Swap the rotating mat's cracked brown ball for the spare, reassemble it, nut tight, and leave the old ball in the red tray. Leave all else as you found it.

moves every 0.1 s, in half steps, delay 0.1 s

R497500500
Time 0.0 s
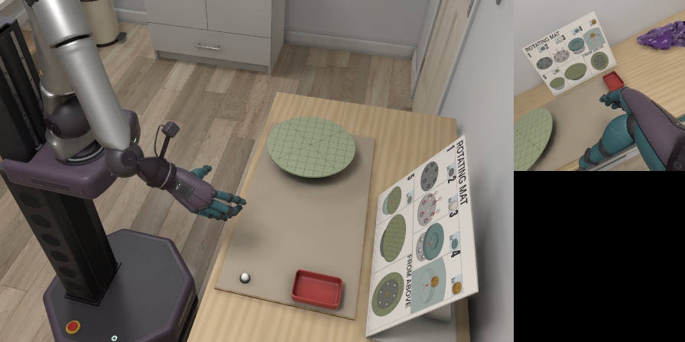C546 R481702431551560562565520427096t515488623i521606624m504606625r487607622l472604602e404598462

hold
Ri501500500r500489501l500498501
R500498500i502500500m501500500r500458494l502476507
Ri502500500m502500500r502437467l506446496
Rm502500500r503449447l507439468
Rr502477457l505461455
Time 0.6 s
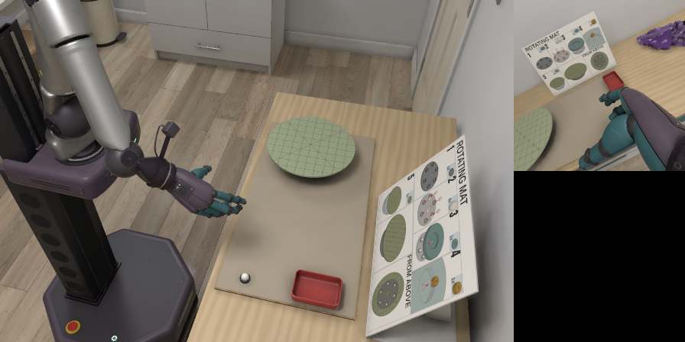C546 R481702430551560562565520427096t515488623i523605624m505606625r488563614l474577609e404598462

Rl501488464
Rr500500496l500500486
Rr500500498l501500497
R497500500r500500498l501500498
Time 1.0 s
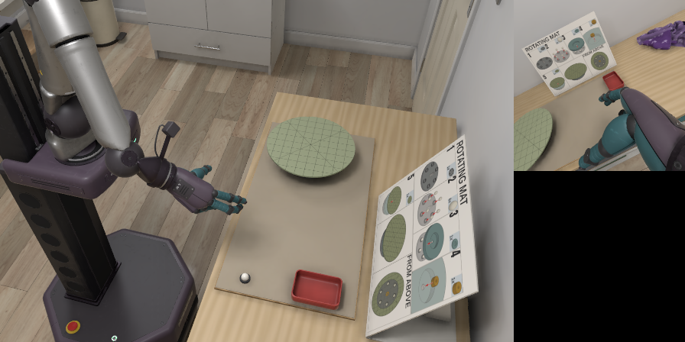C546 R481702431551560562565520427096t515488623i523606624m506606625r490540571l478538563e403598462

R495502497506502500500r500500498
R492506494514508504500r500500498
R488512489524514506500r500500498l500501499e506504482
R483518486532518509500e506504474
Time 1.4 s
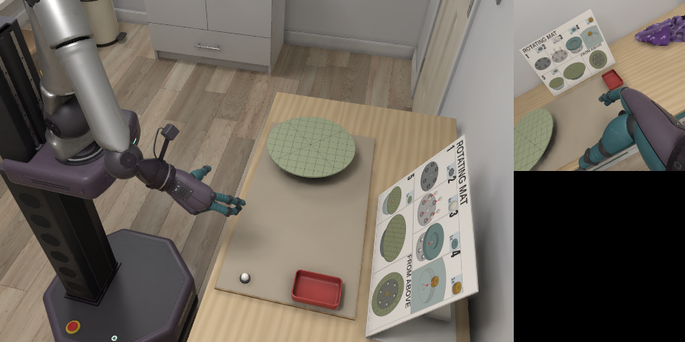C546 R480702430552558563563524426096t515488623i523606624m506606625r490540568l479538561e404598461

R476522481542524512500r500500498l500501499e507506465
R472526480551528514500r500501499e506508458
R468528478558534516500e502510451
R463530476564538519500e498512446
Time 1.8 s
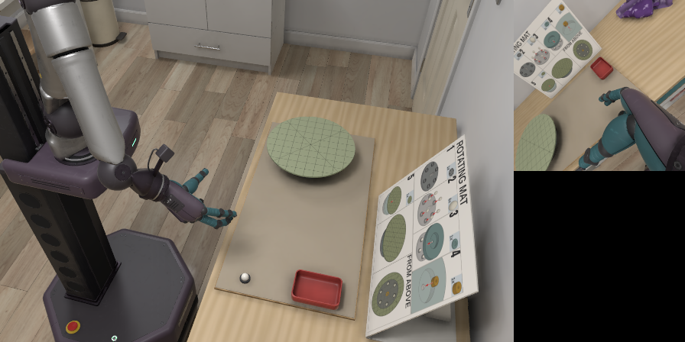C546 R477706427558544569549548428096t515488623i523606624m506606625r490540566l479539560e405600456

R459528474567540519500e492514441
R457528474570540519500e485516439
R457526474571542518500e478518437
R458524476570540519500e470518441
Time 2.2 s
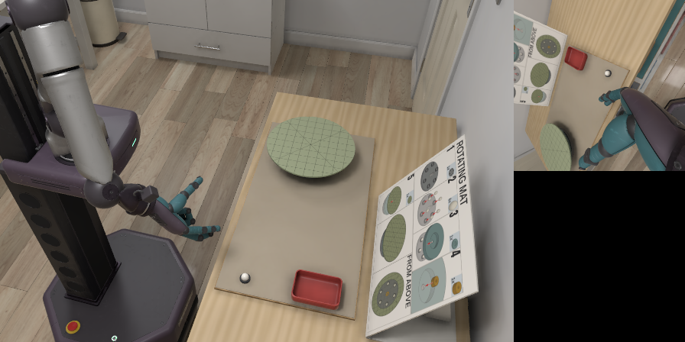C546 R470710422571522566526580446096t515488623i523606624m506606625r490540566l479539560e404602445

R460518479565538518500e466516445
R460516482560536517500e464516452
R466514485553532512500e465514459
R470510486545526512500e468514467
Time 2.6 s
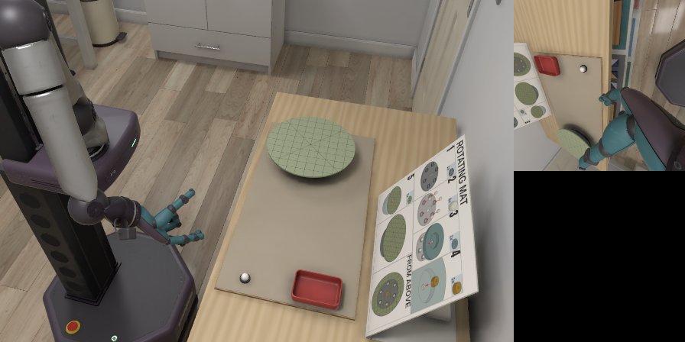C546 R464713418585506553507597478096t515488623i523606624m506606625r490540566l479539560e398605435

R477508491535520510500e472510474
R482504494524512506500e480506483
R490502498514508504500e488504489
R496500498e495502497
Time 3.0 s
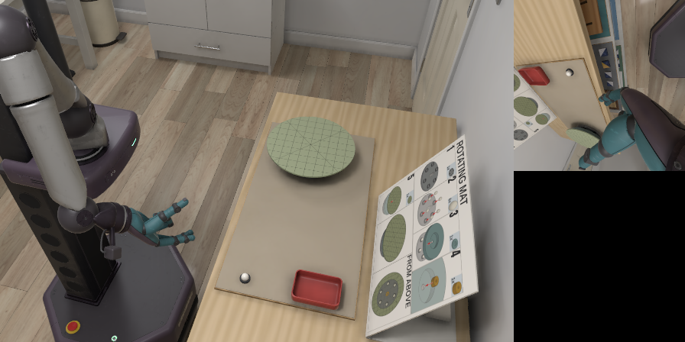C546 R460715416590500543500600499096t515488623i523606624m506606625r490540566l479539560e393607430

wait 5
R498498501
hold
hold
hold
E505495
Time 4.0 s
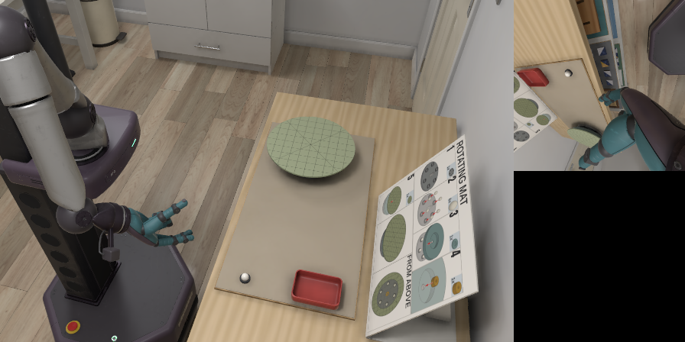C546 R460715416591500542500600500096t515488623i523606624m506606625r490540566l479539560e392607430

E525477
E552453
E570437
E566440
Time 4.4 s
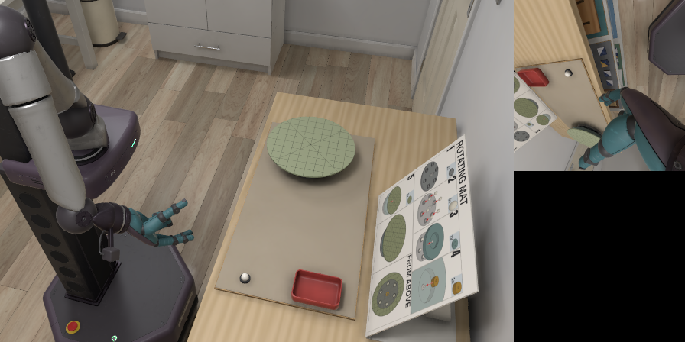C546 R460715416591500542500600500096t515488623i523606624m506606625r490540566l479539560e392607430

hold
hold
hold
hold
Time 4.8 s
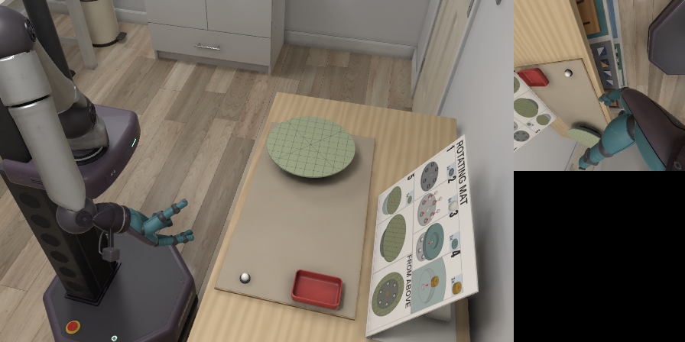C546 R460715416591500542500600500096t515488623i523606624m506606625r490540566l479539560e392607430

hold
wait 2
B500501500
B502508500
B504520501
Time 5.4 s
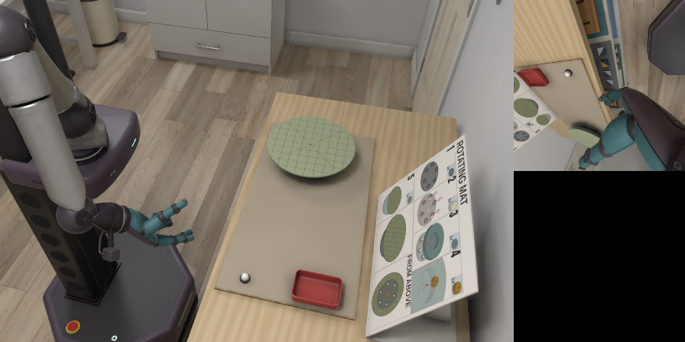C546 R460715416591500542500600500096t515488623i523606624m506606625r490540566l479539560e392607430

B506534502
B508545502
B510553502
B511558503
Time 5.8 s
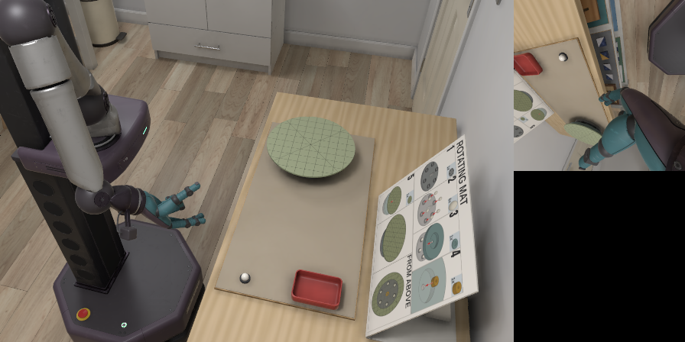C546 R468714434590500543500600500096t515488623i523606624m506606625r490540566l479539560e401607448

B512561503
B512562503
B511560503
B510555503
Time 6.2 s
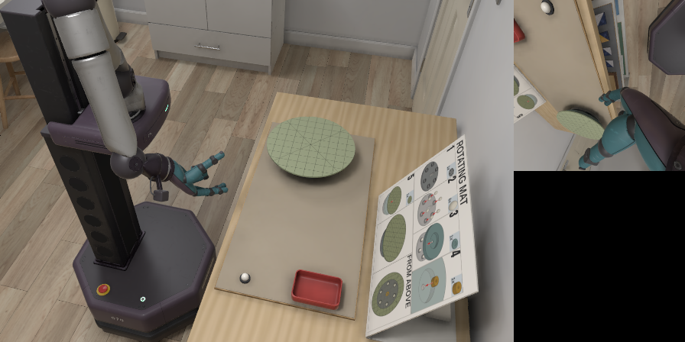C546 R479715456590500544500600500096t515488623i523606624m506606625r490540566l479539560e410607467

B509547502
R497500499 B507538501
B505526501
B502514501
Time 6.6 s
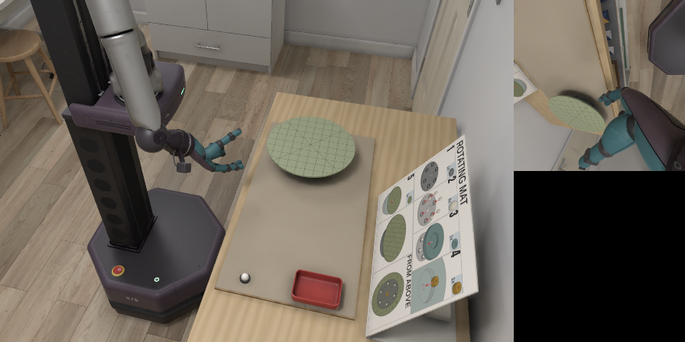C546 R488715475590500544500600500096t515488623i523606624m506606625r490540566l479539560e419607487

hold
hold
hold
hold
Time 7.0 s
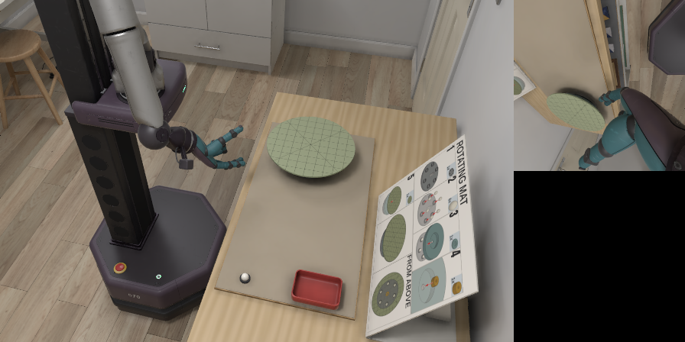C546 R488715477590500544500600500096t515488623i523606624m506606625r490540566l479539560e421607490

hold
hold
hold
hold
R503508503t500511501i500485501m500488500
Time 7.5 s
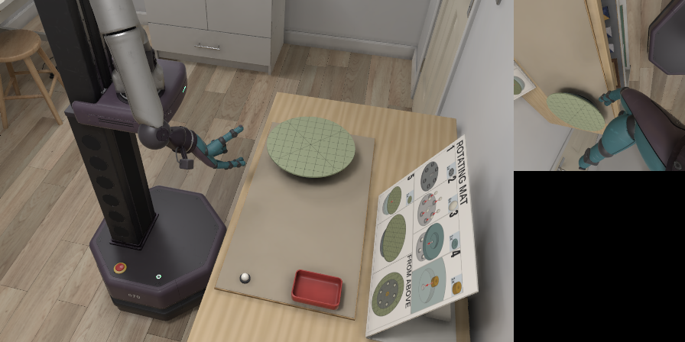C546 R488715477590500544500600500096t515488623i523606624m506606625r490540566l479539560e421607490

R509520507
R518540514t500514501i501487500m500488500
R527558520t500512500i501489500m500488500
R535572523t500512500i500488500m500488500
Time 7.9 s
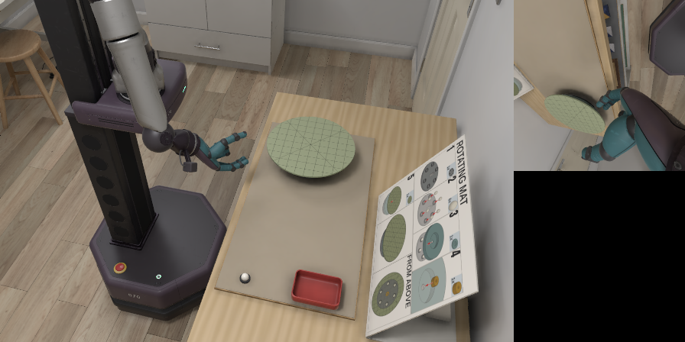C546 R491719479590500544500600500075t515501624i524589625m506593625r490540566l479539560e422609487

R537578524t500512500i500488500m500488500
R532572522t500511500i500488500m500488500
R526558516t500510500i500489500m500488500
R517540511t500510500i500495500m500489500
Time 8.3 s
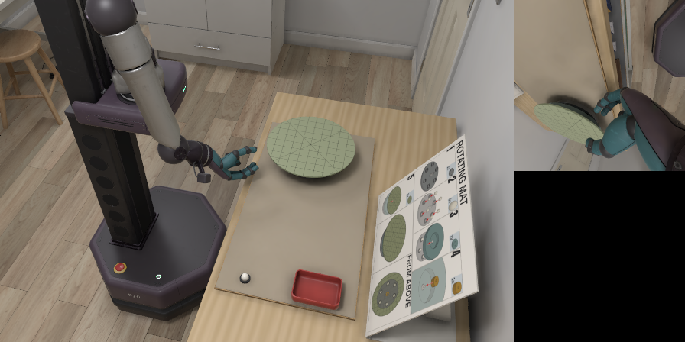C546 R497733482590500544500600500045t515516624i524574626m506577625r490540566l479539560e426619474

R509524507t500508500i500496500m500495500
R504512505t500503500m500497500
hold
Rt501507498i499495499m500495498r500500498l500500499
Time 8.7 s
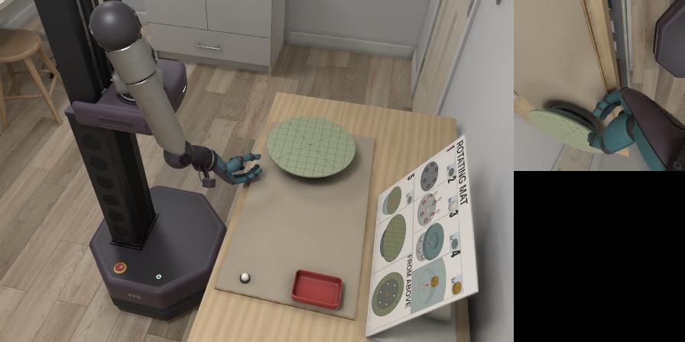C546 R499737483590500544500600500030t515524625i524568626m506569626r490540566l479539560e428624469

Rt500502500i500500499m500499500r500500499
Ri500501500
R501498502r500500501
R509498505l500500501
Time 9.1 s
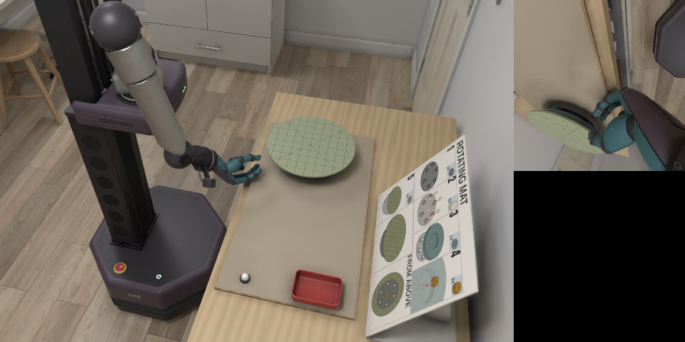C546 R499737483590500544500600500027t515526624i524568625m506568625r490540565l478539559e428624469

R520498512
R533498519
R544496524l501500500
R546498525
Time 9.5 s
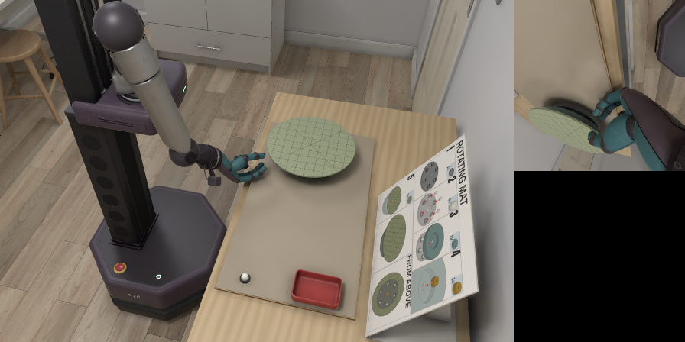C546 R504737486590500544500600500027t515525625i524568625m506568625r490540566l478539560e431624469

R540498521
R530500516
R520498512
R510498509m501501500
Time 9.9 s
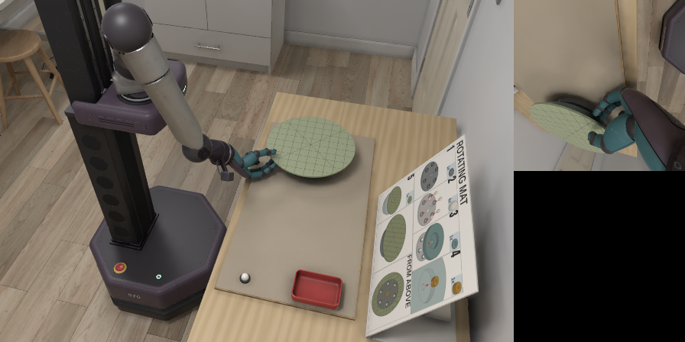C546 R511737489590500544499600500027t515525625i524568625m506568625r490540566l479539560e434625469

R504498505
Rm500501500
hold
hold
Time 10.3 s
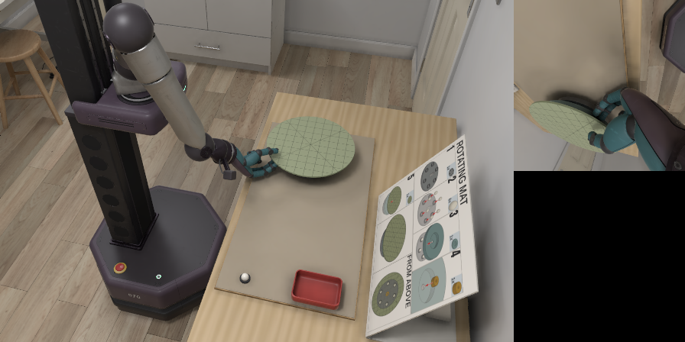C546 R511737489590500544500600500028t515525625i524568625m506568625r490540566l479539560e434625469

Rt500506500i500495500m500495500
hold
Ri500495500m500495500
Rt500505500i500495500m500495500
Rt500505500i500495500m500495500
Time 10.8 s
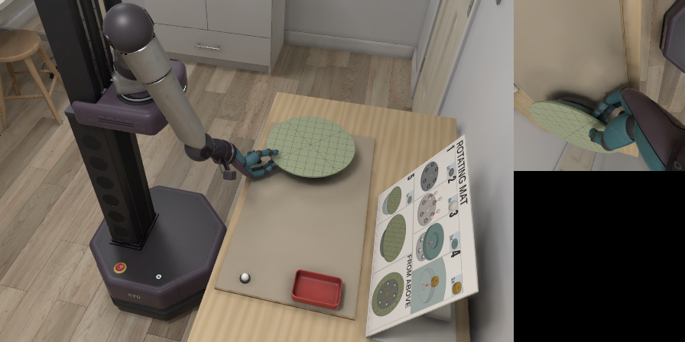C546 R511737489590500544500600500017t515531625i524563625m506563625r490540566l479539560e434625469

Rt500505500i500495500m500495500
Rt500505500i500494500m500494500
Rt500505500i500494500m500494500
Rt500505500i500494500m500494500
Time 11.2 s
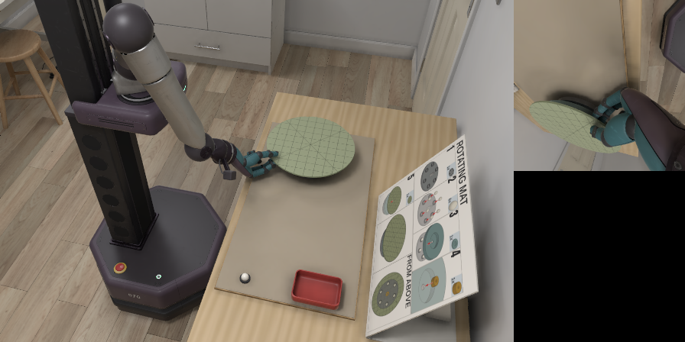C546 R511737489590500544500600500003t515538625i524556626m506556626r490540566l479539560e434625469

Rt500505500i500499500m500500499
Rt501512495i498493497m499494496r500500499l500500499
Rt504533482i495483492m498483490r500500497l500500498
Rt508548465i493472484m498474483l500500497
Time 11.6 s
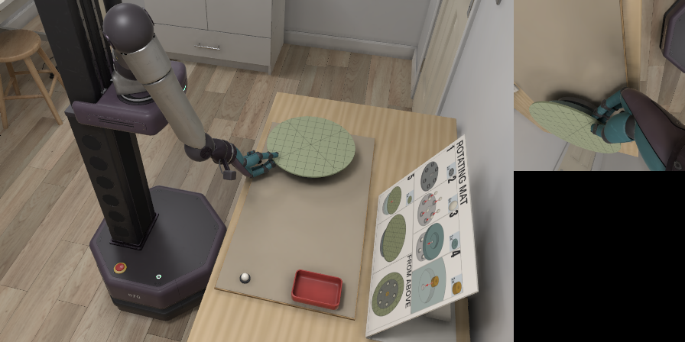C546 R511737489590500544500600500000t515541624i522554626m507554625r490540565l479539559e434625469

Rt510550460i494470482m497472481r500500497
Ri496470482r500500497l501501497
Rt509549461r500500497
Rr500500497l501501498
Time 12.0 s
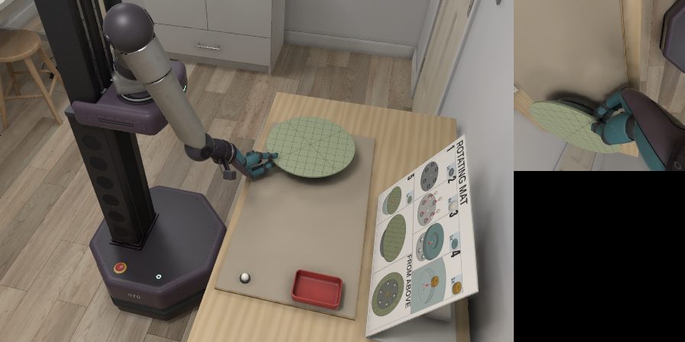C546 R511737489590501544499600500000t516542623i523553625m506554625r490540562l479540556e434625469

R498496501501500497500r500500497l500500498
R498490501502500495500
R498480501505500491500r500501497l500500498
R498466501509500486500
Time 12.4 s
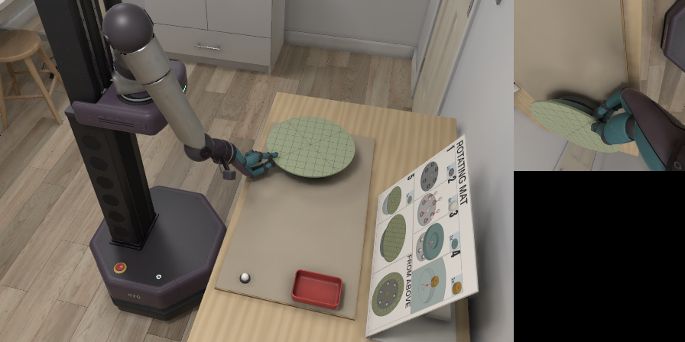C546 R511735489590498544502600501000t516542624i523553625m506554625r490540558l479540553e434625469

R494456496512502482500
R487452488514504482500i493471483r500501499l500501499
R474458472512508482500
R458470452509512486500
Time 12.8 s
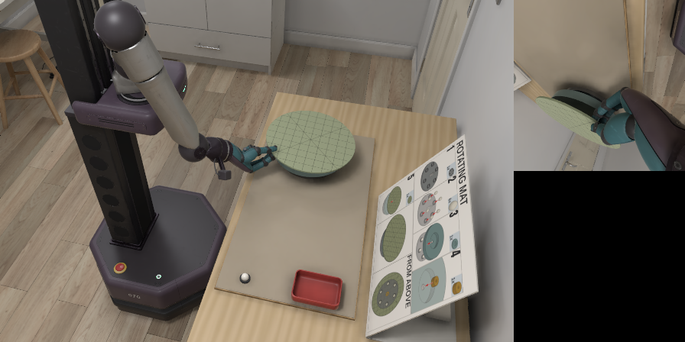C546 R510728488590487542510599508000t516541624i523553625m506553625r490541557l478541552e430624469

R441482433505516490500i493472483m497474482r499501499l500501499
R428492421502520495500
R423498412501524497500
R419500409501526497500
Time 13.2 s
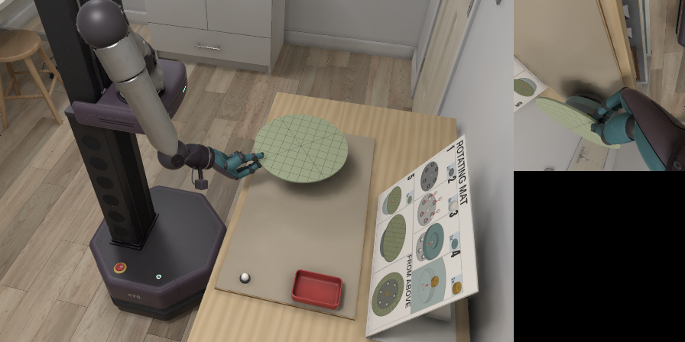C546 R500725475593482532516598509000t516541624i523553625m507553625r490542556l478542551e422623469

R419500407501526497500
R419500409499526498500
R423504412499524498500
R430510420499522498500
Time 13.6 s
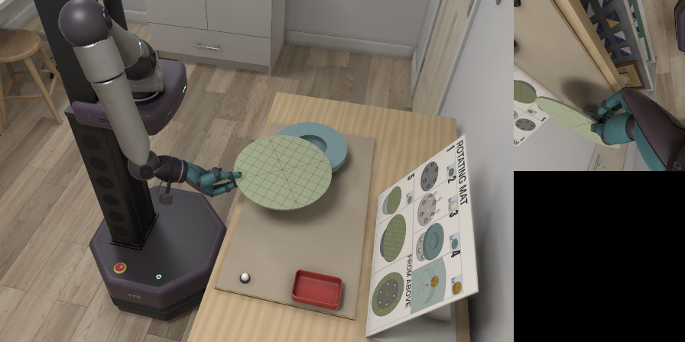C546 R485725458597482517517598506000t516541624i523553625m507553625r490542556l478542551e413622469

R441518431501516497500
R453524445501512497500
R468524461t507550460r500501500
R478520476
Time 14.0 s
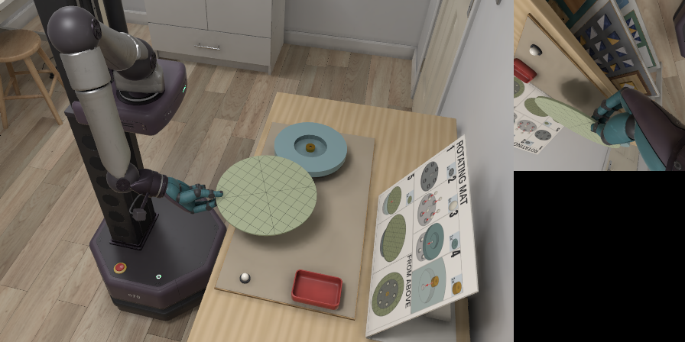C546 R474730445598482507518598505000t516541624i523553625m507553625r490542556l478542551e407627465

R489512489
hold
hold
hold
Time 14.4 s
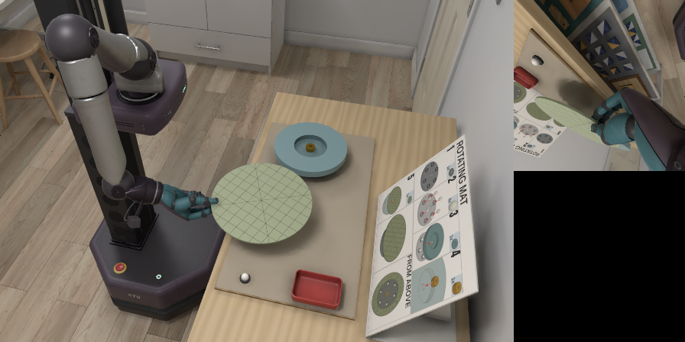C546 R473731443598482507518598505000t516541624i523553625m507553625r490543556l478542551e407629464

R501512502497500499500
R501526504496500501500
R503548503495500504500
R504560505494500507500
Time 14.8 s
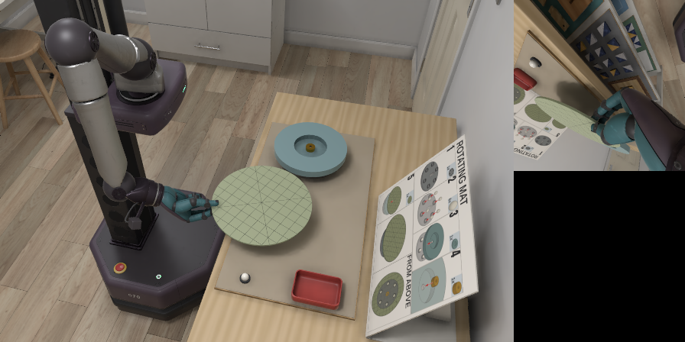C546 R473734443598483507517598503000t516541624i523553625m507553625r490543556l478542551e406630463

R504562505
R504554505497500503500
R501538504497500510500
R501522502498500516500
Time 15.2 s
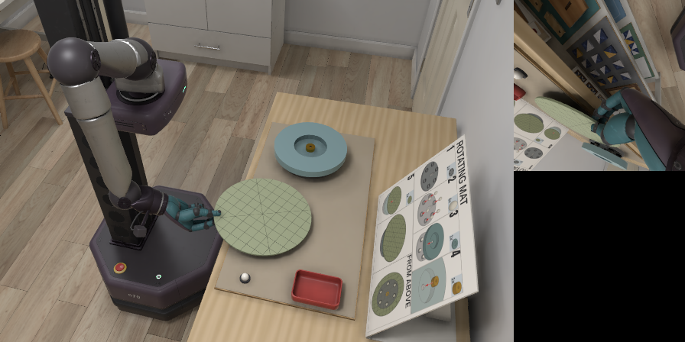C546 R474745444599486508514599501000t516540624i523553625m507553625r490543556l478542551e407638457

R499510503498500518500
R499504503500500515500
hold
R498500501500500504500
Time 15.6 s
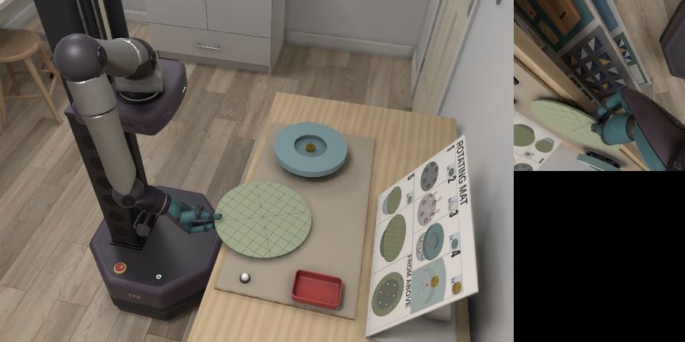C546 R474748444600497508503600500000t516541624i523553625m507553625r490543556l478542551e410636458

hold
hold
R501498502t507550461m497475483
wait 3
R501498504
hold
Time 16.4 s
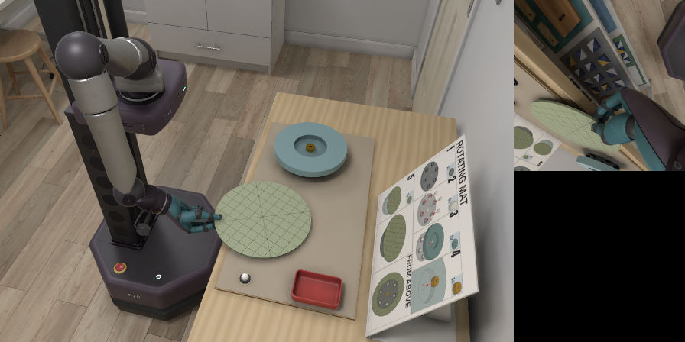C546 R474748444600498508502600500000t516541623i523553625m507553625r490543556l478542551e411635459

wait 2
Rt504541474i495479489m498480488
Rt500516494i498492497m499493497
Rt500499500i500501500m500501500
Rt500497500i500503500m500503500
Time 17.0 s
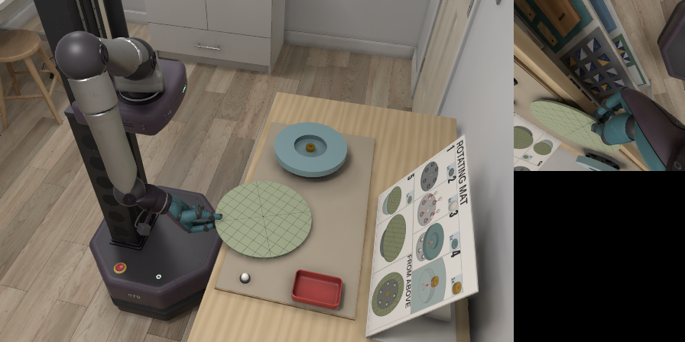C546 R474748444600498508502600500000t515540624i523554625m506554625r490543556l478542551e411635459

Rt500496499i500505500m500505500
Rt500487499i501513499m500513499r500498504l500498503
Rt500489500i500514499m500512500r500499503l500499503
Rt500493501i500508500m500506500r500498507l501498506
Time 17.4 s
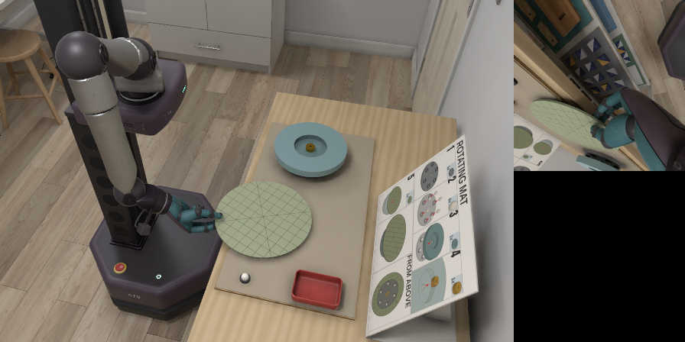C546 R474748444600498508502600500016t516532623i524563625m506563625r490542558l478541552e411635459

Ri500500501m500500501r500500504l501499502
Rr500500504l501498503
Rt500501500r500500502l501499503
Rr500500502
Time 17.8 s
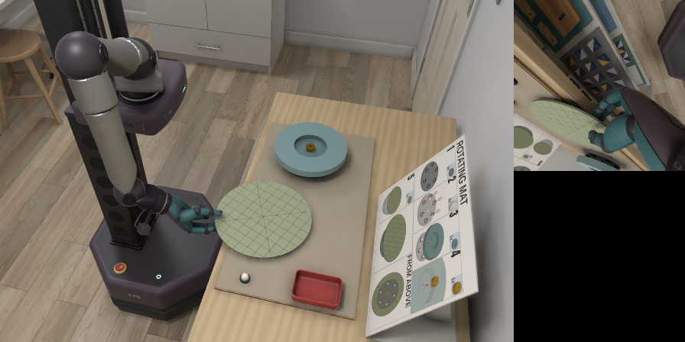C546 R474748444600498508502600500023t515527624i524566626m506566626r490541563l479539557e411635459

Rr500500502
Rl500500501
Rr500499501
hold
R498500501
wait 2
R494500500t500494500i500506500m500506500
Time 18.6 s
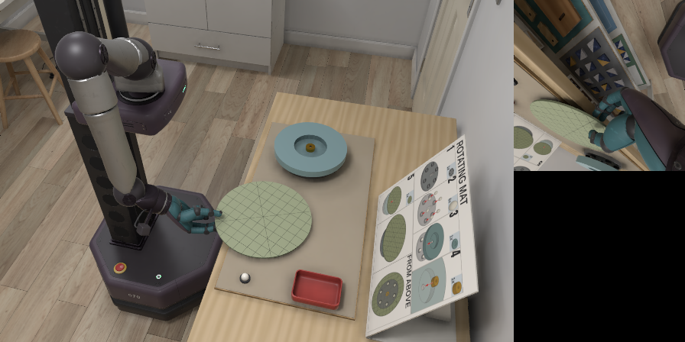C546 R474748444600498508502600500022t515528624i524566626m506566626r490540566l479539559e411635459

R485498500501500502500
R472488500500500506500
R463472499498500511500
R463444499497500525500
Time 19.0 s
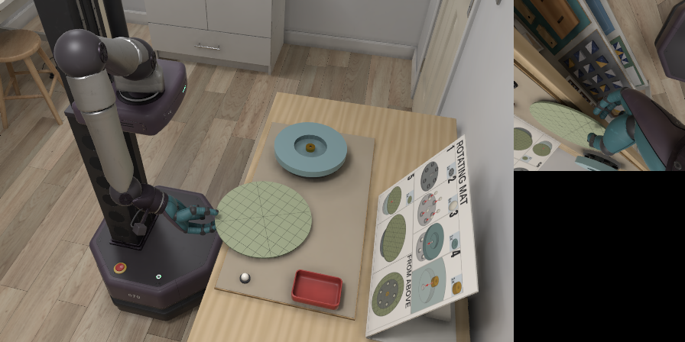C546 R470747443600501508499600500034t515522624i524572626m506572626r490540566l479539559e411632461

R471420503498500537500
R497404519496500549500
R525406535494498556500
R559424556492496557500
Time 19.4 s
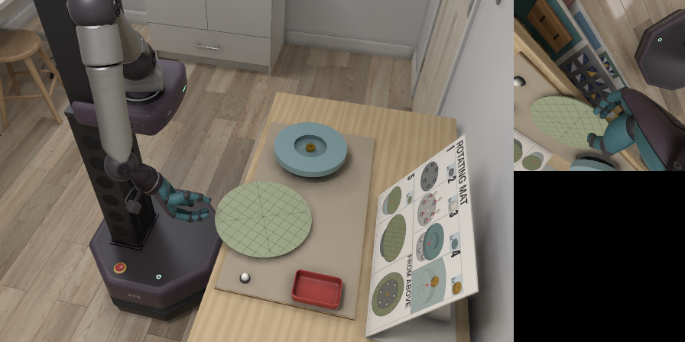C546 R467735445597524508476597498034t515522624i524572626m506572626r490540566l479539559e418617475

R583448570491494555500e570434645
R595468579490494551500e560460620
R597478578490494547500
R597484578491494542500
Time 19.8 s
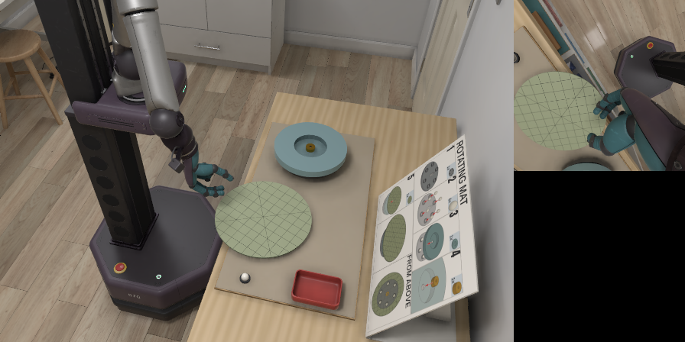C546 R483727459581558509443581492034t515522624i524572626m506572626r490540566l479539559e434602506

R597486578493494542500
R601488583493494543500
R607486587493494548500
R614486593492494550500
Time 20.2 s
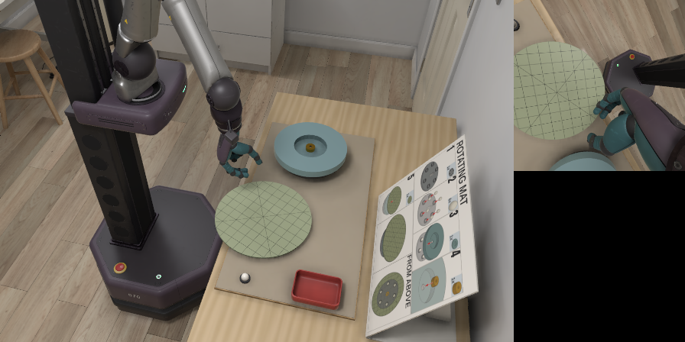C546 R500725473562578509423563486034t515522624i524572626m506572626r490540566l479539559e446603518

R620486597490494551500
R620488597490492551500
R613494591491492549500
R601504583492492546500
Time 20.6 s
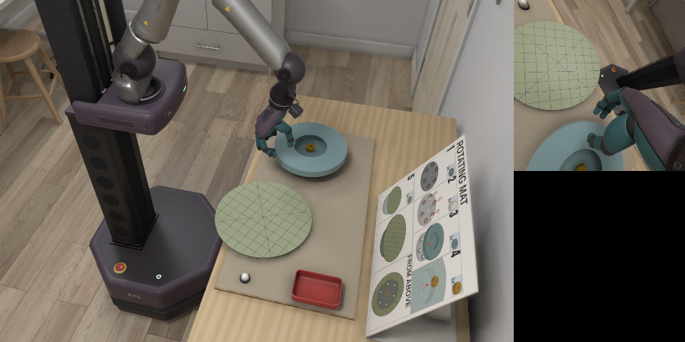C546 R521723490533594506408534479034t515522624i524572626m506572626r490540566l479539559e466612527

R586516567493492542500
R572528553493490537500
R556536538493490531500
R541536527494492524500
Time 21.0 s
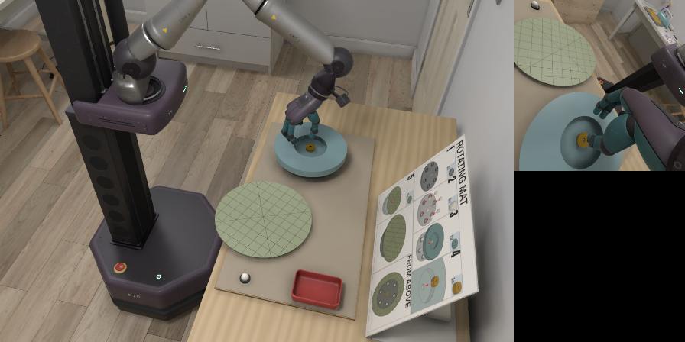C546 R533727500511599503404512473034t515522624i524572626m506572626r490540566l479539559e480624532

R526528518496494517500
R516518509498496511500
R508510503
hold
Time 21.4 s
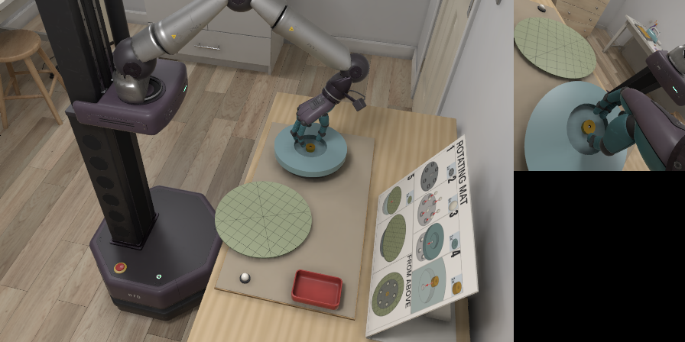C546 R538732503500600500405500469034t515522624i524572626m506572626r490540566l479539559e489637534

hold
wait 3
R497498497
R496498495
hold
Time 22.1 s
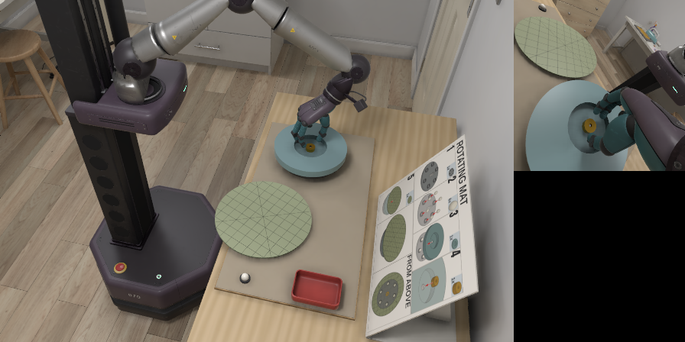C546 R538732503500600500405500469034t515522624i524572626m506572626r490540566l479539559e489637534

hold
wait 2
R499504498
R499510498
R499518498
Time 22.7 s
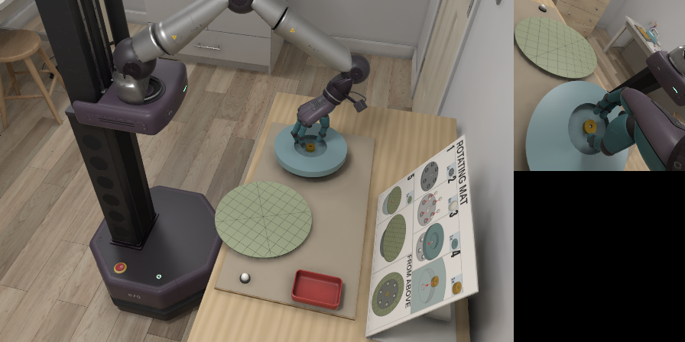C546 R538732503500600500405500469034t515522624i524572626m506572626r490540566l479539559e489637534

R499522498
R500520500
R500516500
hold
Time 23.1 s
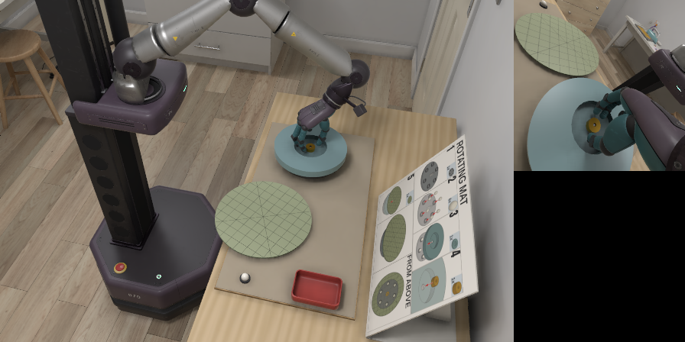C546 R539736502500600500405500469034t515522624i524572626m506572626r490540566l479539559e491640533

hold
hold
Rt500505500i500494500m500494500
hold
Ri500493499m500494499
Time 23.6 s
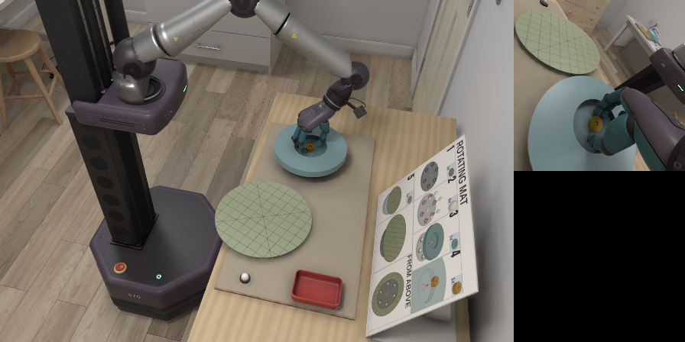C546 R539737503500600500405500469032t515523624i524571626m506571626r490540566l479539559e491640533

Rt500504500i500493499m500494499
Ri500499500m500499500
Rt500501500
Rt500509498i499495499m500495498r500500499l500501499
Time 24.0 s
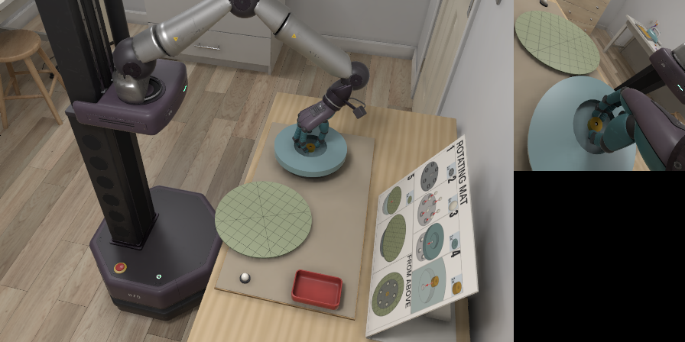C546 R539737502500600500405500469022t515528624i524565626m506565626r490540566l479539559e491640533

Rt501519494i498489497m499489496r500500497l501501498
Rt502526490i498485495m499485494l501500497
Rr500500497l501500497
Rt502526490i498485495m500485494r500500497
Ri497485495r500500497l500500498
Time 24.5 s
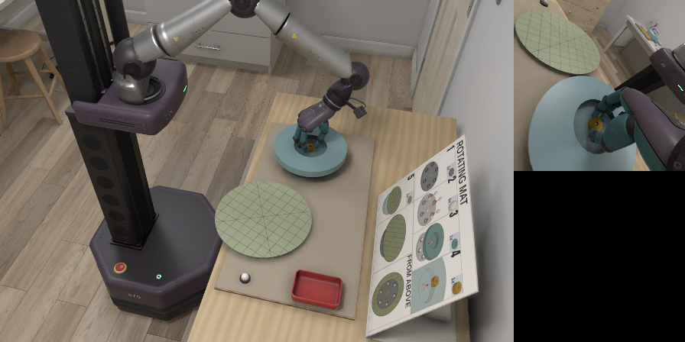C546 R539737503500600500405500469018t516530624i525563625m506564625r490540562l479539556e491640533

R497498499500498500500r500500497l500500498e500500494
R497498499500488500500l500501498
R497498499500472500500r500501497l500501498
R497498499499450498500
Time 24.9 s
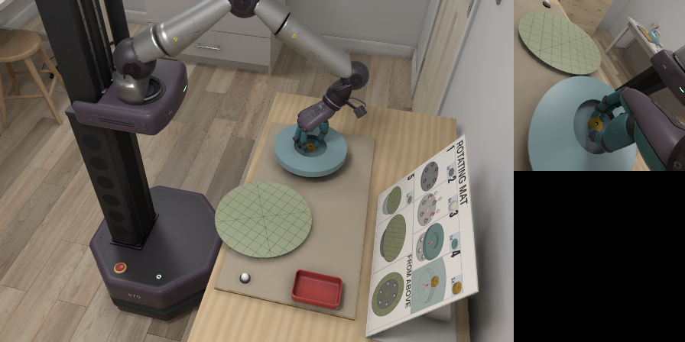C546 R539737502500600500407500463018t516530624i524563625m506564625r490540559l479540553e490639534

R497498499499434498500
R499498498500424500500m499487494r500501499l500501499
R499498498500420500500
R501498497500418500500t494526490m500489495r500501499l500501499
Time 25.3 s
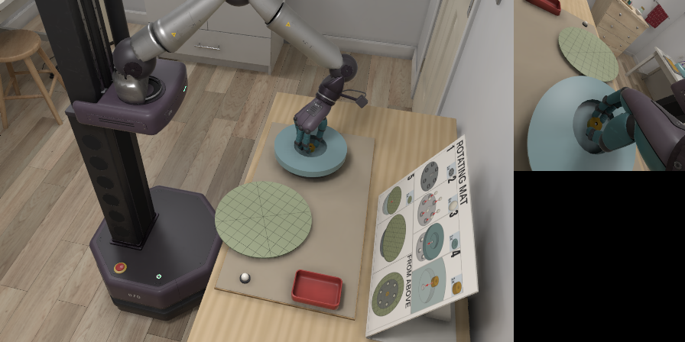C546 R538737503500600500431500427017t522530624i524564626m505561625r490541557l478541552e486633539

R500498500499422498500
R500498500499446498500t491526490r499501499e476470505
hold
R497500499500492500500
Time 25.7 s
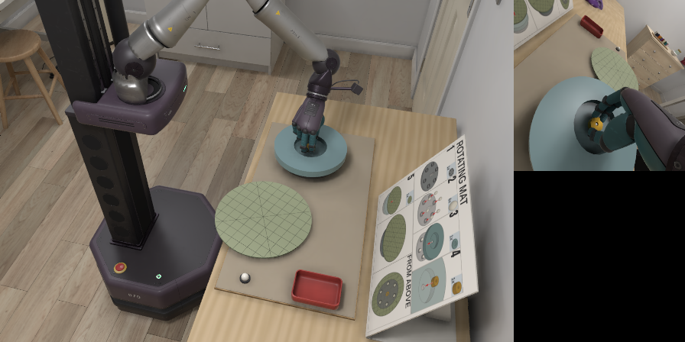C546 R539737502500600500462500408018t515530624i524562625m506564625r490542556l478542551e481627541

hold
Rt501525490i498488495m499485493r500501499
R496500500500498500500t501523491i498489496m499487494
R496500500500482500500t501520493i498491497m500488495
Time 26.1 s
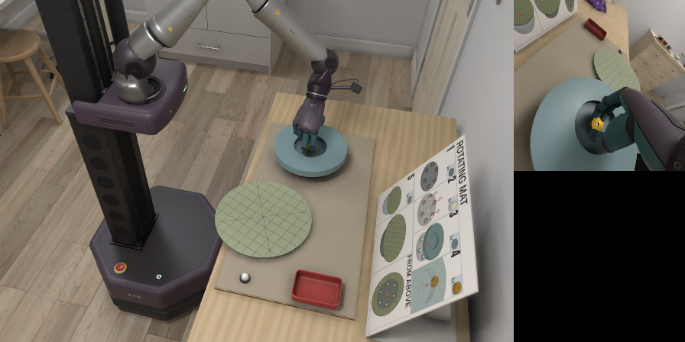C546 R539737502500600500463500407017t514530624i524562625m506564625r490543556l478542551e481627540

R496498500500460500500t500518494i498492497m500489496
R496498500500426500500t500517495i499493498m500490497
R495498498500396500500t500516496m500491497
R497498497500376500500t500515496i499493498
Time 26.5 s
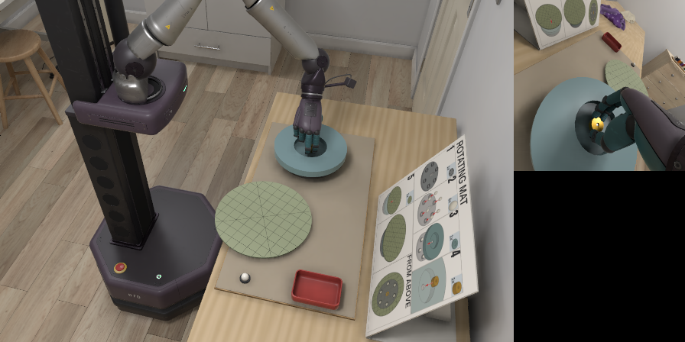C546 R539737502500600500493500400018t513530624i524562625m506564625r490543556l478542551e478623541

R497498497500372500500i499495499e451456485
R496500500500390500500t501515496
R495500498499412498500m499492497
R497500497501426497500
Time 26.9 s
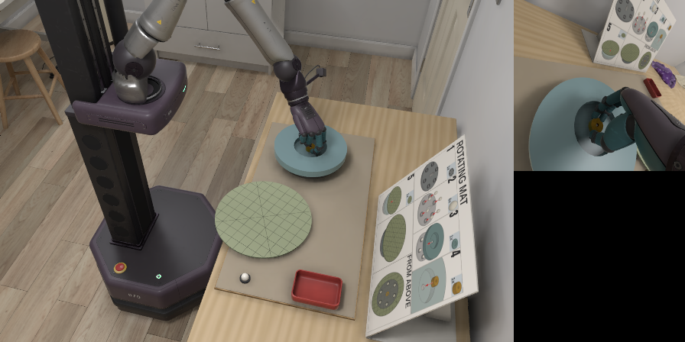C546 R539737503500600500562500421019t514529624i524561625m507564625r490543556l478542551e469615540

R495502498502428499500m500493497
R497500497501416502500e521530565
R497498497500404500500t501514496
R499498496499388498500
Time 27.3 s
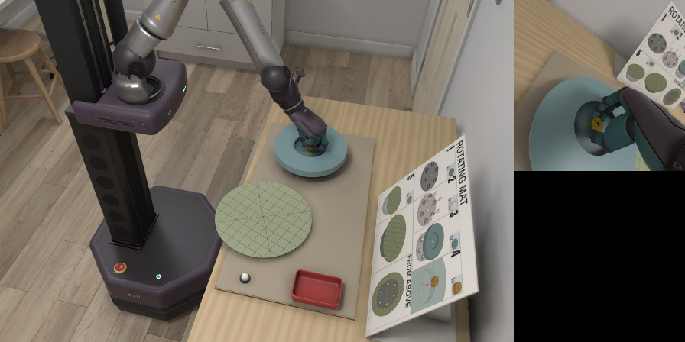C546 R539737503499600500595501467019t514529624i524562625m507564625r490543556l478542551e471618548

R500498496501378497500
R500498496501372497500
R500498496502370499500
R499500496502368499500e554552434
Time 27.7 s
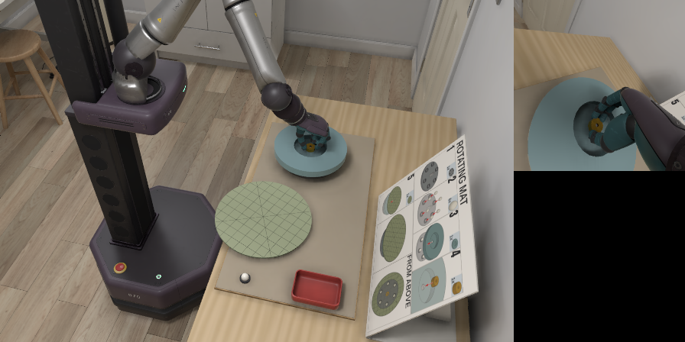C546 R538737503500600499590500543019t515528624i524561625m507563625r490543556l478542551e478623537

R500500496502368499500
R500500496502368499500
R501498497500368500500
R501500497500366500500
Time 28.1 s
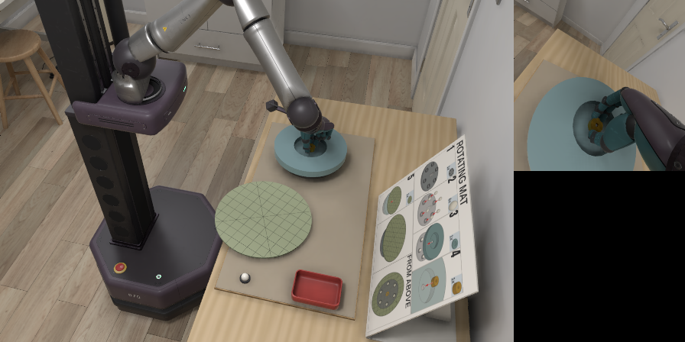C546 R538737503500600500540500592019t516528624i524561625m507563625r490543556l478542551e485630530

R501500497500366500500
R501500497502368499500
R502500499500368500500
R502500499500384500500e528554528
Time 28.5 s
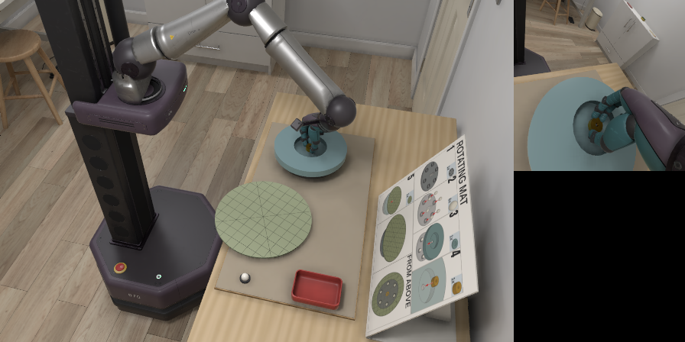C546 R538737502500600500459500591019t516528624i524561625m507563625r490543556l478542551e492642526

R503500501500406500500
R503500501500440500500
R503500501500470500500
hold
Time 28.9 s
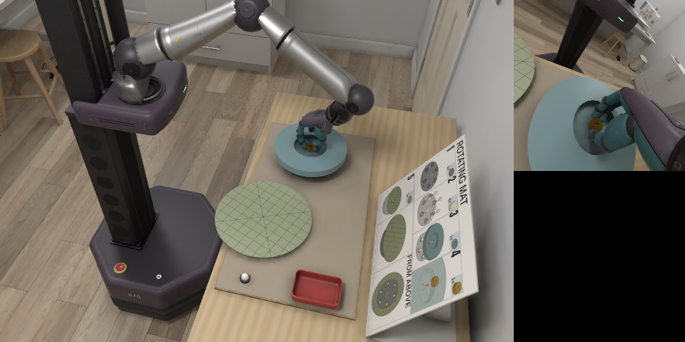C546 R538737502500600500418500557019t516528624i524562626m507563625r490543556l478542551e495649531

hold
Rt500514496m499495498
Rt500506498i499498499m500498499
Rt500499500i500501500m500501500
Rt500497500i500503500m501502500
Rt500496500i500504500m500504500
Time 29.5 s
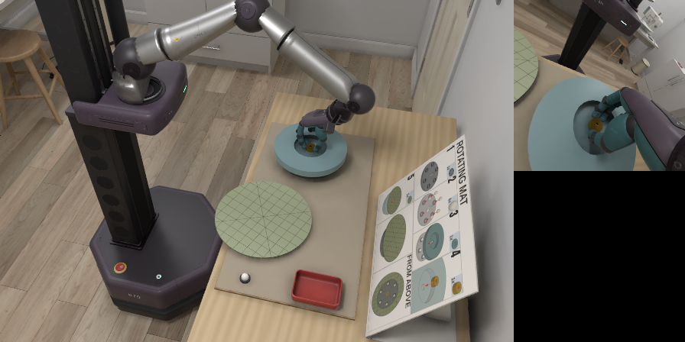C546 R538737502499600500418500557021t516528624i524563626m507564625r490543556l478542551e496649531

Rt499493500i500510500m500508500r500499502l500499501
Rt499495500m500506500r500498506l500499503
Rt499498500i499505500m500503500r500499504l501497504
Ri499500500r500497504l501499505
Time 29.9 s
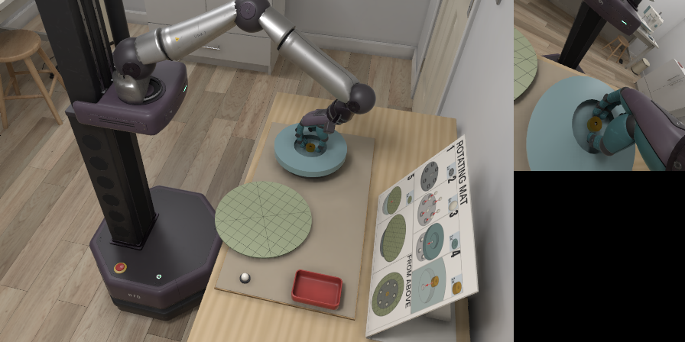C546 R539737503500600500418500557035t516521624i524572626m507571625r490542558l478541552e496649531

R497498499500516500500r500498504
R497498499500540500500l500500503
R497498497500574500500
R497498497500602500500r500500502l500500502
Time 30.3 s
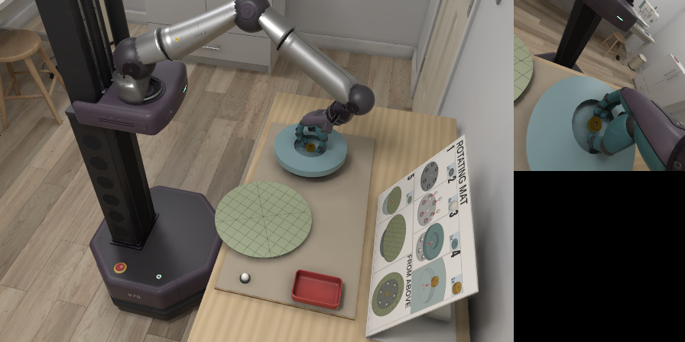C546 R539737503500600500423500564035t515522624i524572626m507572625r490539563l478539557e495649531

R497498499502622499500
R497498499501630497500r500501501l501500501
R497498499501632497500r500501501
R497498499500632500500
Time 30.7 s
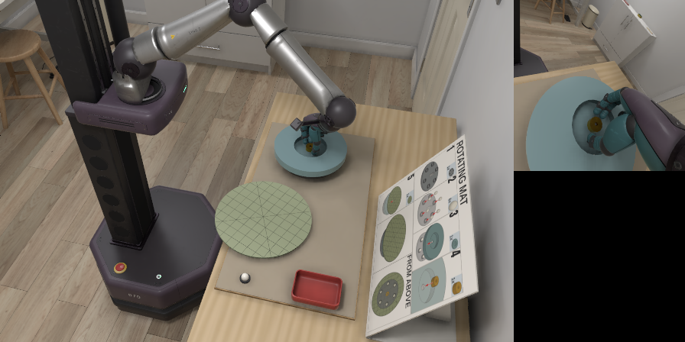C546 R539737502500600500482500598035t515522624i523572626m507572625r490539565l478539559e492641527

R498498501500632500500
R497498499500632500500
R497498499499632498500
R497498499499632498500
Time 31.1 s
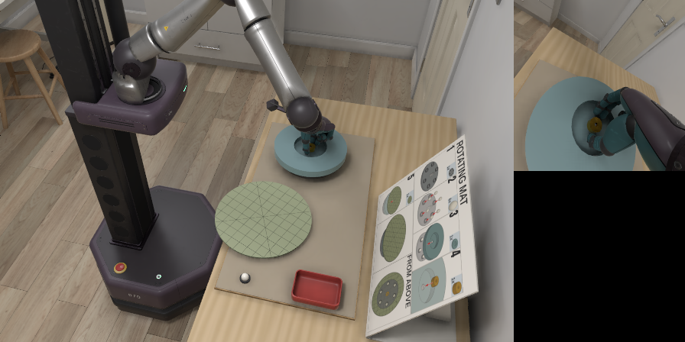C546 R539737503500600500568500573035t515522624i523572626m507572625r490540566l479539559e482628535

R497498499500632500500
R496498501500632500500
R496498500500622500500
R496500501498608501500
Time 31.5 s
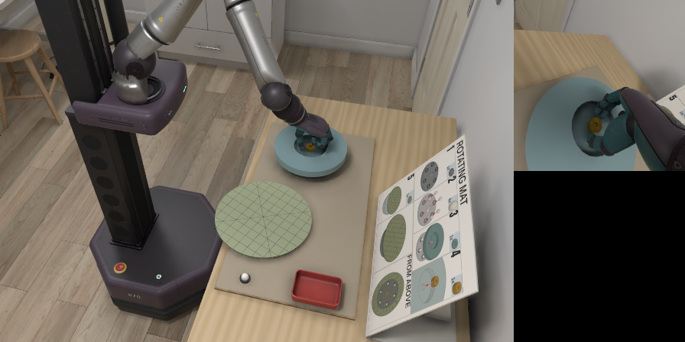C546 R539737502500600501600500509035t515522624i523572626m507572625r490540566l479539559e475622544

R498502501498594501500
R503498501497578499500
R502496499497564499500e480468433
R501494497497556499500
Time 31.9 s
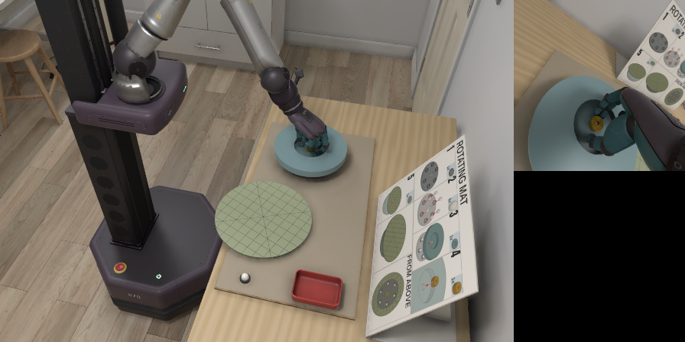C546 R538737503500600501583500445035t515522624i523572626m507572625r490540566l479539559e468615544

R498498501499552503500e501496476
R499498503498550501500
R499498498500568500500
R499498498500594500500
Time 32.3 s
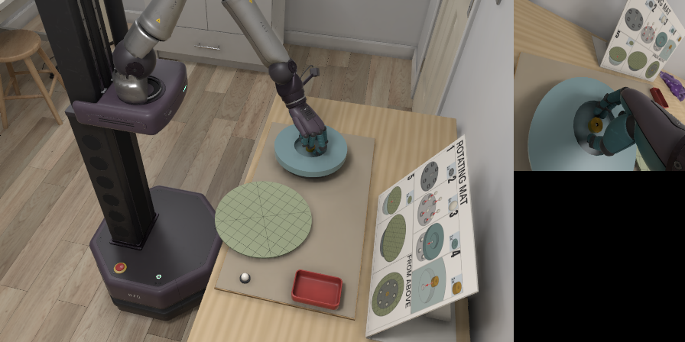C546 R539737502500600500564500423035t515522624i523572626m507572625r490540566l479539559e468615541

R498500501500618500500e545540506
R496500501501628502500
R496500500501632502500
R497500499501632502500
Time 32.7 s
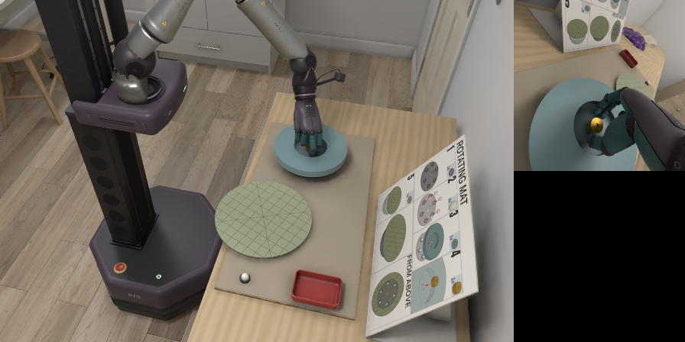C546 R539737502500600500493500400035t515522624i523572626m507572625r490540566l479539559e478624542

R497500499500632500500
R497498499500632500500
R499498498500618500500e552566456
R499498496501596502500
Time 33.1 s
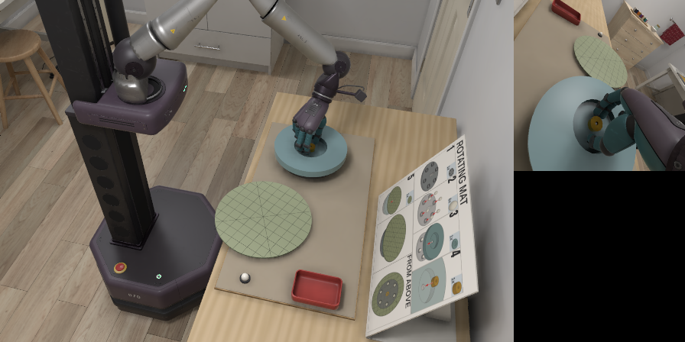C546 R538737503500600500422500437035t515522624i523572626m507572625r490540566l479539559e488636538

R498498494500564500500
R498498494500532500500
R499498496
hold
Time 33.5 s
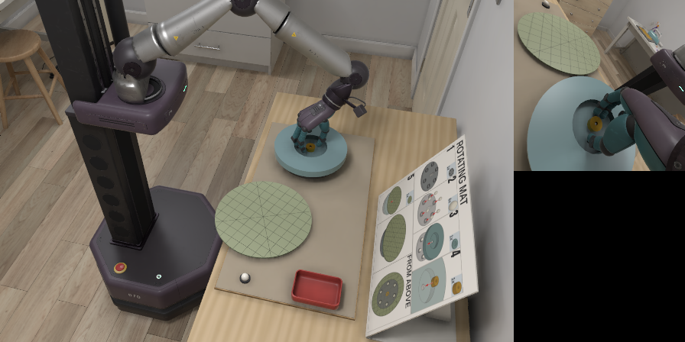C546 R539737503500600500405500469035t515522624i523572626m507572625r490540566l479539559e491640534

hold
Rt500505500i500494500m499495500
R499500496
Rt500505500i500494500m500495500
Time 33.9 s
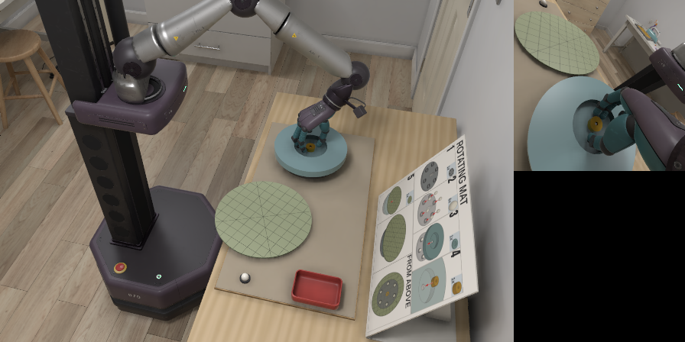C546 R539737503500600500405500469027t515525624i524567626m506568625r490540566l479539559e491640534

Rt500504500i500494500m500495500
Rt500504500i500494500m500495500
R499498498500498500500t500499500i500499499m500498500
R499498498500482500500t500505499i500496499m500499499
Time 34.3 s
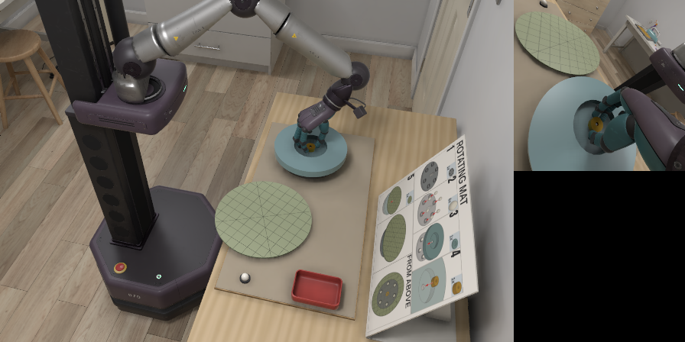C546 R539737502500600500405500469022t515527625i524564626m506564626r490540566l479539559e491640534

R499498498500458500500t501511497i499494498m500496498r500500497l500500498
R497498499499422498500t501515496i499492498m500494497
R497498499499392498500r500500497l501500497
R497498499500374500500t501514496i499491497m500493497r500500497
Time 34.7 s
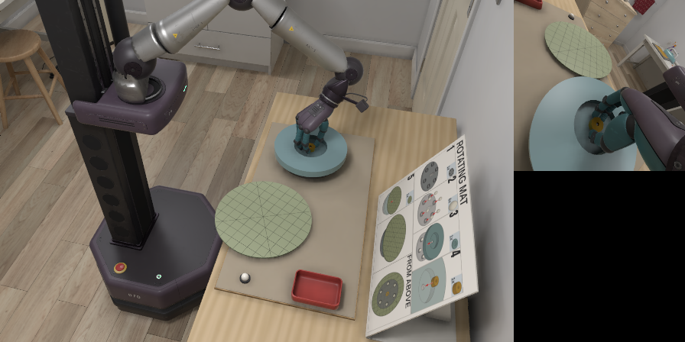C546 R539737502501600500425500434020t515528624i524563626m506564625r490540563l479539557e487634540

R497498499500368500500m500493498l501501498e439430524
R497498499500366500500r500500497l500500498
R499496498500366500500
R499496498497366499500i498494498m500495498r500501497l500500498
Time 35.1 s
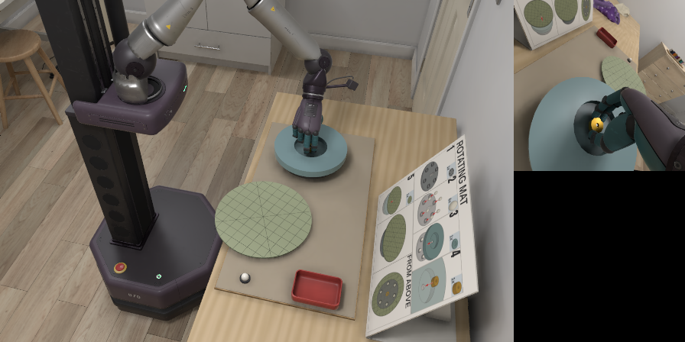C546 R539737502500600500488500401020t515527624i524562625m506563625r490540560l479540555e479625543

R499496498499368498500
R499496498499374498500r500501498l500501498e462464485
R499498498499380498500
R497498499500386500500r500501498l500501498e500504532
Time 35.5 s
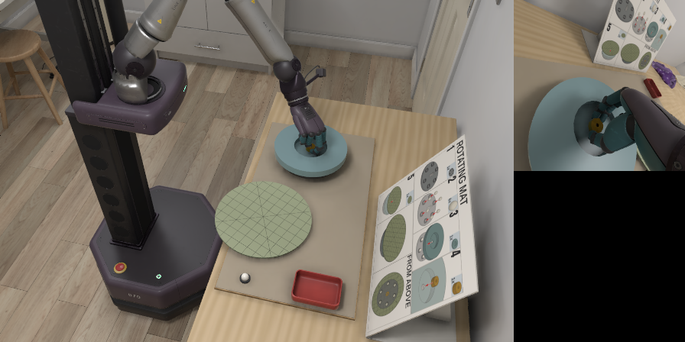C546 R539737502500600499571499429020t515526624i523561625m506562625r490541558l478540553e469615542

R497498499501388502500
R499498496502386499500
R500496496501380497500t501515496r499502499l500501499
R500496496501372497500e541530441
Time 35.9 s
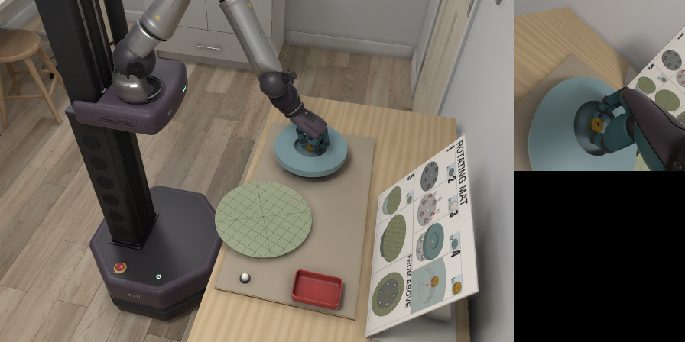C546 R539737503499600500600501494020t516528624i523562625m507563625r490542556l478541551e472618542

R500498496501368497500
R500498496502368499500
R500498496502368499500
R500498496502366499500
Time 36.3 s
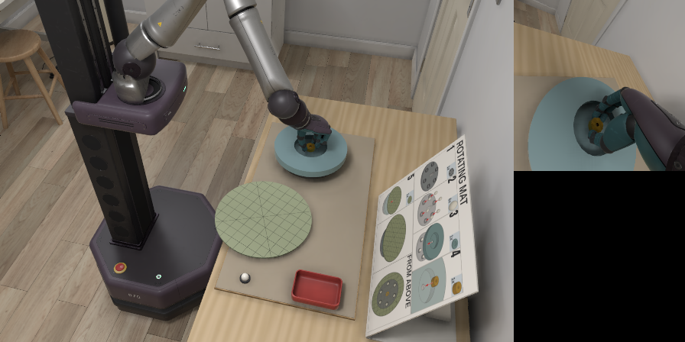C546 R538737503500600499579501561020t516528624i523562625m507563625r490543556l478542551e478623533

R502498495502366499500
R503498497500368500500
R503498497500368500500
R503498497500368500500
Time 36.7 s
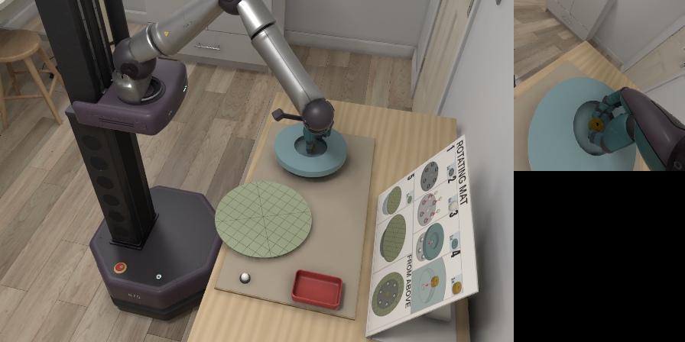C546 R538737502500600499508501600020t516528624i523563625m507563625r490543556l478542551e486633525

R503498497500366500500e542572514
R504498499500376500500t499515496
R502498499500396500500
R502498499500426500500
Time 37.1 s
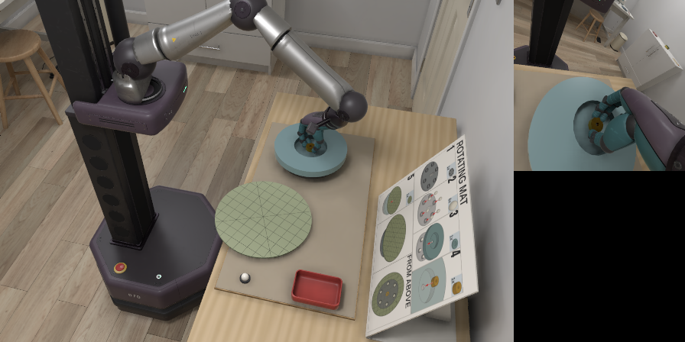C546 R538737502500600500429500571020t516528624i523563625m507564625r490543556l478542551e494646527

R503498501500458500500
hold
hold
hold
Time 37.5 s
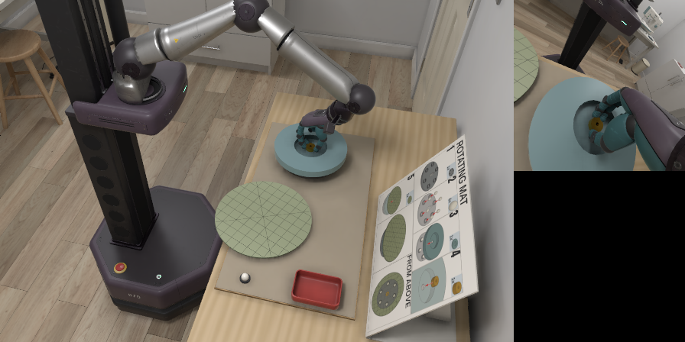C546 R538737502500600500417500556020t516529624i523563625m507564625r490543556l478542551e495648529

Rt500508498i500495499m500496499
Rt500501500i500499500m500499500
R500498500t500498500i500502500m500502500
Rt500496500i499504500m500504500
Rt499494500i499507500m500506500r500499501l500499501
Ri500507500m500506500r500499502
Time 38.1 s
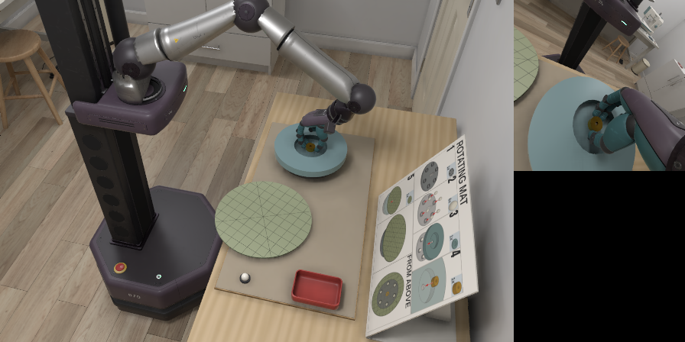C546 R539737502500600500417500556026t516526624i524567626m507567625r490543556l478542551e495648529

Ri500504500m500503500r500498506l501498505
Rt500499500r500499504l501499504
R497500499500508500500r500497504l501499506
R497500499500530500500r500499505
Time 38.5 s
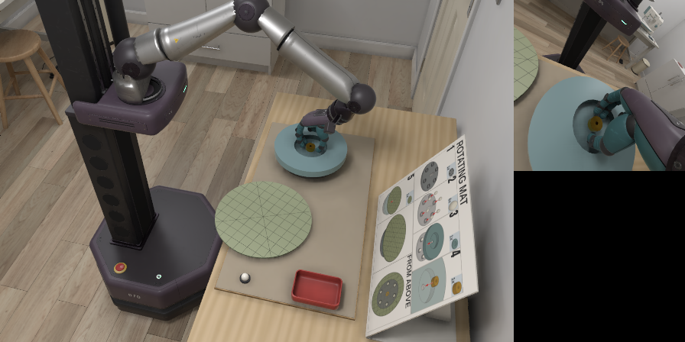C546 R539737502500600500418500557035t515522624i523572626m507572625r490541561l478540555e495648529

R497498499500560500500l501499504
R497498499500592500500r500501503l500500502
R497498499500616500500
R497498499499628498500r500500501
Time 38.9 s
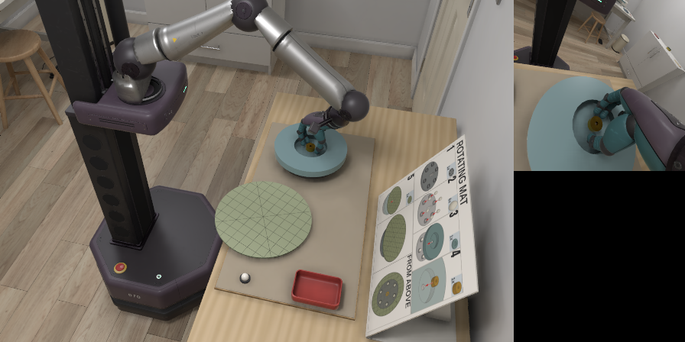C546 R539737502500600500447500585035t515522624i523572626m507572625r490540565l478539559e494646527

R497498499501632497500
R497496499501632497500
R497496499502632499500e454432520
R499498498500632500500
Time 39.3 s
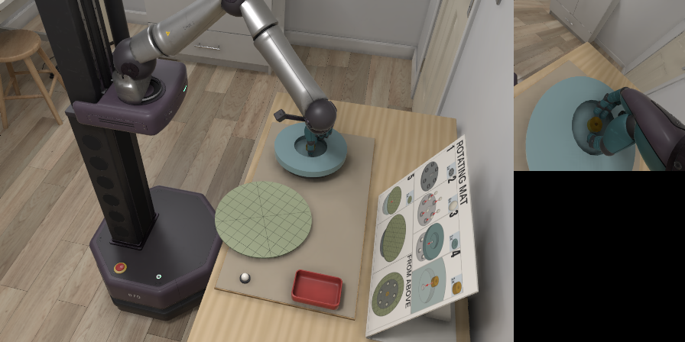C546 R539737502500600500535500594035t515522624i523572626m507572625r490540566l478539560e486632527

R497498499500632500500
R497498499500632500500
R496498500499632498500
R496500500499632498500
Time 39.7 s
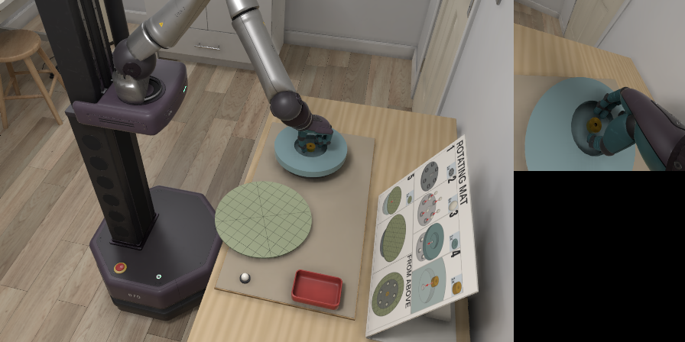C546 R539737502500600501593500537035t515522624i523572626m507572625r490540566l478539560e477622536

R496500501498626501500
R496500501498610501500
R498498501498596501500e476486542
R498500501498586501500
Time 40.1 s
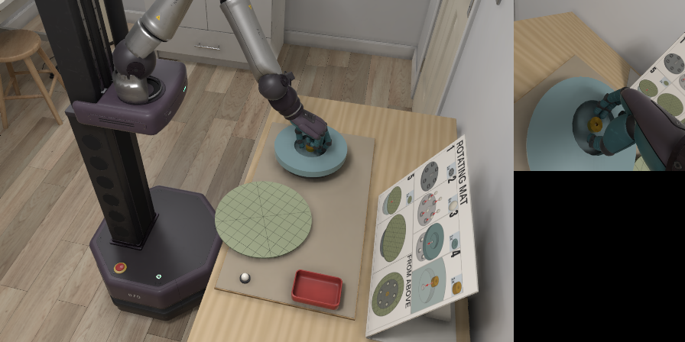C546 R539737502500600501596500473035t515522624i523572626m507572625r490540566l478539560e471618545

R502496499497580499500
R504494499497578499500
R500496500499578498500
R498498501500592500500
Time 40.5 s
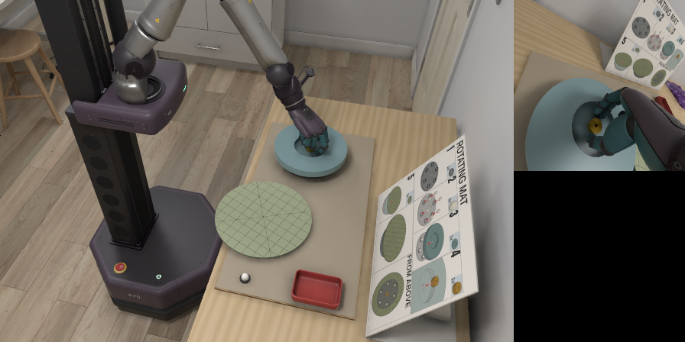C546 R539737502501600500566500425035t515522624i523572626m507572625r490540566l478539560e468614539

R497500499500610500500
R498500501501624502500
R496500501501630502500
R496500501501632502500
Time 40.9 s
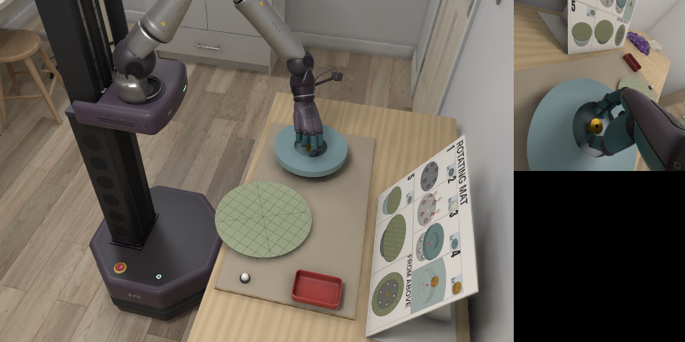C546 R539737502501600500509500400035t515522624i523572626m507572625r490540566l478539560e473618541

R498500501501632502500
R499500498501632502500
R499498498501630502500e562578461
R499498498501614502500
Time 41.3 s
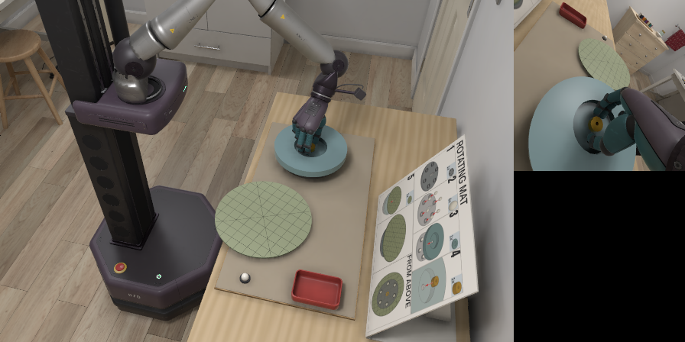C546 R539737503500600500426500433035t515522624i523572626m507572625r490540566l478539560e487634539

R499498496500590500500
R499498496500556500500
R498498494500528500500
hold
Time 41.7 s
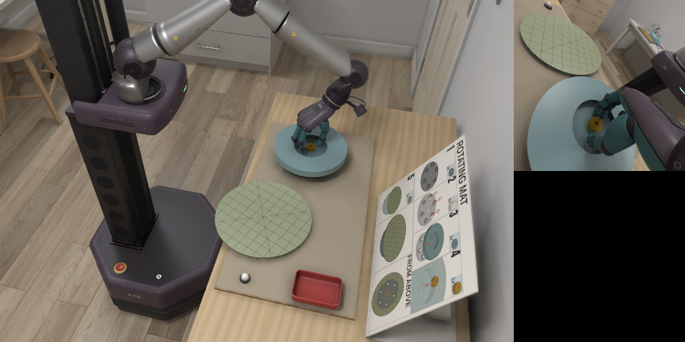C546 R539737503500600500405500469035t515522624i523572626m507572625r490540566l478539560e491640534

R499500496
hold
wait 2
Rt500505500i500494500m500495500
hold
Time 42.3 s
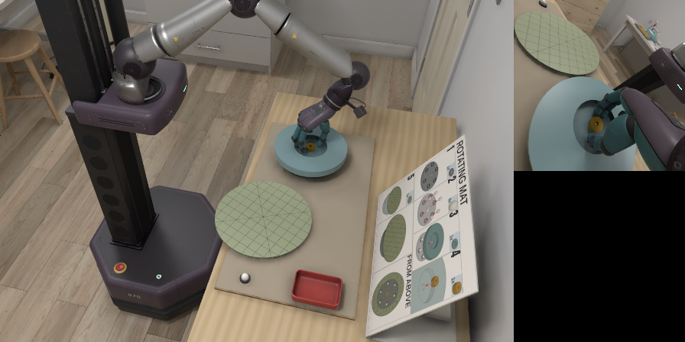C546 R539737502500600500405500470035t515522624i523572626m507571625r490540566l478539560e491640533

Rt500505500i500494500m500495500
Rt500504500i500494500m500495500
Rt500504500i500494500m500495500
Rt500504500i500499500m500499500
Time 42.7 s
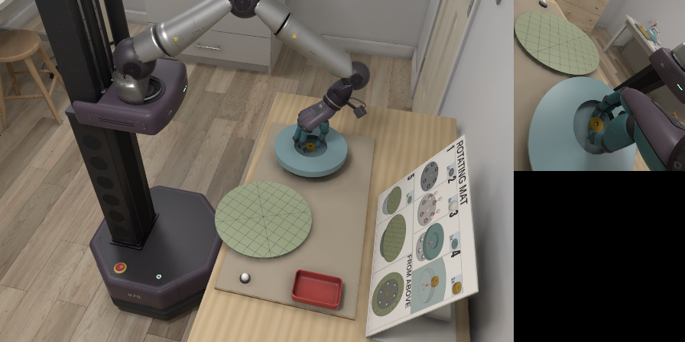C546 R539737502500600500405500470022t515527625i524565626m507565626r490540566l478539560e491640533

Rt500504499i500496499m499498499
Rt501510497i499494497m499495497r500500498l501500498
Rt501514496i499490497m499492497r500500497
Rl501501497
Rr500500497
Rr500500497l501500498
Rr500500497l500500498
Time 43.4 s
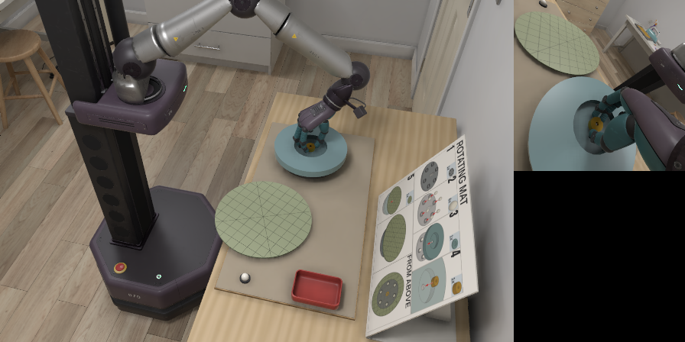C546 R539737502500600500405500470020t515529624i524564626m506564625r490540562l479540556e491640533

hold
R499498498500492500500r500501497l500500498
R499498498500474500500
R497498499500448500500r500501497l500501498
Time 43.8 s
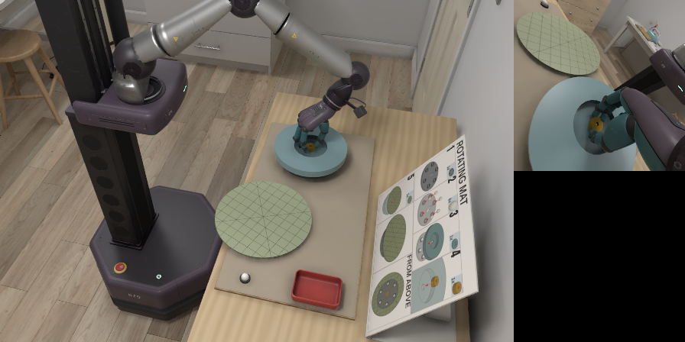C546 R539737502500600500406500467019t515529624i524564626m506564625r490540559l479540554e491640534

R497498499499414498500
R497498499499386498500
R497496499500372500500m501494498r500501499l500501498e444428533
R499498498500366500500
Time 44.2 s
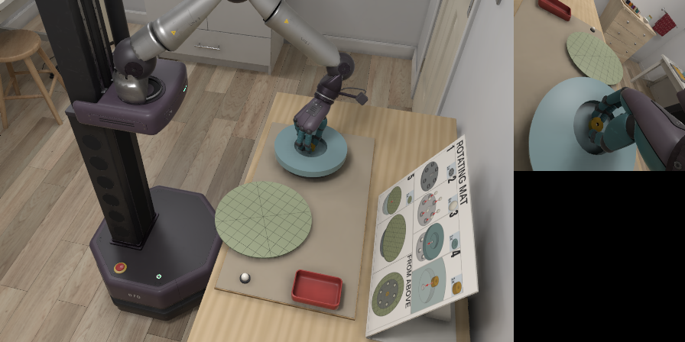C546 R539737502500600500437500423019t515529624i524563626m505563625r490541557l478541552e486633540

R499498498500366500500
R499498498499366498500t501514496r499502499
R499498498499368498500e443446490
R499496498499370498500
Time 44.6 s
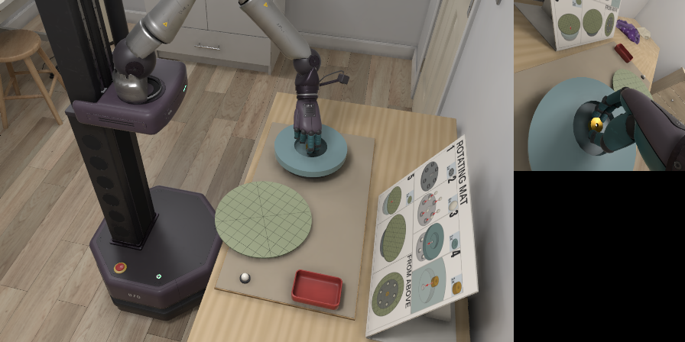C546 R539737502500600500515500401019t515528624i524562625m506563625r490543556l478542551e475621542

R499498498499376498500
R500498500499382498500
R498498501500390500500m500497499e503512542
R497498499500396500500
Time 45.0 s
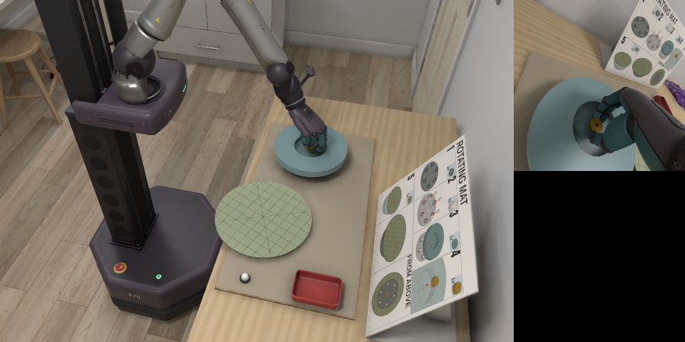C546 R539737502500600500580500439019t516528624i524562625m506562625r490543556l478542551e468615541

R499498498502396499500
R501496497501386497500
R501498497502376499500
R501498497501368497500
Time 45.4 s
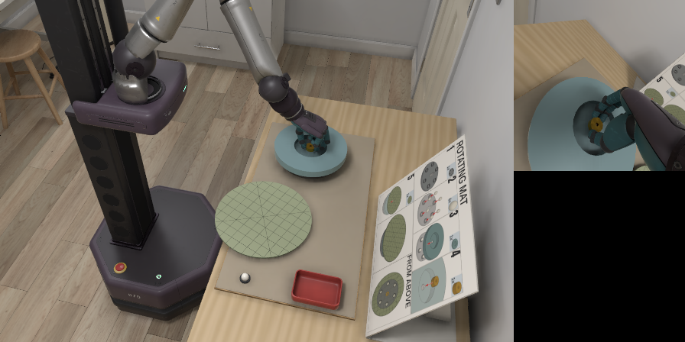C546 R539737502500600499600500503019t516528624i524563626m506563625r490543556l478542551e472618542

R501498497502366499500
R501498497502366499500
R501498497502368499500
R501498497502368499500
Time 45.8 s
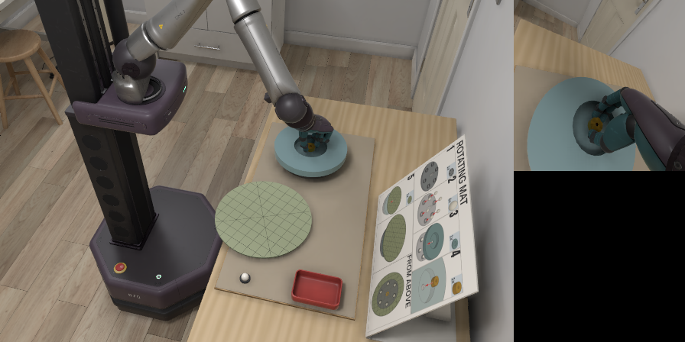C546 R538737502500600499557501582019t516528624i524563626m506563625r490543556l478542551e482627528

R501498497500366500500
R501498497500366500500
R502498499500366500500
R502498499500368500500e544572515
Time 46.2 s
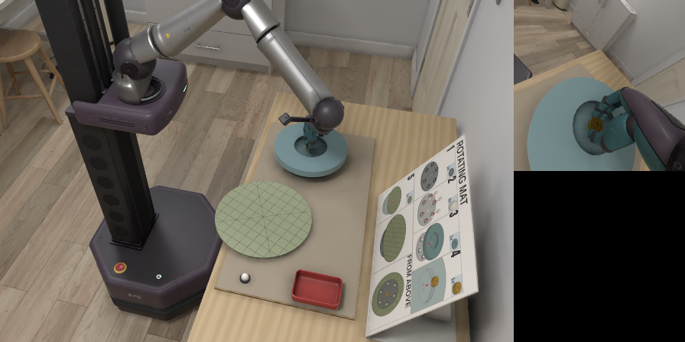C546 R538737502500600499487501599019t516529624i524563626m506563625r490543556l478542551e488636524

R502498499500376500500
R502498499500398500500
R502498499500426500500
R500498500500458500500t499514496i498491497m500494498
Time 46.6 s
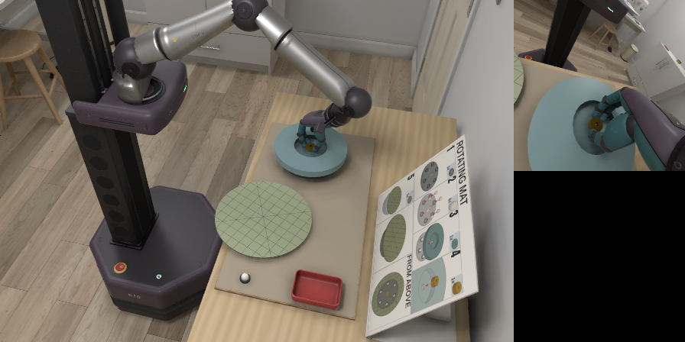C546 R538737502500600500425500566019t516529624i525564626m506564625r490543556l478542551e494646527

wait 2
Rt499510497i498492498m500496498
R500498500
Rt499506499i499495499m500497499
Rt500501500i500499500m500499500
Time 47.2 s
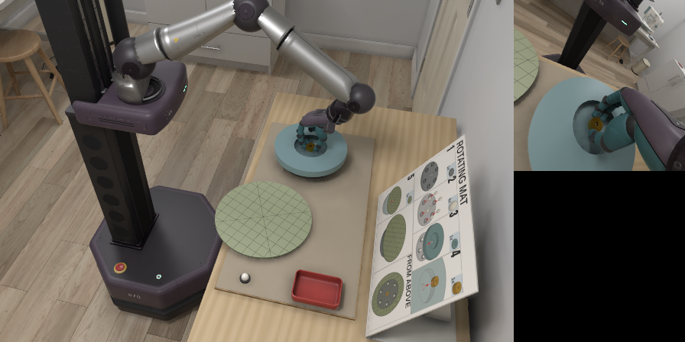C546 R539737502500600500417500556020t516529624i524564626m506564625r490543556l478542551e495648529

Rt500498500i500501500m500501500
Rt500496500i500503500m500504500
Rt500493500i500508499m500508500r500499501l500499501
Ri499507499m500508500r500499502
Rt499497500i499505499m500504500r500498506l501498505
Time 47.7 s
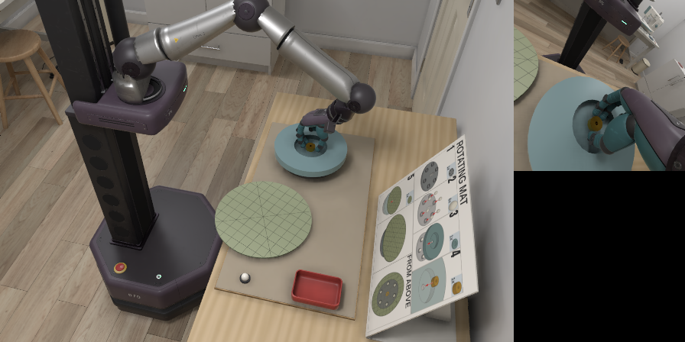C546 R539736502500600500417500556034t516523624i524572626m506572626r490542557l478541551e495648529

Ri499501500r500499504l501499504
R497498499500510500500i500499500r500499506l501499506
R497498499500530500500m500499500r500499505
R497500499500560500500l501499504
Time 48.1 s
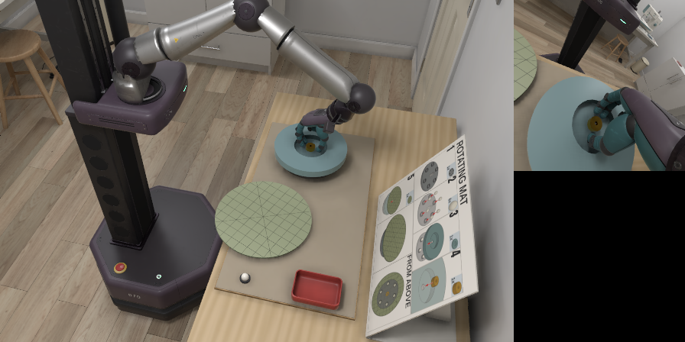C546 R539736502500600500419500559036t515522624i524572625m506573626r490541563l478540557e495648529

R497500499500592500500l500500502
R497498497500616500500r500500501l500500501
R497496499502628499500
R497496499502632499500
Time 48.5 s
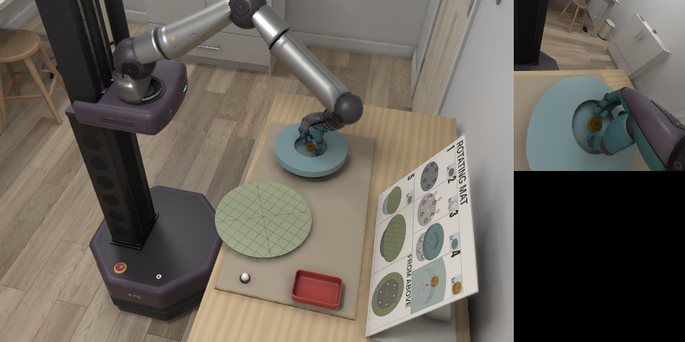C546 R539737502500600499474500597035t515522624i524572625m506572626r490540566l478539560e491641526

R499498498502632499500
R499498498500632500500
R497498499499632498500
R496498500499632498500
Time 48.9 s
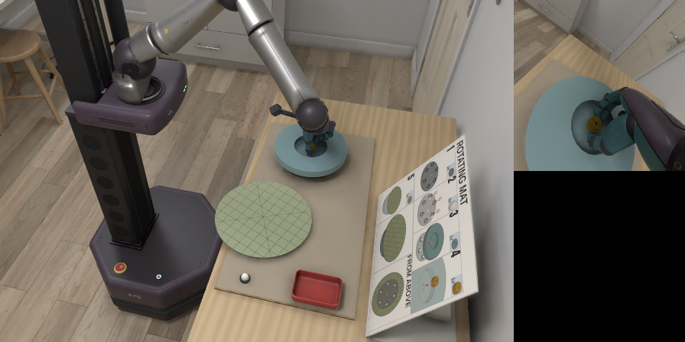C546 R539737502500600500554500584035t515522624i524572625m506572626r490540566l478539560e484630530

R496498500499632498500
R497498499500632500500
R497498499500632500500
R496500500498624501500
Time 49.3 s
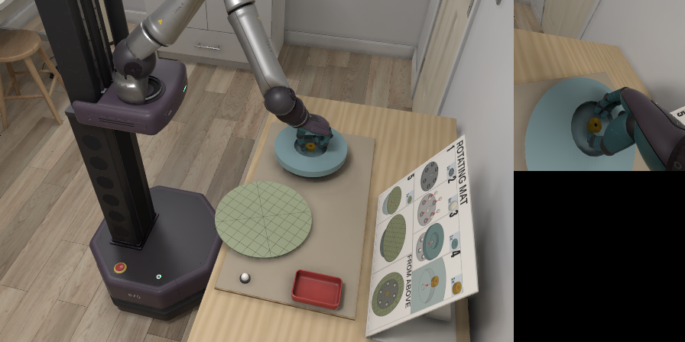C546 R539736502500600501599500517035t515522624i524572625m506572626r490540566l478539560e475621540

R494500502498608501500
R496500501498594501500
R498500501498584501500
R502498499497574499500
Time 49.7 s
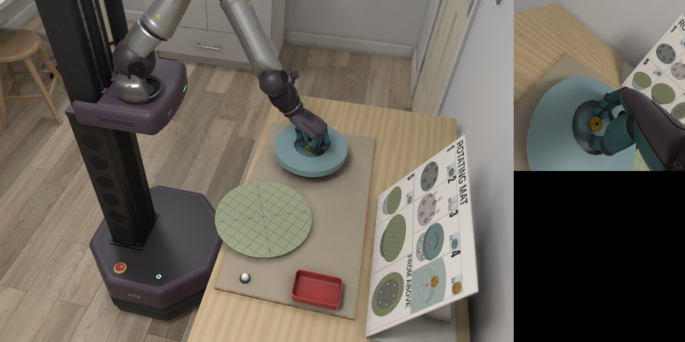C546 R538737502500600501592501461035t515522624i524572625m506572626r490540566l478539560e470618547

R504494499497566499500
R500494500498562501500
R498496501500562500500
R497500499500580500500
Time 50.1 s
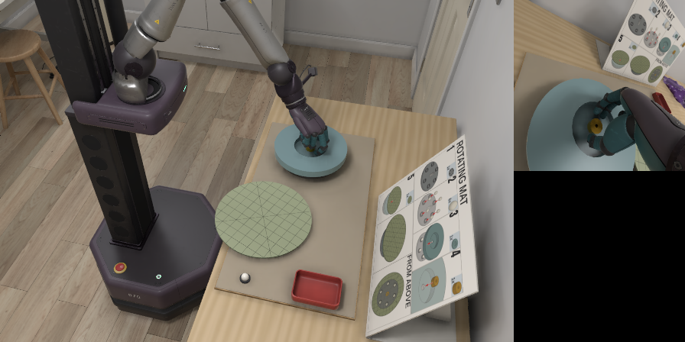C546 R539736502500600500568500426035t515522624i524572625m506572626r490540566l478539560e468614538

R497500499500604500500
R498500501500622500500
R496500501501630502500
R496500501501632502500e565566500
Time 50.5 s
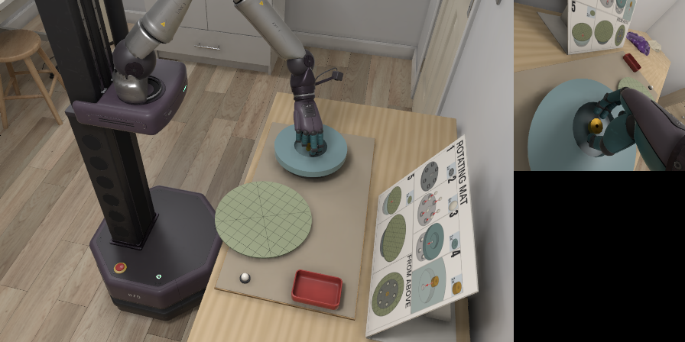C546 R539736502501600500510500400035t515522624i524572625m506572626r490540566l478539560e473618540

R497500499501632502500
R497500499501632502500
R499498498500632500500
R499498498500614500500
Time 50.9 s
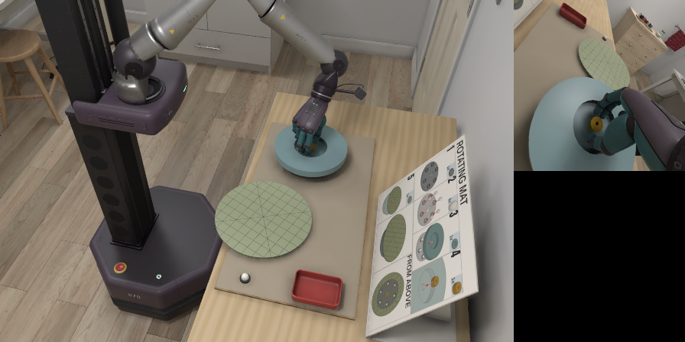C546 R539737503500600500433500425035t515522624i524572625m506572626r490540566l478539560e484630539

R499498496500590500500e535550458
R498498494501556502500
hold
R499500496502508499500
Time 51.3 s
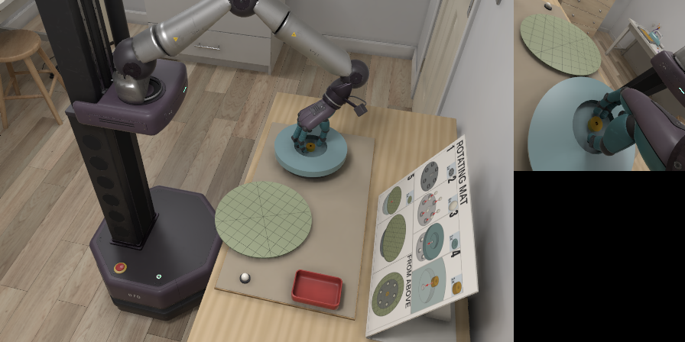C546 R539736502499600500405499469035t515522624i524572625m506572626r490540566l478539560e491640533

hold
hold
R497498499t500504500i500497500m500496500
Rt500505500i500495500m500494500
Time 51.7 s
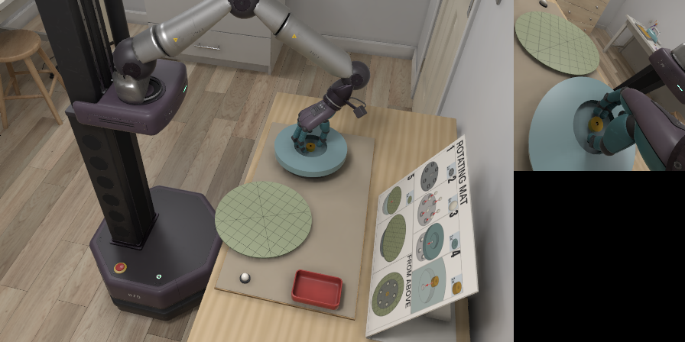C546 R539737502500600500405500470035t515522624i524572625m506572626r490540566l478539560e491640532

Rt500505500i500495500m500494500
Rt500504500i500495500m500494500
Rt500504500i500495500m500494500
Rt500504500i500495500m500499499
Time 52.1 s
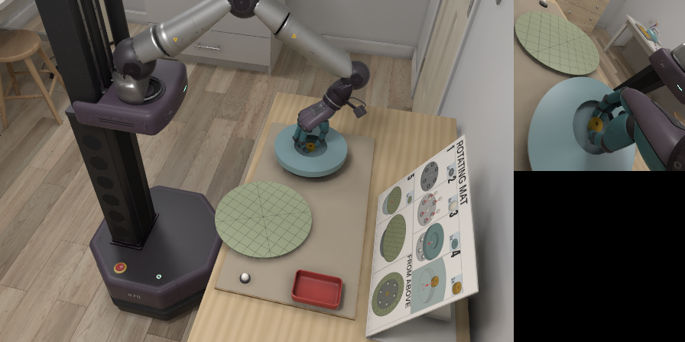C546 R539736502500600500405500470022t515528625i524565626m506565627r490540566l478539560e491640532

Rt500502500i500499500m500497499
Rt500507498i499498499m500495498r500500499l501500499
Rt501510497i499496498m500493497r500500497l501500497
hold
Rt501510498i499494499m500492498r500500497l501500497
Ri499495499m500492498r500500497l501500498
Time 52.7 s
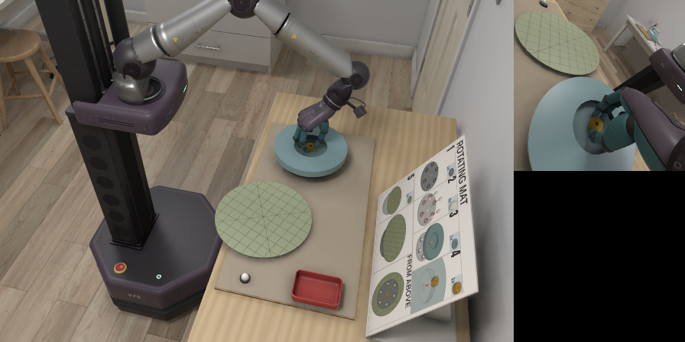C546 R539737502500600500405500469020t515529624i524564625m506565626r490540563l479539557e491640532

Rl500500498
Rt501510497r500500497l500500498
hold
R500498500500486500500r500501497l500501498
R499498498500464500500
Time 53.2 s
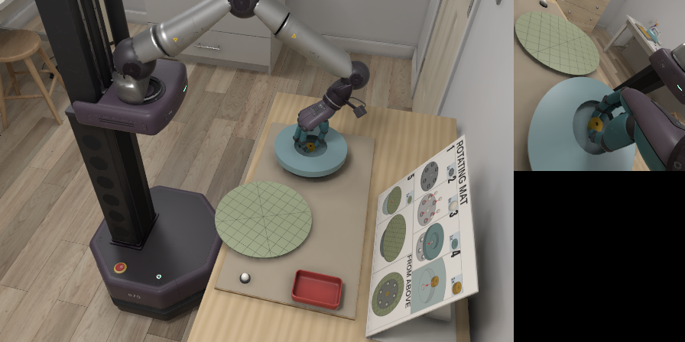C546 R539737502500600500405500469020t515529624i524564625m506564626r490540560l479539554e491640532

R499498498499430498500
R499498498499398498500t500512497i499494499m500491497r500501498l500501498
R499498498499376498500t500513496i499493498m500491496
R499498498498366501500t500514496m500490496r500501499e440428528
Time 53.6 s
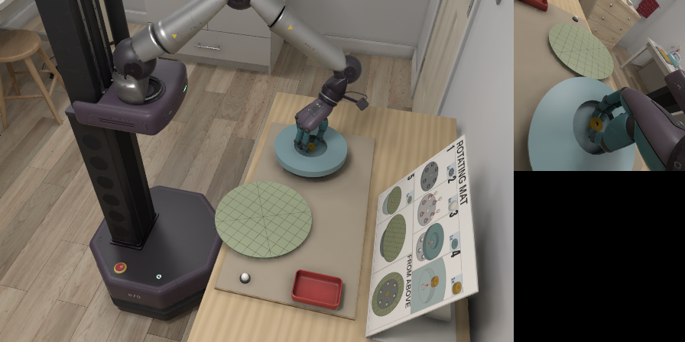C546 R539737502500600500422500438020t516529624i524564625m506565626r490541557l478541552e487635537

R499498498498364501500r500502499
R499498498500366500500i499495499l500501500
R499498498499366498500
R499498498499368498500
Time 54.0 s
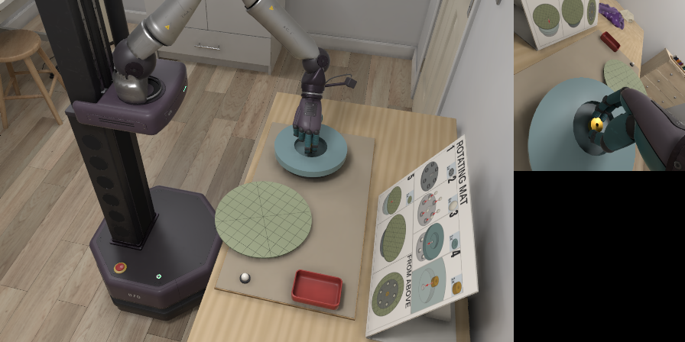C546 R539737502500600500504500400019t515528624i523562625m506563626r490543556l478542551e474619541

R497498499499374498500
R497498499499384498500i500498499m499493497
R497500499502396499500
R496500500503410501500
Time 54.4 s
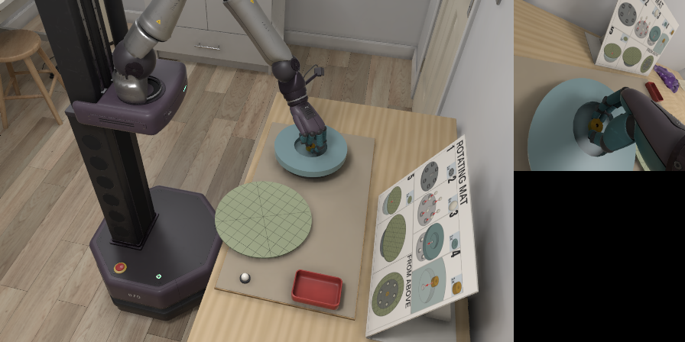C546 R539736502500600499567499426019t516528624i523561625m506562625r490543556l478542551e468615540

R497498497500420500500
R499496496499426498500
R500498496499416498500e529522491
R500498496501396497500t497514496i499495499
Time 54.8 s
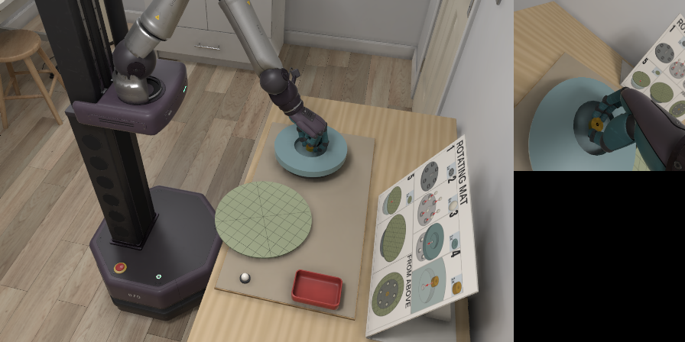C546 R539736503499600500596500470018t517529624i524563625m506564626r490543556l478542551e470617545

R500498496502378499500
R500498496502368499500
R500498496500366500500
R502498495502366499500
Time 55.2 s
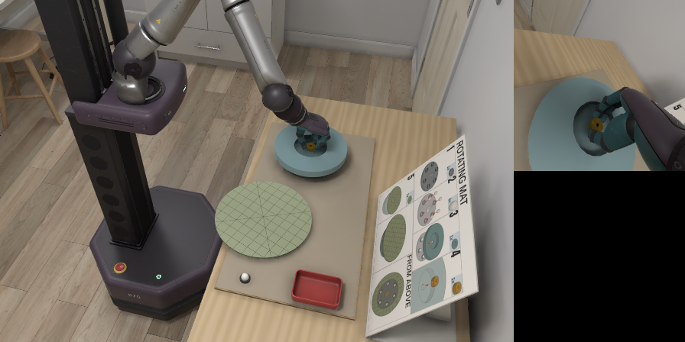C546 R538736503500600499587501549018t517529624i523562625m506563625r490543556l478542551e478623533

R503498497502368499500
R503498497502368499500
R503498497500368500500
R503498497500366500500t496515496i500497499
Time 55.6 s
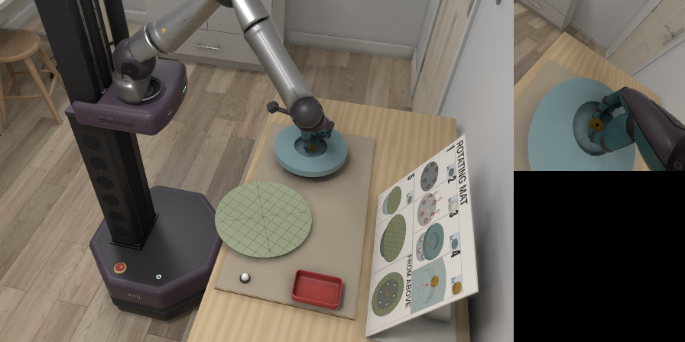C546 R538736503500600500523500597019t517529624i523562625m506563625r490543556l478542551e487634525

R504498499500366500500
R504498499500366500500e540570521
R504498500500382500500
R503498501500404500500
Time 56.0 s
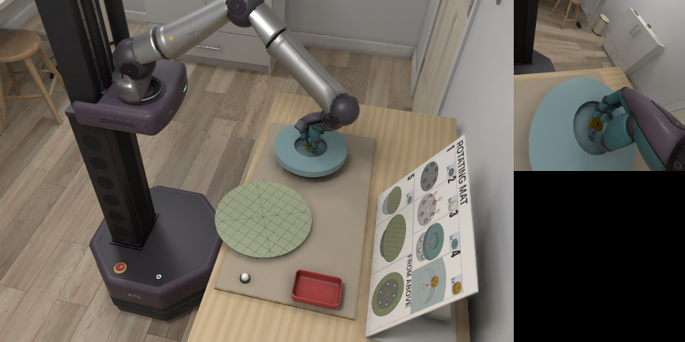C546 R538736502500600500452500588018t516530624i524563625m506564626r490543556l478542551e492643525

R503498501500436500500
R503498503500466500500
hold
hold
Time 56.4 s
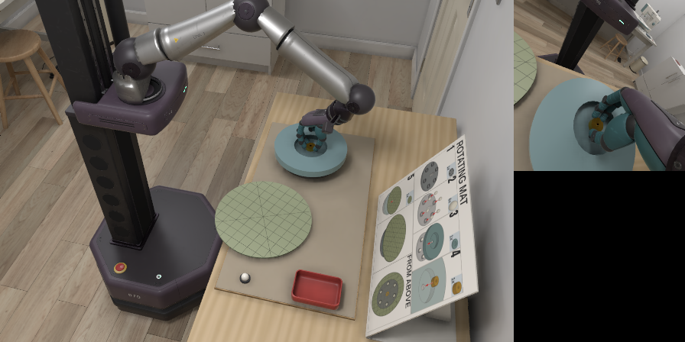C546 R538736502499600500418500558019t515530624i524563625m506564626r490543556l478542551e495648529

Rt497513496
Rt498506498i500498499m500496498
Rt500499500i500501500m500501500
Rt500498500i500503500m500502500
Rt500496500i500505500m500504500
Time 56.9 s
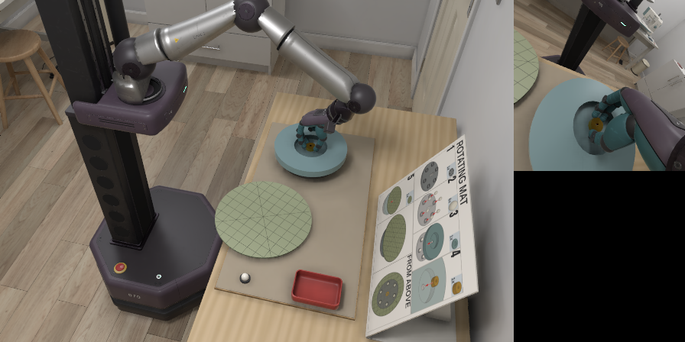C546 R538736502499600500417499556021t516528625i524564625m506566626r490543556l478542551e495648530

R500500500t499493500i500508500m500507500r500498502l500499502
Rr500499504
Rm500503500r500498507l501498505
Rt500499500i499501500l501497504
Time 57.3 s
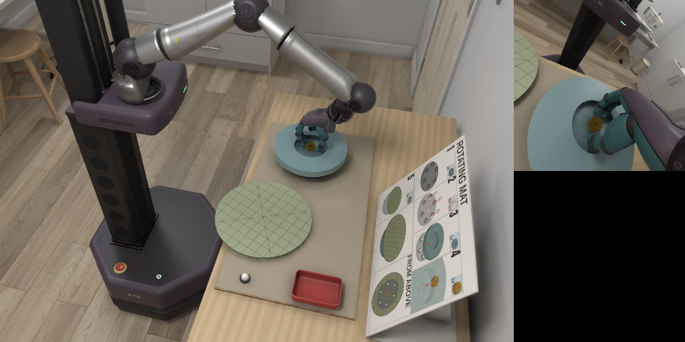C546 R539736502500600500417500556035t515521625i524572625m506572626r490542560l478541554e495648530

R497500499500514500500r500500504l501499505
R497500499500538500500m501500499r500500502l500499504
R497498499499570498500r500500502l500500502
R497498499499600498500l500500501
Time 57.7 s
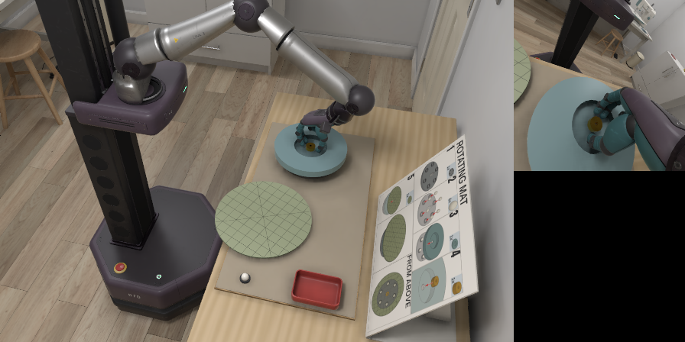C546 R539736502500600500426500567036t515521625i523572625m506572625r490541564l478539559e495648529

R499496498501618497500r500500502
R499498498502626499500r500499501
R499498498502628499500
R497498499502630499500
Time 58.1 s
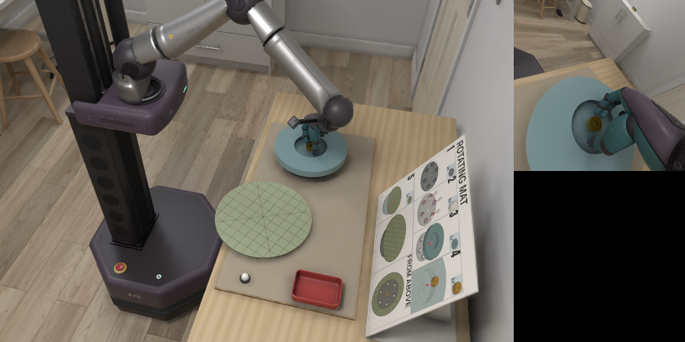C546 R539737502500600500499500600036t515521625i523572625m507572625r490540566l478539559e490638526

R497496499500630500500
R496498501500630500500
R498498501499628498500
R497498499499628498500
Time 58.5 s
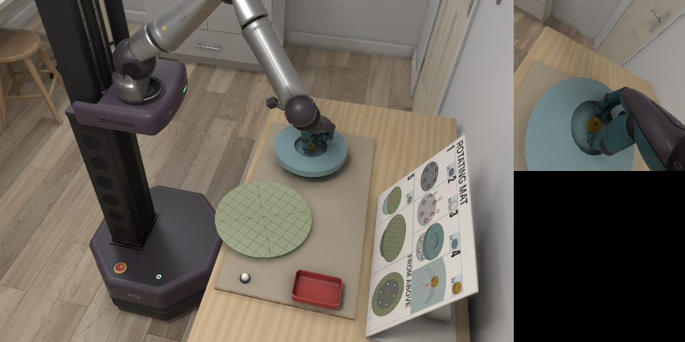C546 R539736502500600500565500576036t515521625i523572625m507572625r490540566l478539559e484629531

R497498499500628500500
R496498500500628500500
R496500501498624501500
R496500500498616501500
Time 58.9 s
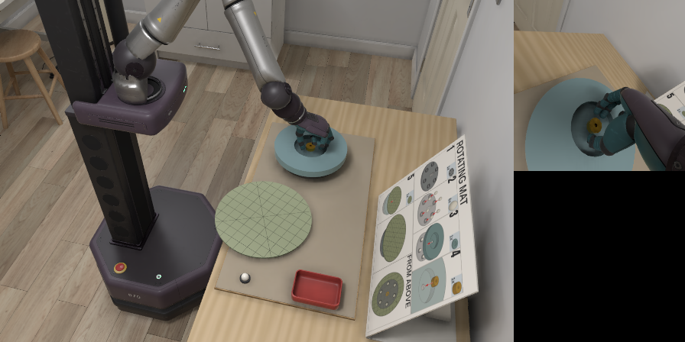C546 R539736502500600501600500506036t515521625i523572625m507572625r490540566l478539559e475621541

R496500501498604501500
R498500501497582499500e472466455
R503496501497562499500
R506492498497550497500
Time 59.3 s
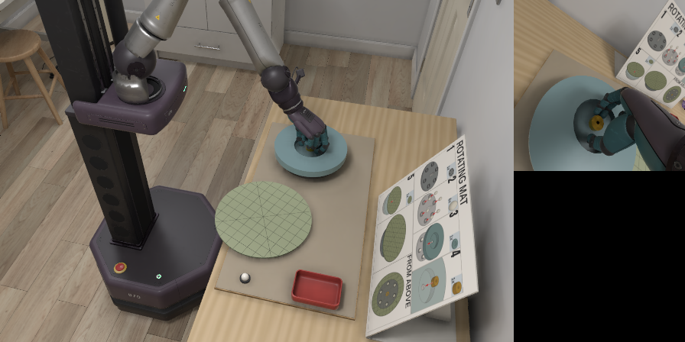C546 R539737502500600500583500444036t515521625i523572625m507572625r490540566l478539559e468614540

R500494500498546501500
R499498503500546500500
R497498499500566500500
R499498498500594500500
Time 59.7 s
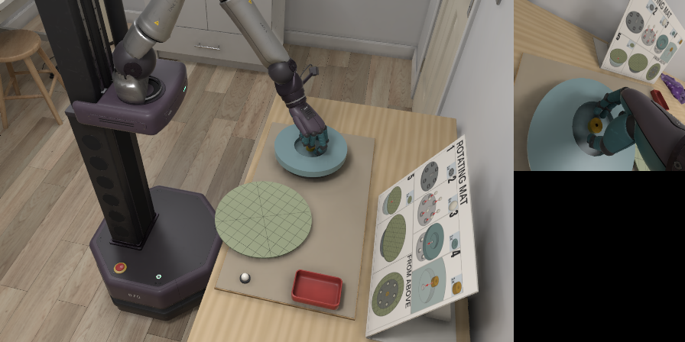C546 R539736502500600500565500424036t515521625i523572625m507572625r490540566l478539559e467613536

R497500499500618500500
R496500501501626502500e556550510
R497500503501628502500
R498500501501630502500
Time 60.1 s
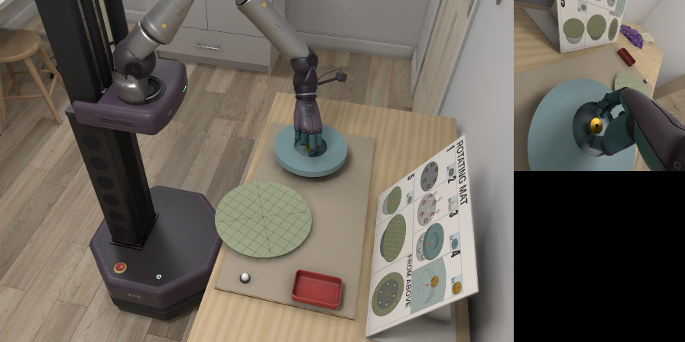C546 R539736502501600500500500400036t515521625i523572625m507572625r490540566l478539559e474619538

R497500499500630500500
R499500498500628500500e563574473
R499498498500614500500
R499498496501592502500
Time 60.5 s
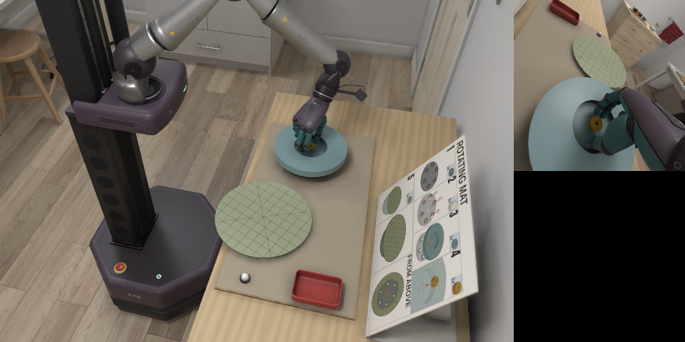C546 R539736503500600500428500430036t515521625i523572625m507572625r490540566l478539559e485631537

R499498496500560500500
hold
R499498496500510500500
hold
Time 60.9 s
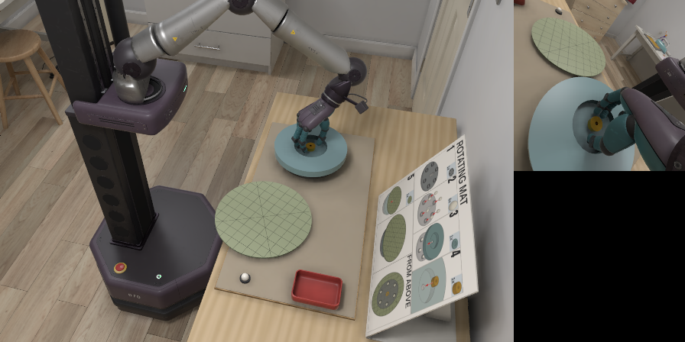C546 R539736503500600500409500459036t515521625i523572625m507572625r490540566l478539559e490638532

hold
Rt500503500i500498500m500498500
R497500499t500506500i500496500m500495500
Ri500496500
Rt500505500i500496500m500495500
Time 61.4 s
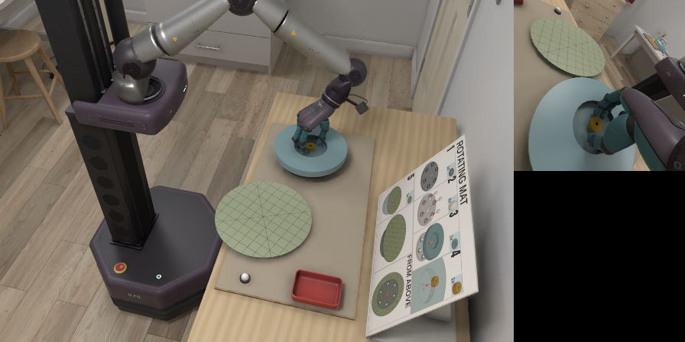C546 R539736502500600500409500459031t515524625i523570625m507570625r490540566l478539559e490638532

Rt500505500i500496500m500495500
Rt500505500i500496500m500495500
Rt500499500i500496500m499500500
Rt500503499i500499500m500499500
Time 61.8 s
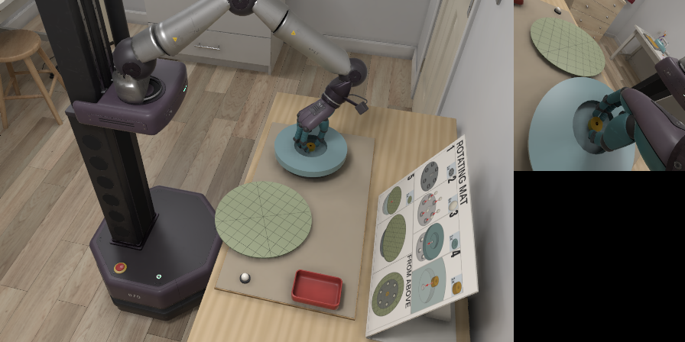C546 R539736502500600500409500459023t515527625i524565626m506566626r490540566l478539559e490638532

Rt501509497i500498499m500496498r500500499
Rt501513497i499496499m500494498r500500497l501500497
hold
Rr500500497
Rr500500497l501501498
Rt501511497l501501498
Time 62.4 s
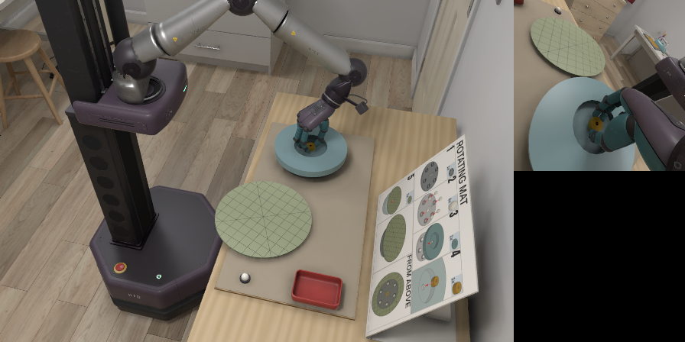C546 R539736502500600500409500459021t515529625i523565626m506565625r490540563l479539556e490638532

Ri500495498r500500497l500500498
R497500499500486500500t501512497r500500497l500500498
R497500499500466500500l500500498
R497498499499432498500r499501498l500501498
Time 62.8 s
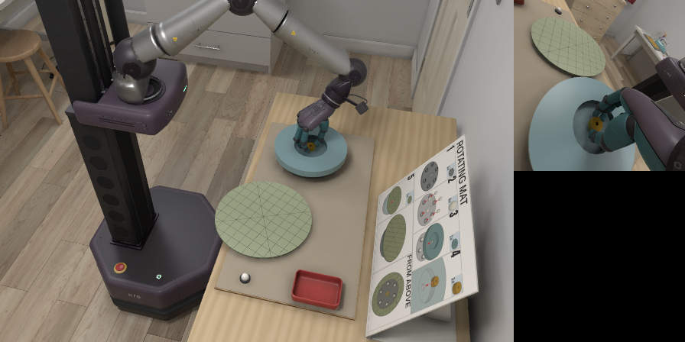C546 R539736502500600500410500457020t515529625i524565625m506565625r491540559l479540554e490638532

R497498497499398498500e459444527
R499498496500376500500t501513496i499495499l500501499
R499498496500366500500m500494498r500501499l500501499
R499498498500364500500t501515496i499494499
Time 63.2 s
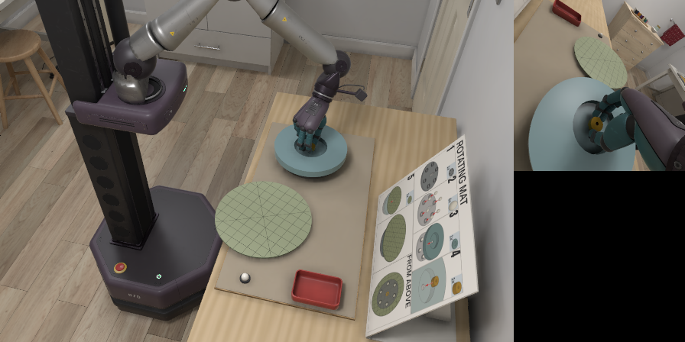C546 R539736502500600500454500411020t515529624i524564625m506564625r490541557l479541552e480626538

R499498498499364498500r500501499
R499498498499364498500i499495499r500502499e440444489
R501498497499364498500
R499498498500388500500
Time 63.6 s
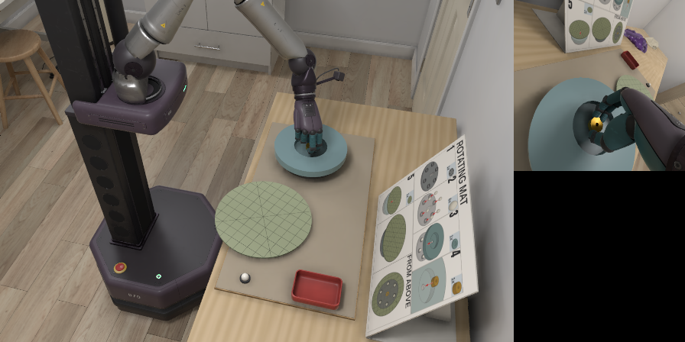C546 R539736502500600500537500407020t515528625i523563625m506563625r490542556l478542551e470615537

R499498498500420500500
R499498498499448498500
R499498498501458497500
R499502498502462499500e510514552
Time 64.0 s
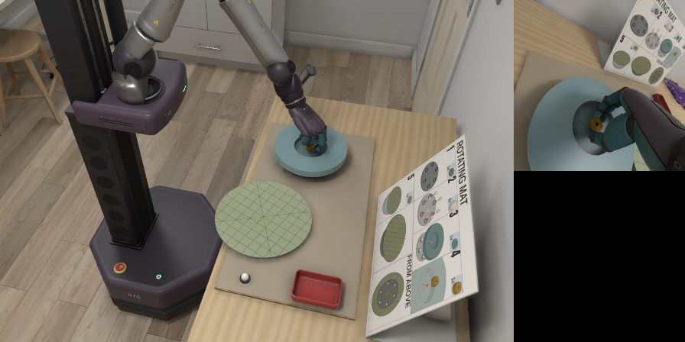C546 R539736502500600500575500434020t515528625i523564625m506563625r490543556l478542551e467613536

R499500498502462499500
R499498498500462500500
R502498499499438498500
R502498499499404498500
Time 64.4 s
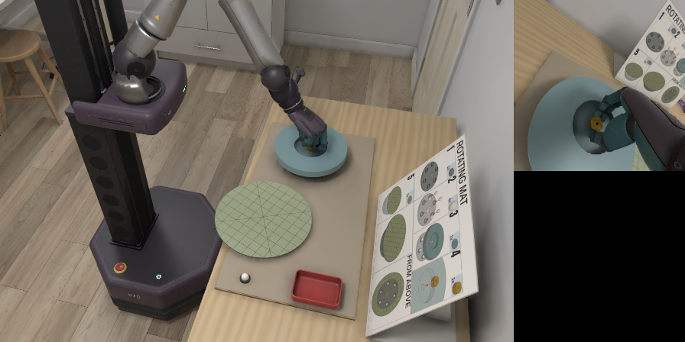C546 R538736502499600500590501457020t516529625i523565625m506564625r490543556l478542551e470617547

R504498499499378498500
R504498499501366497500
R502498499502364499500t499515495e552542426
R502498499502364499500
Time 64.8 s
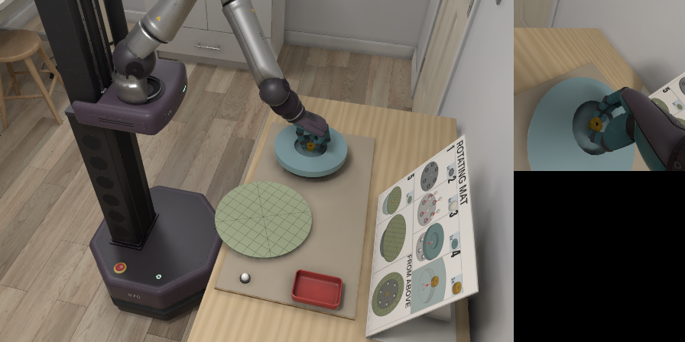C546 R539736502500600499596501529020t516528625i523564625m506563625r490543556l478542551e477622538

R502498499502364499500
R502498499502362499500
R502498499502362499500
R500498500502364499500
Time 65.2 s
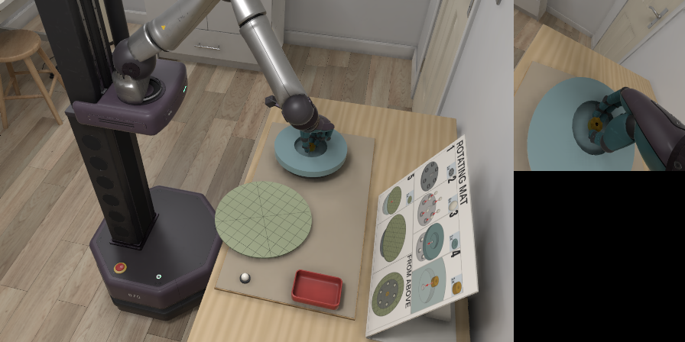C546 R538736502500600499541501591020t515528624i523564625m506563625r490543556l478542551e486633528

R500498500502380499500
R502498499502404499500
R502496499500440500500
R502490499500470500500
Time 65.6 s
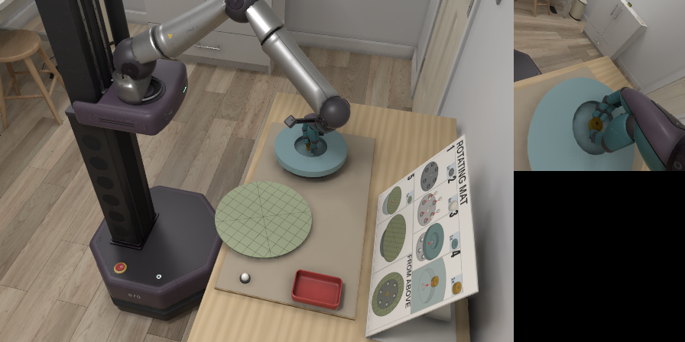C546 R538736502500600500472500596020t514529624i523564625m506564625r490543556l478542551e491641525

R500482500
R500472500
R500466500
R498464501t502514497i499494498
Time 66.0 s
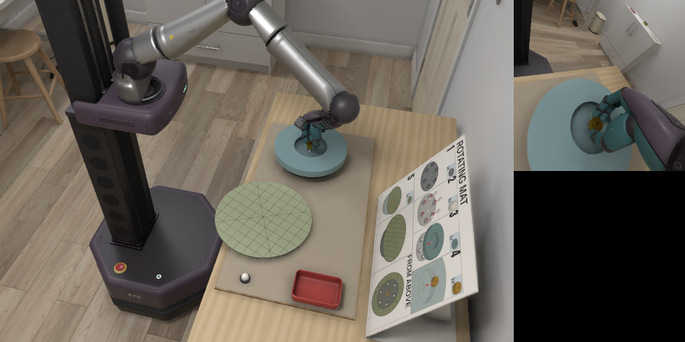C546 R539733502500600500465500594020t514530624i523565625m506564625r490543556l478542551e491640526

R497474499
hold
hold
hold
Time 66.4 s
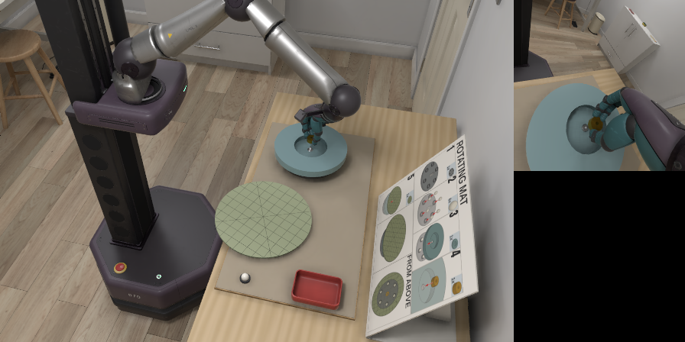C546 R539729502500600500465500594020t514530624i523565625m506564625r490543556l478542551e490639526

R502498482500512500500
R506498461500526500500
R510498434500546500500
R514500415500560500500
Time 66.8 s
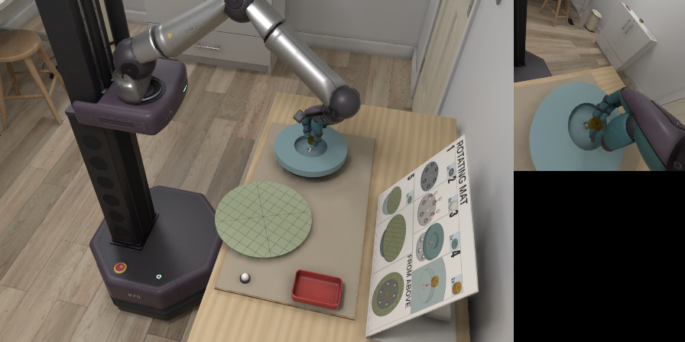C546 R539729500500600500471500596020t514530625i523565625m506564625r490543556l478542551e490639524

R516498404500568500500
R517500401500570500500
R517502401499568498500
R517508405499562498500
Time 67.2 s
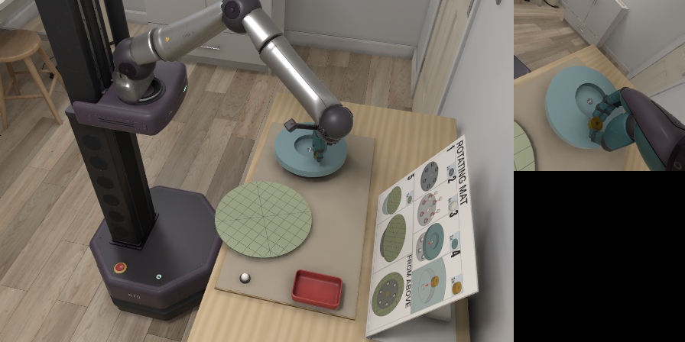C546 R542729484499600500510500599020t515530625i523565625m506564625r490543556l478542551e490641514

R515528417499544498500
R512550433499526498500
R509568447
R505568459500504500500
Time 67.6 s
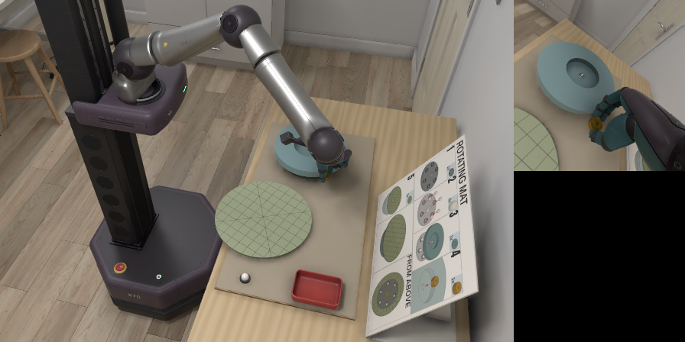C546 R546735467500600500541500591020t515530625i523565625m506564625r490543556l478542551e490649503

R503556475
R502538489
R501524497499500498500
R500514500
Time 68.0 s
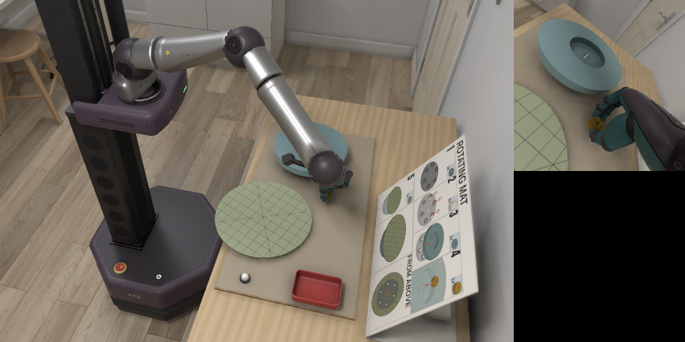C546 R547744462499600500541500591020t515530625i523565625m506564625r490543556l478542551e492655500

R498508501
hold
hold
hold
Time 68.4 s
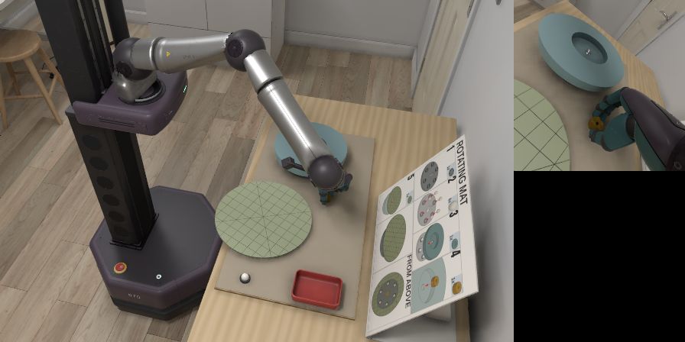C546 R547747462500600500541500591020t515530625i523565625m506564625r490543556l478542551e492656499

hold
hold
R499498503
R500498504
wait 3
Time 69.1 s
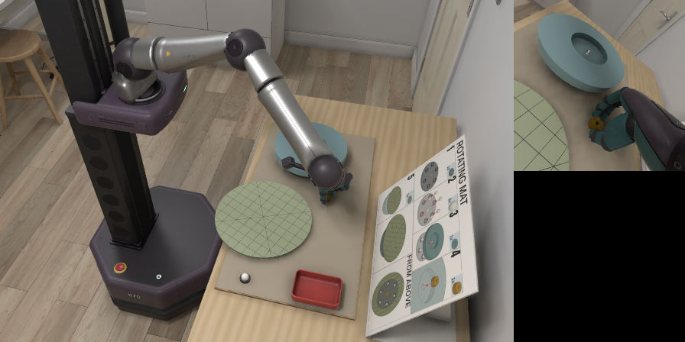C546 R547747463500600500541500591020t515530625i523565625m506564625r490543556l478542551e492656500

Rt502510497i499494498m500495498
Rt501503499i500498499m500498499
Rt500499500i500501500m500501500
Rt499497500i500504500m500504500
Rt499496500i500505500m500505500
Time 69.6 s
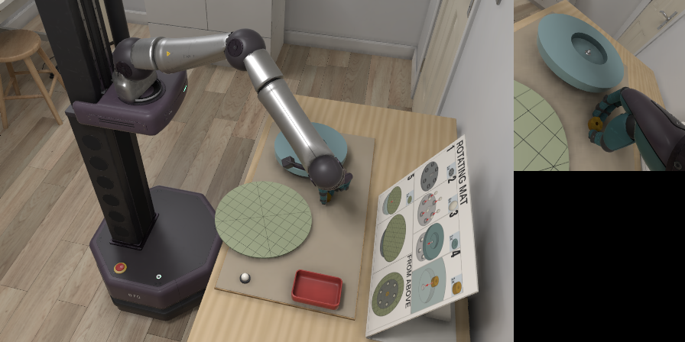C546 R547747463500600500541500591023t515528625i523566625m506565625r490543556l478542551e492656500

Rt500493500i500507500m500507500r500498504l500499501
Rt500495500i500503500m500504500r500499504l500498505
Rr500498507l500499504
Rl500499503
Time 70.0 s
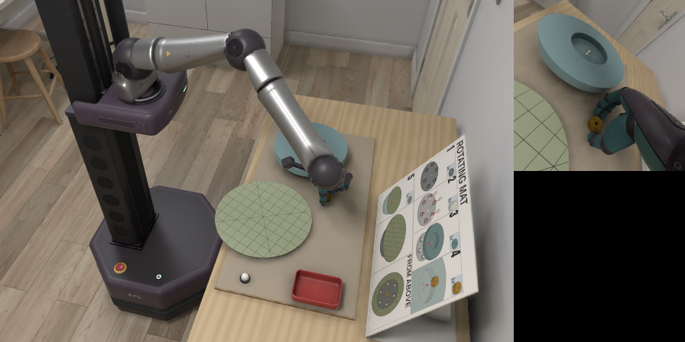C546 R547746463500600500541500591035t515522625i523572625m506572625r490541559l478540553e492656500

Rr500500503l500500502
Rr500500502
Rr500500502l501500502
hold
Rr500500502l500500502
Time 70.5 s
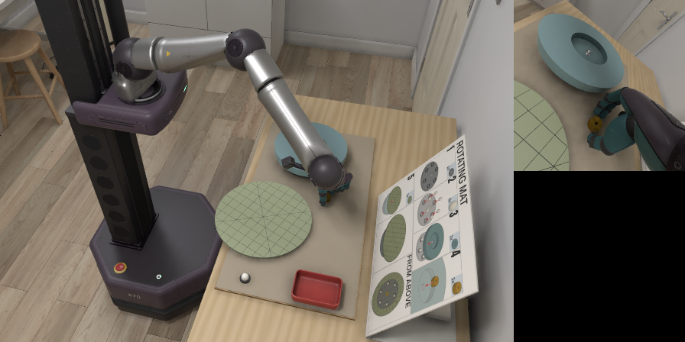C546 R547747463500600500541500591035t514521625i523572625m506572625r490540565l479540558e492656500

R498496501t501494500i500506500m500506500l500500502
R498488501t501483500i500518500m500518500
R498476501t500480500i500520500m500520500
R496454501
R495436504499498498500i500506500
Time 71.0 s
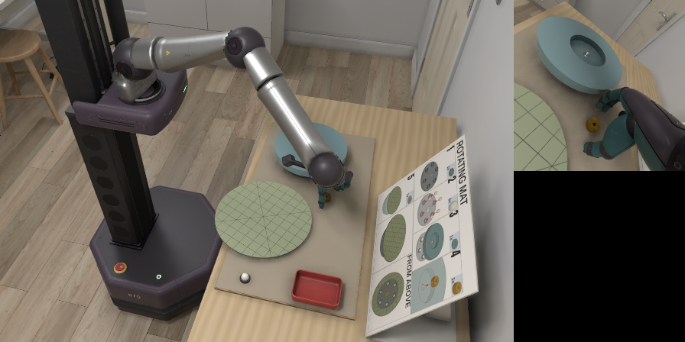C546 R547743463500600500541500591073t515503625i523591625m506591625r490541566l478540559e491654500

R493424520498496494500
R487426539497492488500
R480438570496486480500
R473456596495480470500
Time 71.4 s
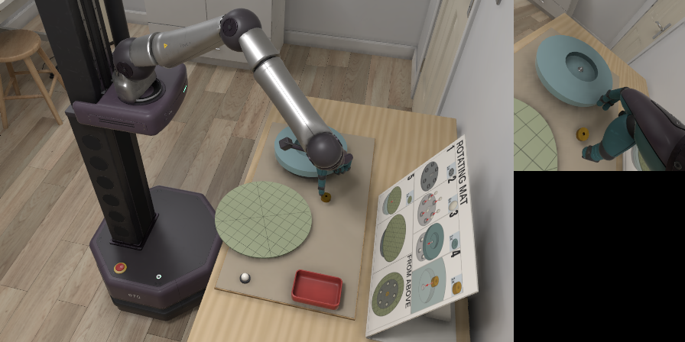C546 R545730469507600498537499593077t515500625i523593625m506593625r490541566l478540559e488642507

R469470618492476464500e455402576
R465480630491474461500
R462484633493472460500
R463486635493472460500
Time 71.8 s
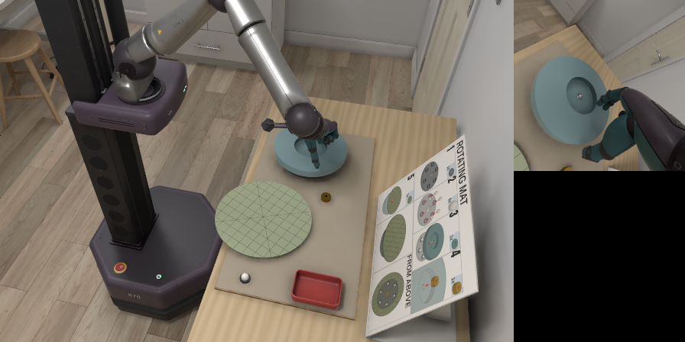C546 R541726491531595496522497598077t515500625i523593625m506593625r490541566l478540559e479625521

R463488630493472460500
R465492625491474461500
R471502608493476466500
R478514586494482474500
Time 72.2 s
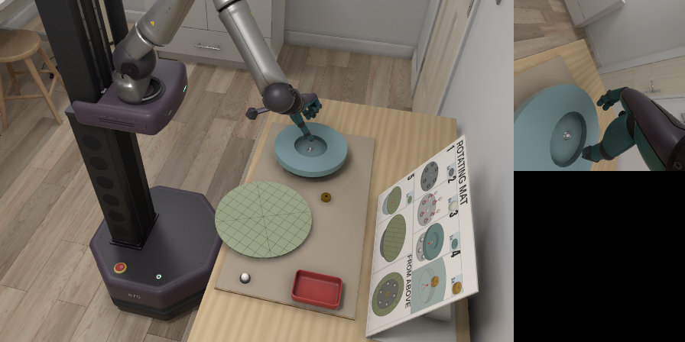C546 R537724511551586498507498600077t515500625i523593625m506593625r490541566l478540559e471616528

R490526556497488482500
R495534530
R500530511500496496500
R499522503
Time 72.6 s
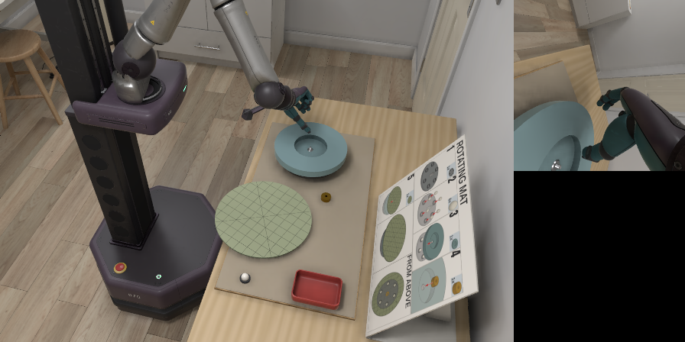C546 R535729521560580500500500600077t515500625i523593625m506593625r490541566l478540559e469614530

R500510500
hold
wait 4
R497500497
hold
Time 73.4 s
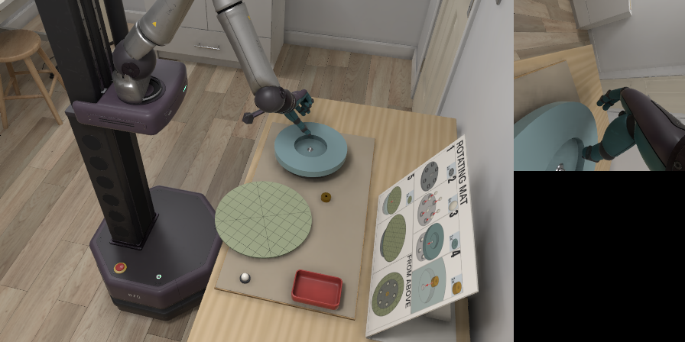C546 R536731522560580501499500600077t515500625i523593625m506593625r490541566l478540559e471616529

hold
hold
R501504497
R503510497
R505518496
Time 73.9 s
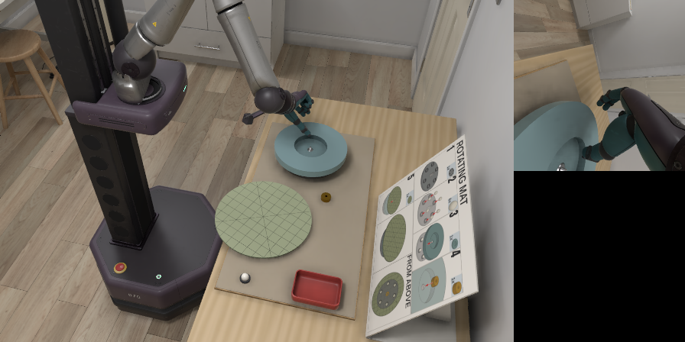C546 R536732521560580501499500600077t515500625i523593625m506593625r490541566l478540559e472617529

R506524498
R504524499
R504522499
R502516499
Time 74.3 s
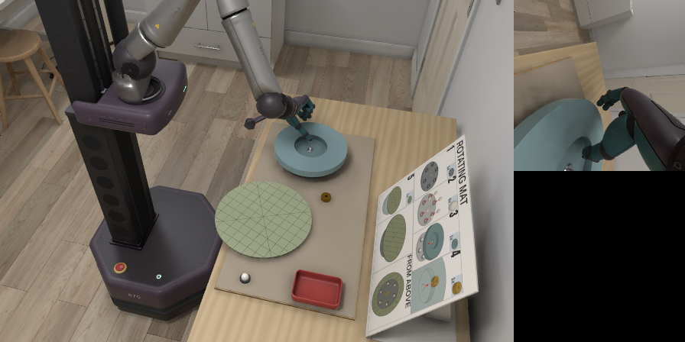C546 R537736521560580501499500600077t515500625i523593625m506593625r490541566l478540559e475620528

R500512500
hold
hold
hold
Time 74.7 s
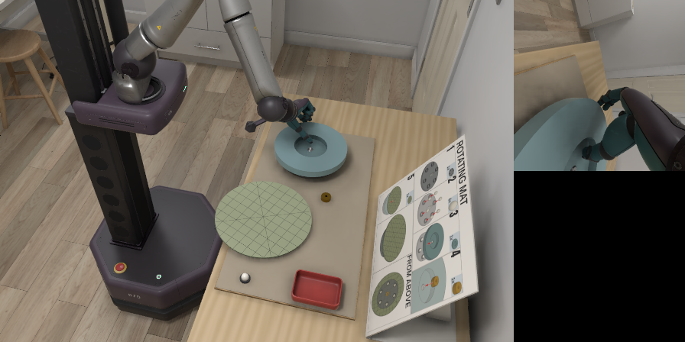C546 R537738521560580501499500600077t515500625i523593625m506593625r490541566l478540559e476621528

Rt500505500i500494500m500494500
Rt500511500i500488500m500488500
Rt500511500i500488500m500488500
Rt500510500i500488500m500488500
Rt500510500i500497500m500495500
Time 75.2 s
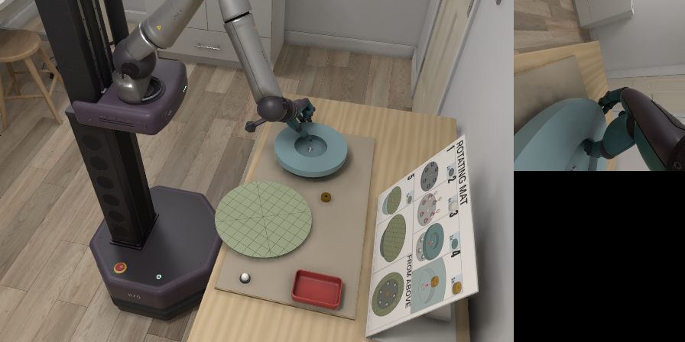C546 R537738521560580501499500600054t515512625i524581626m506581626r490541566l478540559e476621528

Rt500505500i500500499m500499500
Rt502520497i499489499m500490497r500500498l501500499
Rt504542487i498476496m499477493r500500497l500500497
Rt507556474i497467491m499469487l501500497
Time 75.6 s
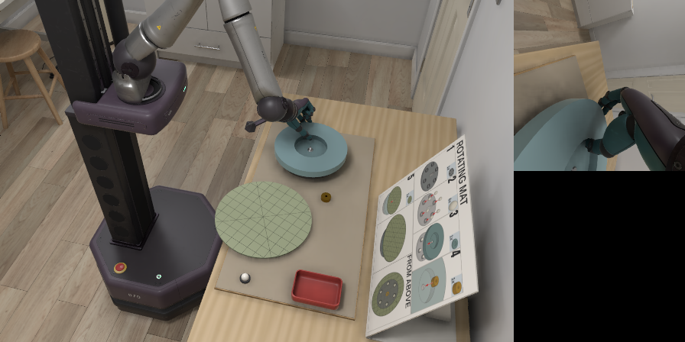C546 R537738521560580501499500600050t515515625i524581625m507580625r490541565l479540559e476621528

Rm499469488r500500497
Rt507557471i497464489m499466486r500500497l501501498
Rt507557472l500500498
Rt506554475i497467491m497468488r500500497l500500498
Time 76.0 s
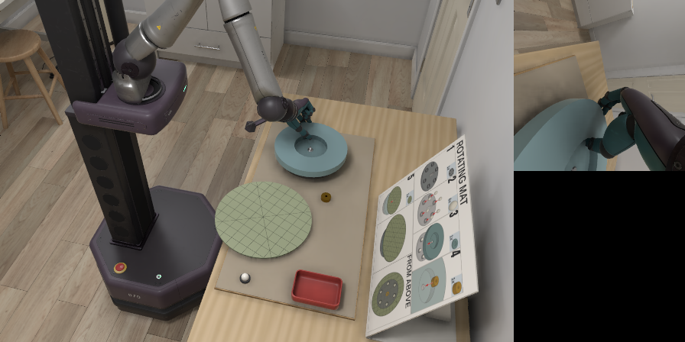C546 R537738521560580501499500600048t516516625i525579625m509579625r490540562l479540556e476621528

Rt504549480i496471493m496472491r500500497l500500498
Rt503542486i496476495m497476493l500501498
Rt503534490i497480496m500480494r500501497l500501498
Rt502526494i498484498m500484496l500501498
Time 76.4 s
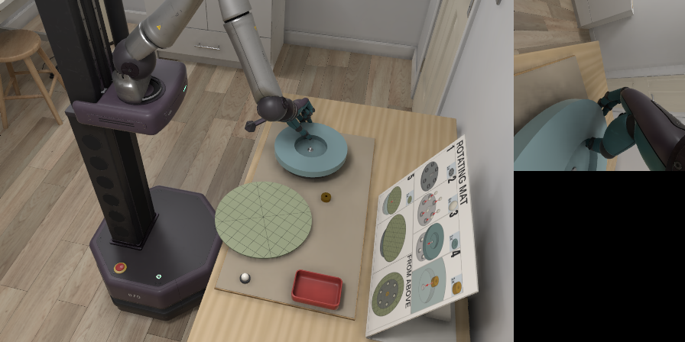C546 R537738521560580501499500600049t515515625i524580625m506579626r490541558l479541553e476621528

Rt501522496i499486498m500486497
R499498496t501525495i499484498m500484496r499501499l500501499
R499494496t503535490i498479496m499479494
R499486496t505548482i497472493m499473490r499501499
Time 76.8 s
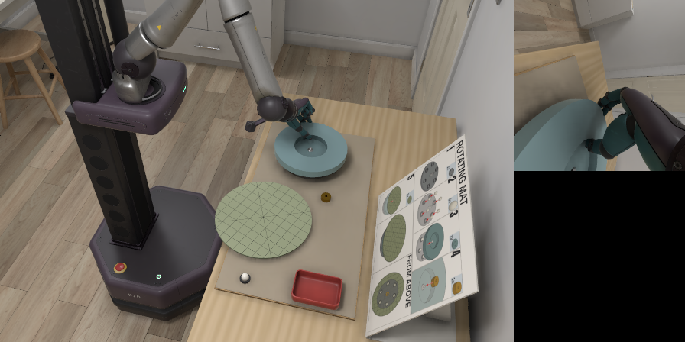C546 R537738521560580501499500600049t515514624i524579626m507579626r490542557l478542551e476621528

R498476494t506556474i497467490m499469487r500501499
R490468487t506558473i497466490m499468487
R483460472t505558472
R470458452497502499500t503554476i496470492m498472489
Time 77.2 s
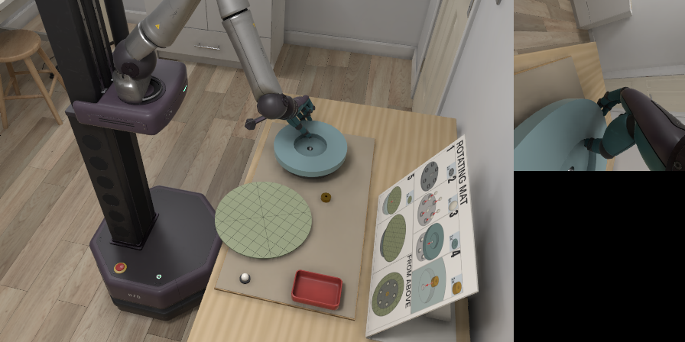C546 R536733520560580502498499600048t517515625i525578625m507578625r490543556l478542551e473618528

R457464424497506499500t502549481i497473493m499475491
R446470405500508500500t501542486i498478495m499479493r500501499l500500499
R437482394500508500500t499534491i498482497m499483495
R431490385498510501500t498525495i498486498m499487497
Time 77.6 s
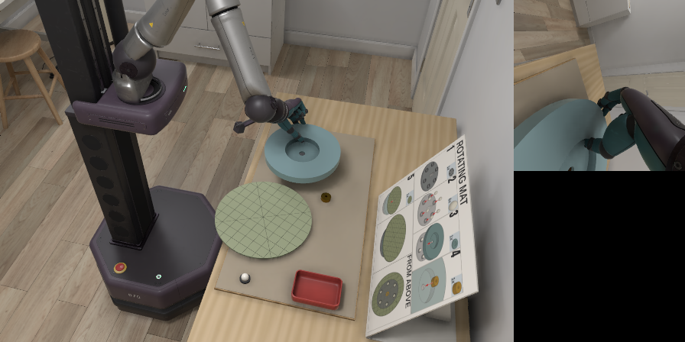C546 R529728507560580499502499600049t517514625i524578625m506577625r490543555l478542551e470616524

R430496381498510501500t497521496i499488498m500489497
R429500380498510501500
R430502381498510501500t498531492i499484497m500486496r500500501l500500501
R434508391498510501500t501546485i498477495m500479493e510526443
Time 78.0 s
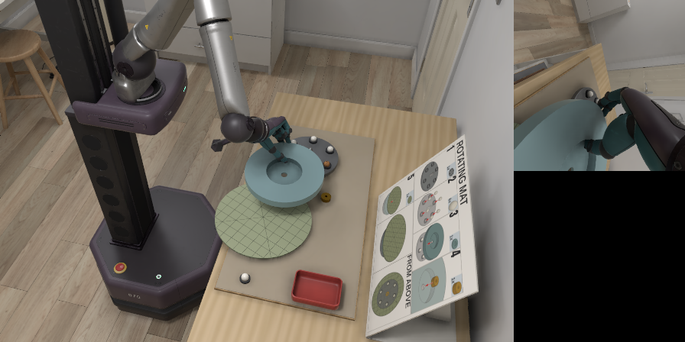C546 R517728485560580496508499600050t516512625i524578625m506577625r490543555l478542550e469617514

R442518402t504559473i497470491m499472489
R452528422498506501500t504560471i497468490m499470488l501500500
R464536441t505561470i497467490m499469487
R476536460t504557474i497469491m499470489
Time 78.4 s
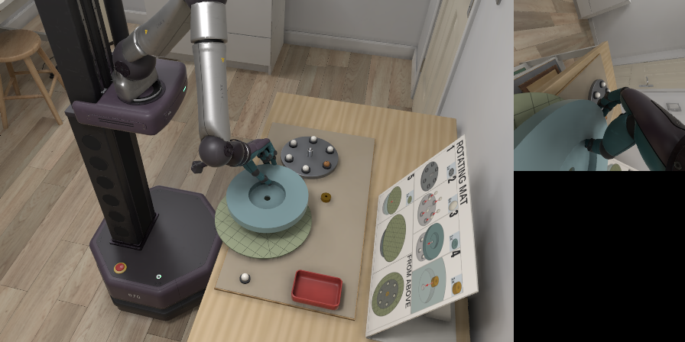C546 R506733467559580493513499599048t516514625i525578625m507577625r490543556l478542551e471624501

R484528476t503552479i496472493m498474491
R491518488497500499500t502545484i496477495m498477493r499500499
Rt500538489i497481496m499481494l500500499
Rt499529493i498484497m500485496r500501498
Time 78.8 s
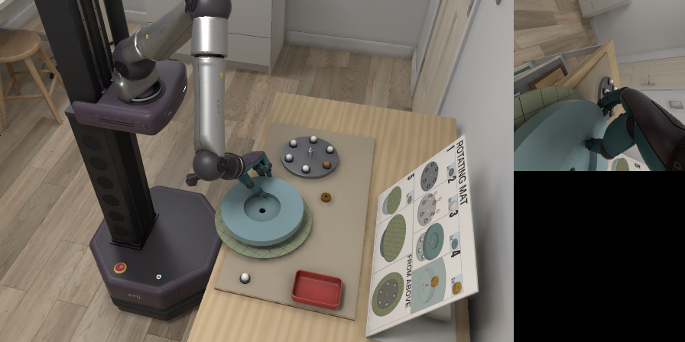C546 R504737464560580493513499599049t515514625i524578625m507577625r490543556l478542551e473627497

Rt498521497i499489499m500489498
Rt498518497i499490499m500491498
Rt499525495i499488498m500488497r500500501l500500501
Rt500537491i498483497m499484496r500499501
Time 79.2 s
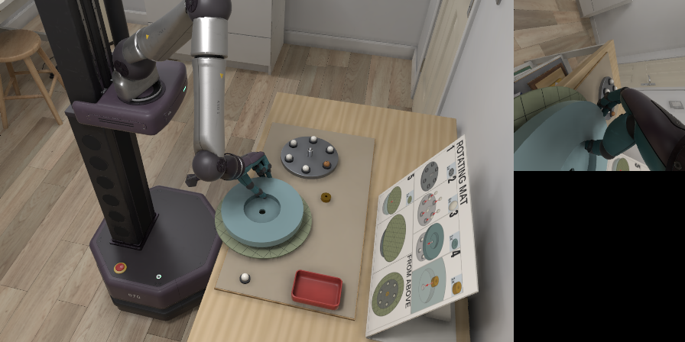C546 R504737464560580493513500599050t515512625i524578626m507577625r490544555l478542550e473627497

Rt503551481i497474493m499476491r500499502
Rt505561472i497468490m499470488
Rt506561470i497467489m499469487r499500500
Ri497467490l501500500
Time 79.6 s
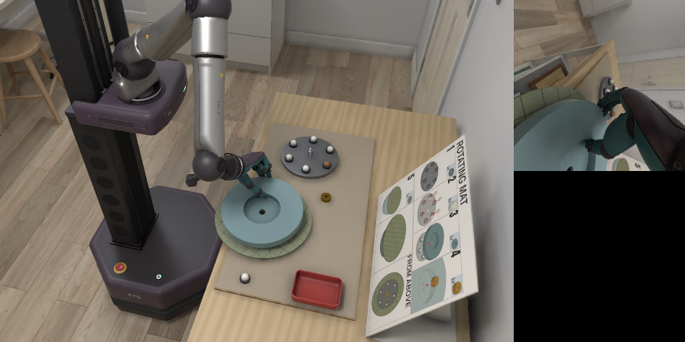C546 R504737464560580493513500599048t515514625i525578625m507577625r490543556l478542551e473627497

Rt505556475i496470491m498472489
Rt503550481i497474493m499475491
Rt502542486i497478495m500479493
Rt501535491i498482497m500483495r500501499l500500499
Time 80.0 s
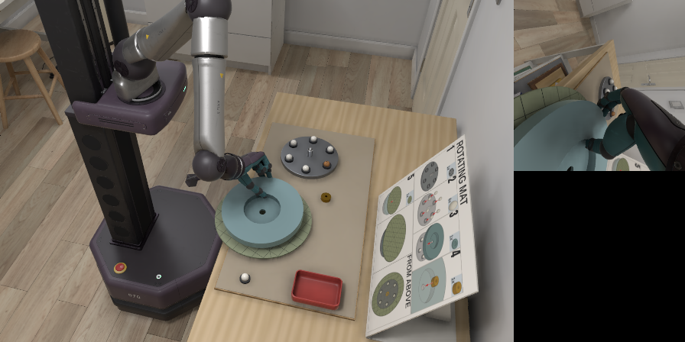C546 R504737464560580493513500599048t515514625i524578625m506577625r489543556l478542551e473627497

R499504503t499526495i498486498m500487497r500501498
R499510503t498518497i499491499m500491498
R498518501t498517498
R498518501t499526495i498487498m500488497r500500501l501500501
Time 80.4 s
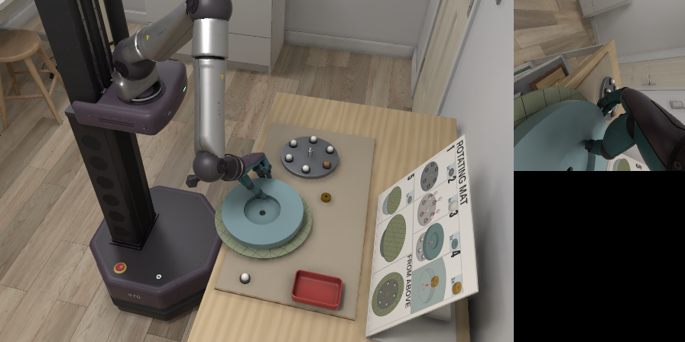C546 R505739464560580493513500599050t515512625i524578626m507577626r490544554l478542550e473629496

R498514501t501540489i498480496m499482495r500499502l501499502
R498510501t505557476i497471492m498473490
Rt507562471i497467490m498469487
Rt508561470i496467489m499468486
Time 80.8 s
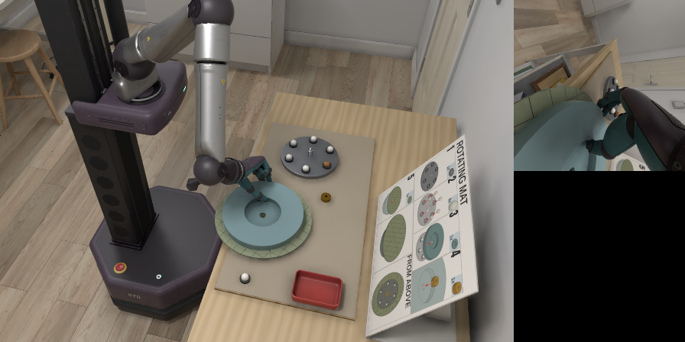C546 R505741464560580492513500599048t513514624i524578626m506577626r490543557l478541551e474630496

Rt508559473i496468490m500469487l500501499
Rt507554478i496471492m499472489r500501499
Rt506547484i497475494m498476492
R498498501t504534492i497483497m498483495
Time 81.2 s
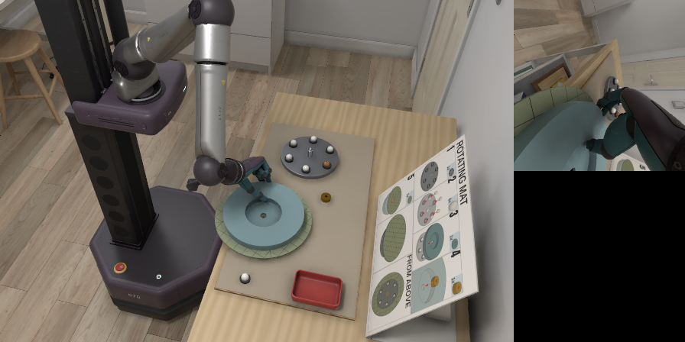C546 R505741464560580492513500599048t513514624i525577625m507577626r490543556l478542551e474630495

Rt501512499i499494500m501494499r500499500
Rt500499500i500501500m501501500r500499501
Rt500497500i500503500m501503500
Rt500496499i500505499m501505499
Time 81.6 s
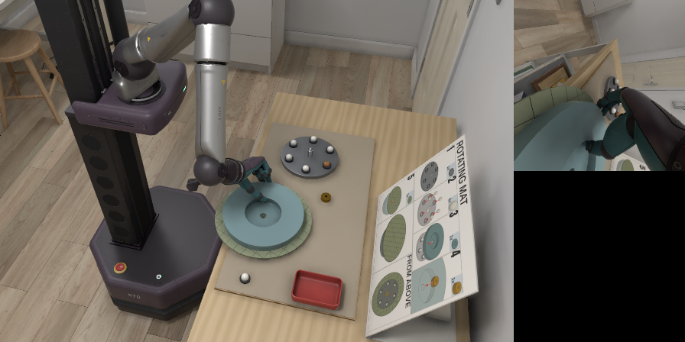C546 R505741464560580492513500599053t513511625i525580626m508579626r490543557l478542551e474630495

Rt501486498i500516499m500515499r500499502l501498503
R498500501t501488500i499514500m499512500r500498506l501498506
Rt501494500i499506500m498507500l500498504
Rt501501501l501498503
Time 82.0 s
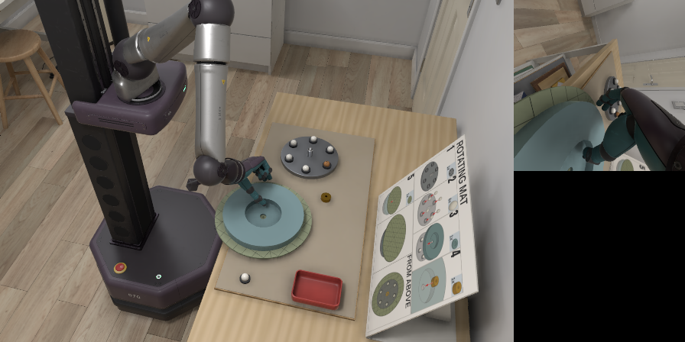C546 R505741464560580492513500599079t514499624i524594625m508592626r490541561l478540555e474630495

Rt501503500r500500502l501499503
Rr500500502
Rr500500502
Rr500500502l500500502
Rr500500502
R498496501
R498486501
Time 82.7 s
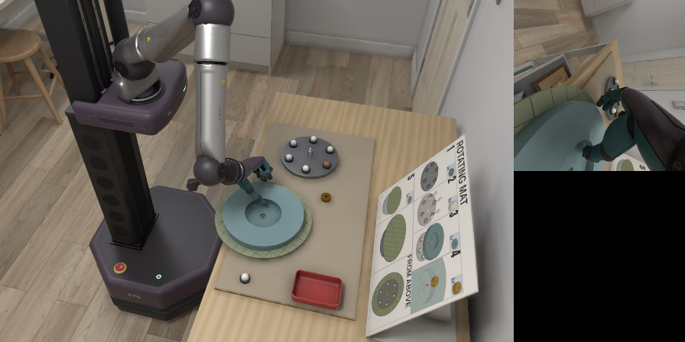C546 R505741464560580492513500599074t515502624i524591625m507592626r490540566l479539559e474630495

R498474501
R498456501
R498444501
R498444501
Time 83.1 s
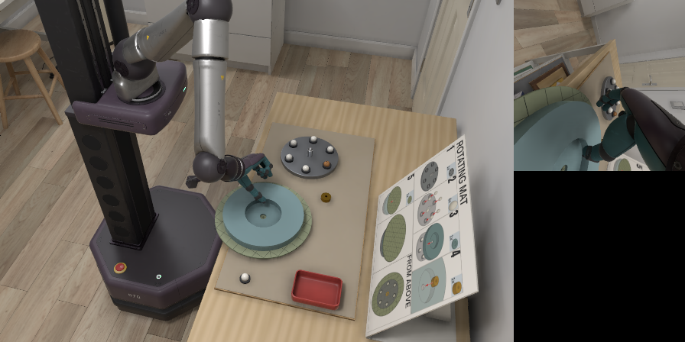C546 R504738464560580492513500599074t515502624i524591625m507592626r490541566l479539560e473628497

R498456501
R498474501
hold
hold
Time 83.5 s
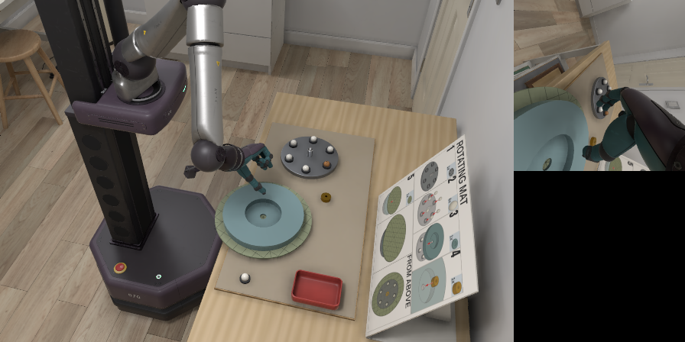C546 R504729464560580492513500599074t515502624i524591625m507592626r490541566l479539560e470622501

R500498500
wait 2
Rt500499500i499502500m499494499
Rt500494500i496507500m498477491
Rt500489500i493511499m499457470
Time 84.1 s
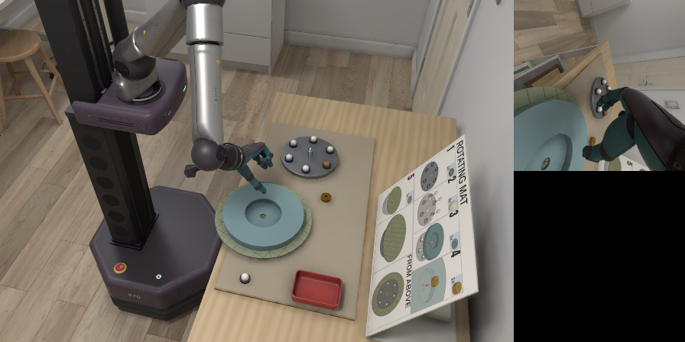C546 R505729464560580492513500599074t515501624i523593625m506588625r490541566l479539560e470622501

Rt500488499i493511498m501461455
hold
hold
Rm500498493
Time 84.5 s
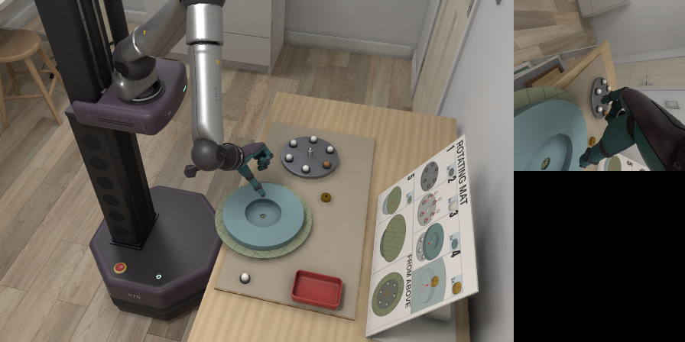C546 R505729464560580492513500599070t515489623i516604624m506545583r490541566l479539560e470622501

Rm500500495
hold
hold
hold
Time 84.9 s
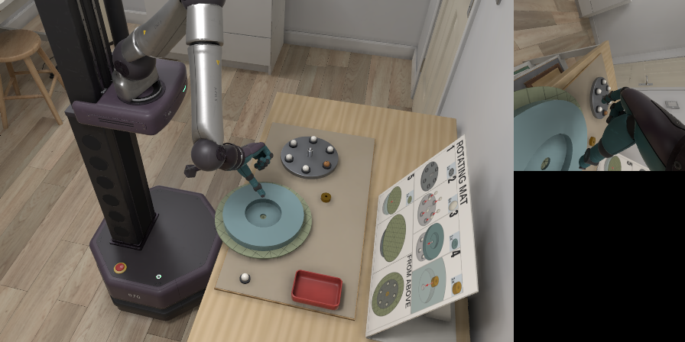C546 R505729464560580492513500599071t515488623i516605624m506544574r490541566l479539560e470622501

R505498507503502501500t500502500i499497501
R513498510506504504500t500511501i499482498
R529498519512506508500t500514501i500482496
R543498526518510512500t500513498i500485491
R559498535523512515500t500512492i501488485
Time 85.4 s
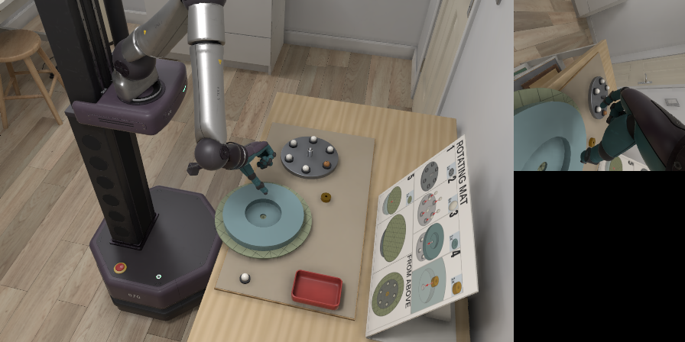C546 R508729466557582494516496599050t515500624i515587621m506544574r490541566l479539560e471623502

R567498540526514518500t501513483i501489488
R571498543529516519500t501510485i502490493
R572498542529516519500t501511490i502491498
R572498541529516519500t501511497i501495500
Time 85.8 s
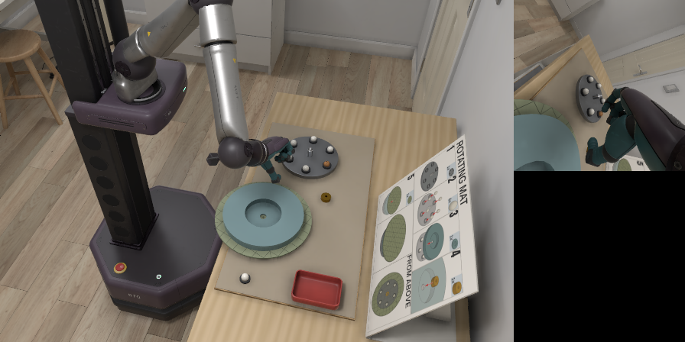C546 R518729473548587502524484596030t516514610i516575608m506544574r490541566l479539560e474625504

R572498542529516519500t501510499i500495500
R572498542529516519500t500502499i500497499
R572498542529516519500t500510496i502487494m500500497r500500498l500501498
R572498541529516519500t500499500i500499500m500499500r500499500l500501500
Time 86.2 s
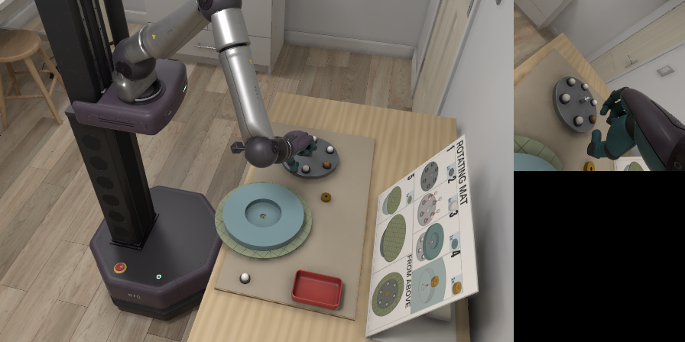C546 R531729480538591514536471589015t517525607i517568608m506544574r490541566l479539560e479629505

R570500541527516519500t500501501m500500501
R564500537526516516500r500500501l501500501
R556500534523514515500
R542498524517510511500
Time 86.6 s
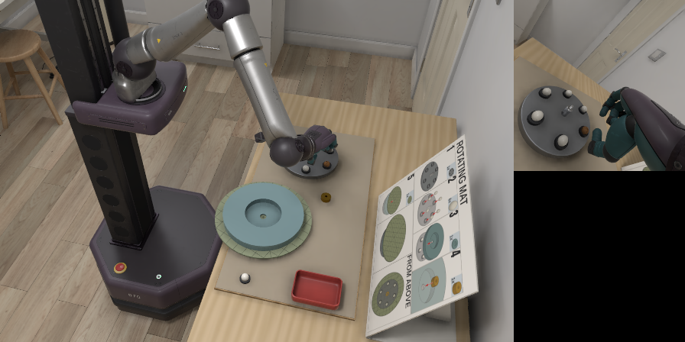C546 R544729488529592527549462579013t517527607i517566607m506544574r490540566l479540559e483635506

R526498518511506506500
R513498510505504502500
R503498503
hold
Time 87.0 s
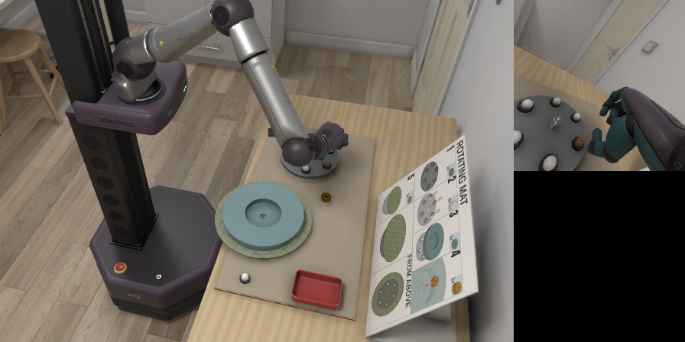C546 R550729492525591534554458573013t517527607i517566608m506544574r490540566l479540560e485637506

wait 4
R497500499
hold
hold
R497498499i504489503m499496506
Rm499502511
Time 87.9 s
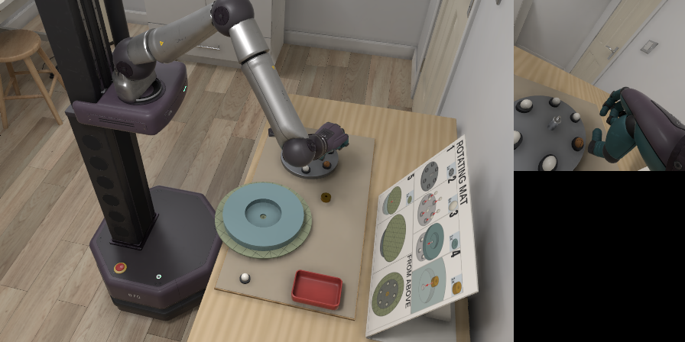C546 R550729492526591533555458572011t517527607i518565609m506543576r490540566l479540560e485637506

Ri502489503m499507514
Ri500489501m499508515
Ri499493502m500507512
Ri500497504m500504510
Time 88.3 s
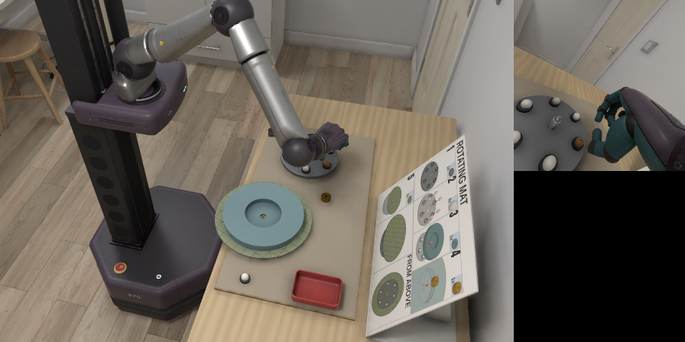C546 R550729492526591533555458572008t517527607i521551612m505549592r490540566l479540560e485637506

Ri500502505m500503509
Ri500504505m500502508
Ri500506505m500502508
Ri500506505m500503507
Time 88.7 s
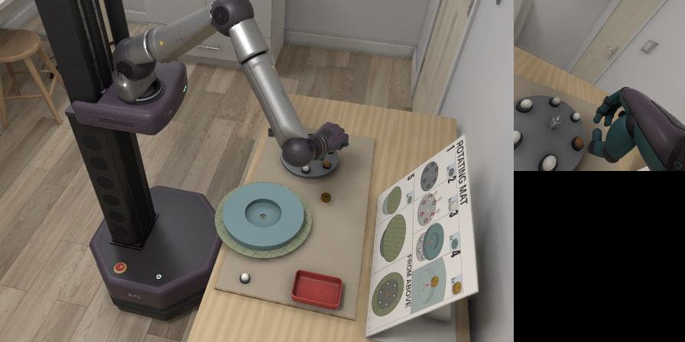C546 R550729492526591533555458572011t517527607i521553618m505553604r490540566l479540560e485637506

Ri500506505m500503507
Ri500506504m499504507
Ri500505503m499504507
R498500501m500504507
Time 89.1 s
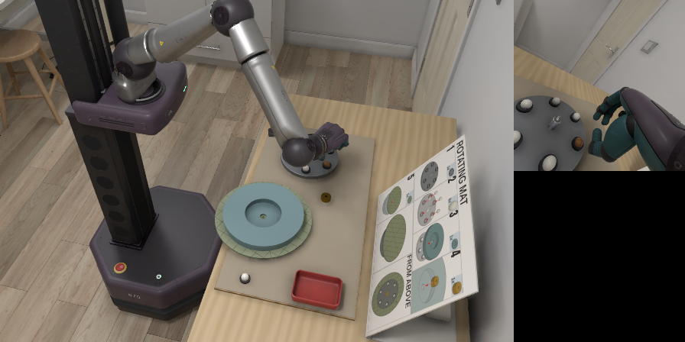C546 R550729492526591533555458572018t517527607i521562625m504558615r490540566l479540560e485637506

R498510501499500503500m500504506
R500524500495500504500m500505506
R500542500490500506500m500505506
R500552500488500507500m500504504
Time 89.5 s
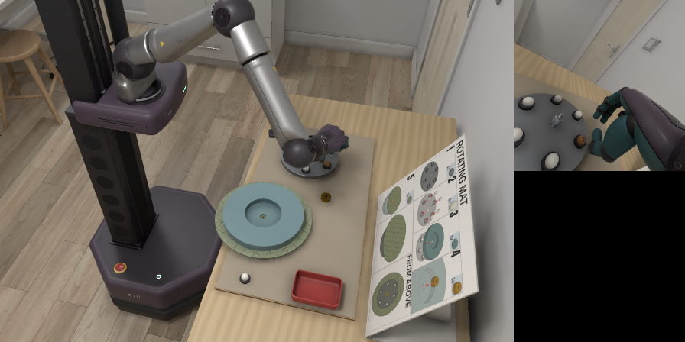C546 R550732492524592532555460573021t517527607i521563625m504563622r490540566l479540560e486638506

R500552500491500506500
R500544500495500504500
R498534501
R498524501
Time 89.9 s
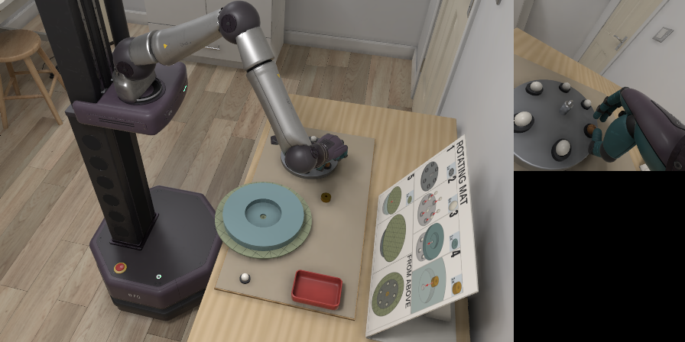C546 R550742491521594527557466575022t517527607i521563625m504566625r490540566l479540560e489643507

hold
hold
hold
R498502501
R499506503
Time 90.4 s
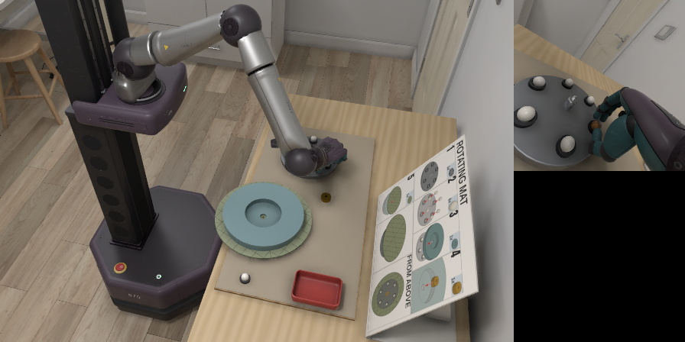C546 R550744491521594527557466575022t517527607i521563625m504566625r490540566l479540560e489644506

R500506504
R502504506
R505502507
R505500507502500499500
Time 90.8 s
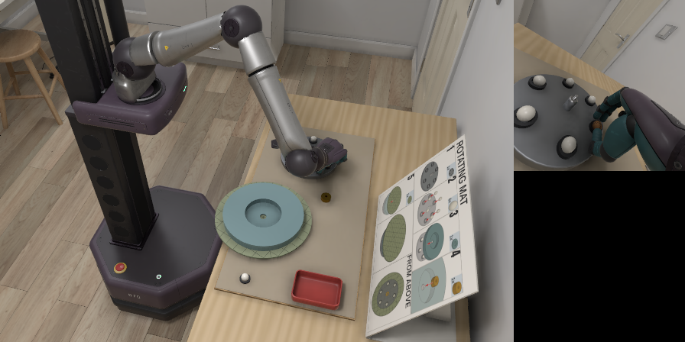C546 R551745492521594527557466575022t517527607i521563625m504566625r490540566l479540560e490645506

R505496507505500496500
R502494506508500493500
R501494502510500492500
R500496500510500492500
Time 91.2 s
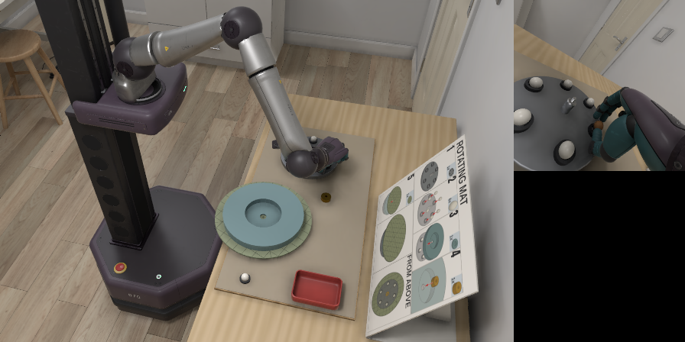C546 R552744493524592531556461574022t517527607i521563625m504566625r490540566l479540560e490646505

R500496500
hold
hold
hold
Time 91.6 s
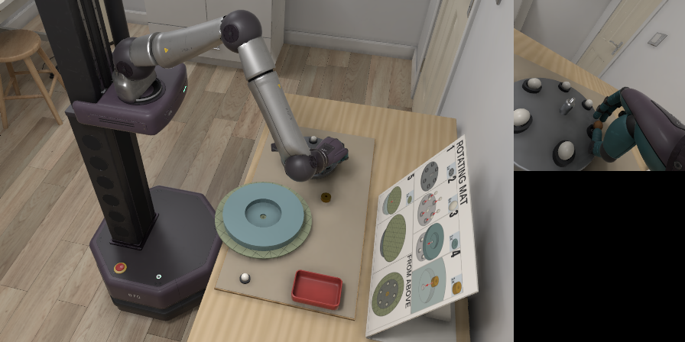C546 R552744494526591533555458573022t517527607i521563625m504566625r490540566l479540560e490647504

hold
Ri500498500m500498500
Ri501498500m499497499
Ri501498500m499497499
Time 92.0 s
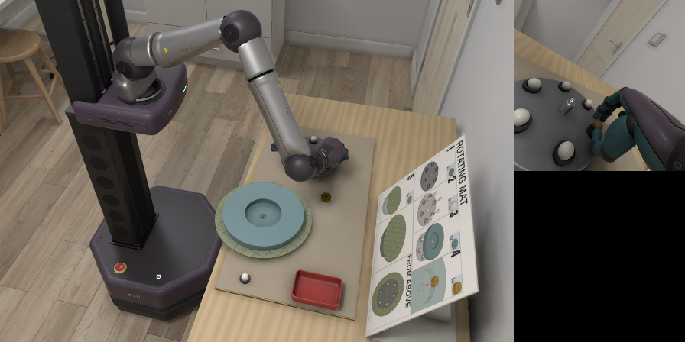C546 R552744494526591533555458573021t517527607i521562625m504564625r490540566l479540560e490647504

Ri501498500m500496499
Ri500498500
Ri500498500m500497500
Ri500497500m500497499
Ri500497500m500497499
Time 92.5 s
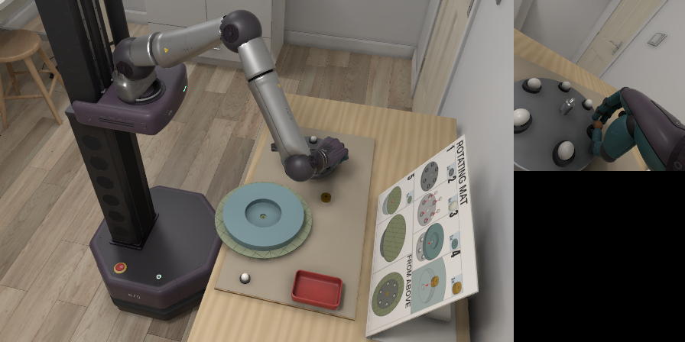C546 R552744494526591533555458573017t517527607i522559625m504559624r490540566l479540560e490647504

Ri499496499m500497499
Ri499495499m500497499
Ri499495499m500497499
Ri500495499m500497499
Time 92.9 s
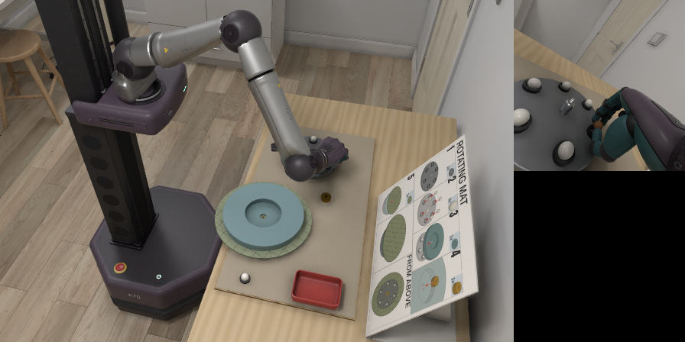C546 R552744494526591533555458573012t517527607i521553625m504555622r490540566l479540560e490647504

Ri500497499m500497499
Rm501497499
Rm501497499
Rm500497499
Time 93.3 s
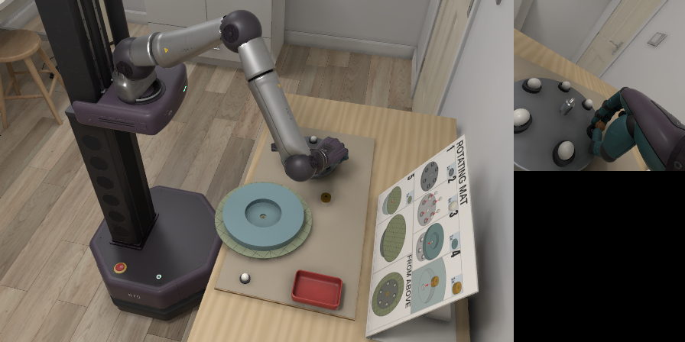C546 R552744494526591533555458573009t517527607i521550624m505552621r490540566l479540560e490647504

Rm500497499
Rm500497499
hold
hold
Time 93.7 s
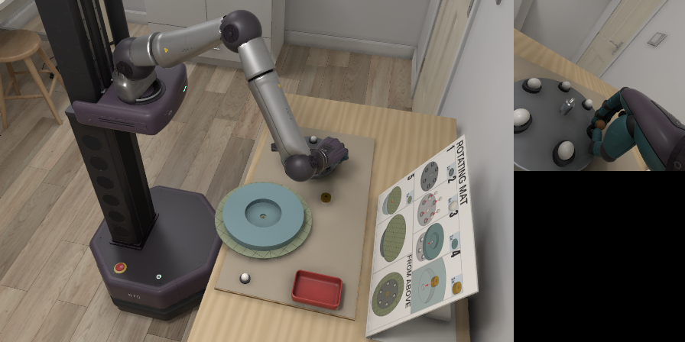C546 R552744494526591533555458573008t517527607i521551624m504549620r490540566l479540560e490647504

hold
hold
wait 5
R498496501
R498490501
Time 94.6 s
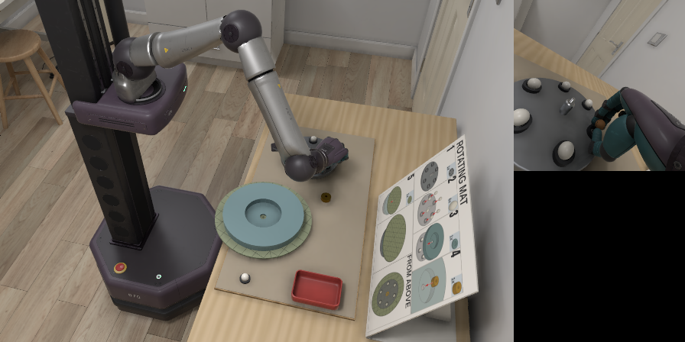C546 R552744494526591533555458573007t517527607i521551624m505548620r490540566l479540560e490647504

R497478499
R496464495502502499500
R493456481502508499500
R489454461501514497500
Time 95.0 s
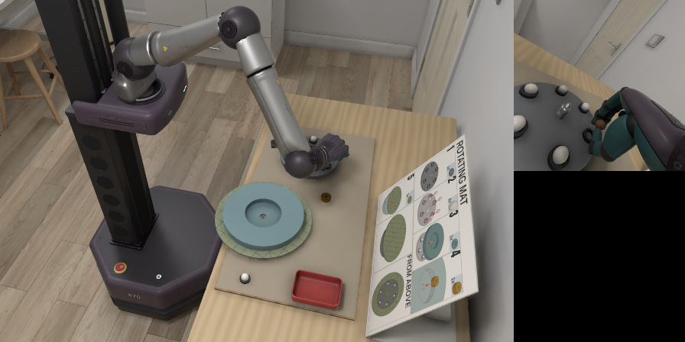C546 R552739492526591533556458571007t517527607i521550624m505548620r490540566l479540560e488643504

R485460433503524497500
R481470407502532495500
R476480385504540494500
R472486374504544494500
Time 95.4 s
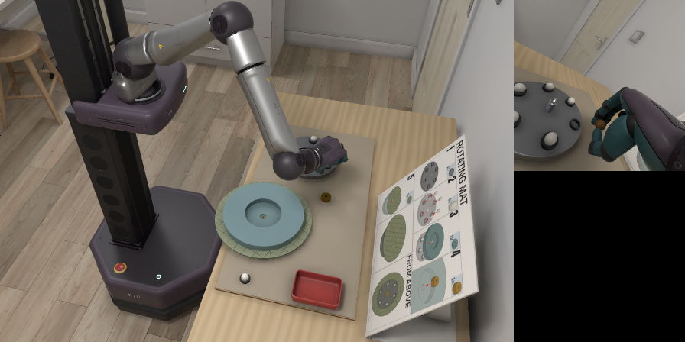C546 R549733477534589529566455560007t517527607i521550624m505548620r490540566l479540560e483640499

R470488368504546494500
R472490367503546492500
R472490367503548492500
R472492369503548492500
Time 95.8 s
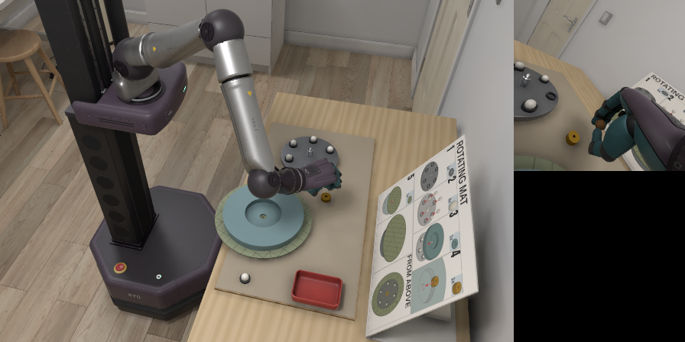C546 R545731456544587521577451540007t517527607i521550624m505548620r490540566l479540560e480640492

R476492372502546495500
R477496376503544497500
R482500378502542499500
R484504382501540502500
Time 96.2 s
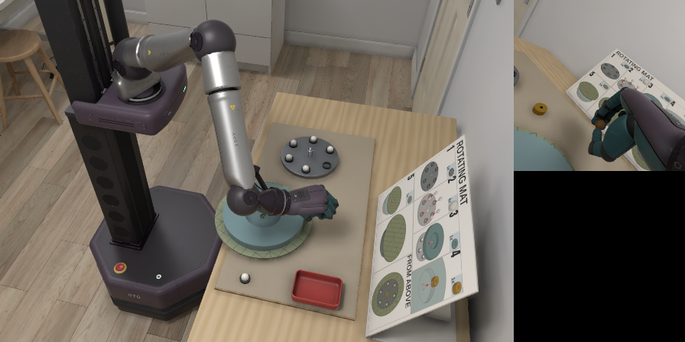C546 R541730432551586510584448516007t517527607i521550624m505548620r490540566l479540560e475642483

R488508387500538504500
R490510388498536505500
R491512390498536507500
R494512391500534506500
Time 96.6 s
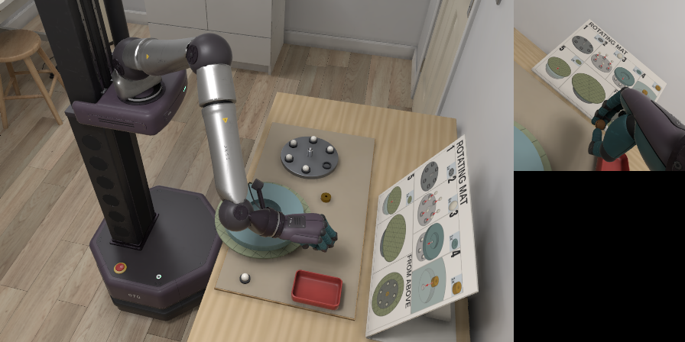C546 R539732408549587497587451493007t517527607i521550624m505548620r490540566l479540560e473648476

R493512400500532506500
R494510412498528505500
R496506435497522503500
R497502458499516503500
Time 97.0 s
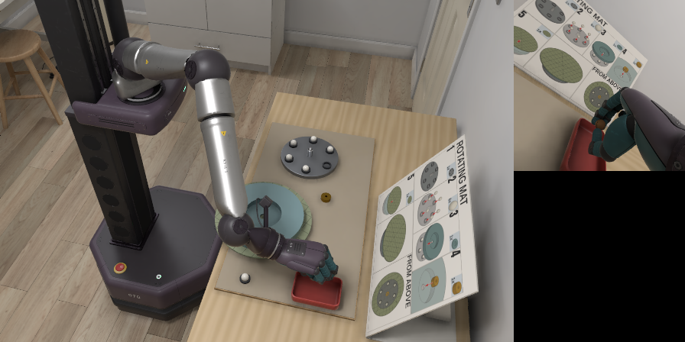C546 R538735393545589490586454479007t517527607i521550624m505548620r490540566l479539560e472653472

R498500479
hold
hold
hold
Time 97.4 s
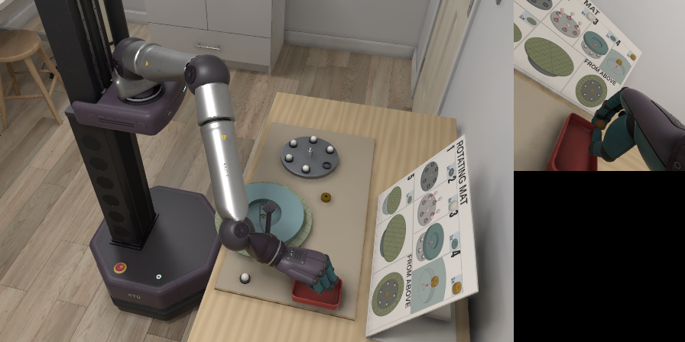C546 R538735388544589487585455475007t517527607i521550624m505548620r490540566l479539560e472656471

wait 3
R500496504
hold
hold
R500498504
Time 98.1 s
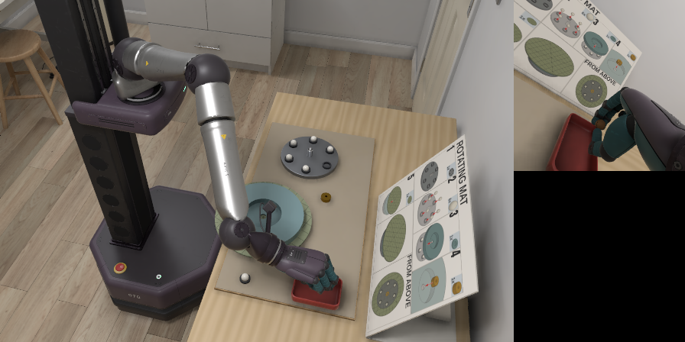C546 R538735389544589487585455475007t517527607i521550624m505548620r490540566l479540560e472655471

hold
hold
hold
R501508502501500502500i500499499
R501520504
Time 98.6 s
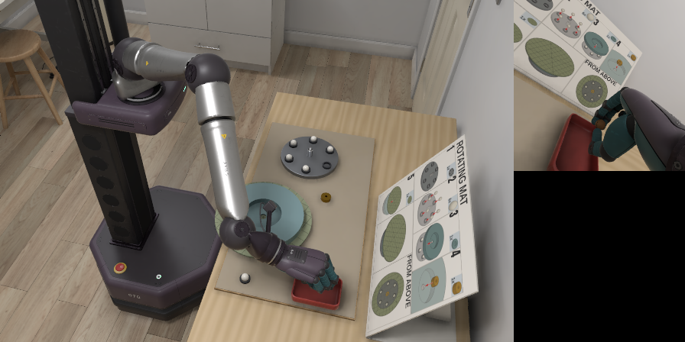C546 R538735389544589487585455475007t517527607i521550624m505548620r490540566l479540560e472655471

R502536506500498506500
R504544505501498508500
R504542505501498508500
R501534504502498506500
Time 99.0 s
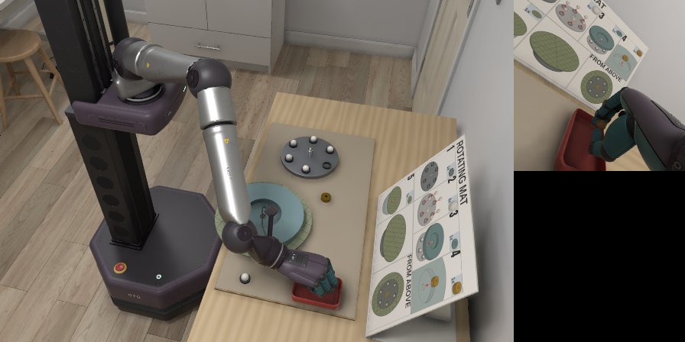C546 R538741389541591488587458475007t517527607i521549623m505548620r490540566l479540560e473659471

R499522503501500504500
R499514503
R499506503
R499502503
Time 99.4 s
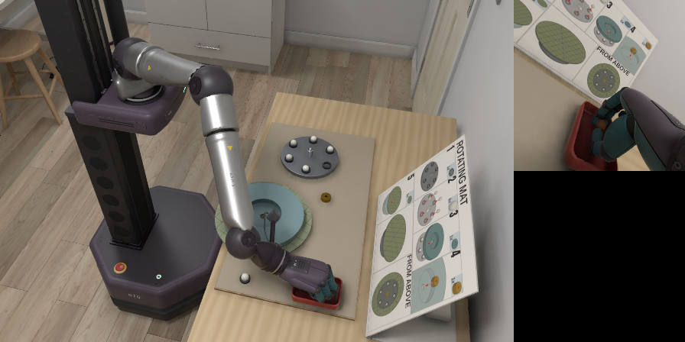C546 R539746389538592490588461475007t517527607i521549623m505548620r490540566l479539560e474662470

hold
hold
hold
Ri500503501m500505502
hold
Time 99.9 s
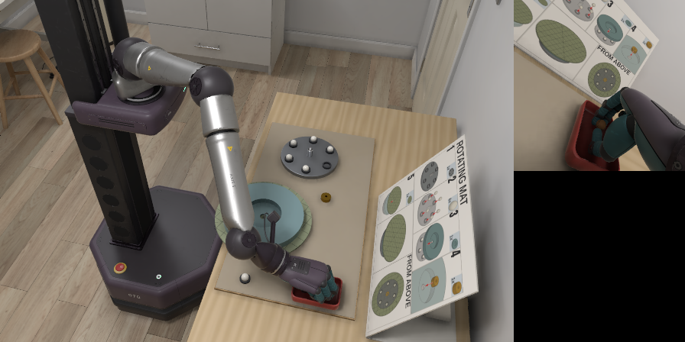C546 R539747390538592489588461475007t517527607i521549623m505548620r490540566l479539560e474663470

Rm500505502
Ri500503500m500505502
Ri500503500m500505502
Rm500505501
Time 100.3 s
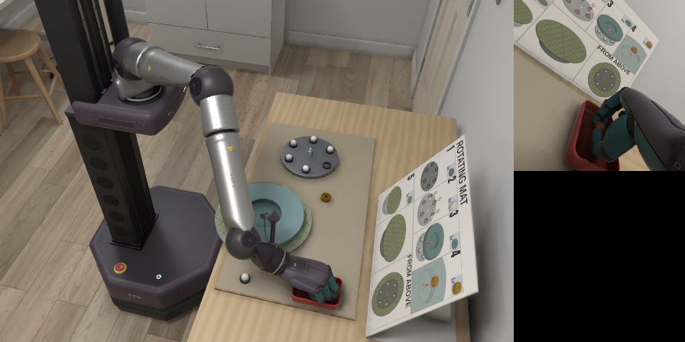C546 R539747390538592489588461475012t517527607i521553624m505554622r490540566l479539560e474663470

Ri500505501m500504501
Ri500505501m500505501
Ri500505501m500505501
Ri500505501m500505501
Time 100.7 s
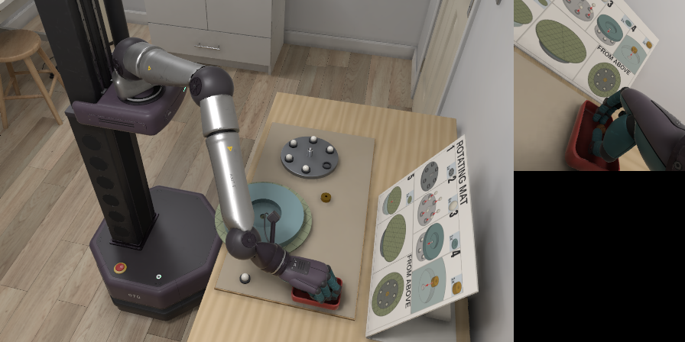C546 R539747390538592489588461475017t517527607i521558624m504560624r490540566l479539560e474663470

Rm500504501
hold
hold
R499490503
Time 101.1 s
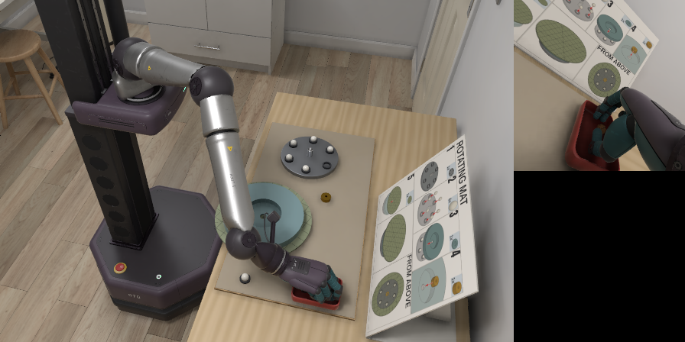C546 R539747390538592489588461475022t517527607i521563625m504566625r490540566l479539560e474663470

R499480503
R494464502
R489454504500498500500
R473452508
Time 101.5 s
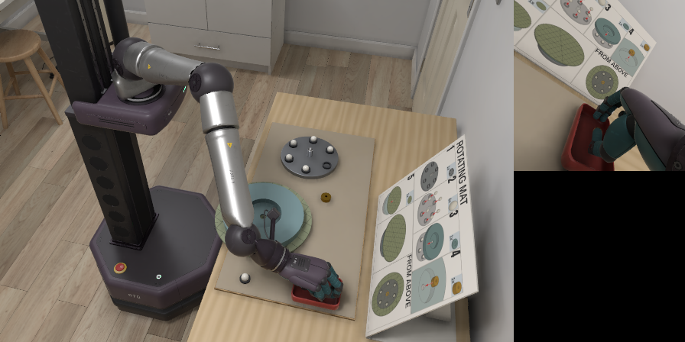C546 R538742390538592489588460475022t517527607i521563625m504566625r490540566l479539560e474659471

R456460513500496500500
R436476517500494500500
R423492517500492500500
R416502520500492500500e483478496
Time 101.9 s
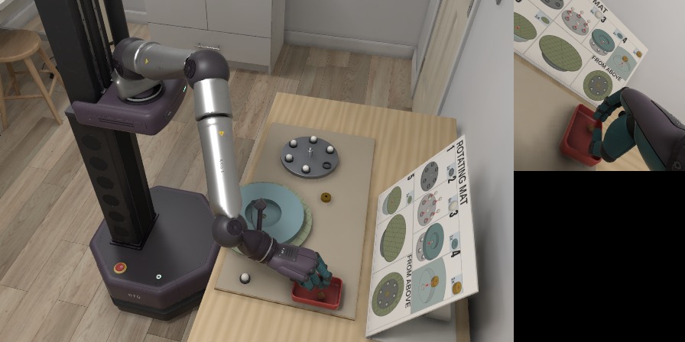C546 R530737392538592490589460478022t517527607i521563625m504566625r490540566l479539560e472653472

R412506522500492500500
R410506522500492500500
R408506523501492502500
R410506522501490502500
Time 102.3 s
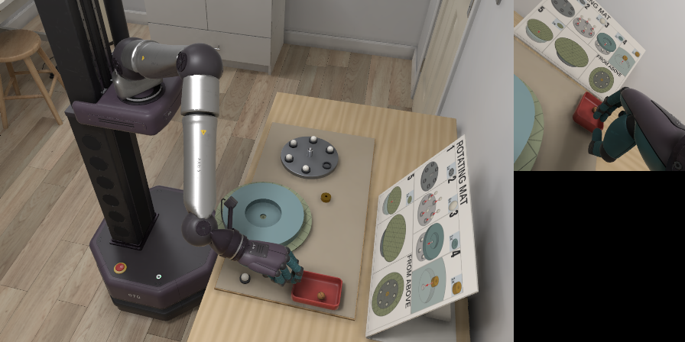C546 R514738396539592492590460482022t517527607i521563625m504566625r490540566l479539560e468649471

R412506522500490500500
R420506521500492500500
R428506520500494500500
R446504515
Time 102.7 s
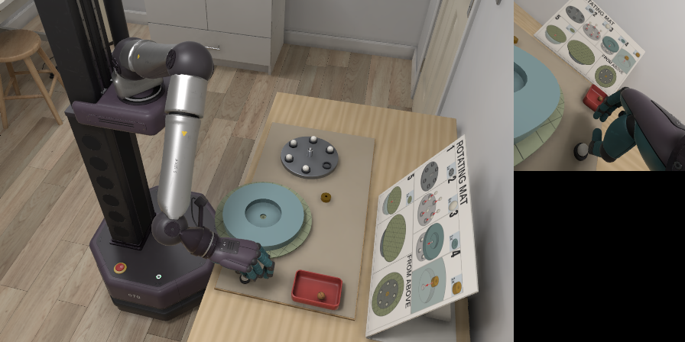C546 R498740400539592494591461487022t517527607i521563625m504566625r490540566l479539560e463646468

R463502510500496500500
R481500505
hold
hold
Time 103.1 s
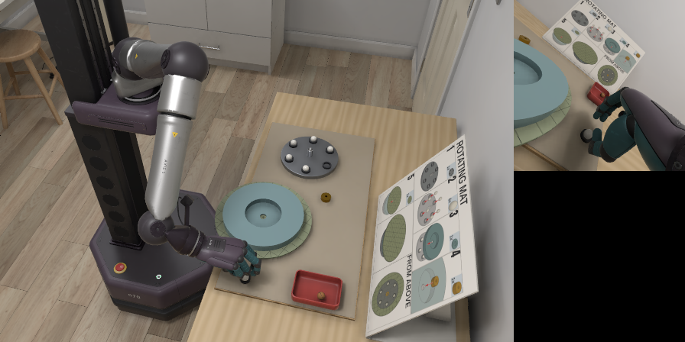C546 R493740401539592495591461489022t517527607i521563625m504566625r490540566l479539560e461646467

hold
R501504502501500502500
R501512502501500504500
R502524499502500506500
R503530497500500506500
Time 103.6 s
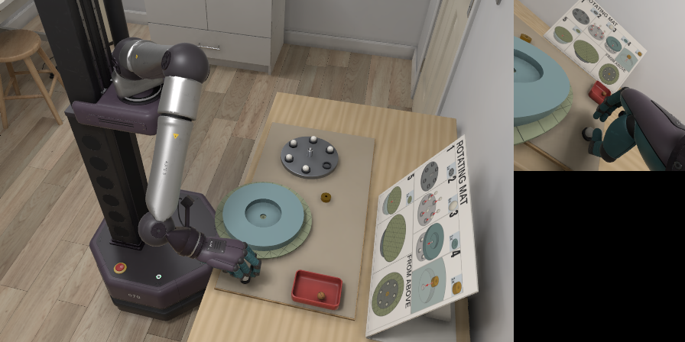C546 R493742401538593495592462488022t517527607i521563625m504566625r490540566l479539560e461646467

R504528499500500506500
R503522501
hold
R500504500
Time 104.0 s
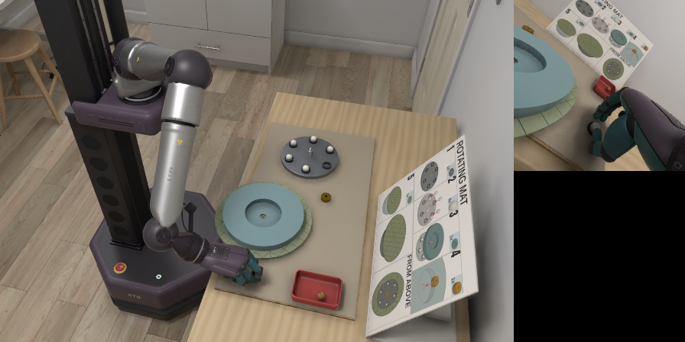C546 R494747400535594496593465488022t517527607i521563625m504566625r490540566l479539560e463650466

hold
hold
hold
R499502503
R499506503
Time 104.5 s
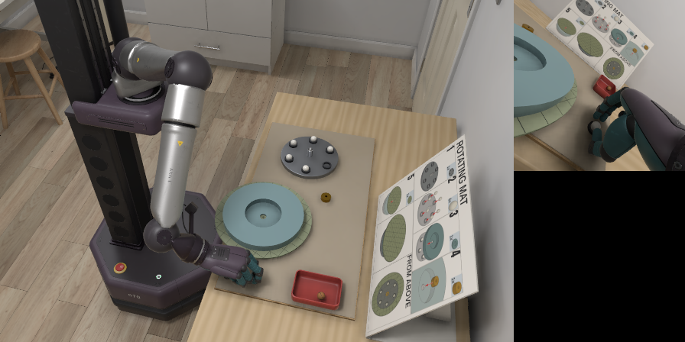C546 R494747400535594496593465488022t517527607i521563625m504566625r490540566l479539560e463650466

R501506502
R503506501
R506502500
R508498499
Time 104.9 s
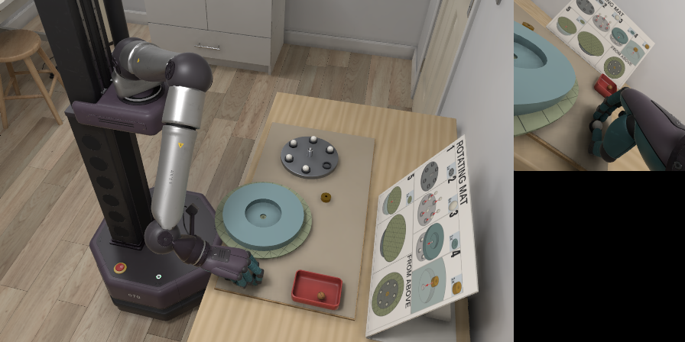C546 R494749400535594496593465488022t517527607i521563625m504566625r490540566l479539560e463651466

R508496499499500496500
R506494500499500492500
R503494501497500488500
R501494502497500486500
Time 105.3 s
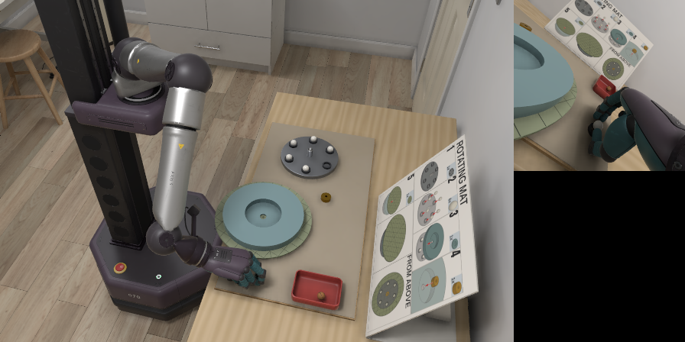C546 R496748399537593495592463488022t517527607i521563625m504566625r490540566l479539560e463652465

R499496503498500490500
hold
hold
hold
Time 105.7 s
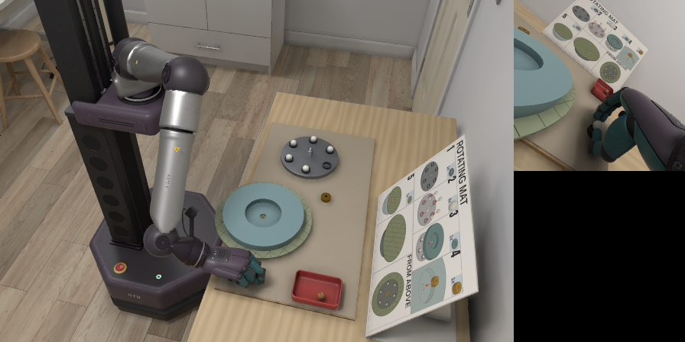C546 R496748399542591495590458489022t517527607i521563625m504566625r490540566l479539560e461652464

hold
Ri501498500m499498500
Rm499496499
hold
Ri500498500m500496499
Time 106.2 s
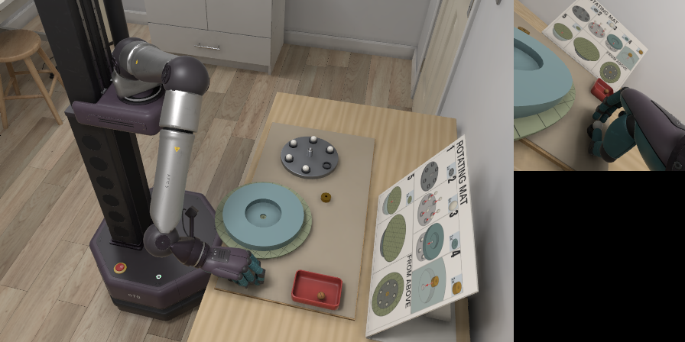C546 R496748399542591495590458489020t517527607i522561625m504563625r490540566l479539560e461652464

Ri500498500m500496499
Ri500498500
Ri500498500m500496499
Ri500497500m501496499
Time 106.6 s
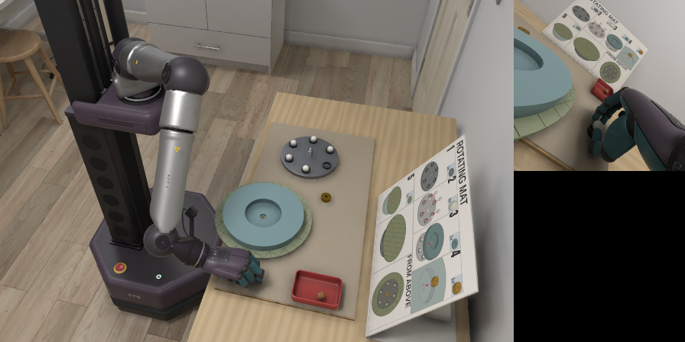C546 R496748399542591495590458489017t517527607i522559625m504559624r490540566l479539560e461652464

hold
Ri499496499m500496499
Ri499496499m500496499
Ri499496499m500496498
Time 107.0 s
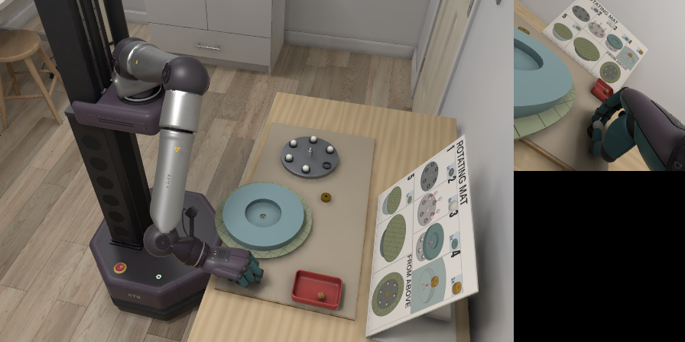C546 R496748399542591495590458489012t517527607i521554625m504553622r490540566l479539560e461652464

Ri500496499m500496498
Ri500496499m500496498
Ri500498499
hold
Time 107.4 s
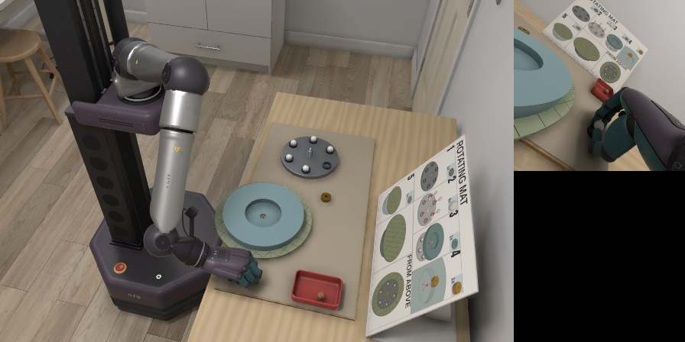C546 R496748399542591495590458489008t517527607i521550624m504549620r490540566l479539560e461652464

hold
Ri500499500
hold
hold
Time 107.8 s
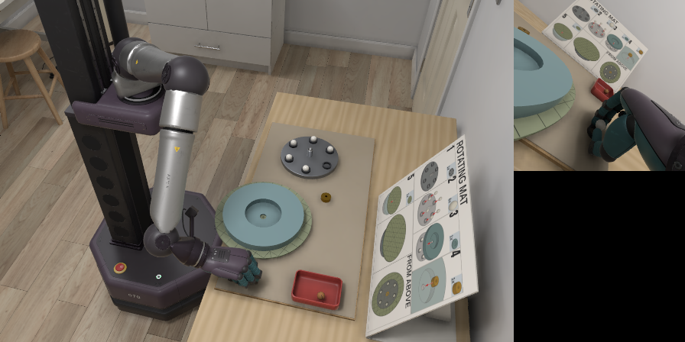C546 R496748399542591495590458489007t517527607i521550623m504548620r490540566l479539560e461652464

Ri500501500
Ri500502500
R499496503
R499494503i500499500
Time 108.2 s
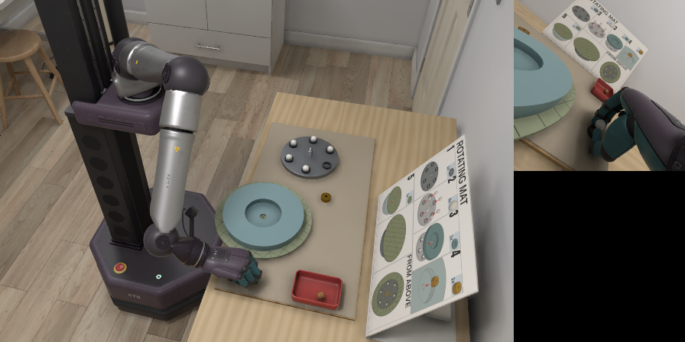C546 R496748399542591495590458489008t517527607i521551623m504548620r490540566l479539560e461652464

R499484503
R499470503i500498499
R503456507
R510446520499496498500
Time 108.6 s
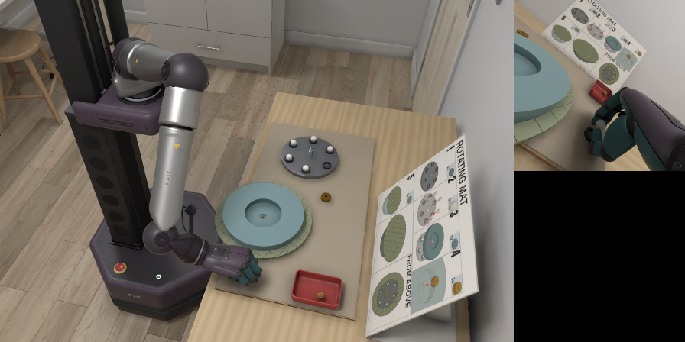C546 R496744399542591495590458489007t517527607i521550623m504548620r490540566l479539560e461650465

R520444540500492496500
R534450564502488493500
R547460587500482489500
R559472606500478489500
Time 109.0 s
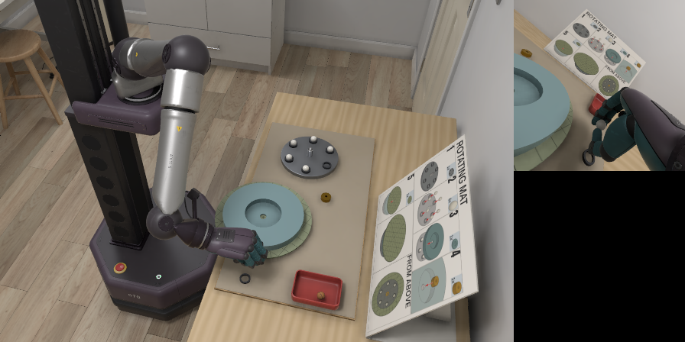C546 R502735409546589498589454495007t517527607i521549622m504548620r490540566l479539560e463641471

R565480616500474489500
R567484622501468491500
R569490621500464494500
R570494623500460496500
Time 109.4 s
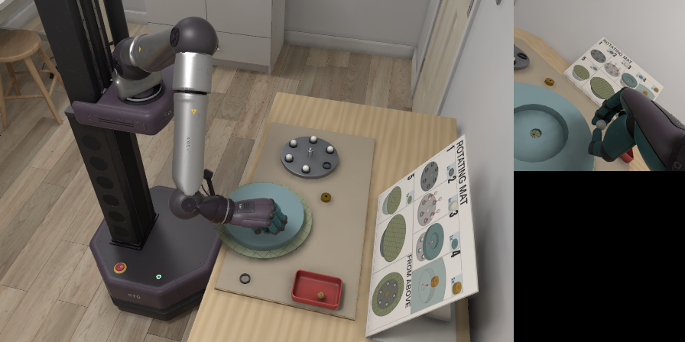C546 R514732431550586506586449511007t517527607i521549622m504548620r490540566l479539560e467636479

R571498620499458498500
R569500621500456500500
R571500620501456502500e540504547
R571500620501456502500
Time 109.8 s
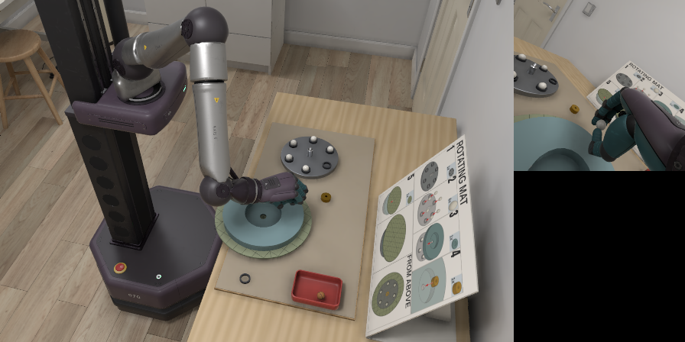C546 R526732450548586517581449530007t517527607i521549622m504548620r490540566l479539560e471635485

R570502619499456503500
R566504614498456501500
R564508608499458503500
R561512601499462503500
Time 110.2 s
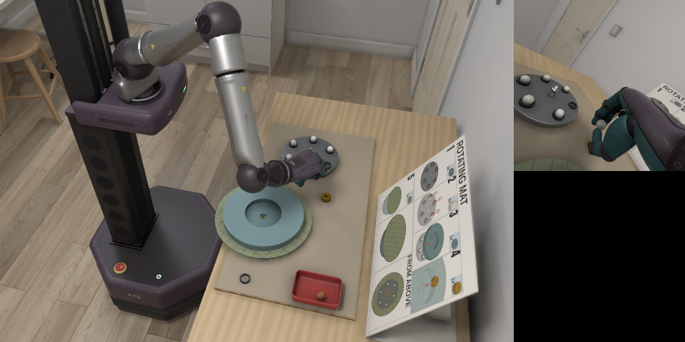C546 R538733471540587529570450552007t517527607i521549623m504548620r490540566l479539560e478636493

R555512592499464503500
R549512582498468501500
R539510566498474501500
R527508547498482501500
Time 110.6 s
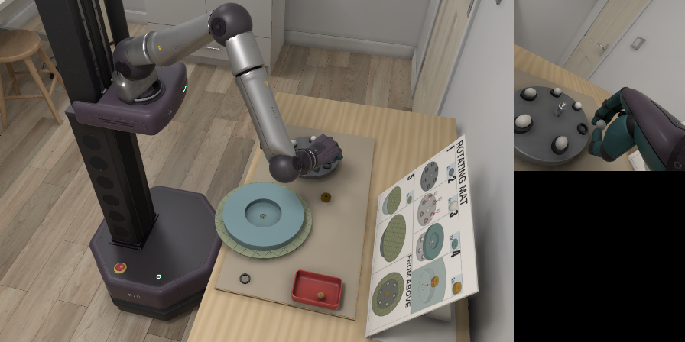C546 R549735489531588536557452567007t517527607i521549623m504548620r490540566l479539560e485641500

R516504530498488501500
hold
hold
hold
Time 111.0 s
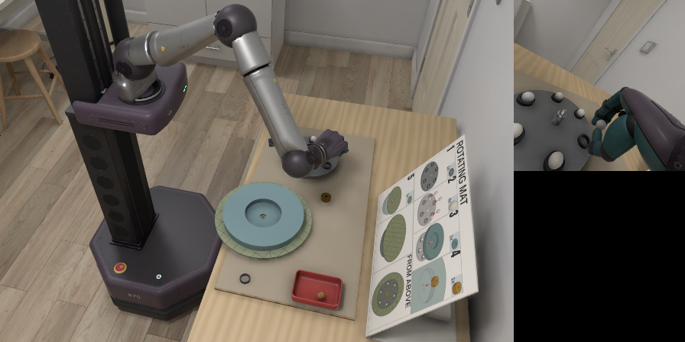C546 R551736493528588537553453571007t517527607i521549623m504548620r490540566l479539560e487642502

hold
hold
R499500498
R499500496
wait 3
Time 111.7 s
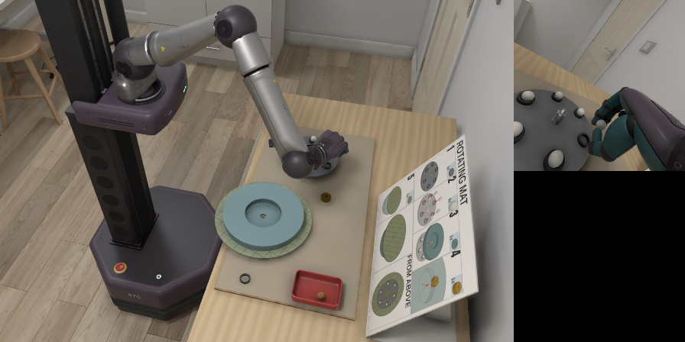C546 R551736493528588537553453571007t517527607i521549623m504548620r490540566l479539560e487643502

R498508501
R498518501
R498528501
R497532499
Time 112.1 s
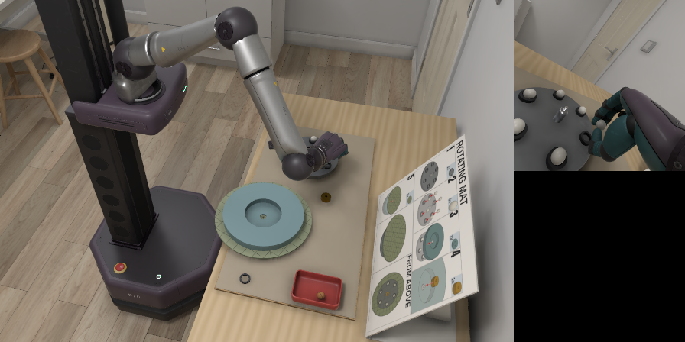C546 R551738493528588537553453571007t517527607i521549623m504548620r490540566l479539560e487644501

R497526499
R497518499
hold
R498502501
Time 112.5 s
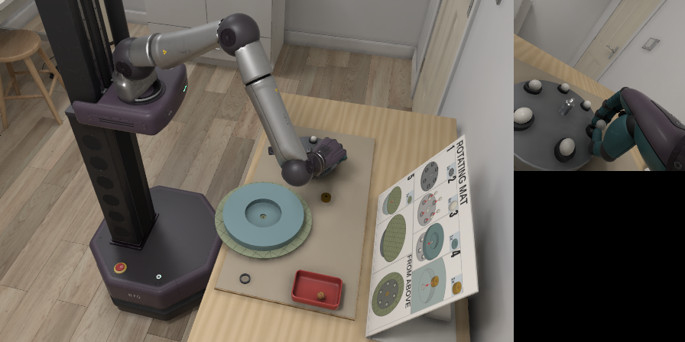C546 R551743492528588537553453571007t517527607i521549623m504548620r490540566l479539560e488647500

hold
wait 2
Ri500505502m500506503
Ri500503501m500505502
Ri500503500m500505502
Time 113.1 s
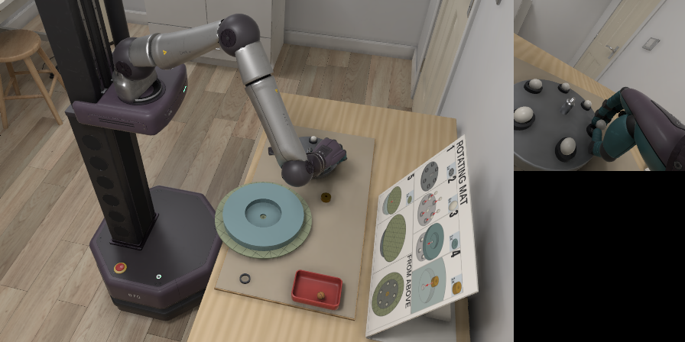C546 R551743492528588537553453571010t517527607i521552624m504551622r490540566l479539560e488647500

Ri500503500m500504501
Rm500505501
Ri500505501m500505501
Ri500505501m500505501
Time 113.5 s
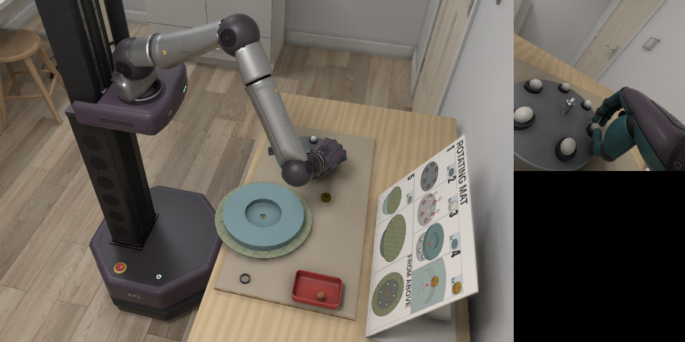C546 R551743492528588537553453571014t517527607i521555624m504556623r490540566l479539560e488647500

Ri500505501m500505502
Ri500505501m500505501
Rm500505501
hold
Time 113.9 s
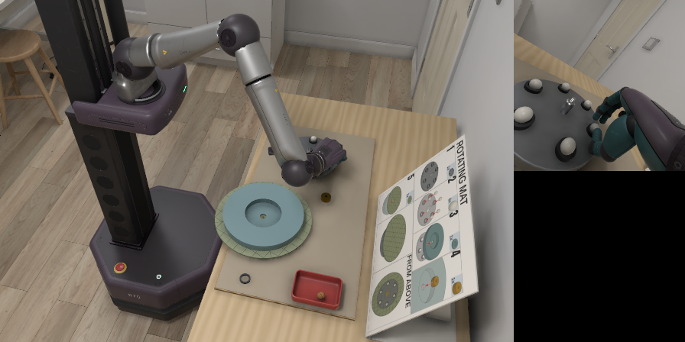C546 R551743492528588537553453571020t517527607i521561625m504563625r490540566l479539560e488647500

hold
R498482501
R498462501
R498434501
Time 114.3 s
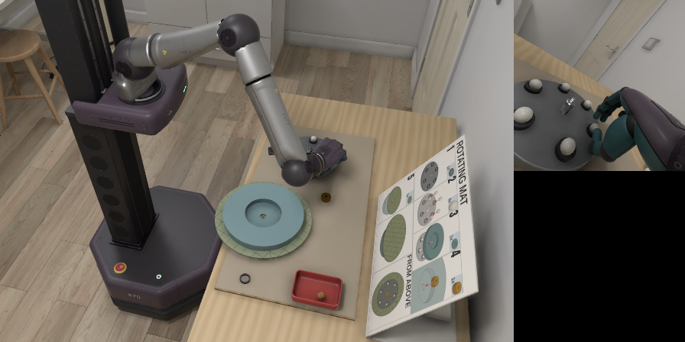C546 R551742493528588537553453570022t517527607i521563625m504566625r490540566l479539560e488645501

R498420501
R498422501
R498438501
R498462501
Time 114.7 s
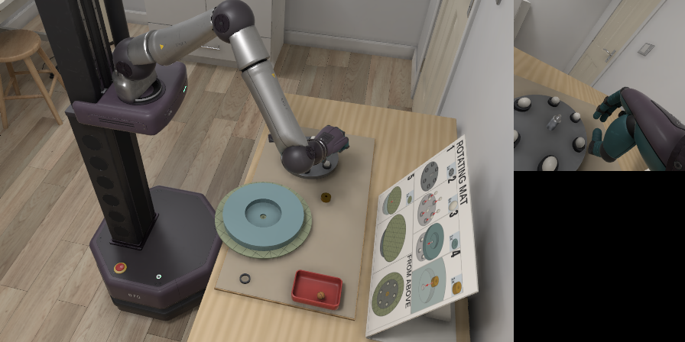C546 R551730493529588537553453571022t517527607i521563625m504566625r490540566l479539560e485639503

hold
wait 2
Ri500501500
Rt499498504i501507502m500503501
Rt500488513i501520503m500513502
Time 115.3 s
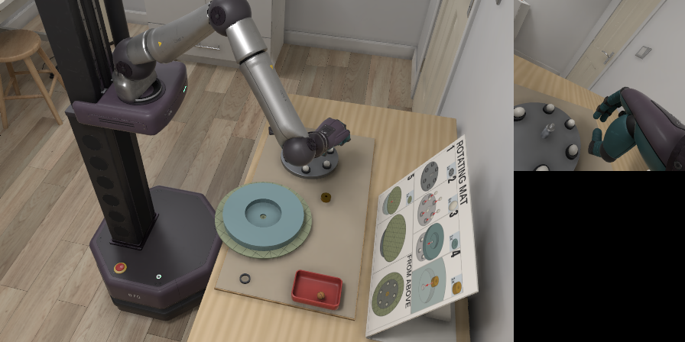C546 R551726493528588537553453571023t517527607i521563625m504566625r490540566l479539560e483636504

Rt500473517i502532501m501527502
Rt499467512i502531498m502534500
Rt499474504i502523496m502527498
Rt499486499
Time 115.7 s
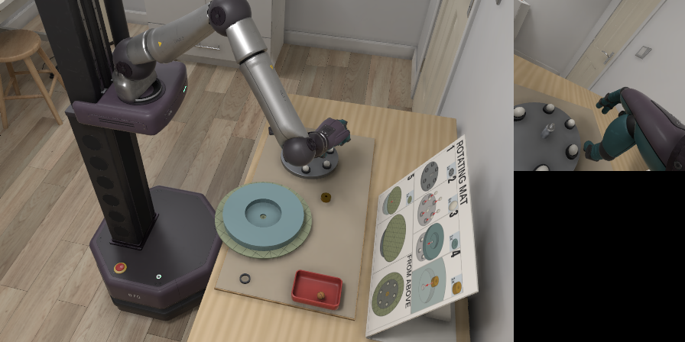C546 R551726493528588537553453571086t516497625i523598626m505597627r490540566l479539560e483636504

hold
hold
R487500494497498497500t500506501i500493501m500494500
R473500485491496493500t500508501m500488500
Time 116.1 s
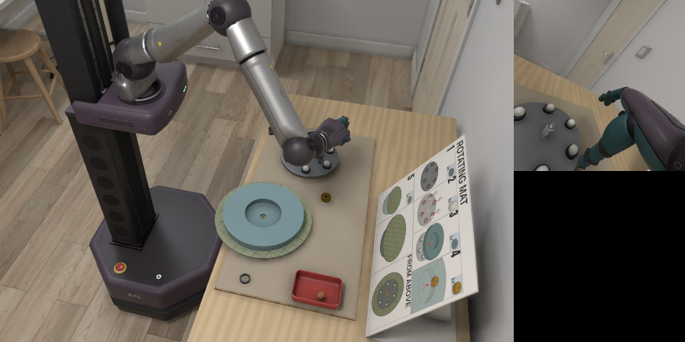C546 R551726492529588537553453571096t515490624i524604625m506605625r490540566l479539560e483636504

R448500471480490488500t500508501i500493501m500489500
R425500461472486483500t499506500i500495500m500495500
R403502450463482478500t499504500i500495500m500498500
R387504441457478474500t500504501i500499500m500497500
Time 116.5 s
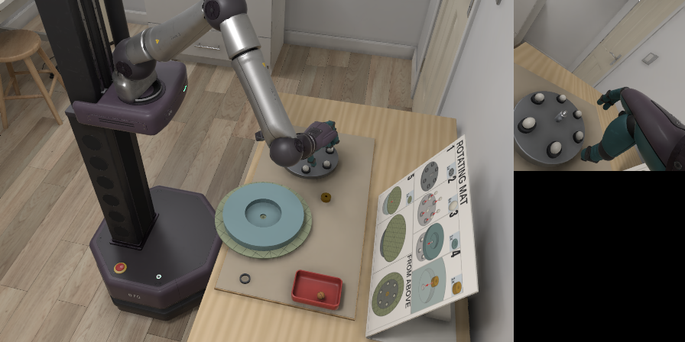C546 R542726487534590527545459579081t515499624i524595626m506595625r490540566l479539560e481633504

R381506437453476473500t501518501i499493501m500490500r500500498l500500498
R378506434453476473500t500501500i500499500m501500500r499500500l500499500
R380508435453476473500t500496499m500503500r500500501
R383510438456478474500r500500501l500500501
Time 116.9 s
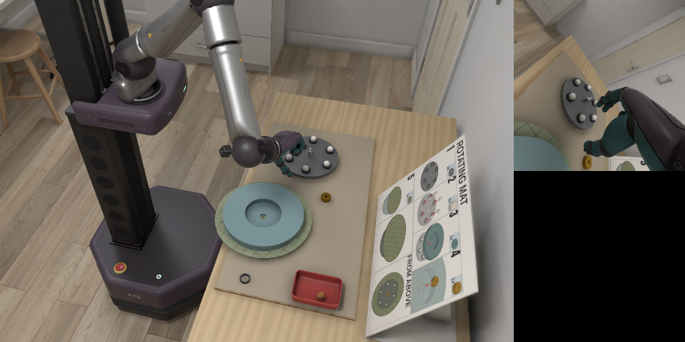C546 R518727473549587505525481595072t515504625i524592626m507592625r490540566l479539559e473624503

R402518446462480479500
R423526457469484482500t500499500
R452536471480490488500
R476538483489494494500
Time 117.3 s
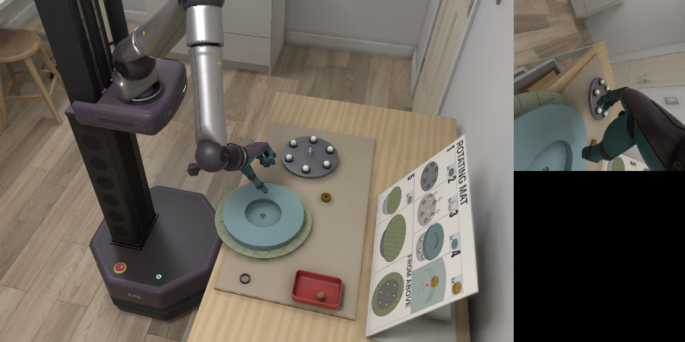C546 R504731465559580493514498599078t515500625i524593626m506593625r490540566l479539560e469623498

R491532493
R499522498
hold
R501504502
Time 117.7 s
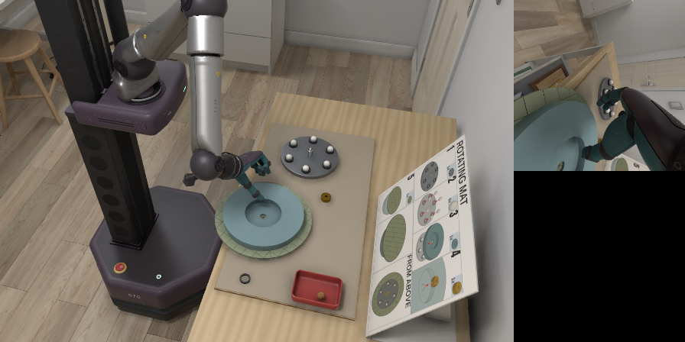C546 R503736463560580493512500599078t515500625i524593626m506593625r490540566l479539560e470626496

hold
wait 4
R500504500
R502510499
R504518500
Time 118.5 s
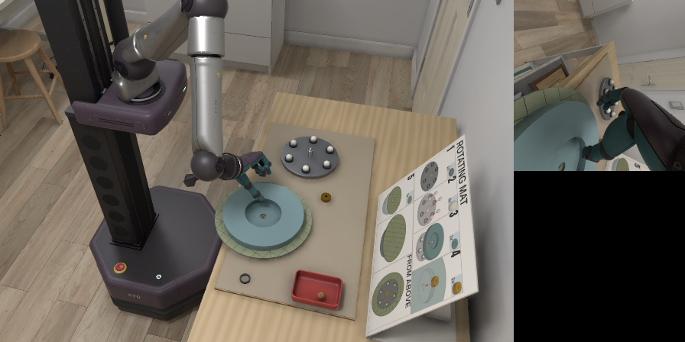C546 R504737464560580493513500599078t515500625i524593626m506593625r490540566l479539560e471627496

R506524500
R506524500
R504522499
R502516499
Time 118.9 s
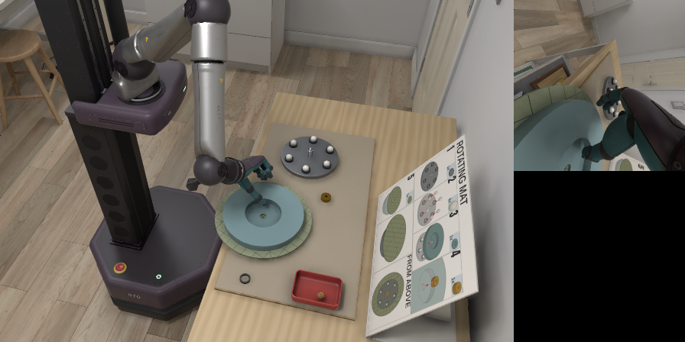C546 R505740463560580493512500599078t515500625i524593626m506593625r490540566l479539560e473629494

R500512500
hold
hold
hold
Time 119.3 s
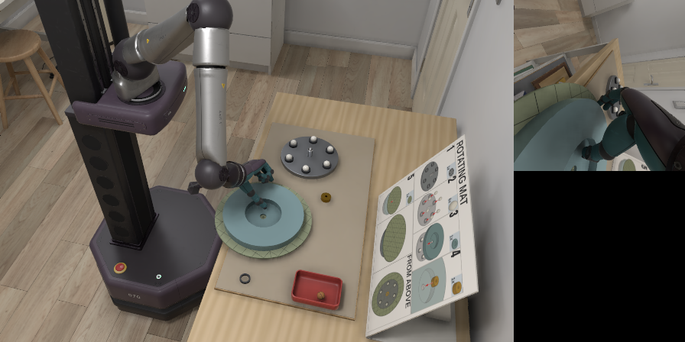C546 R505743463560580493513500599078t515500625i524593626m506593625r490540566l479539560e474631493

hold
hold
R499498503
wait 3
Rt500505500i500495500m500494500
Rt500511500i500489500m500488500
Rt500511500i500489500m500488500
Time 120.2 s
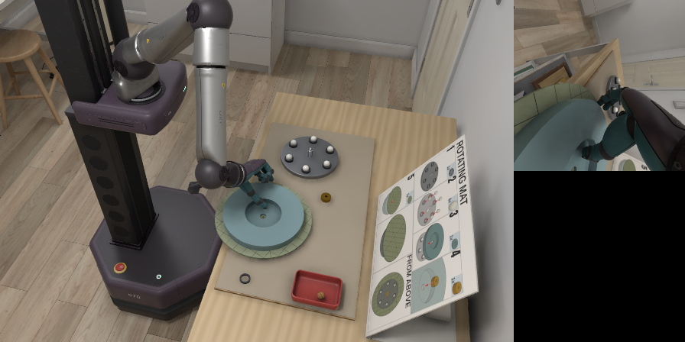C546 R505743463560580493513500599072t515503625i524590626m506590625r490540566l479539560e474631493

Rt500510500i500489500m500488500
Rt500510500i500489500m500490500
Rt500505500i500500499m500499500
Rt501522496i499491498m500491497r500500498l500500499
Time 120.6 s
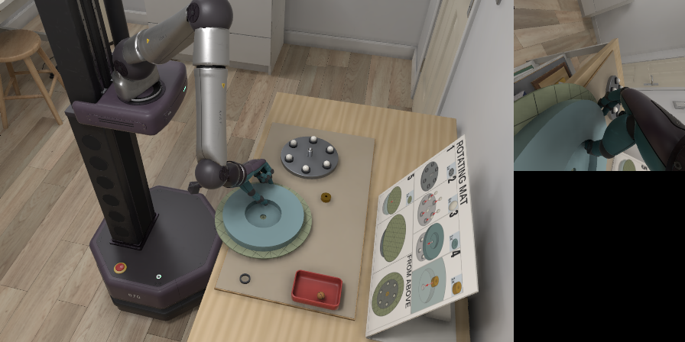C546 R505743463560580493513500599052t515511625i524579626m506578626r490540566l479539560e474631493

R500500500t504545486i498480496m500481493r500500497l500500497
Rt507558474i497469492m499471488r500500497l501500497
Rt506556474r500500497
Rt507558472i497465490m499467487r500500497l501501498
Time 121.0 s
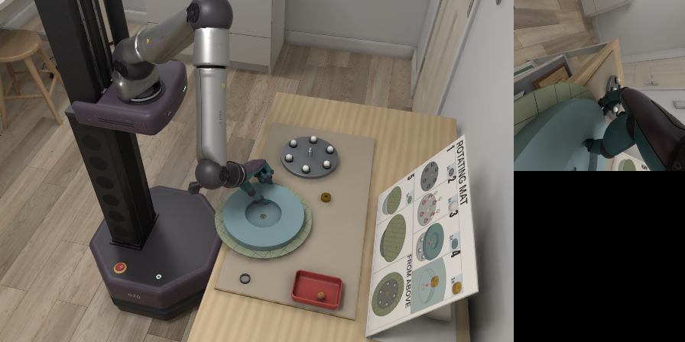C546 R505743463560580493513500599049t515515624i524580625m506579625r490540563l479539557e474631493

Rr500500497l501500498
Rt506554475i497467491m499469488r500500497l500500498
R498500501t505549480i496472493m499473490r500500497l500500498
Rt504543485i497476495m499477492l500500498
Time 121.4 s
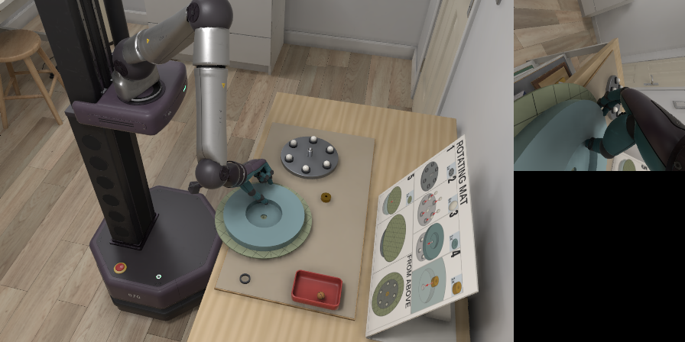C546 R505743463560580493513500599048t515515625i525579625m506578625r490540560l479540555e474631493

Rt503535490i498481496m500481494r500501497l500501498
R498496501t502527494i498485498m500485496l500501498
R499490503t502523496i498487499m500487497
R500478506t502525495i498486498m500486497r500501499l500501499
R506462515t503536491i498481497m499482495r499502499
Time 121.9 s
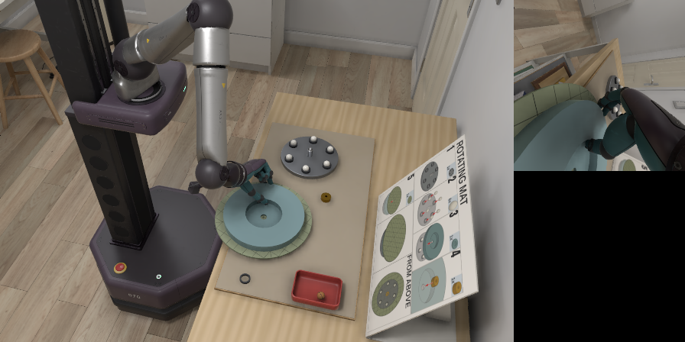C546 R505743463560580493513500599050t515513624i524579625m506578625r490541557l478541552e474631493

R514450529t504548483i498476494m499477492
R524442551t503558474i498470491m499473489
R536444574t503559473i497468491m500472489r500501500
R547454593497498499500t502558473i497469491
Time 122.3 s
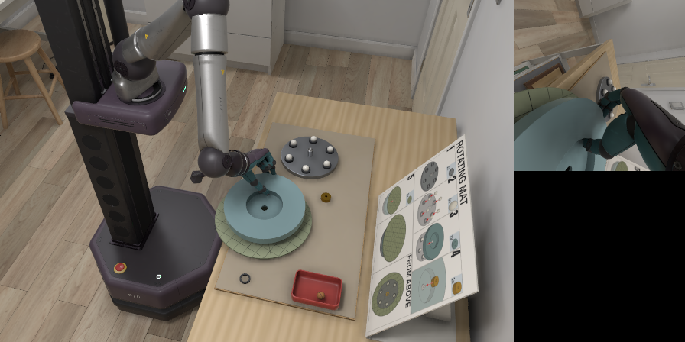C546 R509734470560580493513499599048t519513625i524578625m505576625r490542556l478542551e470622503

R554468605498494501500t501554477i497471492m500474490
R560482614498492501500t499549482i498474494m499477492
R562490620498490501500t498541487i498479496m499481494
R563494622499488498500t496534491i499483497m500485495r500501499
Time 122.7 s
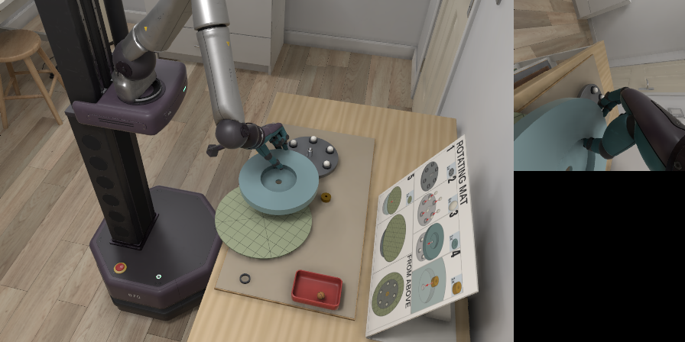C546 R519729489560580494509500600049t518514625i524578625m505576625r490543556l478542551e468616515

R559496619499486498500t496526495i499486498m501488497
R556498611499486498500t495523495i499488498m501489497e510500552
R551502598498490501500
R542506580498492501500t498532492i499485497m500486496
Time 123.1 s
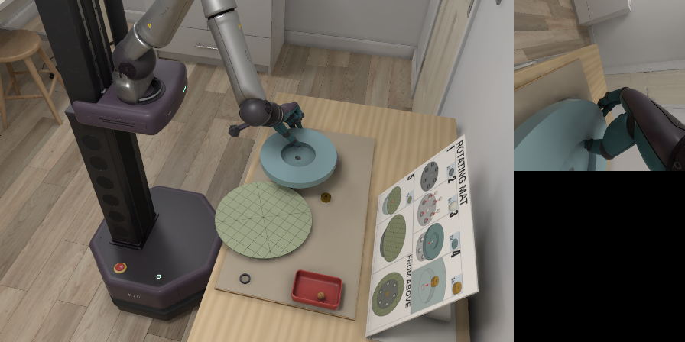C546 R530729510560580499501500600050t516512625i524578625m506577625r490544555l478542551e470615524

R530508561t501546485i498478495m500479493r500499501
R518512540t504559474i497470492m499471489
R509516524t505560472i497469491m499470488
R502518510t505561471i497467490m499469487
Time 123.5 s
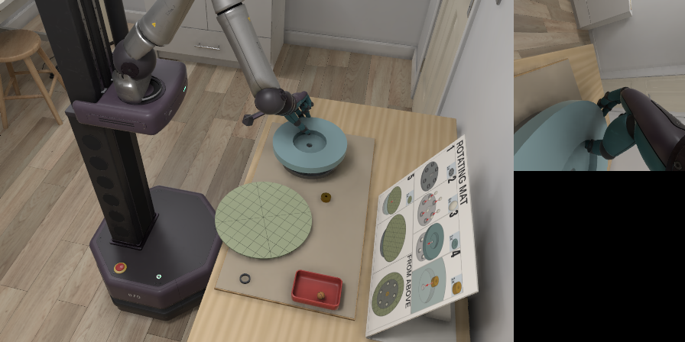C546 R536731520560580501499500600049t515513624i524578625m507577625r490543556l478542551e471616528

R499516503t505557474i497470491m499471488r500501499
R499510498t504552480i496474494m497474491
R499504498t504545485i495478495m496477493
R497500499t503537490i496482497m498481495l500501499
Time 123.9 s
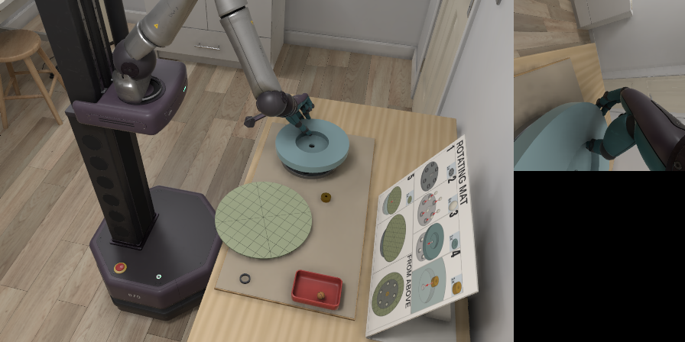C546 R537734521560580501499500600049t514513624i526577625m507577625r490543556l478542551e473618528

Rt502529494i497486498m499485496r499501499
Rt500520497i498490499m500489498
Rt499518498i499490499m500491498
Rt499526495i499487498m500488497r500499500l501499501
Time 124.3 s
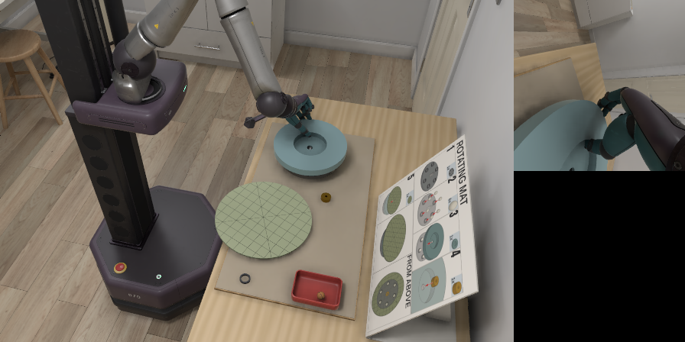C546 R537734521560580501499500600050t516512625i524578626m506577626r490544555l478543550e473618527

Rt500539490i498482497m500483495r500499501
Rt503554479i497472493m499474490
Rt505562470i497467490m499470487
R499498496m499469486
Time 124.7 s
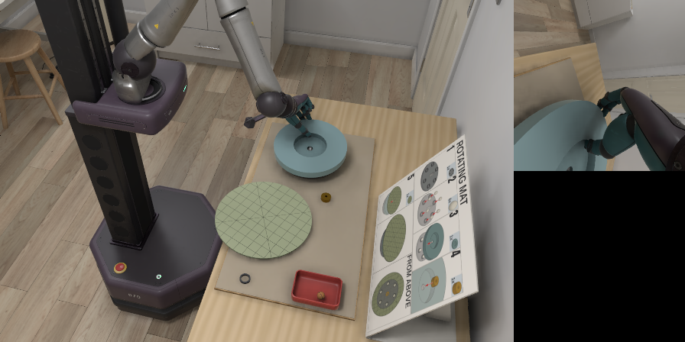C546 R537734521560580501499500600049t516513625i524578626m506576626r490543556l478542551e473618527

Rt505559472m499470487
Rt504555477i496471492m498472489
Rt502548483i496475494m498476492
Rt501540487i497478495m500480493r500501499l500501499
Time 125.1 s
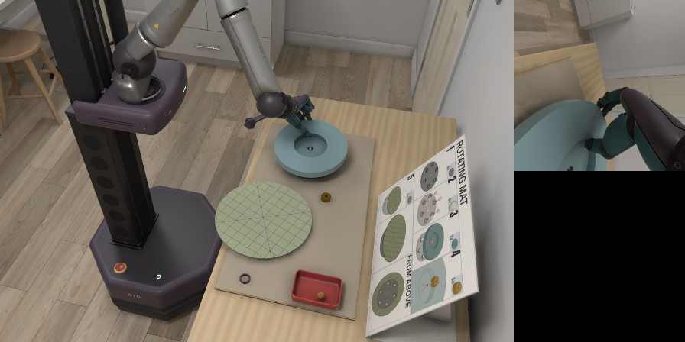C546 R537735521560580501499500600048t516514625i524578626m505576626r490543556l478542551e474618527

Rt500532492i499483497m501484495r500501498
Rt498524495i499487498m501488497
R498496501t497516498i499491499m500492498l500500499
Rt498520497i499490499m500491498
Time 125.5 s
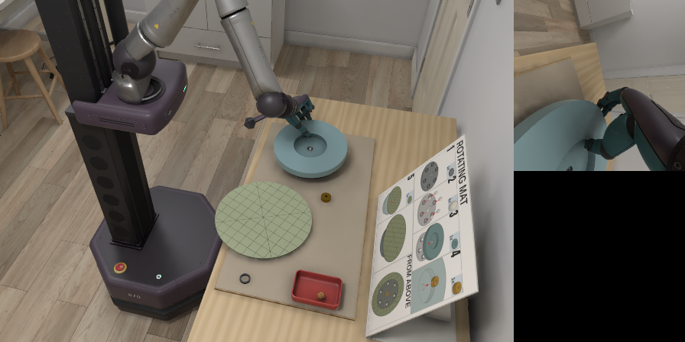C546 R537734521560580501499500600050t516513625i524578626m507577626r490544555l478542550e474618527

R499498503t499530494i498486498m500487497r500500501l501499501
R499502503t501545486i498478495m499480493r500499502l501499502
R499510503t505560473i497468491m499471488
R498514501t505562470i497467490m499469487
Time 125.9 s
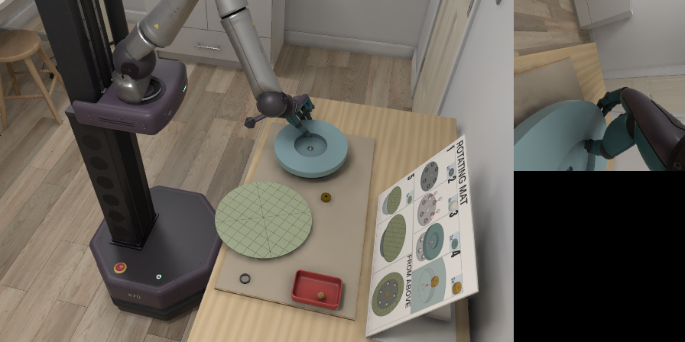C546 R537735522560580501499500600050t516512625i524578626m506576626r490543555l478542550e474619528

R498514501
R500510500t505557475i495469491m497471488
R500506500t505551480i495473493m497473490r500501499l500501499
Rt504544485i496477494m498476491
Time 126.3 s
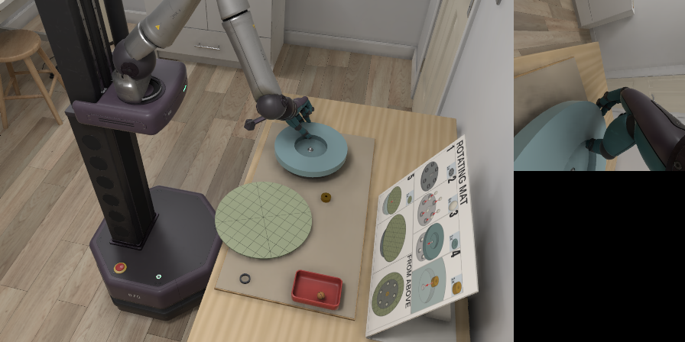C546 R537737522560580500499501600048t514514624i525578626m507577626r490543556l478541551e475620527

Rt504536490i498480496m499480493r500501498
Rt503528494i498485497m499485495l500500499
Rt503519498i498490499m499489497
hold
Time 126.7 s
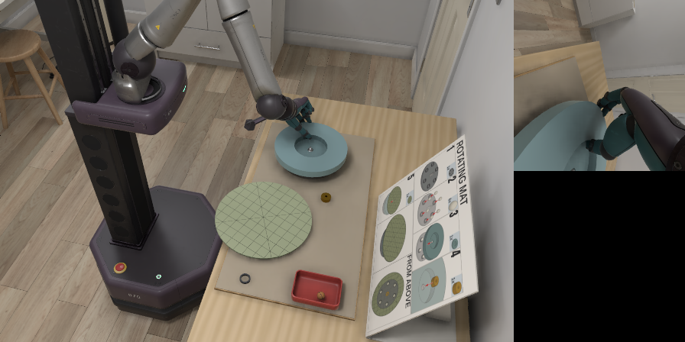C546 R537737522560580499499501600050t514513624i525578626m507577626r490544555l478542550e475620527

Rt504529495i498486498m499486496r500500501l501500501
Rt505542488i498480496m499480493r500499502
Rt507557476i497471492m499471488
Rt508561471i497467490m499468486
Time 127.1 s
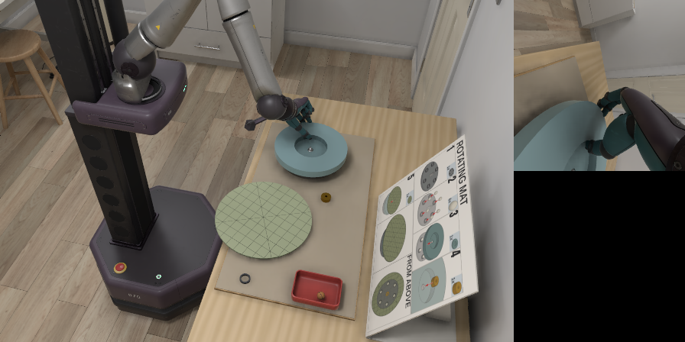C546 R537737522560580500499501600049t514513624i524578626m506577626r490543556l478542551e475620527

hold
Rt508558474i496468491m500469487r500500499
Rt507553479i496472492m500472489
Rt506546484i496475494m500476491
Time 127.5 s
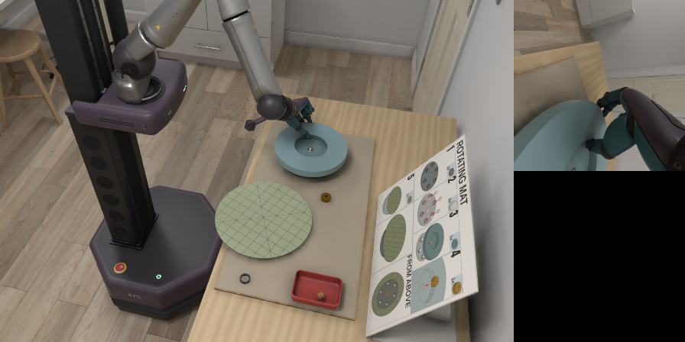C546 R537737522560580500499501600048t514514625i525578626m506577626r490543556l478542551e475620527

Rt505538489i497480496m499480493r499501499l500500499
Rt505530493i497484497m500484495
Rt504522496i498488498m499488496r500501499
R497502499502500499500t503513499i498493499m500492498
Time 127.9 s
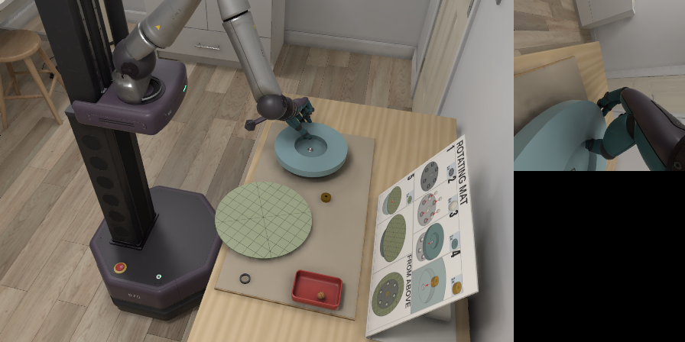C546 R537737522560580500499501600049t515513624i524578626m507577626r490544555l478542550e475620527

Rt501504500i500498500m500498500
Rt499500500i501501500m501501500
Rt500499500i501504500m500504500r500499500
R499500498t500496500i500506500m500506500r500499501l500500501
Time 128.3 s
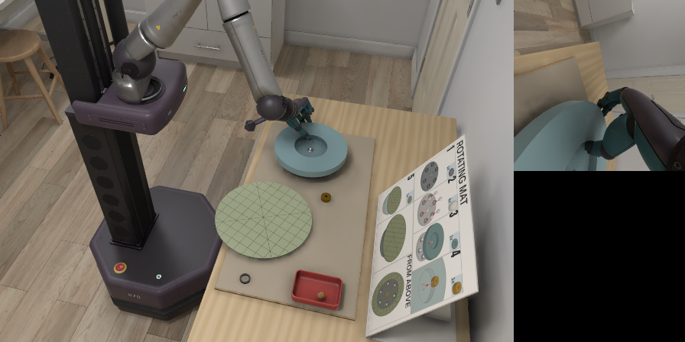C546 R537738522560580500499500600053t514510624i525579626m507578626r490544555l478542550e476620527

Rt501485499i499517499m500517499r500497503l501497503
Rt501489499i499512499m500512499r500498505l500499504
Rt500495500i499505500m500506499l501498506
Rt500502500r500499507l501499505
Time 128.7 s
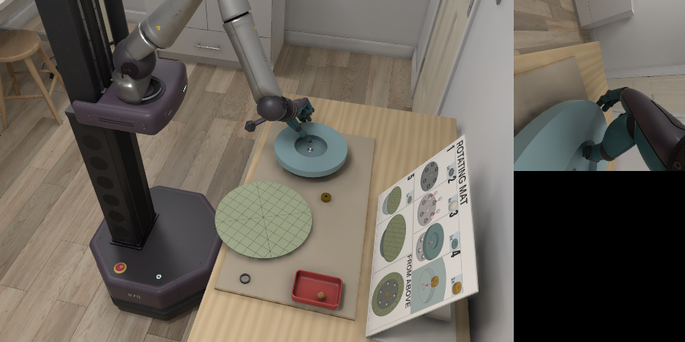C546 R537738522560580501499500600079t515499624i524593625m507593625r490541559l478540553e476620527

Rl501499503
Rt500502500i500499500l500500502
Rr500500502l500500502
hold
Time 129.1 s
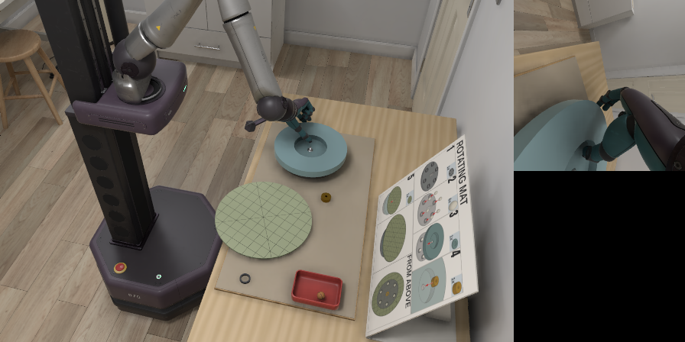C546 R537738522560580501499500600075t515502624i524591626m507592625r490540565l478539558e476620527

Rr500500501
R497496499l500500501
R497490499
R499482498
R501470491501504504500
R504462477502508510500
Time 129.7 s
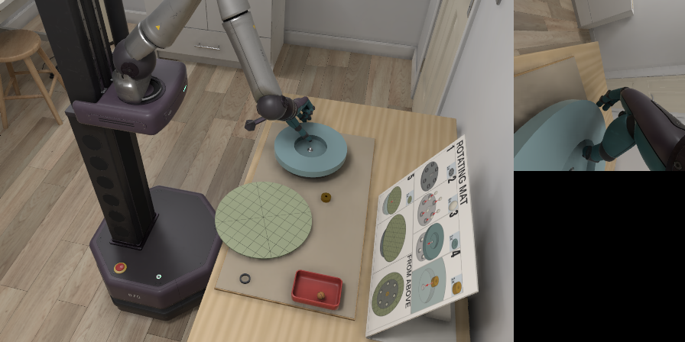C546 R537736521560580501499500600074t515502624i524591626m507592625r490540566l478539560e474619527

R508460456504514522500
R513464435506520532500
R520472413510526541500
R521482399510532548500
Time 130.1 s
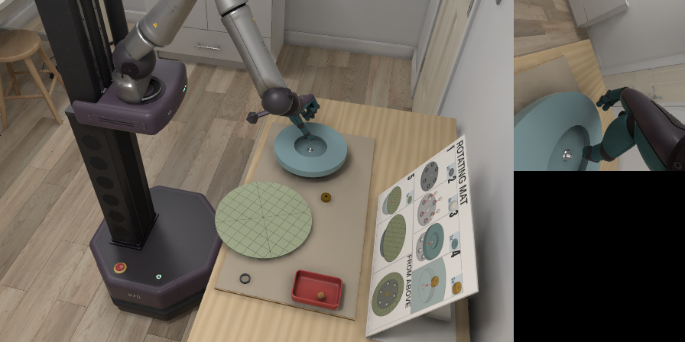C546 R538730515551586498506498600074t515502624i524591626m507592625r490540566l478539560e473618527

R522488392511534549500
R524490392509534550500
R524492392509532546500
R522496391507528540500
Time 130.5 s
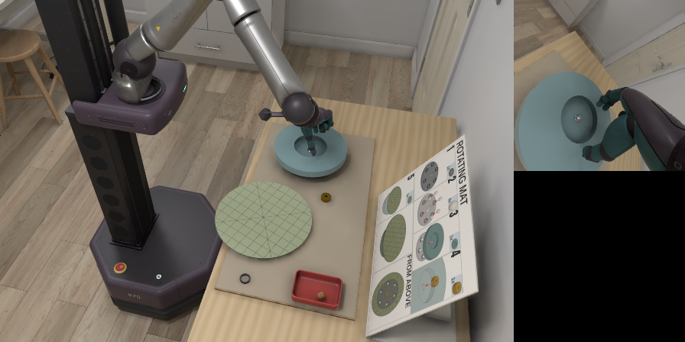C546 R542728494518598497529497596074t515502624i524591626m507592625r490540566l478539560e482628520

R519502389507520529500
R517506390503512518500
R516510399501506508500
R513510413
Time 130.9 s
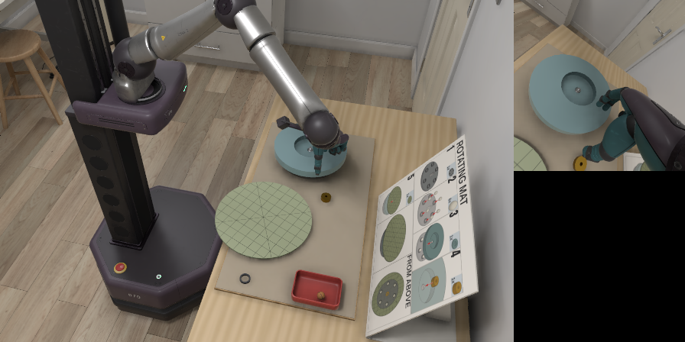C546 R545728477501600500540500592074t515502624i524591626m507592625r490540566l478539560e487638511

R508510437
R505506459
R501502480
hold
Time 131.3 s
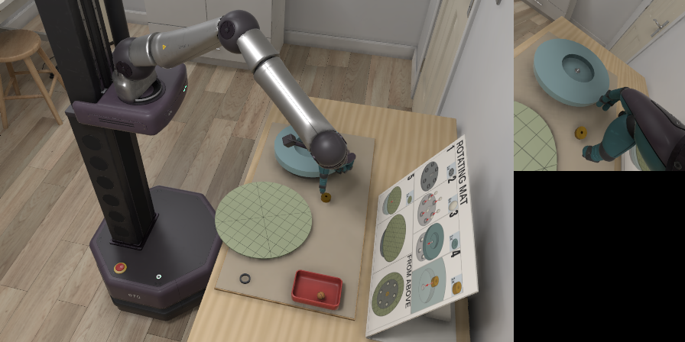C546 R547730464500600500541500591074t515502624i524591626m507592625r490540566l478539560e488646501

hold
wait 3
R501498502
hold
hold
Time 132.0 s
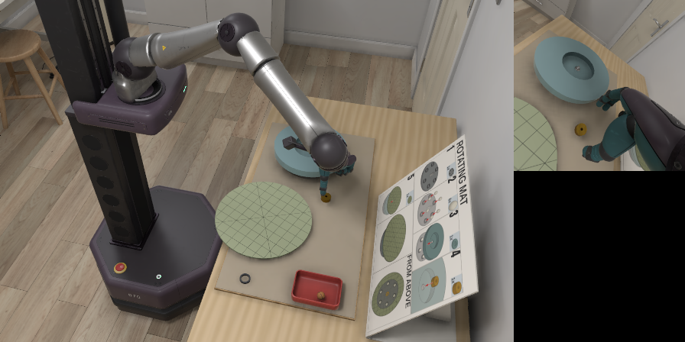C546 R547730463500600500541500591074t515502624i524591626m507592625r490540566l478539560e488647500

hold
R498508501t500509500i500494500m500493500
R496520501t500513500i500489500m500488500
R496534501t500513500i500489500m500488500
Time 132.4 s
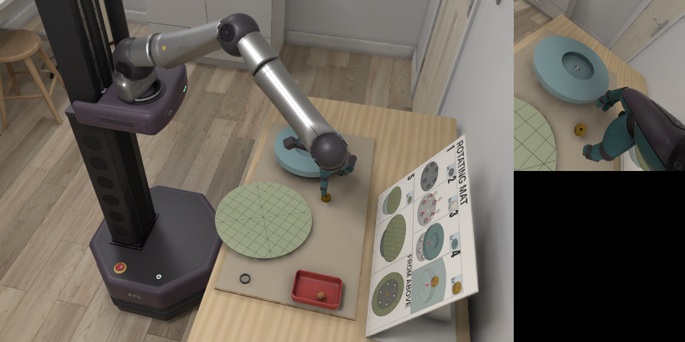C546 R547731463500600500541500591066t515506624i524588626m507588625r490540566l478539560e488647500

R496544501t500512500i500489500m500488500
R498550501t500504500i500498500m500498500
R497550499t502523495i499488498m499489497r500501498l501500498
R497546499t500502500i500495500m500496500r499500500l501500500
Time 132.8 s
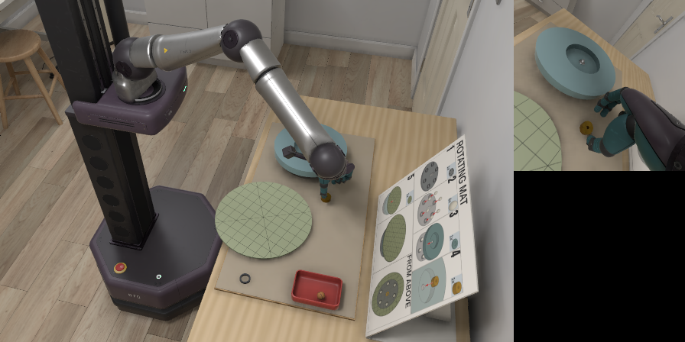C546 R547739463500600500541500591043t515519624i524577626m507577625r490540566l478539560e490651500

R498538501t500501500i500498500m500499500r500500501
R496528501t501517496i499489498m500490498r500500499l500500499
R498518501t500497501i501500500m500500501r500500501l500500501
Ri500502500m500501501
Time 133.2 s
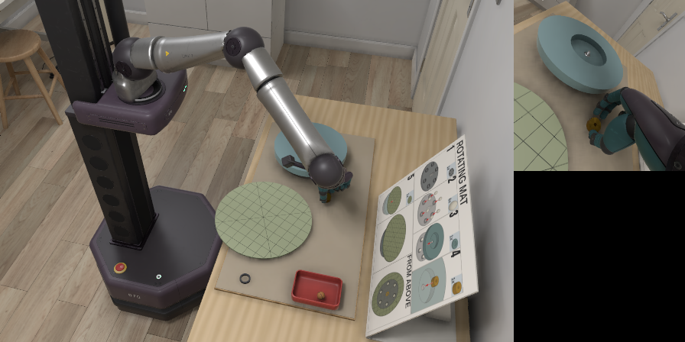C546 R547746463500600500541500591019t516533622i523567624m506567624r490540565l479539559e491655499

Rt499487502m500506502r500500501l500500501
hold
Rt500498500m500501500
Rt500501500
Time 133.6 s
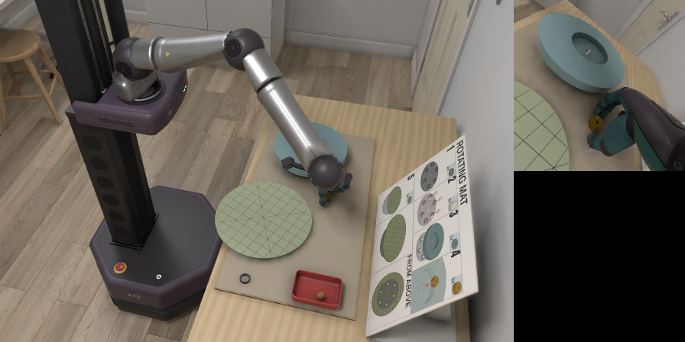C546 R547747463500600500541500591036t515521624i523572625m506572625r490540566l479539560e491655499

Rt500506500i500496501m500494500
Rm500495500
Rt500505500i500496500m500495500
Rt500504500i500493500m500494500
Rt500504500
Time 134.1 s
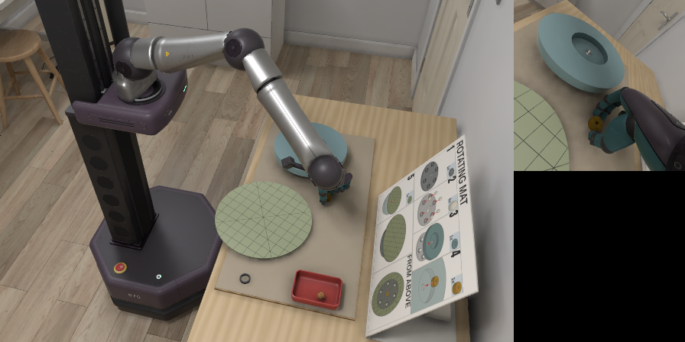C546 R547747463500600500541500591026t515527624i523568626m506567625r490540566l479539560e491655499

Rt500504500i500494500m500494500
Rt500503499i500498499m500499499
R498500501t501509497i500496498m500497498r500500498l500500498
Rt502515496i499494498m500495497r500500497l501500497
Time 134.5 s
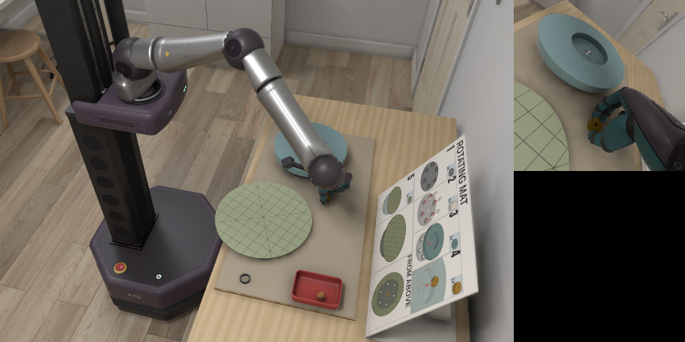C546 R547747463500600500541500591021t515527625i524564626m506564626r490540566l479539560e491655499

Ri499493498m500494497r500500497
Ri499492498m500494498r500500497l501501497
Rr500500497
Rr500500497l500500498
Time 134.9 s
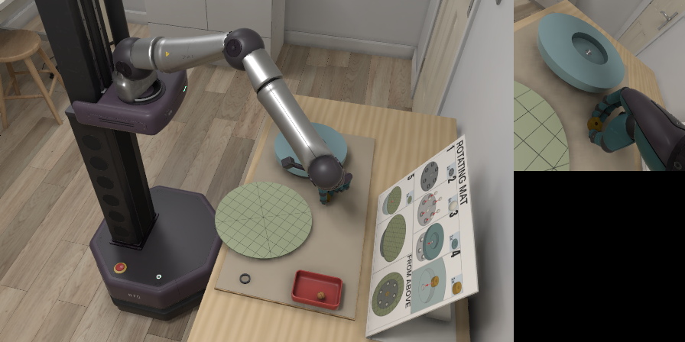C546 R547747463500600500541500591019t515529624i524564626m507563625r490540562l479540556e491655499

Rt501514496r500500497l500500498
hold
Rr500501497l500501498
R498498501
R498490501
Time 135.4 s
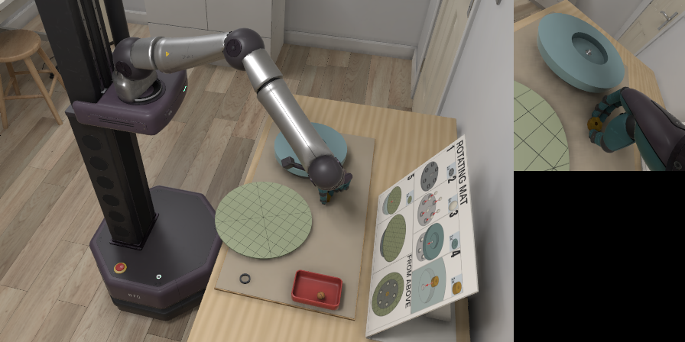C546 R547747463500600500541500591019t515529624i524564626m507563625r490540559l479540553e491655499

R498480501r499501499l500501498
R498464501
R498448501
R497434503500498500500t502514496r500501499
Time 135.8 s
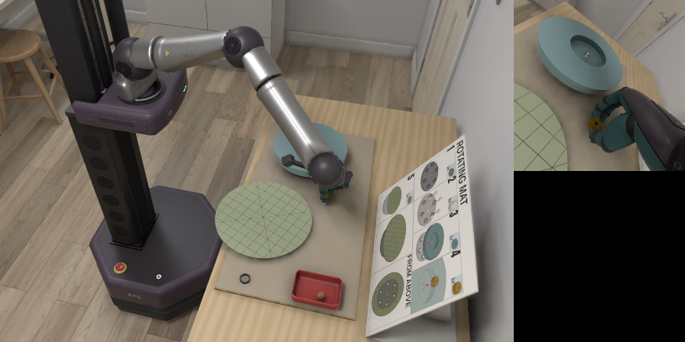C546 R547743463500600500541500591019t515529624i524564626m507563625r490542557l478542551e490652499

R495428509500492500500
R493434520500480500500
R492446535500464500500
R488464552500446500500
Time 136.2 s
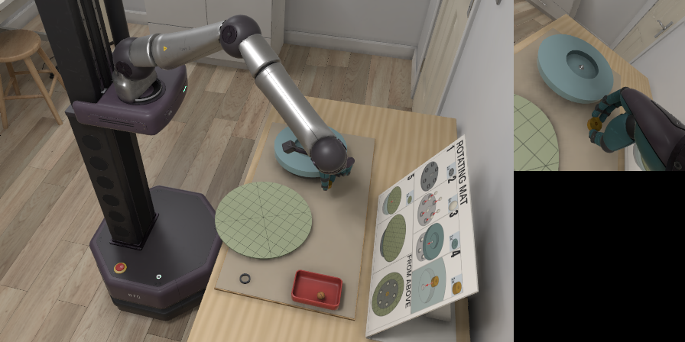C546 R546731465501600500534500594019t515529624i524564626m507563625r490542556l478542551e489647502

R485476566501434502500
R482484574501426502500
R481488576500422500500
R481488576500420500500
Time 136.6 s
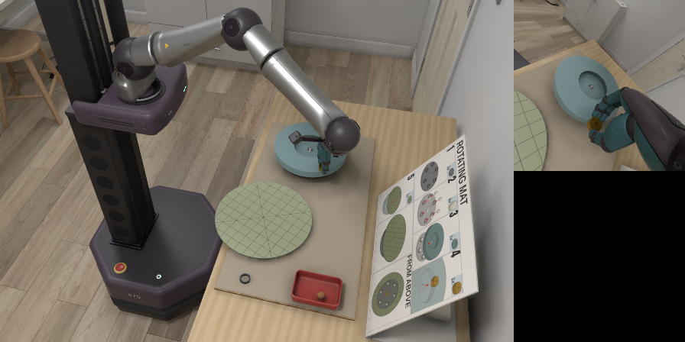C546 R544727477500600500493500600019t515529624i524564626m507563625r490542556l478542551e491646509

R481488578500420500500
R481488578501420502500e507492557
R481490576501422502500
R484494569501430502500
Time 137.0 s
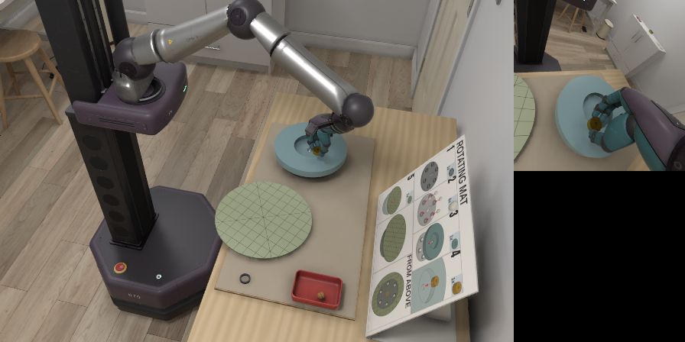C546 R541725489501600500451501587019t515529624i524564626m507563625r490542556l478542551e492645518

R485496560500438500500
R489504543500454500500
R492508529500470500500
R494510513
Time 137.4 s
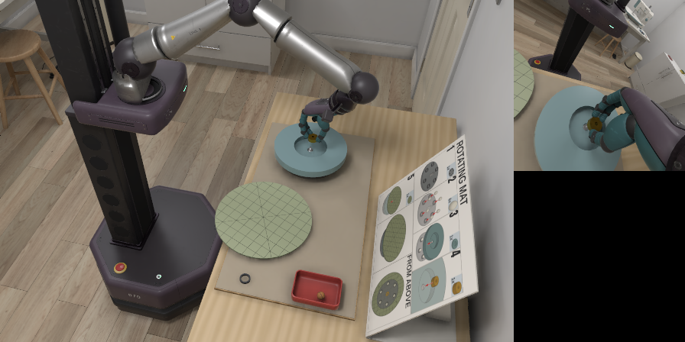C546 R539725501501600500420500560019t515529624i524564626m507563625r490542556l478542551e492642529

R495508504500494500500
hold
hold
hold
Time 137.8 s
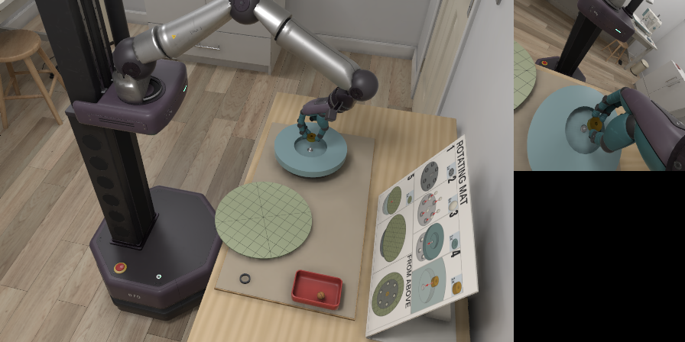C546 R538727502500600500417500556019t515529624i524564626m507563625r490542556l478542551e493643530

Rt503514496i498491497r500501500
hold
hold
R497500497
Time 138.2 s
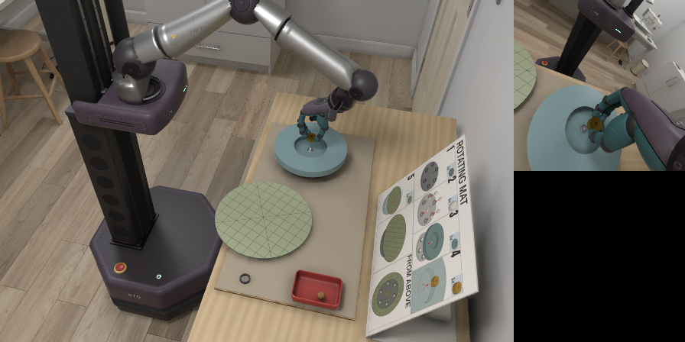C546 R538727502500600500417500556019t516529624i524564625m507563625r490543556l478542551e493643530

hold
hold
hold
R498504501
R498512501
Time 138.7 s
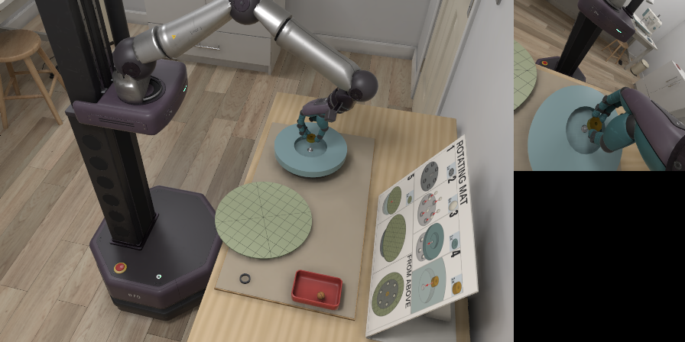C546 R538727502500600500417500556019t516529624i524564625m507563625r490543556l478542551e493643530

R499524503
R501532502
R501532502
R498528501
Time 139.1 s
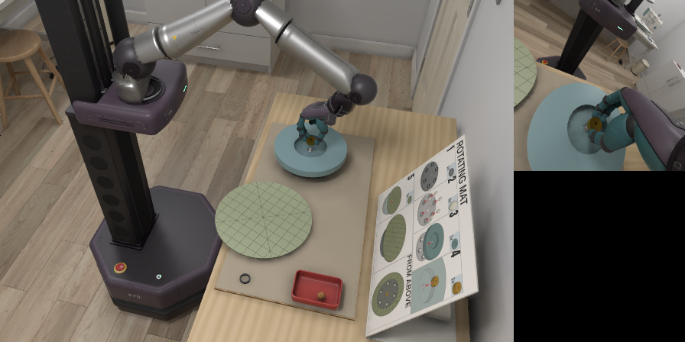C546 R538731502500600500417500556019t516529624i524564625m507563625r490543556l478542551e494645530

R498520501
R497514499
R497510499t501514496
R497506499
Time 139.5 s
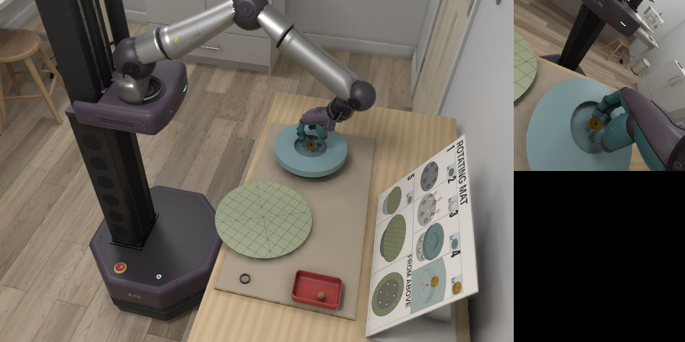C546 R539735502500600500417500556019t516529624i524564625m507563625r490543556l478542551e495647530

R497504499
hold
hold
R497498499500516500500
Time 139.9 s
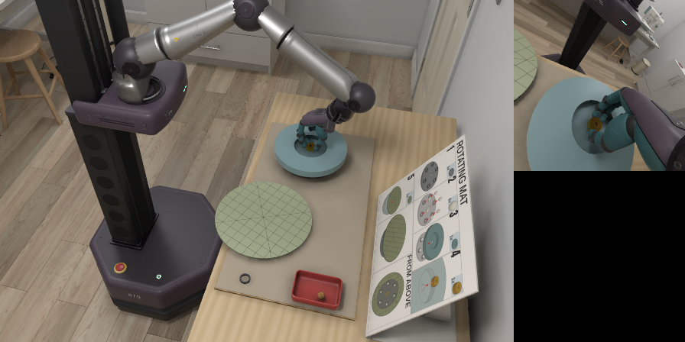C546 R539736502500600500417500556019t516529624i524564625m507563625r490543556l478542551e495647530

R497498499500534500500
R499500498500558500500
R499500498500578500500
R499500498502602499500
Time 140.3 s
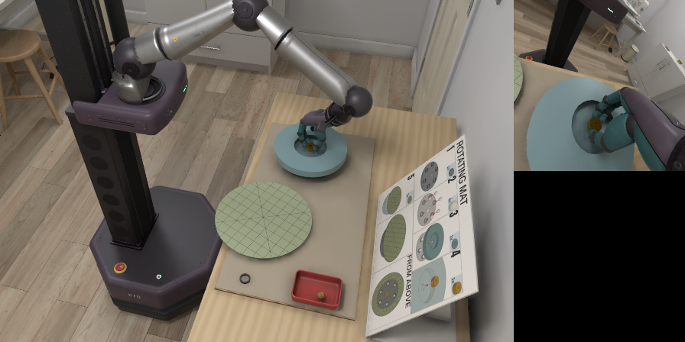C546 R539736502500600499438500579019t515529624i524564625m507563625r490543556l478542551e494646527

R499498498502622499500
R499498498502634499500
R499498498500638500500
R499498498500638500500e453430523
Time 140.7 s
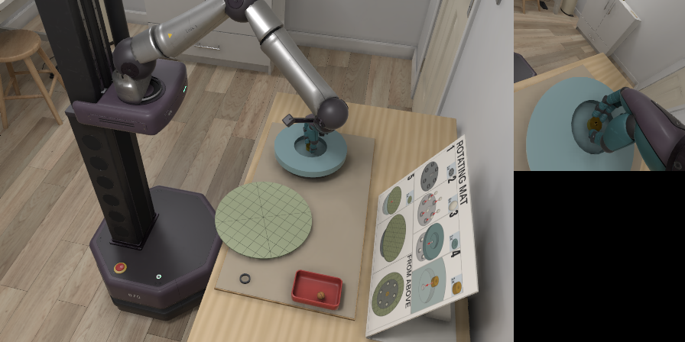C546 R539736502500600500513500599019t515529624i524564625m507563625r490543556l478542551e488636527

R499498498499638498500
R499500498499638498500
R499498498499638498500
R499498498499636498500
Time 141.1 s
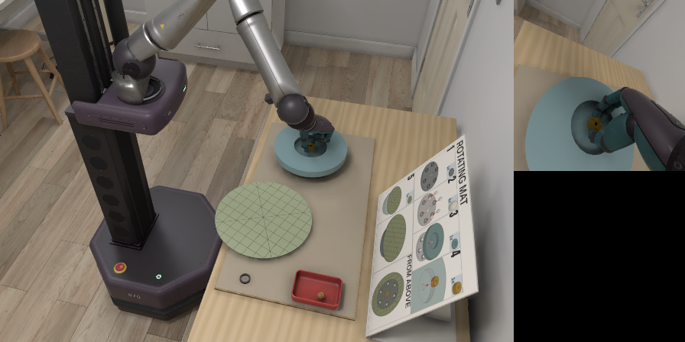C546 R539736502500600500577500563019t516528624i524563625m507562625r490543556l478542551e482627532

R497500499500636500500
R497500499500638500500t500515496i499493498m500497499
R497500499500634500500e460478563
R496500500498606501500
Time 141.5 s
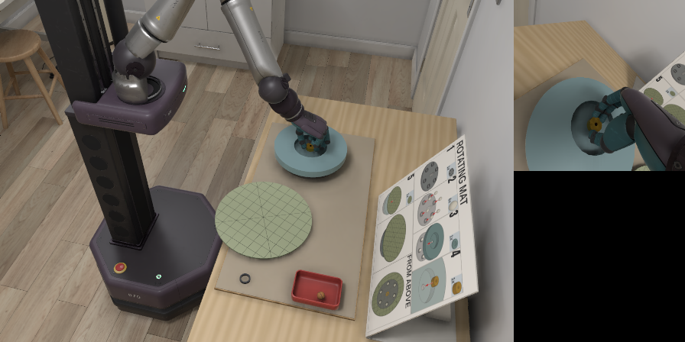C546 R539736502500600501599501483019t515528624i524563625m507562625r490543556l478542551e473619544

R499500498497576499500
R501498497497556499500t503514496i498492498m499494498
R501498497497548499500
R501498497498546501500
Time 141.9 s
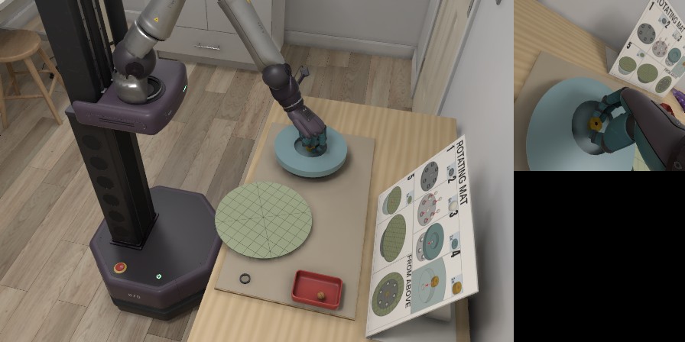C546 R538736502501600501576500435019t515529624i524564625m506562625r490543556l478542551e467613538

R501498497498554501500
R501498497500584500500
R501498497500612500500
R499500498500630500500e555548509
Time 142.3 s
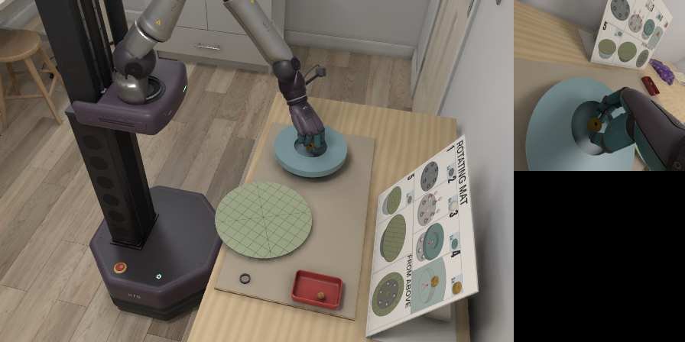C546 R538736502501600500546500411019t515528624i524563625m506562625r490543556l478542551e468615538

R500500500501636502500i499493498m500497499
R500500500501638502500
R500500500501638502500
R500500500501638502500
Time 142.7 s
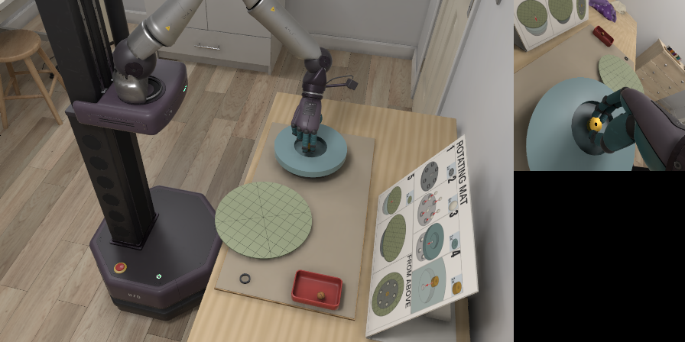C546 R538736502501600500464500407019t515528624i524563625m506562625r490543556l478542551e478624539

R500500500500632500500e562576461
R500500500502608499500
R499498498502578499500
R499500498502544499500
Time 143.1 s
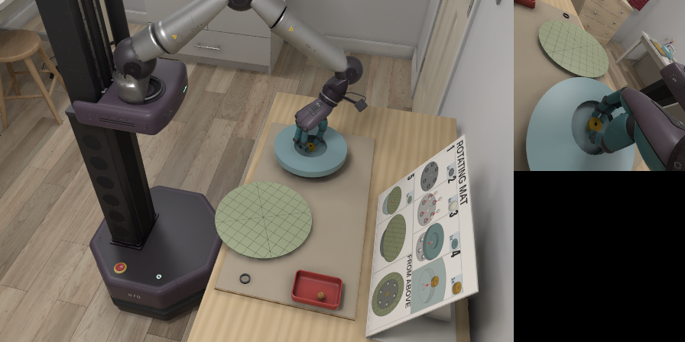C546 R538736502501600500410500457019t515528624i524563625m506562625r490543556l478542551e489636534

hold
R501500497500504500500
hold
hold
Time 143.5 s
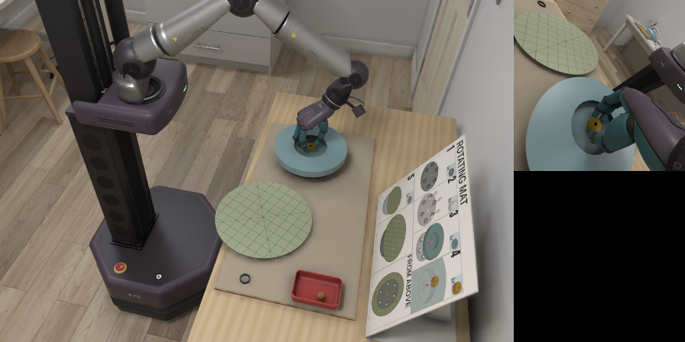C546 R538736503500600500405500470019t515528624i524563625m506562625r490543556l478542551e490639532

R500500496t501510497i499495498m500498499
R500500496500494500500t500502500i500499500m500499500
R502500495500476500500t500498500i500502500m500502500
R502500495500450500500t500497500i500504500m500504500
R501500497499416498500t500494500i500508500m500509500r500500501l500500501
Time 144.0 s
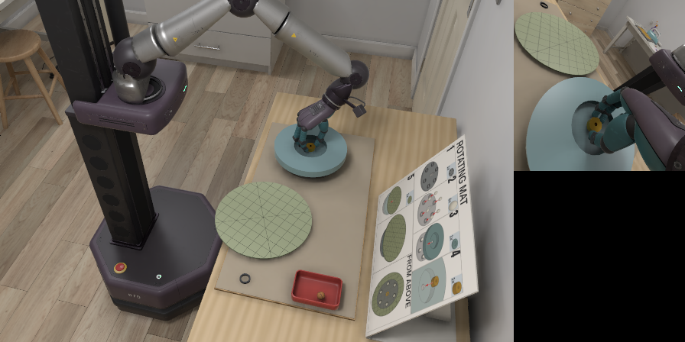C546 R538736502500600500407500463022t515526624i524564626m506563625r490543556l478542551e490638533

R501500497499388498500t500494500i500507500m500510500r500498503l500499504
R499498498499372498500t500497500m500506500r500497504l501497504e446432532
R499496498500368500500r500497504l500499504
R499496498500366500500i499500500r500499506
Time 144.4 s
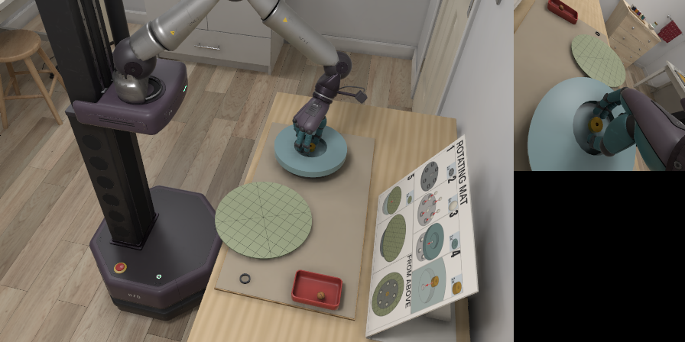C546 R538737502500600500451500413036t515521624i524572625m506572625r490541560l478539554e481626539

R500498500499366498500l500500502
R500498500499366498500e441444491
R501498502499370498500r500500502l501500502
R499498503500390500500
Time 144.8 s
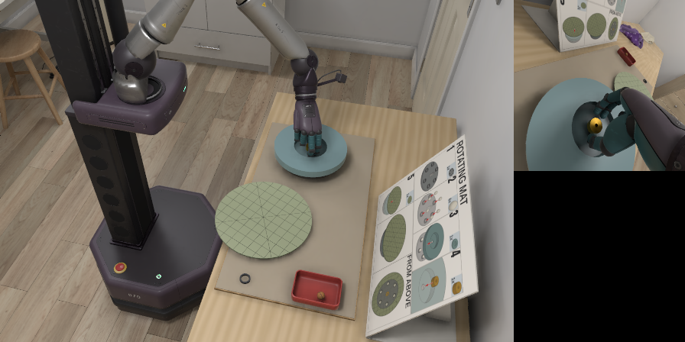C546 R539736502500600500530500405036t515521624i523572625m506572625r490540565l478539557e470616538

R497500503500414500500l500500502
R498500501499432498500
R499500498501440497500
R497500499502440499500
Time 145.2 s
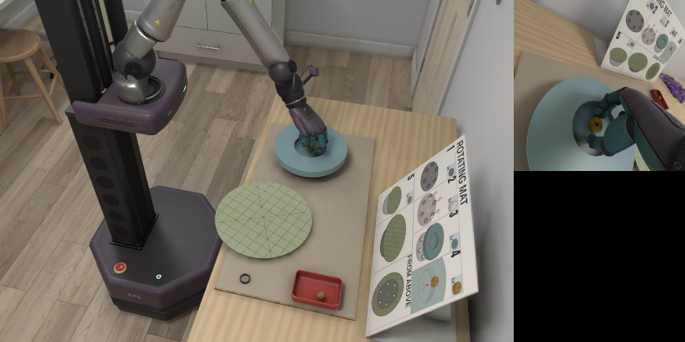C546 R539737502500600499575499434036t515521624i523572625m506572625r490540566l478539559e468614540

R496498500501436502500l501500501
R498494501500430500500
R500494500499424498500e524520501
R499498498501408497500
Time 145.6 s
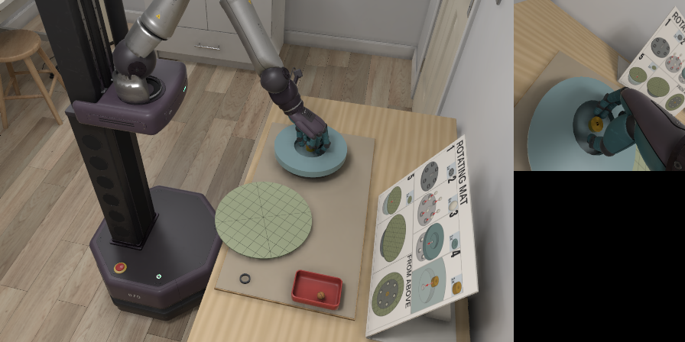C546 R538737502499600500593501464036t515521624i523572625m506572625r490540566l479539560e470618548

R501498497501388497500
R499498496502376499500
R497498499502370499500
R496500500503368501500
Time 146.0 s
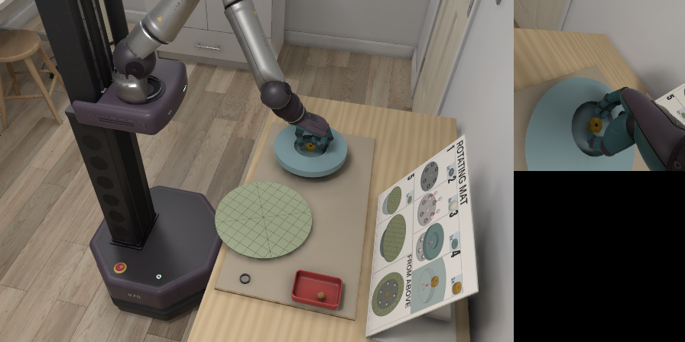C546 R539736502500600499596500527036t515521624i523572625m506572625r490540566l479539560e476621540

R496500500503366501500
R497500497501366502500
R497498499500368500500
R497498499500368500500
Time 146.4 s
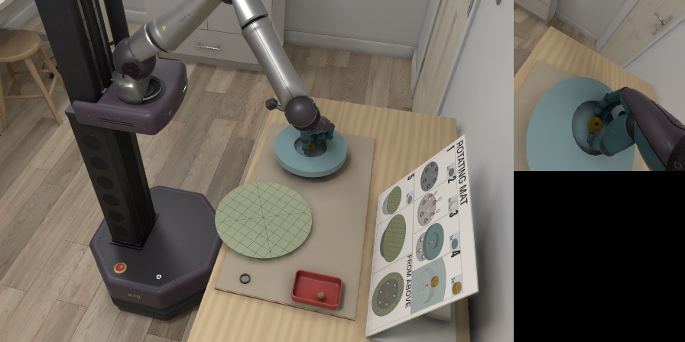C546 R539737502500600499535501594036t515521624i523572625m506572625r490540566l479539560e487633527

R498498501503368501500
R499500498501368502500
R499500498501370502500e535566523
R500498500500388500500
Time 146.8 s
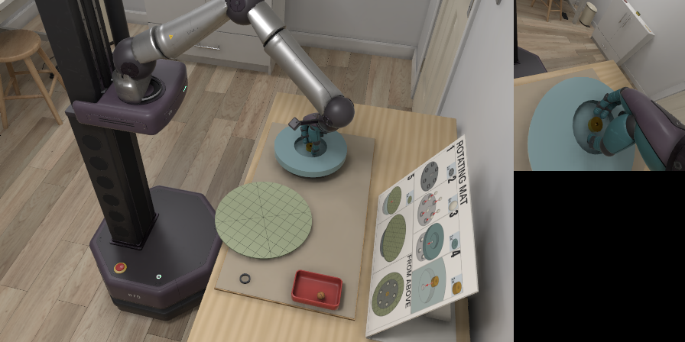C546 R538737502500600500465500594036t515521624i523572625m506572625r490540566l479539560e492642525

R498498501500414500500
R498498501500448500500
hold
hold
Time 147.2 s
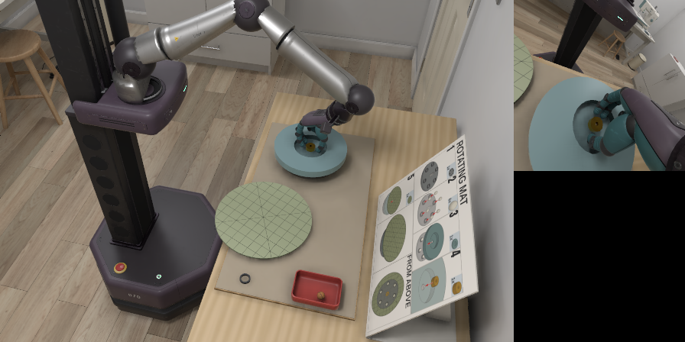C546 R538736502500600500418500557036t515521624i523572625m506572625r490540566l479539560e495648531

hold
R500498500500500500500
hold
hold
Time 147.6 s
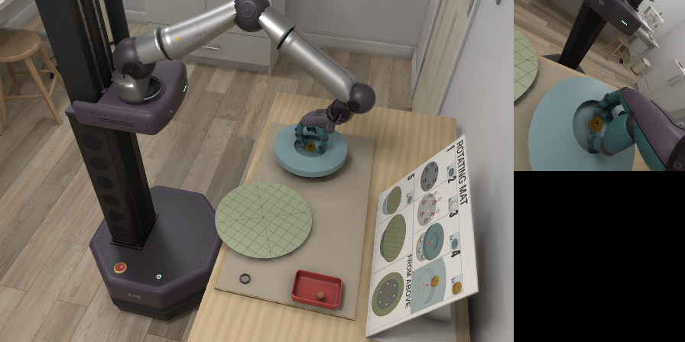C546 R539736502500600500417500556036t515521624i523572625m506572625r490540566l479539560e495648531

R497500499t500505500i500495500m500495500
hold
Ri500495500m500495500
Rt500504500i500495500m500495500
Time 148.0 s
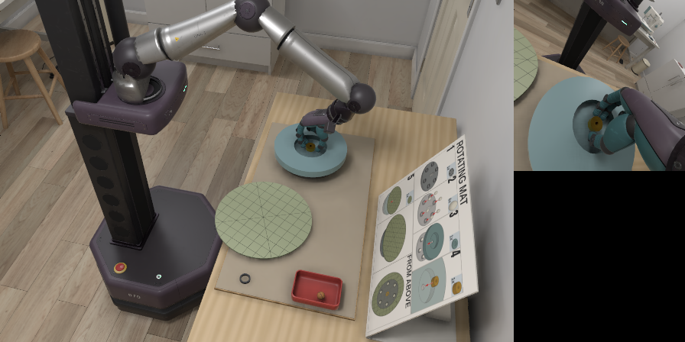C546 R539737502500600500417500556026t515526624i523567625m506568625r490540566l479539560e495649531

Rt500504500i500495500m500495500
Rt500504500i500497500m500495500
R497498499t500501499m500499499
Rt501507498i499495498m500497498r500501499l500500499
Rt501512497i499493498m500495498r500500497l500500497
Rt501514497i499492498m500494498
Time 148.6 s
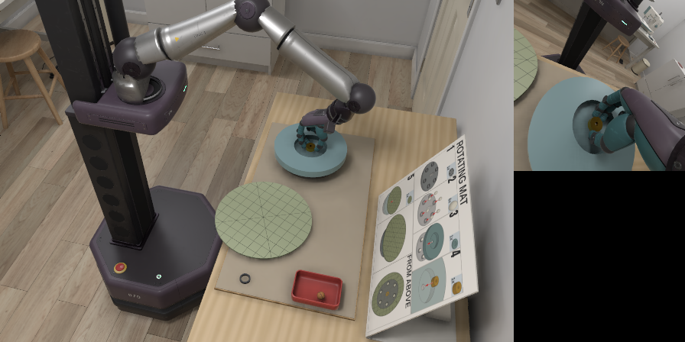C546 R539737502500600500417500556022t515527624i524564626m506564625r490540566l479539560e495649531

Ri499492498m500494498r500500497l501500497
Rt501514497m500493498r500500497l501501498
Rt501514496r500500497l501500498
Rr500500497l500500498
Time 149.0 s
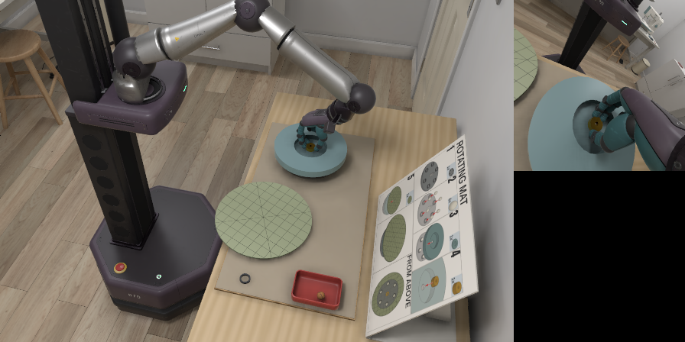C546 R539737502500600500417500556020t515529624i524564626m506564625r490540562l479540556e495649531

R497498499500502500500
R497498499500518500500r500501497l500500498
R497498499500540500500
R497498499500574500500t502514496l500501498
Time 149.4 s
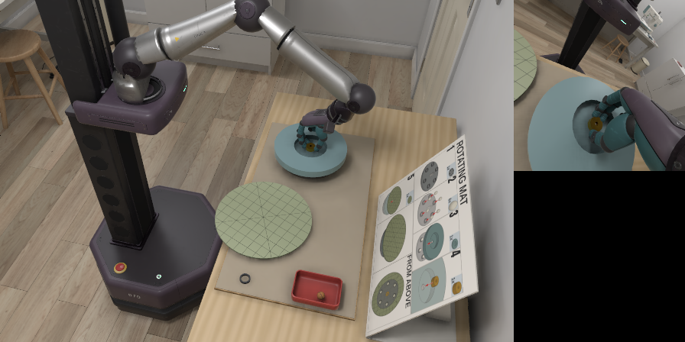C546 R539737502500600500421500561020t514529624i524564626m506564626r491540558l479540553e495648530

R497500499500604500500
R497500499502624499500m500493497r499501499
R497498499501632497500
R497498499502634499500r499501499l500501499
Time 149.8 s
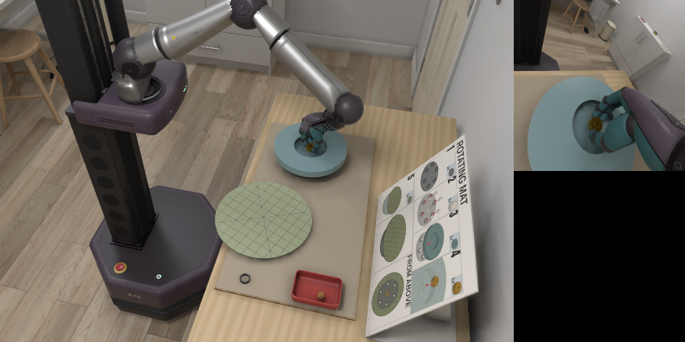C546 R539737502500600500473500596020t515529624i524564626m506564625r490541557l479541552e491641527

R498498501500634500500
R498498501500632500500
R498498501500632500500r500502499
R498498501499632498500
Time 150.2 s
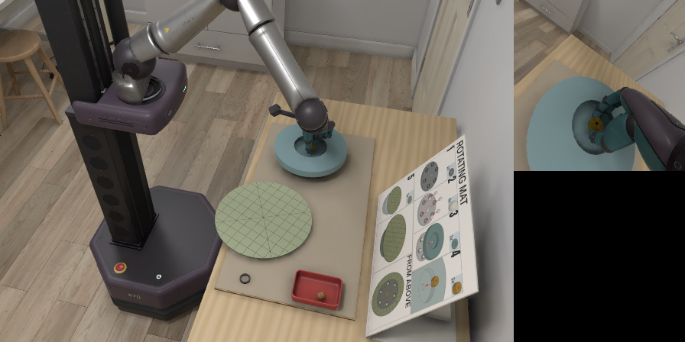C546 R539737502500600500553500585020t515528624i524563626m507563625r490542556l478542551e484629532

R498498501499632498500
R498498501500632500500
R498498501500632500500
R498498501500620500500
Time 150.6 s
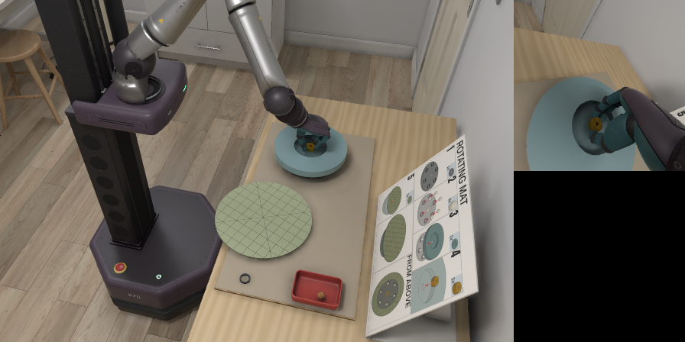C546 R538737502500600500596500528020t515528624i524563626m507563625r490543556l478542551e477623541

R498500501498604501500e467486558
R497502499498590501500
R497506499498570501500e475468447
R500500500497548499500e475460398
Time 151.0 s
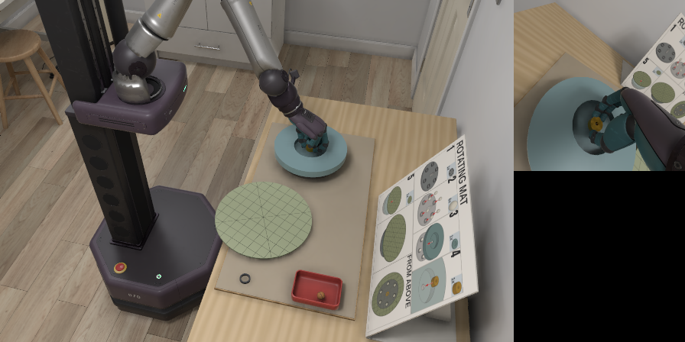C546 R538737502500600501589501454020t515529624i524564626m507564625r490543556l478542551e469617548

R502496499497532499500
R502496499497526499500
R502498499498524501500
R502498499500526500500
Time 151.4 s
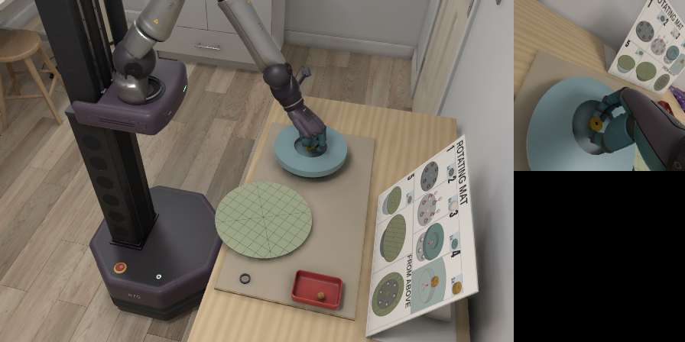C546 R538737502500600500576500435020t515528624i524564626m507563625r490543556l478542551e467613536

R502498499500526500500
R499498498500526500500t503514496
R499498498500526500500
R499498498500534500500
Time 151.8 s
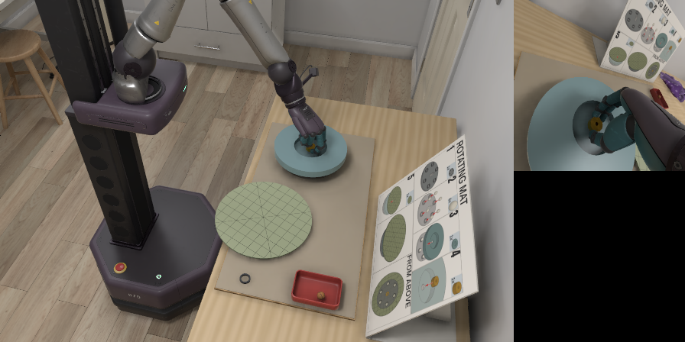C546 R538737502500600500565500424020t515528624i524563626m507563625r490543556l478542551e468614536

R501498497500568500500
R501498497500602500500e539532506
R499498498500624500500
R498498501500632500500m499496498
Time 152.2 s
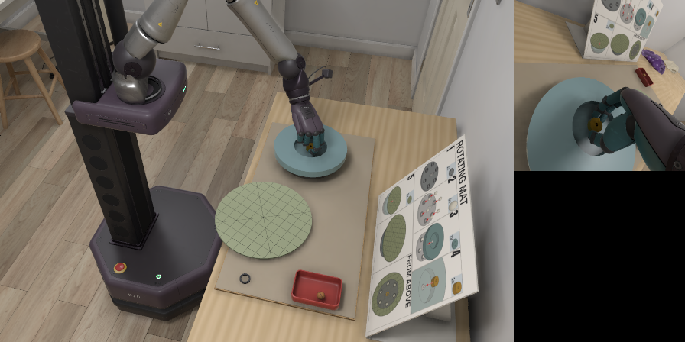C546 R539737502500600500524500403020t515527624i524562625m507562625r490543556l478542551e473619537

R498498501500634500500
R500498500500634500500t503516495i499495498e565572485
R499498498500634500500
R499498498500628500500
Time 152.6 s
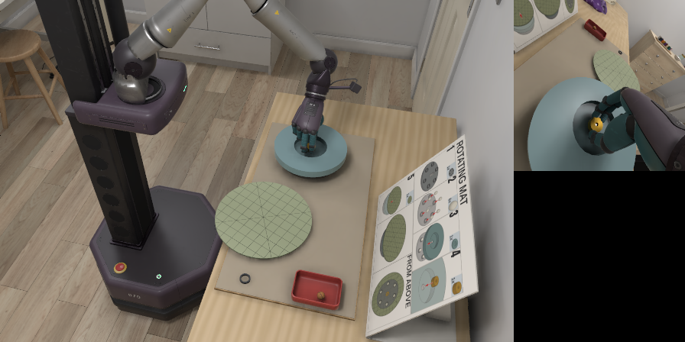C546 R538737502500600500454500411020t515528624i524563625m506563625r490543556l478542551e482627537

R499498498501608502500
R499498496503582501500
R499498496502548499500t503514497i499492498m500494498
hold
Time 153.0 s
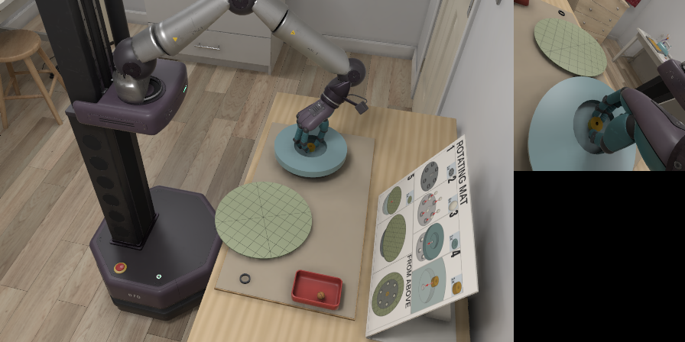C546 R539737502500600500408500461020t515529624i524564625m506564625r490543556l478542551e490638531

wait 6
R499498496
hold
hold
Rt502510497i499495498m500495498
Rt500503500i500498500m500499500
Rt500499500i500501500m500501500
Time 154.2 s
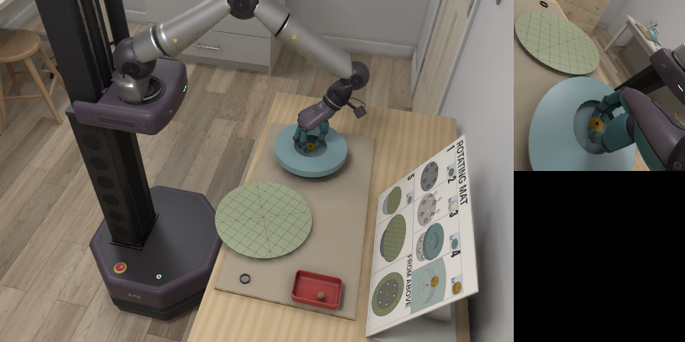C546 R539737502500600500405500469021t515528624i524564625m506564625r490543556l478542551e491639530

Rt500497500i500504500m500504500
Rt500495500i500507500m500505500
Rt500493500i500507500m500507500r500499502l500499501
Rt500496500m500505500r500498506l501498505
Rm500502500r500498504l500498504
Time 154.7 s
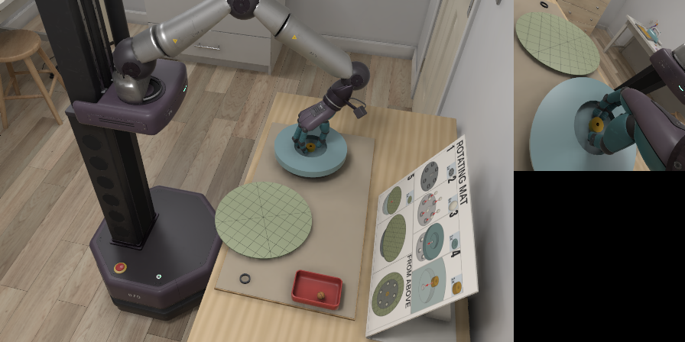C546 R539737502500600500405500469034t515522624i524571626m506571625r490543557l478541551e491639530

R497498499500496500500r500498507l501499506
R497498499500476500500r500499505
R497498499500448500500r500499505l501499504
R496500501500414500500r500500502l500500502e470456529
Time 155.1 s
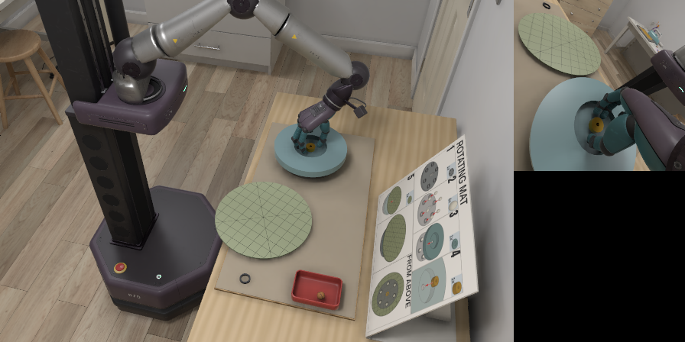C546 R539737502500600500408500461035t515521624i524572626m506572625r490540564l479539558e490638532

R497500499500388500500l500500501
R498498501500372500500
R497498499500368500500
R498498501499366498500e435432510
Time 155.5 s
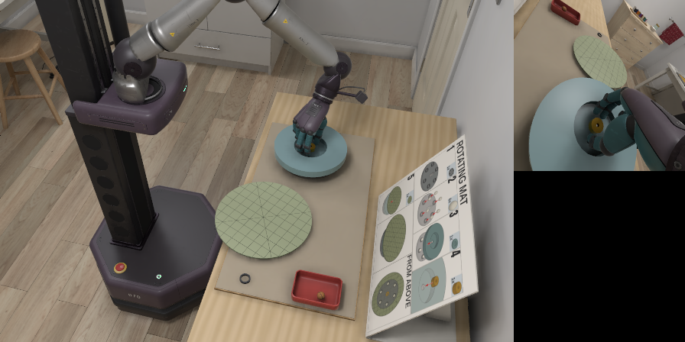C546 R539737502500600500444500417035t515521624i524572626m506572625r490540566l479539560e484629536

R497498499499366498500
R498498501499366498500
R496498501500376500500
R494498502500406500500
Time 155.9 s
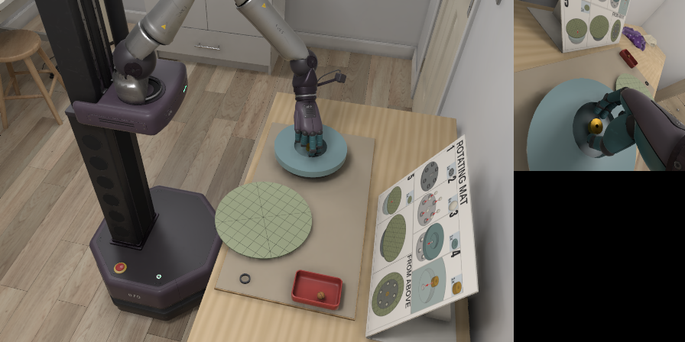C546 R539737501500600500523500403035t515521624i524572626m506572625r490540566l479539560e472618537

R496500501500440500500
R497500499499462498500
R499498498499470498500e495494493
R497498497502472499500
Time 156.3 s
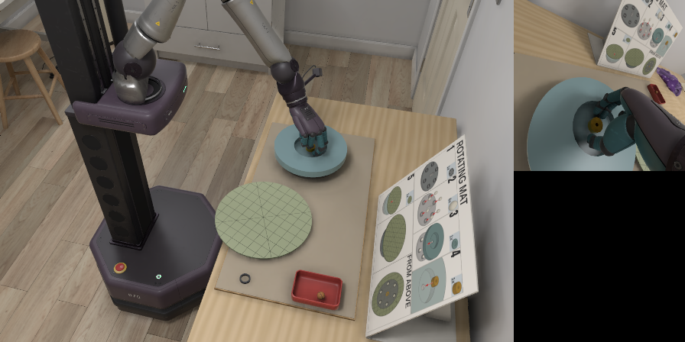C546 R539737502500600499567500426035t515521624i524572626m506572625r490540566l479539560e468614536

R497498497502472499500
R497500499500470500500
R497504499500470500500e509514557
R496502500500466500500e520534606
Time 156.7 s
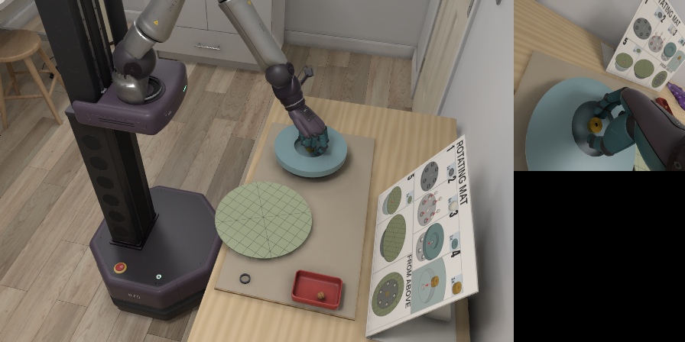C546 R539737502500600500579500439035t515521624i524572626m506572625r490540566l479539560e468614538

R498498501500450500500
R501492502499434498500e526538567
R501494497501422497500e530528510
R499496496501404497500
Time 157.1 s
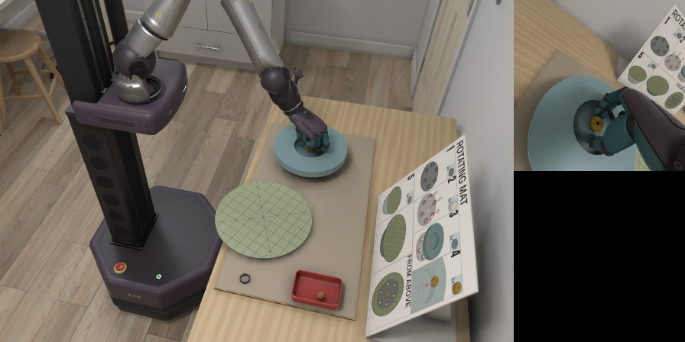C546 R538737502499600500593501462035t515521624i524572626m506572625r490540566l479539560e471619551

R499498496502386499500
R499498498500374500500
R497498499502368499500
R496498500502368499500
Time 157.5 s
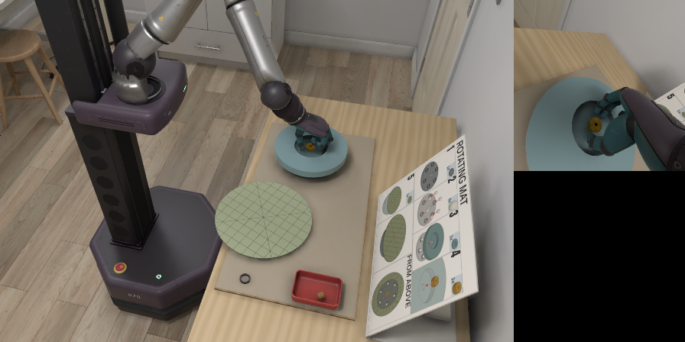C546 R539737502500600499593500537035t515521624i524572626m506572625r490540566l479539560e480625539

R495498498503368501500e551558439
R497500499501368502500
R497500499501366502500
R497500499503366501500
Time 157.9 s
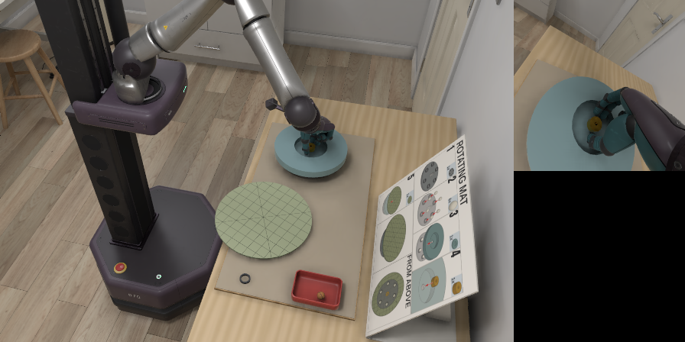C546 R539737502500600499536501593035t515521624i524572626m506572625r490540566l479539560e488635530

R497498499503368501500
R497498499500368500500
R498498501500372500500
R500500500500388500500
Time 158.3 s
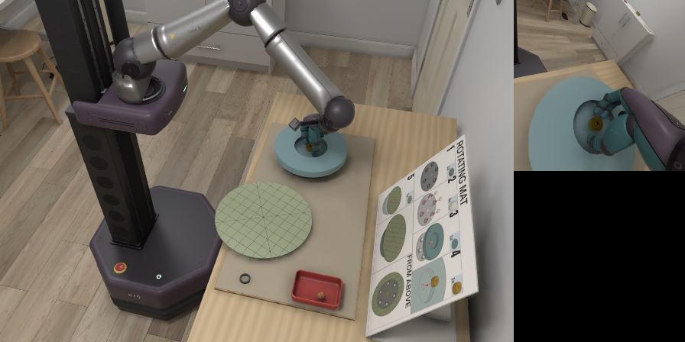C546 R538737502501600500455501589035t515521624i524572626m506572625r490540566l479539560e494646529

R500500500501414502500
R499498498501448502500
R498498501500476500500
hold
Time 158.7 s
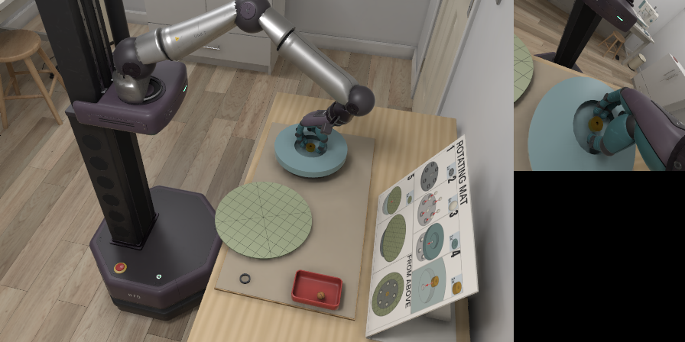C546 R539737502500600500418500557035t515521624i524572626m506572625r490540566l479539560e496650532

hold
hold
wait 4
R496500501t500505500i500494500m500495500
hold
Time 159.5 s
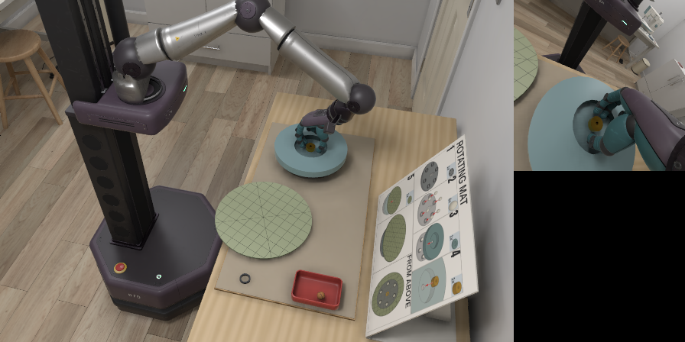C546 R539737502500600500417500556035t515521624i524572626m506572625r490540566l479539560e496649532

Rt500505500i500494500m500495500
Rt500504500i500494500m500495500
Rt500504500i500494500m500495500
Rt500499500i500496500m500495500
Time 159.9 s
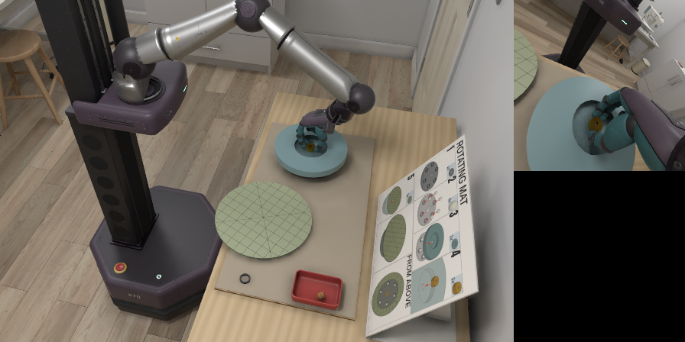C546 R538737502500600500417500556023t515527625i524564626m506565626r490540566l479539560e496649532

Rt500503499i499497499m500498499
R499498498t501509498i499495498m500497498r500500498l500500498
R499498498t501515496i498493497m500495497r500500497l501500497
Rt501515496m500494497r500500497
Ri499491497m500493497r500500497l501501497
Rr500500497
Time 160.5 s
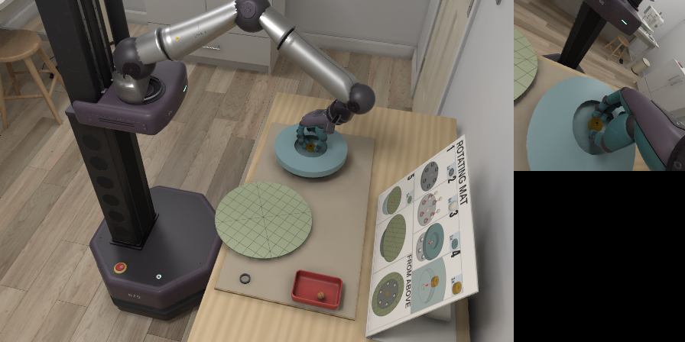C546 R539737502500600500417500556020t515529624i524563625m506564625r490540563l479539557e496649532

Rl500500498
Ri498492498r500500497l500500498
R497496499500508500500
R497496499500526500500r500501497l500501498
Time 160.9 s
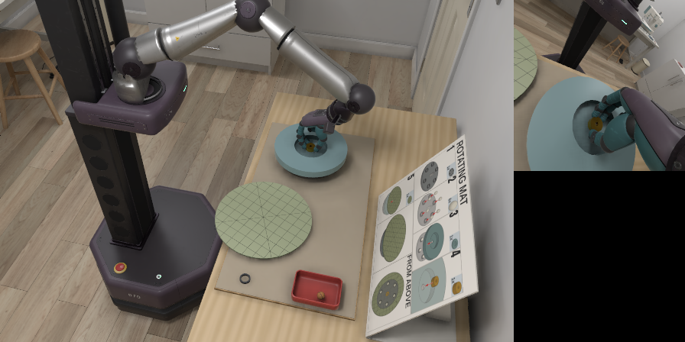C546 R538737502500600500418500557020t515529624i524563626m506564625r490540559l479540554e496649532

R497498499500556500500
R497498499500590500500
R497498499500616500500r500501499l500501498
R498498501502630499500
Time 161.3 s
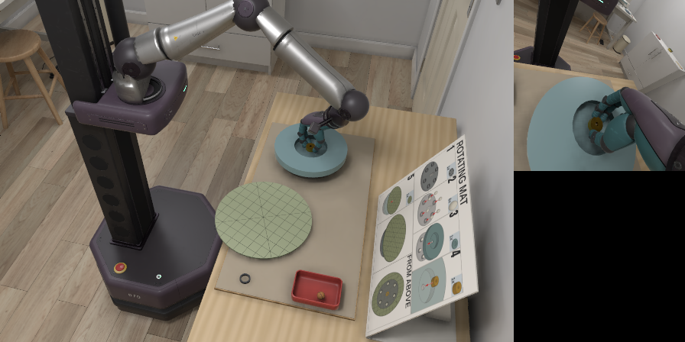C546 R538737502500600499445500584019t515529624i524563626m506564625r490541557l478541552e495647530

R498496501502634499500
R498496501502634499500r499501499
R498498501500632500500
R498498501499632498500
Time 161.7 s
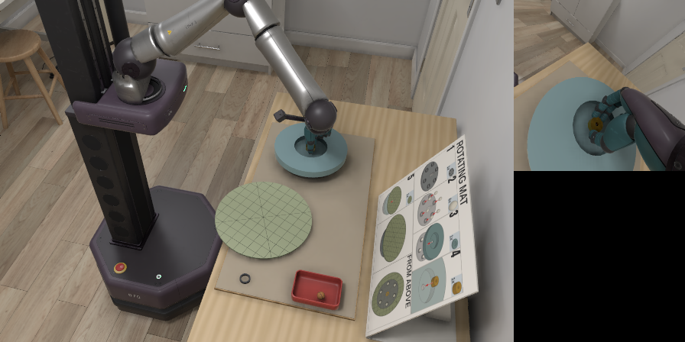C546 R538737502500600500525500597019t515528624i524562625m506564625r490542556l478542551e489637529

R498498501499632498500
R498496501499634498500
R498498501500634500500
R497498499500632500500
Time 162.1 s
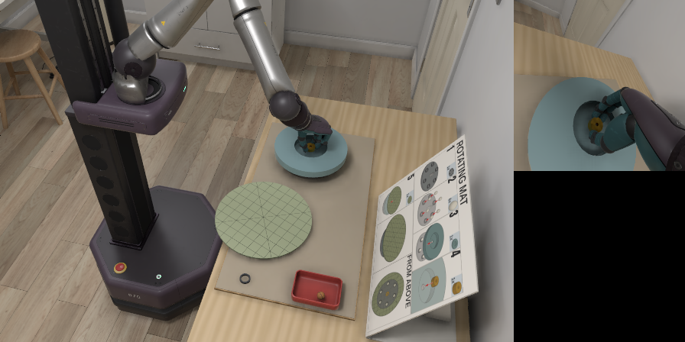C546 R539737502500600500593500537019t514528624i524562625m506563625r490542556l478542551e479624541

R497498499500624500500t503515496r500501500
R497498499498610501500
R496498501498598501500
R496504500498582501500e471472481
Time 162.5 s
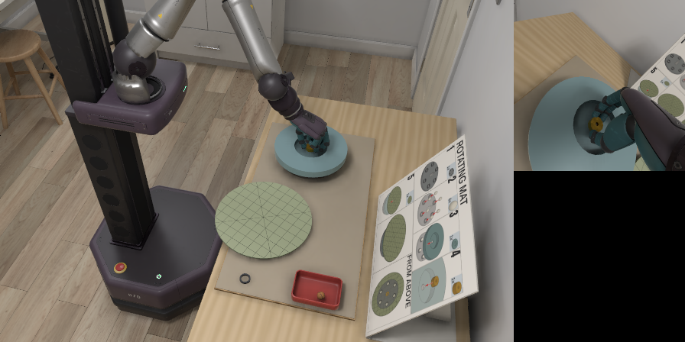C546 R538737502499600501594501466019t515529624i524563626m506564625r490543556l478542551e472620551

R498502501497558499500e473458416
R500496500497538499500
R502494499497528499500t502512497i498490497m500491497
R502496499498526501500
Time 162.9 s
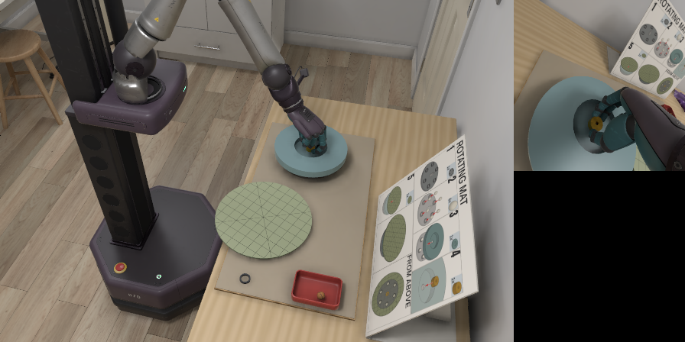C546 R538737502500600500581500441019t516529624i524564626m506564625r490543556l478542551e468614541

R500498500500526500500
R500498500500526500500
R498498501500526500500
R498498501500526500500
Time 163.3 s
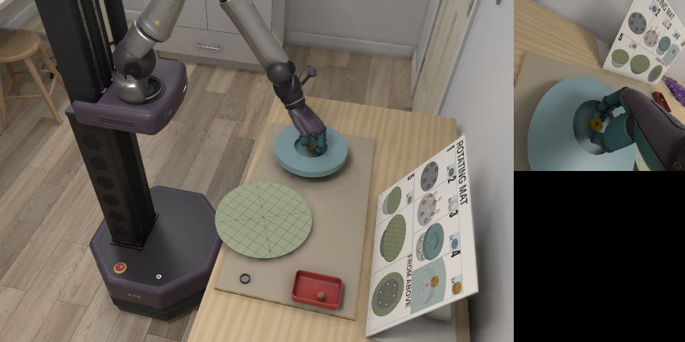C546 R538737502500600500569500428019t515529624i524563625m506564625r490543556l478542551e467614536

R498498501500526500500
R499496498500550500500
R499496498500586500500
R499498498500616500500
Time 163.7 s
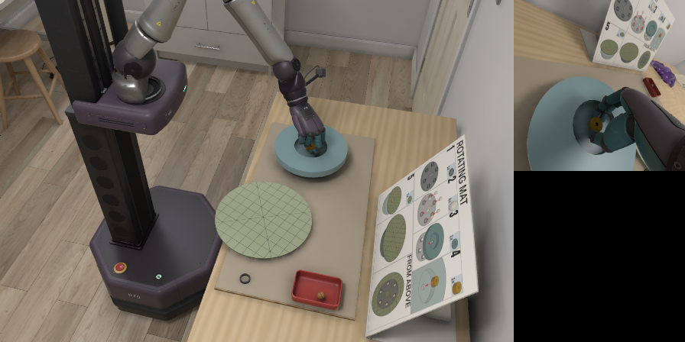C546 R538737502500600500550500413019t515528624i524562625m506563625r490543556l478542551e469615536

R498498501500630500500t502515496i499493498m499494498e557552508
R498498501500632500500
R498498501500634500500
R498498501500634500500
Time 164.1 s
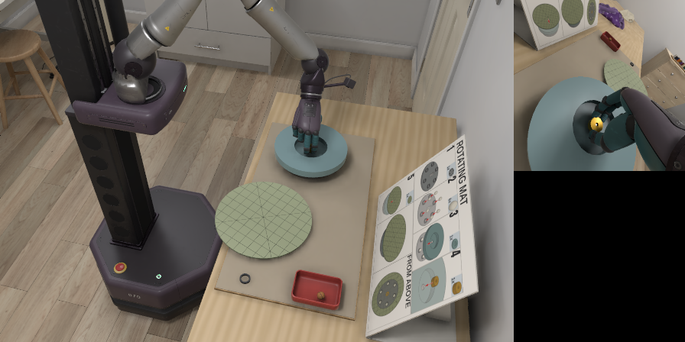C546 R538737502500600500464500407019t515528624i524562626m505564625r490543556l478542551e481626538

R498498501500634500500e560576468
R498498501502618499500
R497498499503596501500
R497498499503564501500
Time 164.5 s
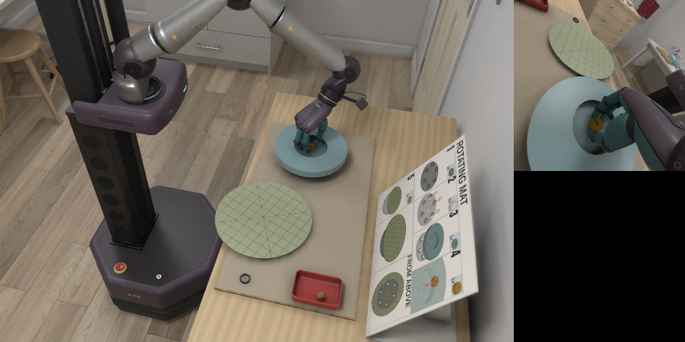C546 R538737502501600500413500451019t515529624i524563626m505564625r490543556l478542551e488635534

hold
R497498499500510500500
hold
hold
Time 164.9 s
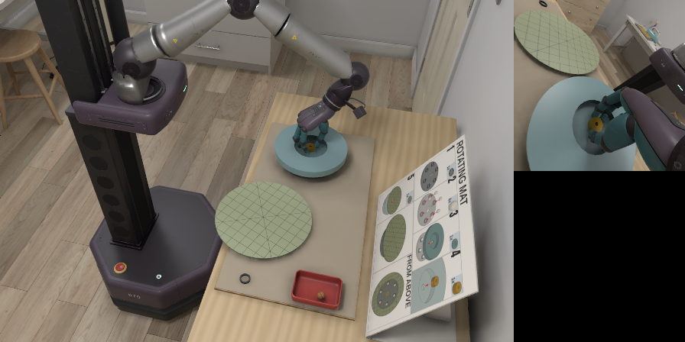C546 R538737502500600500405500469019t515529624i525563626m505564625r490543556l478542551e491639530

Rt502510497i499494498m500495498
Rt501503499i500498499m500499499
Rt500499500i500501500m500501500
Rt500497500i500504500m500504500
Rt500495500i500507500m500505500
Rt500493500i499510500m500507500r500500503l500499501
Rt500496500i499506500r500499504l501498505
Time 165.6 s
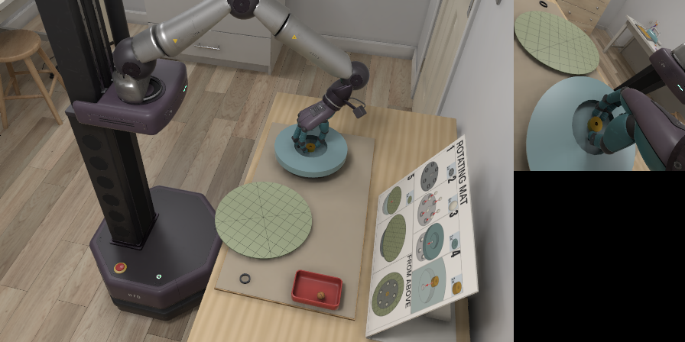C546 R538737502500600500405500469029t515524624i525568626m505568625r490543556l478542551e491639530

R499498498i499502500m501503500r500498507l500499504
R499498498500496500500l501499506
R497498499500476500500r500500503
R497498499500448500500r500500502l501499504
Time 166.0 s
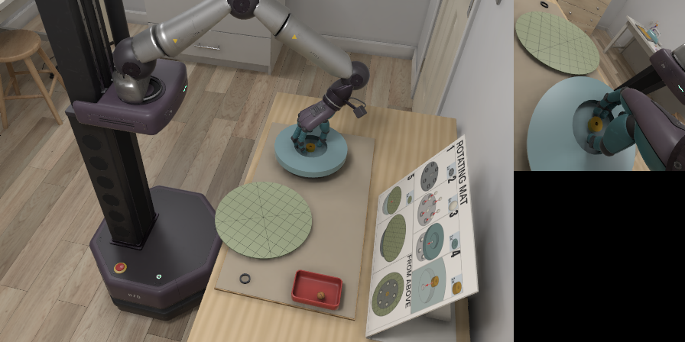C546 R539737502500600500405500468036t515521624i524572626m506572625r490541563l478540557e491639530

R497498499499414498500r500500502l500500502
R497498499499388498500e457440534
R497498499500372500500r500499501
R498498501500368500500r500499501
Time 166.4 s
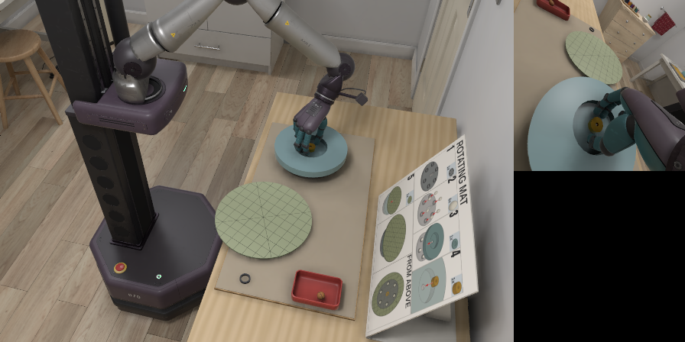C546 R539737502500600500444500417036t515521624i524572626m506572625r490541565l478539559e484629536

R498498501500366500500
R498498501499366498500e437438499
R497498499499366498500
R496500501500374500500
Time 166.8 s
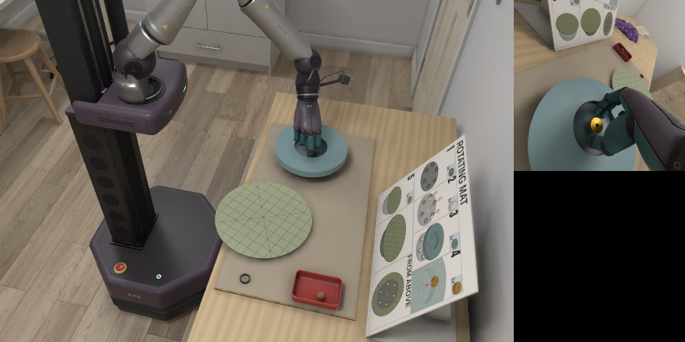C546 R539737502500600500523500403036t515521624i524572626m506572625r490540566l478539559e473618537

R494500502500406500500
R494500502500438500500
R497498499499460498500
R499498498499468498500
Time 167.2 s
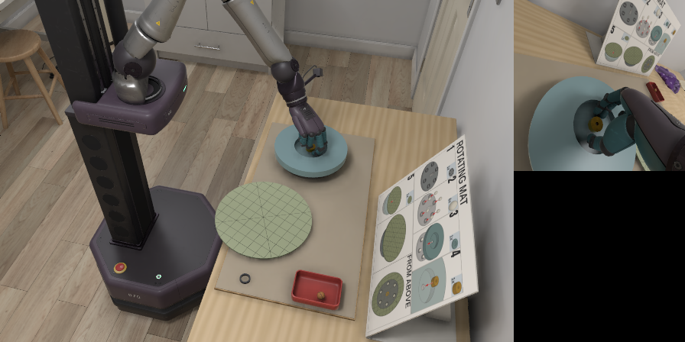C546 R539737502500600500565500424036t515521624i524572626m506572625r490540566l478539559e468614537

R497498499500470500500
R497498499502470499500
R497500499502470499500
R497504499500470500500e512520564
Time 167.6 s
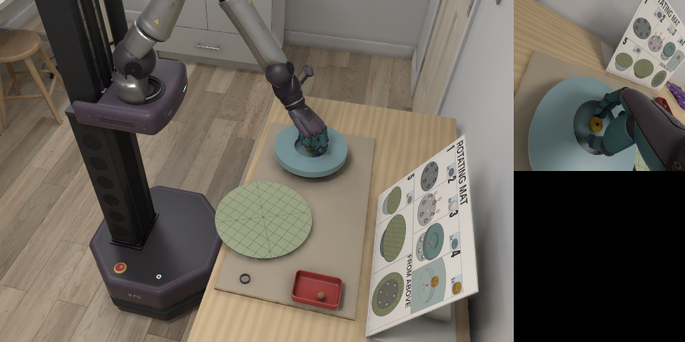C546 R539737502500600500577500436036t515521624i524572626m506572625r490540566l478539559e467614537

R496502500501460502500e523540603
R498496501500444500500
R498494501499430498500e526534545
R501494497501418497500
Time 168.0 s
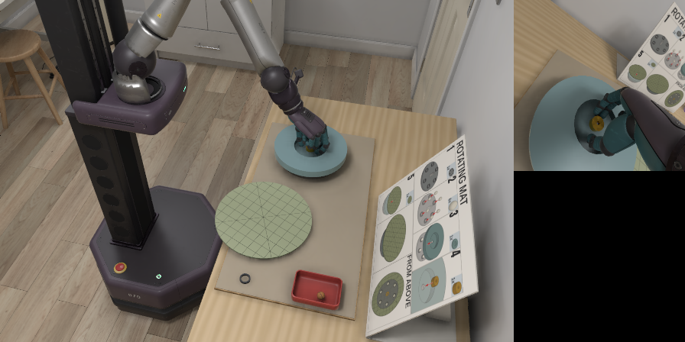C546 R538737503499600500592501461036t515521624i524572626m506572625r490540566l478539559e470619551

R500498496501400497500e536522456
R499498496502382499500
R497498499500372500500
R497498499502368499500
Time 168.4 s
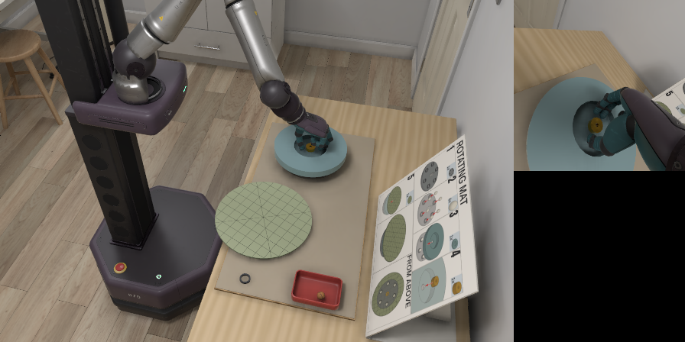C546 R539737502500600499594500533036t515521624i524572626m506572625r490540566l478539559e478624542

R497498499502368499500
R497500497503368501500
R497500497501368502500
R497500497501366502500
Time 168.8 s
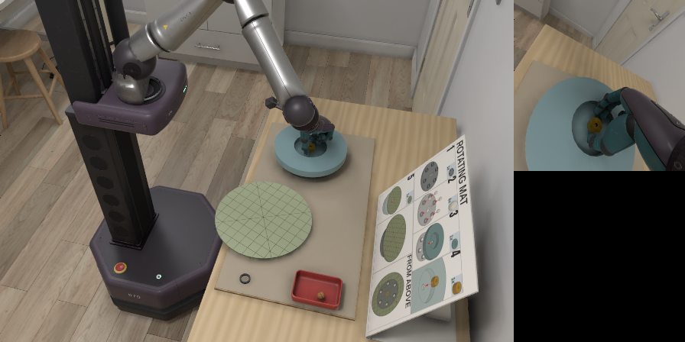C546 R539737502500600499540501592036t515521624i524572626m506572625r490540566l478539559e487633531

R497498499502366499500
R497498499503368501500
R497498499501370502500
R498500501500376500500
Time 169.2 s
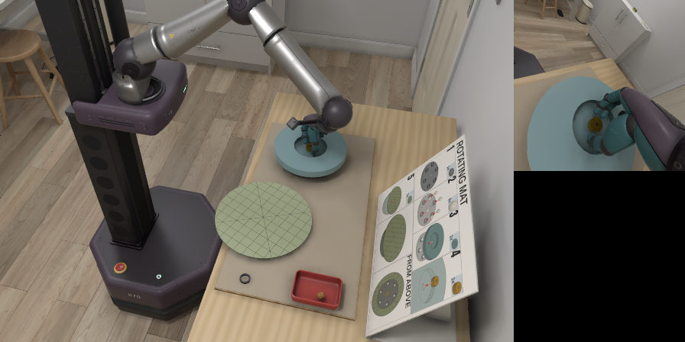C546 R538737502500600500459500591036t515521624i524572626m506572625r490540566l478539559e493644528

R498500501500396500500
R498498501500422500500
R500498500500456500500
hold
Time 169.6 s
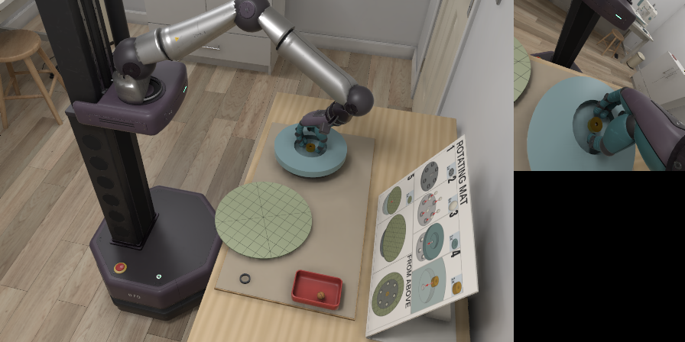C546 R538737502500600500420500560036t515521624i524572626m506572625r490540566l478539559e495649531

hold
R497498499500500500500
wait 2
R497500499e500496485
Re496488474
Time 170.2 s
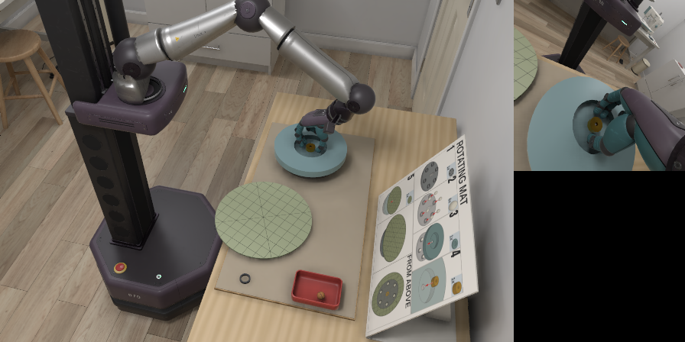C546 R538737502500600500417500556036t515521624i524572626m506572625r490540566l478539559e495649531

Re492482462
Re491484461
Rt500505500i500494500m500495500e492486462
hold
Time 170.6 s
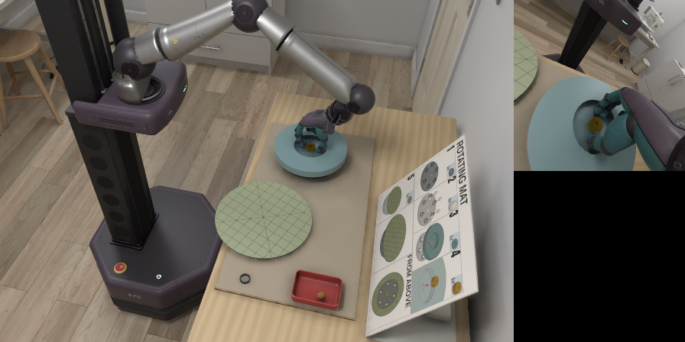C546 R538737502500600500417500556034t515522624i524571626m506571625r490540566l478539559e494646525

R499496498t500505500i500494500m500495500e496496480
Rt500504500i500494500m500495500e497500488
Rt500504500i500494500m500495500
Rt500504500i500499500m500497500
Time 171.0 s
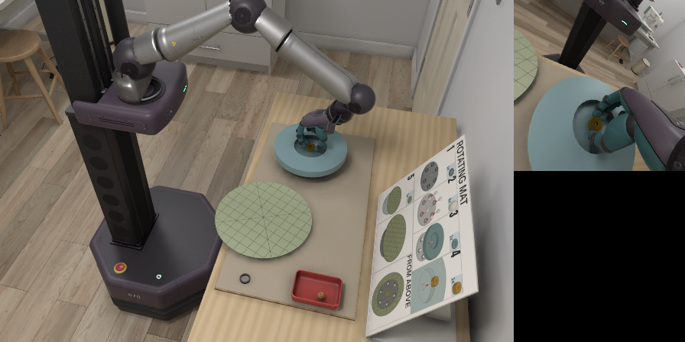C546 R539737502500600500417500556022t515528624i524565626m506565626r490540566l478539559e493645523

R497500499t500501500i499497499m500498499
Rt500507498i499494498m500496498r500500499l501500499
Rt501512496i499491497m500493497r500500497l501500497
hold
Rt501512497r500500497
Rr500500497l501500498
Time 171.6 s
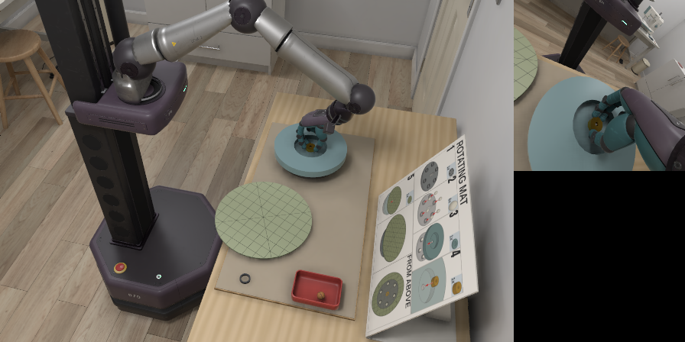C546 R538737502500600500417500556020t515529624i524563625m507564625r490540563l479539557e493645523

Rl501500498
Rr500500497l500500498
R499498498500508500500r500500497l500500498
R499498498500524500500
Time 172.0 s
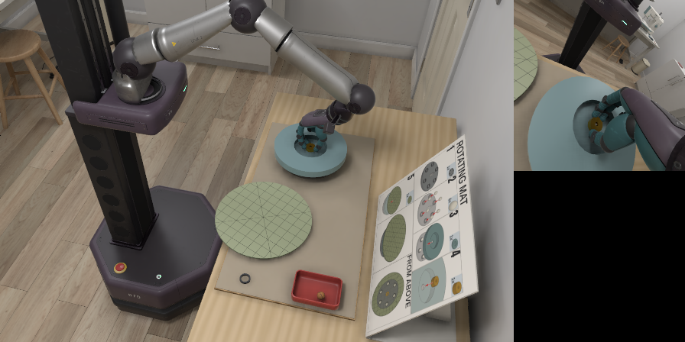C546 R538737502500600500418500557020t515529624i524563625m507564625r490540560l479540554e493645522

R497498499500552500500r500501498l500501498
R497498499500586500500t502513497i498492498m499493498r500501498l500501498
R497498499500614500500t502512497
R497498499500628500500t502509498i498494499m500495499r500501499l500501499e463444476
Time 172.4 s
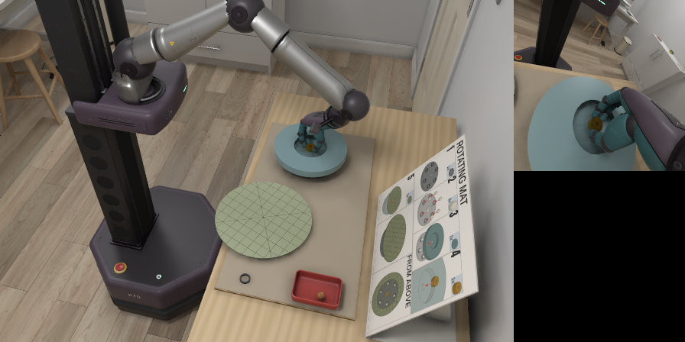C546 R538737502500600500452500588019t515529624i524563626m506564625r490540557l478541552e491641519

R497498499502634499500m500495498
R500498500501634497500t502510497i499493498r499501499l500501499
R500498500499634498500r499501499
R500498500500632500500t501511497r500501499
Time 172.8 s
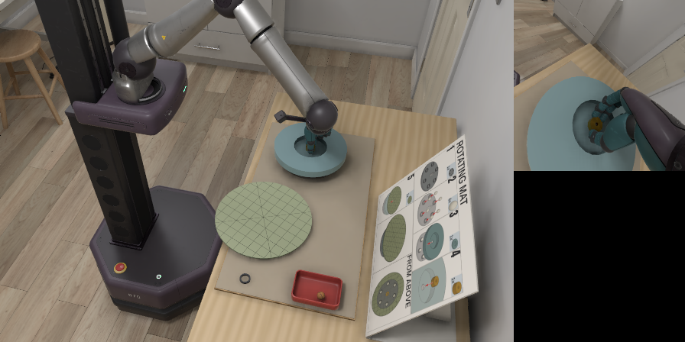C546 R539737502500600500533500594019t515528624i525563626m506563625r490542556l478542551e482629519

R497498499500632500500t501513496i498492498m500495498r500502499
R497498499499632498500t501515496m500495498
R500498500499634498500t502515496
R499498498499634498500
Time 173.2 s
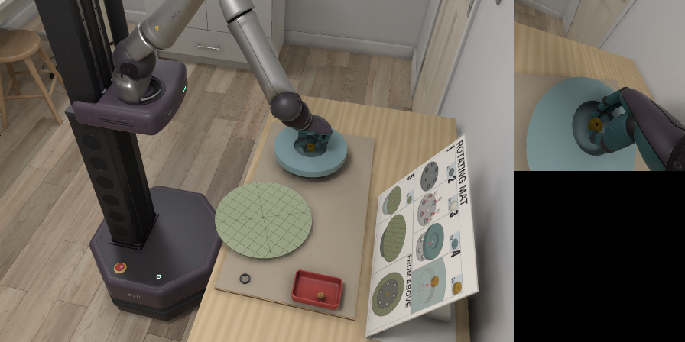C546 R539737502500600500592500539019t515528624i524562626m506563625r490543555l478542551e473618527

R499498498500634500500
R497498499498632501500
R497498499498632501500
R497498499498632501500
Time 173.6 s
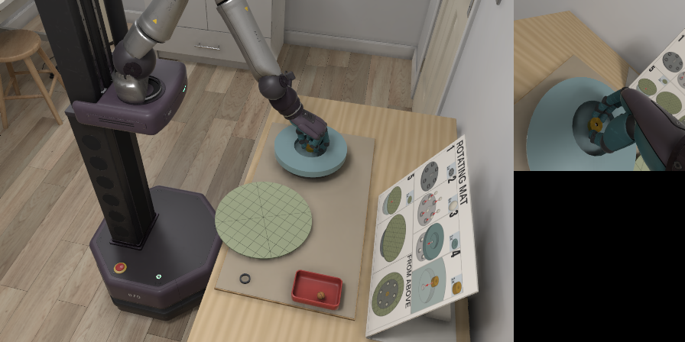C546 R539737502500600501595500468019t515528624i524562626m506563625r490543555l478542551e469615536

R499498498498634501500e514524568
R499498498498634501500
R498498501498634501500
R498500501500632500500
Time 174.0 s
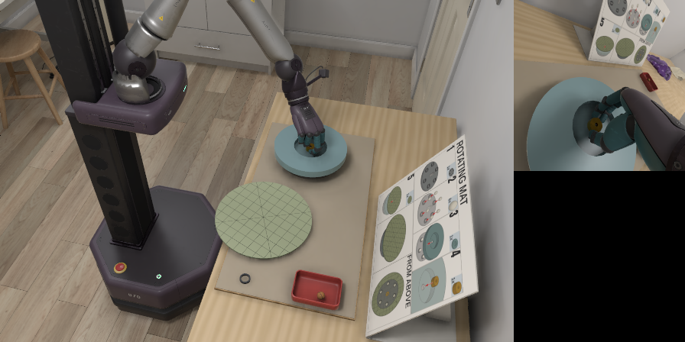C546 R539737502500600500540500408019t515528624i524562626m506563625r490543555l478542551e470618548

R498500501500632500500e560562505
R500500500501632502500
R499498498501632502500
R499498498501632502500
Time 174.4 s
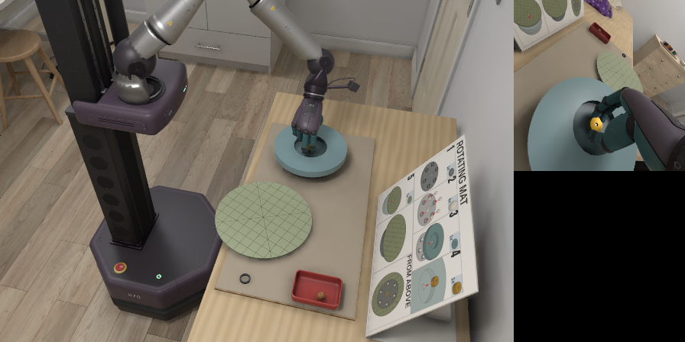C546 R538737502501600500450500413019t515529624i524563626m506563625r490543555l478542551e483631550

R499498498501624502500
R499500498501604502500
R499498498502574499500
R499498498502540499500
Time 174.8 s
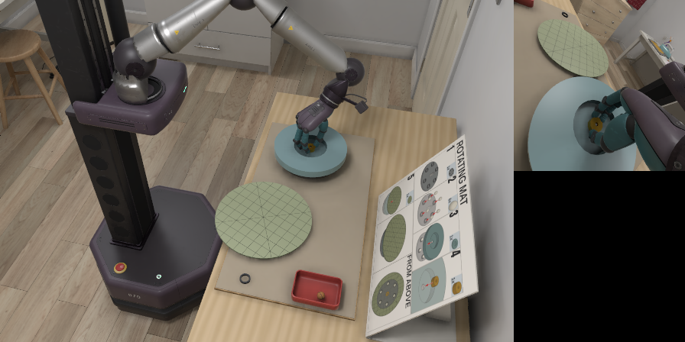C546 R538737502500600499407500463019t515529624i524563626m506563625r490543555l478542551e491642543

Rt502513497m500496499
Rt502512497
R497498499500500500500
Rm500495498
Rt502507498i499495498m500497499
Rt500501500i500499500m500499500
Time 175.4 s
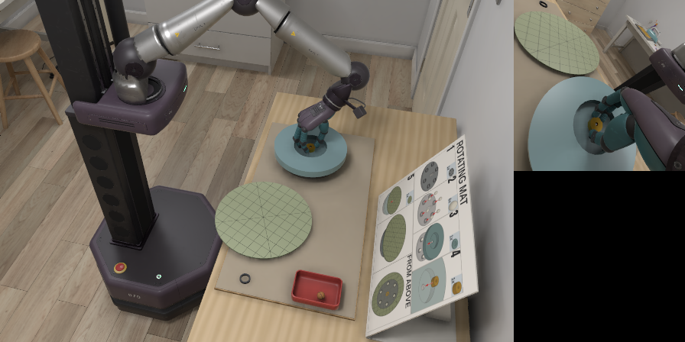C546 R538737502500600500405500469021t515528624i525564626m506564626r490543555l478542551e492643541

Rt500498500i500502500m500502500
Rt500497500i500504500m500504500
Rt500493500i500510500m500508500r500499501l500499501
Rt500493500i499509499m500508500r500499502
Rt500497500i499505499m500504500r500498506l500499504
Ri499500500r500499504l501497505
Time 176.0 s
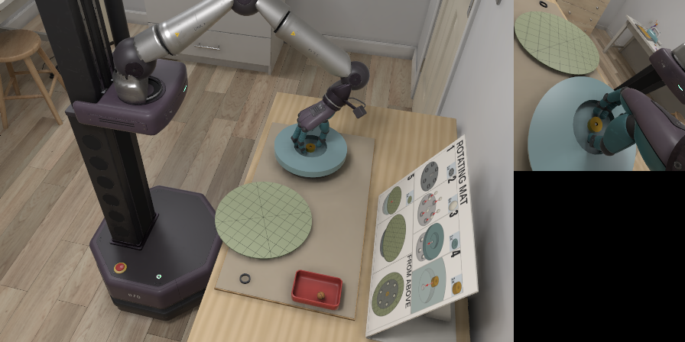C546 R538737502500600500405500469036t515521624i524573626m506572626r490542557l478541552e492643541

R497500499500492500500i500499500r500498507l501499506
R497500499500470500500i500499500r500499505
R497500499500440500500l500501503
R497498499500406500500r500500502l500500502e464450540
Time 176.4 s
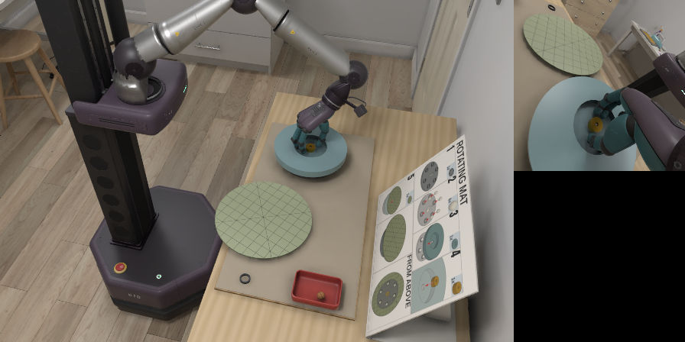C546 R538737502500600500409500459035t515522624i524572625m506572625r490540565l478539558e491642542

R497496499500382500500
R497496499500368500500
R497498499499364498500
R498498501499362498500
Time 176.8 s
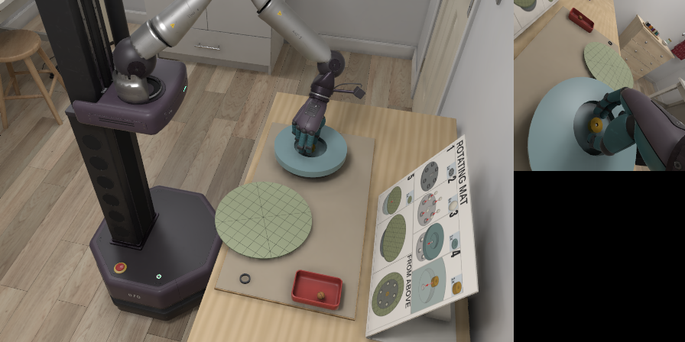C546 R538737502500600500458500409035t515522624i524572625m506572625r490540566l478539559e483632549

R498498501499362498500
R498498501500364500500e447446480
R498500501500364500500
R498500501500364500500
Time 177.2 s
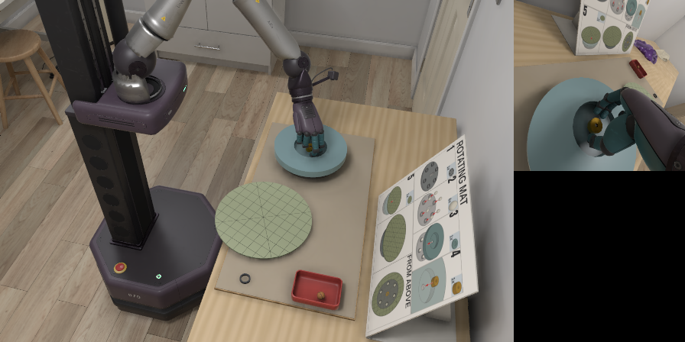C546 R539737502500600500550500413035t515522624i524572625m506572625r490540566l478539559e471618549

R496500501499362498500
R496498500501362497500e494482414
R496496500501364497500
R496496500502364499500
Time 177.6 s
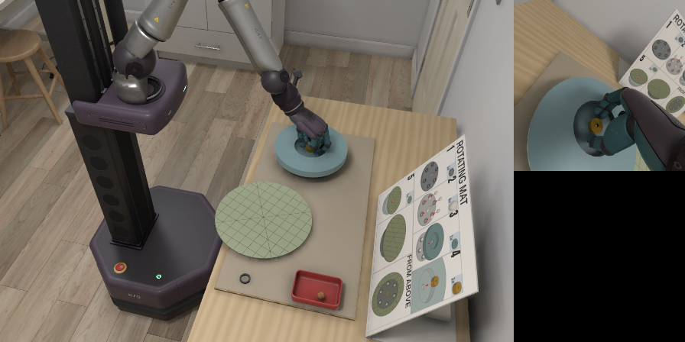C546 R539737502500600499595500470035t515522624i524572625m506572625r490540566l478539559e469615540

R496498500502364499500
R495500498501364502500
R494500496501364502500
R496500495501364502500
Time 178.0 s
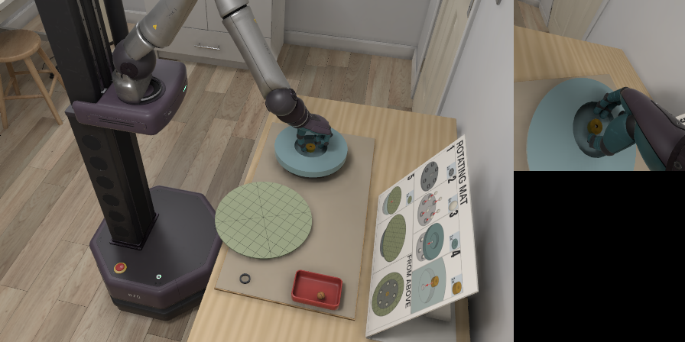C546 R539737503500600499580500560035t515522624i524572625m506572625r490540566l478539559e475620523

R495500493503364501500
R496500495503362501500
R496500495501372502500
R497498497501394502500
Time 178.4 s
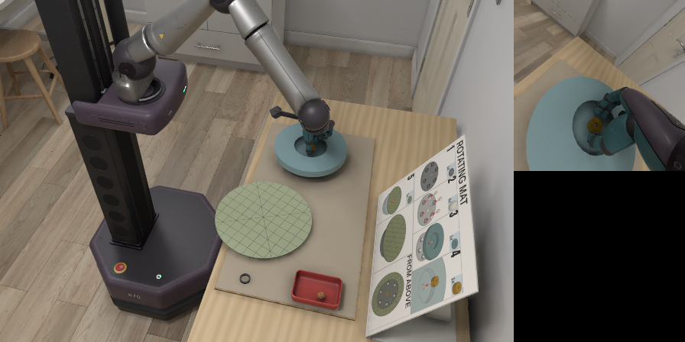C546 R538737502500600500508500600035t515522624i524572625m506572625r490540566l478539559e484632517

R499498496500426500500
R499498498500460500500
R499500498500484500500
hold
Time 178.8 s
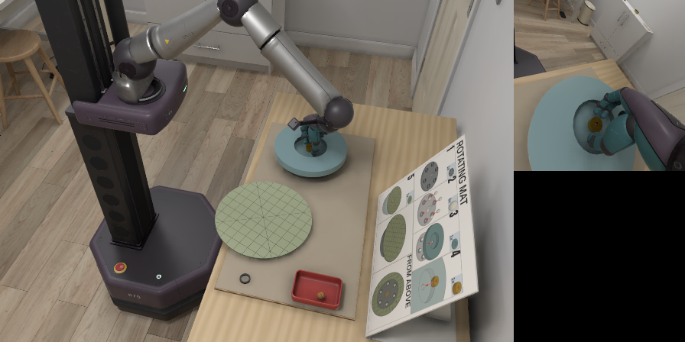C546 R539737502500600500475500597035t515522624i524572625m506572625r490540566l478539559e487637516

hold
R497498499
Rt500505500i500495500m500495500
hold
Rt500505500i500495500m500495500
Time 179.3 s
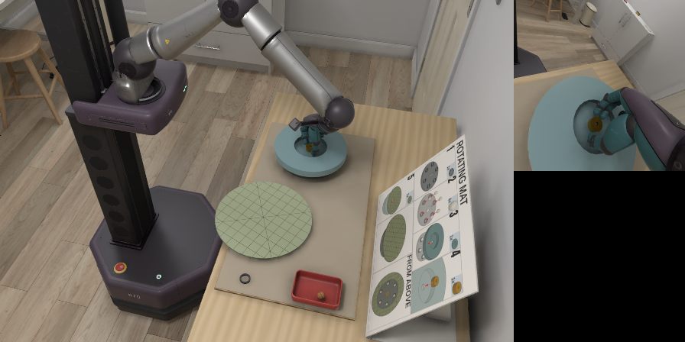C546 R538737502500600500475500597030t515524624i524570625m506570626r490540566l478539559e488637516

Rt500504500i500495500m500495500
Rt500504500i500495500m500495500
Rt500504500i500499500m500494500
Rt500504499i499498499m500498499
Rt501514496i499493498m500494497r500500498l501500498
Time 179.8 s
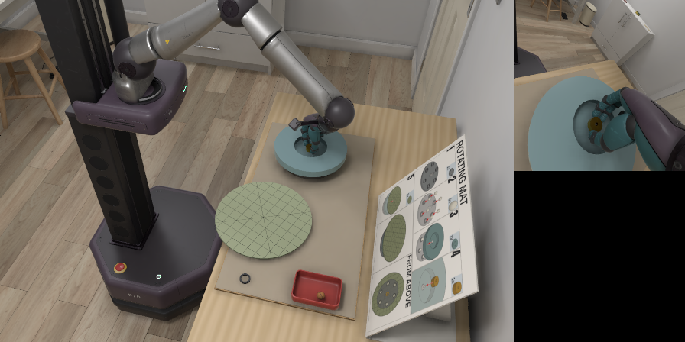C546 R538737502500600500475500597021t515528625i524565625m506564626r490540566l478539559e488637516

Rt502520493i498489497m500491495r500500497
Rl501500497
Rt502519494i498489497m500490496r500500497
Rr500500497l501500498
Ri499489497r500500497l501500498
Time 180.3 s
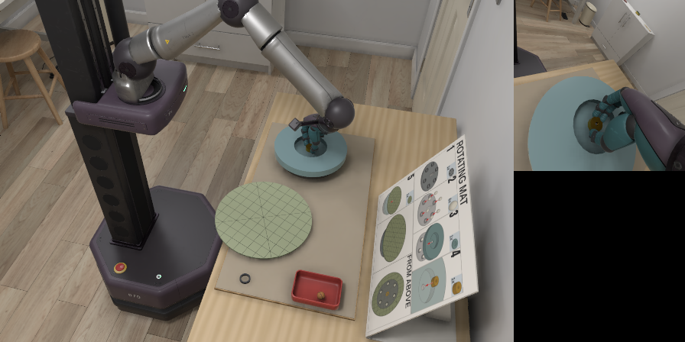C546 R539737502500600500475500597019t515530624i523565625m506563625r490540562l479539556e488637516

hold
R497498499500506500500r500500497l500500498
R497498499500524500500
R497498499500552500500r500501497l500500498
R497498499500588500500
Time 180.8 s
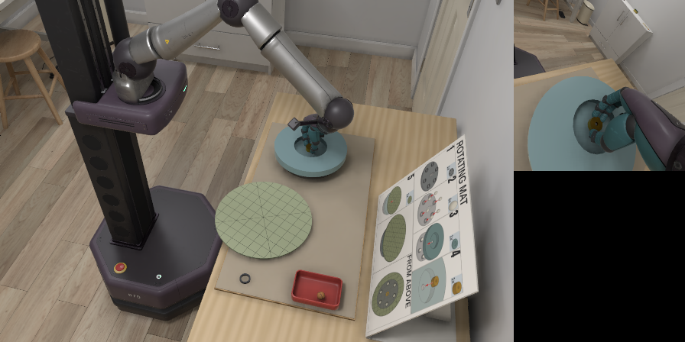C546 R538737502500600500480500598019t514530624i524564625m506563625r490540559l479539554e487636516

R497498499500616500500
R498498501499630498500t504521493r499501499l500501499
R498498501499636498500
R498498501499636498500t504522492i498488496m499490496r499501499
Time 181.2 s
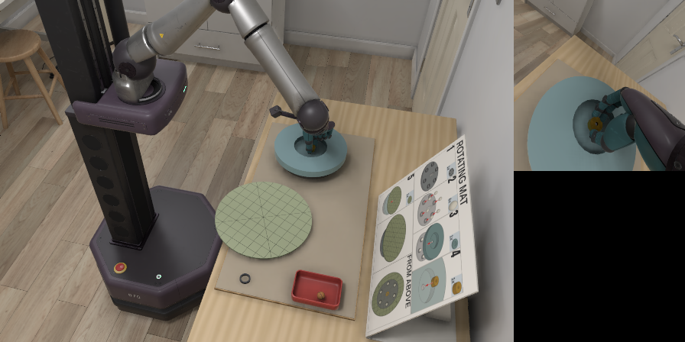C546 R539737502500600500551500586018t514530624i524564625m506563625r490541557l479540552e478624521

R498498501502636499500t504525491i497487496m499489496r500502499l500501499
R500498500500634500500t504528489i497486495m499488495
R500498500500636500500l500501499
R500498500497636499500
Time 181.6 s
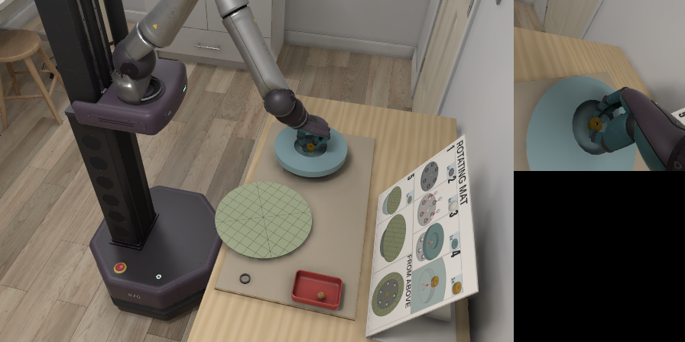C546 R539737502500600501596500529018t514529624i524564625m506562625r490542556l478541551e472617527

R497498499498636501500m500490495
R497498499498634501500
R500498500500634500500
R500498500497636499500e523534569
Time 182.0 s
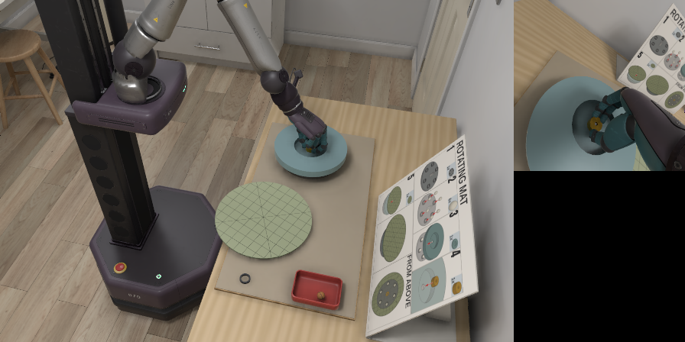C546 R538737502500600501579500439017t515530624i524564625m505561625r490543556l478542551e469616546

R500498500498636501500
R500498500498636501500
R500498500500630500500
R500498500500614500500
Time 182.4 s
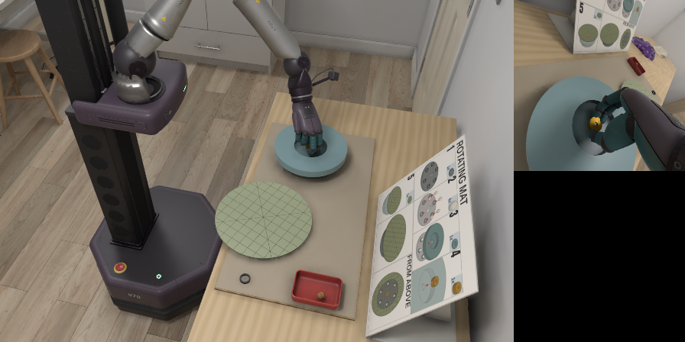C546 R538737502500600500517500401018t515529624i524563625m505561625r490543556l478542551e473621551

R501498497500596500500
R501498497501582502500
R500498496501570502500
R500498496500560500500t508528489
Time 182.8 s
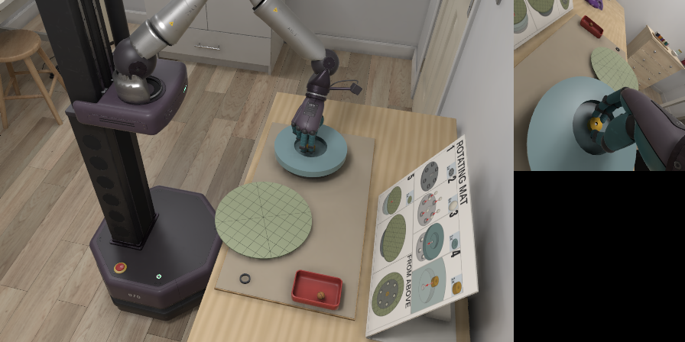C546 R538737502500600500454500411017t512530624i524563625m506562625r490543556l478542551e482631552

R499498496500552500500
R499498498500546500500t511528489
R500498496500540500500
R502498495500534500500t513528489i497486495m500490496
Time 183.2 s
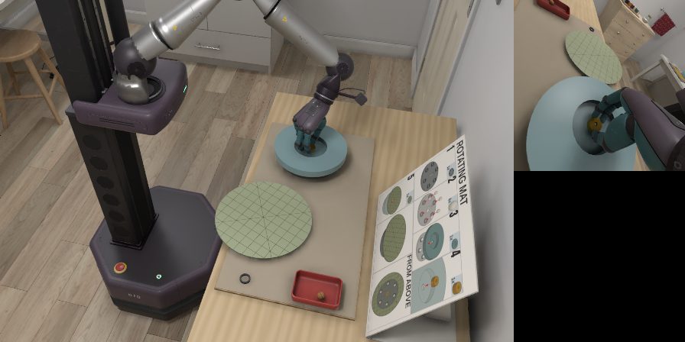C546 R538737502500600500426500432016t510531623i524563625m505561624r490543556l478542551e487637549

R502498495500528500500
hold
hold
Rt515528489
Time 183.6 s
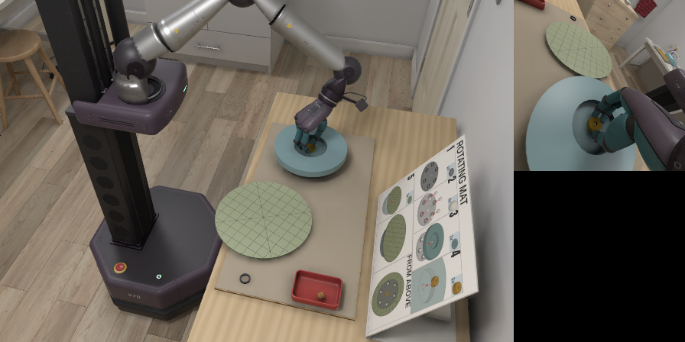C546 R538737503499600500415499447015t509531623i525563625m506561624r490543556l478542551e489640546

hold
Rt517528489i496485495
R500498494499502498500
R500498494499508498500
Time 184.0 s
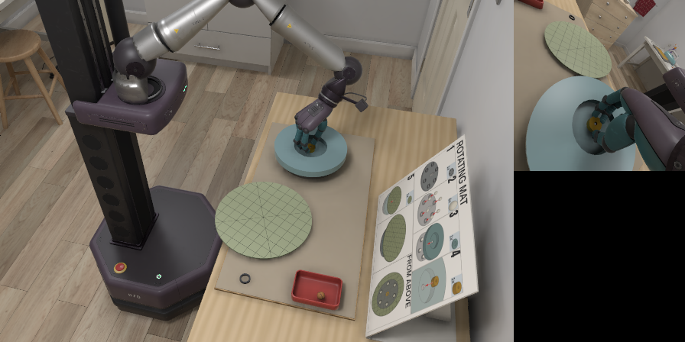C546 R538737503499600500415499447016t510531623i524563625m506561624r490543556l478542551e490640546

R500498494499514498500
R502498493500520500500
R502498493500518500500t517528488i497484494m500492497
hold
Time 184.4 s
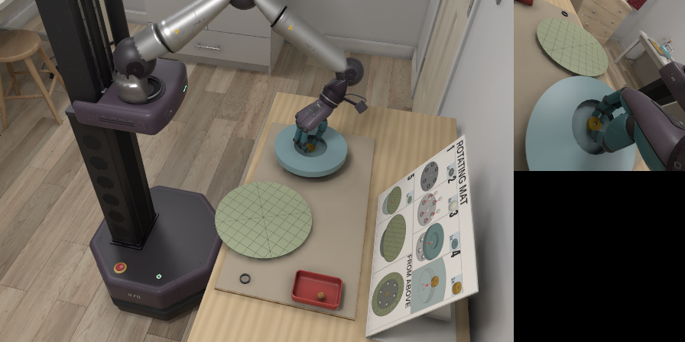C546 R538737503499600500410499456016t511531624i524564625m506559624r490543556l478542551e491642545

hold
Ri498482493m500497498
hold
hold
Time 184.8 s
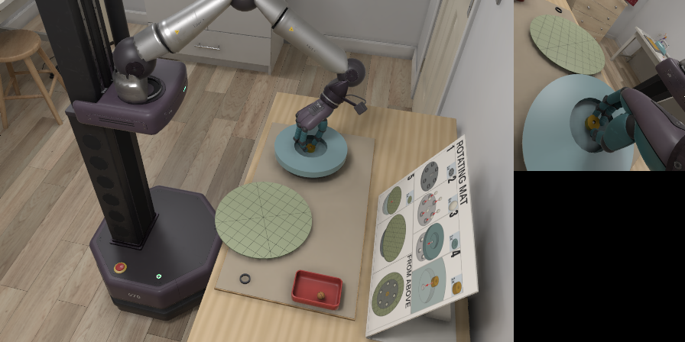C546 R538737504499600501410499457014t513532623i523565625m506557623r490543556l478542551e491642545

hold
Rt514526490m500498500
Rt507513497i498491498m500499500
Rt500499500i500501500m500500499
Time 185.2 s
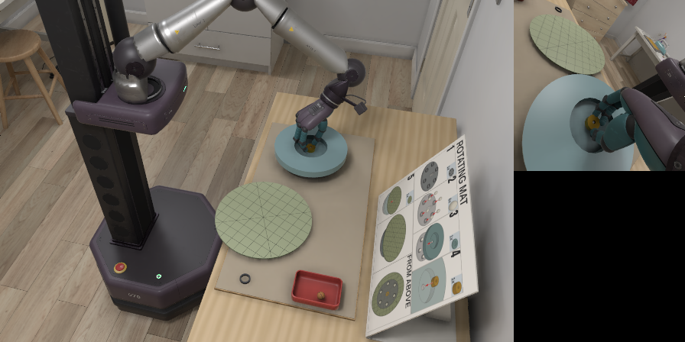C546 R538737504499600501410499457014t513532623i524565625m506557623r490543556l478542551e491642545

Rt500498500i500503500m500502500
Rt501497500i500504500m500505500
Rt504493500i500508500m500511501r500499502l500499502
R502498493499500498500t505493500i500504500m501513501r500499504l500499503
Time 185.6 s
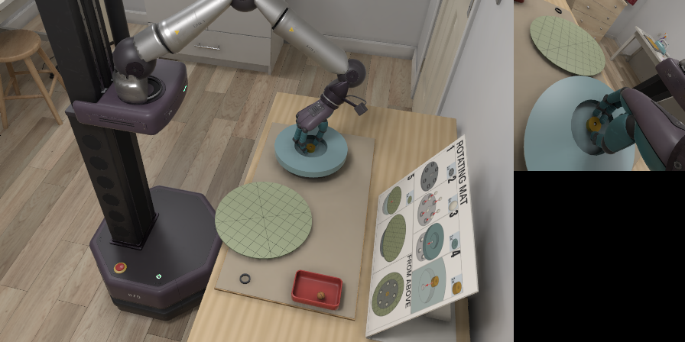C546 R538737502499600500409499458026t512525624i523570626m505563624r490543556l478541551e491642544

Rt504494500m501513501r500497505l501498506
Rt501498500m501505501r500499506l500500504
Rm500500501l500500502
Rr500500504l500500502
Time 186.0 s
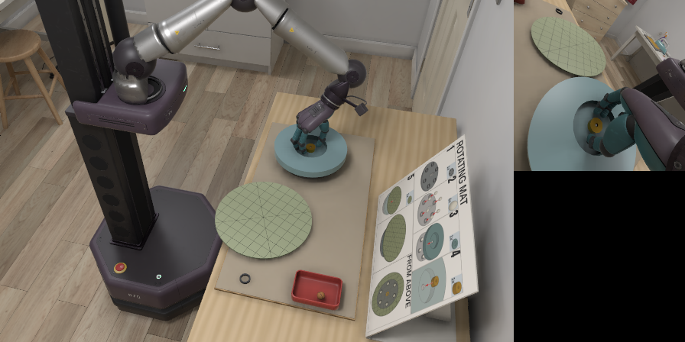C546 R538737502500600500409500458037t515521624i523572625m507573625r490541563l478540556e491642544

Rt500501500r500500502
Rr500500502
Rl501500501
Ri500499500m500499500l501499502
R497494499t500505499i500497499m500497499
R497488499t502525493i499487497m500488496r500500498l500500499
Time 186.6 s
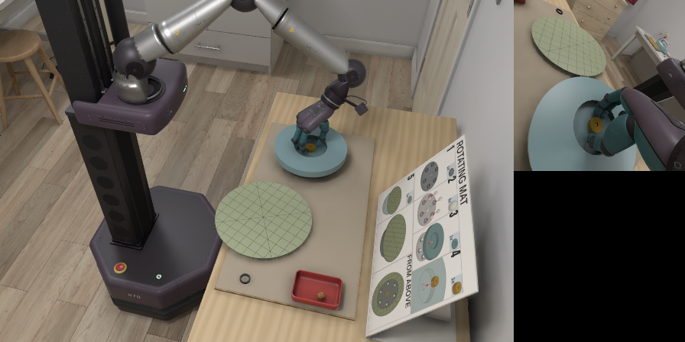C546 R538737502500600500409500458033t516522624i523571625m506571625r490541566l479539559e491642544

R492474497500502496500t500508499i500496499m500496499r500499500l500501500
R484460491503508492500t502520494i499490498m499490497r500500498l500500498
R466448479506516483500t499490503i501505502m500504502r500500501l500500501
R449440468509522473500t499489503
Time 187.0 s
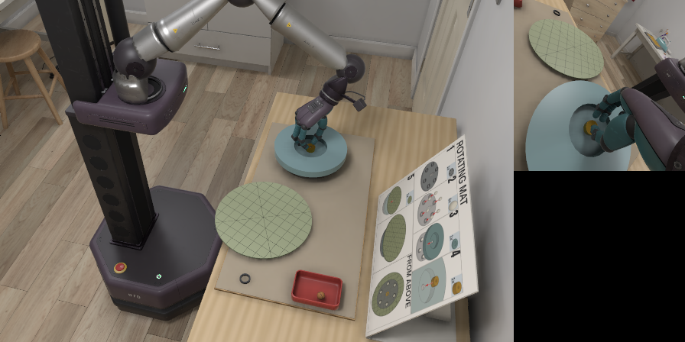C546 R536731501505600501408505462007t517539620i523562624m506562623r490540564l479539558e487635544

R425446452511526463500
R402460437513526456500
R386478422513522452500
R376494413512516448500
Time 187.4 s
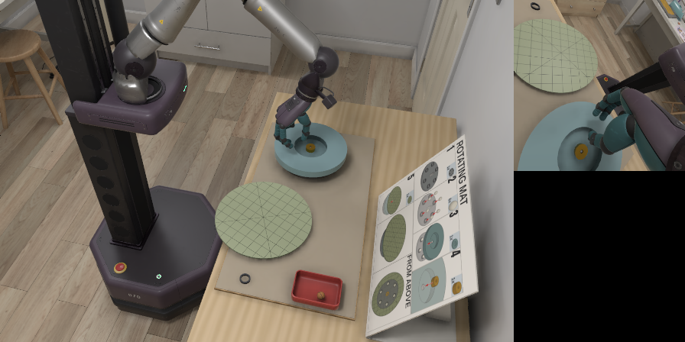C546 R524724493527596506407527476027t515526624i524568626m506568625r490540566l478539559e476621540

R372504409510512449500
R368510406508508450500
R372512409507508452500
R375510411505508453500
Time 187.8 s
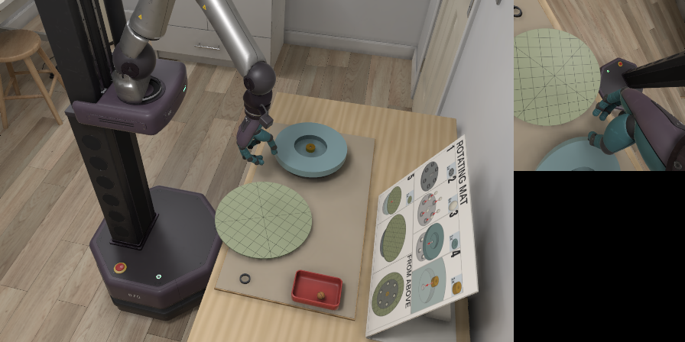C546 R500724474559580509421560486027t515525624i524568626m506568625r490540566l478539559e452604526

R383510415506508455500
R386510418507506457500
R389510419505506457500
R389512419504506455500
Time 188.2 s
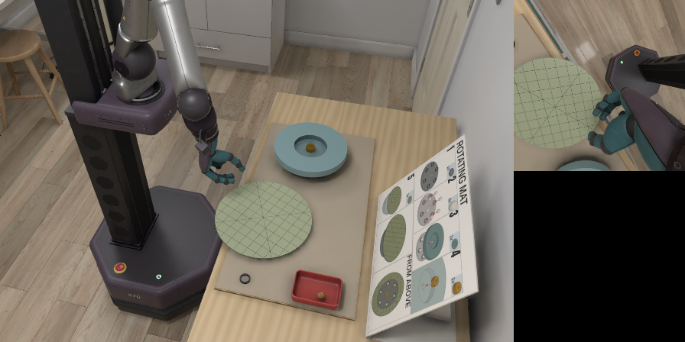C546 R483725461577563509438578491027t515525624i524568626m506568625r490540566l478539559e443602516

R389514419506506455500
R395530425506506450500
R407546433506504444500
R432570452505504442500
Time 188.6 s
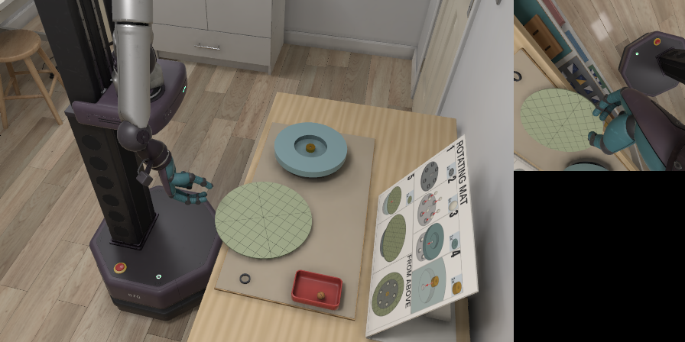C546 R465728448592537508463593497027t515525624i524568626m506568625r490540566l478539559e435606496

R455586468503502443500
R482588486501502454500e447620364
R497580497500502466500e462606399
R507558502e481572441
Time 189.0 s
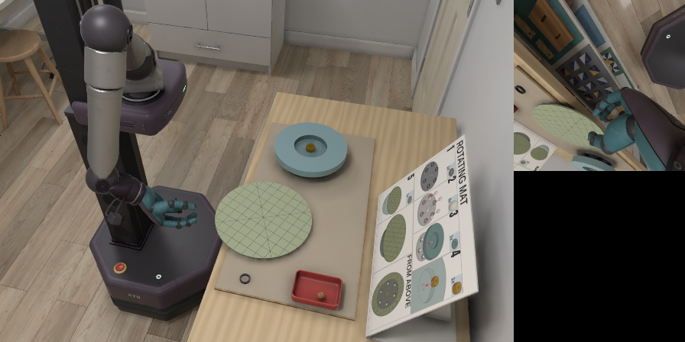C546 R458742442600505507495600500027t515525624i524568626m506568625r490540566l478539559e424625467

R508538503
R507516502501500497500
R503506503
R501500502500500500500
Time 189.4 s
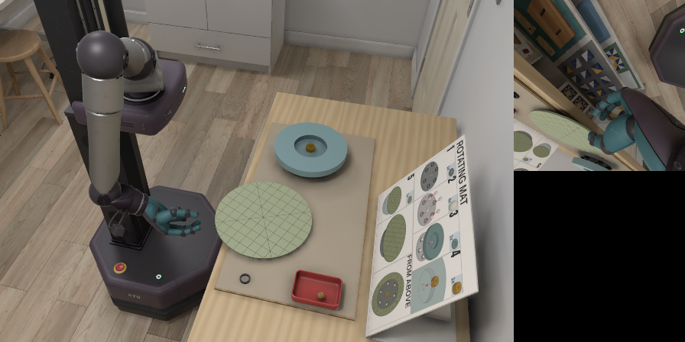C546 R459748442600499506501600500027t515525624i524568626m506568625r490540566l478539559e421635459

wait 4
R499500503
R500500504
hold
hold
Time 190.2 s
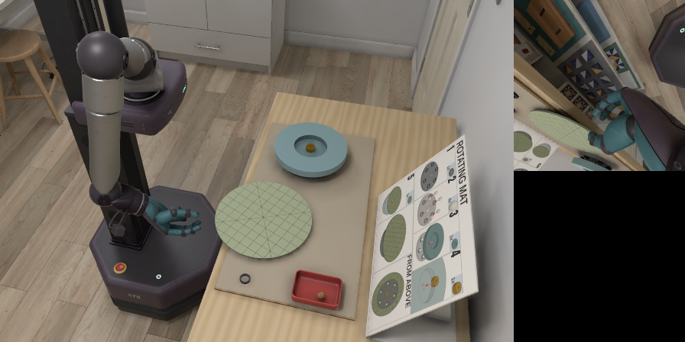C546 R459748442600500506500600500027t515525624i524568626m506568625r490540566l478539559e422635459

R501498502
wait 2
R511500502
R525500503
R543500505
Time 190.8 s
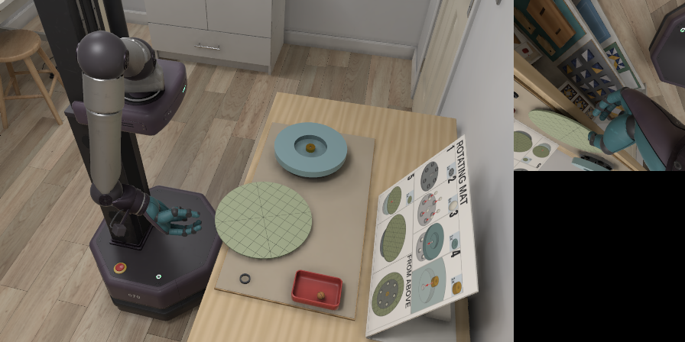C546 R461748442600500506500600500027t515525624i524568626m506568625r490540566l478539559e422635459

R553498505
R556498506
R549500504
R538500504
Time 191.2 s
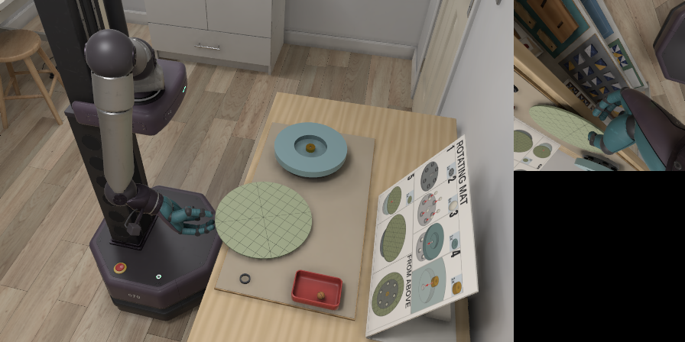C546 R471748443600500507500600500027t515525624i524568626m506568625r490540566l478539559e427634460

R525498503
R514498503
hold
hold
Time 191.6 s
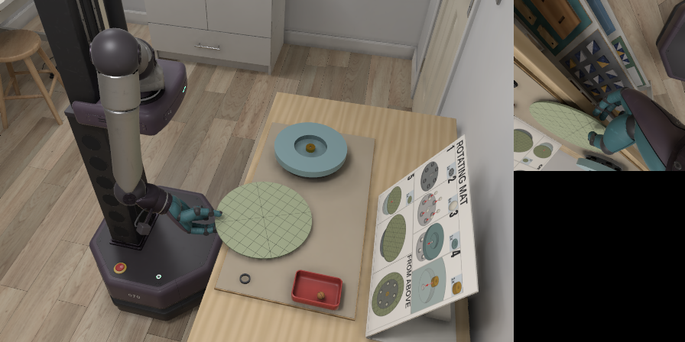C546 R474748443600500507500600500027t515525624i524568626m506568625r490540566l478539559e428634460

hold
Rt500505500i500494500m500496500
hold
Ri500494499m500496500
Rt500504500i500494499m500496500
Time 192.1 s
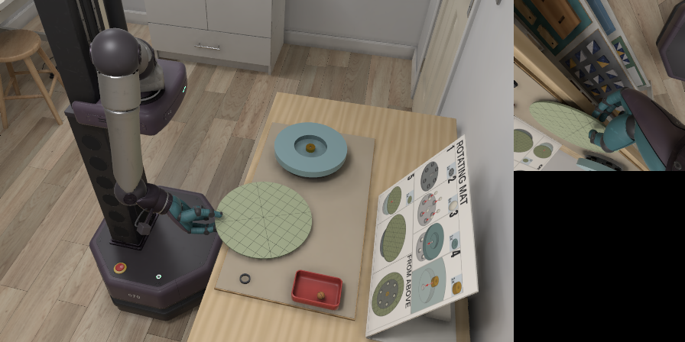C546 R474748443600500506500600500019t515529624i524563626m506564625r490540566l478539559e428634460

Ri500495500m500496500
Rt500503500m500496500
Rt500504500i500496500m500496500
Ri500495500m500496500
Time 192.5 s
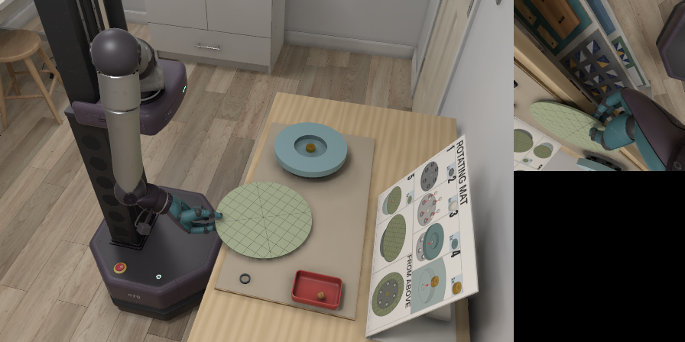C546 R474748443600500506500600500011t515533624i524557625m506560625r490540566l478539559e428634460

Rt500504500i500495500m500496500
Rt499504500i499500500m500496500
Rt499504500m500496500
Rt500504500m500496500
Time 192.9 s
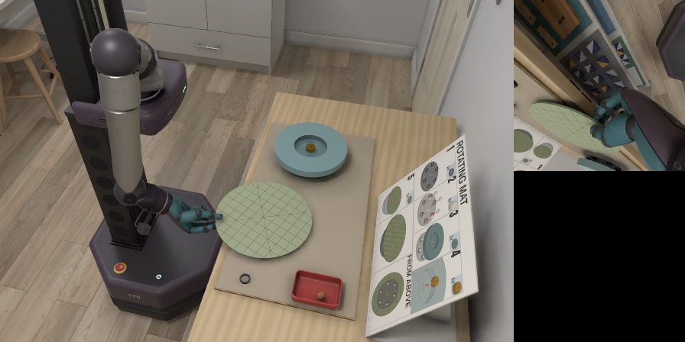C546 R474749443600500506500600500002t515538624i524555626m506555625r490540566l478539559e428634460

Rt501509497i499494498m500496498
Rt504530485i497483493m499485491r500500498l501500498
Rt508546467i494474486m498476483r500500497
Rt510550461i493472484m499474481l501500497
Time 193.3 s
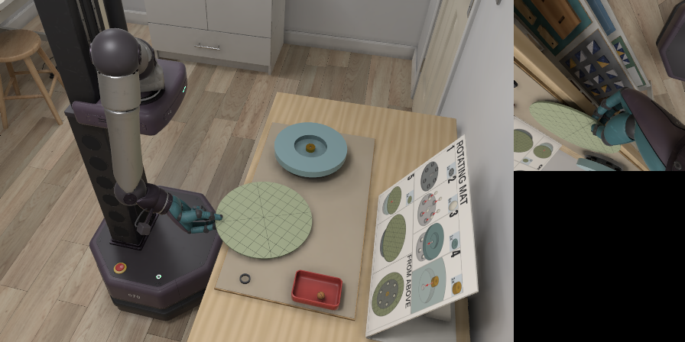C546 R474749443600500506500600500000t515540624i524553625m502553624r490540564l479539558e428634460

Rr500500497
Rt509548462i492472483r500500497l500500498
Rl500500498
Rr500500497l500500498
hold
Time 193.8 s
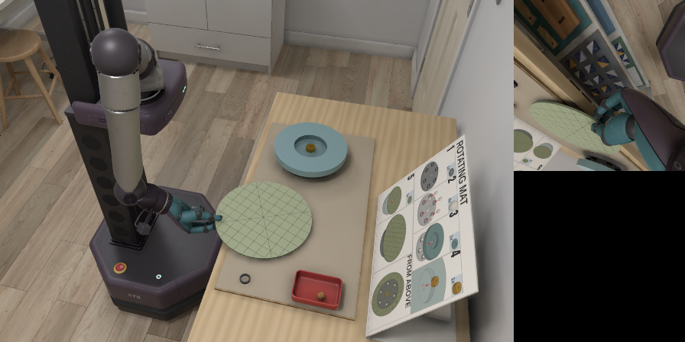C546 R474749443600500506500600500000t516541623i524553625m506553624r490540560l479540554e428634461

Rt508548463r500501497l500501498
hold
R498492501501500497500
R498484501500500496500r499501499l500501498
R498470501502500493500
R499458503502500489500
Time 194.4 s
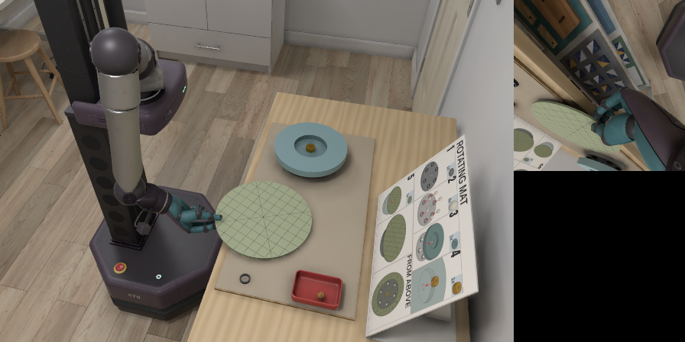C546 R474747443600499506501600500000t516541623i524553625m506553624r490541557l478541552e428633461

R501444502504500483500i492471483r500501499
R501436504503500481500
R503432507503498481500
R508434514503496481500
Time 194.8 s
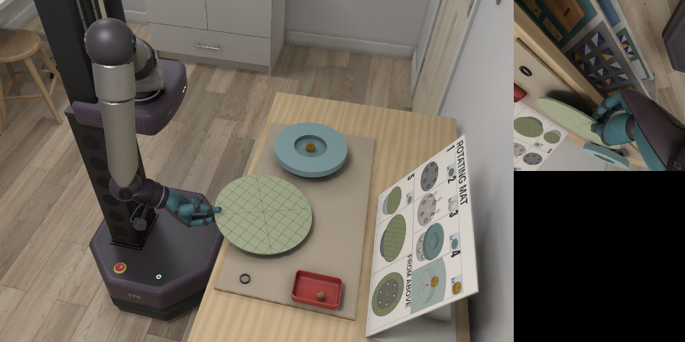C546 R474739443599491506508600502000t516541623i524553625m506553624r490542556l478541551e425629464

R522444530503492486500
R540454547502488489500
R557468570502482493500
R570478584502478495500
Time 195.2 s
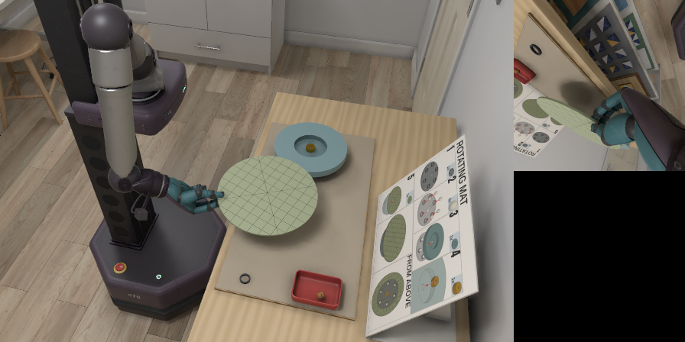C546 R479727449598483511517598505000t516541623i524553625m506553624r490542556l478541551e426623469

R575488593501476497500
R580492595501474497500
R580496595499472498500
R578500596499472498500e552500516
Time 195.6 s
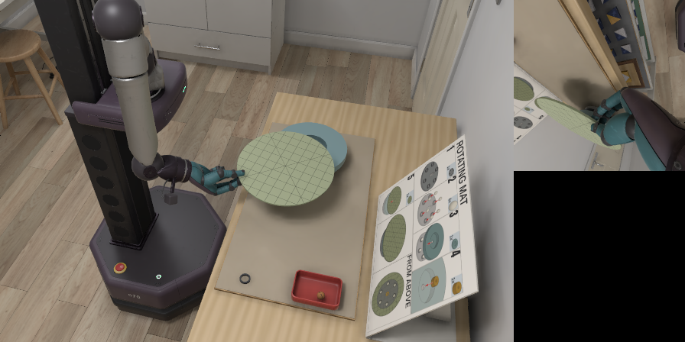C546 R491725464595482523517598508000t516541623i524553625m506553624r490542556l478541551e431621472

R574504591499476498500
R570508584499480498500t506549463m498475483r500501500
R556514571499484498500
R543518556502490499500
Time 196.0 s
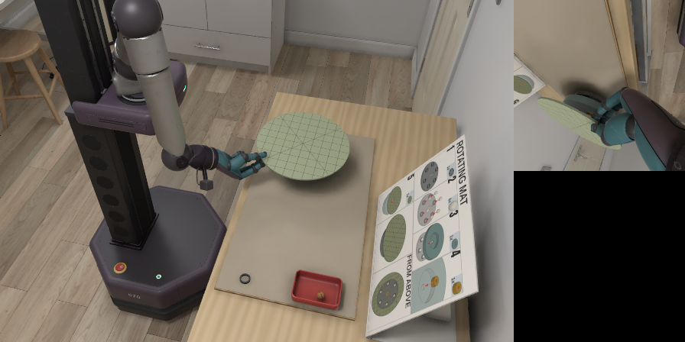C546 R505726480591482538516598510000t516541623i524553625m506553624r490542556l478541551e440622475

R528516538502494499500
R518512523
R506506510
hold
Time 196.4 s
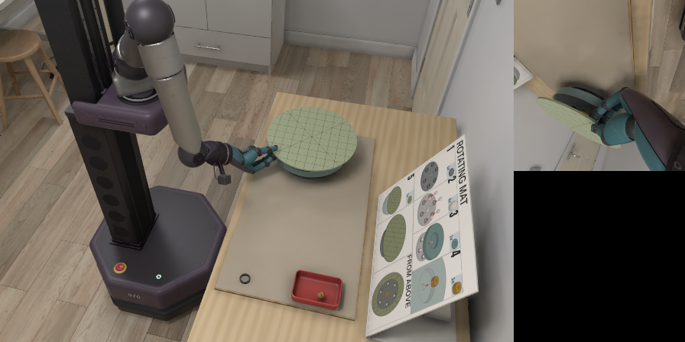C546 R511729489589482543515598511000t516540623i524553625m506553624r490543556l478541551e445624474

hold
R499498503
hold
hold
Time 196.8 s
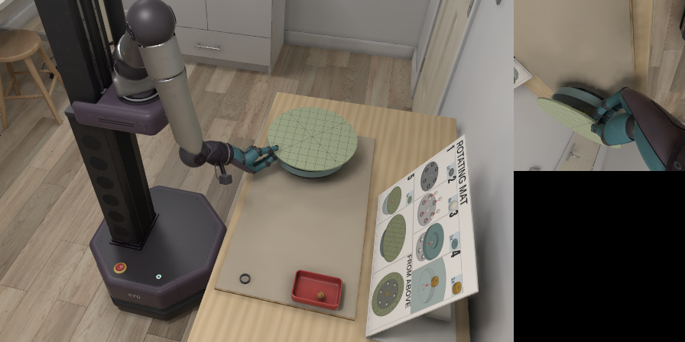C546 R512730489589482542515598511000t516540623i524553625m506553624r490543556l478541551e445625474

R496504501497500499500
R496512500492500501500
R494518500490500502500
R496522501491500504500
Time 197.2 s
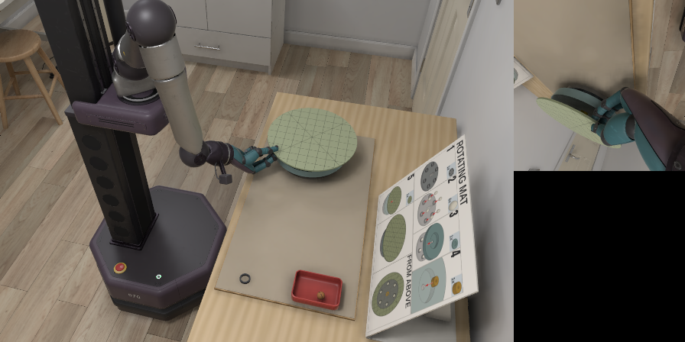C546 R512731489589484543514599508000t516540623i524553625m506553624r490543556l478541551e446625474

R496520501
R497516503497500503500
R498510501497500508500
R498508501496500512500
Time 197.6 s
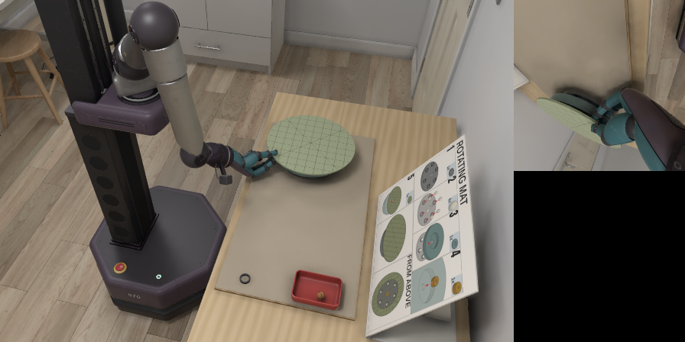C546 R511735489589488544511599504000t516541623i524553625m506553624r490543556l478541551e447626474

R498504501495500515500
R498502501494500513500
hold
R498500501i492471482
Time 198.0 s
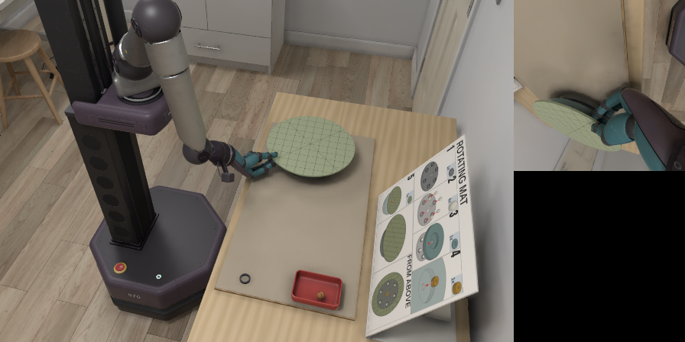C546 R511736489590497544503600501000t516541623i524553625m506553624r490543556l478541551e448623477

R498500501501500502500
hold
hold
hold
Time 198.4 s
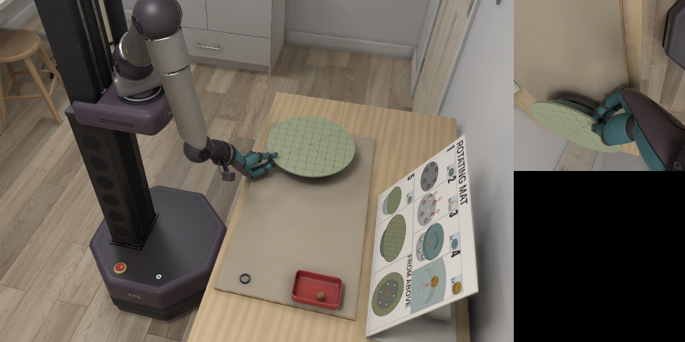C546 R511737489590498544502600501000t516541623i524553625m506553624r490543556l478541551e448623478

Rt504540475i494477487m499481488
Rt500515494i498492497m500493497
Rt500499500i500501500m500501500
Rt500497500i500503500m500503500
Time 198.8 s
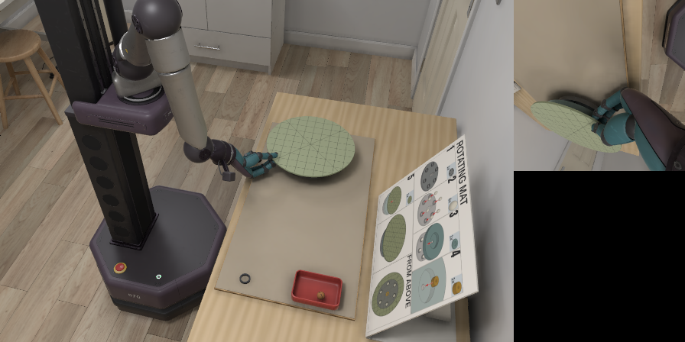C546 R511737489590498544502600501000t515540624i524553625m506553625r490543556l478541551e448623478

Rt500496500i500505500m500505500
Rt500489500i501511500m500511500r500498503l500500503
Rt500491500i500512499m500512500r500497504l500499503
Rt500494501i500507500m500507501r500498506l501498506
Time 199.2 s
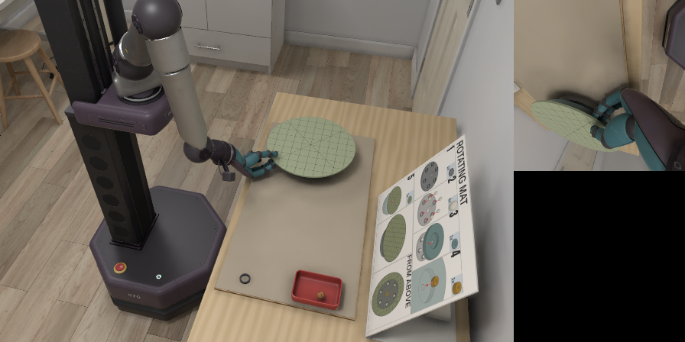C546 R511736489590498544502600501015t515532624i524562625m506562625r490542558l478541552e448623478

Ri499502500m500501500l500499503
Rm500498500
Ri500499500r500500502l500500502
Rr500500502
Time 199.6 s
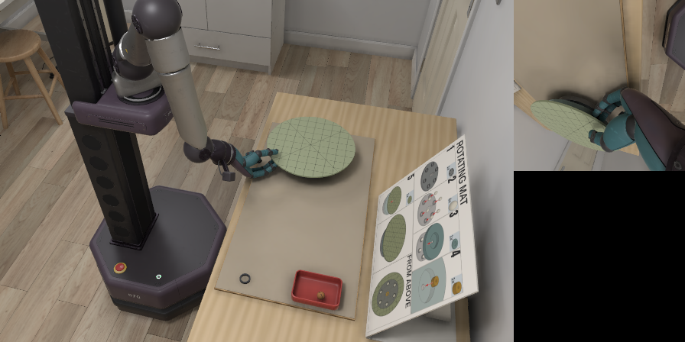C546 R511736489590498544502600501022t515528625i524566625m506566625r490540563l478540556e448623478

Rr500500502
Rr500500502l501500502
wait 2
R493500498t500488499i500511500m500512500
R485500495t500486499i500514500m500514500
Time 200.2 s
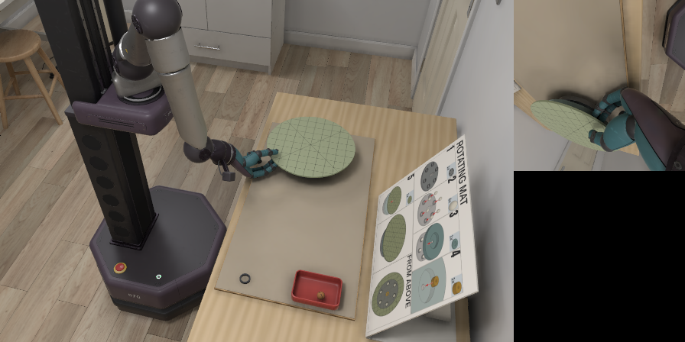C546 R511737489590498544502600501026t515526625i524568625m506568625r490540566l479540559e448623478

R472498489t500488500
R456498481499500503500m500512500
R442490473498500505500m501512500
R434478468497500508500m501513501
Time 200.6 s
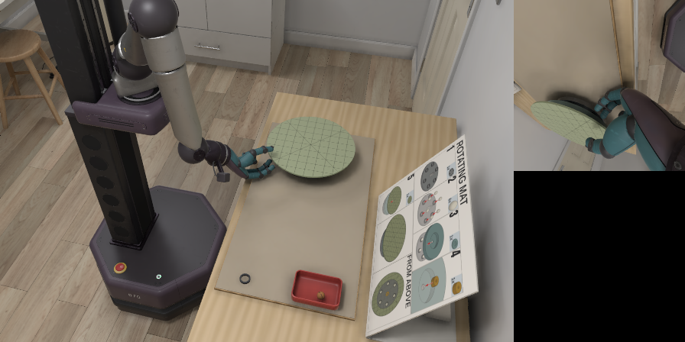C546 R507736487590498544501600501047t515515625i524580625m506573625r490540566l479540559e446622477

R428460464494500511500m501511500
R429446466492500514500m500501500
R433440471492500514500m500496500
R440444474492500514500m499495500
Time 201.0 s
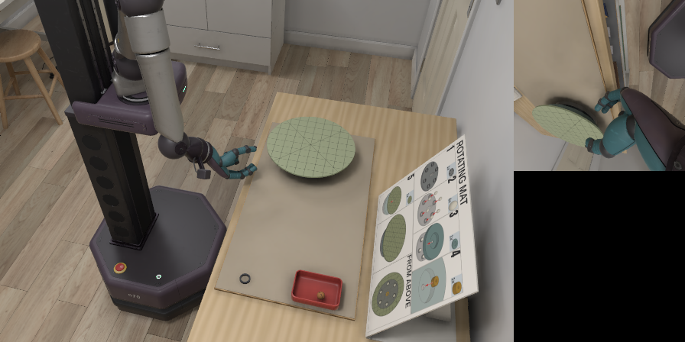C546 R494729481590506544494600497052t515514625i524580625m507584625r490540566l479540559e439615484

R455456479494500511500
R471470486m500498500
R484484493
hold
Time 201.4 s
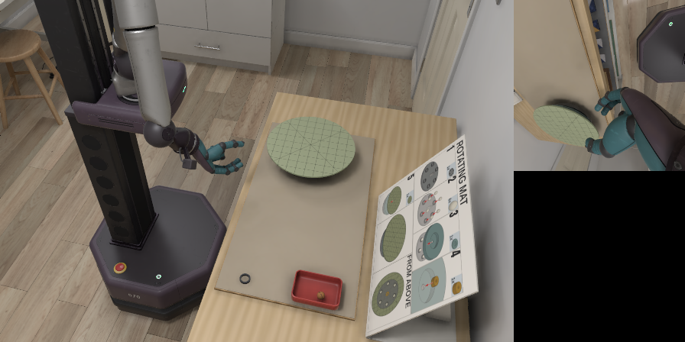C546 R486722477589513543488599494050t515514625i524580625m506579625r490540566l479540559e433607495

hold
hold
hold
hold
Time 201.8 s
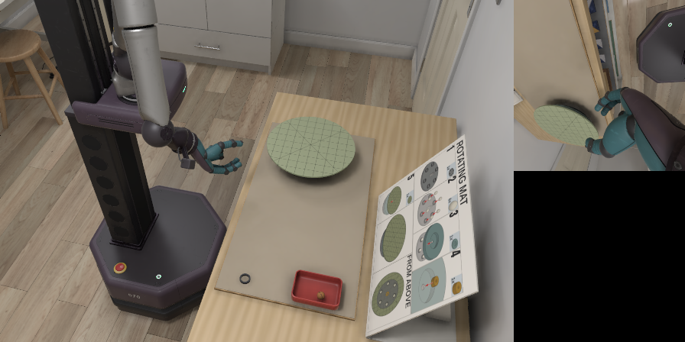C546 R486721477589513543488599494050t515514625i524580625m507579625r490540566l479540559e433606495

hold
hold
hold
hold
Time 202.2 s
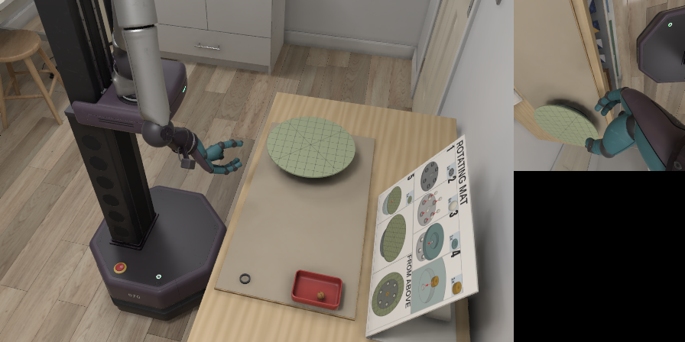C546 R486721477589513543488599494050t515514625i524580625m507579625r490540566l479540559e433606495

done
